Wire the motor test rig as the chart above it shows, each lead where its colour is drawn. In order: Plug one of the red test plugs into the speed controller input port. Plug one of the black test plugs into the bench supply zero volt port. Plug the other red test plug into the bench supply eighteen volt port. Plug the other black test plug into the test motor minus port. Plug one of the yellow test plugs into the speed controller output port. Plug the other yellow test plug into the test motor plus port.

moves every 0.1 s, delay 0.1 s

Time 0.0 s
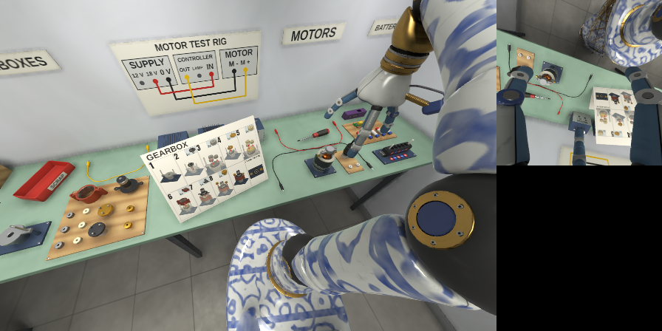C553 R567572331500600499401500490142t500418647i571541647m429541647e543531256

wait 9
R499500500
R491501502t500506500i495497500m505497500
R483503505t500512500i490494500m510494500
R475504507499501500500t500511500i490494500m510494500
R471505507t500509499i491495499m509495499
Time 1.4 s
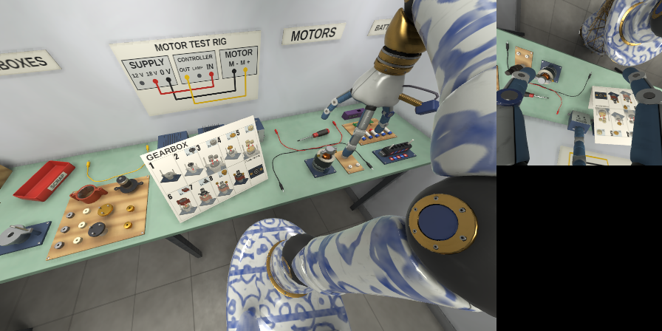C553 R563572332500600499401500490136t500424647i566538647m434538647e543531256

R470505508499501499500t500506500i491495500m509495500
R470505508t500505500i490495500m510495500
R470505508499500500500t500506500i490494500m510494500
R470505508499501500500t500507500i490494500m510494500
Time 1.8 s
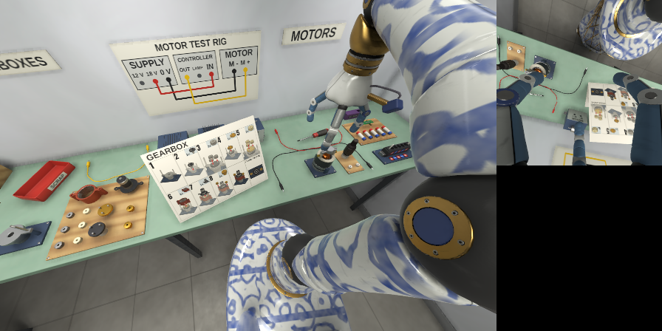C553 R549575335502600498400501491108t500435647i552530647m448530647e542531258

R470506508499501500500t500508500i490494500m510494500
R469506508499501500500t500508500i490494500m510494500
R469505508499501500500t500508500i490494496m510494496
R469505508498501499500t500508500i490494492m510494492
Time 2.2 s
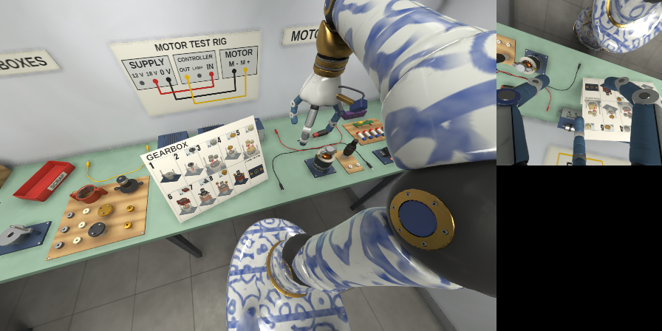C553 R538577338502600496400502492087t500443647i542524647m458524647e540530260

R470505508t500509500i490494488m510494488
R470505508499501500500t500510497i490494489m510494489
R470505508499501500500t500512492i491495493m509495493
R470505508499501499500t500512489i492496497m508496497
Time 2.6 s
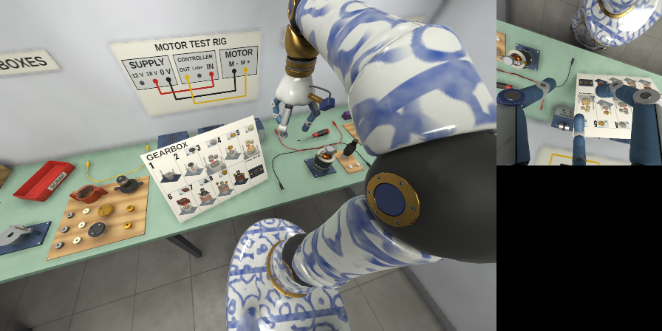C553 R525579341504600494400503494059t500454646i529517636m471517636e537530265

R470505508499501499500t500512489i497498499m503498499
R470505508499501500500t500510493i497498500m503498500
R470506508498501500500t500508497
R470505508t500506499
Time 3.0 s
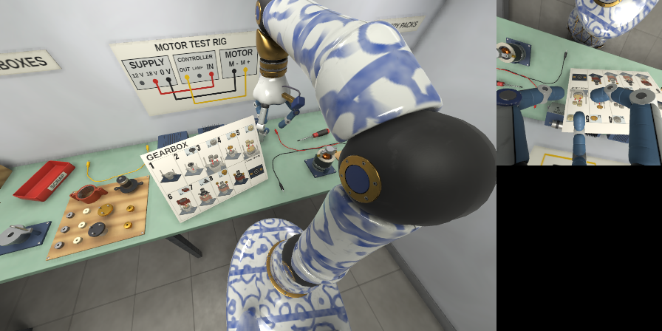C553 R511582345505600491400505495038t500471633i522513633m478513633e531531274

R469505508499501499500t500500501i492496496m508496496
R470505508499501499500t500493501i499500500m501500500
R469506508499501499500t500500499i501501500m499501500
R470506508499501500500t500504499
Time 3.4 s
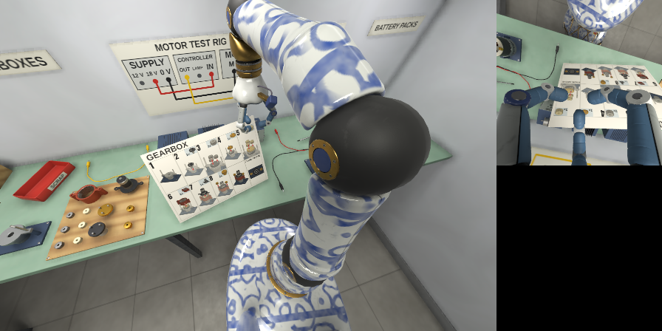C553 R500584348507599489400506496030t500472634i518510631m482510631e527532279

R470505508499501500500i502501501m498501501
R470505508499501500500
R470505508499501499500
R470506507
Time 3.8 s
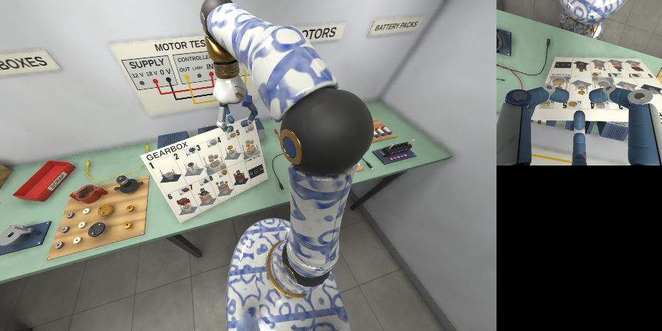C553 R487586351507599487400507498033t500476633i521512633m479512633e520534287

R469506508499500500500
R470506508499501500500
R470506508
R470507507
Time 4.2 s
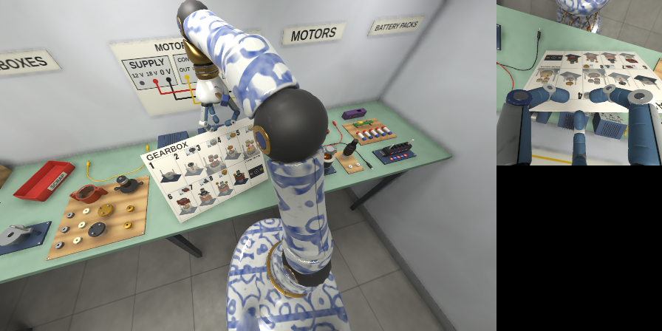C553 R473589354509599485400509499033t500476633i521512633m479512633e510540296

R475507506500500500500
R481506505
R489503503
R495501501
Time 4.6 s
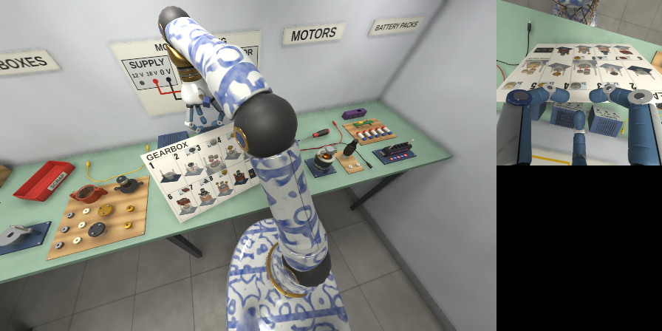C553 R463591357509598485400509499033t500476633i521512633m479512633e505544301

R499500501
hold
R500500500
hold
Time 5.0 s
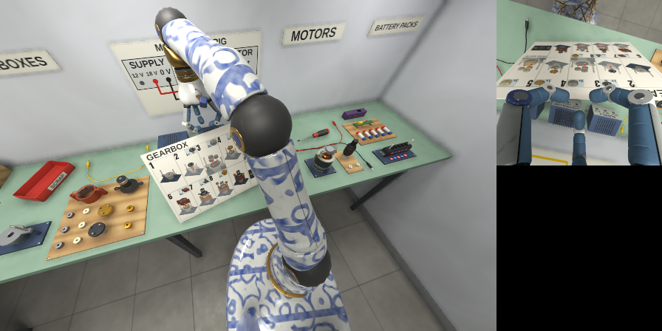C553 R463592357509599485400509499033t500476633i521512633m479512633e505544301

hold
hold
R498505501498500499500t500501499i498499499m502499499
R496511501497500498500t500504498i495497497m505497497
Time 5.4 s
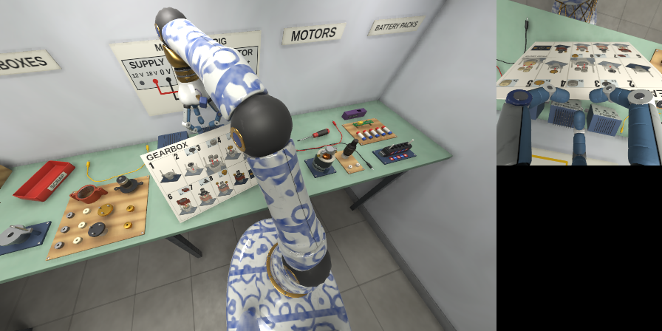C553 R462592357509598484400509499032t500476633i521512633m479512633e504545302

R493519502494501496500t500501499i498499499m502499499
R493522500492501495500t500504499i495497498m505497498e483517514
R496524498491501495500t500499502i502501502m498501502
R500523494492500496500t500499501
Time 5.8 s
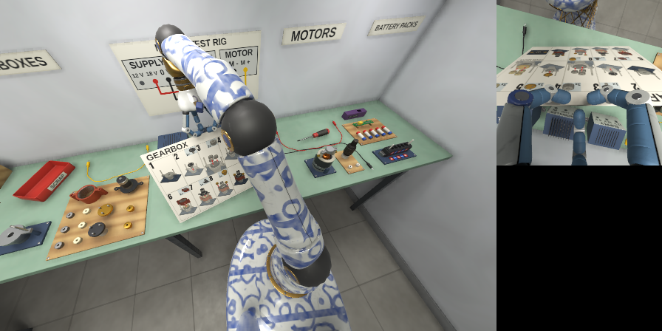C553 R460601357515595474401515499024t500479632i517510631m483510631e498551307

R503518493495500498500
R503516493m494503506
R503511495m490505511
R502508497m488507513
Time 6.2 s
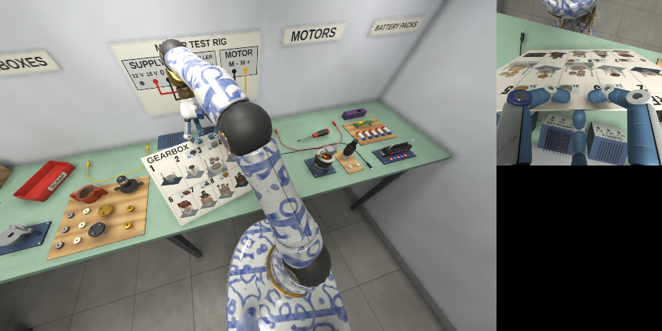C553 R461605355516594471401517498022t500477632i520511633m489506621e498551307

Rm486508515
Rm483509517
Rt500504500i497498500m484508516
Rt500506500i496497500m488506513
Rt500506500i495497500m490506512
Rt500505500i495497499m490506511
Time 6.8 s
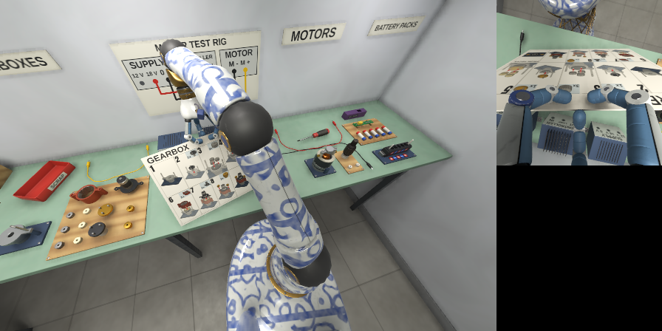C553 R461605355516594471401516498018t500481632i517510633m489506621e498551307

Rt500504500i495497499
Rt500504500i495498500
Rt500504500i496498500m490506512
Rt500504500i496498500
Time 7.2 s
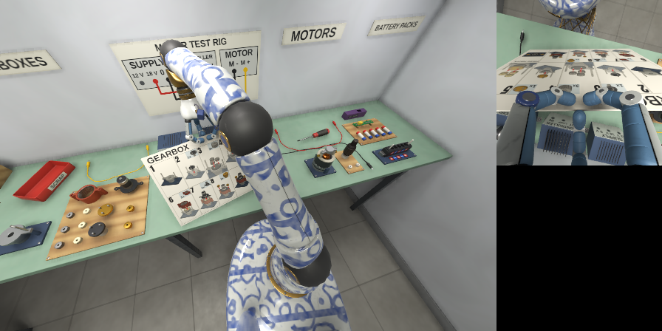C553 R461605355516594471401517498010t500487632i512507632m490506620e498551307

Rt500504500i496497500
Rt500504500i496497500
Rt500499500i495498500
Ri495498500
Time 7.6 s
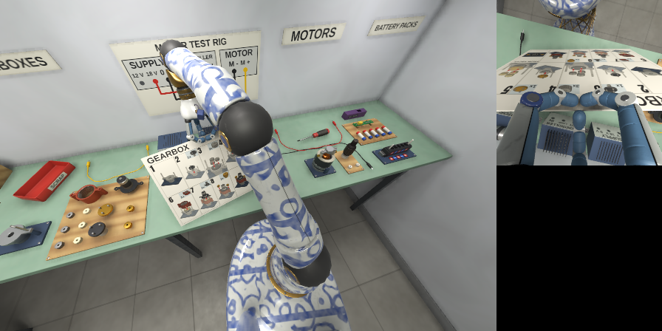C553 R461605355516594471401517498005t500490633i508504633m489506621e498551307

Rt500503498i496499497m493504511
Rt500505498i495499496m494503511
Rt500505498
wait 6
R503504495
R505501490
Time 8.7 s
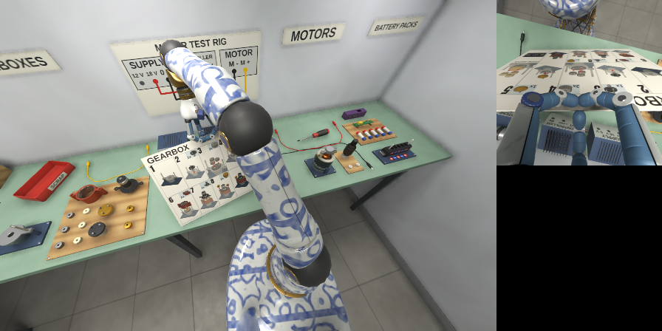C553 R461605355517594471401517498004t500491632i507503633m489506621e498551307

R510495482
R513490476i496498497m495503509
R515484474t500503499i496497497m496502506
R514481473500501500500m499500503
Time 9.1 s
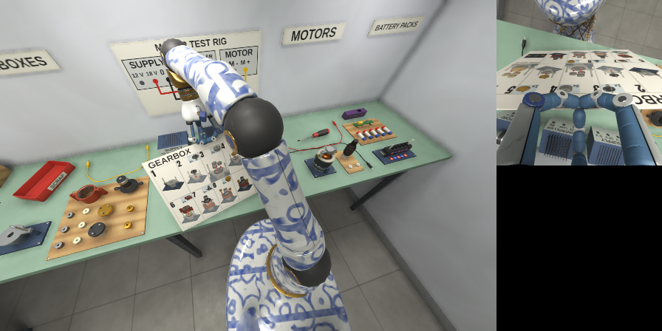C553 R464602348517594471401517498004t500493631i505504632m486508628e503545301

R509485471500503500500t500504498i495496496m502499499
R505493468499506500500t500504498i494495496m503498499
R502498465499509500500t500502501i498498500m502499502
R502501462500510500500
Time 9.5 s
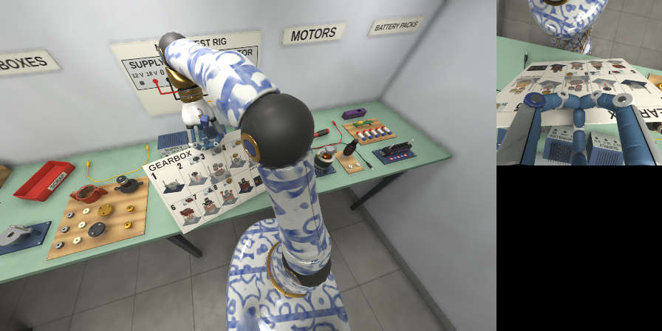C553 R469597336515594470401517502003t500494631i505504632m486508630e510538291

R501502461500511500500i499497500m502499503
R501501470499509500500i498498499m503498501
R500500486m504498500
R500500497m505497499
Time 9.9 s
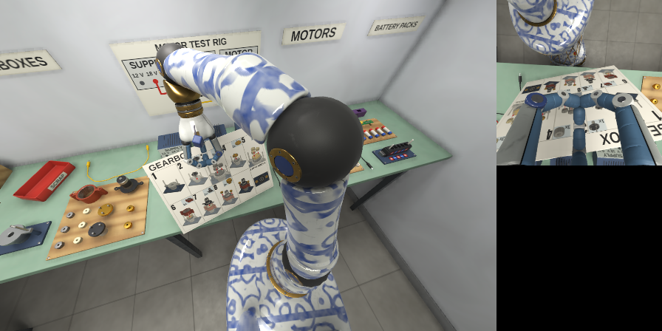C553 R469597321511594468403517517002t500494634i506505634m488507633e517534281

Rt500501499m505497500
hold
R500501496i498498498m505497499
R500503484500501500500t500502498i497497497m503499498
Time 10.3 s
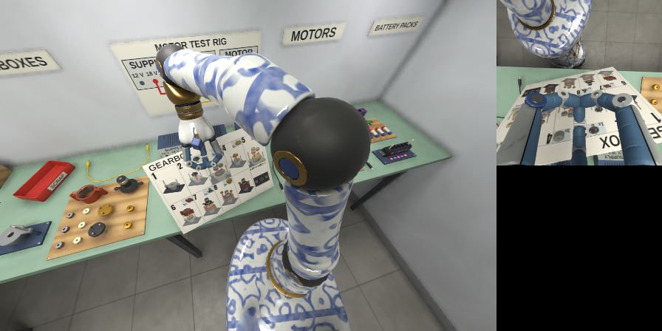C553 R469597320511594468403517517000t500493634i506505634m492504634e518533280

R500506478t500503497i496497496m503498497
R500510484500501500500
R497514501500501500500t500503498
R493516522500502500500m503499498
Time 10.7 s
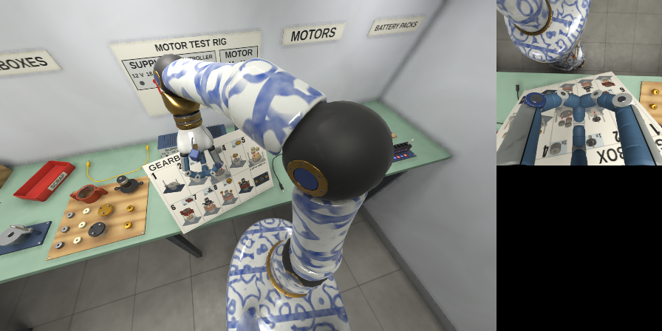C553 R469600314511594468403517518000t500493633i506504634m492504633e520532277

R490514533500502500500
R491512532
R494508522500501500500
R498504510
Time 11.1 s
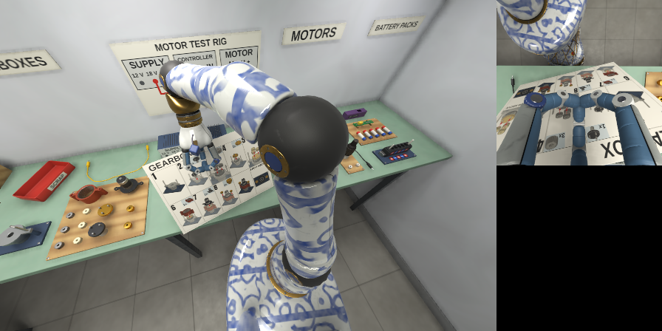C553 R465606325510594467404518521000t500493633i506505633m492504633e512536286

hold
R500500500t500502498
Ri497498497
R500497499t500501498i498499497m502499498
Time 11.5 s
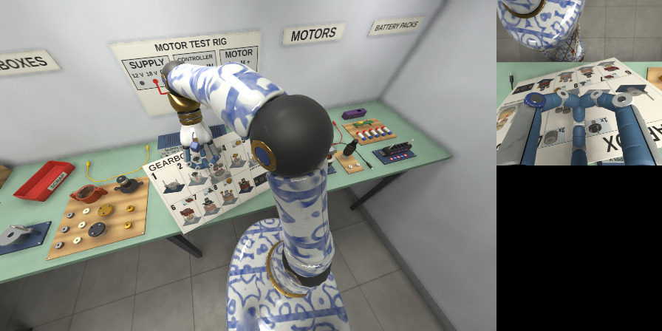C553 R465607327510594467404518521000t500493633i506505633m492504633e512536287

R502489497t500495500i504502499m497502499
R502480497501498501500t500486501i512507500m491506500
R500471501502495501500t500482502i515508500m488507501
R497469508503492502500t500487500m490506501
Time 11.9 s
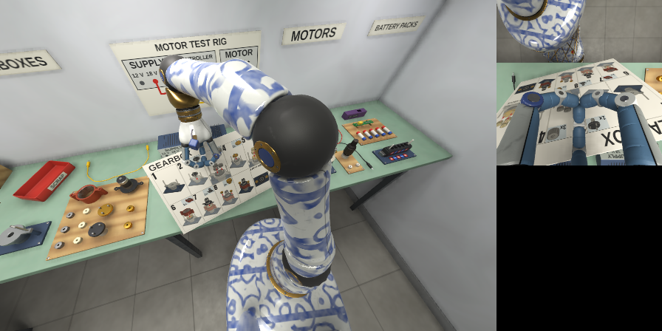C553 R465601326510594468403517519013t500485633i512508633m488507632e513535285

R497476519504490502500
R499486528504489501500t500499499i502501500
R501496534504489501500
R503503534504491501500
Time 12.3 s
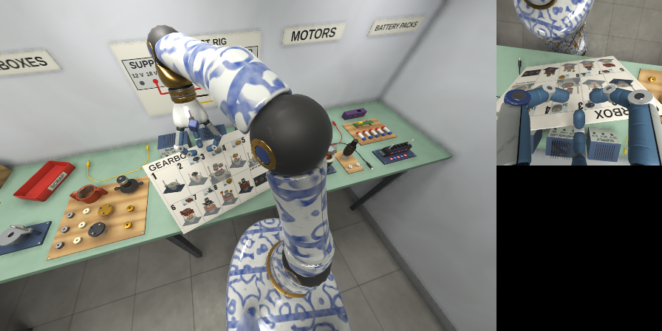C553 R464592335511596475401513506032t500475633i521513633m480511633e510538290

R504504527503494501500t500501500i500499500
R503503518502497500500
R501502510
R501501504
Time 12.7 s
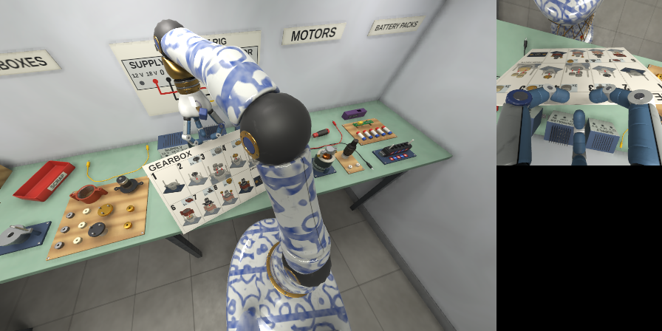C553 R466594345512597479401512499031t500476633i521512633m480512633e508540295

hold
hold
hold
R499505502499499500500t500501500i499499500
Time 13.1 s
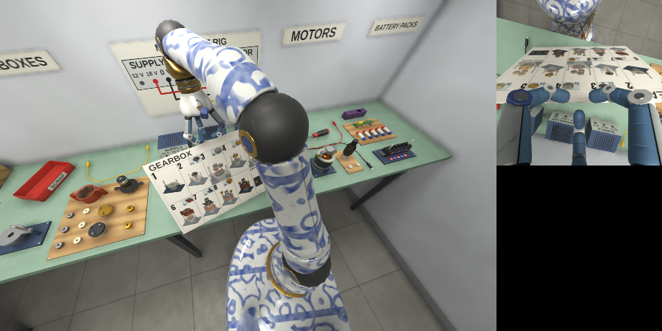C553 R466594346512597479401512499031t500476633i521512633m480512633e508540295

R499510503498499499500
R500517503497500498500
R501521501496500497500
R504522497495500497500
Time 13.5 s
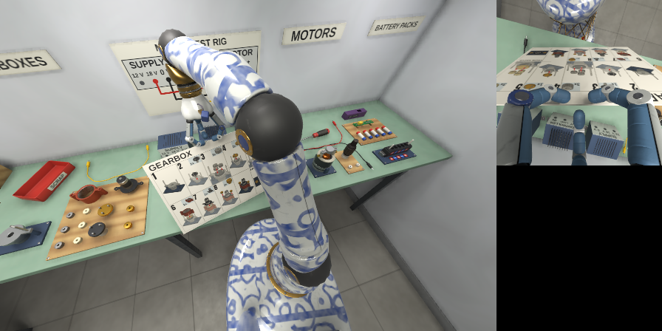C553 R466600347515596475401515498030t500477633i520511633m480512633e506542298

R505521493495500497500
R505516492
R503511494
R502505497m501500500
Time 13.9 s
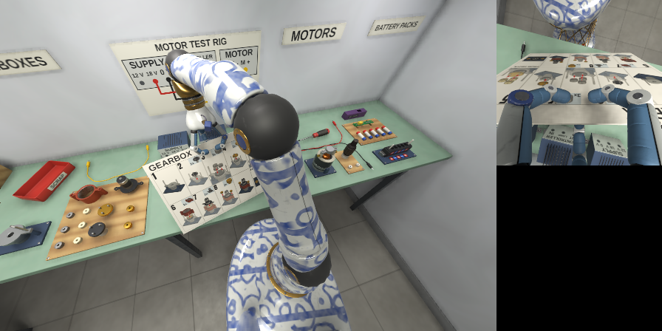C553 R467608344517594471402517497030t500477633i520511633m480512633e506542298

hold
hold
Rt500503500i497499500
Rt500505500i496498500
Ri496498500
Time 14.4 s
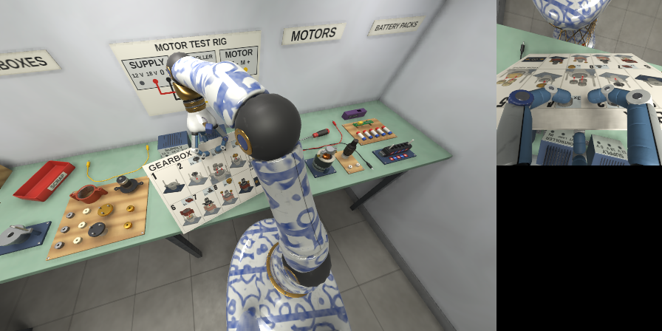C553 R468608344517594471402517497028t500479633i519511633m480512633e507542297

Rt500504500i496498500
Rt500503500i496498500
Rt500504500i496498500
Ri496497500
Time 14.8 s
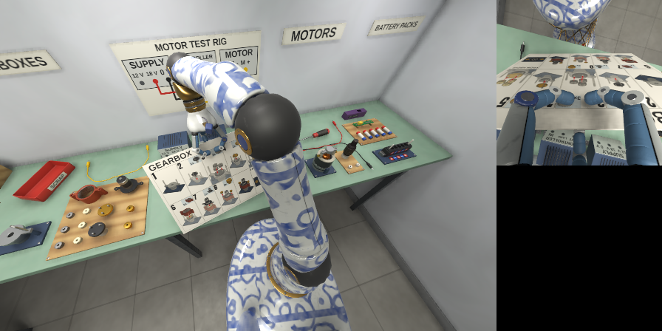C553 R468608344517594471402517497021t500484633i514508633m480512633e507542297

Rt500504500i496497500
Rt500504500i496497500
Rt500504500i495498500
Rt500504500i495498500
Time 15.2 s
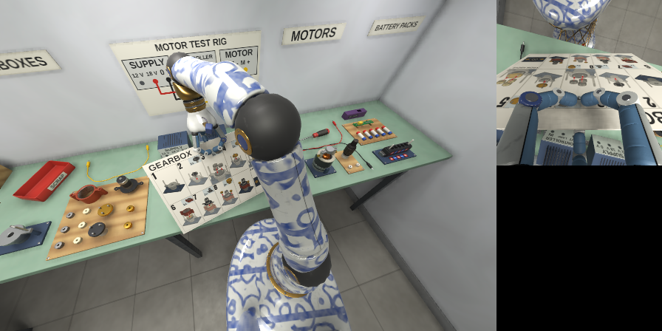C553 R468608344517594471402517497014t500489633i509505633m480512633e507542297

Rt500505500i495498500
Rt500505500i496498500
Rt500500499i499499499m501499499
Rt500501498i498497497m504497498
hold
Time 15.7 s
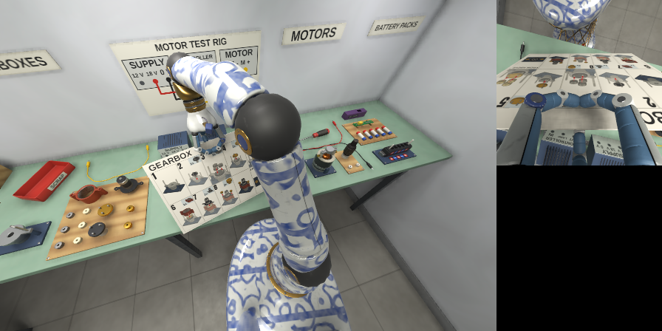C553 R468608344517594471402517497010t500492633i506504634m480512633e507542297

Rt500503498i497497497m504497498
Rt500503499
Ri497497498
Ri497497498
hold
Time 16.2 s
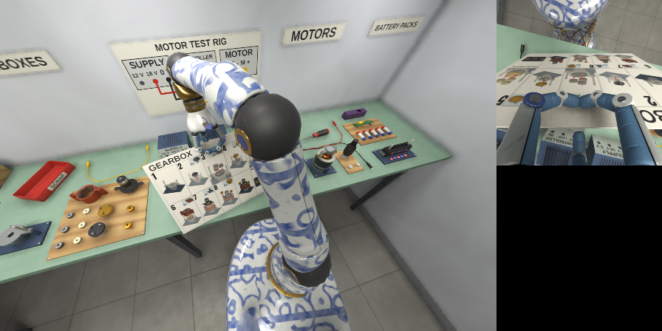C553 R468608344517594471402517497006t500493633i505504633m483510632e507542297

hold
Rm502499499
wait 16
Ri497497498
hold
Rt500502498
hold
hold
hold
Rt500501499i498498498
hold
hold
hold
Ri498498498
hold
hold
hold
Rt500501499
hold
R503497496
R506494491i498499498
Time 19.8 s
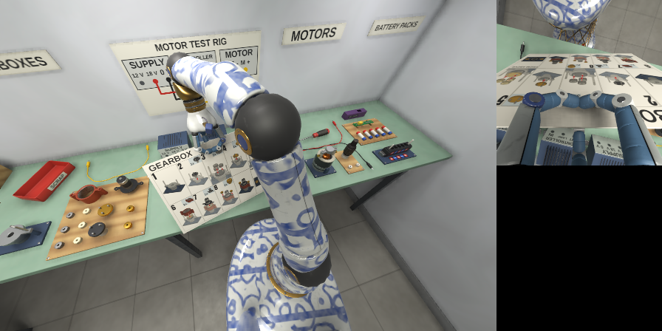C553 R468608344517594471402517497006t500492632i504504633m483509631e507542297

R510489483t500501499
R512485479
R513481477499500500500
R511480477
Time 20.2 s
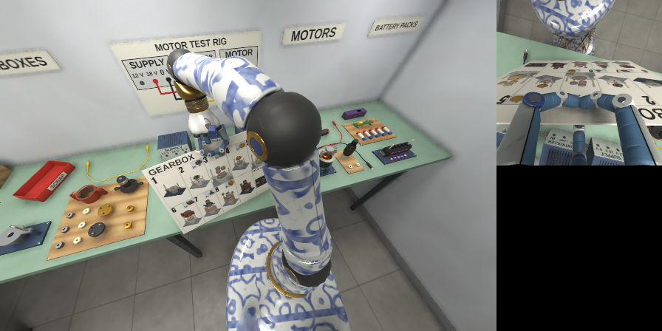C553 R473602336517594471402517497006t500492632i504505632m484509631e513537290

R506485476499502500500
R500492476500505500500
R496498476500508500500
R494501476500510500500m501500500
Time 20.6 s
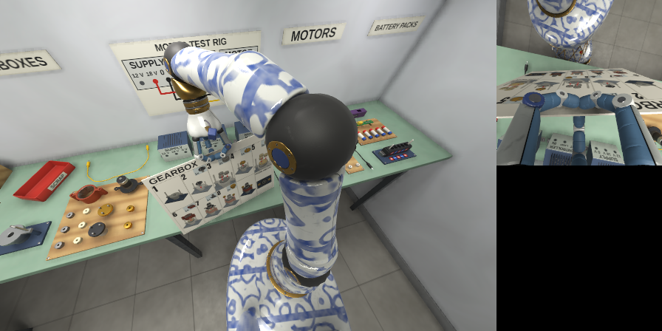C553 R474598327516594470401517502006t500492632i504505632m484509631e517534284

R494502476499511500500
R494502476499511501500
R494502476499509501500
R494504477500507500500
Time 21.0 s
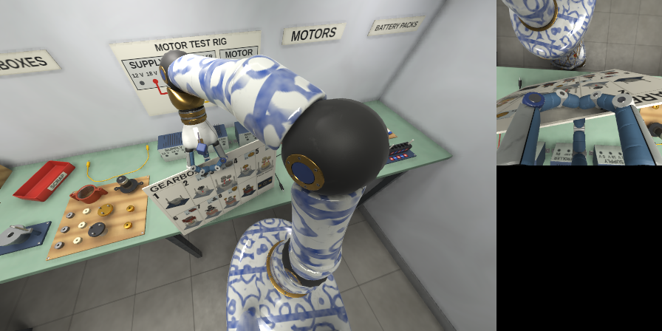C553 R471599315510594468403517518006t500492632i504505632m484509631e521532277

R495509486
R496513497
R495513511
R493511522
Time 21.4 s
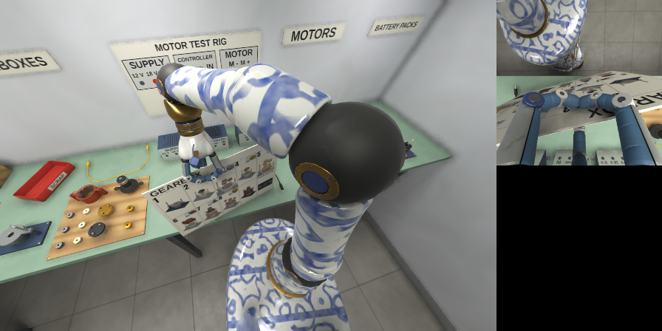C553 R468603313510594468404517521006t500492632i504504632m484510632e521532278

R492510528
R493510528
R495508522
R496506515
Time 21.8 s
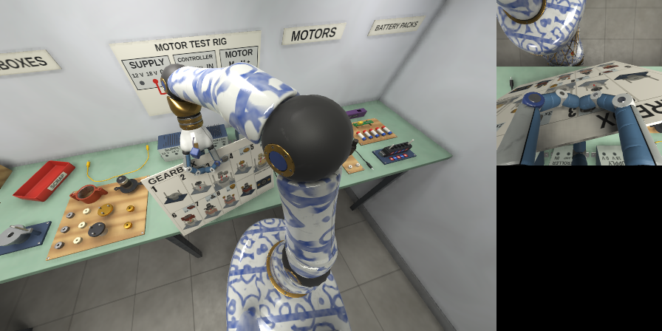C553 R466607323510594467404517521006t500492632i504505632m484510631e516535284

R498503508
hold
hold
hold
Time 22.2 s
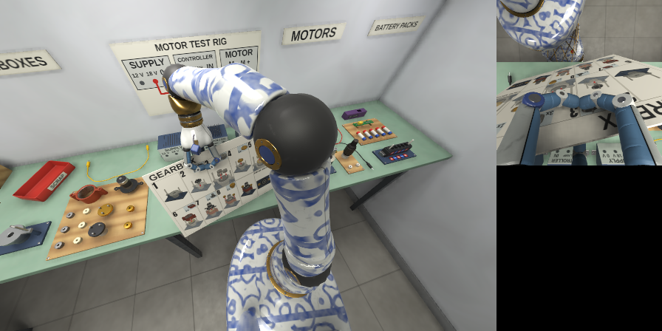C553 R465608326510594467404517521006t500492632i504505632m484510632e513536287

hold
hold
hold
hold
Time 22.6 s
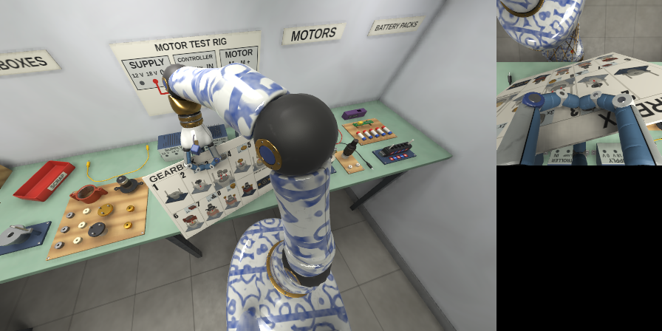C553 R465608326510594467404517521006t500492632i504505632m484510632e513536287

hold
hold
hold
hold
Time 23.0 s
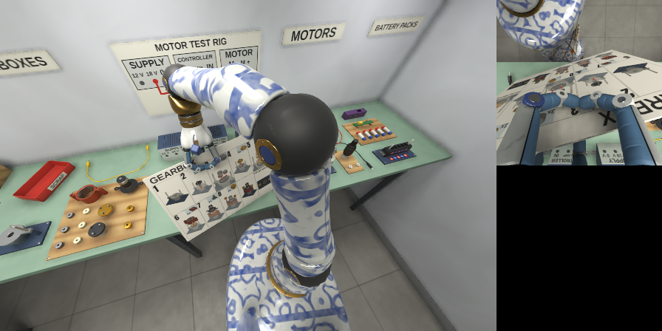C553 R465608326510594467404517521006t500492632i504505632m484510632e513536287

hold
hold
Ri498498498
hold
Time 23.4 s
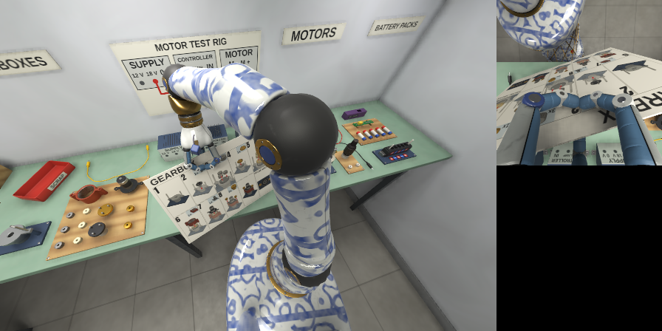C553 R465608326510594467404517521006t500492632i504505632m484510632e513536287

hold
hold
hold
hold
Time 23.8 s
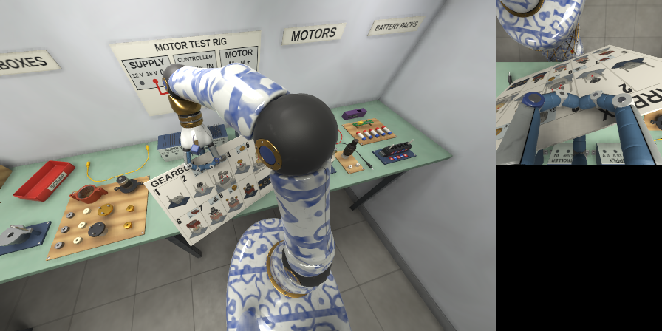C553 R465608326510594467404517521006t500492632i504504632m484510632e513536287

hold
hold
Rt500489505i502500503m495503498
Rt500490505i511505506m494503499
Rm490505505
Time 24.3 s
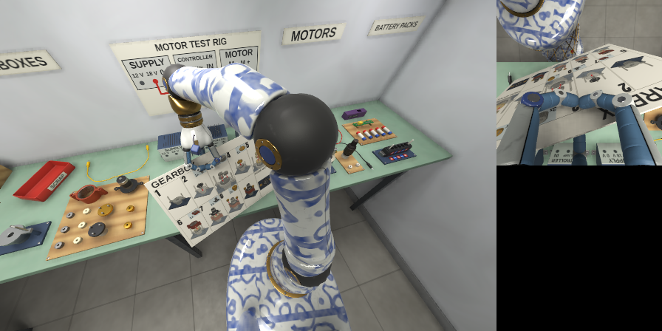C553 R465608326510594467404517521011t500487634i505504633m482511631e513536287

Rt500497502i510505506m494502504
Rm499499503
Rt500500501i503501503m504495502
Rt500501500i503501503
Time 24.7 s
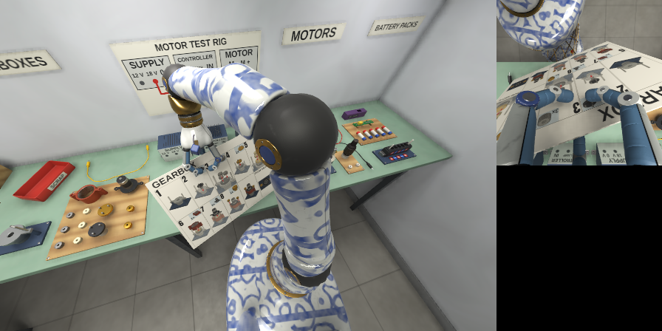C553 R465608326510594467404517521028t500482637i516510640m475515636e513536287

Ri503501503m504496502
Rt500501499i503501503m505497502
Ri503502503m503500502
Ri503502503m500503503
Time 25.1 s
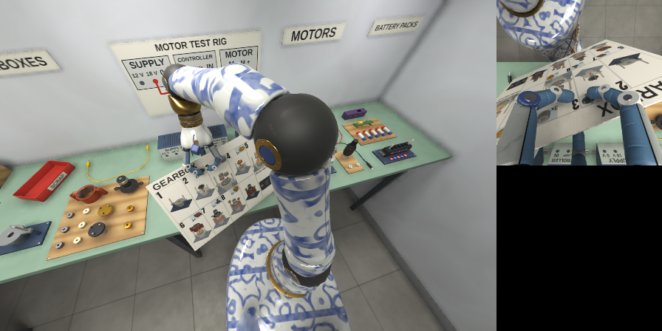C553 R465608326509594467404517521026t500483637i520511643m479511639e513536287

Rt500499502i503502503m495507504
R501499500t500498504m494506503
R503498503499497500500t500497505m497501503e495501500
R505496507498493499500t500496504m501497502
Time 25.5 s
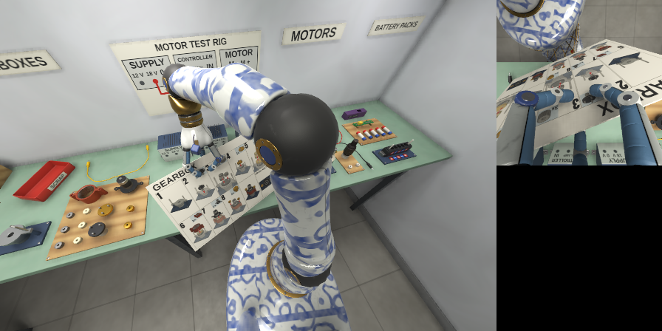C553 R465608326510594467404517521034t500482640i523513647m476517642e513536287

R505495510498488498500t500495504m503496502
R507494512497485497500t500495504m502497502
R508493513496484497500t500495504m501499502
R507493512495484498500
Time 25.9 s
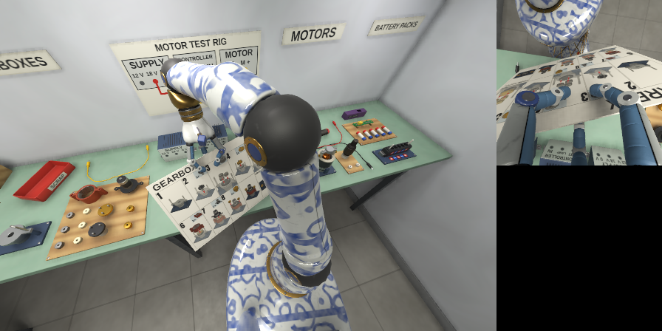C553 R468606331518592466402520503036t500476645i523513647m477513645e510538289

R506495510496487498500
R505496508498491498500
R503497505499495499500
R502499502
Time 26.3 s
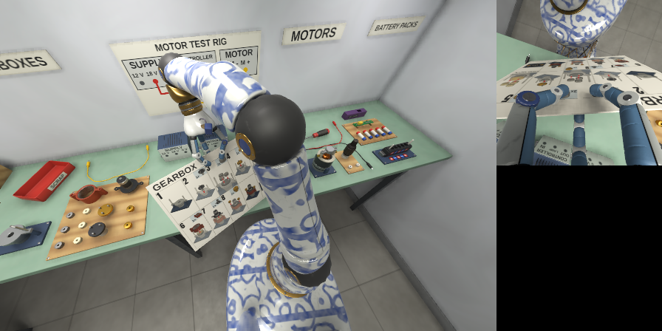C553 R471603335526590465404522485037t500474647i523513647m477513646e507540294

R501500501
hold
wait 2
Rt500507501i495497501m505497501
Rt500510500i491495498m508496499
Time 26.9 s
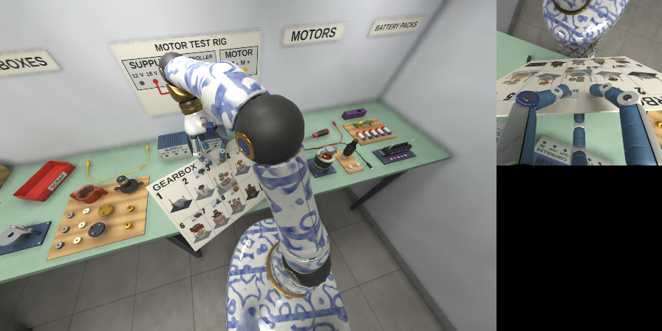C553 R471604335526590465404522485037t500474647i523513647m477513646e507541294

Rt500511499i491495498m508495499
Rt500513496i490494496m509495497
Rt500514496i491495497m509495497
Rt500513496i491495497m509495496
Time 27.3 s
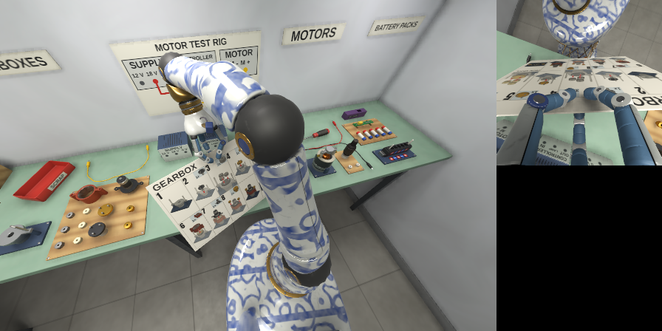C553 R471604335526590465404522485009t500491644i511507644m487508645e507540294

Rt500512496i492495497m510494495
Rt500512494i492495496m510494494
Rt500513494i492495496
Rt500513493m509493494
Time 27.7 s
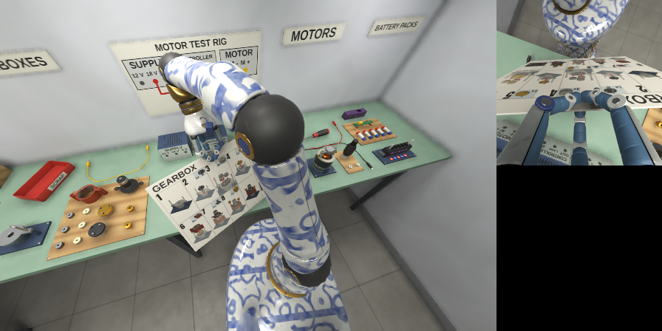C553 R471604335526590465404522485001t500497644i507506644m490508644e507540294

Ri492494495
Ri492493495
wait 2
R501499499
R503496497501500501500
R506493493503500503500
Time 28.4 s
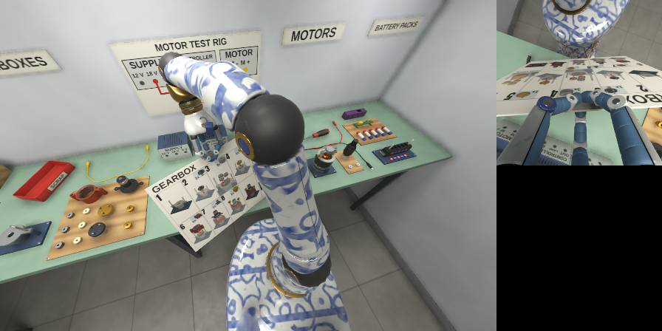C553 R471603335526590465404522485001t500498644i507507644m490509644e508540294

R510489488505500504500
R513485483507500506500
R515482481508500507500
R516481480508500507500
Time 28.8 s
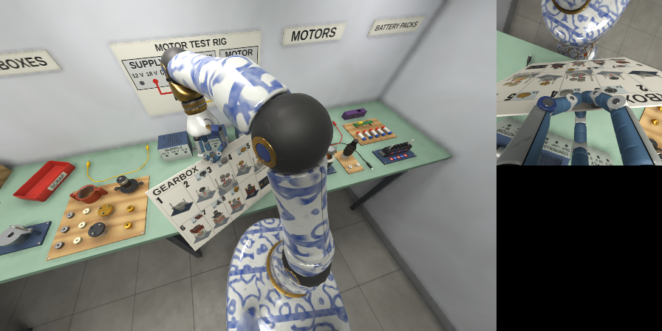C553 R474600331521593471403518486001t500498644i507507644m490509644e514536286

R515483482507500506500t500512493
R513485484506500505500
R509489489504500503500
R506492493502500502500
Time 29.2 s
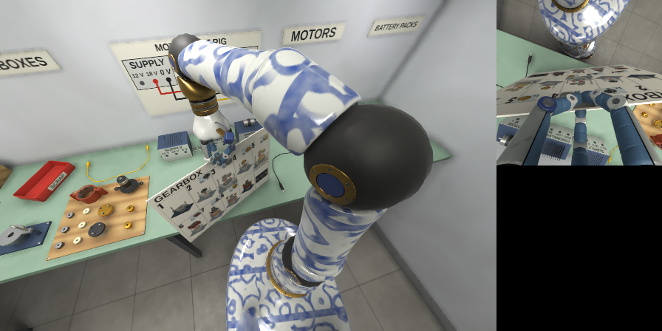C553 R481593323511598483401509488001t500498644i507507644m490509644e528531271

hold
R501498499
hold
R500499500
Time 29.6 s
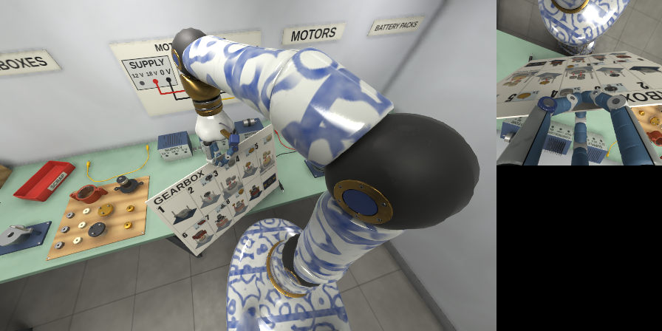C553 R482591321510598484401508488001t500498644i507507644m490509645e529530270

hold
hold
hold
hold
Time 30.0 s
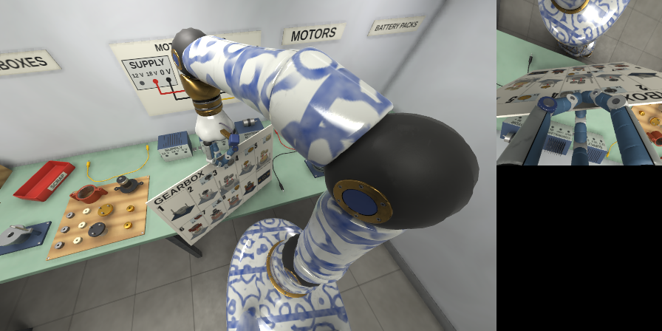C553 R482591322510598484401509488001t500498644i507507644m490509644e529530270

hold
hold
hold
hold
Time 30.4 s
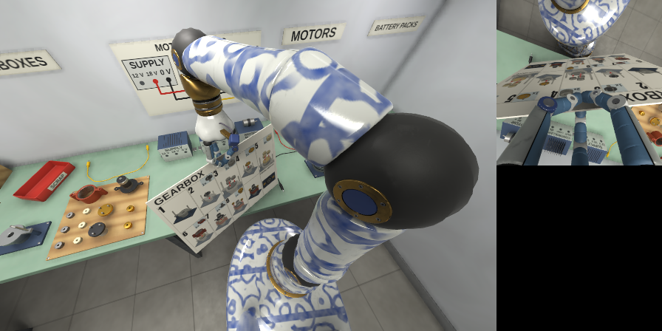C553 R482591322511598484401509488001t500498644i507507644m490509644e529531270

hold
hold
hold
hold
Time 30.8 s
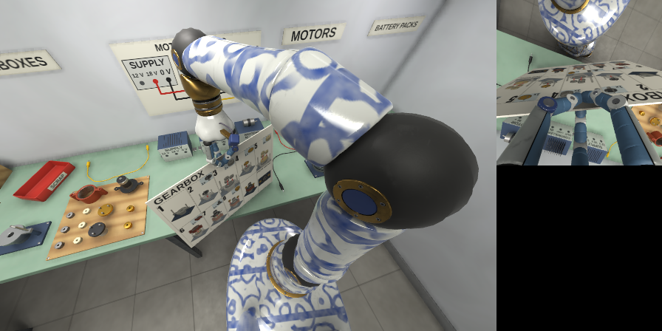C553 R482591322511598484401509488001t500498644i507507644m490509644e529530270

hold
hold
hold
hold
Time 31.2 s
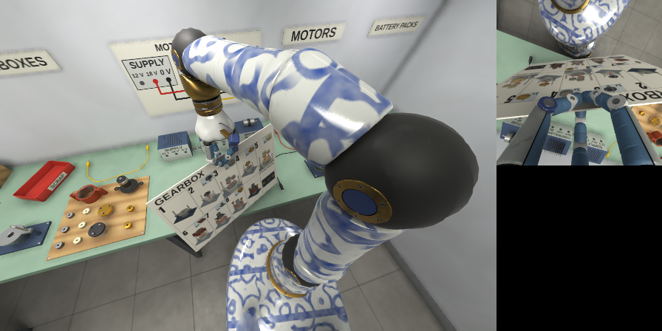C553 R482591322511598484401509488001t500498644i507507644m490509644e529531270

hold
hold
hold
hold
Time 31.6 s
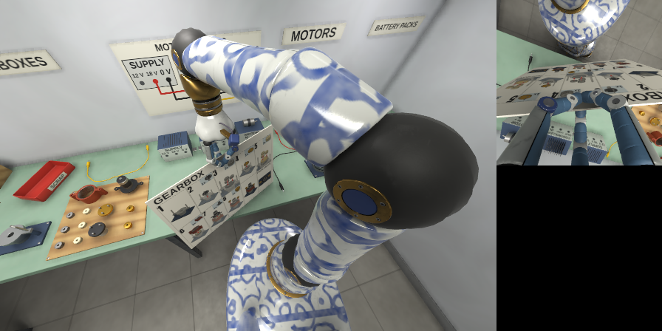C553 R482591322511598484401509488001t500498644i507507644m490509644e529530270

hold
hold
hold
hold
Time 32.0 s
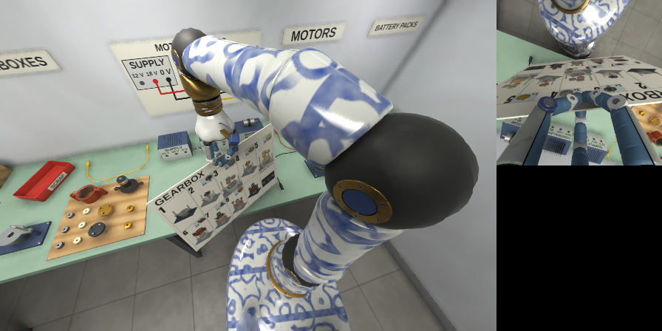C553 R482591322511598484401509488001t500498644i507507644m490509644e529531270

hold
hold
hold
hold
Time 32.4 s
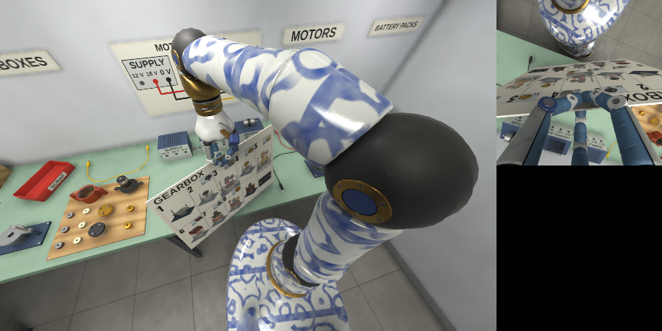C553 R482591322511598484401509488001t500498644i507507644m490509644e529530270

hold
hold
hold
hold
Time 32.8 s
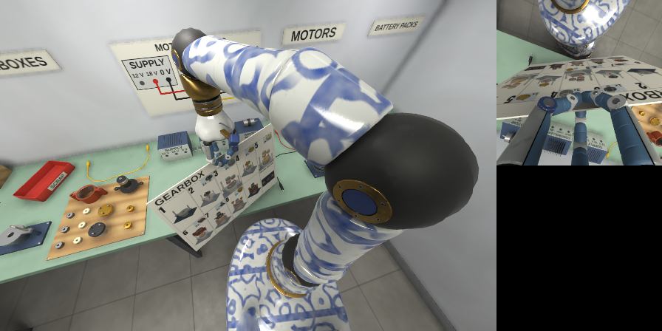C553 R482591322511598484401509488001t500498644i507507644m490509644e529531270

hold
hold
hold
hold
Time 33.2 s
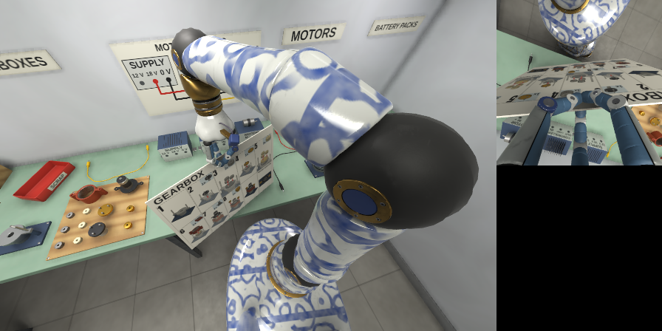C553 R482591322511598484401509488001t500498644i507507644m490509644e529530270

hold
hold
hold
hold
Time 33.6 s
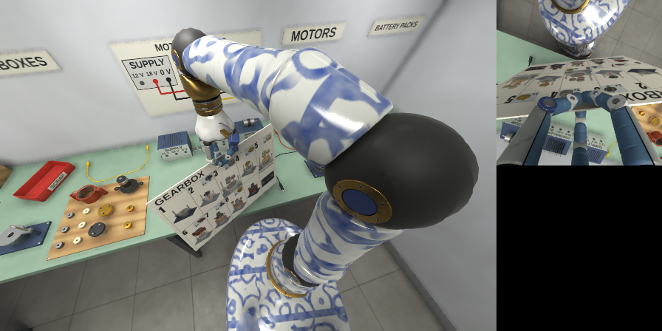C553 R482591322511598484401509488001t500498644i507507644m490509644e529531270

hold
hold
hold
hold
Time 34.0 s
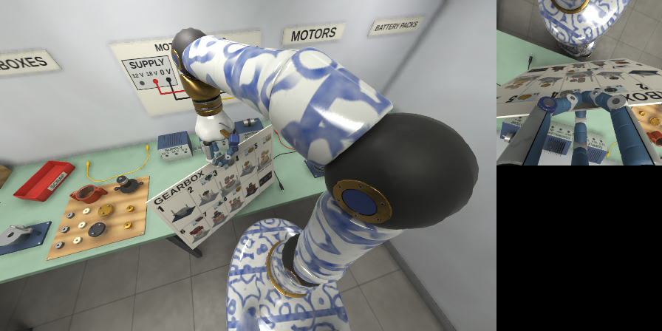C553 R482591322511598484401509488001t500498644i507507644m490509644e529530270

hold
hold
hold
hold
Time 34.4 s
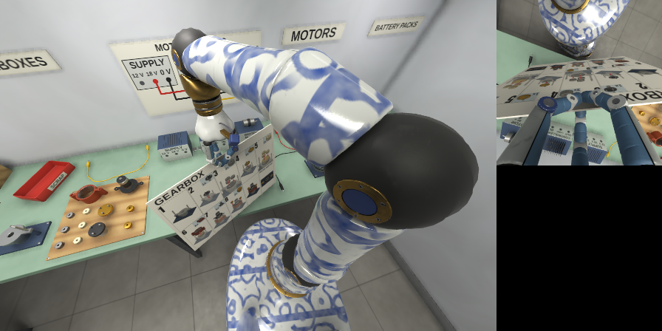C553 R482591322511598484401509488001t500498644i507507644m490509644e529530270

hold
hold
hold
hold
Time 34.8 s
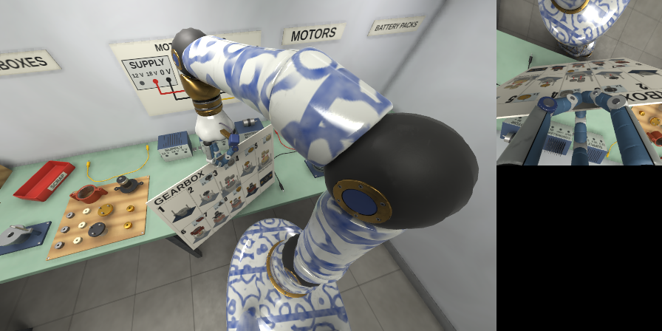C553 R482591322511598484401509488001t500498644i507507644m490509644e529530270

hold
R498499498501501500500
R495499496501503500500
R493500494500507500500
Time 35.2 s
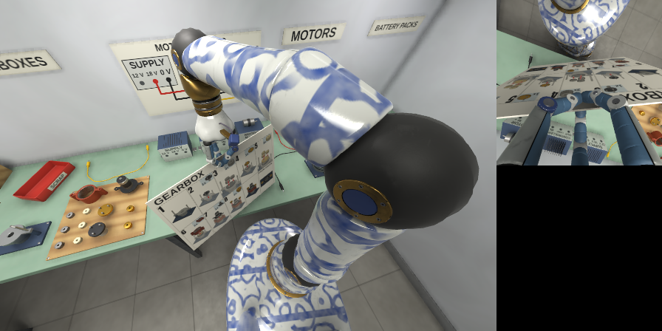C553 R481591321510598484401509489001t500498644i507507644m490509644e529530270

R492501493500509501500
R491501492500510501500
R492500492500511501500
R492500493500512501500
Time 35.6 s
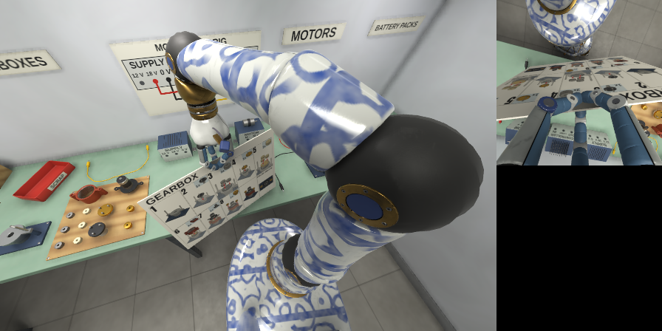C553 R478592318508598483400508500001t500498644i507507644m490509644e529530270

R492500493500512501500
R492500493500511501500
R492500493499511500500
R491500493499511500500
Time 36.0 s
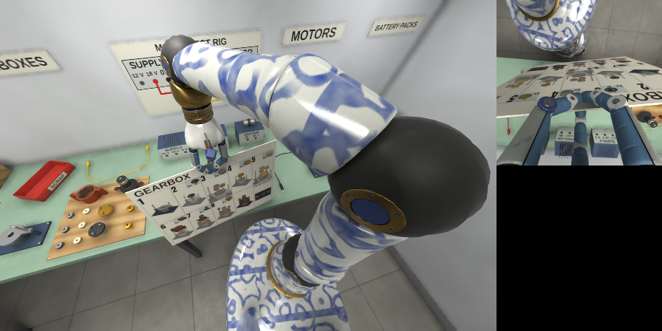C553 R474593315504598482402507518001t500498644i507507644m490509644e530530269

R491500492499511501500
R492500493500509501500
R494501494500506500500
R496505497
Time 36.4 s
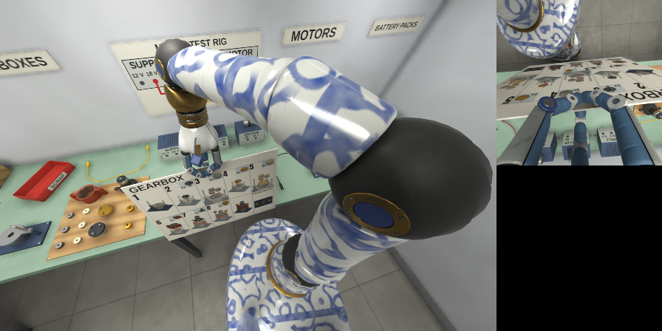C553 R471593312502598481405508531001t500498644i507507644m490509644e530530269

R499509499
R500511501499500501500
R499511504498500500500
R498510510496500499500
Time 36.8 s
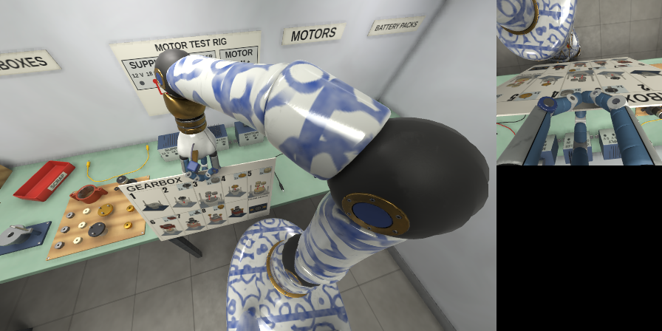C553 R470597312501598480406508533001t500498644i507507644m490509644e529531270

R496508515494500498500
R495507520492500498500
R494508523491500498500
R494508524491500497500
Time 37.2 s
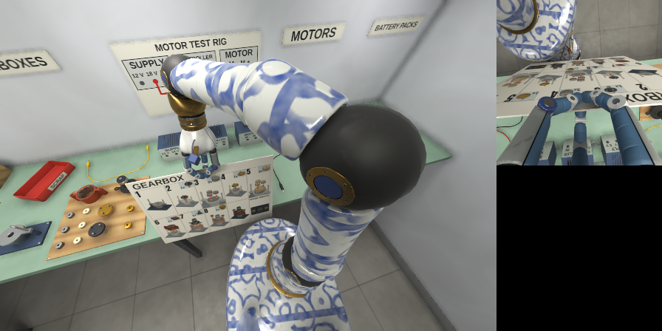C553 R468601318504595470406514532001t500499644i507507644m490509644e520533279

R495508521491500497500
R496508516492500498500
R497507512494500499500
R498505507497500499500
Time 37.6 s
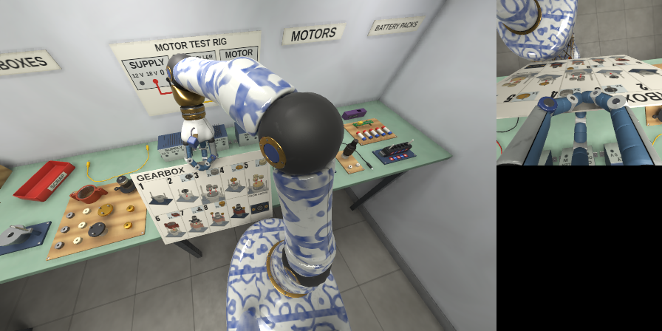C553 R466603326507591459407521530001t500499644i507507644m490509644e513537290

R499502504
R500501502500500500500
hold
hold
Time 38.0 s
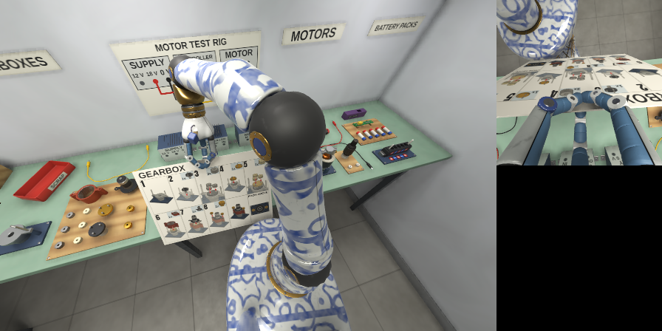C553 R465604328507590457407522530000t500499644i507507644m490508644e512538292

hold
Rt500499497i490491486m513490486
Rt500477500i483488479m520486479
R500501500t500476499i478485473m525483473
Rt500479501i482491482m520490482
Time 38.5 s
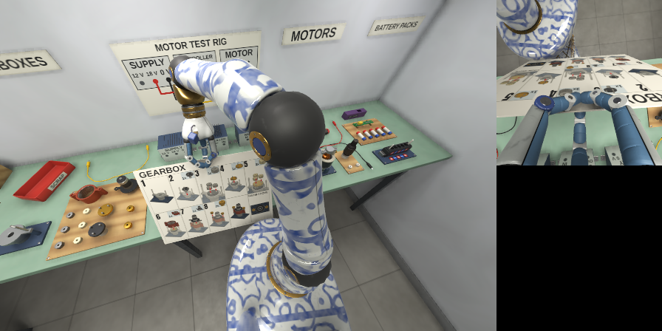C553 R465605328507590457407522530003t500487644i506499637m492503639e512538291

Rt500486501i485499489m517494486
Rt500494501i484501490m518495487
R500498500t500499499i483500488m519494484
Rt500493500i506510500m497507497
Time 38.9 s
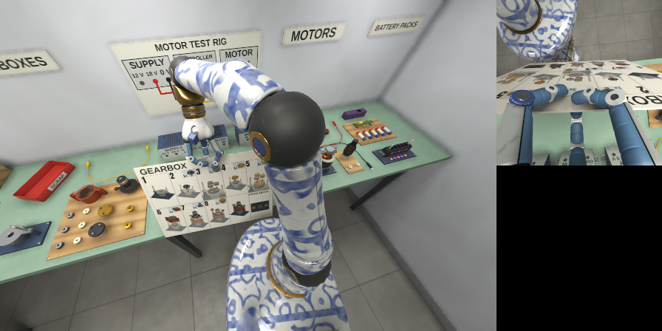C553 R465605328507590457407522530015t500469644i506493633m493499636e512538291

R500496501t500507493i517517498m486512495
R499489503t500511489i519519498m484514494
R499481506i513515499m486511495
R500472508i502505501m492508497
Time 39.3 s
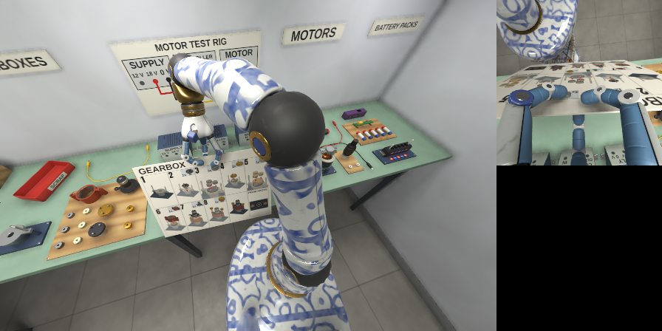C553 R465602328507590457407522530026t500475638i517506631m484509632e512538292

R504467510i496500501
R517473517501498501500i495497501m503498502
R531483525503497501500m506495504
R543492533504496502500
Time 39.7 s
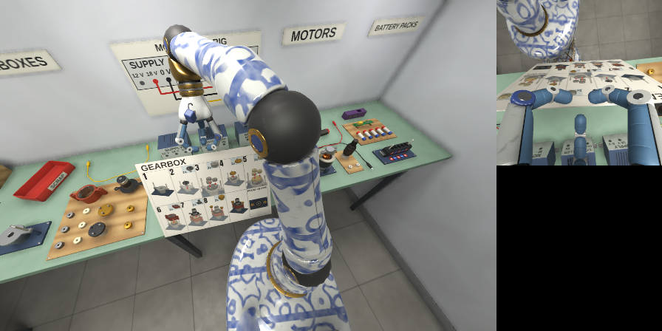C553 R468591333507590458407521529031t500480633i519511632m476516629e512539294

R548496537504496502500m504496502
R550499539505495502500
R550500539506494502500
R550500538507494502500
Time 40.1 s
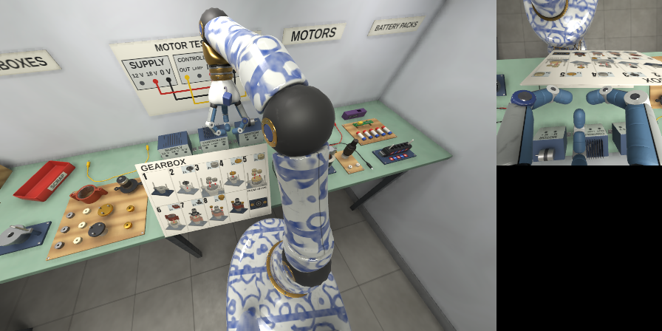C553 R486589348506593464404515525024t500480633i517510632m482510633e517539297

R551501538507494502500
R551501539507493502500
R550500539508493502500
R550500539508493502500
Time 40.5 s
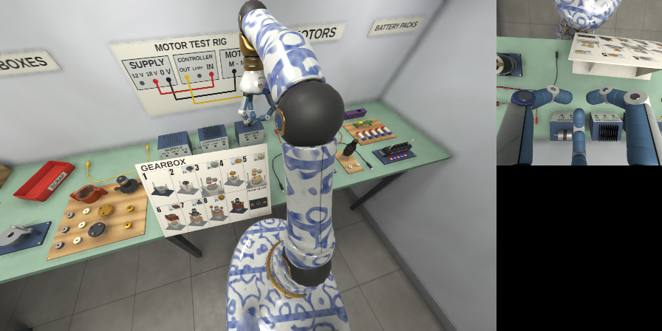C553 R507589365504596473402509517024t500480633i517510632m482510633e522540303

R550501538508493502500e511510520
R550501539508493502500
R549500539509493501500
R550500539510492501500
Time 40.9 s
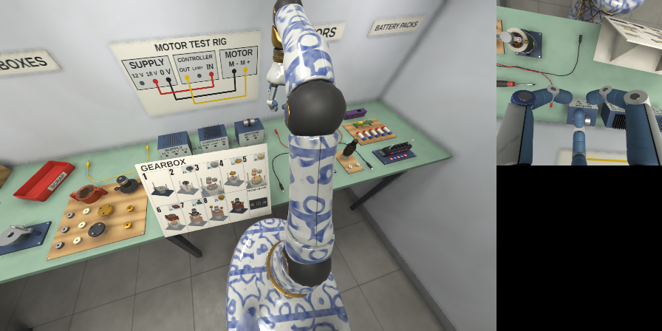C553 R528589381502599483400504508024t500480633i517510632m482510633e528545311

R550501539511492501500
R550501539512493500500
R549503539514493499500
R547510538514493498500
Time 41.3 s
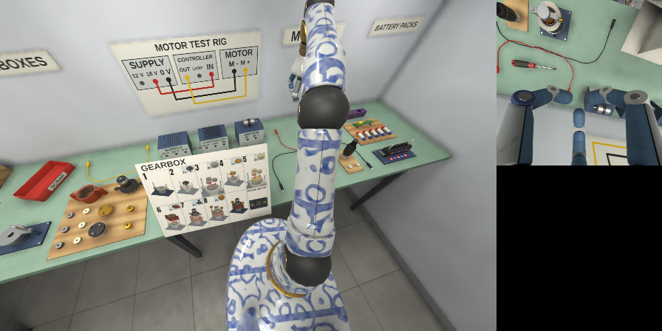C553 R552590399501600500400501497024t500480633i517510632m482510633e540555324

R544521535513493498500
R534537528508494500500
R524551520503494501500
R514559513500495501500
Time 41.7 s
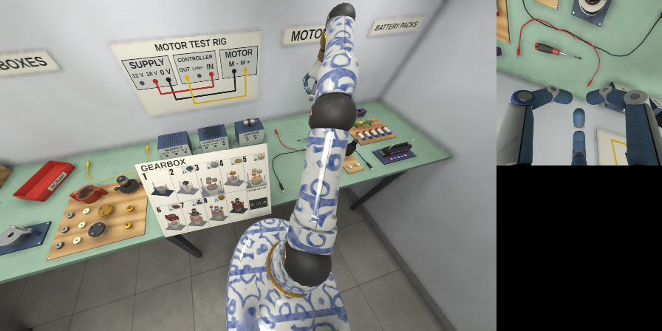C553 R567598411501599514401502489024t500480633i517510632m482510633e546559327

R508562508500495501500
R505561505501496501500
R504556504502496500500
R503543503
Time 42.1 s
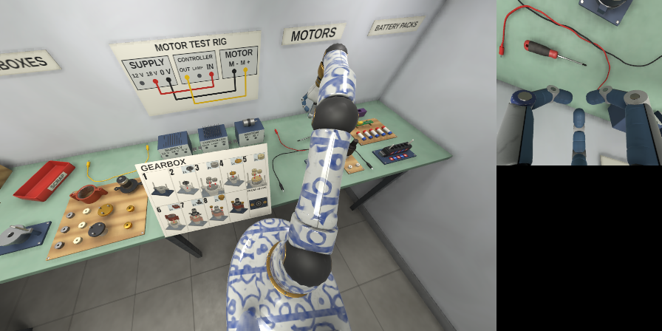C553 R572626416498599514402501482024t500480633i517510632m482510633e549562329

R501528501
R500514500501500500500
hold
hold
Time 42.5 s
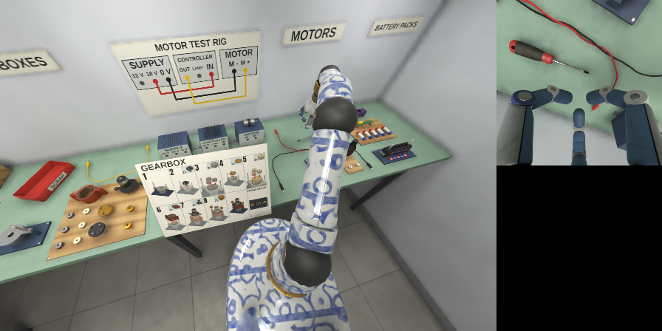C553 R572637416498599515402501480024t500480633i517510632m482510633e550563329

hold
hold
B502494500
B506483500
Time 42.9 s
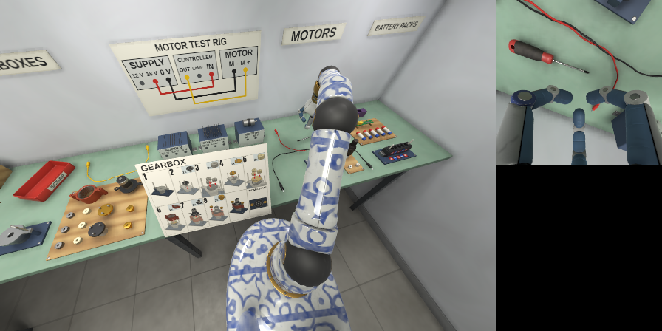C553 R572636416498599515402501480024t500480633i517510632m482510633e550562329

B510470500
B514458500
B516449500
B519443500
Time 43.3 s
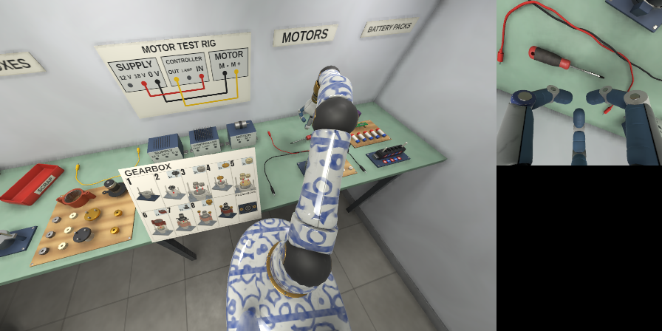C553 R572636416498599515402501480024t500480633i517510632m482510633e550562329

B520439500
B521438500
B520439500
B519443499
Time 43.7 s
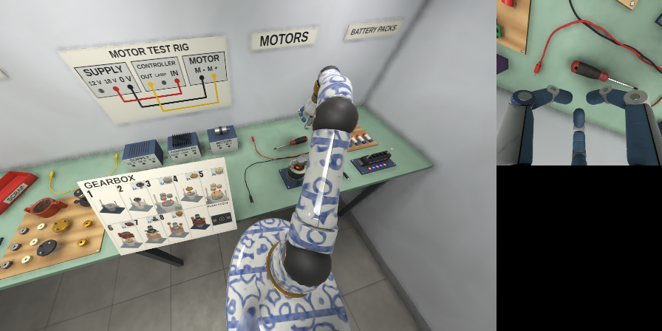C553 R572637416498599515402501480024t500480633i517510632m482510633e549563329

B516450500
B513459500
B510470500
B506482500
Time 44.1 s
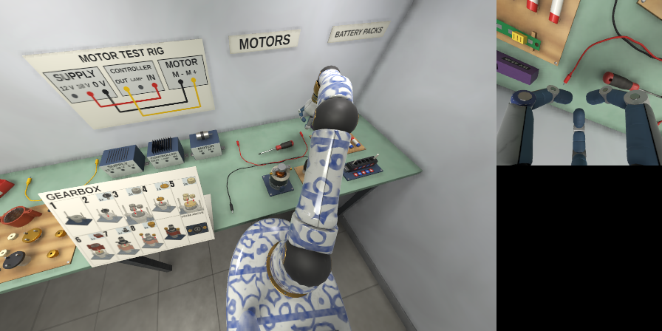C553 R572637416498599515402501480024t500480633i517510632m482510633e548563328

hold
hold
hold
hold
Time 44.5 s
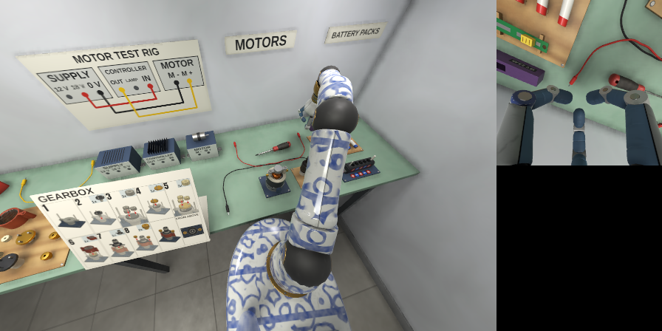C553 R572636416498599515402501480024t500480633i517510632m482510633e550562329

hold
R500500500
hold
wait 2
R501506500
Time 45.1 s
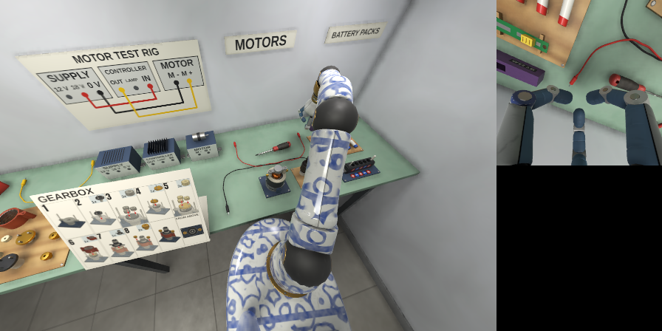C553 R572637416498599515402501480024t500480633i517510632m482510633e550563329

R502515499
R504527499
R505535499
R506539499
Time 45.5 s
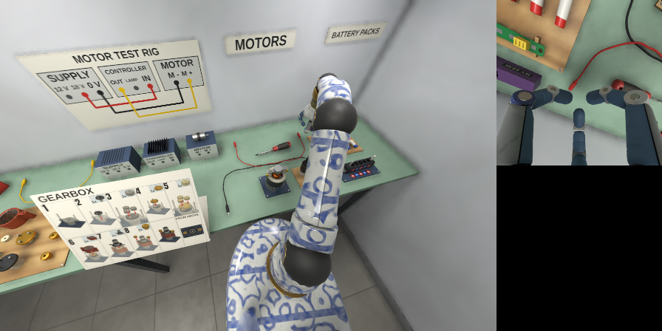C553 R574647416498599515402501480024t500480633i517510632m482510633e551565331

R506538499
R505529499
R503519499
R501509499
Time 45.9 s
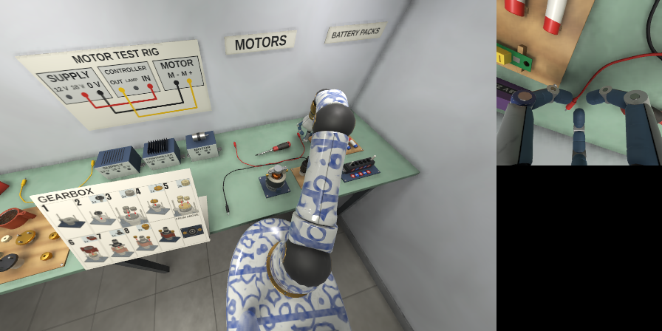C553 R576659416498599515402501480024t500480633i517510632m482510633e553569333

R500504500
hold
R500500500
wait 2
R498501504500499500500
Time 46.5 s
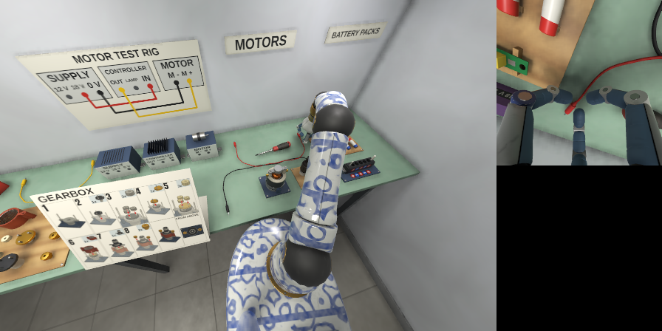C553 R576661416498599515402501480024t500480633i517510632m482510633e553569333

R495503509
R493506514500498500500
R492508515500498500500
R493511513500498500500
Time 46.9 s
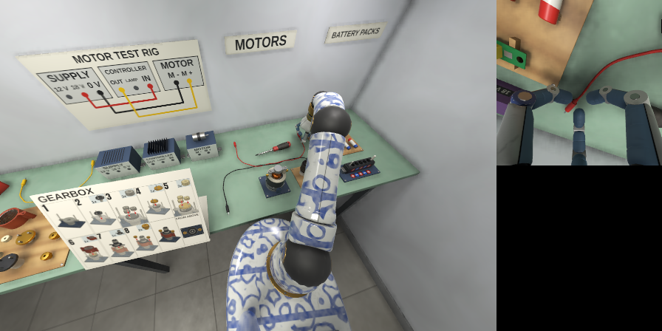C553 R574662420498599515402501478024t500480633i517510632m482510633e552575337

R495512509
R498512505501499500500
R499509502
R500506500
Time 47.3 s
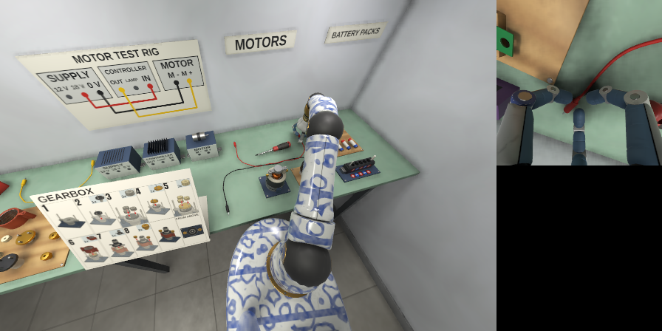C553 R572667423497599515403501477024t500480633i517510632m482510633e552579339

hold
hold
R500501500t500502500i499499501m503499500
Rt500504500i497498501m505498500
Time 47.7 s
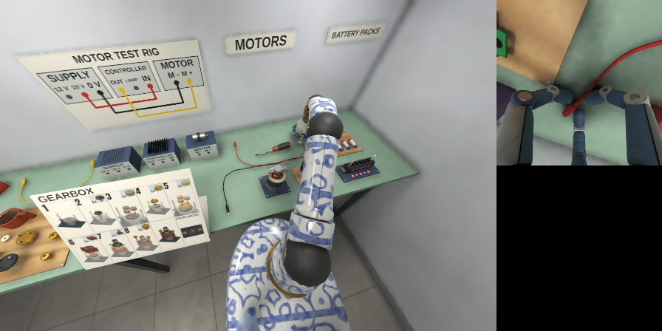C553 R572668423497599516403501477023t500480633i516510632m482510633e552579339

Rt500504500i497498501m505497500
R500500500t500504500i497498501m505497500
R501493498t500504500i496498501m505497500
R502483494t500504500i496498501
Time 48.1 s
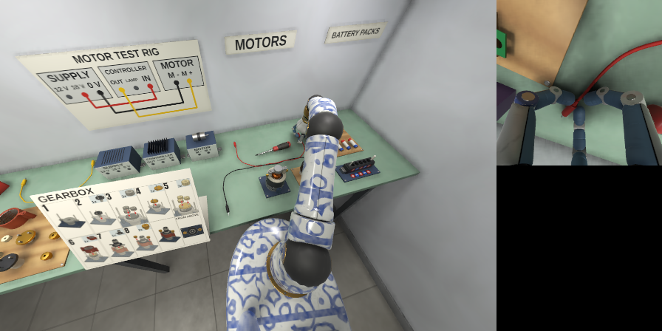C553 R572668423497599516403501477014t500485633i513508632m487507633e552579339

R505471483t500502500i496497500m501499500
R507462472t500508495i490494492m511493492
R507457463500499500500t500513490i484490485m518490484
R502458460t500513490i484491485m518490484
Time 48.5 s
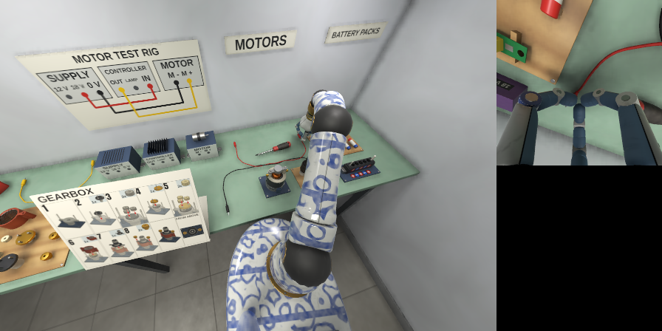C553 R574655415497599516403501476000t500491631i506504630m494503631e552563329

R487464463500499501500t500498502i502502503m497502502
R470472468500499501500t500498503m497502503e480465468
R454481474500499500500
R445489478500498500500m499501501
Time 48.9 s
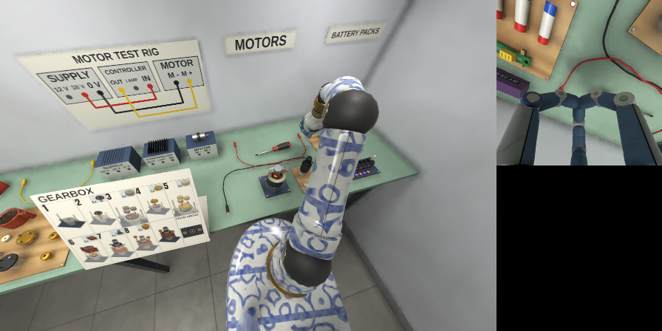C553 R566642400497598518403502475002t500490632i508504632m492504632e545548315

R441496480501498501500
R441500480501498501500
R440501480
R440502481501498501500
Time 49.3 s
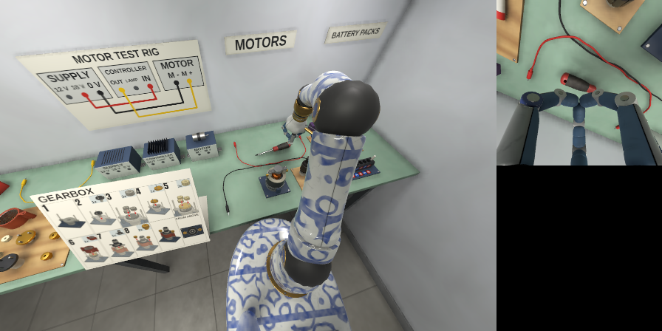C553 R542640392497598519404502472003t500490633i508505632m492504632e536541306

R440502481501498501500
R441502480501498501500
R440502480501498501500
R440502480501498501500
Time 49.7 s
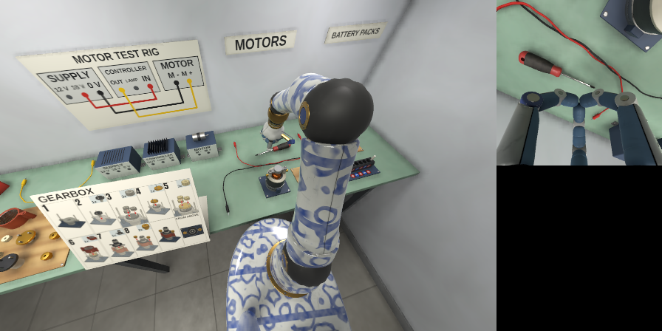C553 R517641383496598521405502470003t500490633i508505632m492504632e528538299

R441503480501498501500
R441502479501498501500
R441501478501498501500
R441501478501498501500
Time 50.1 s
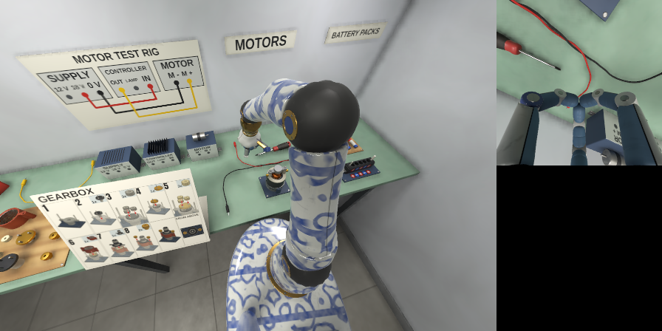C553 R495642376495597523405502468003t500490633i508505632m492505632e523537297

R442502478501498501500
R442502478502498501500e476504494
R442502477502498501500
R442502477501498501500
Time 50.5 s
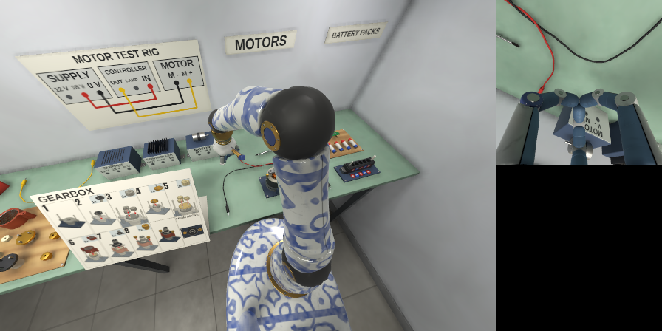C553 R468643365494597525406503465003t500490633i508505632m492505632e512539293

R442501478501498500500
R442501477501498500500
R441501477501498501500
R441502478
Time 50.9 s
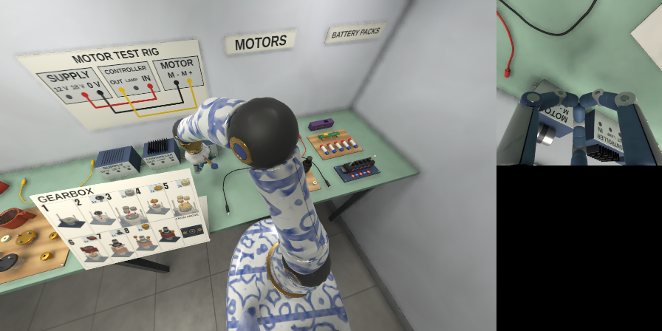C553 R444643355493596526407504463003t500490633i508505632m492505632e500543293

R442506482501499501500
R444512488502499501500
R454521500
R466527512501498501500
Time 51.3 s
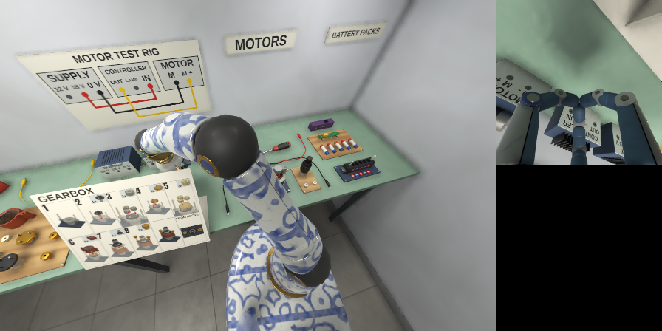C553 R422646349493596527407504462003t500490633i508505632m492505632e489549294

R481525517
R492518515
R498509509
R500504505
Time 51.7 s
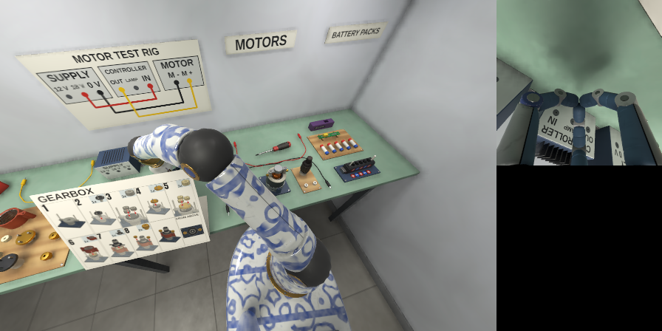C553 R412656354492596528408504461003t500490633i508505632m492505632e480560299

R501501502501500500500
hold
hold
hold
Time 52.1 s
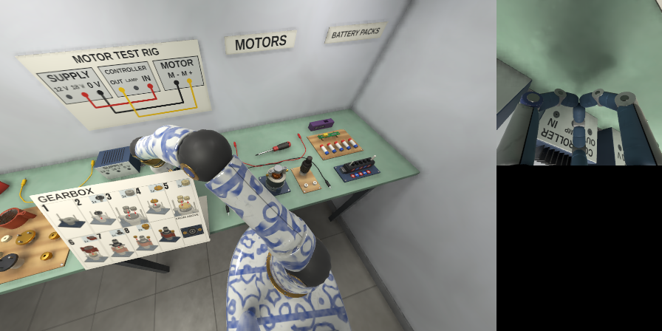C553 R412657355492596528408504461003t500490633i508505632m492505632e480560299

R503492501t500495500i505503500m495503500
R508483502t500490500i509505500m491505500
R523477504
R539478507499501500500
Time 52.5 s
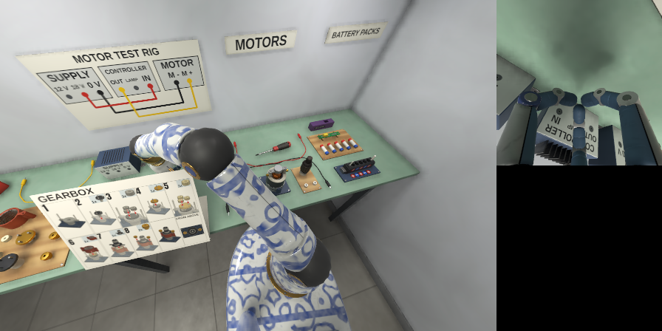C553 R414654356492596528408504461012t500486633i512507632m488507632e482558299

R552481510
R558486512498501499500
R560490513498501499500e533479496
R560493515
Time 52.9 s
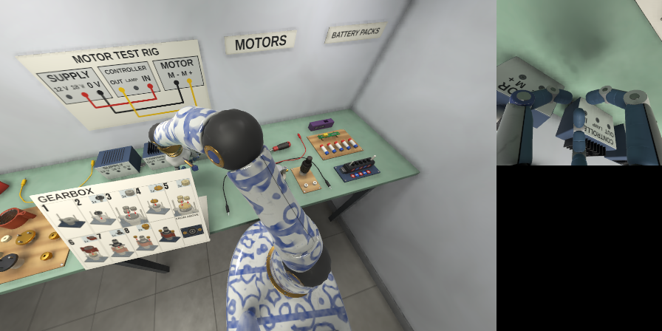C553 R436645360492596527408503462023t500480633i517510632m483510632e499545297

R559496517498501499500
R559498519498502499500
R559499521498502499500
R559499521
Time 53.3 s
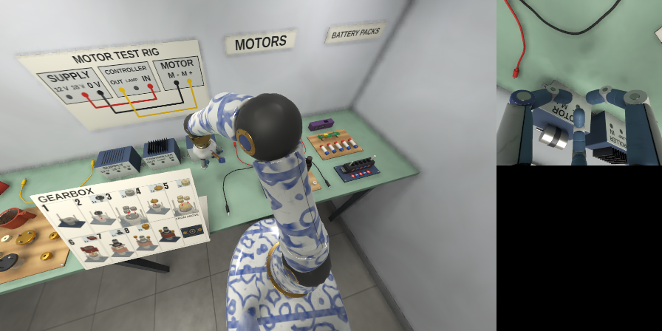C553 R458644366493596525407503463023t500480633i517510632m483510632e508541297

R559500521498501499500
R558500520498502499500
R558500520498502499500
R559500521498502499500
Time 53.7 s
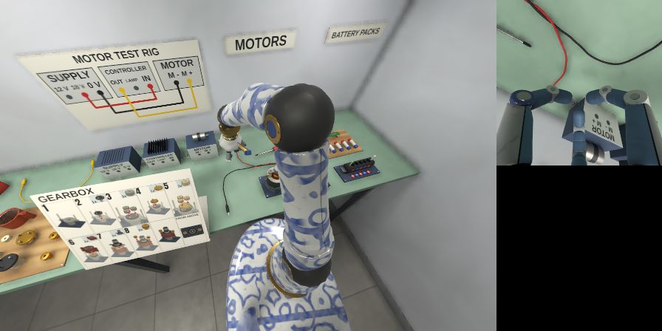C553 R485644376493597523406502465023t500480633i517510632m483510632e521539300

R559499521498502499500
R559500521
R558500521499501499500
R558500521498502499500
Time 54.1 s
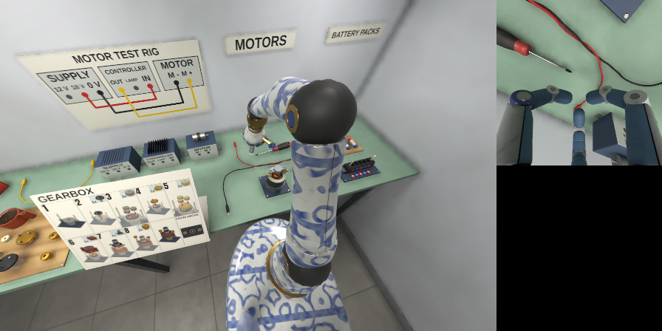C553 R510644385494598521406501467023t500480633i517510632m483510632e529540304

R558500521498502499500e516508515
R558502522499502499500
R557503524499501499500
R557505525499501499500
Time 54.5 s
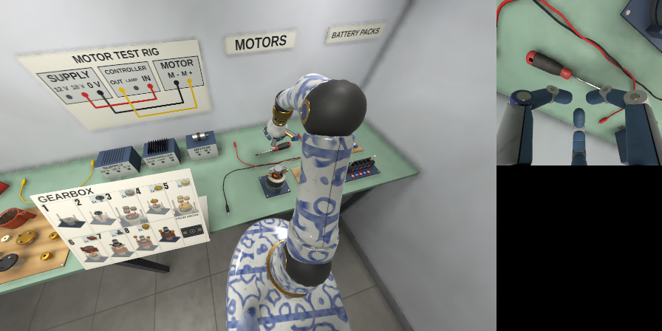C553 R531644393495598519405501469023t500480633i517510632m483510632e535543310

R556507526499501499500
R554509527499502499500
R553512528499502499500
R551517527
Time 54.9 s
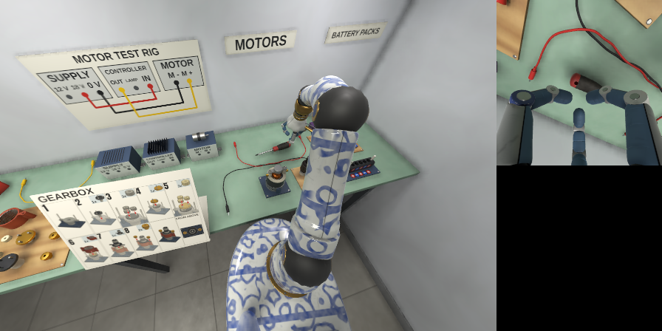C553 R557647405496599516404501471023t500480633i517510632m483510632e547555323

R545525524500501499500
R536530519
R523527513500500499500
R512520507
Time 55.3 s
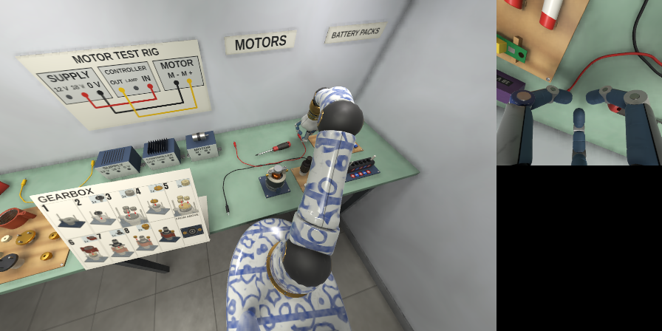C553 R575658414496599515404501472023t500480633i517510632m483510632e556569332

R504512503
R501506501
hold
R500500500
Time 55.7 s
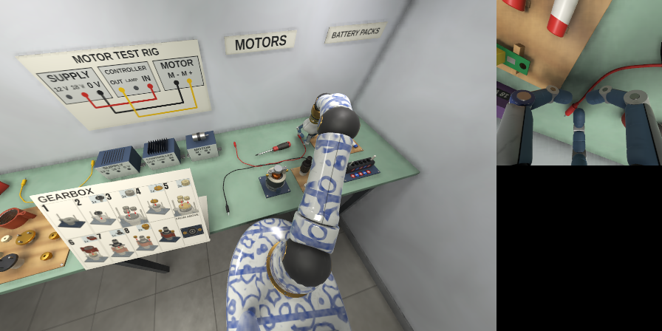C553 R577663416497599515404501471023t500480633i517510632m483510632e557571333

hold
hold
R495501506
R491503512
R489507515500499500500
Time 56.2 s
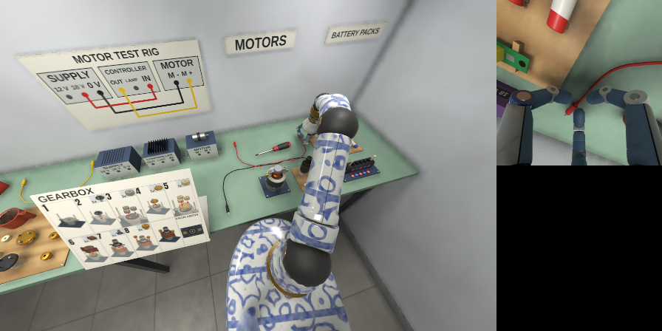C553 R575663418497599515404501471023t500480633i517510632m483510632e556573335

R491510514
R494512509
R497513504
R499508501
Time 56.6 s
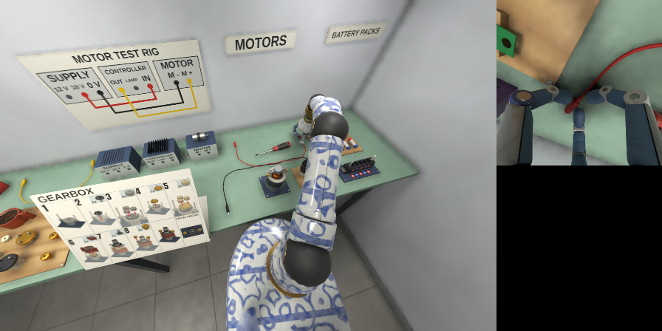C553 R572668422497599515404501471023t500480633i517510632m483510632e555579338

hold
Ri501501502
hold
Rt500504500i500500502m502499500
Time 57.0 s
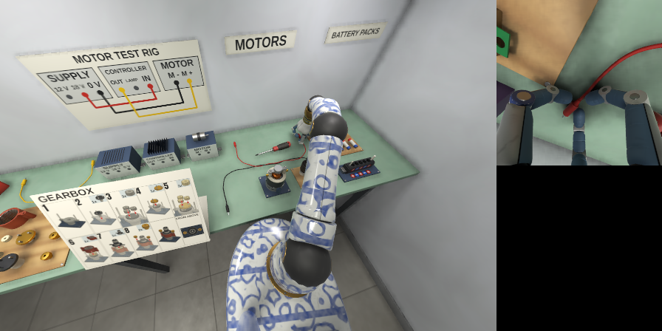C553 R572668422497599515404501471023t500480633i516509631m483510632e555579338

Rt500505500i498499502m504498500
Rt500505500i497499502m504498500
Rt500504500i497499502m504498500
Rt500504500i497498501m504498500
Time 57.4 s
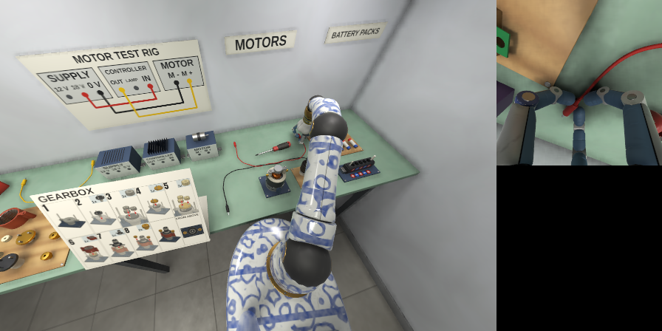C553 R572668422497599515404501471014t500485633i513508631m486508633e555579338

Rt500499500i497498501m501500500
Ri497498501
Rt500504497i496498498m506496496
Rt500514491i487492489m516490487
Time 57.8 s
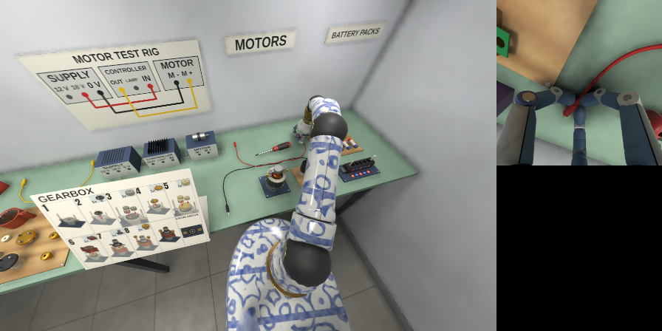C553 R572668422497599515404501471010t500485633i509505631m488508632e555579338

Rt500521484i479488478m524485476
R500499500t500521484i479488478m523485476
R500493498t500516489i484490485m516488484
R502485495t500512492i488492490m512490489
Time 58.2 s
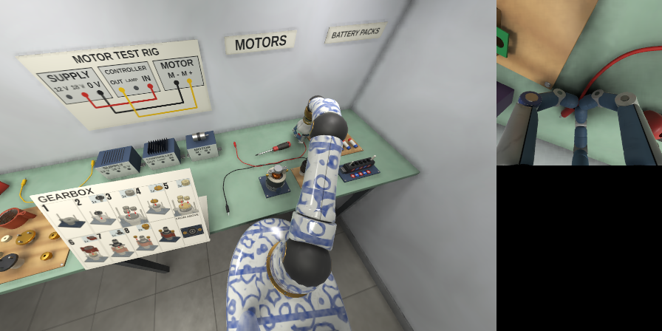C553 R572668422497599515404501471002t500490631i507505629m495506629e555579338

R505475484502498501500t500511493i489493491m510491490
R507467474504497501500t500510494i491494493m508492492e501458474
R507465468505496501500t500508496i493495496m506493495
R503467469506495501500t500506497i496496497m503494497
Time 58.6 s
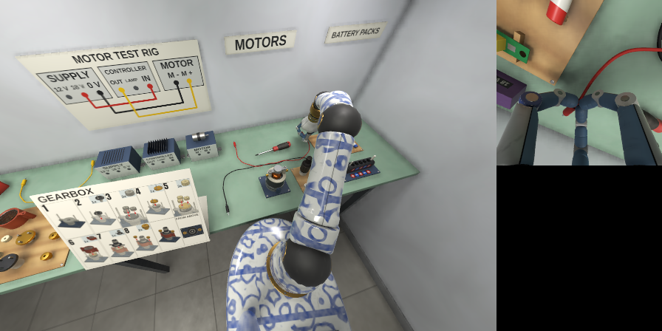C553 R575656413495598520406502467002t500490632i507505630m495507630e555563328

R496472478506495501500t500507496i495496496m504494496
R487476487505496501500
R482484497503497501500t500506497i497497498m502495497
R482490502502498501500t500504498i499498499m500496499
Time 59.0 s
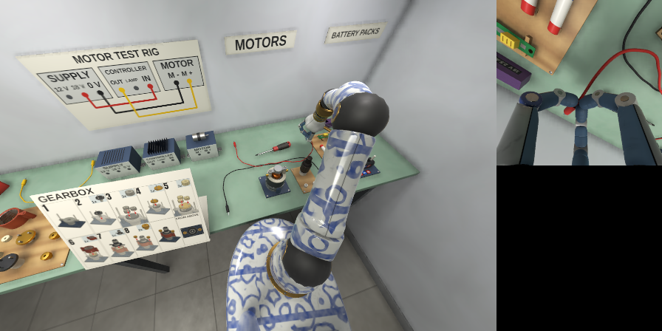C553 R570646407493596528408504462002t500489632i507505630m495507631e554552318

R489495503
Rt500504498i500498500m500496499
Rm500496499
Rt500503498
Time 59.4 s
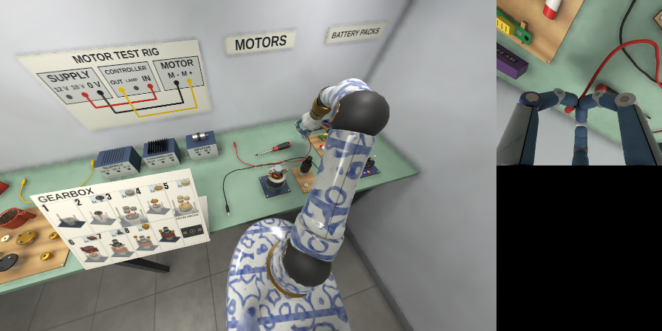C553 R567644408492596528408504461003t500489633i507506631m494507631e553552318

R499500499
R494499494t500504498
R486497488
R473496480
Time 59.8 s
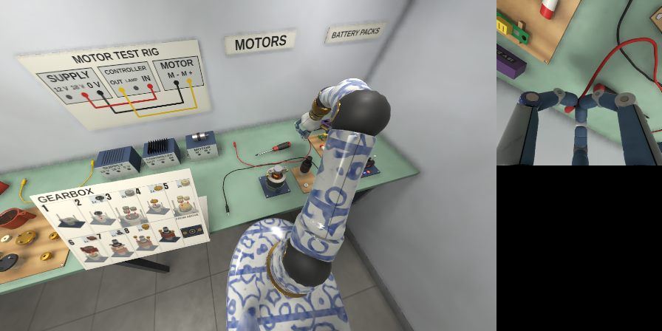C553 R565644405492596528408504461004t500489633i507506631m494507632e552550315

R462495473501501501500
R452496470
R446496471
R442498475500501501500
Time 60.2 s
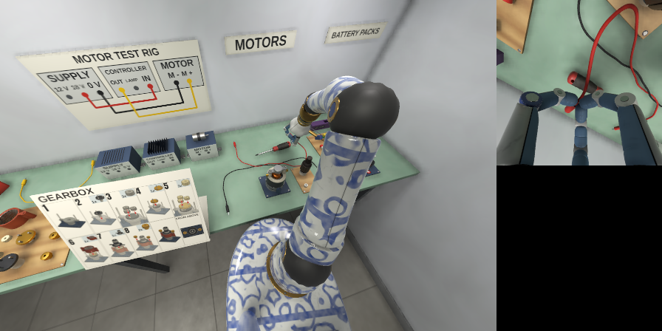C553 R546642394492595530408504462004t500489633i507506631m494507632e543541305

R441500478
R441501480501501501500m500497499
R440501482i500499500
R439501482501501502500
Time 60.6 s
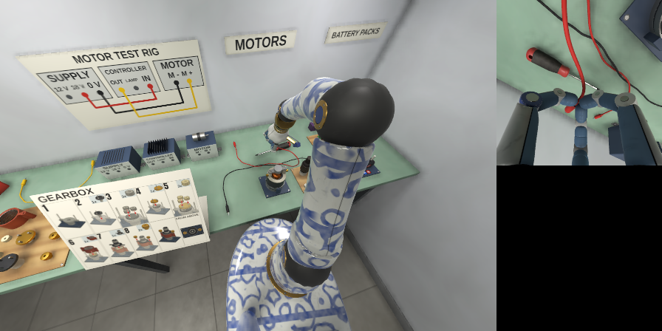C553 R525643386492595531407504464004t500489633i507505631m494507632e536538300

R439501482
R440501481501501502500t500503498
R440501480i501499500
R441501479501501502500
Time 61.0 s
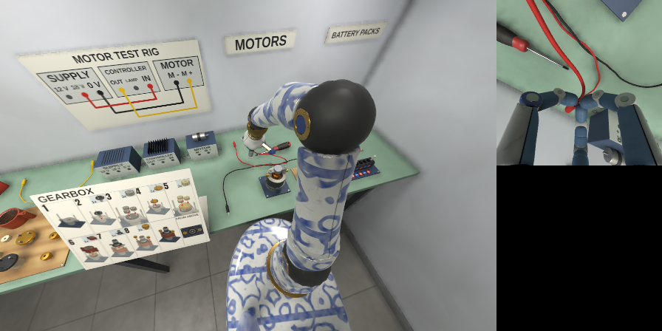C553 R496643377491594532406503465004t500489633i507506631m494507632e525536295

R441502478501501502500
R441502478501501502500
R441502478
R441501478501501501500i500498500
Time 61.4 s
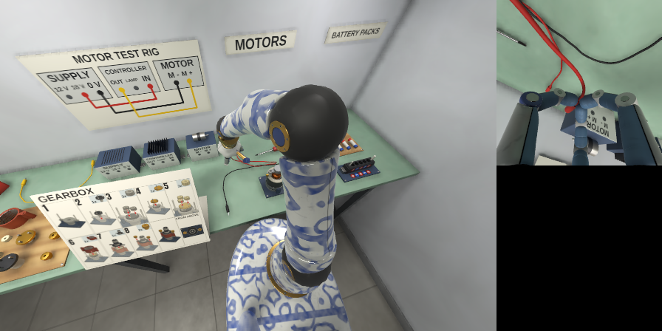C553 R475644369490594534406502467004t500489633i507506631m494507632e519537293

R441501477501502501500e470507494
R441501477501502502500
R441502477
R441502478501500502500
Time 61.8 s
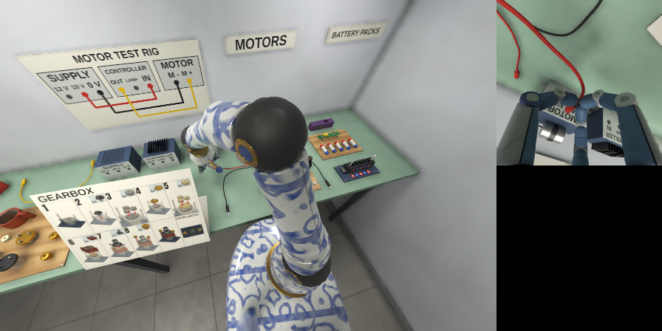C553 R447645358490593535405502469004t500489633i507506632m494507632e504540291

R441502479501501501500
R441505482501501501500m500497499
R443511488i501499500
R453521501501500501500
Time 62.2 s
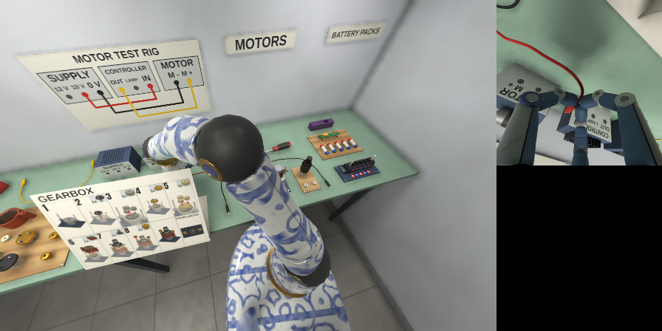C553 R425646351490593536404501470004t500489633i507506632m494507632e493545290

R466527512
R481525517
R492518515
R498510509
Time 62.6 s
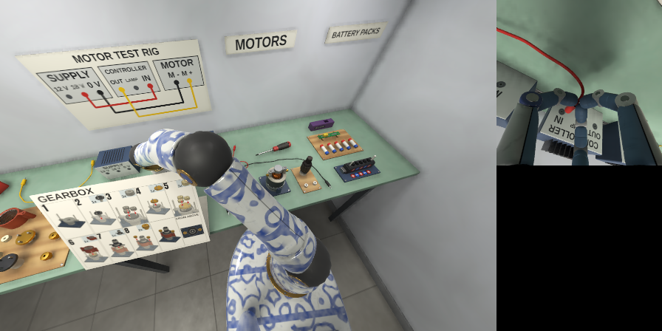C553 R413656355490592537404501471004t500489633i507506632m494507632e481557295

R500504505
R500501502501500501500
hold
hold
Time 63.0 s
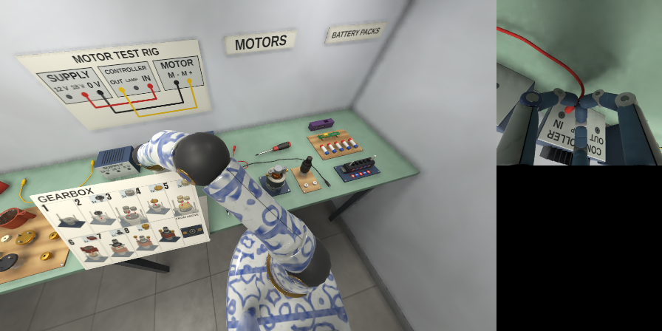C553 R412658357489592538404501471004t500489633i507506632m494507632e479559296

hold
R500500503499500500500
R500499505498501500500
R499499506
R498499506499501499500
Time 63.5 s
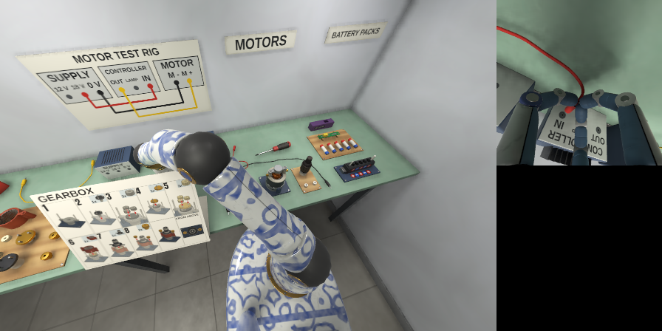C553 R412658358489593536404500472004t500489633i507506632m494507632e479560298

R498499506499501499500
R499499506
R499500505499500500500
R499501504
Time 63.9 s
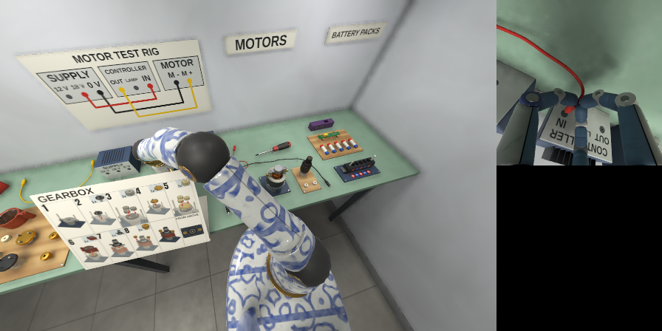C553 R411658361491593535404501472004t500489633i507506632m494507632e479562300

R498501504
R498500504502500501500
R498500504506500502500
R499499506510500503500
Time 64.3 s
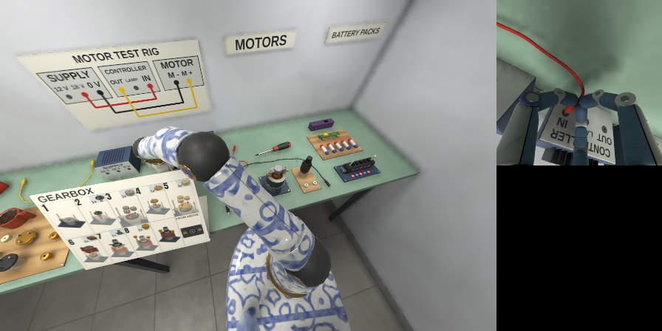C553 R411659362490593536404500472004t500489633i507506632m494507632e478562300

R498498507512500504500
R498498508511500503500t500504498i499498499m500496499
R497499509507500502500
R497500512
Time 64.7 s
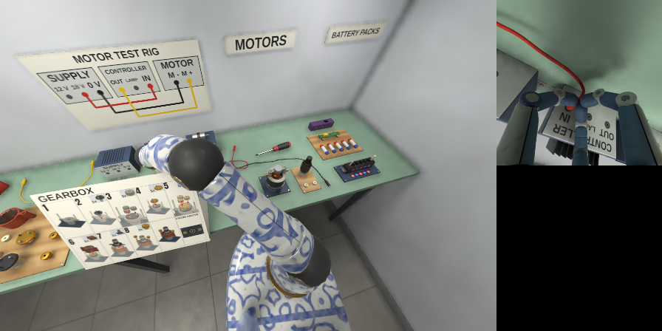C553 R410658365486586550404501472004t500489633i509506632m494507631e475561294

R496500513t500504498i497498498m501497499
R497500512m501497499
R497501512t500505498i496497498m502496499
R497501510
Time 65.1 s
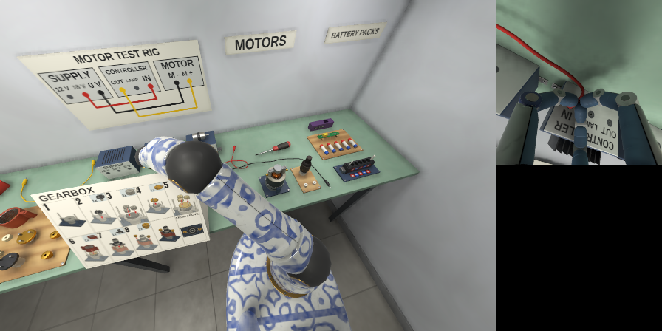C553 R409658367486585551404501473004t500489632i509505632m494506630e475562295

R499501505
R500501500
R501501497
R502502496i496497497
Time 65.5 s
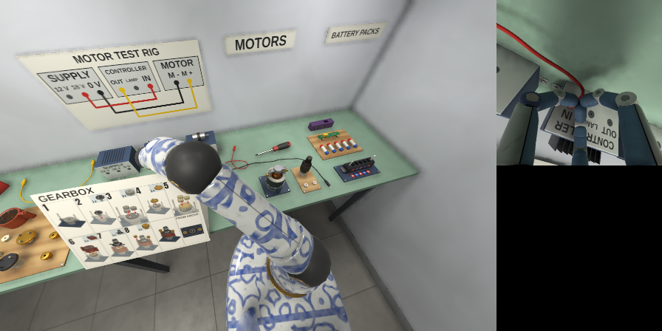C553 R410658366486585551404500473003t500490633i509506632m494504630e475561293

Rt500505497i495496496m503498499
R501501498t500505497i495496496m503498498
Ri497497497m502499499
Rt500503498i498497498m501500500
Ri499498498
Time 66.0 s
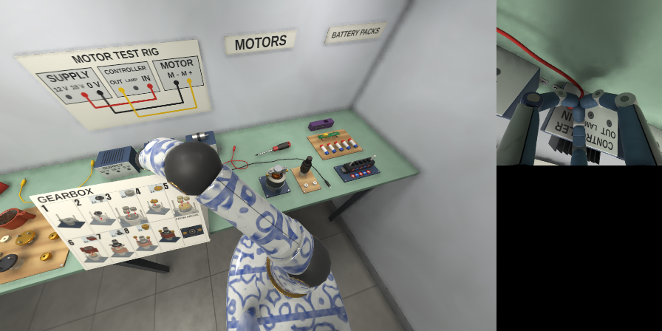C553 R410658365486585551404500473001t500490633i507506632m494503631e475561293

Rt500500499i502499499m498502501
Rt500494499i507502500m493504501
Rt500490500i510504501m490506502
R500500499m491505501
hold
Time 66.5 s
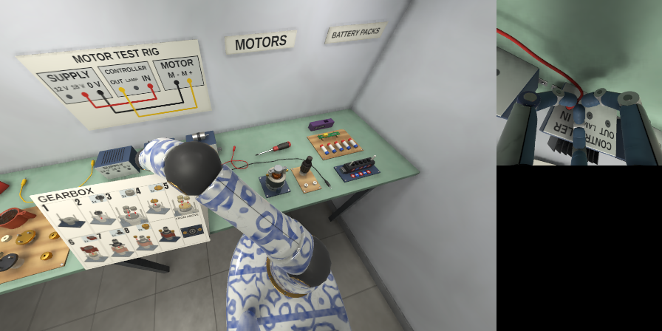C553 R410658365486585551404500472012t500486632i512507632m489506631e475561293

hold
hold
hold
R501499499
R501498498
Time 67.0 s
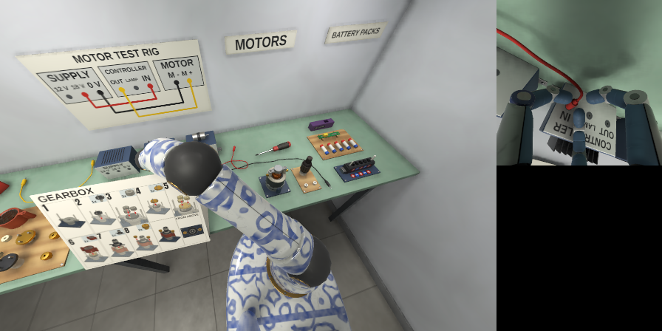C553 R410658364486585551404500472023t500480633i517510633m483510632e476561293

R502491495
R503482491
R506470484499502501500
R511465481498504502500
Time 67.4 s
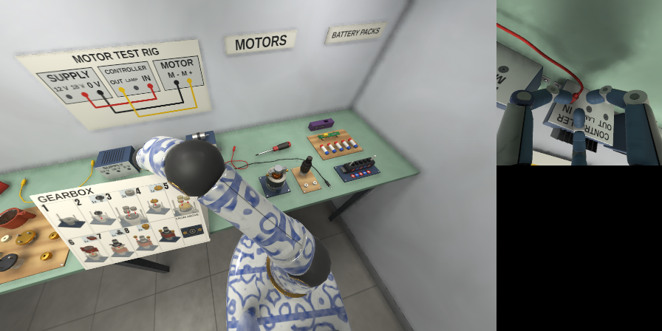C553 R412651361486585551404500473023t500480633i517510633m483510632e479556289

R527468488497508504500
R543476498495512506500
R555485507493516507500
R560490511492518508500
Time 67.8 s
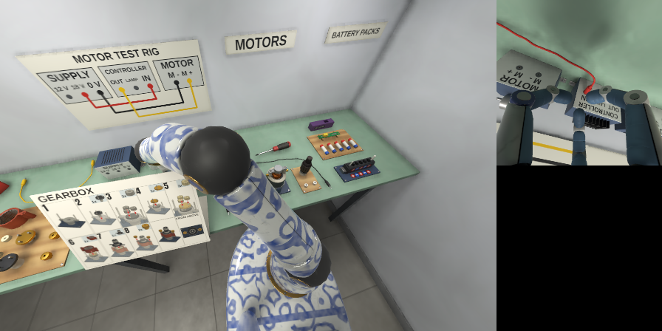C553 R427641358486587548401491489023t500480633i517510633m483510632e492545286

R562493514492521509500e533482499
R562493514492522509500e530485499
R560494514491523509500
R560494513491525509500
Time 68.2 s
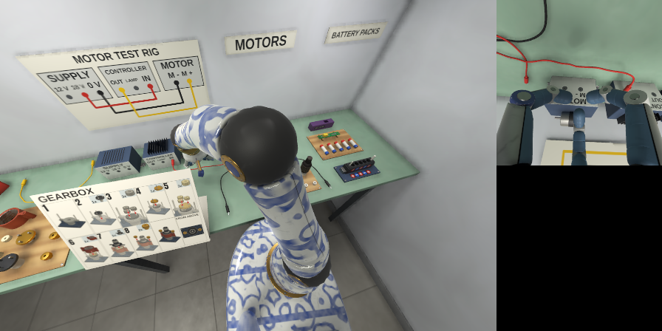C553 R452638364488590541405478521023t500480633i517510633m483510632e506538286

R559494512491526508500
R559493510491526508500
R558493509491527508500
R558493508491528508500
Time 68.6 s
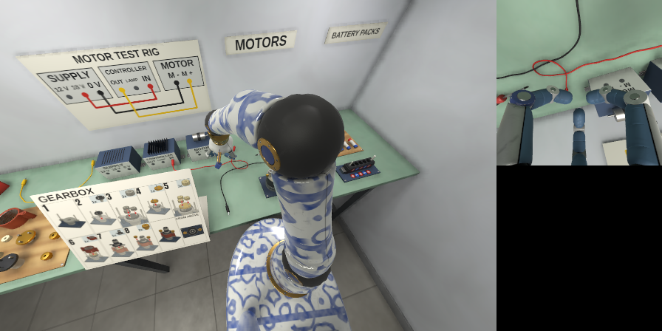C553 R474636368490593534420472553023t500480633i517510633m483510632e514535286

R557493508491529507500
R557494508491529506500
R556493508491529505500
R556493508492530505500
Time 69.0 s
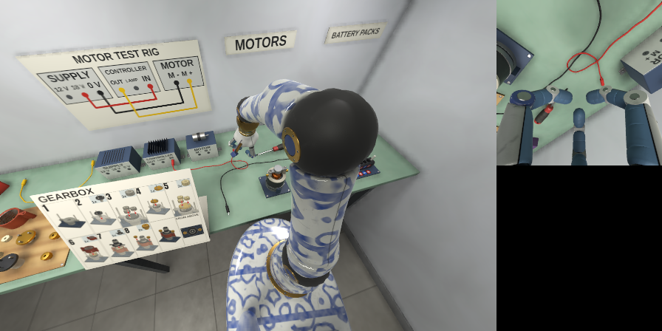C553 R501632371493597524457475587023t500480633i517510633m483510632e523534286

R556493508492530504500
R557494507492530504500
R556493507492531503500
R556493508493531502500
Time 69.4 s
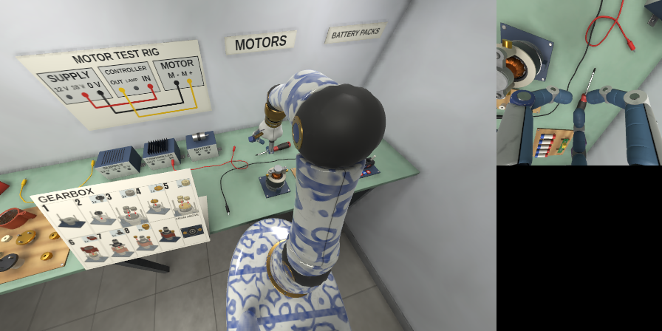C553 R524630374496599515500485599023t500480633i517510633m483510632e526534290

R556493508493530501500
R557494508493530501500e500509523
R557494506493530500500e500511525
R557495504494530499500
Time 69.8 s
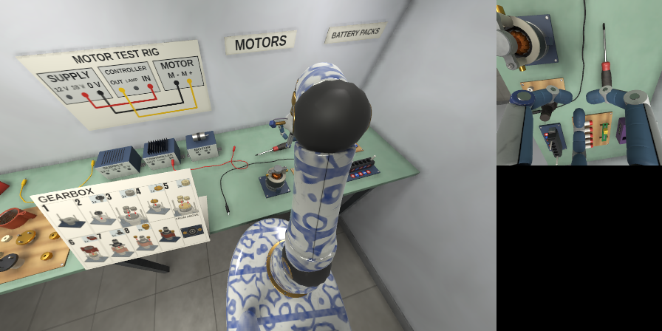C553 R548627377499600506542495590023t500480633i517510633m483510632e527538299

R557499496494529499500
R555505486495528498500
R549512474495527498500
R543517464495527497500
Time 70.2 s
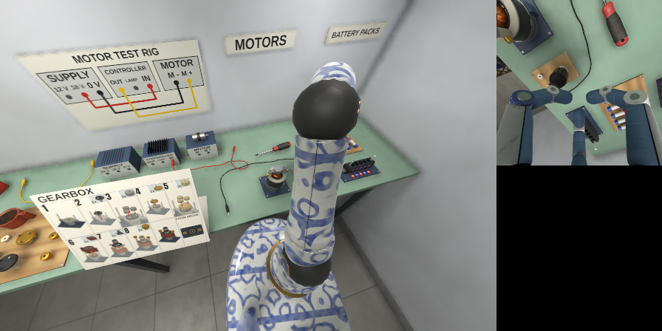C553 R571629372501600498575501566023t500480633i517510633m483510632e530541306

R538522458495526497500
R534526457496524496500
R530533459496522496500
R527540463496521496500
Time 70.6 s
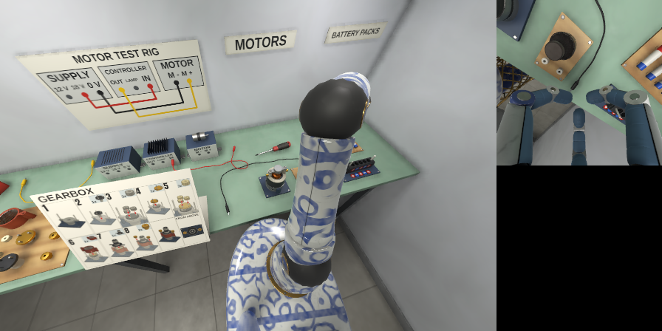C553 R584638357503600492592500539023t500480633i517510633m483510632e532541306

R522546471497518496500e503515524
R516547479497515497500
R509538487498510498500
R505526493499505498500
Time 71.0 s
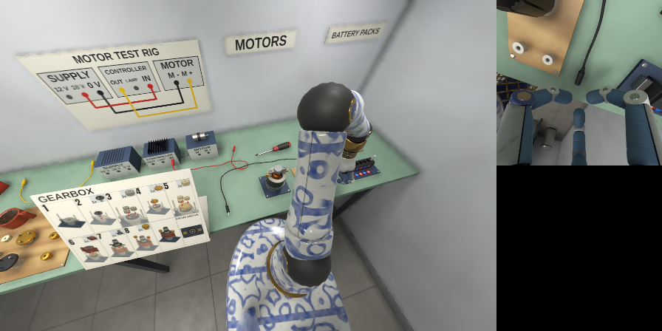C553 R593659345504599485599498514023t500480633i517510633m483510632e535548317

R502513497
R500506499
hold
R500500500
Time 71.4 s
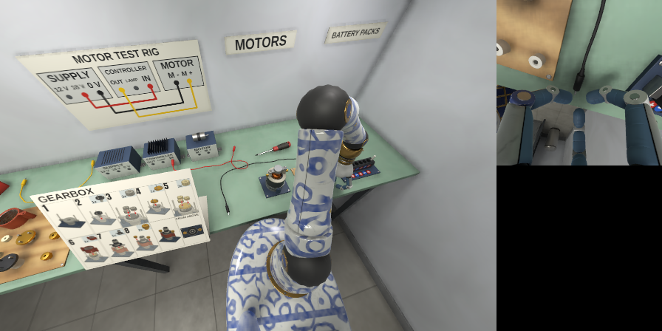C553 R593662344505599485599496512023t500480633i517510633m483510632e536550319

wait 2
R498501505
R496502510500499500500
R493504514500498500500
R493506515500498500500
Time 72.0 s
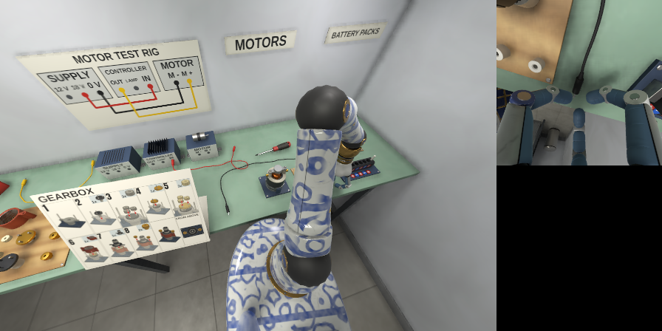C553 R592663347505599485599497513023t500480633i517510633m483510632e535551320

R494509513500498500500
R496511510500498500500
R498511506
R499510502
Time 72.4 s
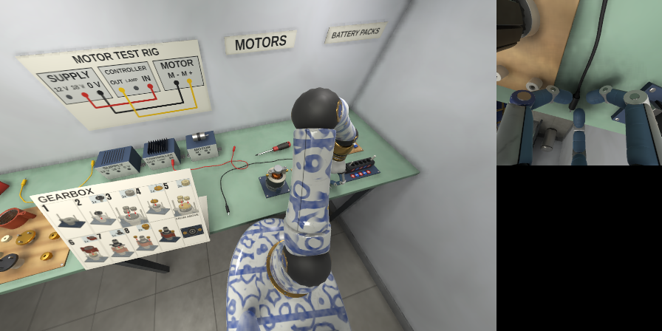C553 R590667352506599485599497516023t500480633i517510633m483510632e534554324

R499506501
hold
R500503500
hold
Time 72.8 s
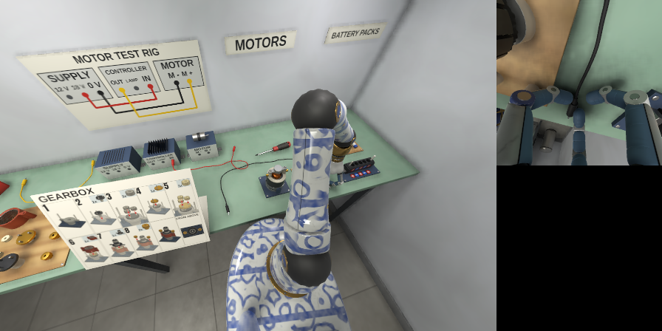C553 R590668352505599485599497516023t500481632i517510632m483510632e535555324

Rt500503501i498499501m502499501
Rt500505500i496497500m504498500
Rt500505500m504498500
Rt500505500i496497500m504497500
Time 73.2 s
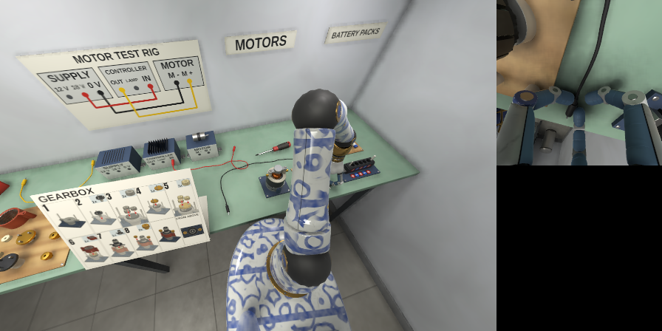C553 R590669352505599485599497516015t500485632i513508632m486508632e535555324

Rt500498500i497498501m504497500
Ri497498501m502499500
Rt500499500i501500501m501499499
Rt500509495i492495493m511493491
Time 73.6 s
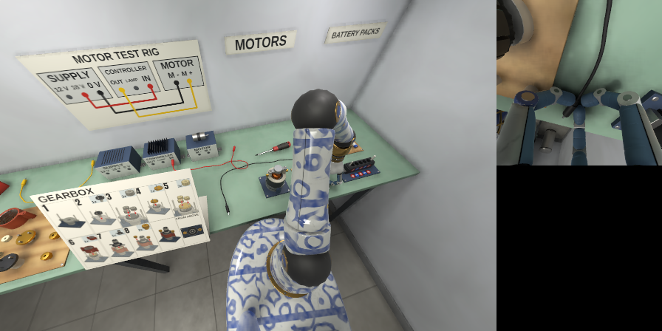C553 R590669352506599485599497516011t500485632i510506631m488507633e535555324

Rt500518489i483490484m520487481
Rt500522483i477487474m525484473
R500499500t500517488i482489483m518487482
R501493500t500513492i485491488m514489487
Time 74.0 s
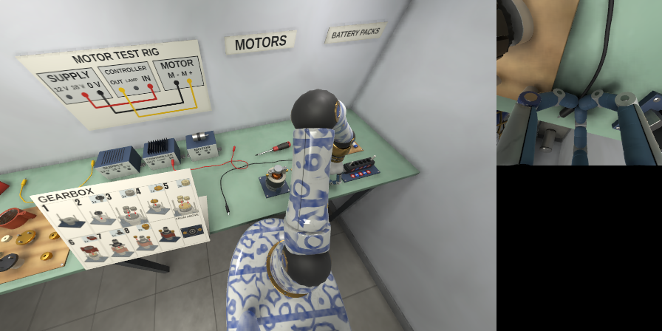C553 R590669352506599485599497516002t500489630i506504629m494506629e535555324

R501484500t500512493i487492490m512490489
R502470501i488492490m512491490
R502457502t500510494i489493492m510492491
R503448503i490493492m509492492
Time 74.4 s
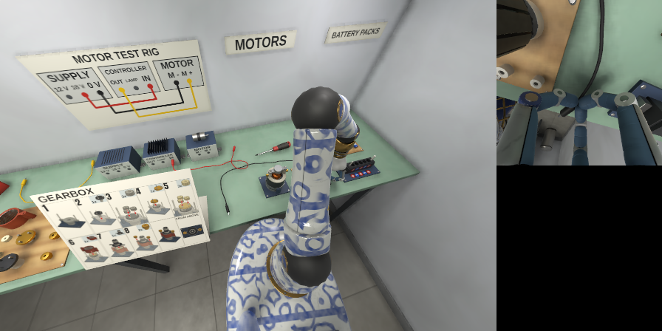C553 R590658353506599485599496516002t500489632i506505630m495506630e533550319

R503444504500499501500t500509495i491494494m508493493
R501445509500495501500t500506497i494496497m505494496
R499449516500490500500t500504498i497498498m502496498
R493461526500483500500t500504498i498498499m501496498
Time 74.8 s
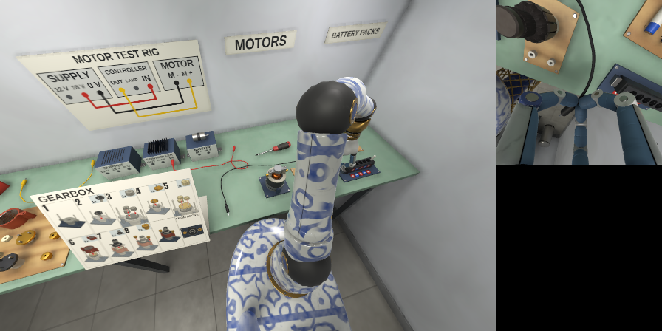C553 R591637355506599486598497521002t500489632i506505631m495506631e533545312

R488474536500476501500i497497498m502496498
R484488542500471501500t500506497m503495497
R483496544500469500500
R481499544500469499500t500505497m502496497
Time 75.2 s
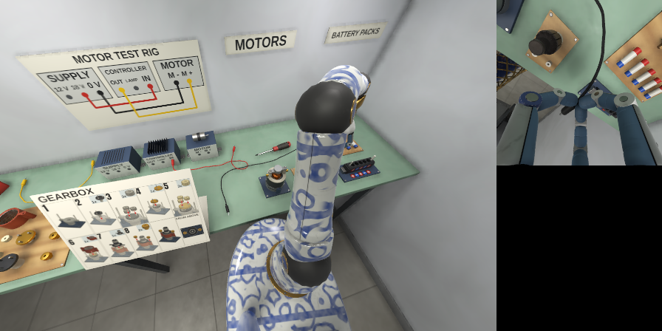C553 R585628372510599490581498558002t500489633i506505631m494506632e533546314

R481500545501469499500t500504498i498498499m501496499e496514518
R481500544500472499500i499498499m500497499
R483500541500476499500t500503498i500498499
R487500532500483499500t500503498i500499500m500497499
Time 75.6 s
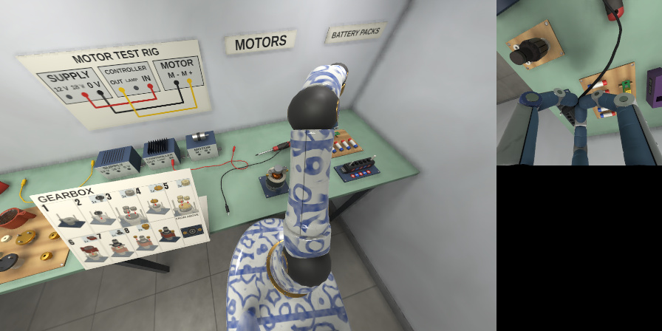C553 R577628390515599494551497586003t500489633i506505632m494507632e532553322

R491500522500490500500
R495500512i501499500
R499500504501499500500m499498500
R500500500
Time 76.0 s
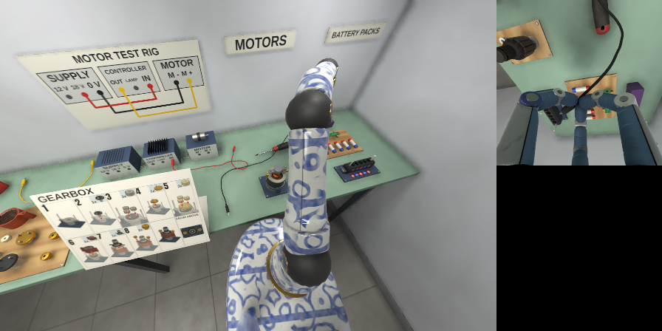C553 R575628397515599496543497590004t500489633i507505632m494507632e532556325

Rt500502499
hold
R498500499500499500500
R490500496500496501500
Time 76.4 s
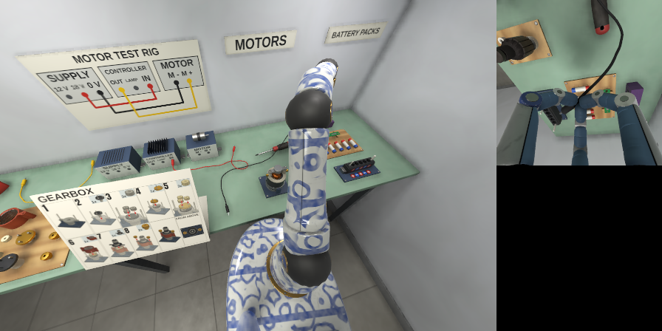C553 R574628397515599496543497590004t500488634i507505632m493507632e532555325

R479501492500492501500
R465502487499485502500
R454503483499479502500
R449503481499473502500
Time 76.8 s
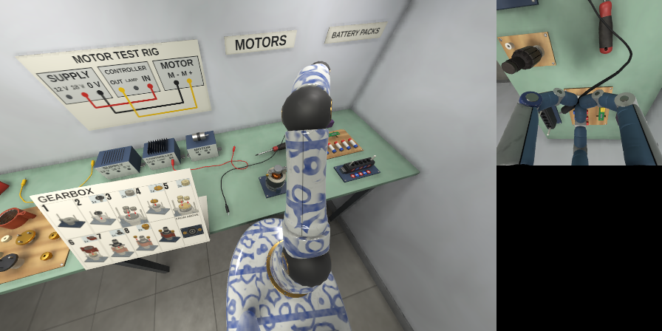C553 R564629393514599498528498596004t500488634i507505632m493507632e528551320

R447503480499469503500
R448503481499467503500
R450503481499466503500
R452503482499465502500
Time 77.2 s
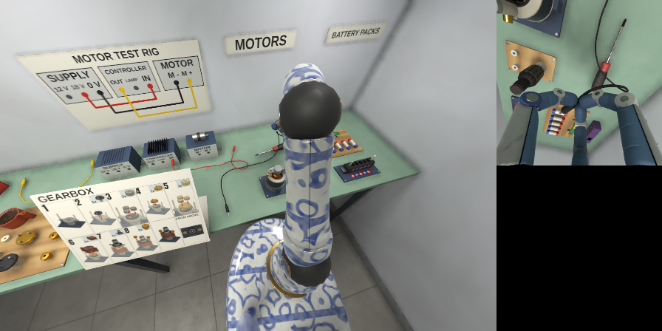C553 R539630384510599504477498597004t500488634i507505632m493507632e524541304

R453503483500465501500
R453503484501464501500
R453504485501464501500
R453505487501464500500
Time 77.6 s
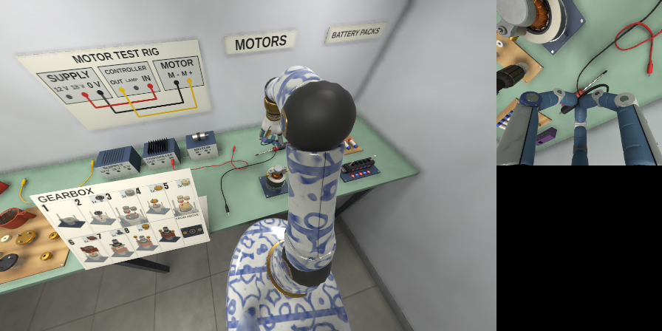C553 R520632377505599509432497573004t500488634i507505632m493507632e523537296

R452505488502464499500
R452505489503464499500
R451505490503464499500
R450506491503465498500
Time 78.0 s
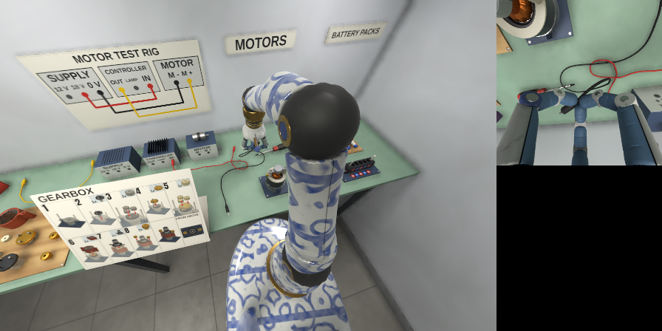C553 R499634372500599515404496529004t500488634i507505632m493507632e521536293

R449507492504466497500
R447507491504467497500e485503500
R445506491504468497500
R445507491504472498500
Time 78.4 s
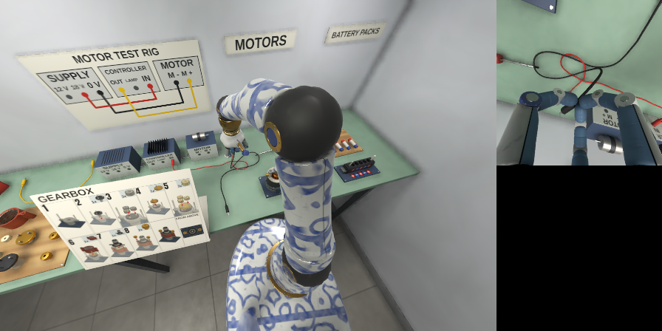C553 R477637369497598520402501481004t500488634i507505632m493507632e515538293

R449507491504477498500
R460505493503483499500
R473503495502490499500
R488501498501496500500
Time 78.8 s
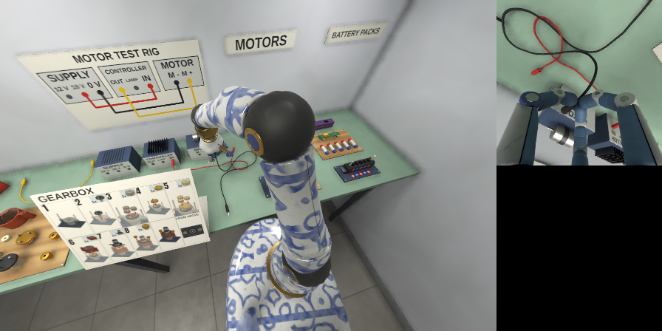C553 R460639366494597522410504456004t500488634i507505632m493507632e509540295

hold
hold
R500500500
hold
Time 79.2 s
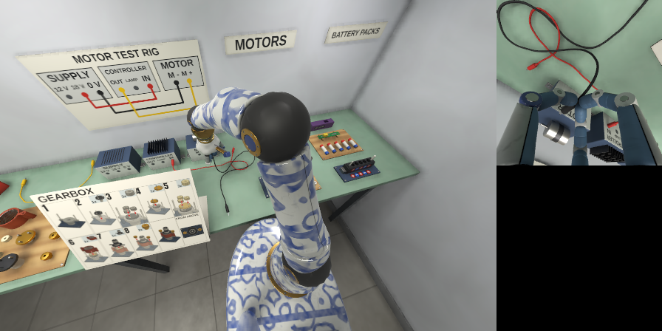C553 R459639366493597523411504455004t500488634i507505632m493507632e509540295

B499503500
B498508500
B497514500
B495519500
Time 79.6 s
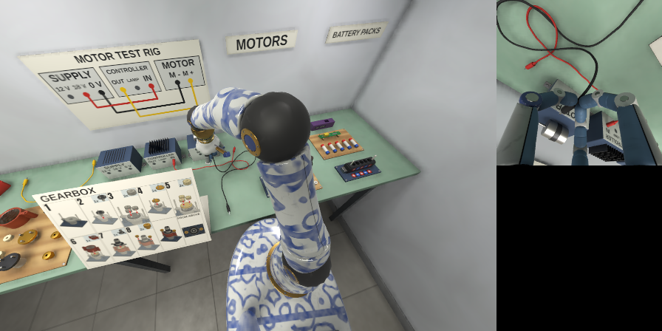C553 R459639366493597523411504455004t500488634i507505632m493507632e509540295

B494524500
B492529500
B492533500
B491537500
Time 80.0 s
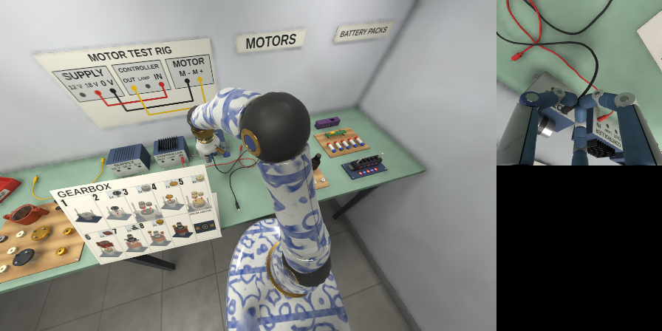C553 R459639365493597523411504456004t500488634i507505632m493507632e510540296

B490540500
B489543500
B488545500
B488546500
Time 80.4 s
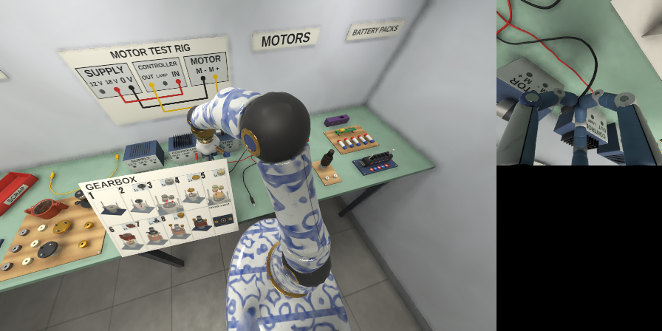C553 R459639366493597523411504456004t500488634i507505632m493507632e509540295

B488546500
B488546500
B488546500
B489545499
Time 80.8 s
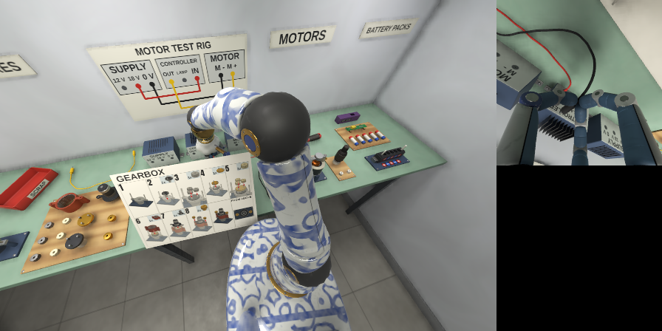C553 R459639366493597523411504456004t500488634i507505632m493507632e509540295

B490542500
B490539500
B490536500
B491532500
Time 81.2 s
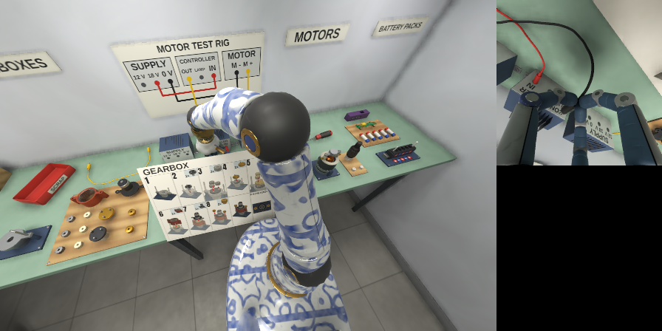C553 R459639366493597523411504456004t500488634i507505632m493507632e509540295

B493528500
B495523500
B496518500
B497513500
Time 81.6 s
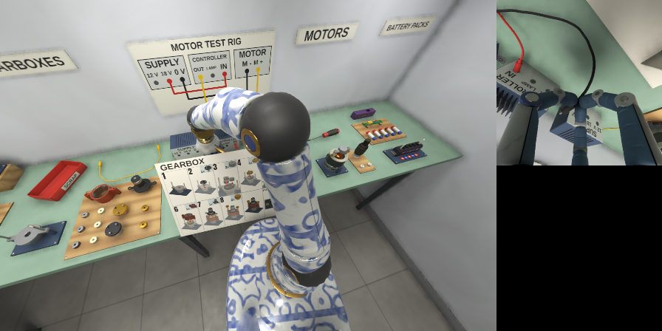C553 R459639366494597523411504456004t500488634i507505632m493507632e509540295

B498507500
hold
hold
hold
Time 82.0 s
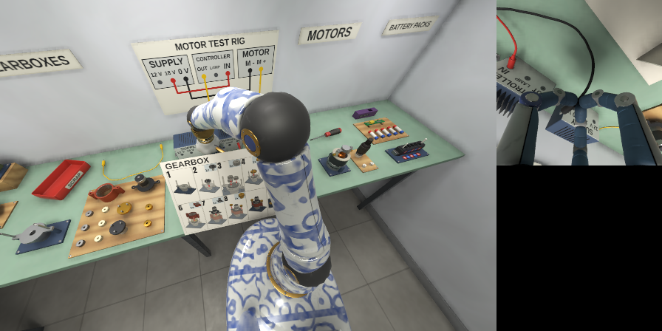C553 R459639366493597523411504456004t500488634i507505632m493507632e509540295

hold
hold
hold
hold
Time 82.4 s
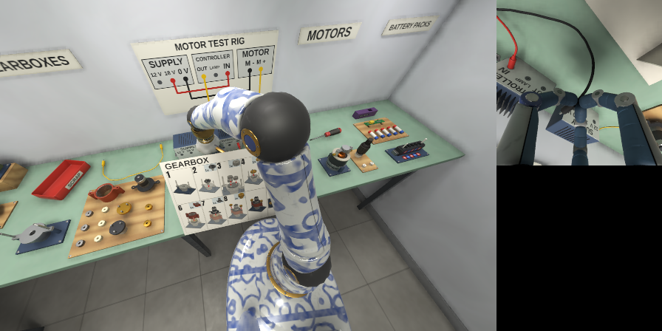C553 R459639366493597523411504456004t500488634i507505632m493507632e509540295

R496504500
R490511501
R482520503499499499500
R475527506
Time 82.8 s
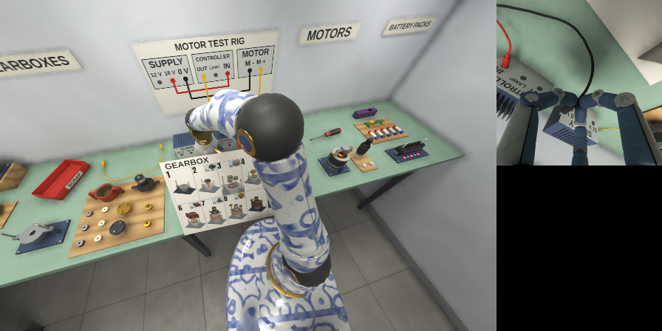C553 R455644366494597522411505455004t500488634i507505632m493507632e505543298

R472531508499499500500
R473531509499498500500
R482523509
R490514509
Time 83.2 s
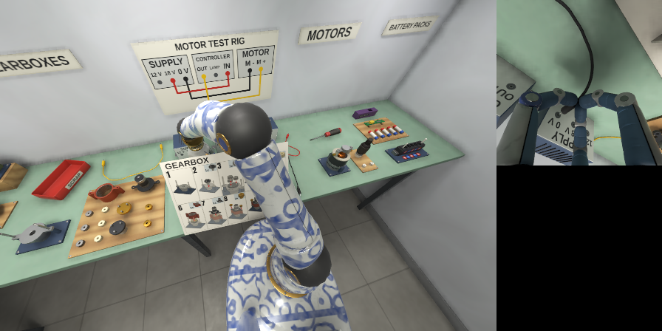C553 R445656369494598520412505453004t500488634i507505632m493507632e496552306

R496506506
R498503504
hold
hold
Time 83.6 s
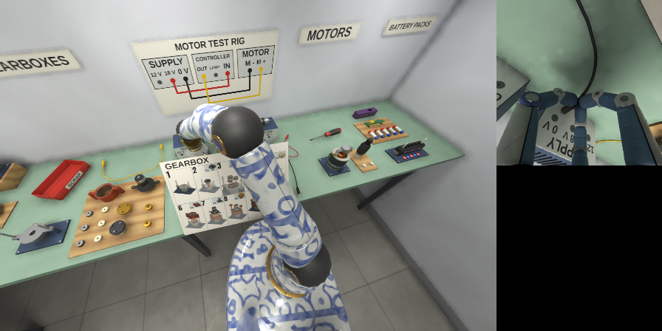C553 R443658371494598520412504453004t500488634i507505632m493507632e495554308

hold
hold
hold
hold
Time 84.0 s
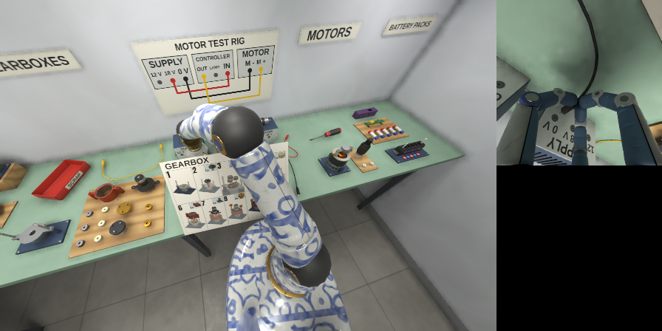C553 R443658371494598521412504453004t500488634i507505632m493507632e495554308

hold
hold
R500500502
R499500504500501500500
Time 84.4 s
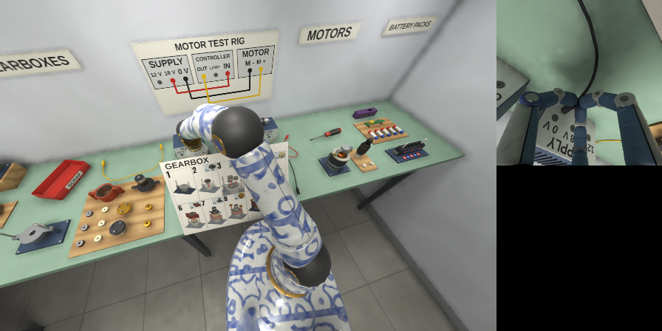C553 R443658372494598521412504453004t500488634i507505632m493507632e495554308

R498500506501501500500
R498499506
R498499506501501500500
R498500505
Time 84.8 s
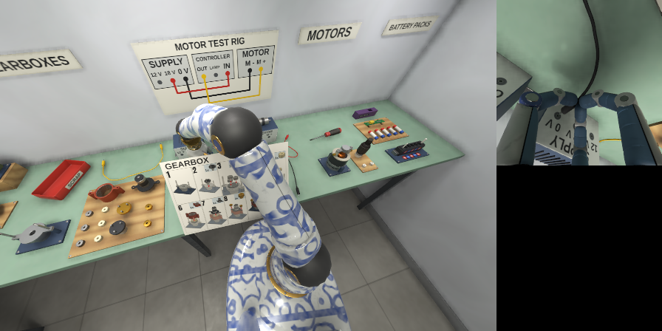C553 R443658374494597521411505454004t500488634i507505632m493507632e494555308

R498501504
R498501504
R498501504501500501500
R498501504503500501500
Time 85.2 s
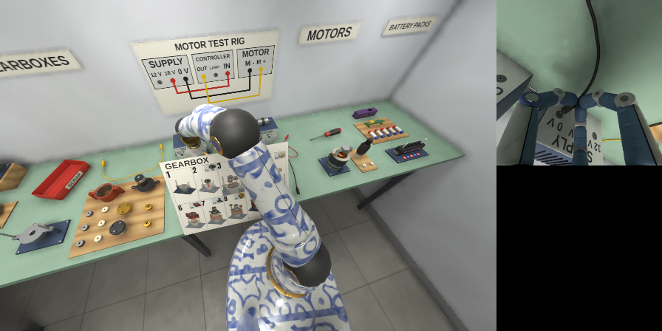C553 R441658376494597522411505455004t500488634i507505632m493507632e493556310

R499500505507500502500
R499499506511500503500
R498498506513500504500
R498498507512500504500
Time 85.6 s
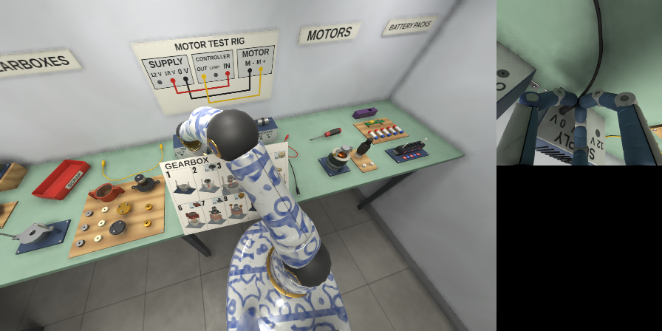C553 R441658379491593535411507456005t500488634i507505632m493507633e492554306

R497499509508500503500
R496499511
R496500513t500503498m501497499
R496499512t500504498i499498500
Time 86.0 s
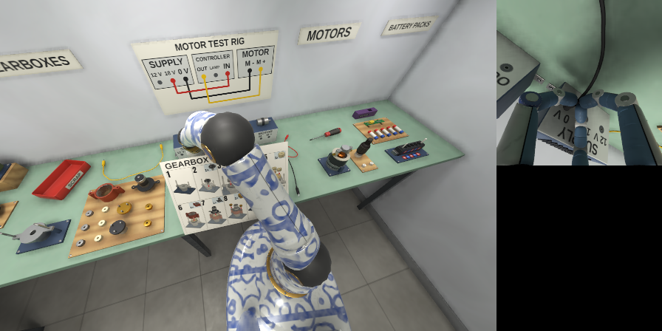C553 R440658381489591541410508457005t500488633i507505631m493507633e490554305

R496499512t500505497i497497498m503495497
R496499511501499500500t500506496i495496497m505494495
R498499505t500507496i494495497m505493495
R499499500m506493495
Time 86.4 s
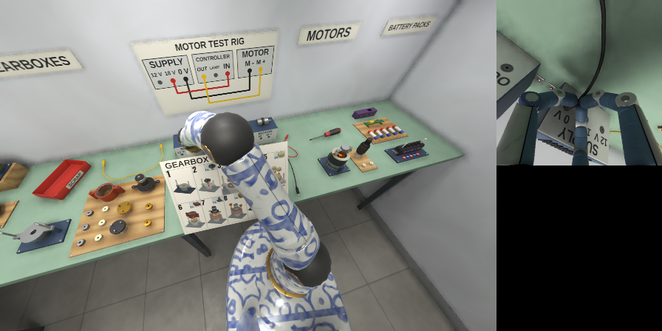C553 R440658381489590541410509457005t500489633i507506631m493508632e490554304

R500499497i494495496
R501499496
Rt500506496i496497497m503494496
R501500498t500505497i498498499m502496498
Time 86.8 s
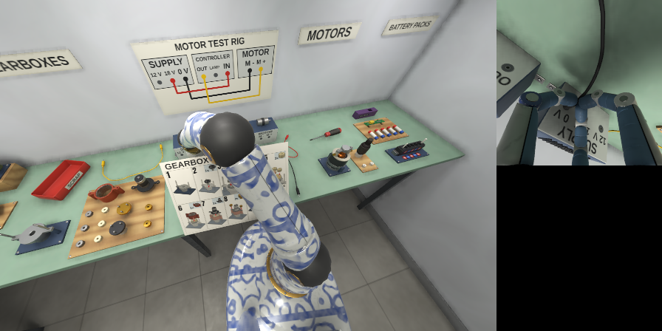C553 R441658379489590542410509457003t500488634i506504631m494507632e490553303

Rt500504497i499499499m501496498
Rt500504498i500499500m501497499
Rt500503498m501497499
R500500499t500501498i503501500m498499499
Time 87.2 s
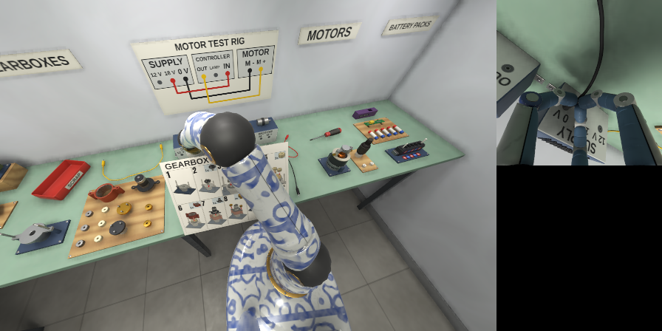C553 R441658379489590542410509456003t500489634i506504631m493506632e491553302

Rt500495499i508503501m494502500
R500500499t500492499i510505501m491504500
Ri510505502m492504501
hold
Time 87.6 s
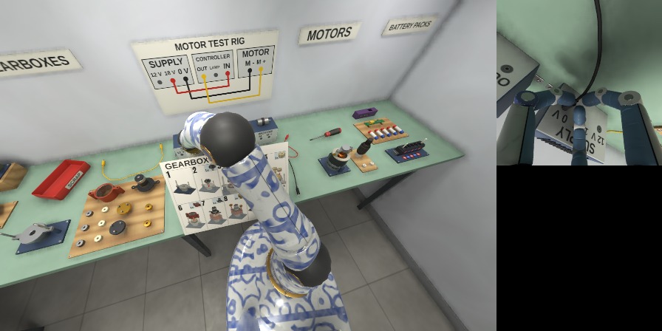C553 R441658379489590541410509456019t500482633i515508632m485509632e491553302

Ri503502500
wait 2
R501499499
R501498497
R501491495
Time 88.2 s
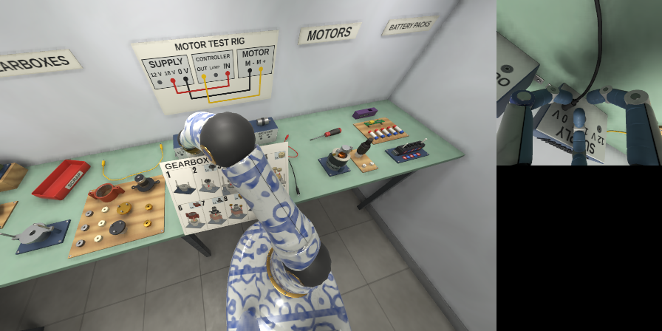C553 R441658379489590542410509456024t500480633i518510632m483510633e491553302

R502482492
R504468487
R507458484499500500500
R512455486499501500500
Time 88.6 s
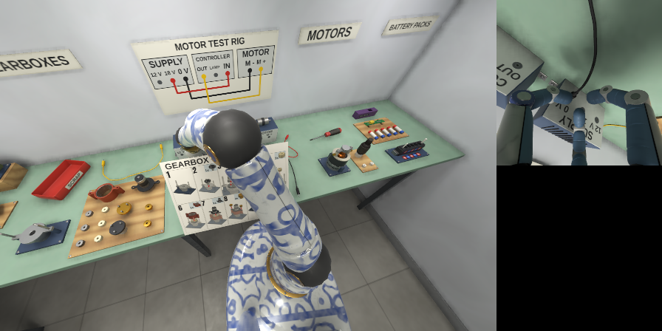C553 R442648374488590542411509456024t500480633i518510632m483510633e497546296

R519461492498502501500
R532474504497504501500
R545487514496507501500
R554496521494510502500
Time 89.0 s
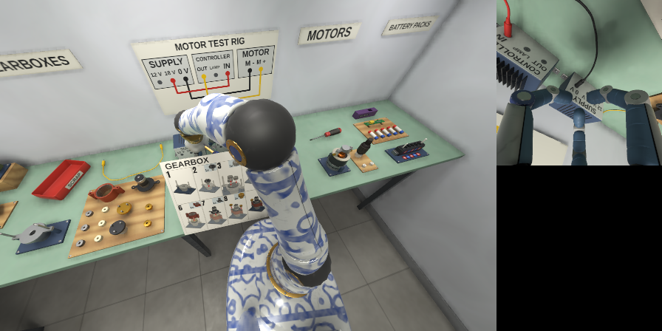C553 R452634373489591539409506460024t500480633i518510632m483510633e507540293

R557498524493512502500e517498509
R558499525492513502500
R557499524492514502500
R557499524492516502500
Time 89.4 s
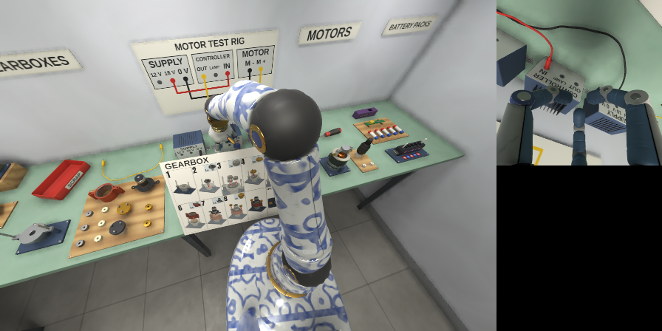C553 R472634381491594533404500473024t500480633i518510632m483510633e513539296

R557500524492516502500
R557499524492516501500
R557499524492517501500
R557499524492517500500
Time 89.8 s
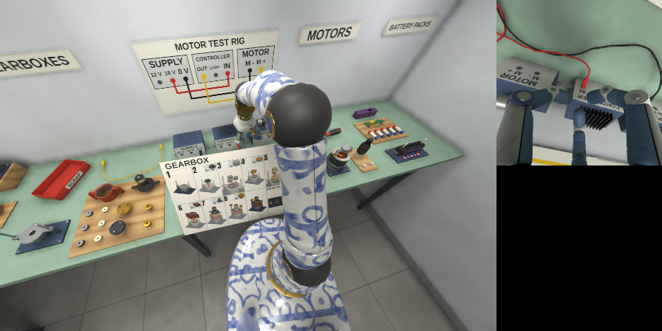C553 R499633392495598522400495499024t500480633i518510632m483510633e520542306

R557499525492516500500
R557499524493516500500
R557500524494515499500
R557499524494514499500
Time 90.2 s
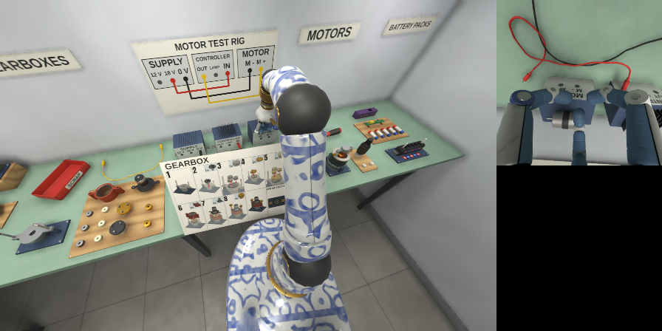C553 R523633402498599511403496523024t500480633i518510632m483510633e526550318

R555500524495512498500e515528531
R551505522496510498500e516529529
R542512518497507499500e516528525
R529527512499504499500
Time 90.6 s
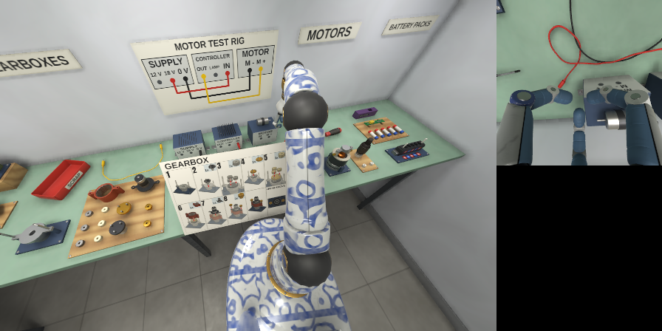C553 R545634412501600503408500539024t500480633i518510632m483510633e533562331

R515542506
R505551502
R501551501
R500539500
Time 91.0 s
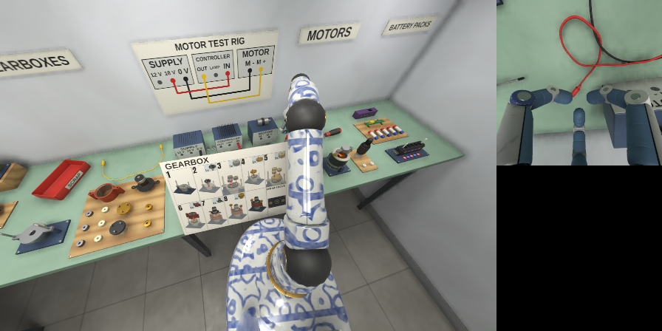C553 R552652414502600503409501541024t500480633i518510632m483510633e535569336

R500525500
R500512499
R500505500
hold
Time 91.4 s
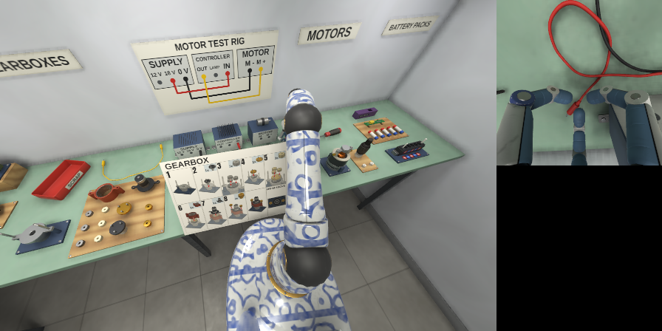C553 R551662414502600503409500541024t500480633i518510632m483510633e535571337

R500501500
hold
hold
R499502505
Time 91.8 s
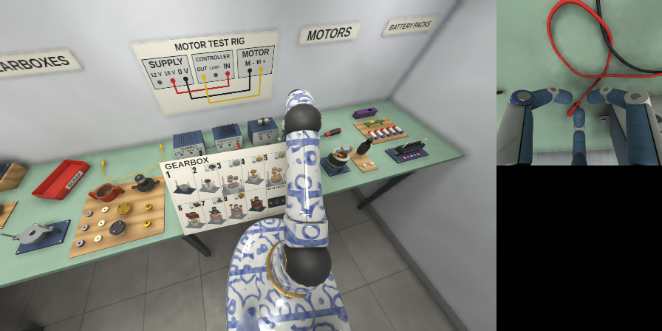C553 R551662414502600503409500541024t500480633i518510632m483510633e535571337

R499505511
R499510514
R499512512
R500513508
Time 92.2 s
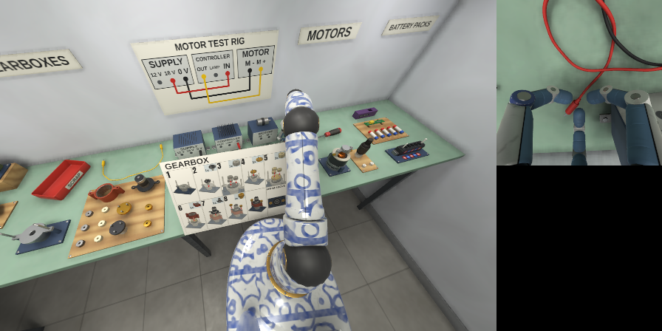C553 R551665418502600503409501541024t500480633i518510632m483510633e535578341

R500512504
R500508501
hold
Ri500500501
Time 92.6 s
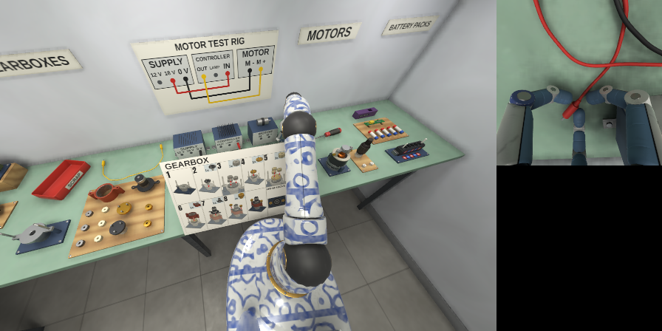C553 R551669420502600503409500541023t500481632i517510631m483510633e536580342

Ri500500502
hold
hold
Rt500499500
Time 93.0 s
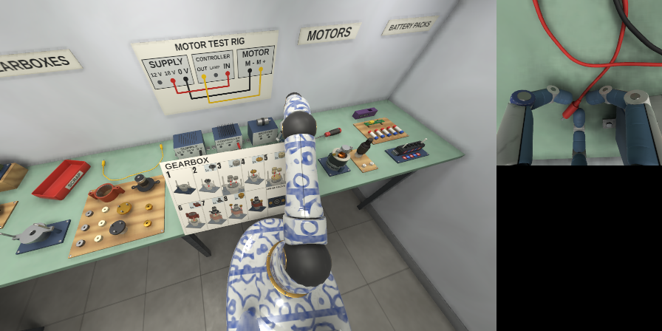C553 R551669420502600503409500541023t500480632i517510632m483510633e536580342

Ri501501502
Ri501501503
Rt500503500i499500502m503499500
Rt500505500i497498501m504498500
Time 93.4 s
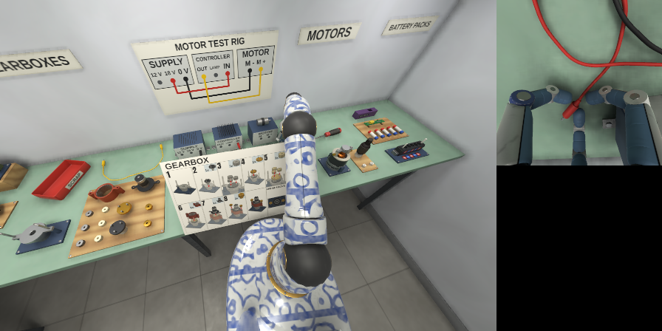C553 R551669420502600503409500541023t500480632i517509632m483510633e536580342

Ri496498501m504497500
Rt500504500m504497500
Rt500499500i497498501m500499500
Ri497498501m499500500
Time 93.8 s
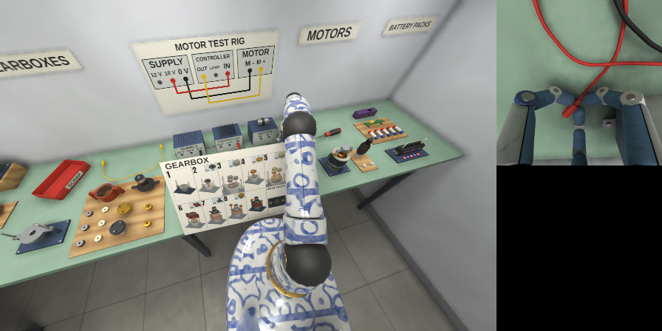C553 R551669420502600503409500541015t500484632i513507632m487508633e536580342

Ri496498501
Rt500509495i491495493m512493492
Rt500517489i482490483m522487482
Rt500522483i477487474m527484472
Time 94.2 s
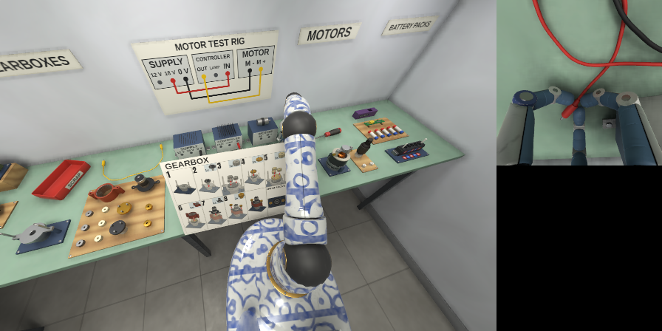C553 R551669420502600503409500541010t500484632i508505631m488507632e536580342

R500499499t500518488i483489483m519487482
R501492498t500514492i486492488m515489487
R502482495i487492489m515490488
R504468485500499500500t500512492i487492489m514490488
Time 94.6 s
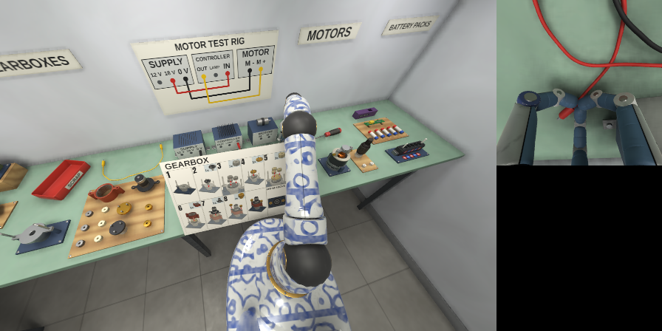C553 R551667419502600503409500541001t500489631i505504629m494506630e536578340

R507458475500497501500t500511493i489493490m512491490
R508452466501495501500t500511494i489493492m512491491
R507453463502494501500
R499461465501493500500i489493491
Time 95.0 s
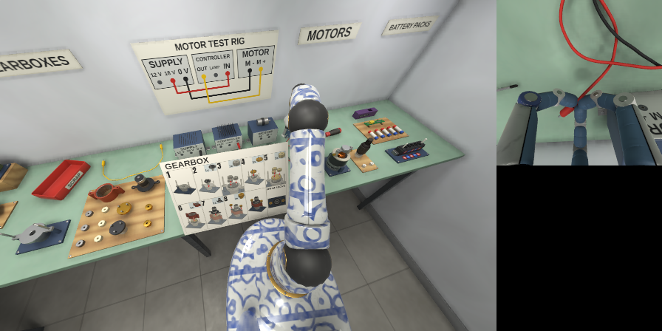C553 R554650409501600505407499536001t500489632i505504630m494506631e536558327

R488472469501493500500t500510494i490494492m511492492
R469485474501493501500t500508495i493495494m508493494e485475472
R453494476501492501500t500506497i496497497m505495497
R442500479502491500500t500505497i497497497m504495497
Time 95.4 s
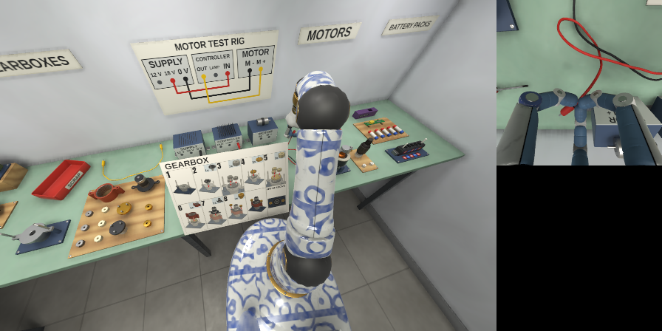C553 R546640397500600508404497526001t500489633i505504631m494506632e531547315

R439502481503490500500t500503498i499499499m501497499
R438502482503489500500
R438503482503489501500i499498499
R438503482503488501500t500503498i500499499m501497499
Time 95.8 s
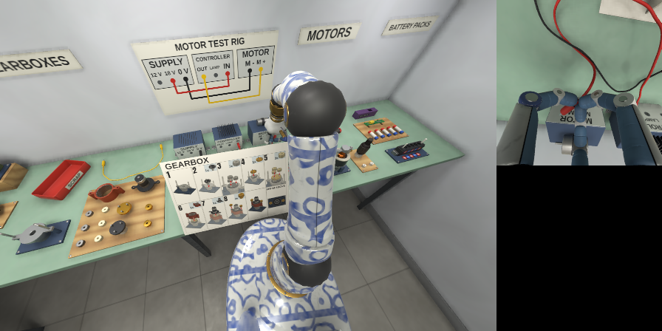C553 R520641388499599513401497511003t500488633i506505632m494506632e524542306

R438503482503488500500m500497499
R438502482503489500500t500503499i500499500
R438502483504489500500m500498500
R439502482504489500500i500499500
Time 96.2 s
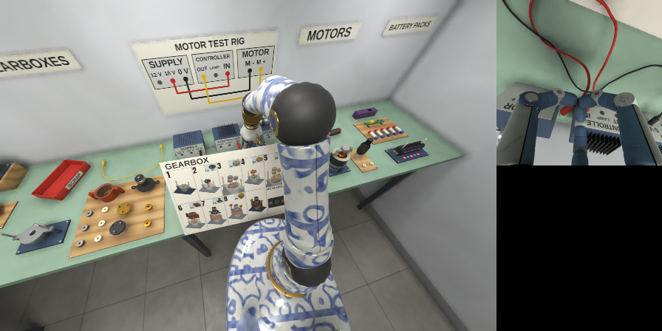C553 R498642382497599517400497497003t500488633i507505632m494506632e519541302

R438502481504489500500
R438502480504489500500
R439502478503490499500e476504491
R439501477503491499500e474506491
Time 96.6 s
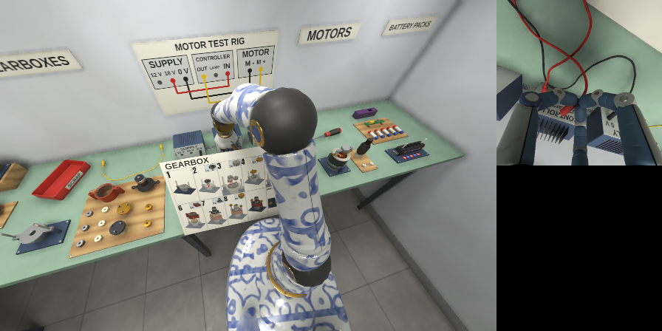C553 R469643373494597522402499479003t500488634i507505632m493506633e508542298

R440501477503491499500e475507492
R442505481503492500500e473510496
R444512487503492500500
R454524500503493500500
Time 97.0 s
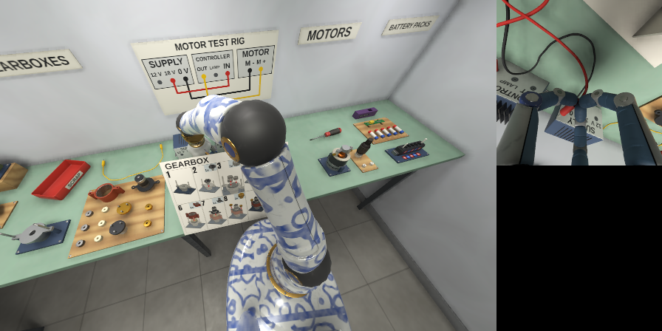C553 R444645364493596526405502468003t500488634i507505632m493506633e496546296

R467532512502495500500
R482529517502497500500
R492521514
R499511508501499501500
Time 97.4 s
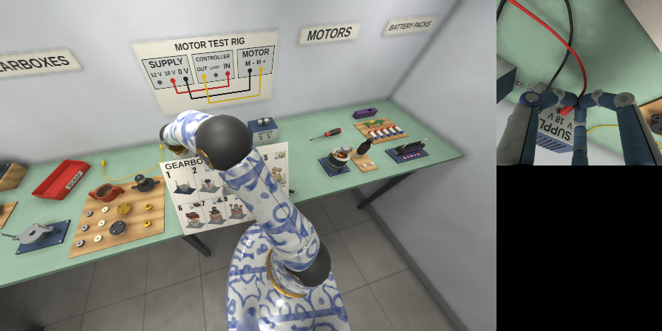C553 R432656368493596528408504462003t500488634i507505632m493506633e487555302

R500505504
R500501502
hold
hold
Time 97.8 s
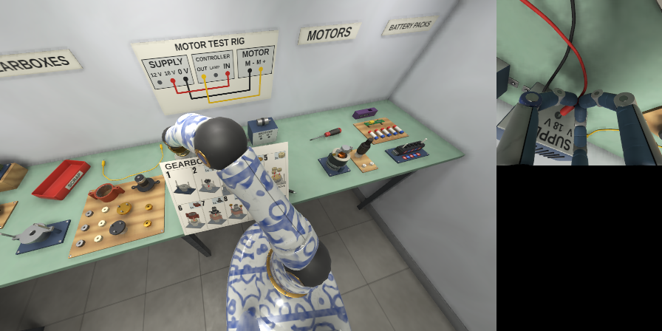C553 R431659370492596528408503461003t500488634i507505632m493506633e487556303

R501499503496498499500
R500499505492496497500
R500500507490495497500
R499500507490495497500
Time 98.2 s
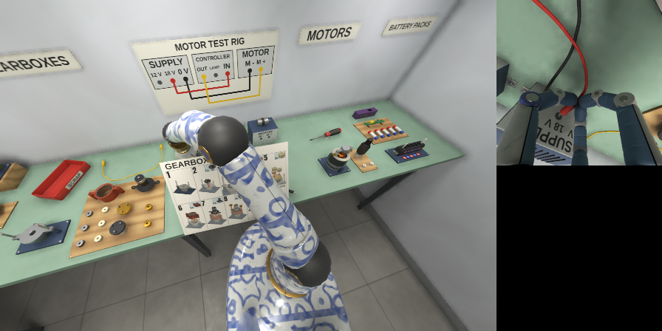C553 R431658371493598521409503458003t500488634i507505632m493506633e488558306

R499500505493497498500
R498501504
R498501503501500500500
R498501504503500501500
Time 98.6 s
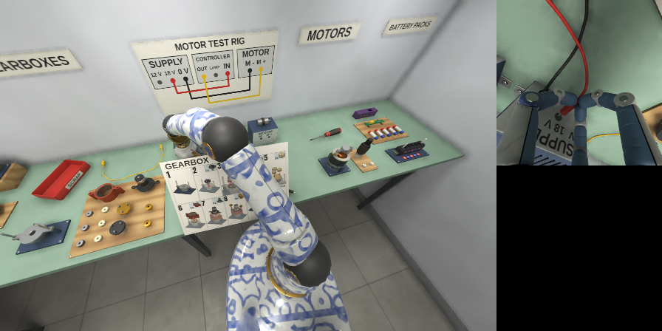C553 R431659373495599513411501454003t500488634i507505632m493506633e487563312

R499501505509500503500
R499499506515500505500
R498498506517500505500
R498498508516500505500
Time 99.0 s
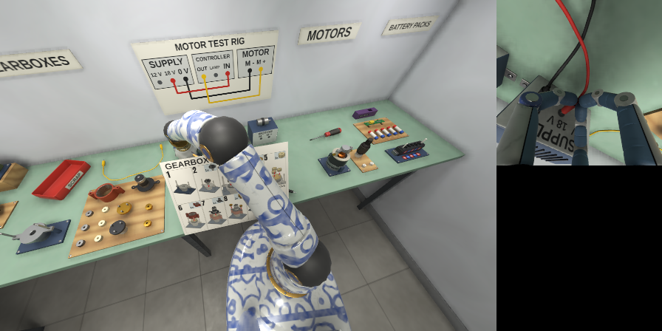C553 R430659376490595530411505455004t500488634i508505632m494507633e487559307

R497499510510500503500
R496499512
R496500513501500500500
R495500514
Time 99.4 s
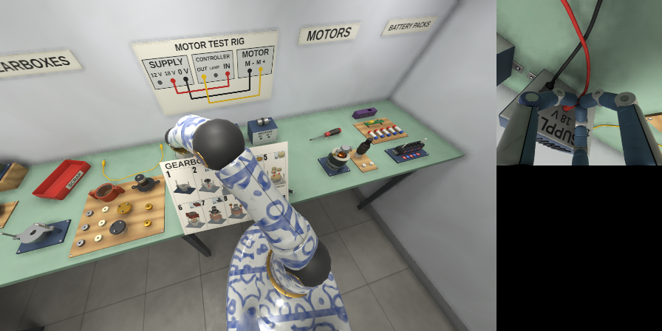C553 R429659378488592538411506456004t500488633i508505632m494507633e485558305

hold
R496500512i498498500m501496498
R497500507501499501500t500505498i496497499m503495497
R499500501i495496498m504494496
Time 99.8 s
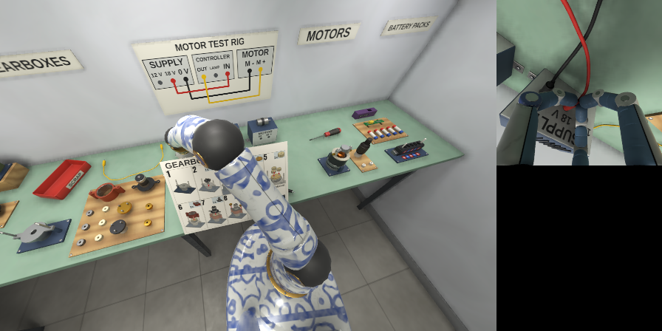C553 R429658378488592538410506456004t500488633i508505631m494507633e485558305

R500500498t500505497
R501501497t500505497i496497498
R501501498t500504497i497498499m502495497
Ri499498499m502496498
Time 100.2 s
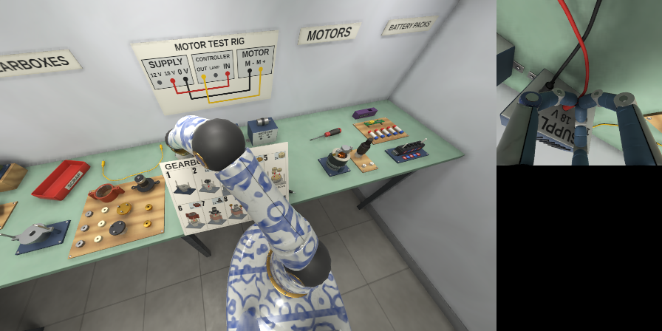C553 R430658376487591539411506455003t500488634i506504631m493506633e486557303

Rt500504498i499499500m501496499
Rt500503498m501497499
Ri500499500
Rt500500498i504501500m498499499
Rt500493499i510505501m491503499
R500500499t500489499i514507501m487506499
Rt500489500i514507501m488506500
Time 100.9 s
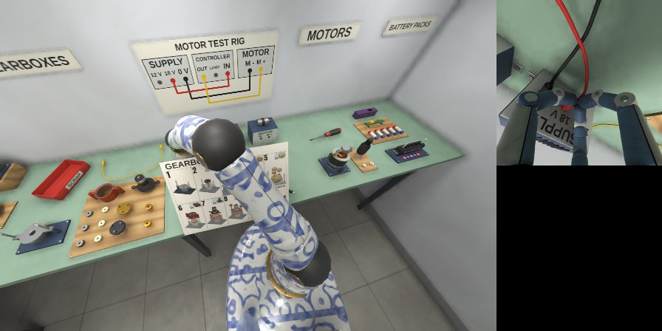C553 R430659376487591538411506455012t500484633i511507632m489507632e486557303

Ri508505501
hold
Ri501501500
hold
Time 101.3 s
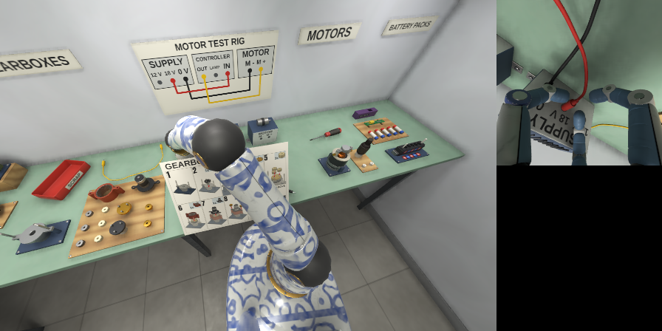C553 R430658376487591539411506455033t500475633i521512632m479512633e486557303

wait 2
R501500499
R501498498
R502491495
R503483491
R506475485499501500500
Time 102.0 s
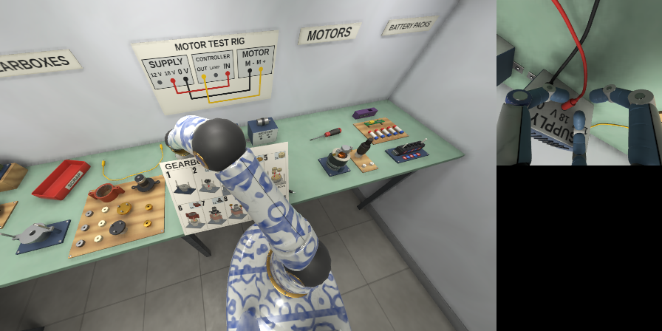C553 R430656374487591539411506455033t500475633i521512632m479512633e488554301

R511471482499502501500
R524475487498504502500
R539482496496505502500
R551490506494507503500
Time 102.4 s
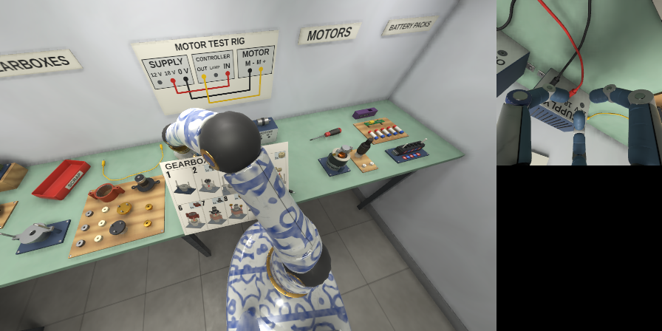C553 R437646369487592538409504459033t500475633i521513632m479512633e497545296

R557493512493509503500
R560495515493511504500
R560496516492512504500
R560497516492513504500e524495505
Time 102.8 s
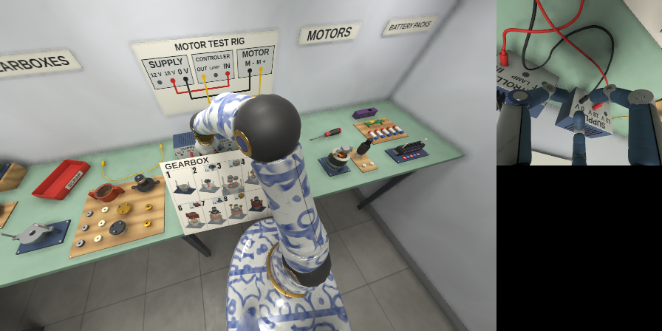C553 R461643374486594531404495471033t500475633i521513632m479512633e511540297

R560497515491514503500
R560497514491515503500
R561497515490515504500
R560498514490516504500
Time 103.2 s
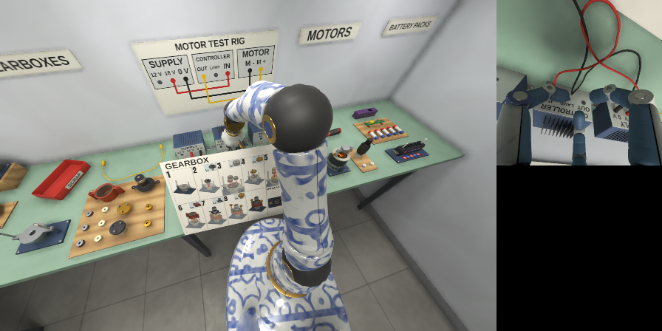C553 R483642379486596523401488489033t500475633i521513632m479512633e518539299

R560498513490516503500
R560499511490516502500
R560499511490516502500
R560500511490517502500
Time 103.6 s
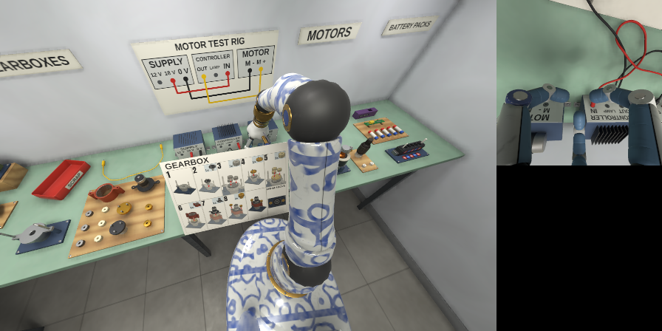C553 R511641385484598511403483517033t500475633i521513632m479512633e528542307

R560500510490517501500
R561500510490517500500
R560500508490516500500
R555501499491514500500e514513517
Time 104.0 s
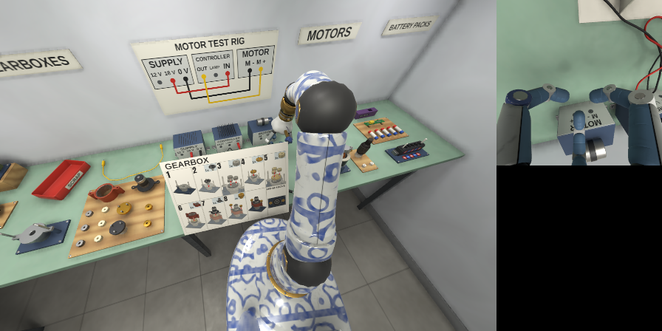C553 R536641389484599500411485542033t500475633i521513632m479512633e535547316

R546501486492513500500
R529502469492513499500
R515503454492513499500
R500503444492513499500
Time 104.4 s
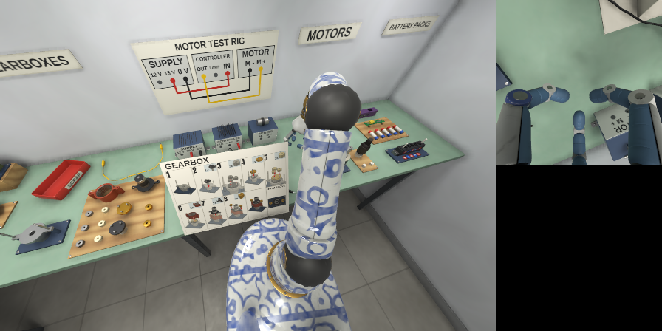C553 R552641383483598492419491558033t500475633i521513632m479512633e538548316

R493504441492512499500
R489510441492511498500
R489518444492510498500
R491529453493509499500
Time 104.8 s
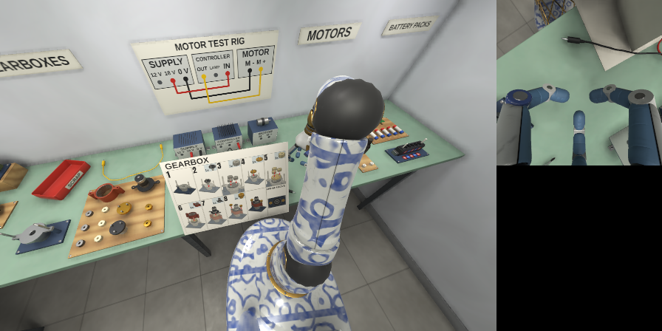C553 R551644359483597485431499572033t500475633i521513632m479512633e537540304

R493535464494507499500
R496531478496504499500
R497522489
R499512495
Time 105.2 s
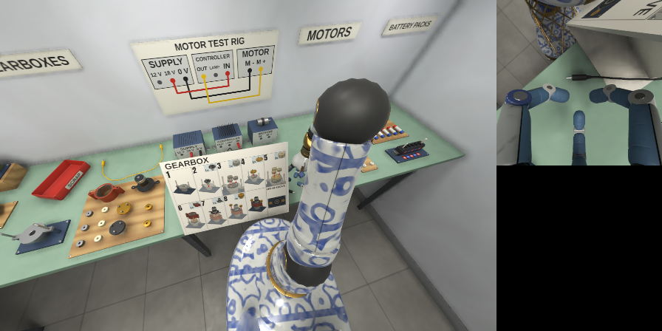C553 R548656344482596479439506579033t500475633i521513632m479512633e536539302

R500505498
R500502499
hold
hold
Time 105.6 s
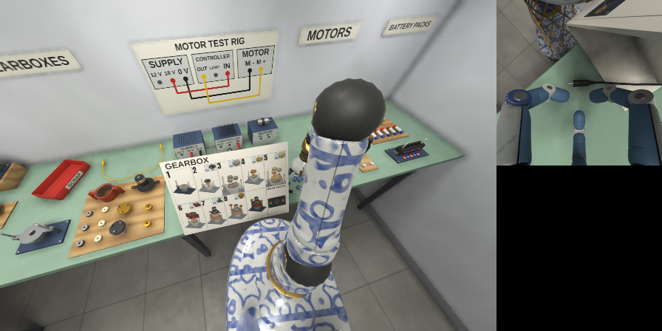C553 R548660342483596479439507579033t500475633i521513632m479512633e537540304

hold
R497502494504501502500
R493506488508501504500
R491510485512500506500
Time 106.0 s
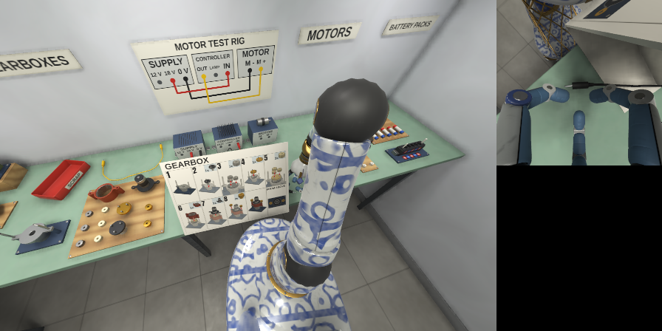C553 R546661340480597484440501580033t500475633i521513632m479512633e537539301

R492513486513500507500
R495514490509500505500
R498513495504500503500
R499508499
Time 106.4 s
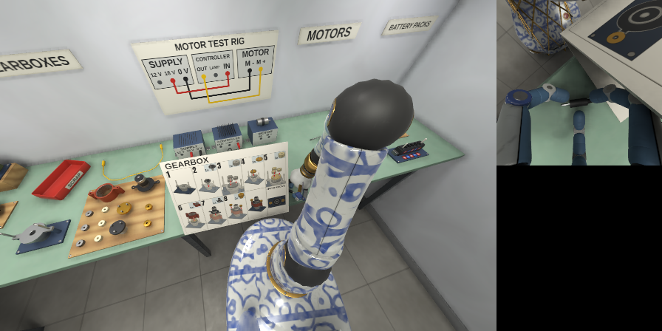C553 R544666337473596497440486579033t500476633i521513632m479512633e540537298

R500503500501500500500
hold
R500501500500500500500
Rt500502501i498498500m502499500
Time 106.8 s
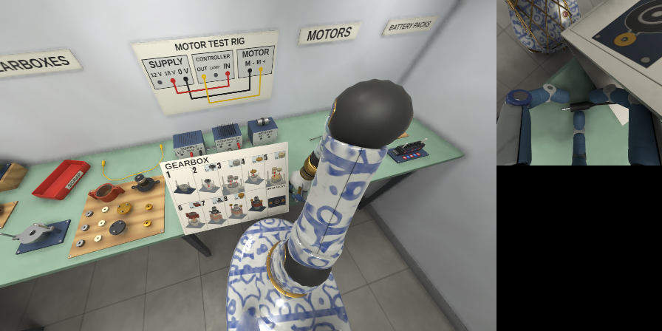C553 R544667336473596497440485579032t500477632i521513632m479512632e541538299

Rt500508501i493496500m507496500
Rt500501500i499499499m501499499
Rt500502499i496497498m505497498
Rt500504497i493496495m508496495
Rt500506497i491495495m509495495
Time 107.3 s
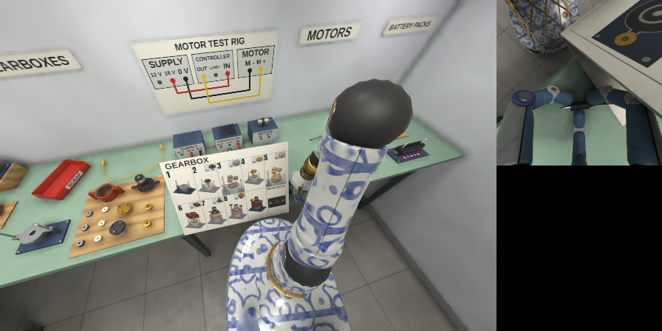C553 R544668336473596497440485579023t500481631i517510631m483510631e541538299

Rt500505498
Rt500501500i497500500m503498499
R501500501
R506499506i499503501m503497498
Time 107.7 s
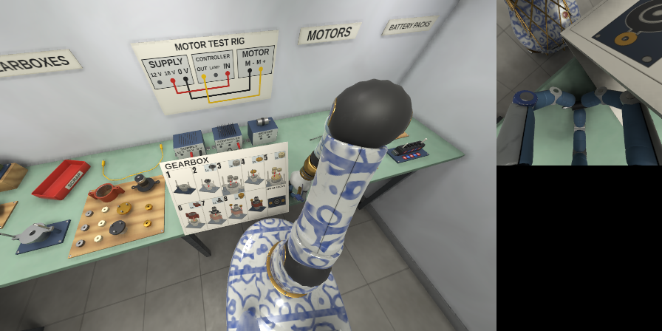C553 R544668336473596497440485579014t500484630i512505629m486509630e541538299

R511499513500499500500t500501500
R517500519500498500500
R521500523500497500500i498502500
R523500525500497500500m504497498
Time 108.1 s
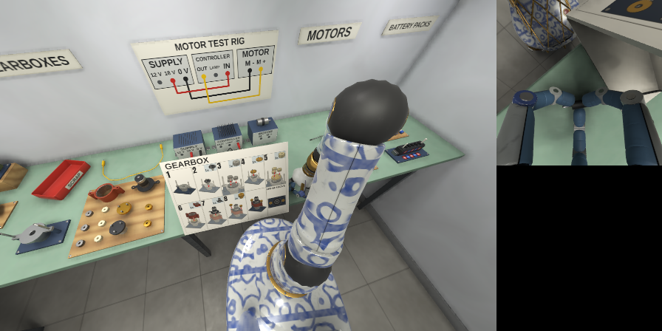C553 R549667342472596497439485578015t500484631i513507629m487508630e544541304

R524500525500497499500t500502499i497500499m504496497
R523499525500497499500t500501499i497501500m503497498e505512518
R523500525500497500500t500499500i500500501m500501500e505513518
R520501522501498500500t500501500i499499501m501500501
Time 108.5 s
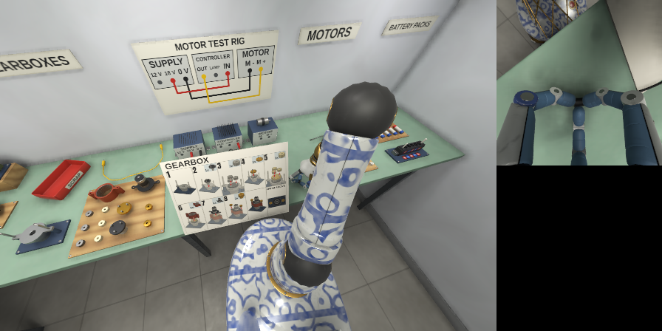C553 R559667353473596495435486575011t500485630i511508629m489505629e546546312

R515501516501498499500t500502500i499498501m501500501
R508501509t500503500i498498500m502499500
R503501504500500500500t500503499i497498500m503498499
Rt500503499i497498499m504498498
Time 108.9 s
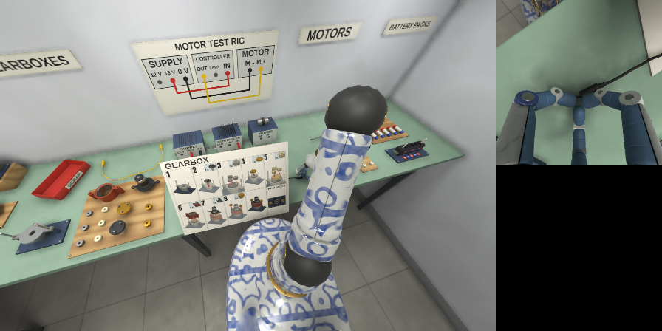C553 R564667358473596495433485573009t500487630i510506629m490506630e548548314

Rt500504499i496498499m504498498
hold
Rt500497503i504503504m495503504
R499499500
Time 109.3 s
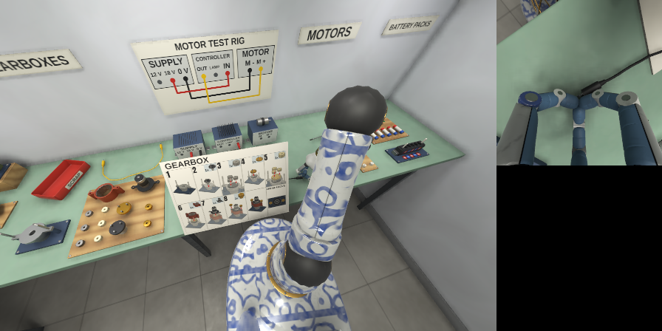C553 R564667358473596495434485573002t500491629i507504629m492504628e548548315

Rm496503504
Rt500497502i503501502
Rt500499501
hold
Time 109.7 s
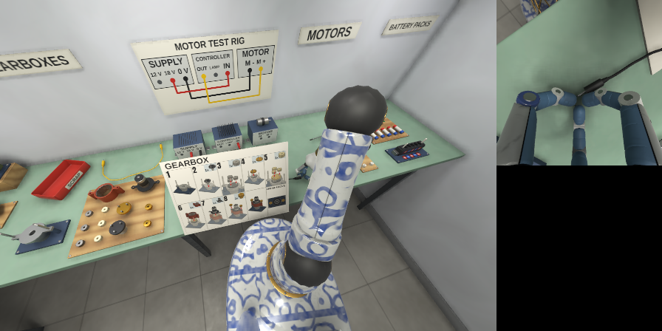C553 R564667358473596495434485573012t500486633i512507632m488507633e548548314

hold
R500501500
hold
hold
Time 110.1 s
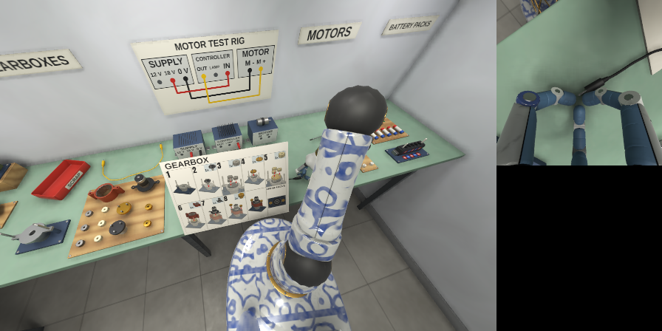C553 R564667358473596495434485573012t500486633i512507632m488507633e548548315

hold
hold
hold
R501500500
hold
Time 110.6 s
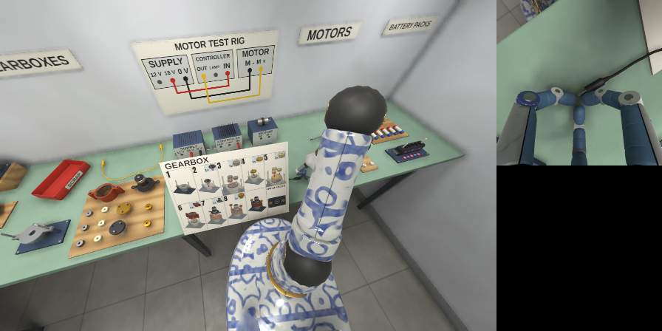C553 R564667358473596495434485573012t500486633i512507633m488507633e548548315

hold
hold
R500498499499505497500t500495500i504503500m496502500
R499495499499512494500t500494500i505503500m495503500
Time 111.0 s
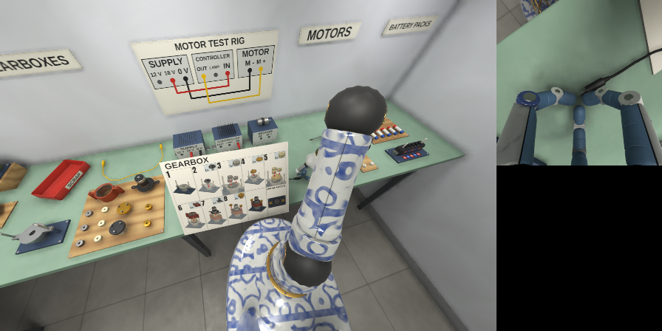C553 R564667358473596495434485574012t500486633i512507633m488507633e548548315

R498493500498521489500
R498492500498528486500
R498492500499532484500
R498492499500531485500
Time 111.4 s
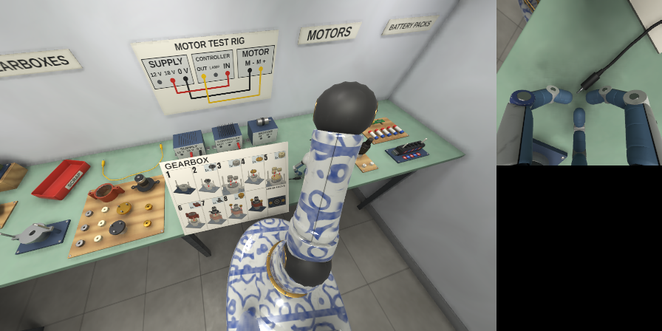C553 R564664358491600499465498594023t500480633i517510633m483510633e538544310

R497493498501525488500
R497495498502517492500
R496498496501509496500
R495500494
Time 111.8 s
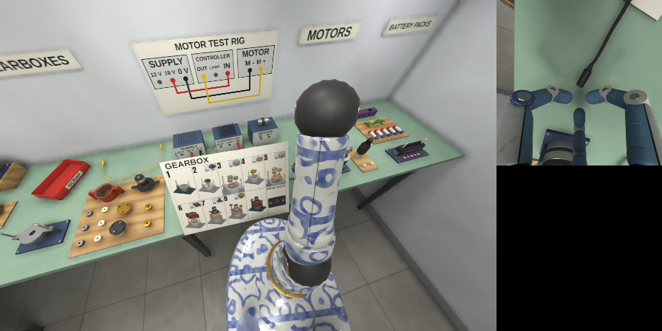C553 R563662358504600501491499600024t500480633i517510633m483510633e531542308

R496501494
R498501496500500500500
hold
hold
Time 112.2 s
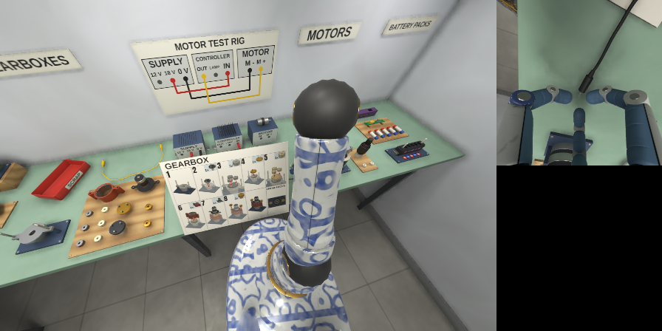C553 R562662355504600501492500600024t500480633i517510633m483510633e530541306

hold
R494501499500499500500
R488502499
R483504499500498500500
R481506499500496500500
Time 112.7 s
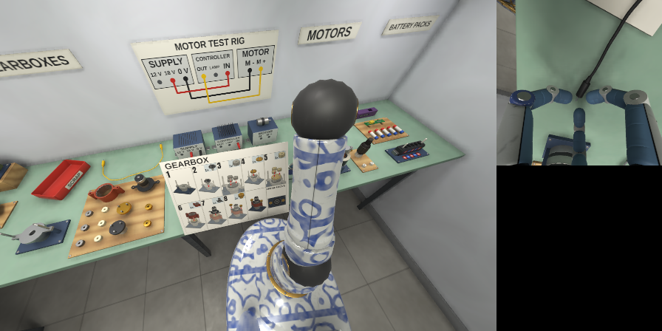C553 R558663355504600501490500600024t500480633i517510633m483510633e528541305

R484508499500496500500
R488510499
R494512500500499500500
R497511500
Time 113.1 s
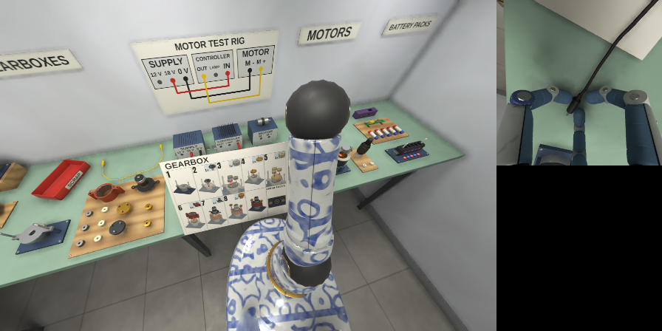C553 R553668355505600501486500599024t500480633i517510633m483510633e526542307

R500506499
hold
Rt500499501
R500503500i501500502
Rt500502501i499499502m502498500
Rt500504501i497498501m504497500
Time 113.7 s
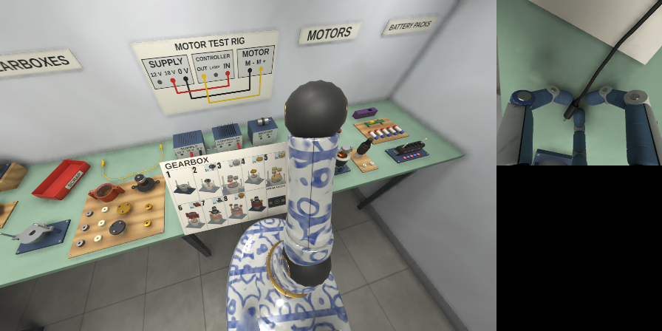C553 R552669355504600501486500599022t500481632i516510631m483510633e526543308

hold
Rt500503501i497498501m504498500
Rt500498501i497498501m499500500
Ri497498501m499500500
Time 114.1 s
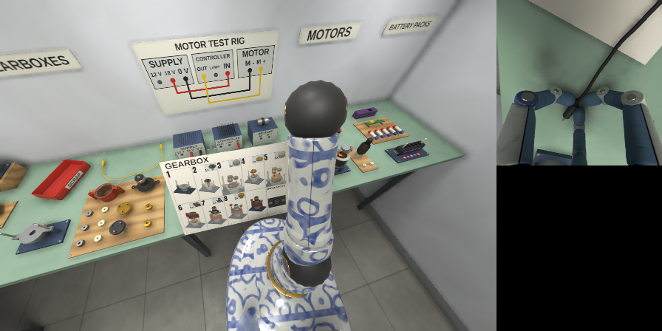C553 R552669355504600501486500599014t500485632i513508631m487508633e526543308

Ri497498501
Rt500502499i497498498m505497497
Rt500511493i487493489m516491488
Rt500519487i479488479m524486477
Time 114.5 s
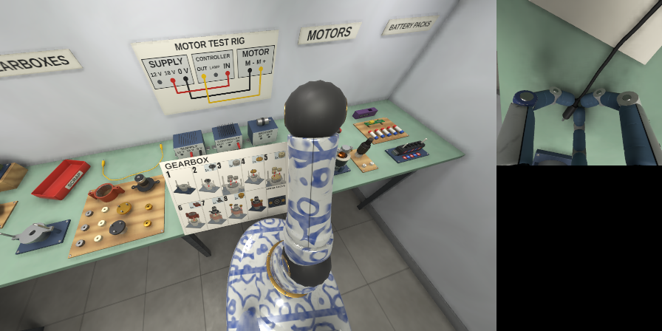C553 R552669355504600501486500599011t500485631i509505630m488508631e526543308

R500500500t500520486i478487477m524485476
R501493502i480488480m521486479
R503485504500499500500t500519487
R506477511501494501500t500519486i479487478m521485478
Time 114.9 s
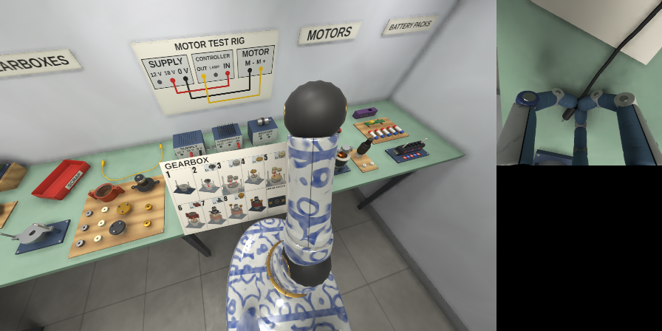C553 R553667355505600501486500599003t500488630i505504629m493507629e526542306

R509474518501487501500t500518487i480488480m520486480
R509477524502476500500t500515490i484489485m517487485
R506481528504467500500t500512493i487492490m513490490e509499500
R504485528505463500500i488492490m512490490
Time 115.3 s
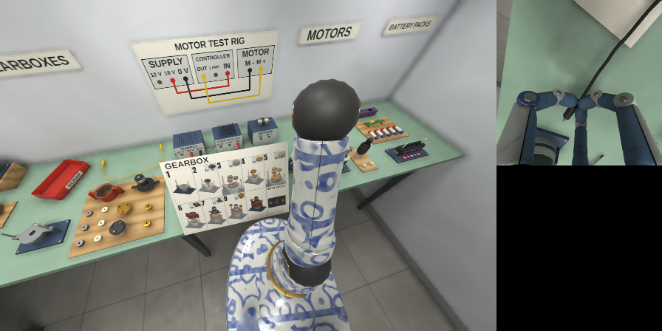C553 R556658363503600504462497592003t500488631i505504630m494507630e530540304

R502488527505461499500
R501489526505461498500i488492490
R500490525506461498500t500511493i489493491m511491491
R499492525507462497500t500510494i491493492m509491492
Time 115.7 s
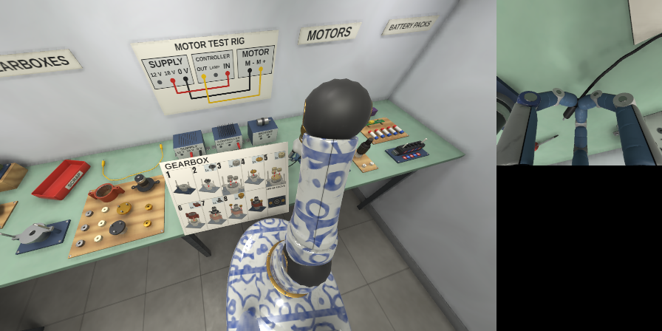C553 R556653375499599512419492558003t500488632i505504631m494507631e535541306

R498493525507462496500i492494493m508492493
R496493526507462495500t500509495i493495494m507492494
R494493528508462494500t500508495m507493494
R493494529508464494500i494495495m506493495
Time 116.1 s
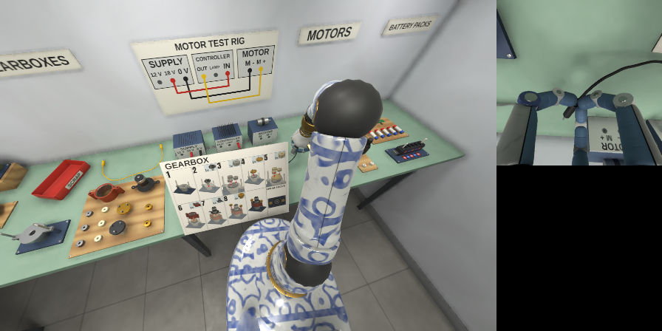C553 R555650384496598520401493512003t500488633i505504631m494507631e539542307

R492494528507468494500t500508495
R493495524505476495500t500507496i495496496m505494496
R495497518504485497500
R497498510502493499500
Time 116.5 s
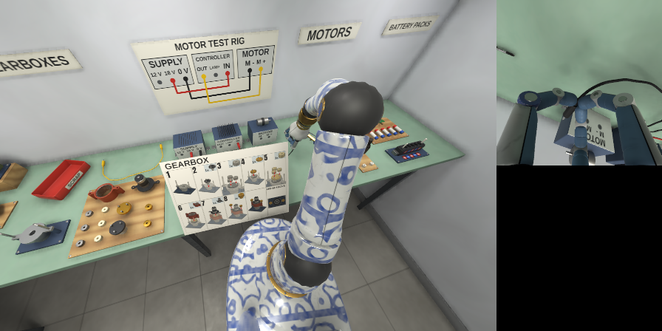C553 R552647397492596527406503465003t500487633i505504631m493507631e543545311

Ri496496496
R500499500501500500500m504494496
Ri496496497
Rt500506497
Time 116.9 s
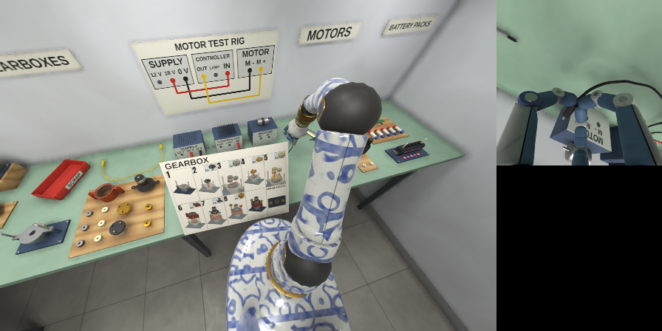C553 R551647399492596528408503461003t500487633i505504631m493507632e543545312

Rt500505497i498498498m502496498
B499506500
Rt500505497 B497516500
B495527500
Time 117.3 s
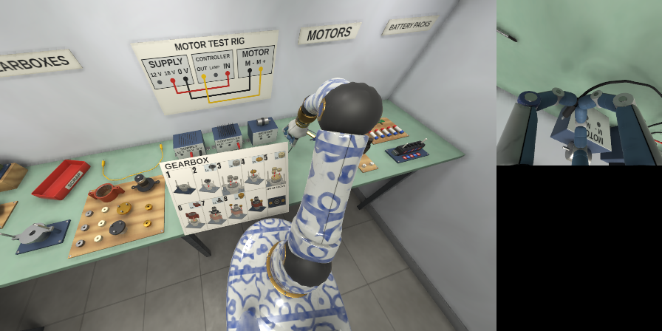C553 R551647398492596528408503461004t500487633i505505631m493507632e541545311

B493536500
B492541500
B491543500
R500500500 B491542500
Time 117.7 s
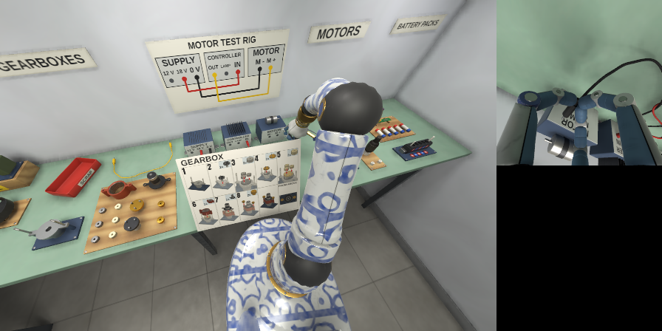C553 R551647399492596528408504461004t500487633i505505631m493507632e543545312

B492538500
B494530500
B497520500
hold
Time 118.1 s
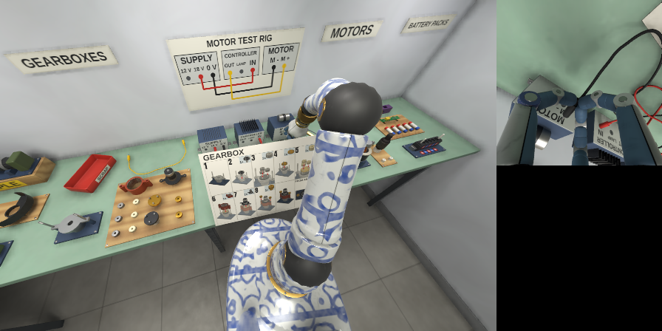C553 R552647399492596528408504461004t500487633i505505631m493507632e543545312

hold
hold
hold
hold
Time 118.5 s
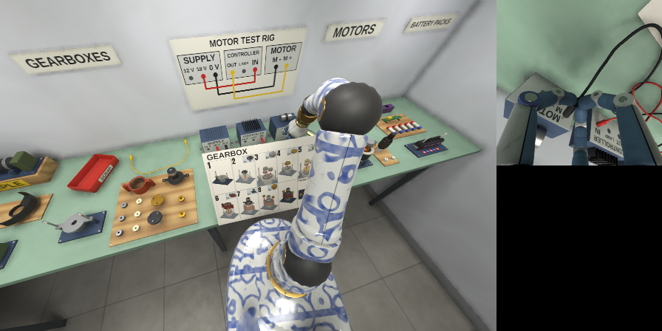C553 R551647399492596528408504462004t500487633i505505631m493507632e543545312

hold
hold
R500505503497501500500
R499512506494502499500
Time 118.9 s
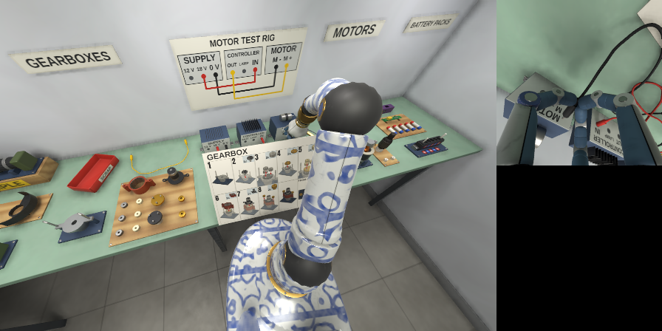C553 R551648399492596527408503462004t500487633i505505631m493507632e543546313

R499520511489505498500
R498524513486506497500
R498522513489505497500
R499515510494502498500
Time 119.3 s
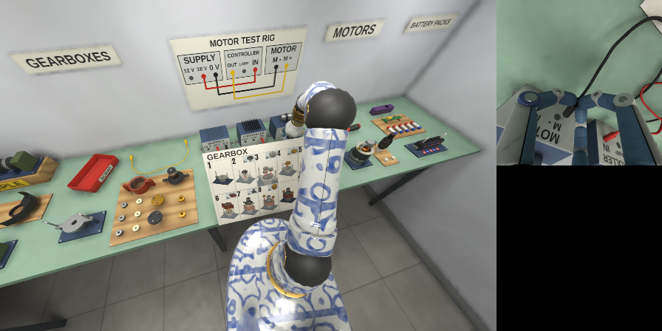C554 R551657403497599511405500468004t500487633i505505631m493507632e540556325

R499508505498501499500
R500504502
hold
hold
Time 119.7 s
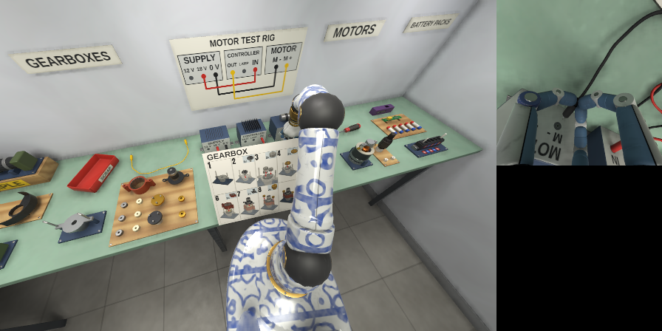C553 R551659404498600509405500469004t500487633i505505631m493507632e540559327

R499501502504500501500
R499502505508499502500
R499502505510499503500
R499502505510500503500
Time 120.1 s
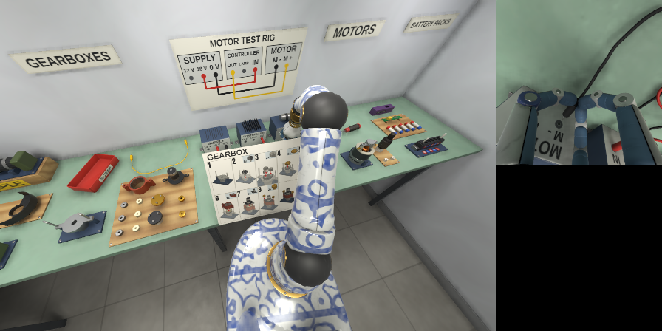C553 R550660406496599516405501468004t500487633i505505631m493507632e540557326

R498502505510500503500
R498502506509499503500
R499502505506500502500
R499502504
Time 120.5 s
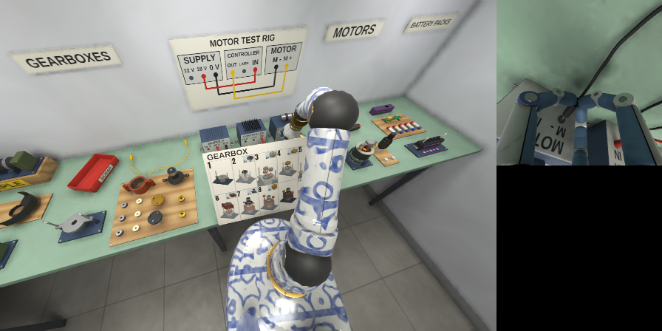C553 R549661409491595529405501468004t500487633i505505631m493507632e544555324

R498502503502500500500
R498501503503499501500
R498497504509500503500
R498493505515500505500
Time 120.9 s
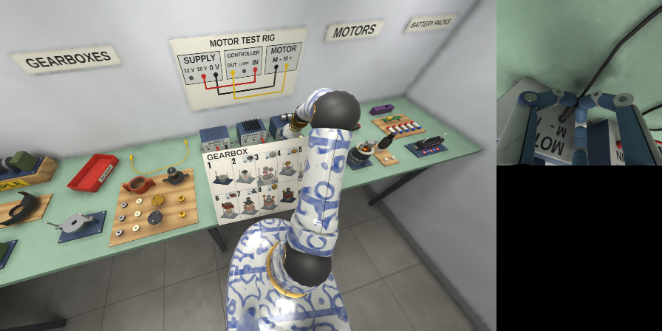C553 R549661410490593535405501468004t500487633i505505631m493507632e546555323

R498491507518500505500
R497492510518499504500t500507496i497497498m503495497
R496495512512499503500i496497497
R495497513t500508495i495496497m504493496
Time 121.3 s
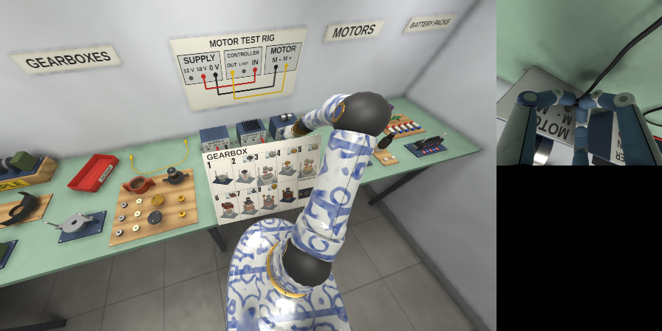C553 R548658414484582554405503469005t500486634i506504631m494508632e557553318

R493499514t500509495i494496496m505492495
R492500515t500510495i492494495m506491494
Rt500512493i489492492m508490492
R498500506i487492491m508490491
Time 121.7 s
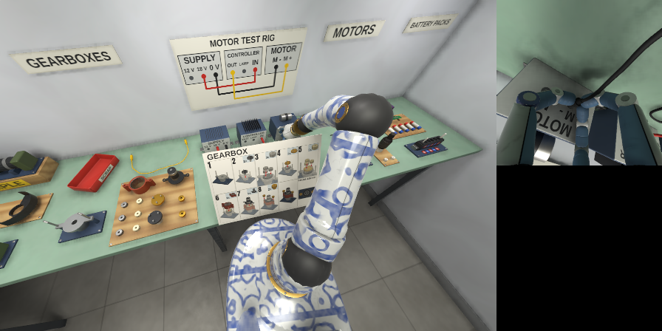C553 R547658416484582555405502469007t500486633i508506632m495509632e557554319

R499500500
R501500494m507490492
R502500492i488492492
R502499491
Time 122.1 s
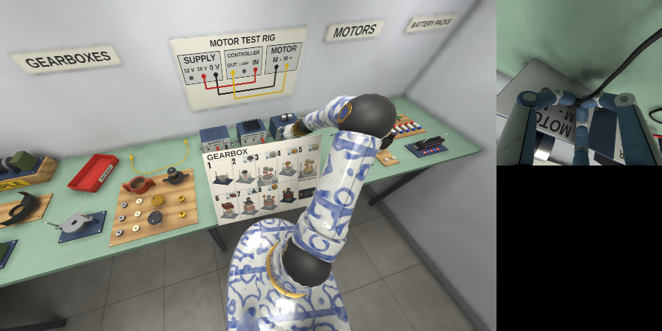C554 R548658415484581556405503469006t500485634i506506632m494508632e558553317

Rt500511493i492493493m507491493
Rt500511493i494494494m506492494
Rt500509495i496495496m504494496
Rt500508495i498496497m503494497
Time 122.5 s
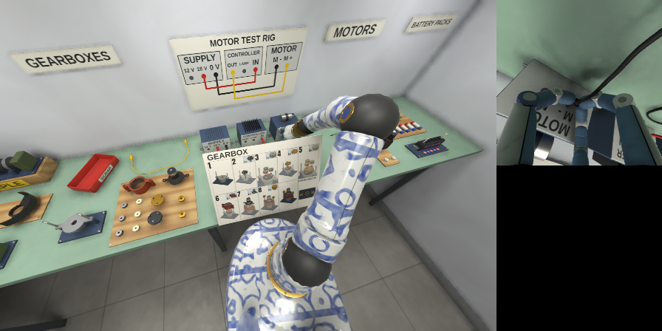C554 R548658414484582556405503468006t500485635i505505632m493508633e559553317

Ri499497498m503495497
Rt500502497i503500499m498498498
R500499499t500493499i511505500m491502499
Rt500488499i517508500m485505499
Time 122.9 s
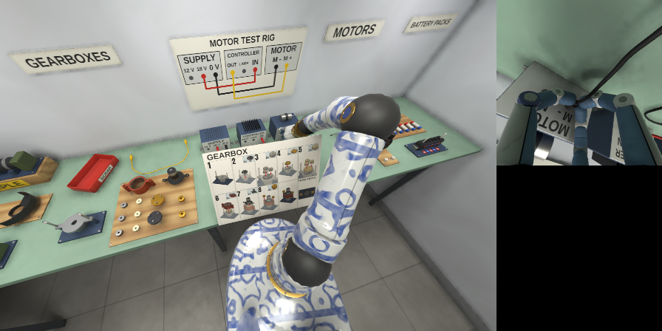C553 R548658413484582555405502468009t500485633i508506632m491508632e559553317

R501499498t500487500i516508500m485506500
R501500497t500492500i510505501m491505501
R501498496t500497499
R502491493
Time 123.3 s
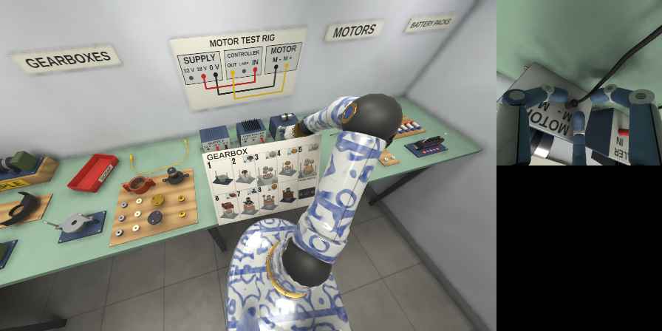C553 R548658412484582555405502468037t500473633i522513632m477513633e559553316

R503483489498500500500
R504471484491500498500
R505464482484500496500e458480489
R504467484483501495500e464486493
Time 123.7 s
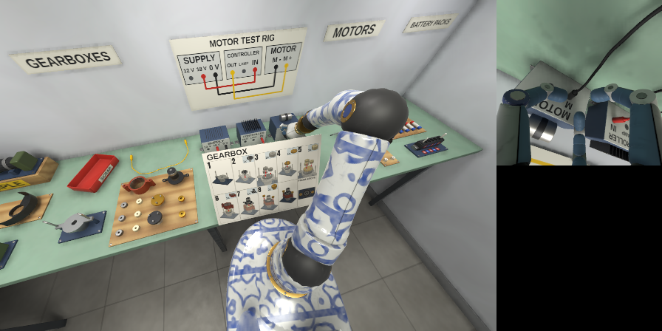C553 R550649407485586549405502468038t500473632i523513633m477514633e555548312

R504476487487501496500e479493496
R504488493492500497500
R501495498
R500499500
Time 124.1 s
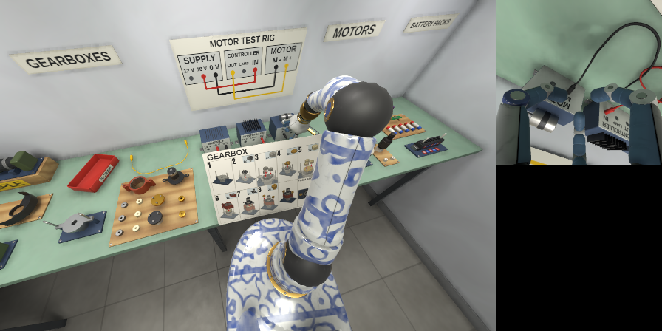C553 R551641402490593534405501468038t500473632i523513633m477514633e545544309

hold
hold
hold
R499491500t500506501i495497500m505497500
R496481500
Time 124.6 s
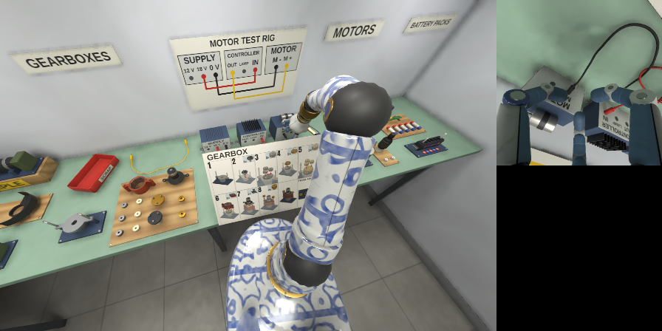C553 R551641402490593534405502468038t500473632i523513633m477514633e545544309

R483473502t500505500
R468472505498500500500t500499499i499499499m501499499
R453478508496500500500t500503497i493496496m507496496
R443487509495500499500t500501500i499499500m501499500
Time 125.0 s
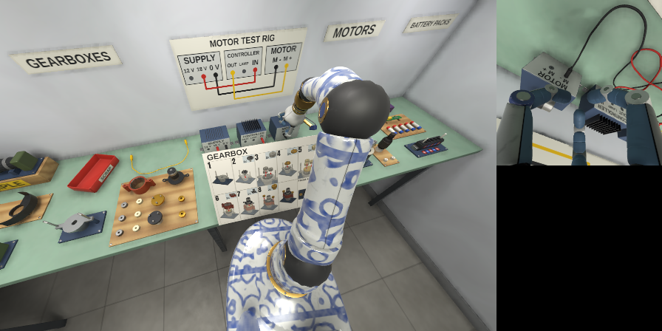C553 R539630404490594532405501468026t500478632i518510632m482510632e539542307

R438494509495500499500t500502499i496498498m504498498
R437496509495499499500t500506497i491495495m509495495
R437496510494499499500t500500501i502501501m499501501
R437496510494499499500t500499502
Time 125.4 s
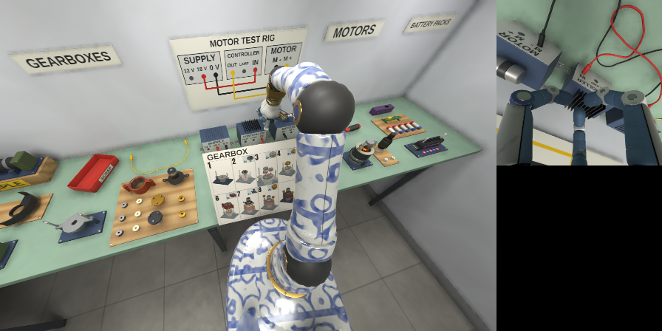C553 R513627407492597524406500467013t500483630i511506629m489507629e529546314

R437497509495500500500m494503504
R438497509495500500500
R440497509496499500500
R444498508497499499500
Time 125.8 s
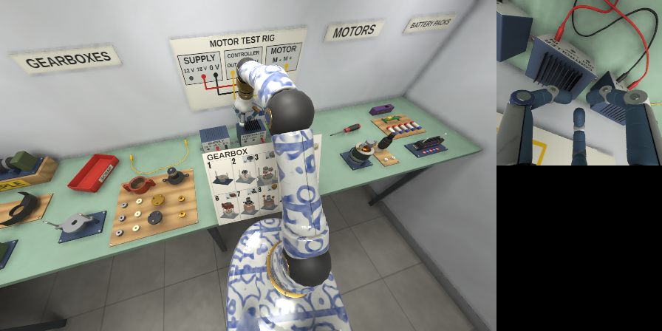C553 R488626410493598516406499467023t500480633i517510632m483510633e517556323

R457498506
R471499504499500500500
R486500502
R496500501500500501500
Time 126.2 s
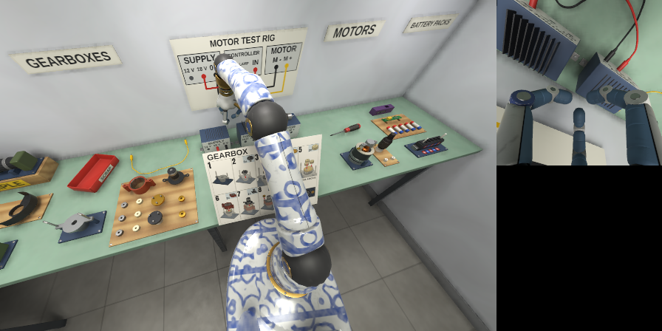C553 R475626412494599514406499467024t500480633i517510632m483510633e509564328

hold
hold
hold
B500504500
B499512500
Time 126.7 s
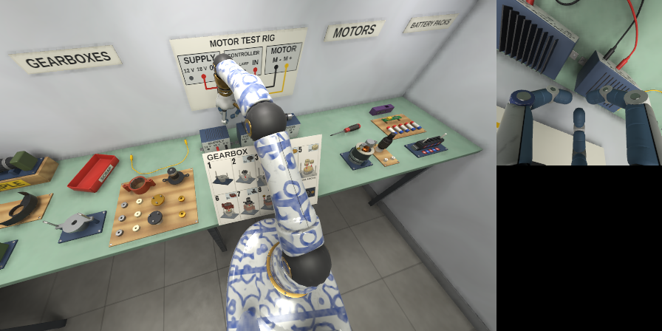C553 R474626412494599514406499467024t500480633i517510632m483510633e509564328

B499522500
B498530500
B498537500
B498543500
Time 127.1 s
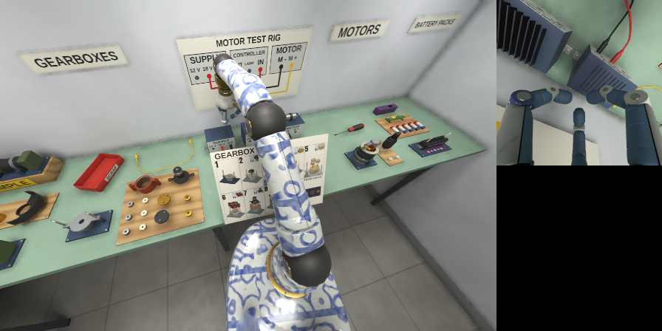C553 R474626412493599514406498467024t500480633i517510632m483510633e508564327

B498547500
B497550500
B497551500
B497550500
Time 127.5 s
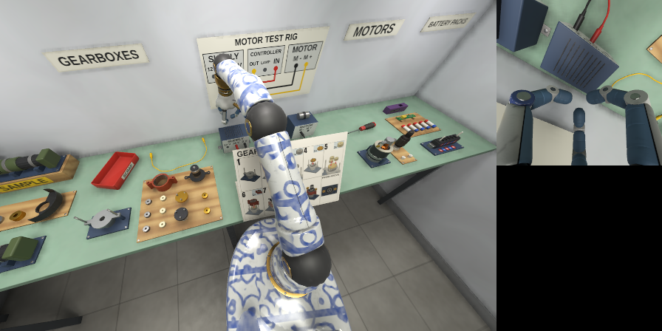C553 R474626412493599514406498467024t500480633i517510632m483510633e507564327

B498548500
B498544500
B498538500
B498531500
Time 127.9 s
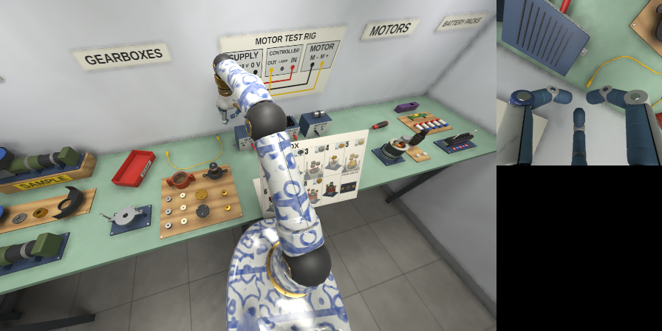C553 R475626412494599514406499467024t500480633i517510632m483510633e508564327

B498523500
B499514500
hold
hold
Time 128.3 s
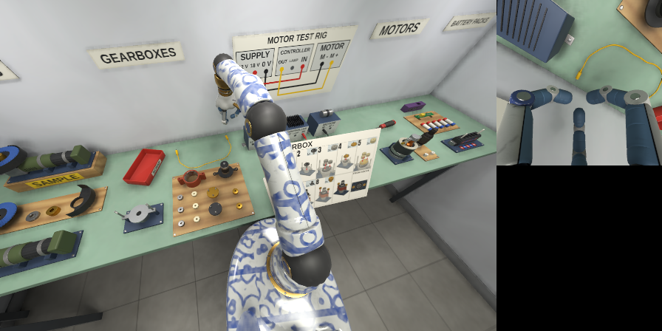C553 R475626412494599514406499467024t500480633i517510632m483510633e510564328

hold
hold
R500502500
R500510500
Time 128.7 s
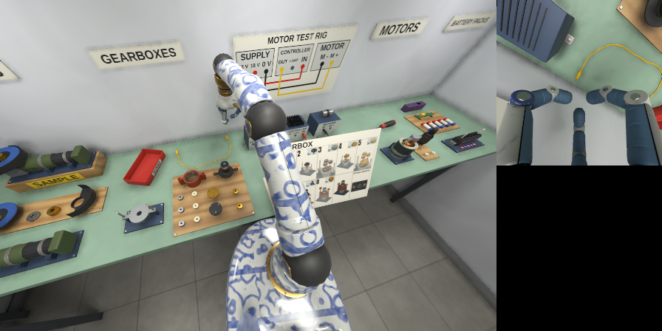C553 R475626412493599514406499467024t500480633i517510632m483510633e510564328

R500522500
R500539500
R501553500
R500561500
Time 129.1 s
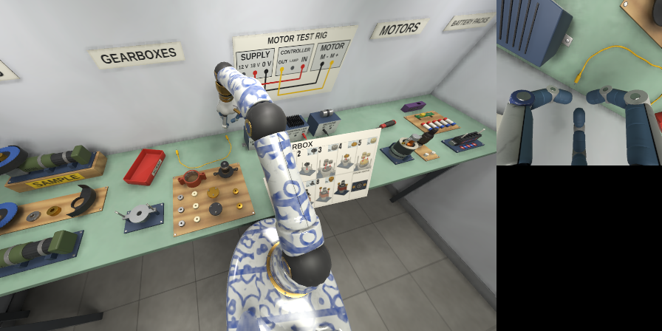C553 R474638412494599514406498467024t500480633i517510632m483510633e510566329

R500559500
R500545499
R500529499
R500514500
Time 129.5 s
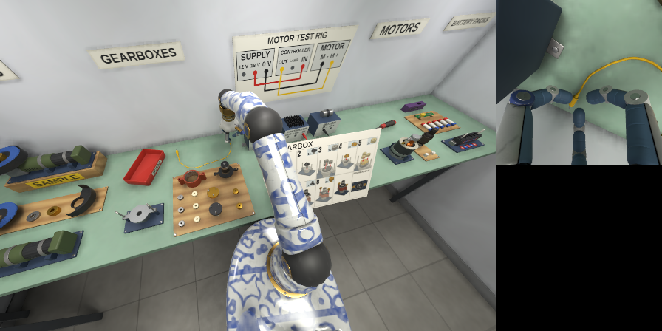C553 R474660412494599514406498467024t500480633i517510632m483510633e508571332

R500507500
hold
hold
hold
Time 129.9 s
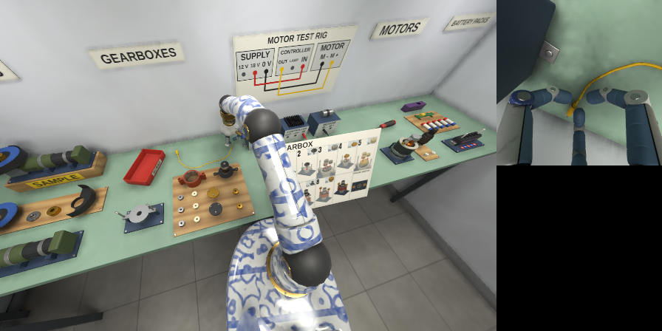C553 R474663412493599514406498467024t500480633i517510632m483510633e508572333

R495501506
R491504511500499500500
R488509513
R489511512
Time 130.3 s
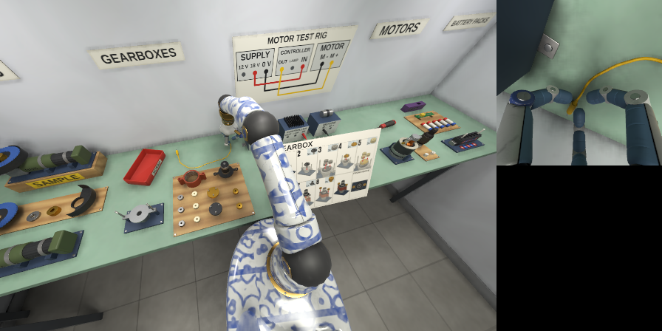C553 R472664415494599514406498466024t500480633i517510632m483510633e506578335

R493513508
R497513504501500500500
R499508501
hold
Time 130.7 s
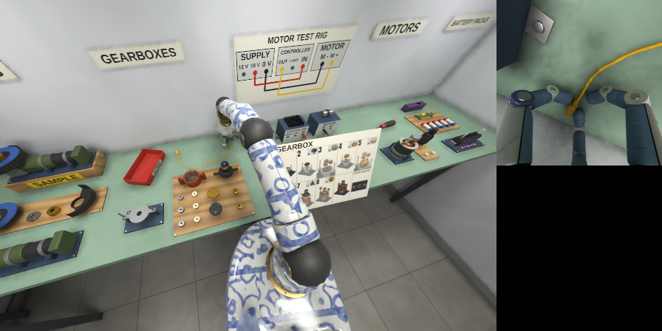C553 R469668418493599514406499466023t500480633i517509631m483510633e505583337

Ri501501502
R500503501i501501503
hold
Rt500503500i500501503m503499500
Rt500505500i498499502m505497500
Rt500505500i498499502
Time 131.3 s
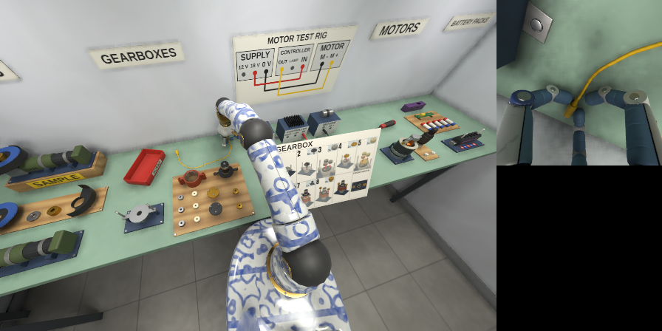C553 R469669418493599514406499466020t500481633i515509631m484509633e505583337

Rt500504500i498499502m505497500
Rt500501500i498499502m502499500
Rt500498500i498499502m500500499
Ri498499502
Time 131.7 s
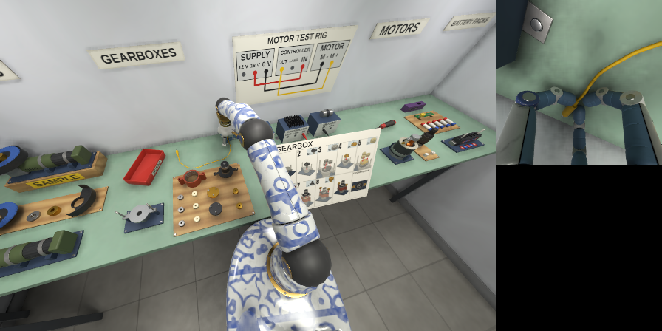C553 R469669418493599514406499466012t500485632i512507631m488507633e505583337

Ri498499502
Rt500504498i497498498m507496496
Rt500513492i487493489m517490486
Rt500520485i480488478m525485475
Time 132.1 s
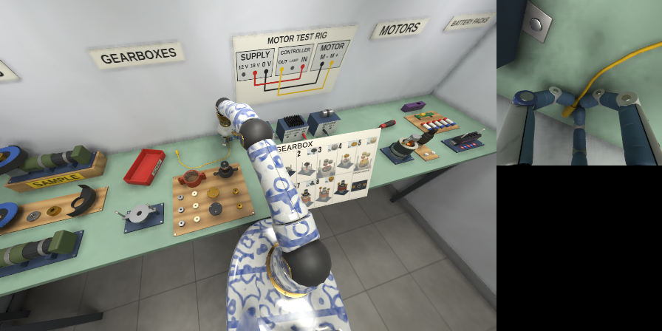C553 R469669418494599514406499466008t500485631i508505630m490506631e505583337

Rt500521484i479488477m523485475
R500499500t500519486i479488479m521486478
R500493500t500518487i480489480m520487479
R500484499t500516488i481489482m519487481
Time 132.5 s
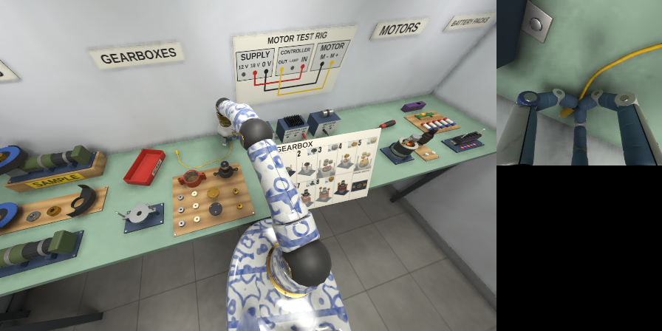C553 R469669418493599514406499466001t500489630i507504629m495505629e505583337

R501468498t500514491i484491487m516489486
R502455497t500510494i488493491m512491490
R506449490501500500500t500507496i492495495m507494494
R512450480501499500500t500505498i496497498m504496497
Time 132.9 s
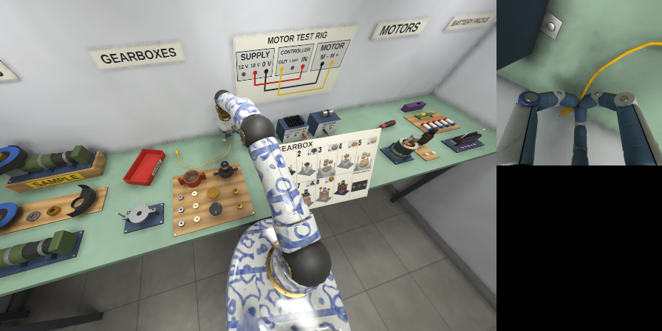C553 R470657417493599515406499466001t500489632i506504630m495505631e506577335

R521459468501499500500t500504499i498498499m502496499
R529472460501499500500t500505498i497498498m503496498
R539483459502500500500t500506497i496497497m504495497
R546489462501499500500i495496496m505495496
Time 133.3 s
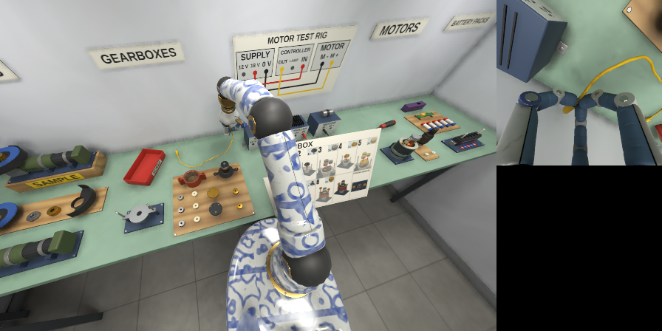C553 R479639404493598518406500465003t500488633i507505631m495506632e516552318

R553494468501499500500t500505497i497497498m503495497
R556497474501499500500m502496498e523476470
R558500480501499499500t500504498i499498499m501497499
R559502486501499499500t500503498
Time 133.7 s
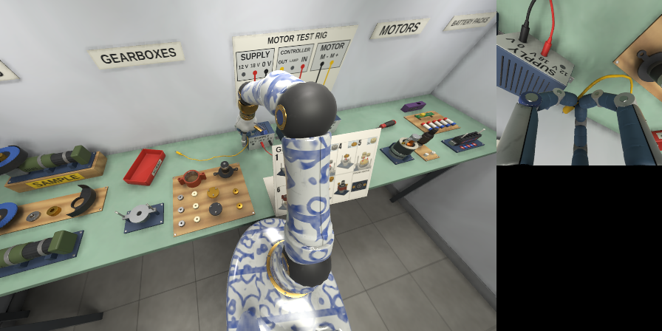C553 R501637391492597521407500464003t500488633i506505632m495506632e526541305

R560504493502499499500i500499499m500497499
R560506499t500503498
R560509503501500500500i500499500
R560510505502499500500
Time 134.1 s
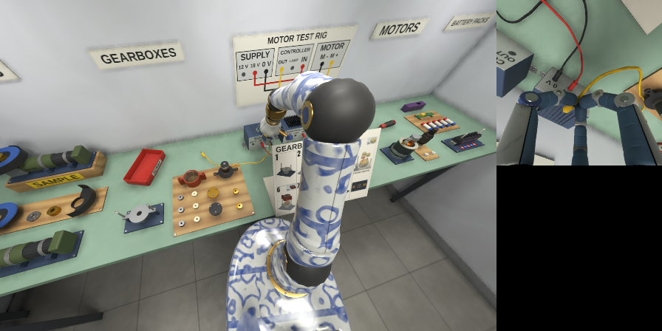C553 R523638389492597524407502462003t500488633i507505632m494506632e533539302

R559510503502499499500m500497499
R556510499502500499500t500502499
R546513498i501499500
R534518500501500499500
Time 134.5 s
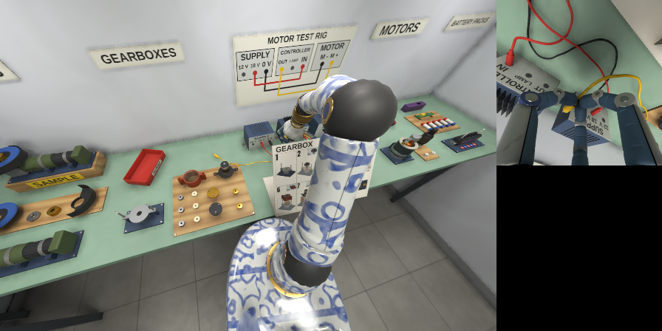C553 R550643390492596527408503462004t500488634i507505632m494506632e544541305

R518526510501499499500
R507532519
R500528520
R497518514501500500500
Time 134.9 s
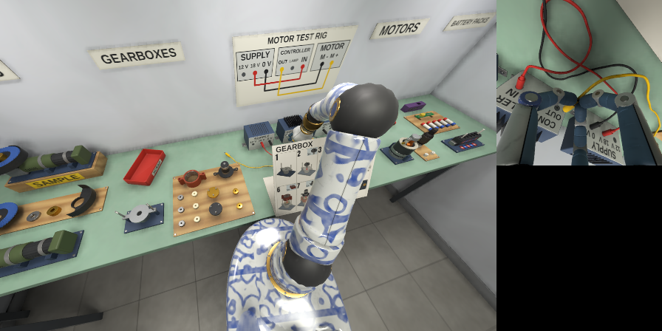C553 R556653394492596527408503461004t500487634i507506632m494506633e548546311

R497509507
R499504503
hold
hold
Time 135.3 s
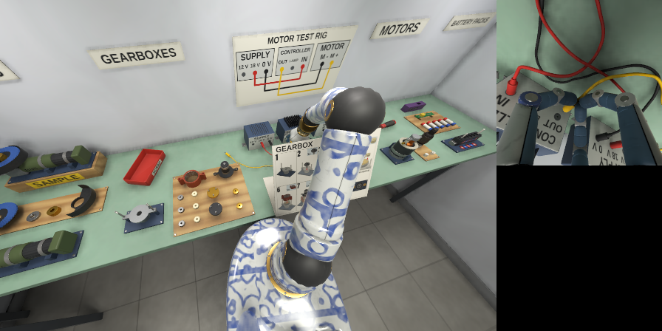C553 R556658398492596528408504461004t500487634i507506632m494506633e549549316

hold
R499500502502501500500
R498499505504501501500
R498499505504502501500
R499499505504502501500
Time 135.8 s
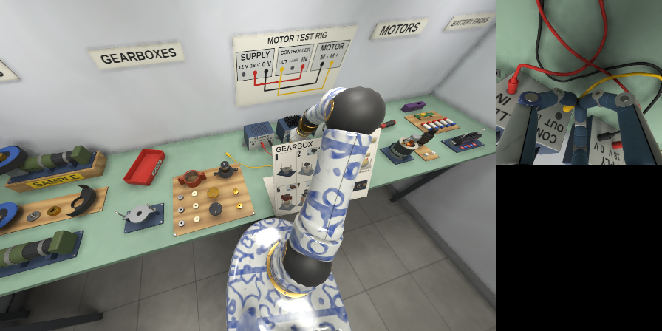C553 R555658399492595531408504462004t500487634i507506632m494506633e549549316

R498500505504501501500
R498499505504501502500
R498500504503501501500
R498501503
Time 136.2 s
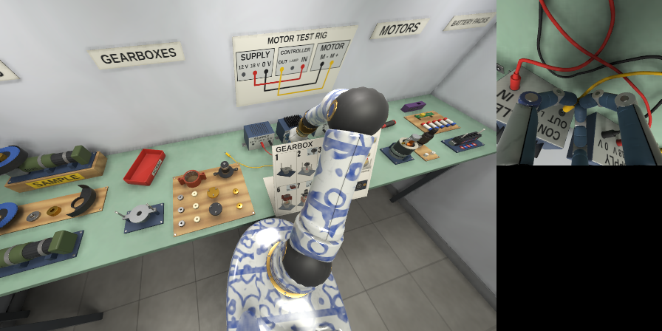C553 R554658402490593537407504465004t500487634i507506632m494506633e550549315

R497502503
R498501504501500501500
R498500505504500501500
R499499507507500502500
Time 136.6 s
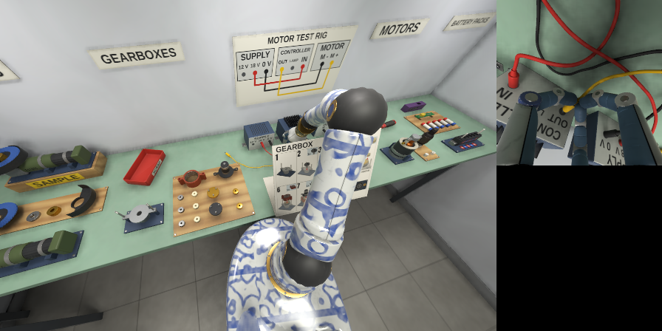C553 R553659403490592538406505465004t500487634i507506632m494506632e551550316

R498499508508500502500t500503498
R498500509507500502500i499498500
R497499511t500504498i499498499m501497499
R495499513t500504498i498498499m502496499
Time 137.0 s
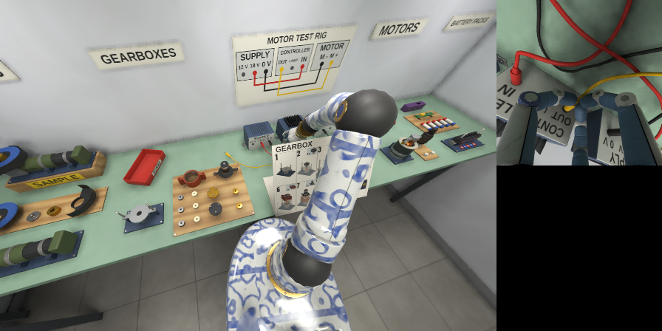C553 R553658406488588547406505466004t500487633i508505632m494506632e555550316

R494499515501499500500t500505498i497497499m502495498
R495500514t500506497i496497498m503494497
R495500514i495496497m504494496
R495500513t500506497i494496497m504493496
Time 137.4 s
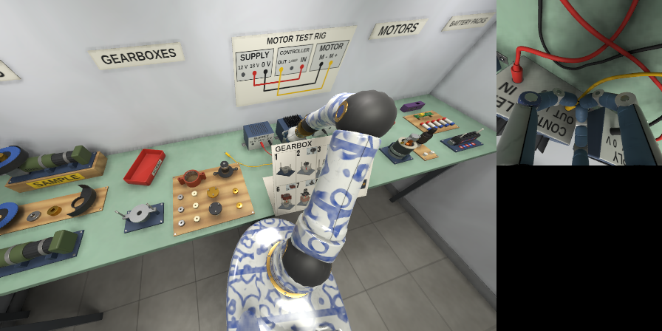C553 R553658408488587547406505466004t500488632i507505631m495507632e554551317

R496500507t500507496i493495496m505493495
R498500502m506492495
R499500499t500508496
R499500497
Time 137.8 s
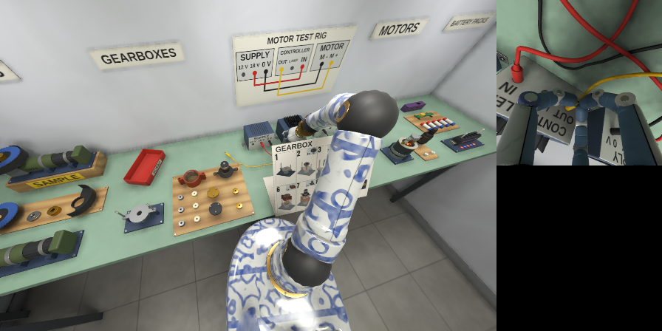C553 R553658407488587548406506466003t500488633i507505631m495507632e555550315

Rt500507496i494496496m505494495
Rt500506496i496497497m503495496
Rt500505497i497498498m502496497
Ri498499499m501496498
Rt500504497i499499499m501497498
Rt500502498i502500500m498499499
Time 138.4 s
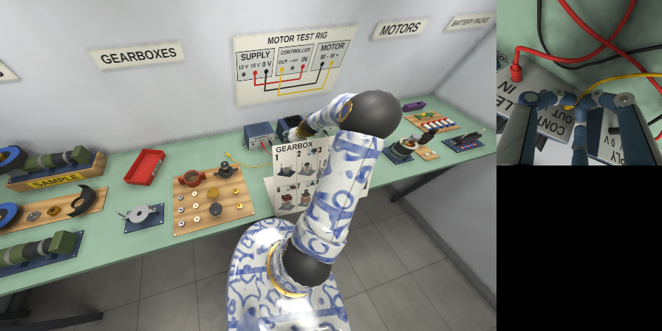C553 R553658406488587548406506465004t500487634i507505631m494506632e556550314

R500500499t500497499i507503501m493502500
Rt500493499i510505501m489504500
Ri510505501
Ri507504501
R500500500i503501501
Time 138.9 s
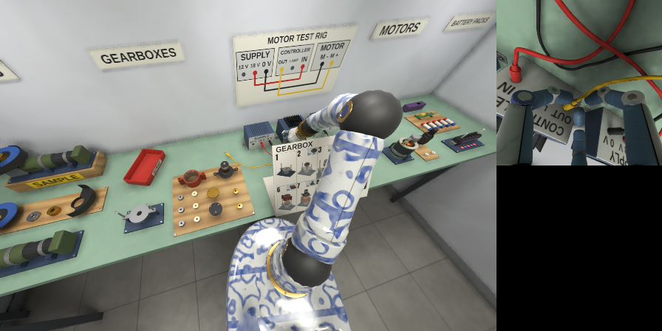C553 R553658406488587547406506465021t500481633i516509632m484509632e556550314

Ri501500500
hold
R501499499
R501498497
R501491494e495493493
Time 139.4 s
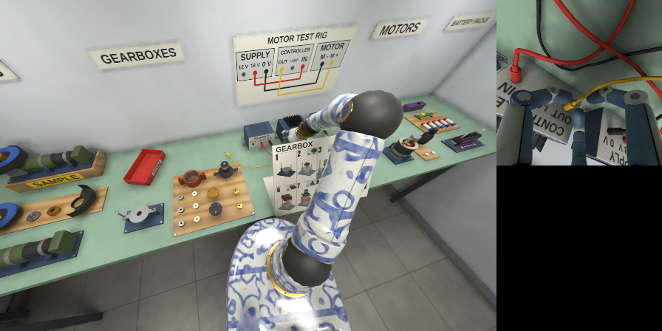C553 R553658405488587548406506465024t500480633i517510632m483510632e556550314

R502483491
R503476484
R501473479499499499500
R485476478498497498500
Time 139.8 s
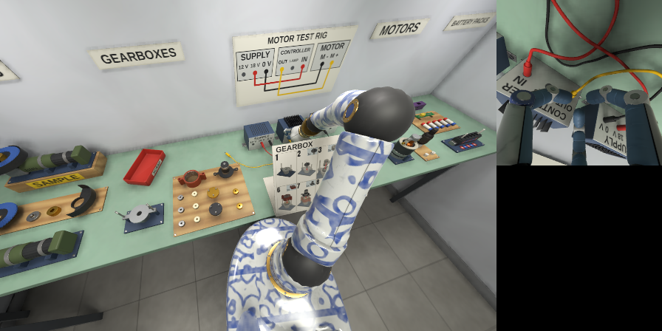C553 R554649399488587547407506465024t500480633i517510632m483510632e553544306

R466480481496495497500
R450485485494492497500
R442488487493490496500
R439491489492489495500
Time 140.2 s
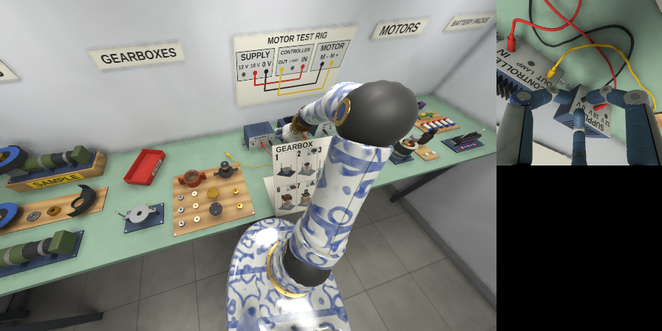C553 R536643392488591540411508455024t500480633i517510632m483510632e542538300

R438493490492488494500
R437495491491487495500
R437498491491487496500
R438501492491487496500
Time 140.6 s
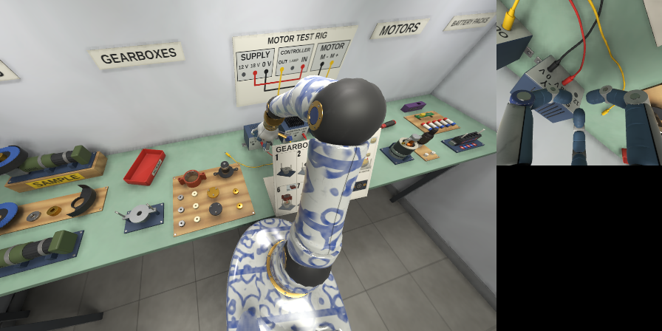C553 R510640387489596526421508439024t500480633i517510632m483510632e532539302

R441505493492487497500
R450513496493489498500
R461524498494491498500
R471537500495492499500
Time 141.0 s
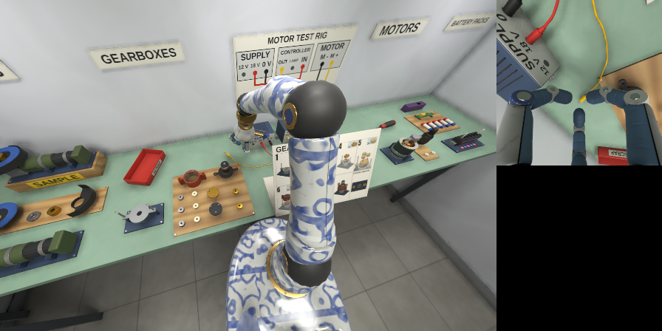C553 R489646384491599514432504426024t500480633i517510632m483510632e524544310

R478544501496493499500e484523527
R486537501497496500500e487519520
R492525500499498500500
R497512500
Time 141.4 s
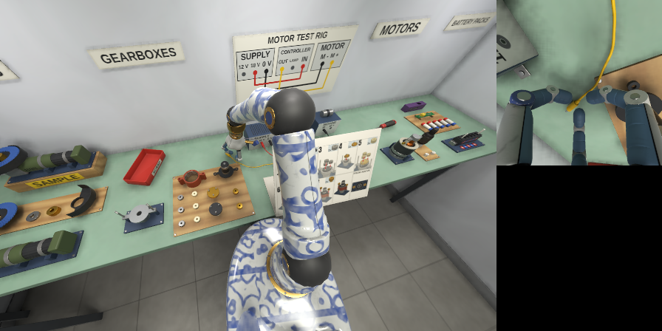C553 R482661384491599509438501422024t500480633i517510632m483510632e519552319

R499505500
R499501500
hold
R500500500
hold
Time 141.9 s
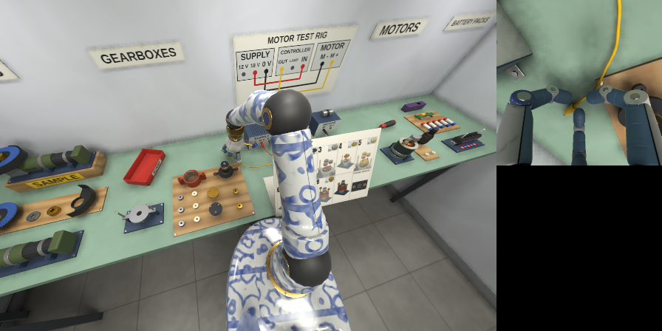C553 R481662385491599510438502422024t500480633i517510632m483510632e518553320

R499500500
R493502502
R486504504500501500500
R483508506
R484511506500501500500
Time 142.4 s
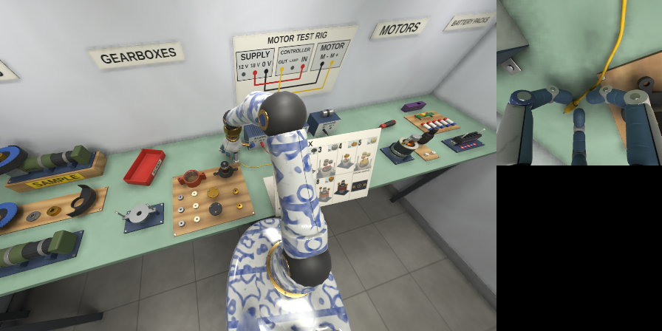C553 R477664386491599509437502422024t500480633i517510632m483510632e516555322

R490514503
R495513501
R498508501
R500504500
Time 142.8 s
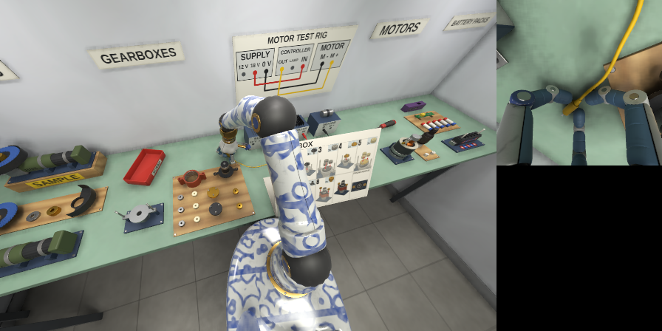C553 R474668387491599509437501423022t500480632i515508630m483510632e513559324

Ri502502503
hold
Rt500503500i501501503m502499500
Rt500505500i498499502m504498500
hold
Rt500504500i498499502m504498500
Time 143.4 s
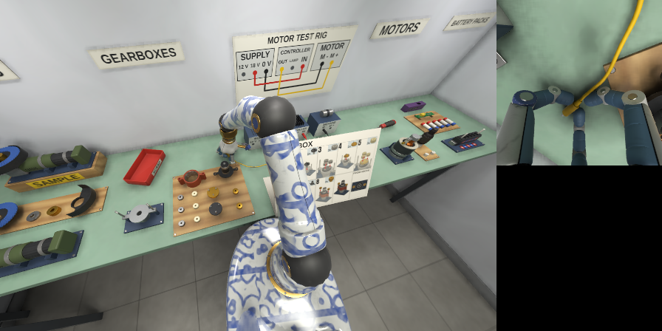C553 R474668387491599509437501423016t500484632i513507630m485509633e513558324

Rt500499500i498499502m500499500
Ri498499502
Ri498499502m499500499
Ri498499502
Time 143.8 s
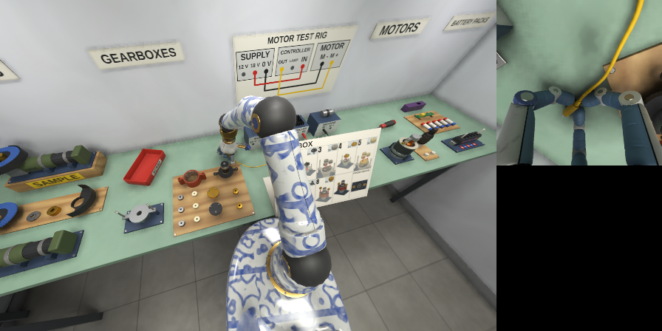C553 R474668387491599509437502423014t500483632i510506630m486508633e513558324

Rt500503499i498499499m505497497
Rt500512493i488493490m517491488
Rt500519487i480488480m525486477
Rt500520485i478487477m524485475
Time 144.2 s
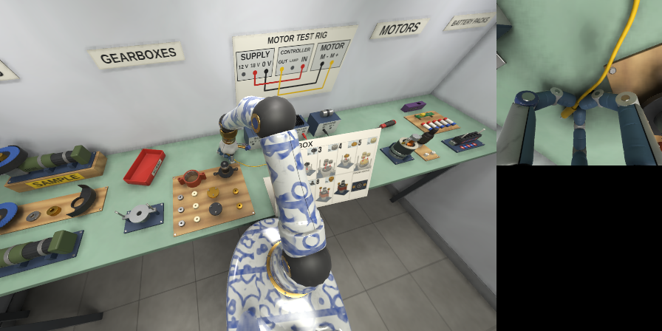C553 R474669387491599509437502423002t500488630i506503627m493505628e513559324

R500499500t500519486i479488479m521487479
R501492500t500518487i480490481m521488481
R503482500t500516488i481491483m520489483
R508467498500501500500t500514490i484492487m517490486
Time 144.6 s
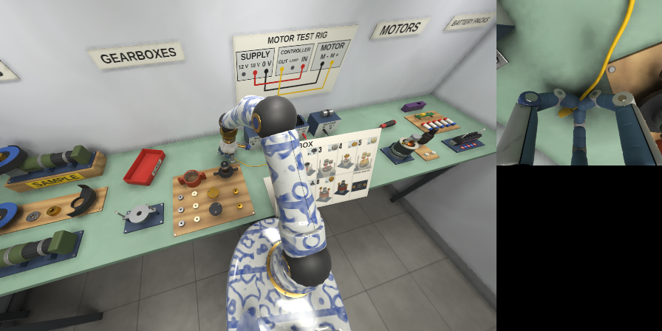C553 R474666387491599509437502423000t500490631i505502628m494505629e514557323

R516455496500502500500t500511493i487494491m513492491
R528451495501504501500t500509494i490495493m510493493
R539455494501505501500i490495493
R549463495502507500500t500509494i491496493m509493493
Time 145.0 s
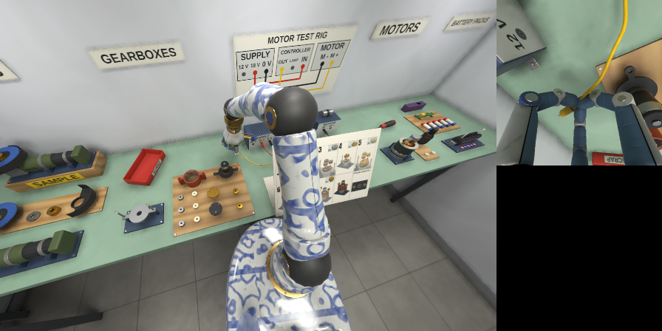C553 R485647385490599512433502426000t500489632i505502630m494505630e522546313

R555471496502508500500t500508495i492496495m508494495
R560478499502508501500t500507496i494497496m506495496
R562483503502508501500t500506496i495498497m505496497
R562489509502509501500t500505497i497499498m503497498
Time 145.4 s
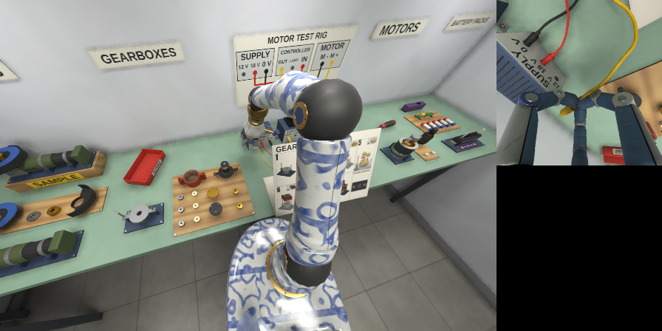C553 R506637385491598516426504433001t500488633i505502630m494505631e530541305

R561494513502510501500t500503498i498500500m501498499
R562498516502510501500i499500500m500498500
R562499517503509501500t500503498
R561499517503509501500
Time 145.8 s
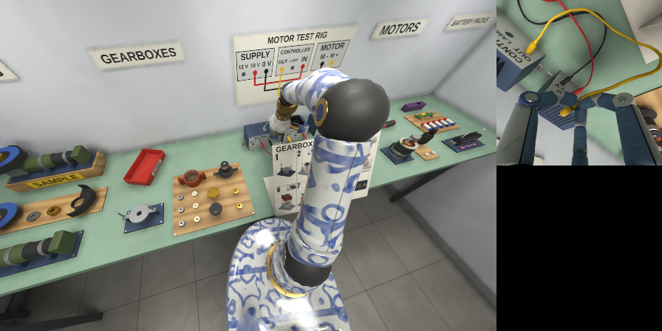C553 R535635392491597521416504445003t500488633i505504631m493506632e540540304

R561499517503509501500e517507510
R561499517503508501500e518509512
R561499517503507501500
R559499516502506501500i500499500
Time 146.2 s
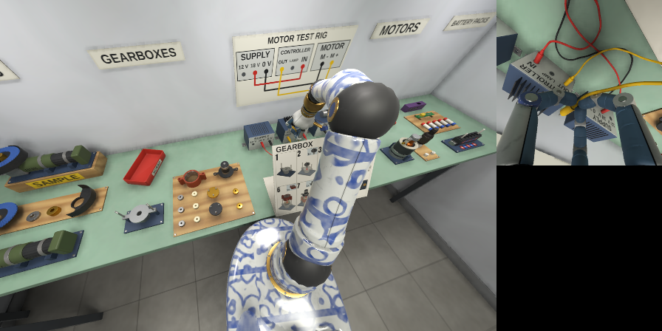C553 R560635399491596525411504455003t500488633i505504631m493506632e548544309

R553499515502506501500t500503498m501498499
R541499512
R528499508501502500500
R513499504
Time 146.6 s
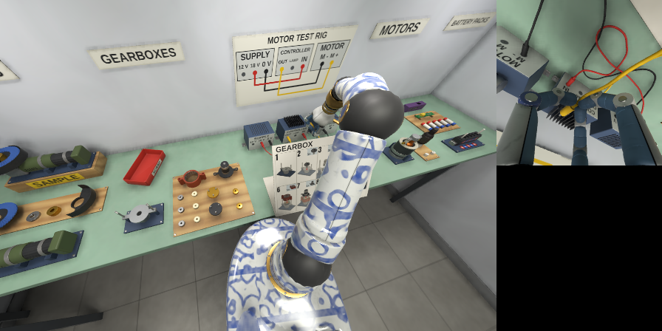C553 R577635404491596527408503460003t500487634i505504631m493506632e555549313

R504500501
R499500500501500499500
hold
R500499500
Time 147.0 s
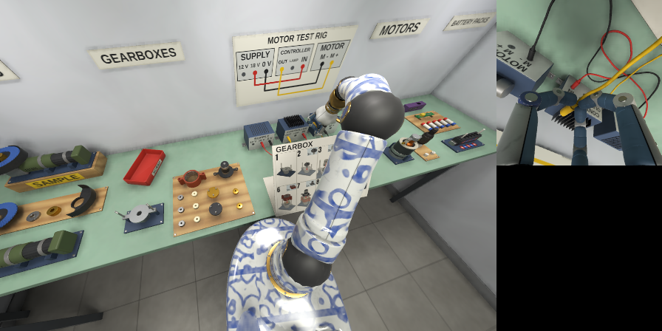C553 R579635405492596528408504461003t500487634i505504631m493506632e557550314

hold
hold
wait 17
B500495500
B501485500
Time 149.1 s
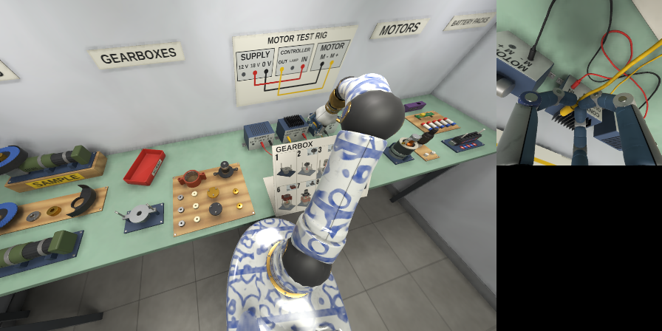C553 R579634405492596528408504461003t500487634i505504631m493506632e557550314

B503472500
B504461500
B504452500
B504448500
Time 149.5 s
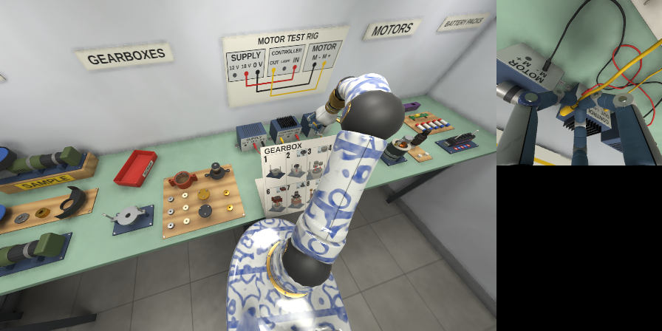C553 R579634405492596528408504461003t500487634i505504631m493506632e557550314

B505449500
B505453500
B503461500
B502473500
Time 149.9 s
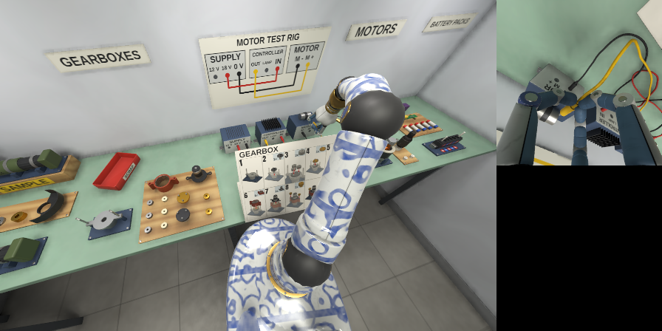C553 R579635404492596528408504461003t500487634i505504631m493506632e556550314

B501486500
hold
hold
hold
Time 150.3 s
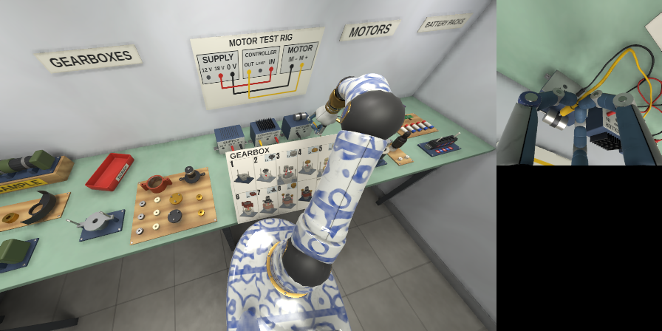C553 R579634405492596528408504461003t500487634i505504631m493506632e557550314

R500500500
hold
hold
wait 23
R500506501
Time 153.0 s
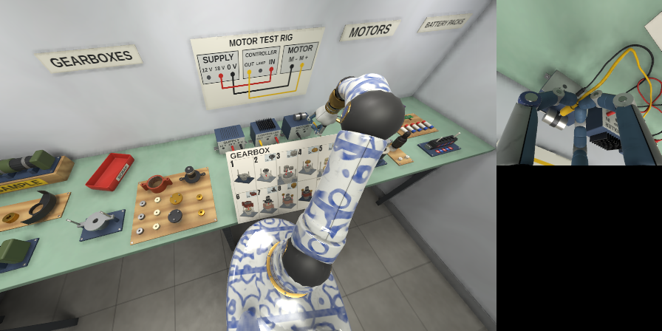C553 R579635405492596528408504461003t500487634i505504631m493506632e557550314

R501515502500499500500
R501527505500498499500
R502536507500497499500
R501542508500497499500
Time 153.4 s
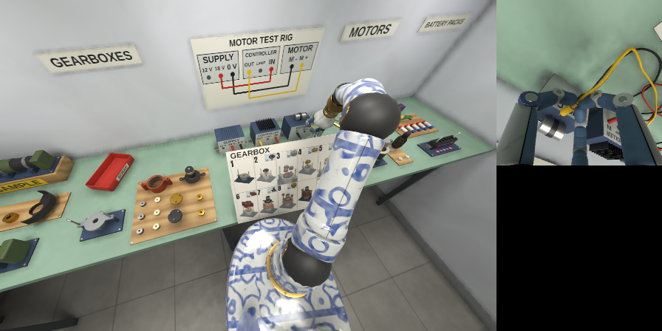C553 R580645407492596528409504458003t500487634i505504631m493506632e559554318

R502542508500497499500
R501532507
R500520506
R499509503
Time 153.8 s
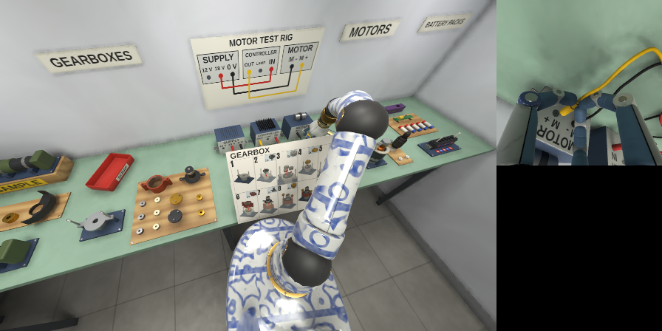C553 R580658410492596527410505456003t500487634i505504631m493506632e561561324

R499504501
hold
hold
hold
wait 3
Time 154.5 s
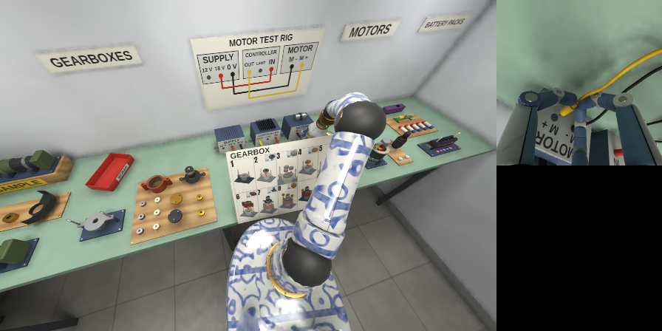C553 R580660410492596528410505456003t500487634i505504631m493506632e561561324

hold
hold
hold
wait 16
Rm501498499
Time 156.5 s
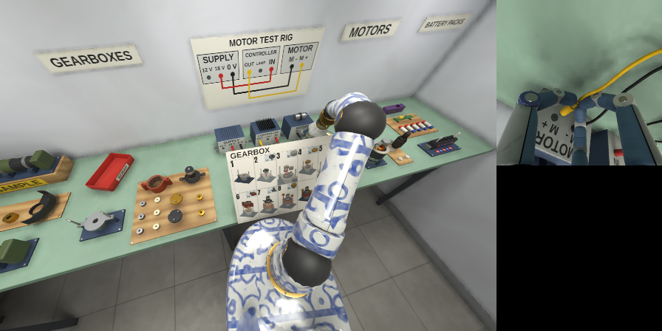C553 R580660410492596528410505456003t500487634i505504631m493506632e561561324

R500500501501500500500
R500500503
R500499505502500501500
R500499506503501501500
R500500506
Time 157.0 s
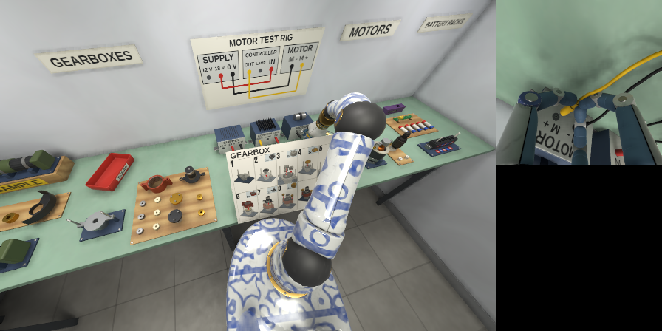C553 R580659411492595529410505456003t500487634i505504631m493506632e562562324

R499501504
R498501504
R498501503501500500500
R498501504503500501500
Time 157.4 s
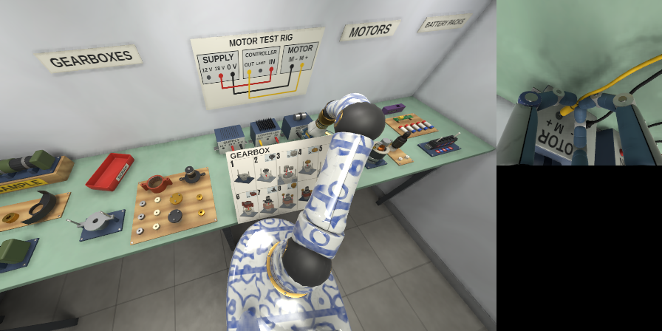C553 R579660413491595531410506457003t500487634i505504631m493506632e562562325

R498500506506500502500
R498499507508500502500
R497499509508500502500
R497500510507500502500m501497499
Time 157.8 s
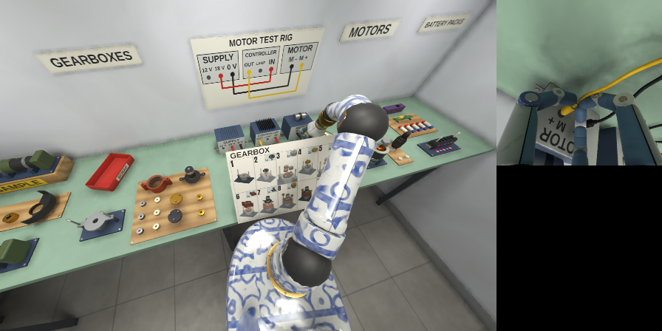C553 R579660416489592539410507458003t500487634i506505631m493506632e564562323

R497500511t500504498i498498499
R496500512t500506497i495496497m502495498
R495500513501499500500t500507496i493495495m504494496
R495501511m504493497
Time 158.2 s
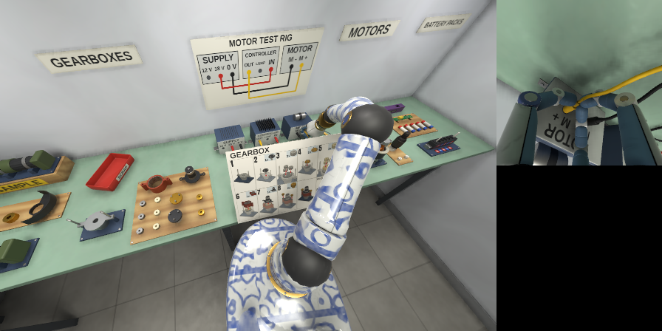C553 R578659419488589543409508459005t500488633i507505632m495508631e565563324

R495501511i492494494m504492496
R496500508t500507496i491493493m505491495
R498500502t500508496i490493493m506491495
R499501497
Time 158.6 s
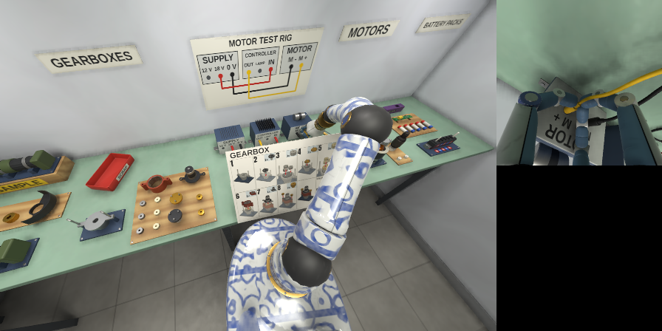C553 R578659419488589544409508459004t500489632i507505632m495508630e566563324

R499501495
R500500495t500508496i492494494m506493495
R500500497499500500500t500506497i495496496m504494497
Ri496497496m503496497
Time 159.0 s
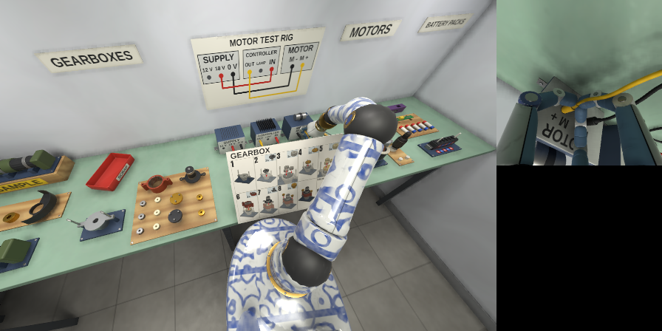C553 R578660417488589544410509458002t500488633i505504632m494506631e567562322

Rt500505497i497498497m502496498
Rt500504498i498498498m501497499
Rt500503498i499499498m501498499
Rt500496499i506503500m494502501
R501500498t500487499i515508500m486507501
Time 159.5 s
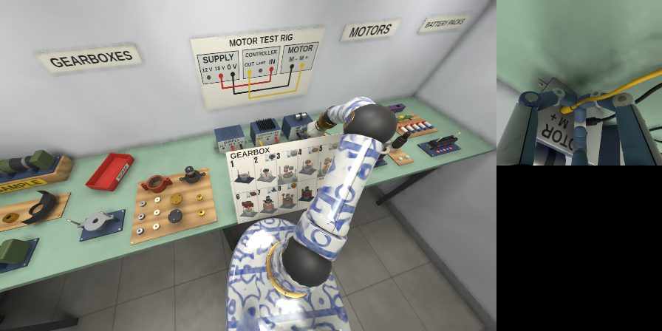C553 R578660417488589544410508458003t500488633i506504632m493506631e566562322

Rt500483501i519510501m482509502
Rm483508501
Ri509505500m491504500
R500499500t500498500
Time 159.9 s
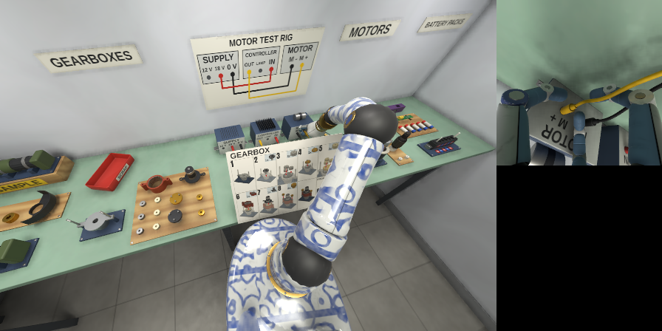C553 R578660417488589544410508458041t500471634i524514633m475514633e566562322

Rt500499499
hold
R500500499t500500499
R500500497
R500500496
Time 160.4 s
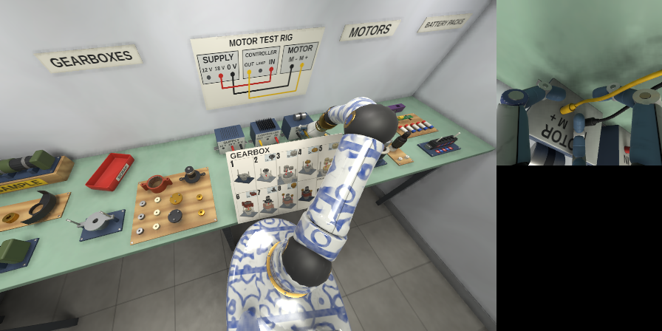C553 R578660416488589544410508458043t500470633i526515632m474515632e566561321

R500499496
R500498495
R500495494
R499491493
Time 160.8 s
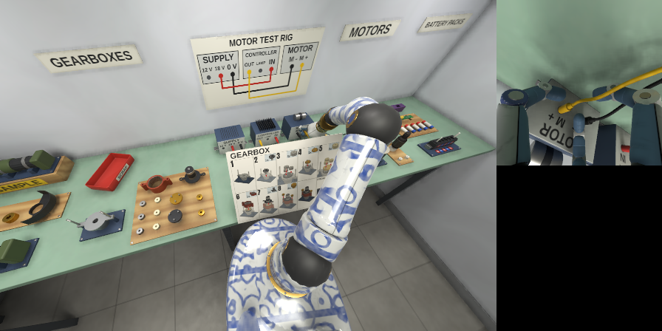C553 R578659414488589544410508458043t500470633i526515632m474515632e567560320

R498484491498500500500
R497476487492500498500
R496471486487500496500e474488500
R495471486482500495500
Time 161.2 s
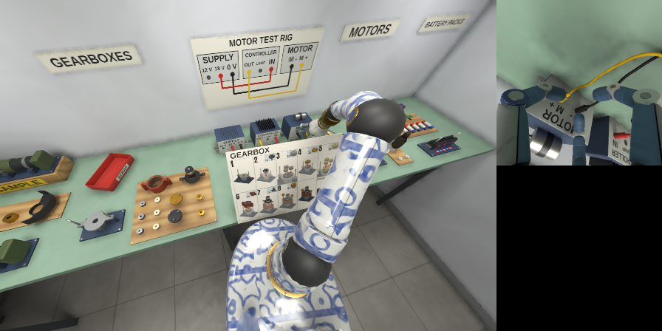C553 R577650409490593535410507457043t500470633i526515632m474515632e561555318

R495474487482500495500
R496480489486500496500
R497487492491500497500
R499493496
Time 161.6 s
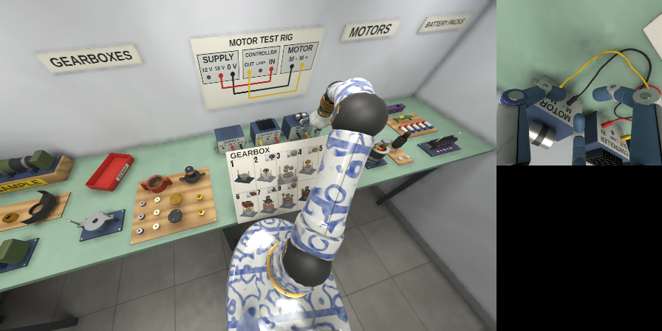C553 R576642404495598517410504456043t500470633i526515632m474515632e555554319

hold
hold
hold
R499491500
R499479500500501500500
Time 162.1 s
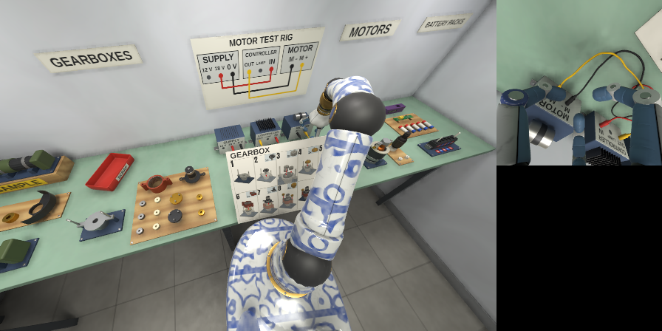C553 R576641403496599515410503456043t500470633i526515632m474515632e554554319

R500463500499503500500
R500451501496505500500
R500442501494508500500
R499439501493511500500
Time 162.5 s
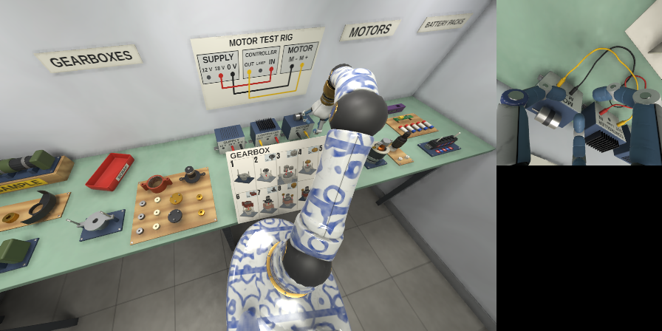C553 R576624404497599512408502461043t500470633i526515632m474515632e552553319

R497438498493514499500
R492440494493515499500
R483450483491516499500
R474462471490516498500
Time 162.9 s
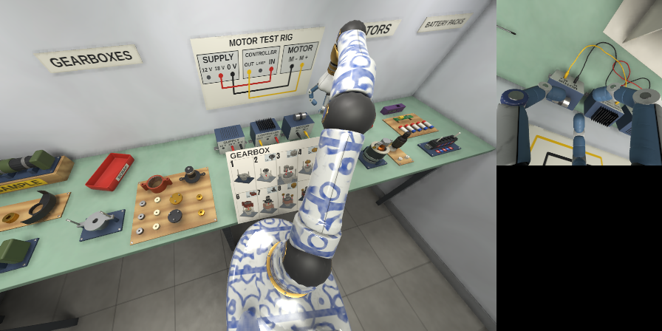C553 R574599401500600503402501480043t500470633i526515632m474515632e551557324

R466478461489516498500
R461490454490516497500
R459498452490516497500
R459500452491516496500
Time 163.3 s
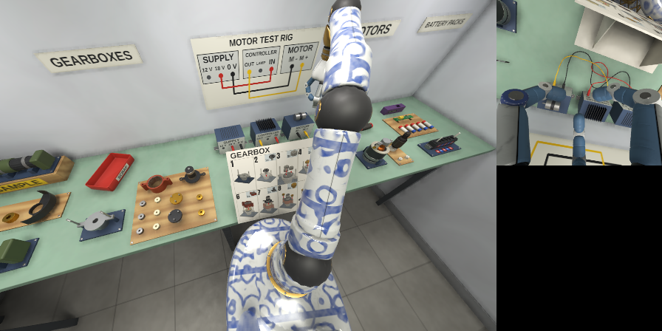C553 R559591385503599488400504502043t500470633i526515632m474515632e541545312

R459501452491515496500
R459502452492513496500
R460503454493511497500
R463504458494509498500
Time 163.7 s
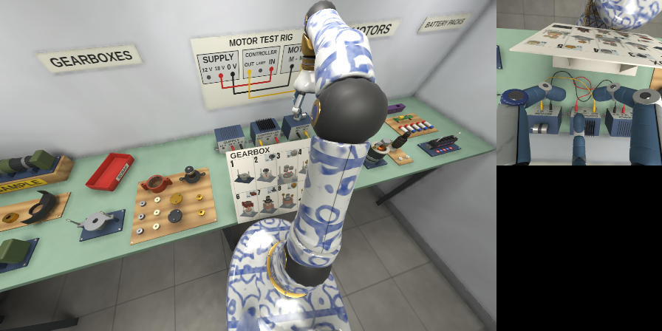C553 R543591365506597477403511521043t500470633i526515632m474515632e534536296

R472505468496506499500
R482505479
R491504490499501500500
R496502496
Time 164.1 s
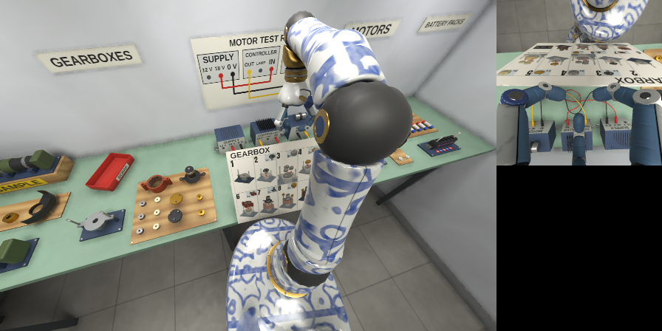C553 R532592353507596472405514527043t500470633i526515632m474515632e532534288

hold
hold
hold
Rt500514502i491495504m509495504
hold
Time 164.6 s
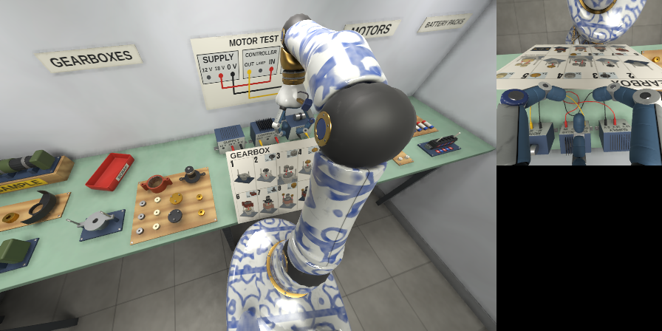C553 R532593352507596472405515528043t500471633i526515632m474515632e532534288

R500500499i491495503m509495503
Rt500503502i495497504m506497504
R500500500i499499505m502499505
Ri501501505m499501505
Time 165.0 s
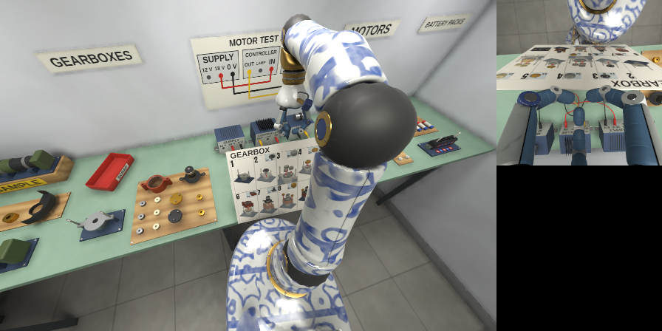C553 R532593352507596472405515528021t500484636i517510638m483509638e532533288

Rt500499502i504502505m496502505
Rt500499502i505503505m495503505
Rt500499502i505503504m495503504
Rt500497503i503502503m497502503
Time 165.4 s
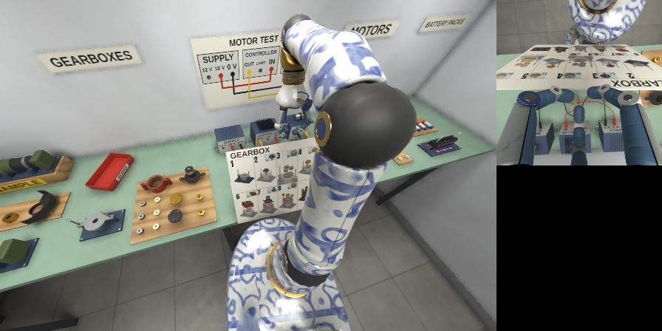C553 R532593352507596472405515528028t500483638i521512645m479512645e532534288

Rt500494506
Rt500492507
R500501499499500500500
R499507497497500499500
R497514495494500499500t500499501
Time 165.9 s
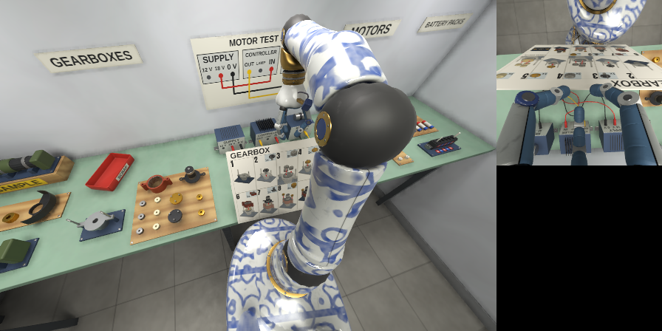C553 R532593352507595471405515527037t500474646i523514647m477513647e532534289

R497521492490500498500
R499525489488500498500
R501522490492500498500
R502516492
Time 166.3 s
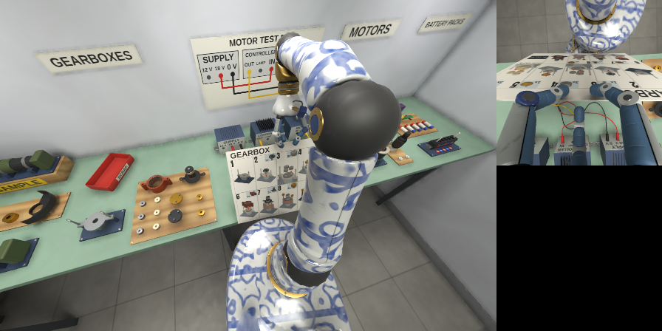C553 R531601348509591460405521525037t500474647i523514647m477513647e532535292

R501508494
hold
hold
hold
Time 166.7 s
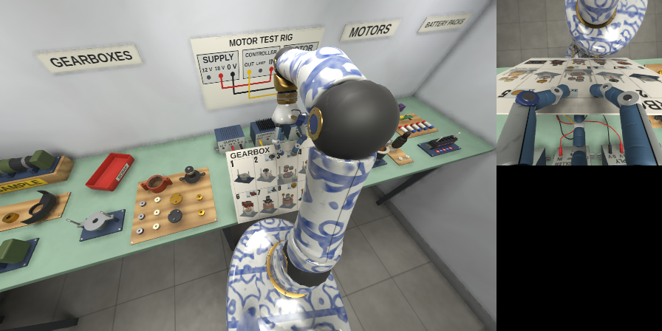C553 R531605346510590457406522525037t500474647i523514647m477513647e531535292

Rt500507502i495497501m505497501
Rt500510500i492495498m508495498
Rt500511499i491495498m509495498
Rt500514496i490494497m510494497
Rt500514496i491495497m509495497
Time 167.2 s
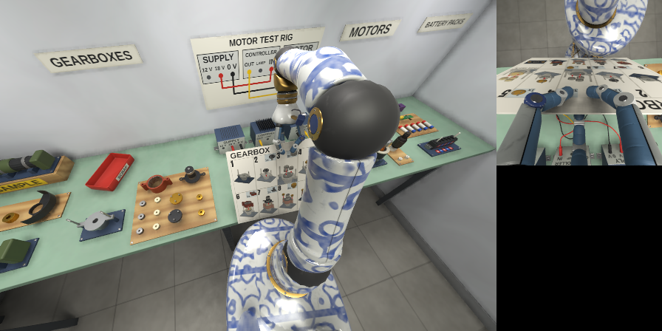C553 R531605346510590458406522525019t500484647i516509646m484509645e531535292

Rt500513496i491495497m508495497
Rt500511495i491495496m509495496
Rt500513494i492495496m509495495
Rt500513494i492495496
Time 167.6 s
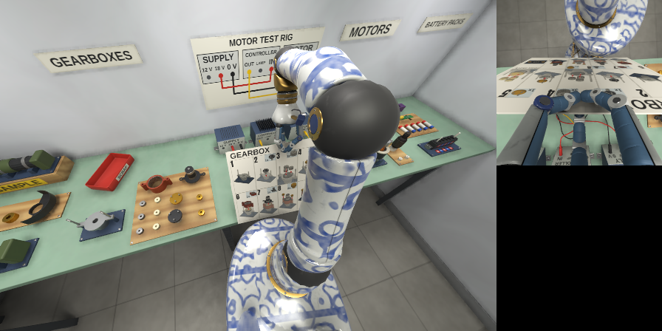C553 R531605346510590458406522525002t500495644i508505643m490507645e531535292

Ri492494496
Rm509493495
Ri492493495
Ri491493495
R501498496501500501500
R502494491504500501500
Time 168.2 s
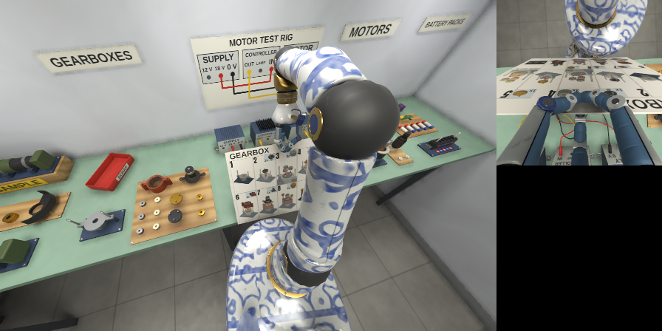C553 R532605345509590458406521525001t500497644i507506644m490508645e532535291

R504490484507500501500i491493494
R505487480509500502500
R505485477509500503500
R505484477510500503500
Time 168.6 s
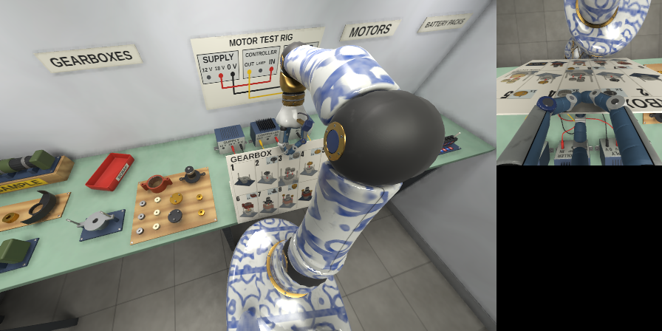C553 R533600338507595469405516527001t500497644i507506644m490508645e533531276

R505485481509499502500
R505488485507498501500i490493493
R504490495505498501500t500511493
R503492503503498501500
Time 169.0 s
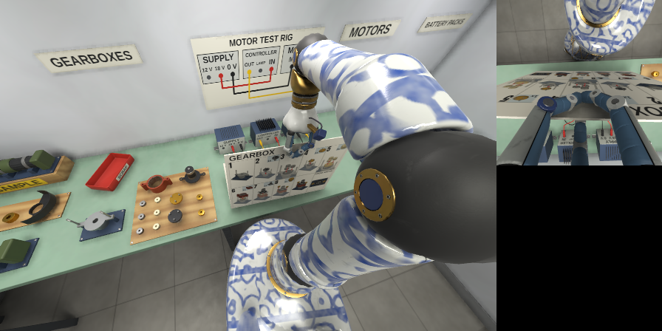C553 R535595333505598480404510526001t500498644i507506644m489508646e535530263

R502494511501497500500t500511494
R502496517501496500500
R501498519500495500500
R501498519500495500500
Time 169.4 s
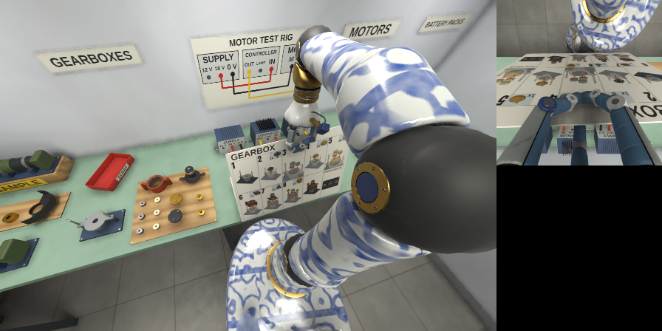C553 R536594338506598482403510521001t500498645i507506644m489508646e534530268

R501499518500495500500
R501500517501496500500t500511493
R501502515501497500500
R501504513500497500500
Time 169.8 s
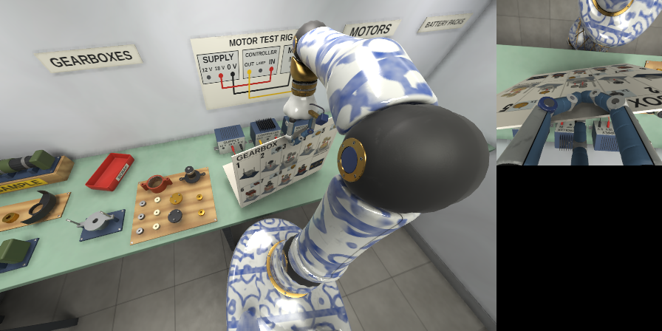C553 R536594346507598482402509515001t500498645i507506644m489508646e534531275

R500506511
R499507509499499499500
R498507508499499499500
R497507509498499499500
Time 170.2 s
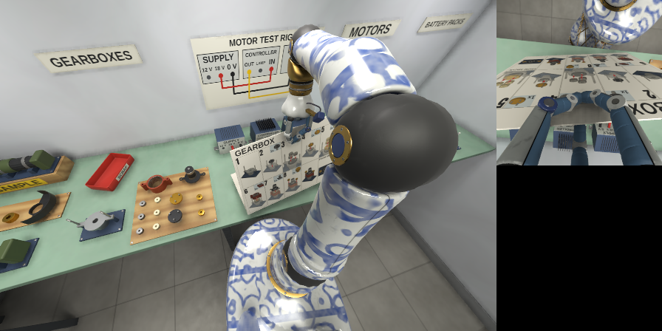C553 R536597350508598481401510513001t500498644i507507644m489508646e533532280

R496507512496500498500
R494507515494500498500
R492507518493500497500
R492507520492500497500
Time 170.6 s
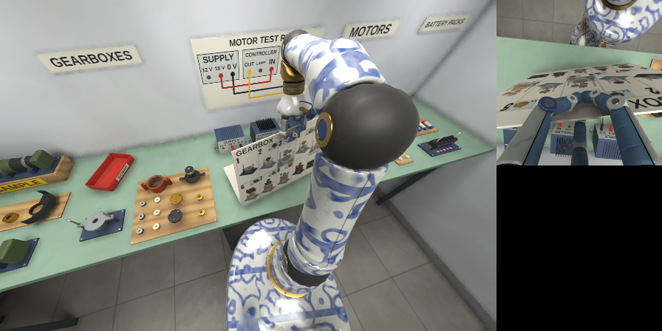C553 R534600355510596474402513512001t500498645i507506644m489508646e532533287

R492508520492500497500
R493508518493500497500
R494506514494500497500
R495505510496500498500
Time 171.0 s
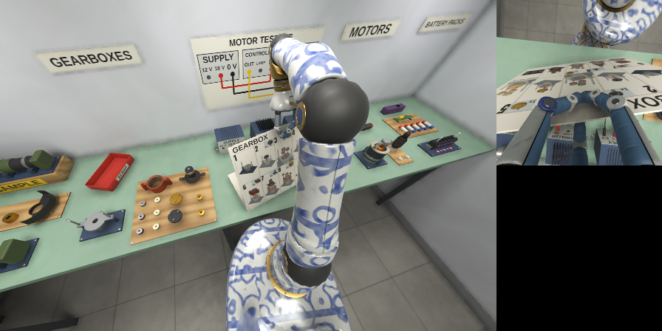C553 R531604363515592463403520510001t500498645i507506644m489508646e529540305

R498503505498500499500
hold
hold
hold
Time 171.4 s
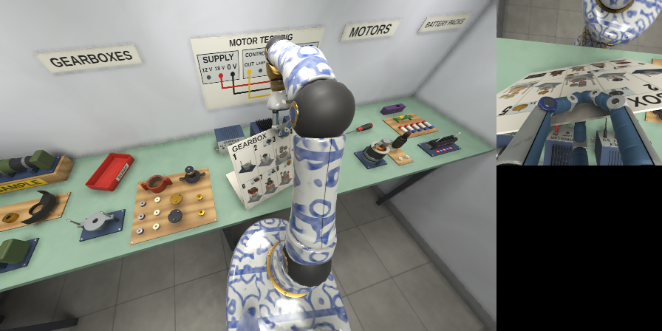C553 R530604364516591461403521509000t500498644i507506644m489508645e529542307

R502498496502500501500
R505496492503500502500
R509493486506500503500
R511491483507500504500
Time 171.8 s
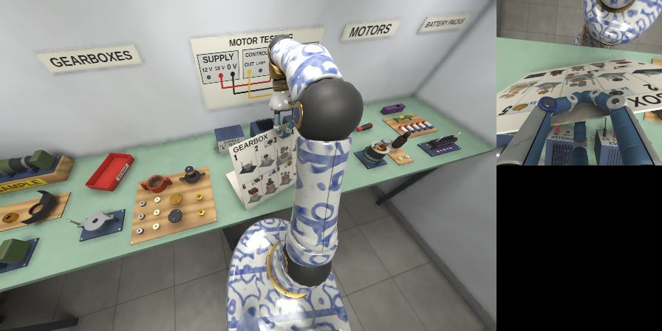C553 R532603361513593465402518510000t500498645i507506644m489508645e530539301

R511490480508500505500
R511490481507500505500
R510490483506501504500
R508490485504503503500
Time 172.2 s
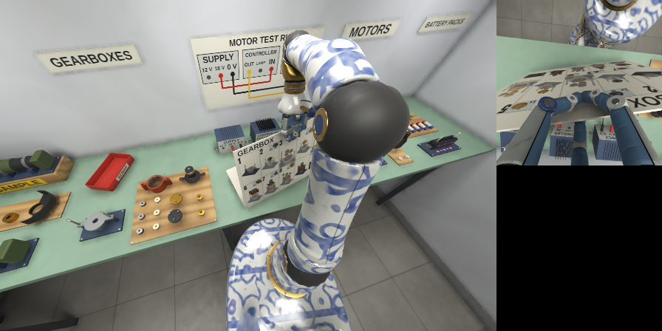C553 R537600354507597475401510512000t500498645i507506644m489508645e533533288

R506492486503504502500
R506494487502505501500
R506496488501506500500
R505498488500506500500
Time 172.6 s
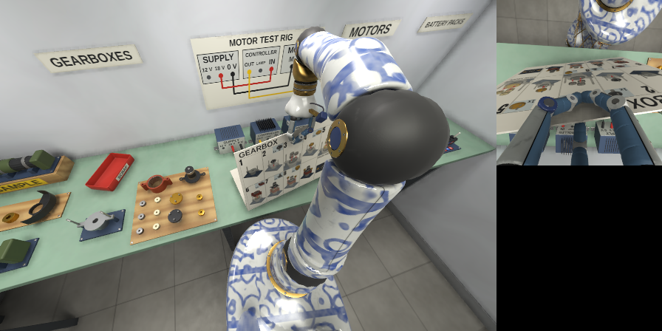C553 R539598348504598478402508520000t500498644i507506644m489508645e534532280

R504499490499505500500
R503498491499504500500
R502498494500503500500
R501499496500502500500
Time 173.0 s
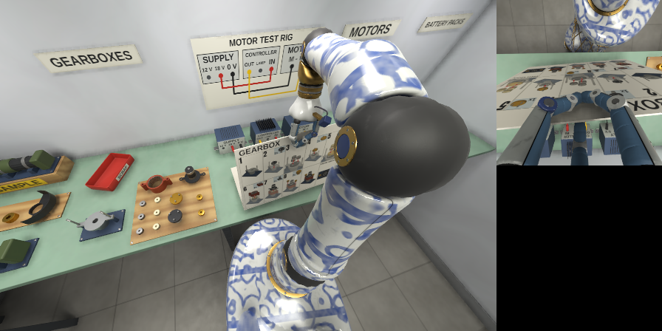C553 R540597345502597477404508525000t500498645i507506644m489508646e535531277

hold
hold
hold
hold
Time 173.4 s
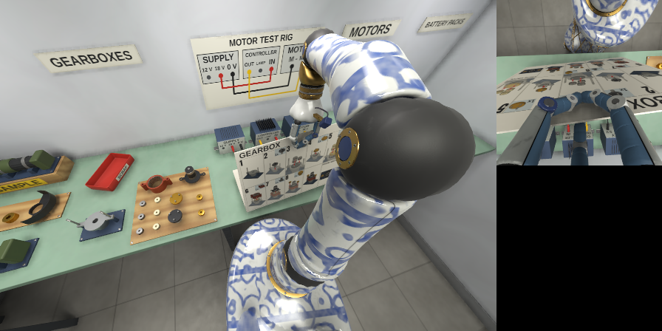C553 R540597344502597477404508526000t500498644i507506644m489508646e535531277

hold
hold
hold
hold
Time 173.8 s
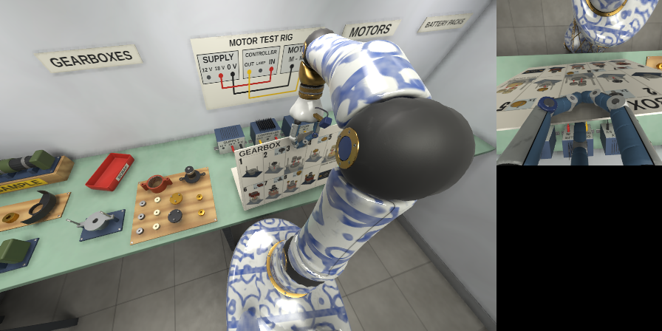C553 R540597344502597477404508526000t500498644i507506644m489508646e535531277

hold
hold
hold
hold
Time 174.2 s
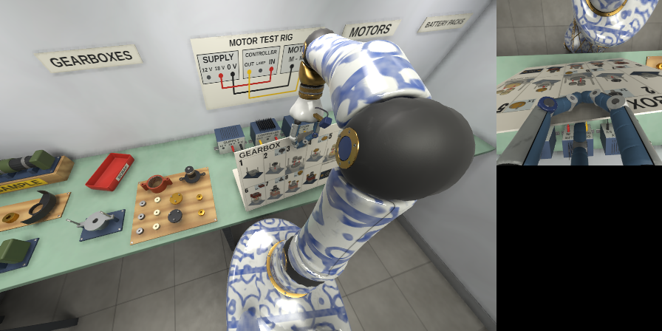C553 R540597344502597477404508526000t500498644i507506644m489508646e535531277

hold
hold
hold
hold
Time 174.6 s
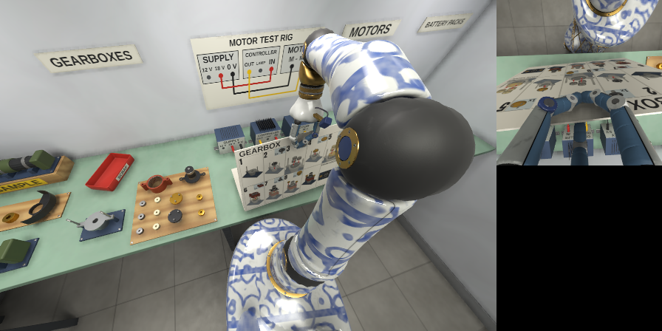C553 R540597344502597477404508526000t500498644i507506644m489508646e535531277

hold
hold
hold
hold
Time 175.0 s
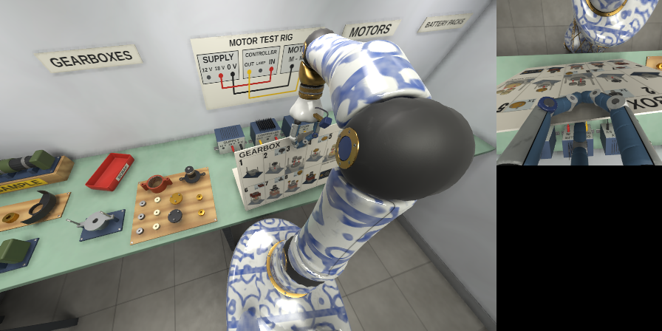C553 R540597344502597477404508526000t500498644i507506644m489508646e535531277

hold
hold
hold
hold
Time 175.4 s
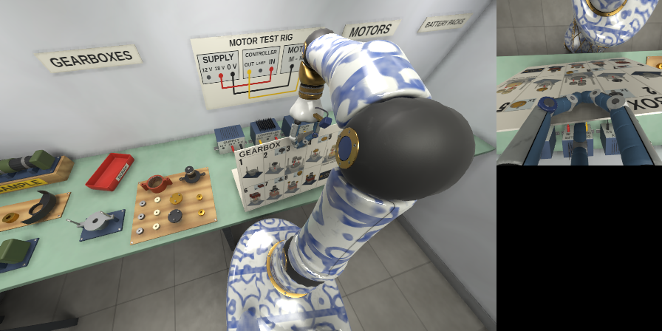C553 R540597344502597477404508526000t500498644i507506644m489508646e535531277

hold
hold
hold
hold
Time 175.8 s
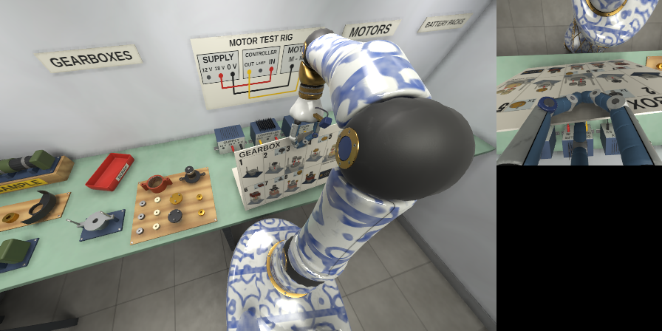C553 R540597344502597477404508526000t500498644i507506644m489508646e535531277

hold
hold
hold
hold
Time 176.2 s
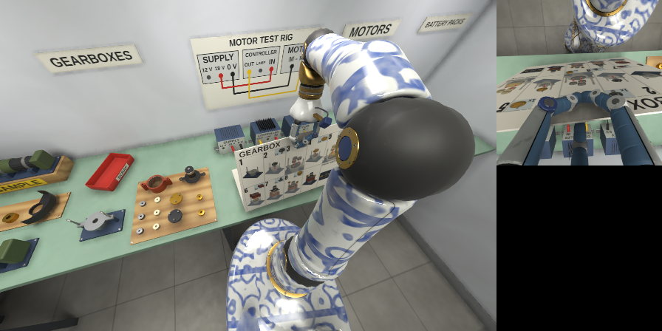C553 R540597344502597477404508526000t500498644i507506644m489508646e535531277

hold
hold
hold
hold
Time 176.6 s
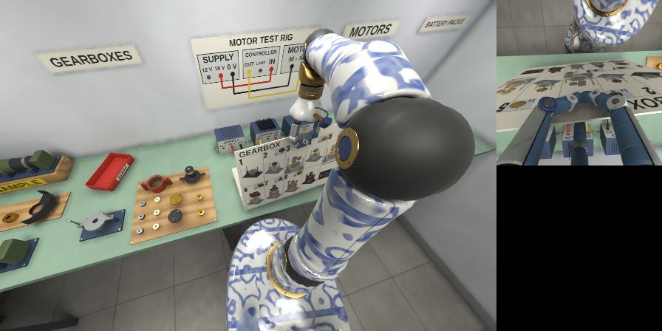C553 R540597344502597477404508526000t500498644i507506644m489508646e535531277

R499500502500499500500
R497502503
R496503505500498500500
R495504505500497500500
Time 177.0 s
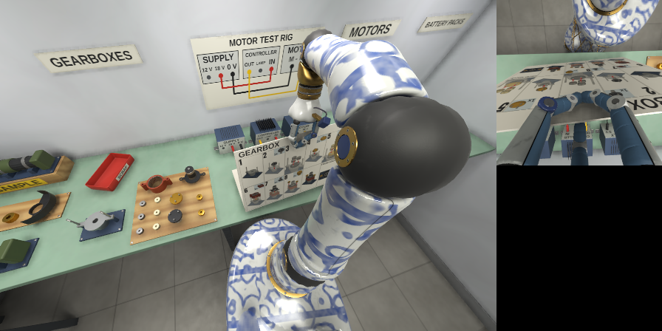C553 R540598345503597477404508525000t500498644i507506644m489508646e535531277

R495505506499498499500
R496505507498499499500
R496505510497499499500
R495504513495500498500
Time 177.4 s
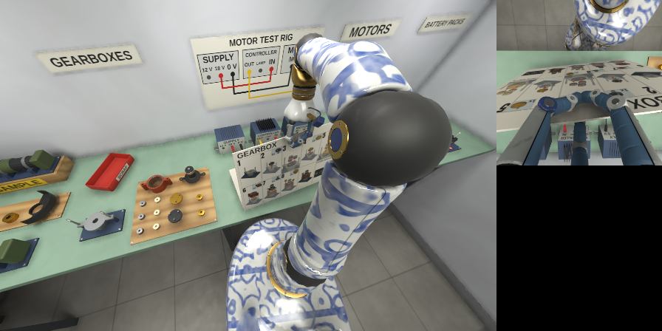C553 R538600348504597475403510522000t500498645i507506644m489508646e534532281

R493505516493500497500
R492506518493500497500
R492506518493500497500
R493506517493500497500
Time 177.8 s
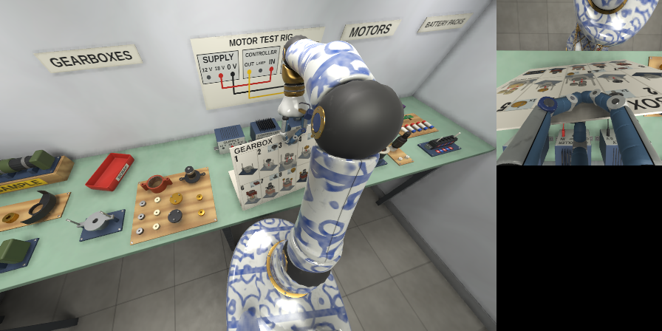C553 R535603354508594466403516521000t500498645i507506644m489508646e533535292

R494506516494500497500
R495505513495500498500
R496504508496500498500e493509516
R498503505e494506511
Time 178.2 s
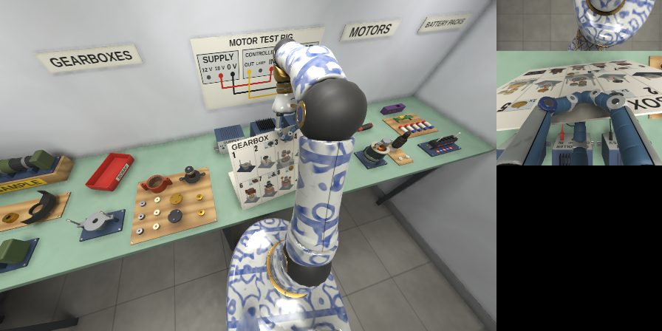C553 R533605360511590458404521519000t500498644i507506644m489508645e531540304

R499501503499500499500e497503505
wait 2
R500500499
hold
Rt500496499i507502502m495503500
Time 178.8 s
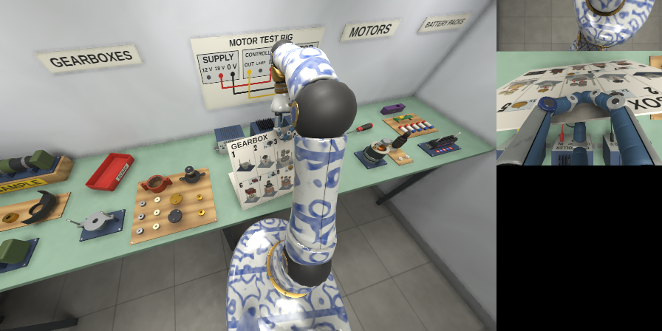C553 R532606361512589457404522519000t500498644i507506644m489508645e529542307

Rt500494499i506501499m495503499
Rt500494499i506502499m495503499
Rt500493499i506503500m495503499
Rt500491501i508504502m494503500
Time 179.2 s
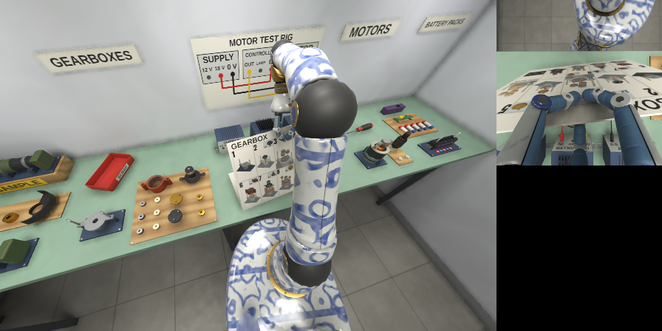C553 R532606361512589457404522519013t500492643i513508644m484511644e529542307

Rt500490501i509505502m492504501
Rt500488502i509505502m491504502
Rt500488502i508505501m490505502
Rt500487502i508505501m492504501
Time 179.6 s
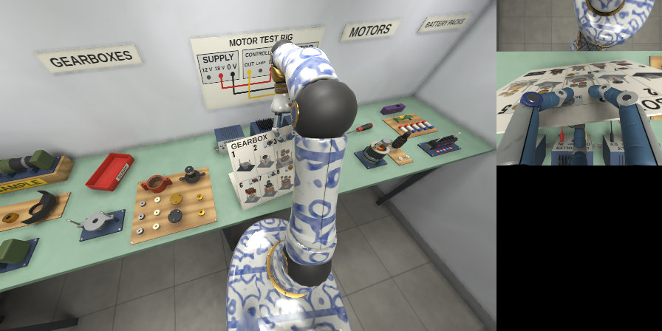C553 R532606361512589457404522519036t500478645i523514646m475515646e529542307

Rt500487502i508504501
Rt500490501m497501500
hold
hold
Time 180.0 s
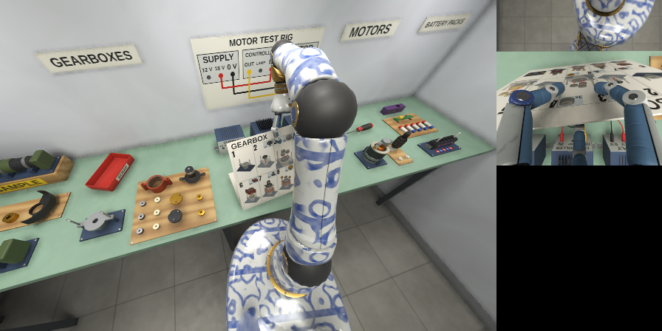C553 R532606361512589457404522519054t500465647i531517647m470518646e529542307

R499493503t500486500i512508500m487507500
R497485507501500501500t500482500i516510500m484509500
R495474511505500503500
R495465513510500505500
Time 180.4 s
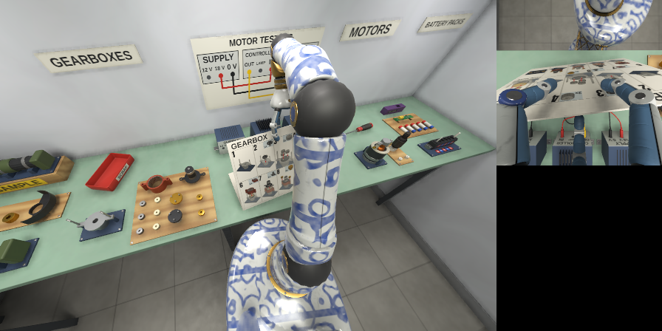C553 R531600364511591459404520520085t500449647i544525647m456525647e529542307

R497458507515500506500
R499455500517500507500
R502455491516500507500
R505459486513500505500
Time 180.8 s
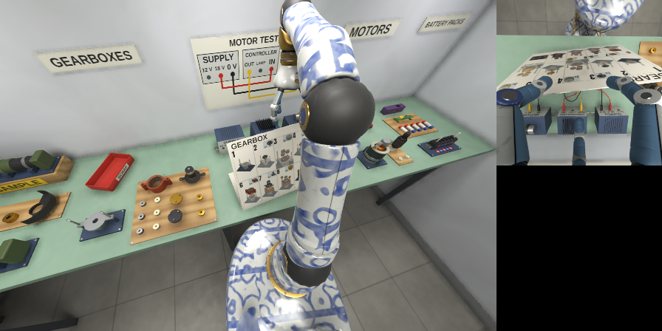C553 R530582365502598481403506523091t500447647i546527647m454527646e532537297

R505470487508500503500
R503480492
R501489497
R500495499
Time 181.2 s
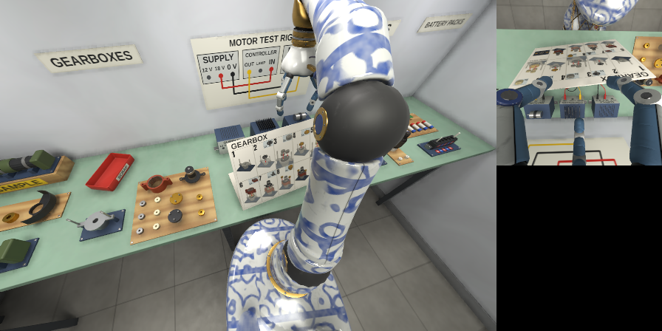C553 R531572361499599488403502523091t500447647i546527647m454527646e533534291

hold
hold
hold
hold
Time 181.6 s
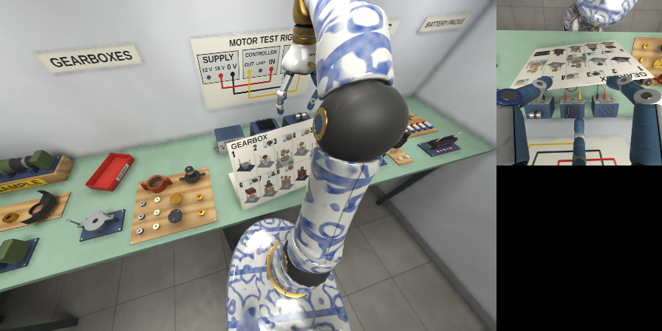C553 R531572361499599488403502523091t500447647i546527647m454527646e533534291

hold
hold
hold
hold
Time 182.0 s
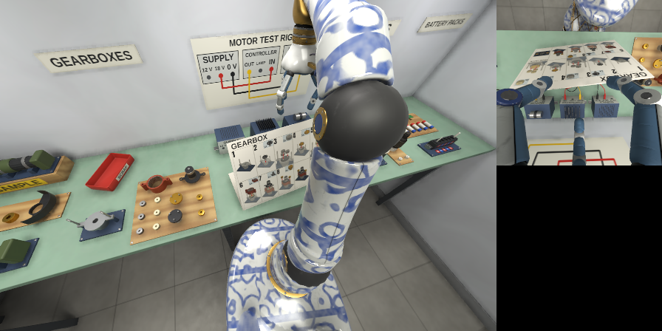C553 R531572361499599488403502523091t500447647i546527647m454527646e533534291

hold
hold
hold
hold
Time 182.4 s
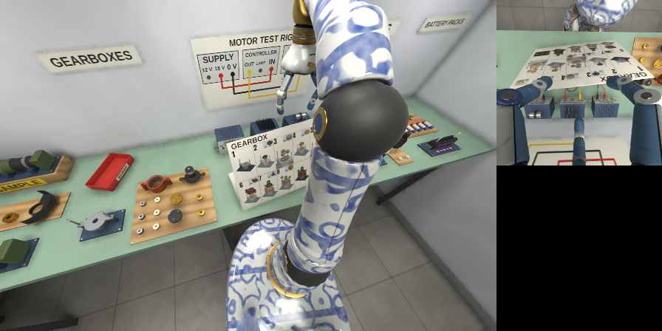C553 R531572361499599488403502523091t500447647i546527647m454527646e533534291

done
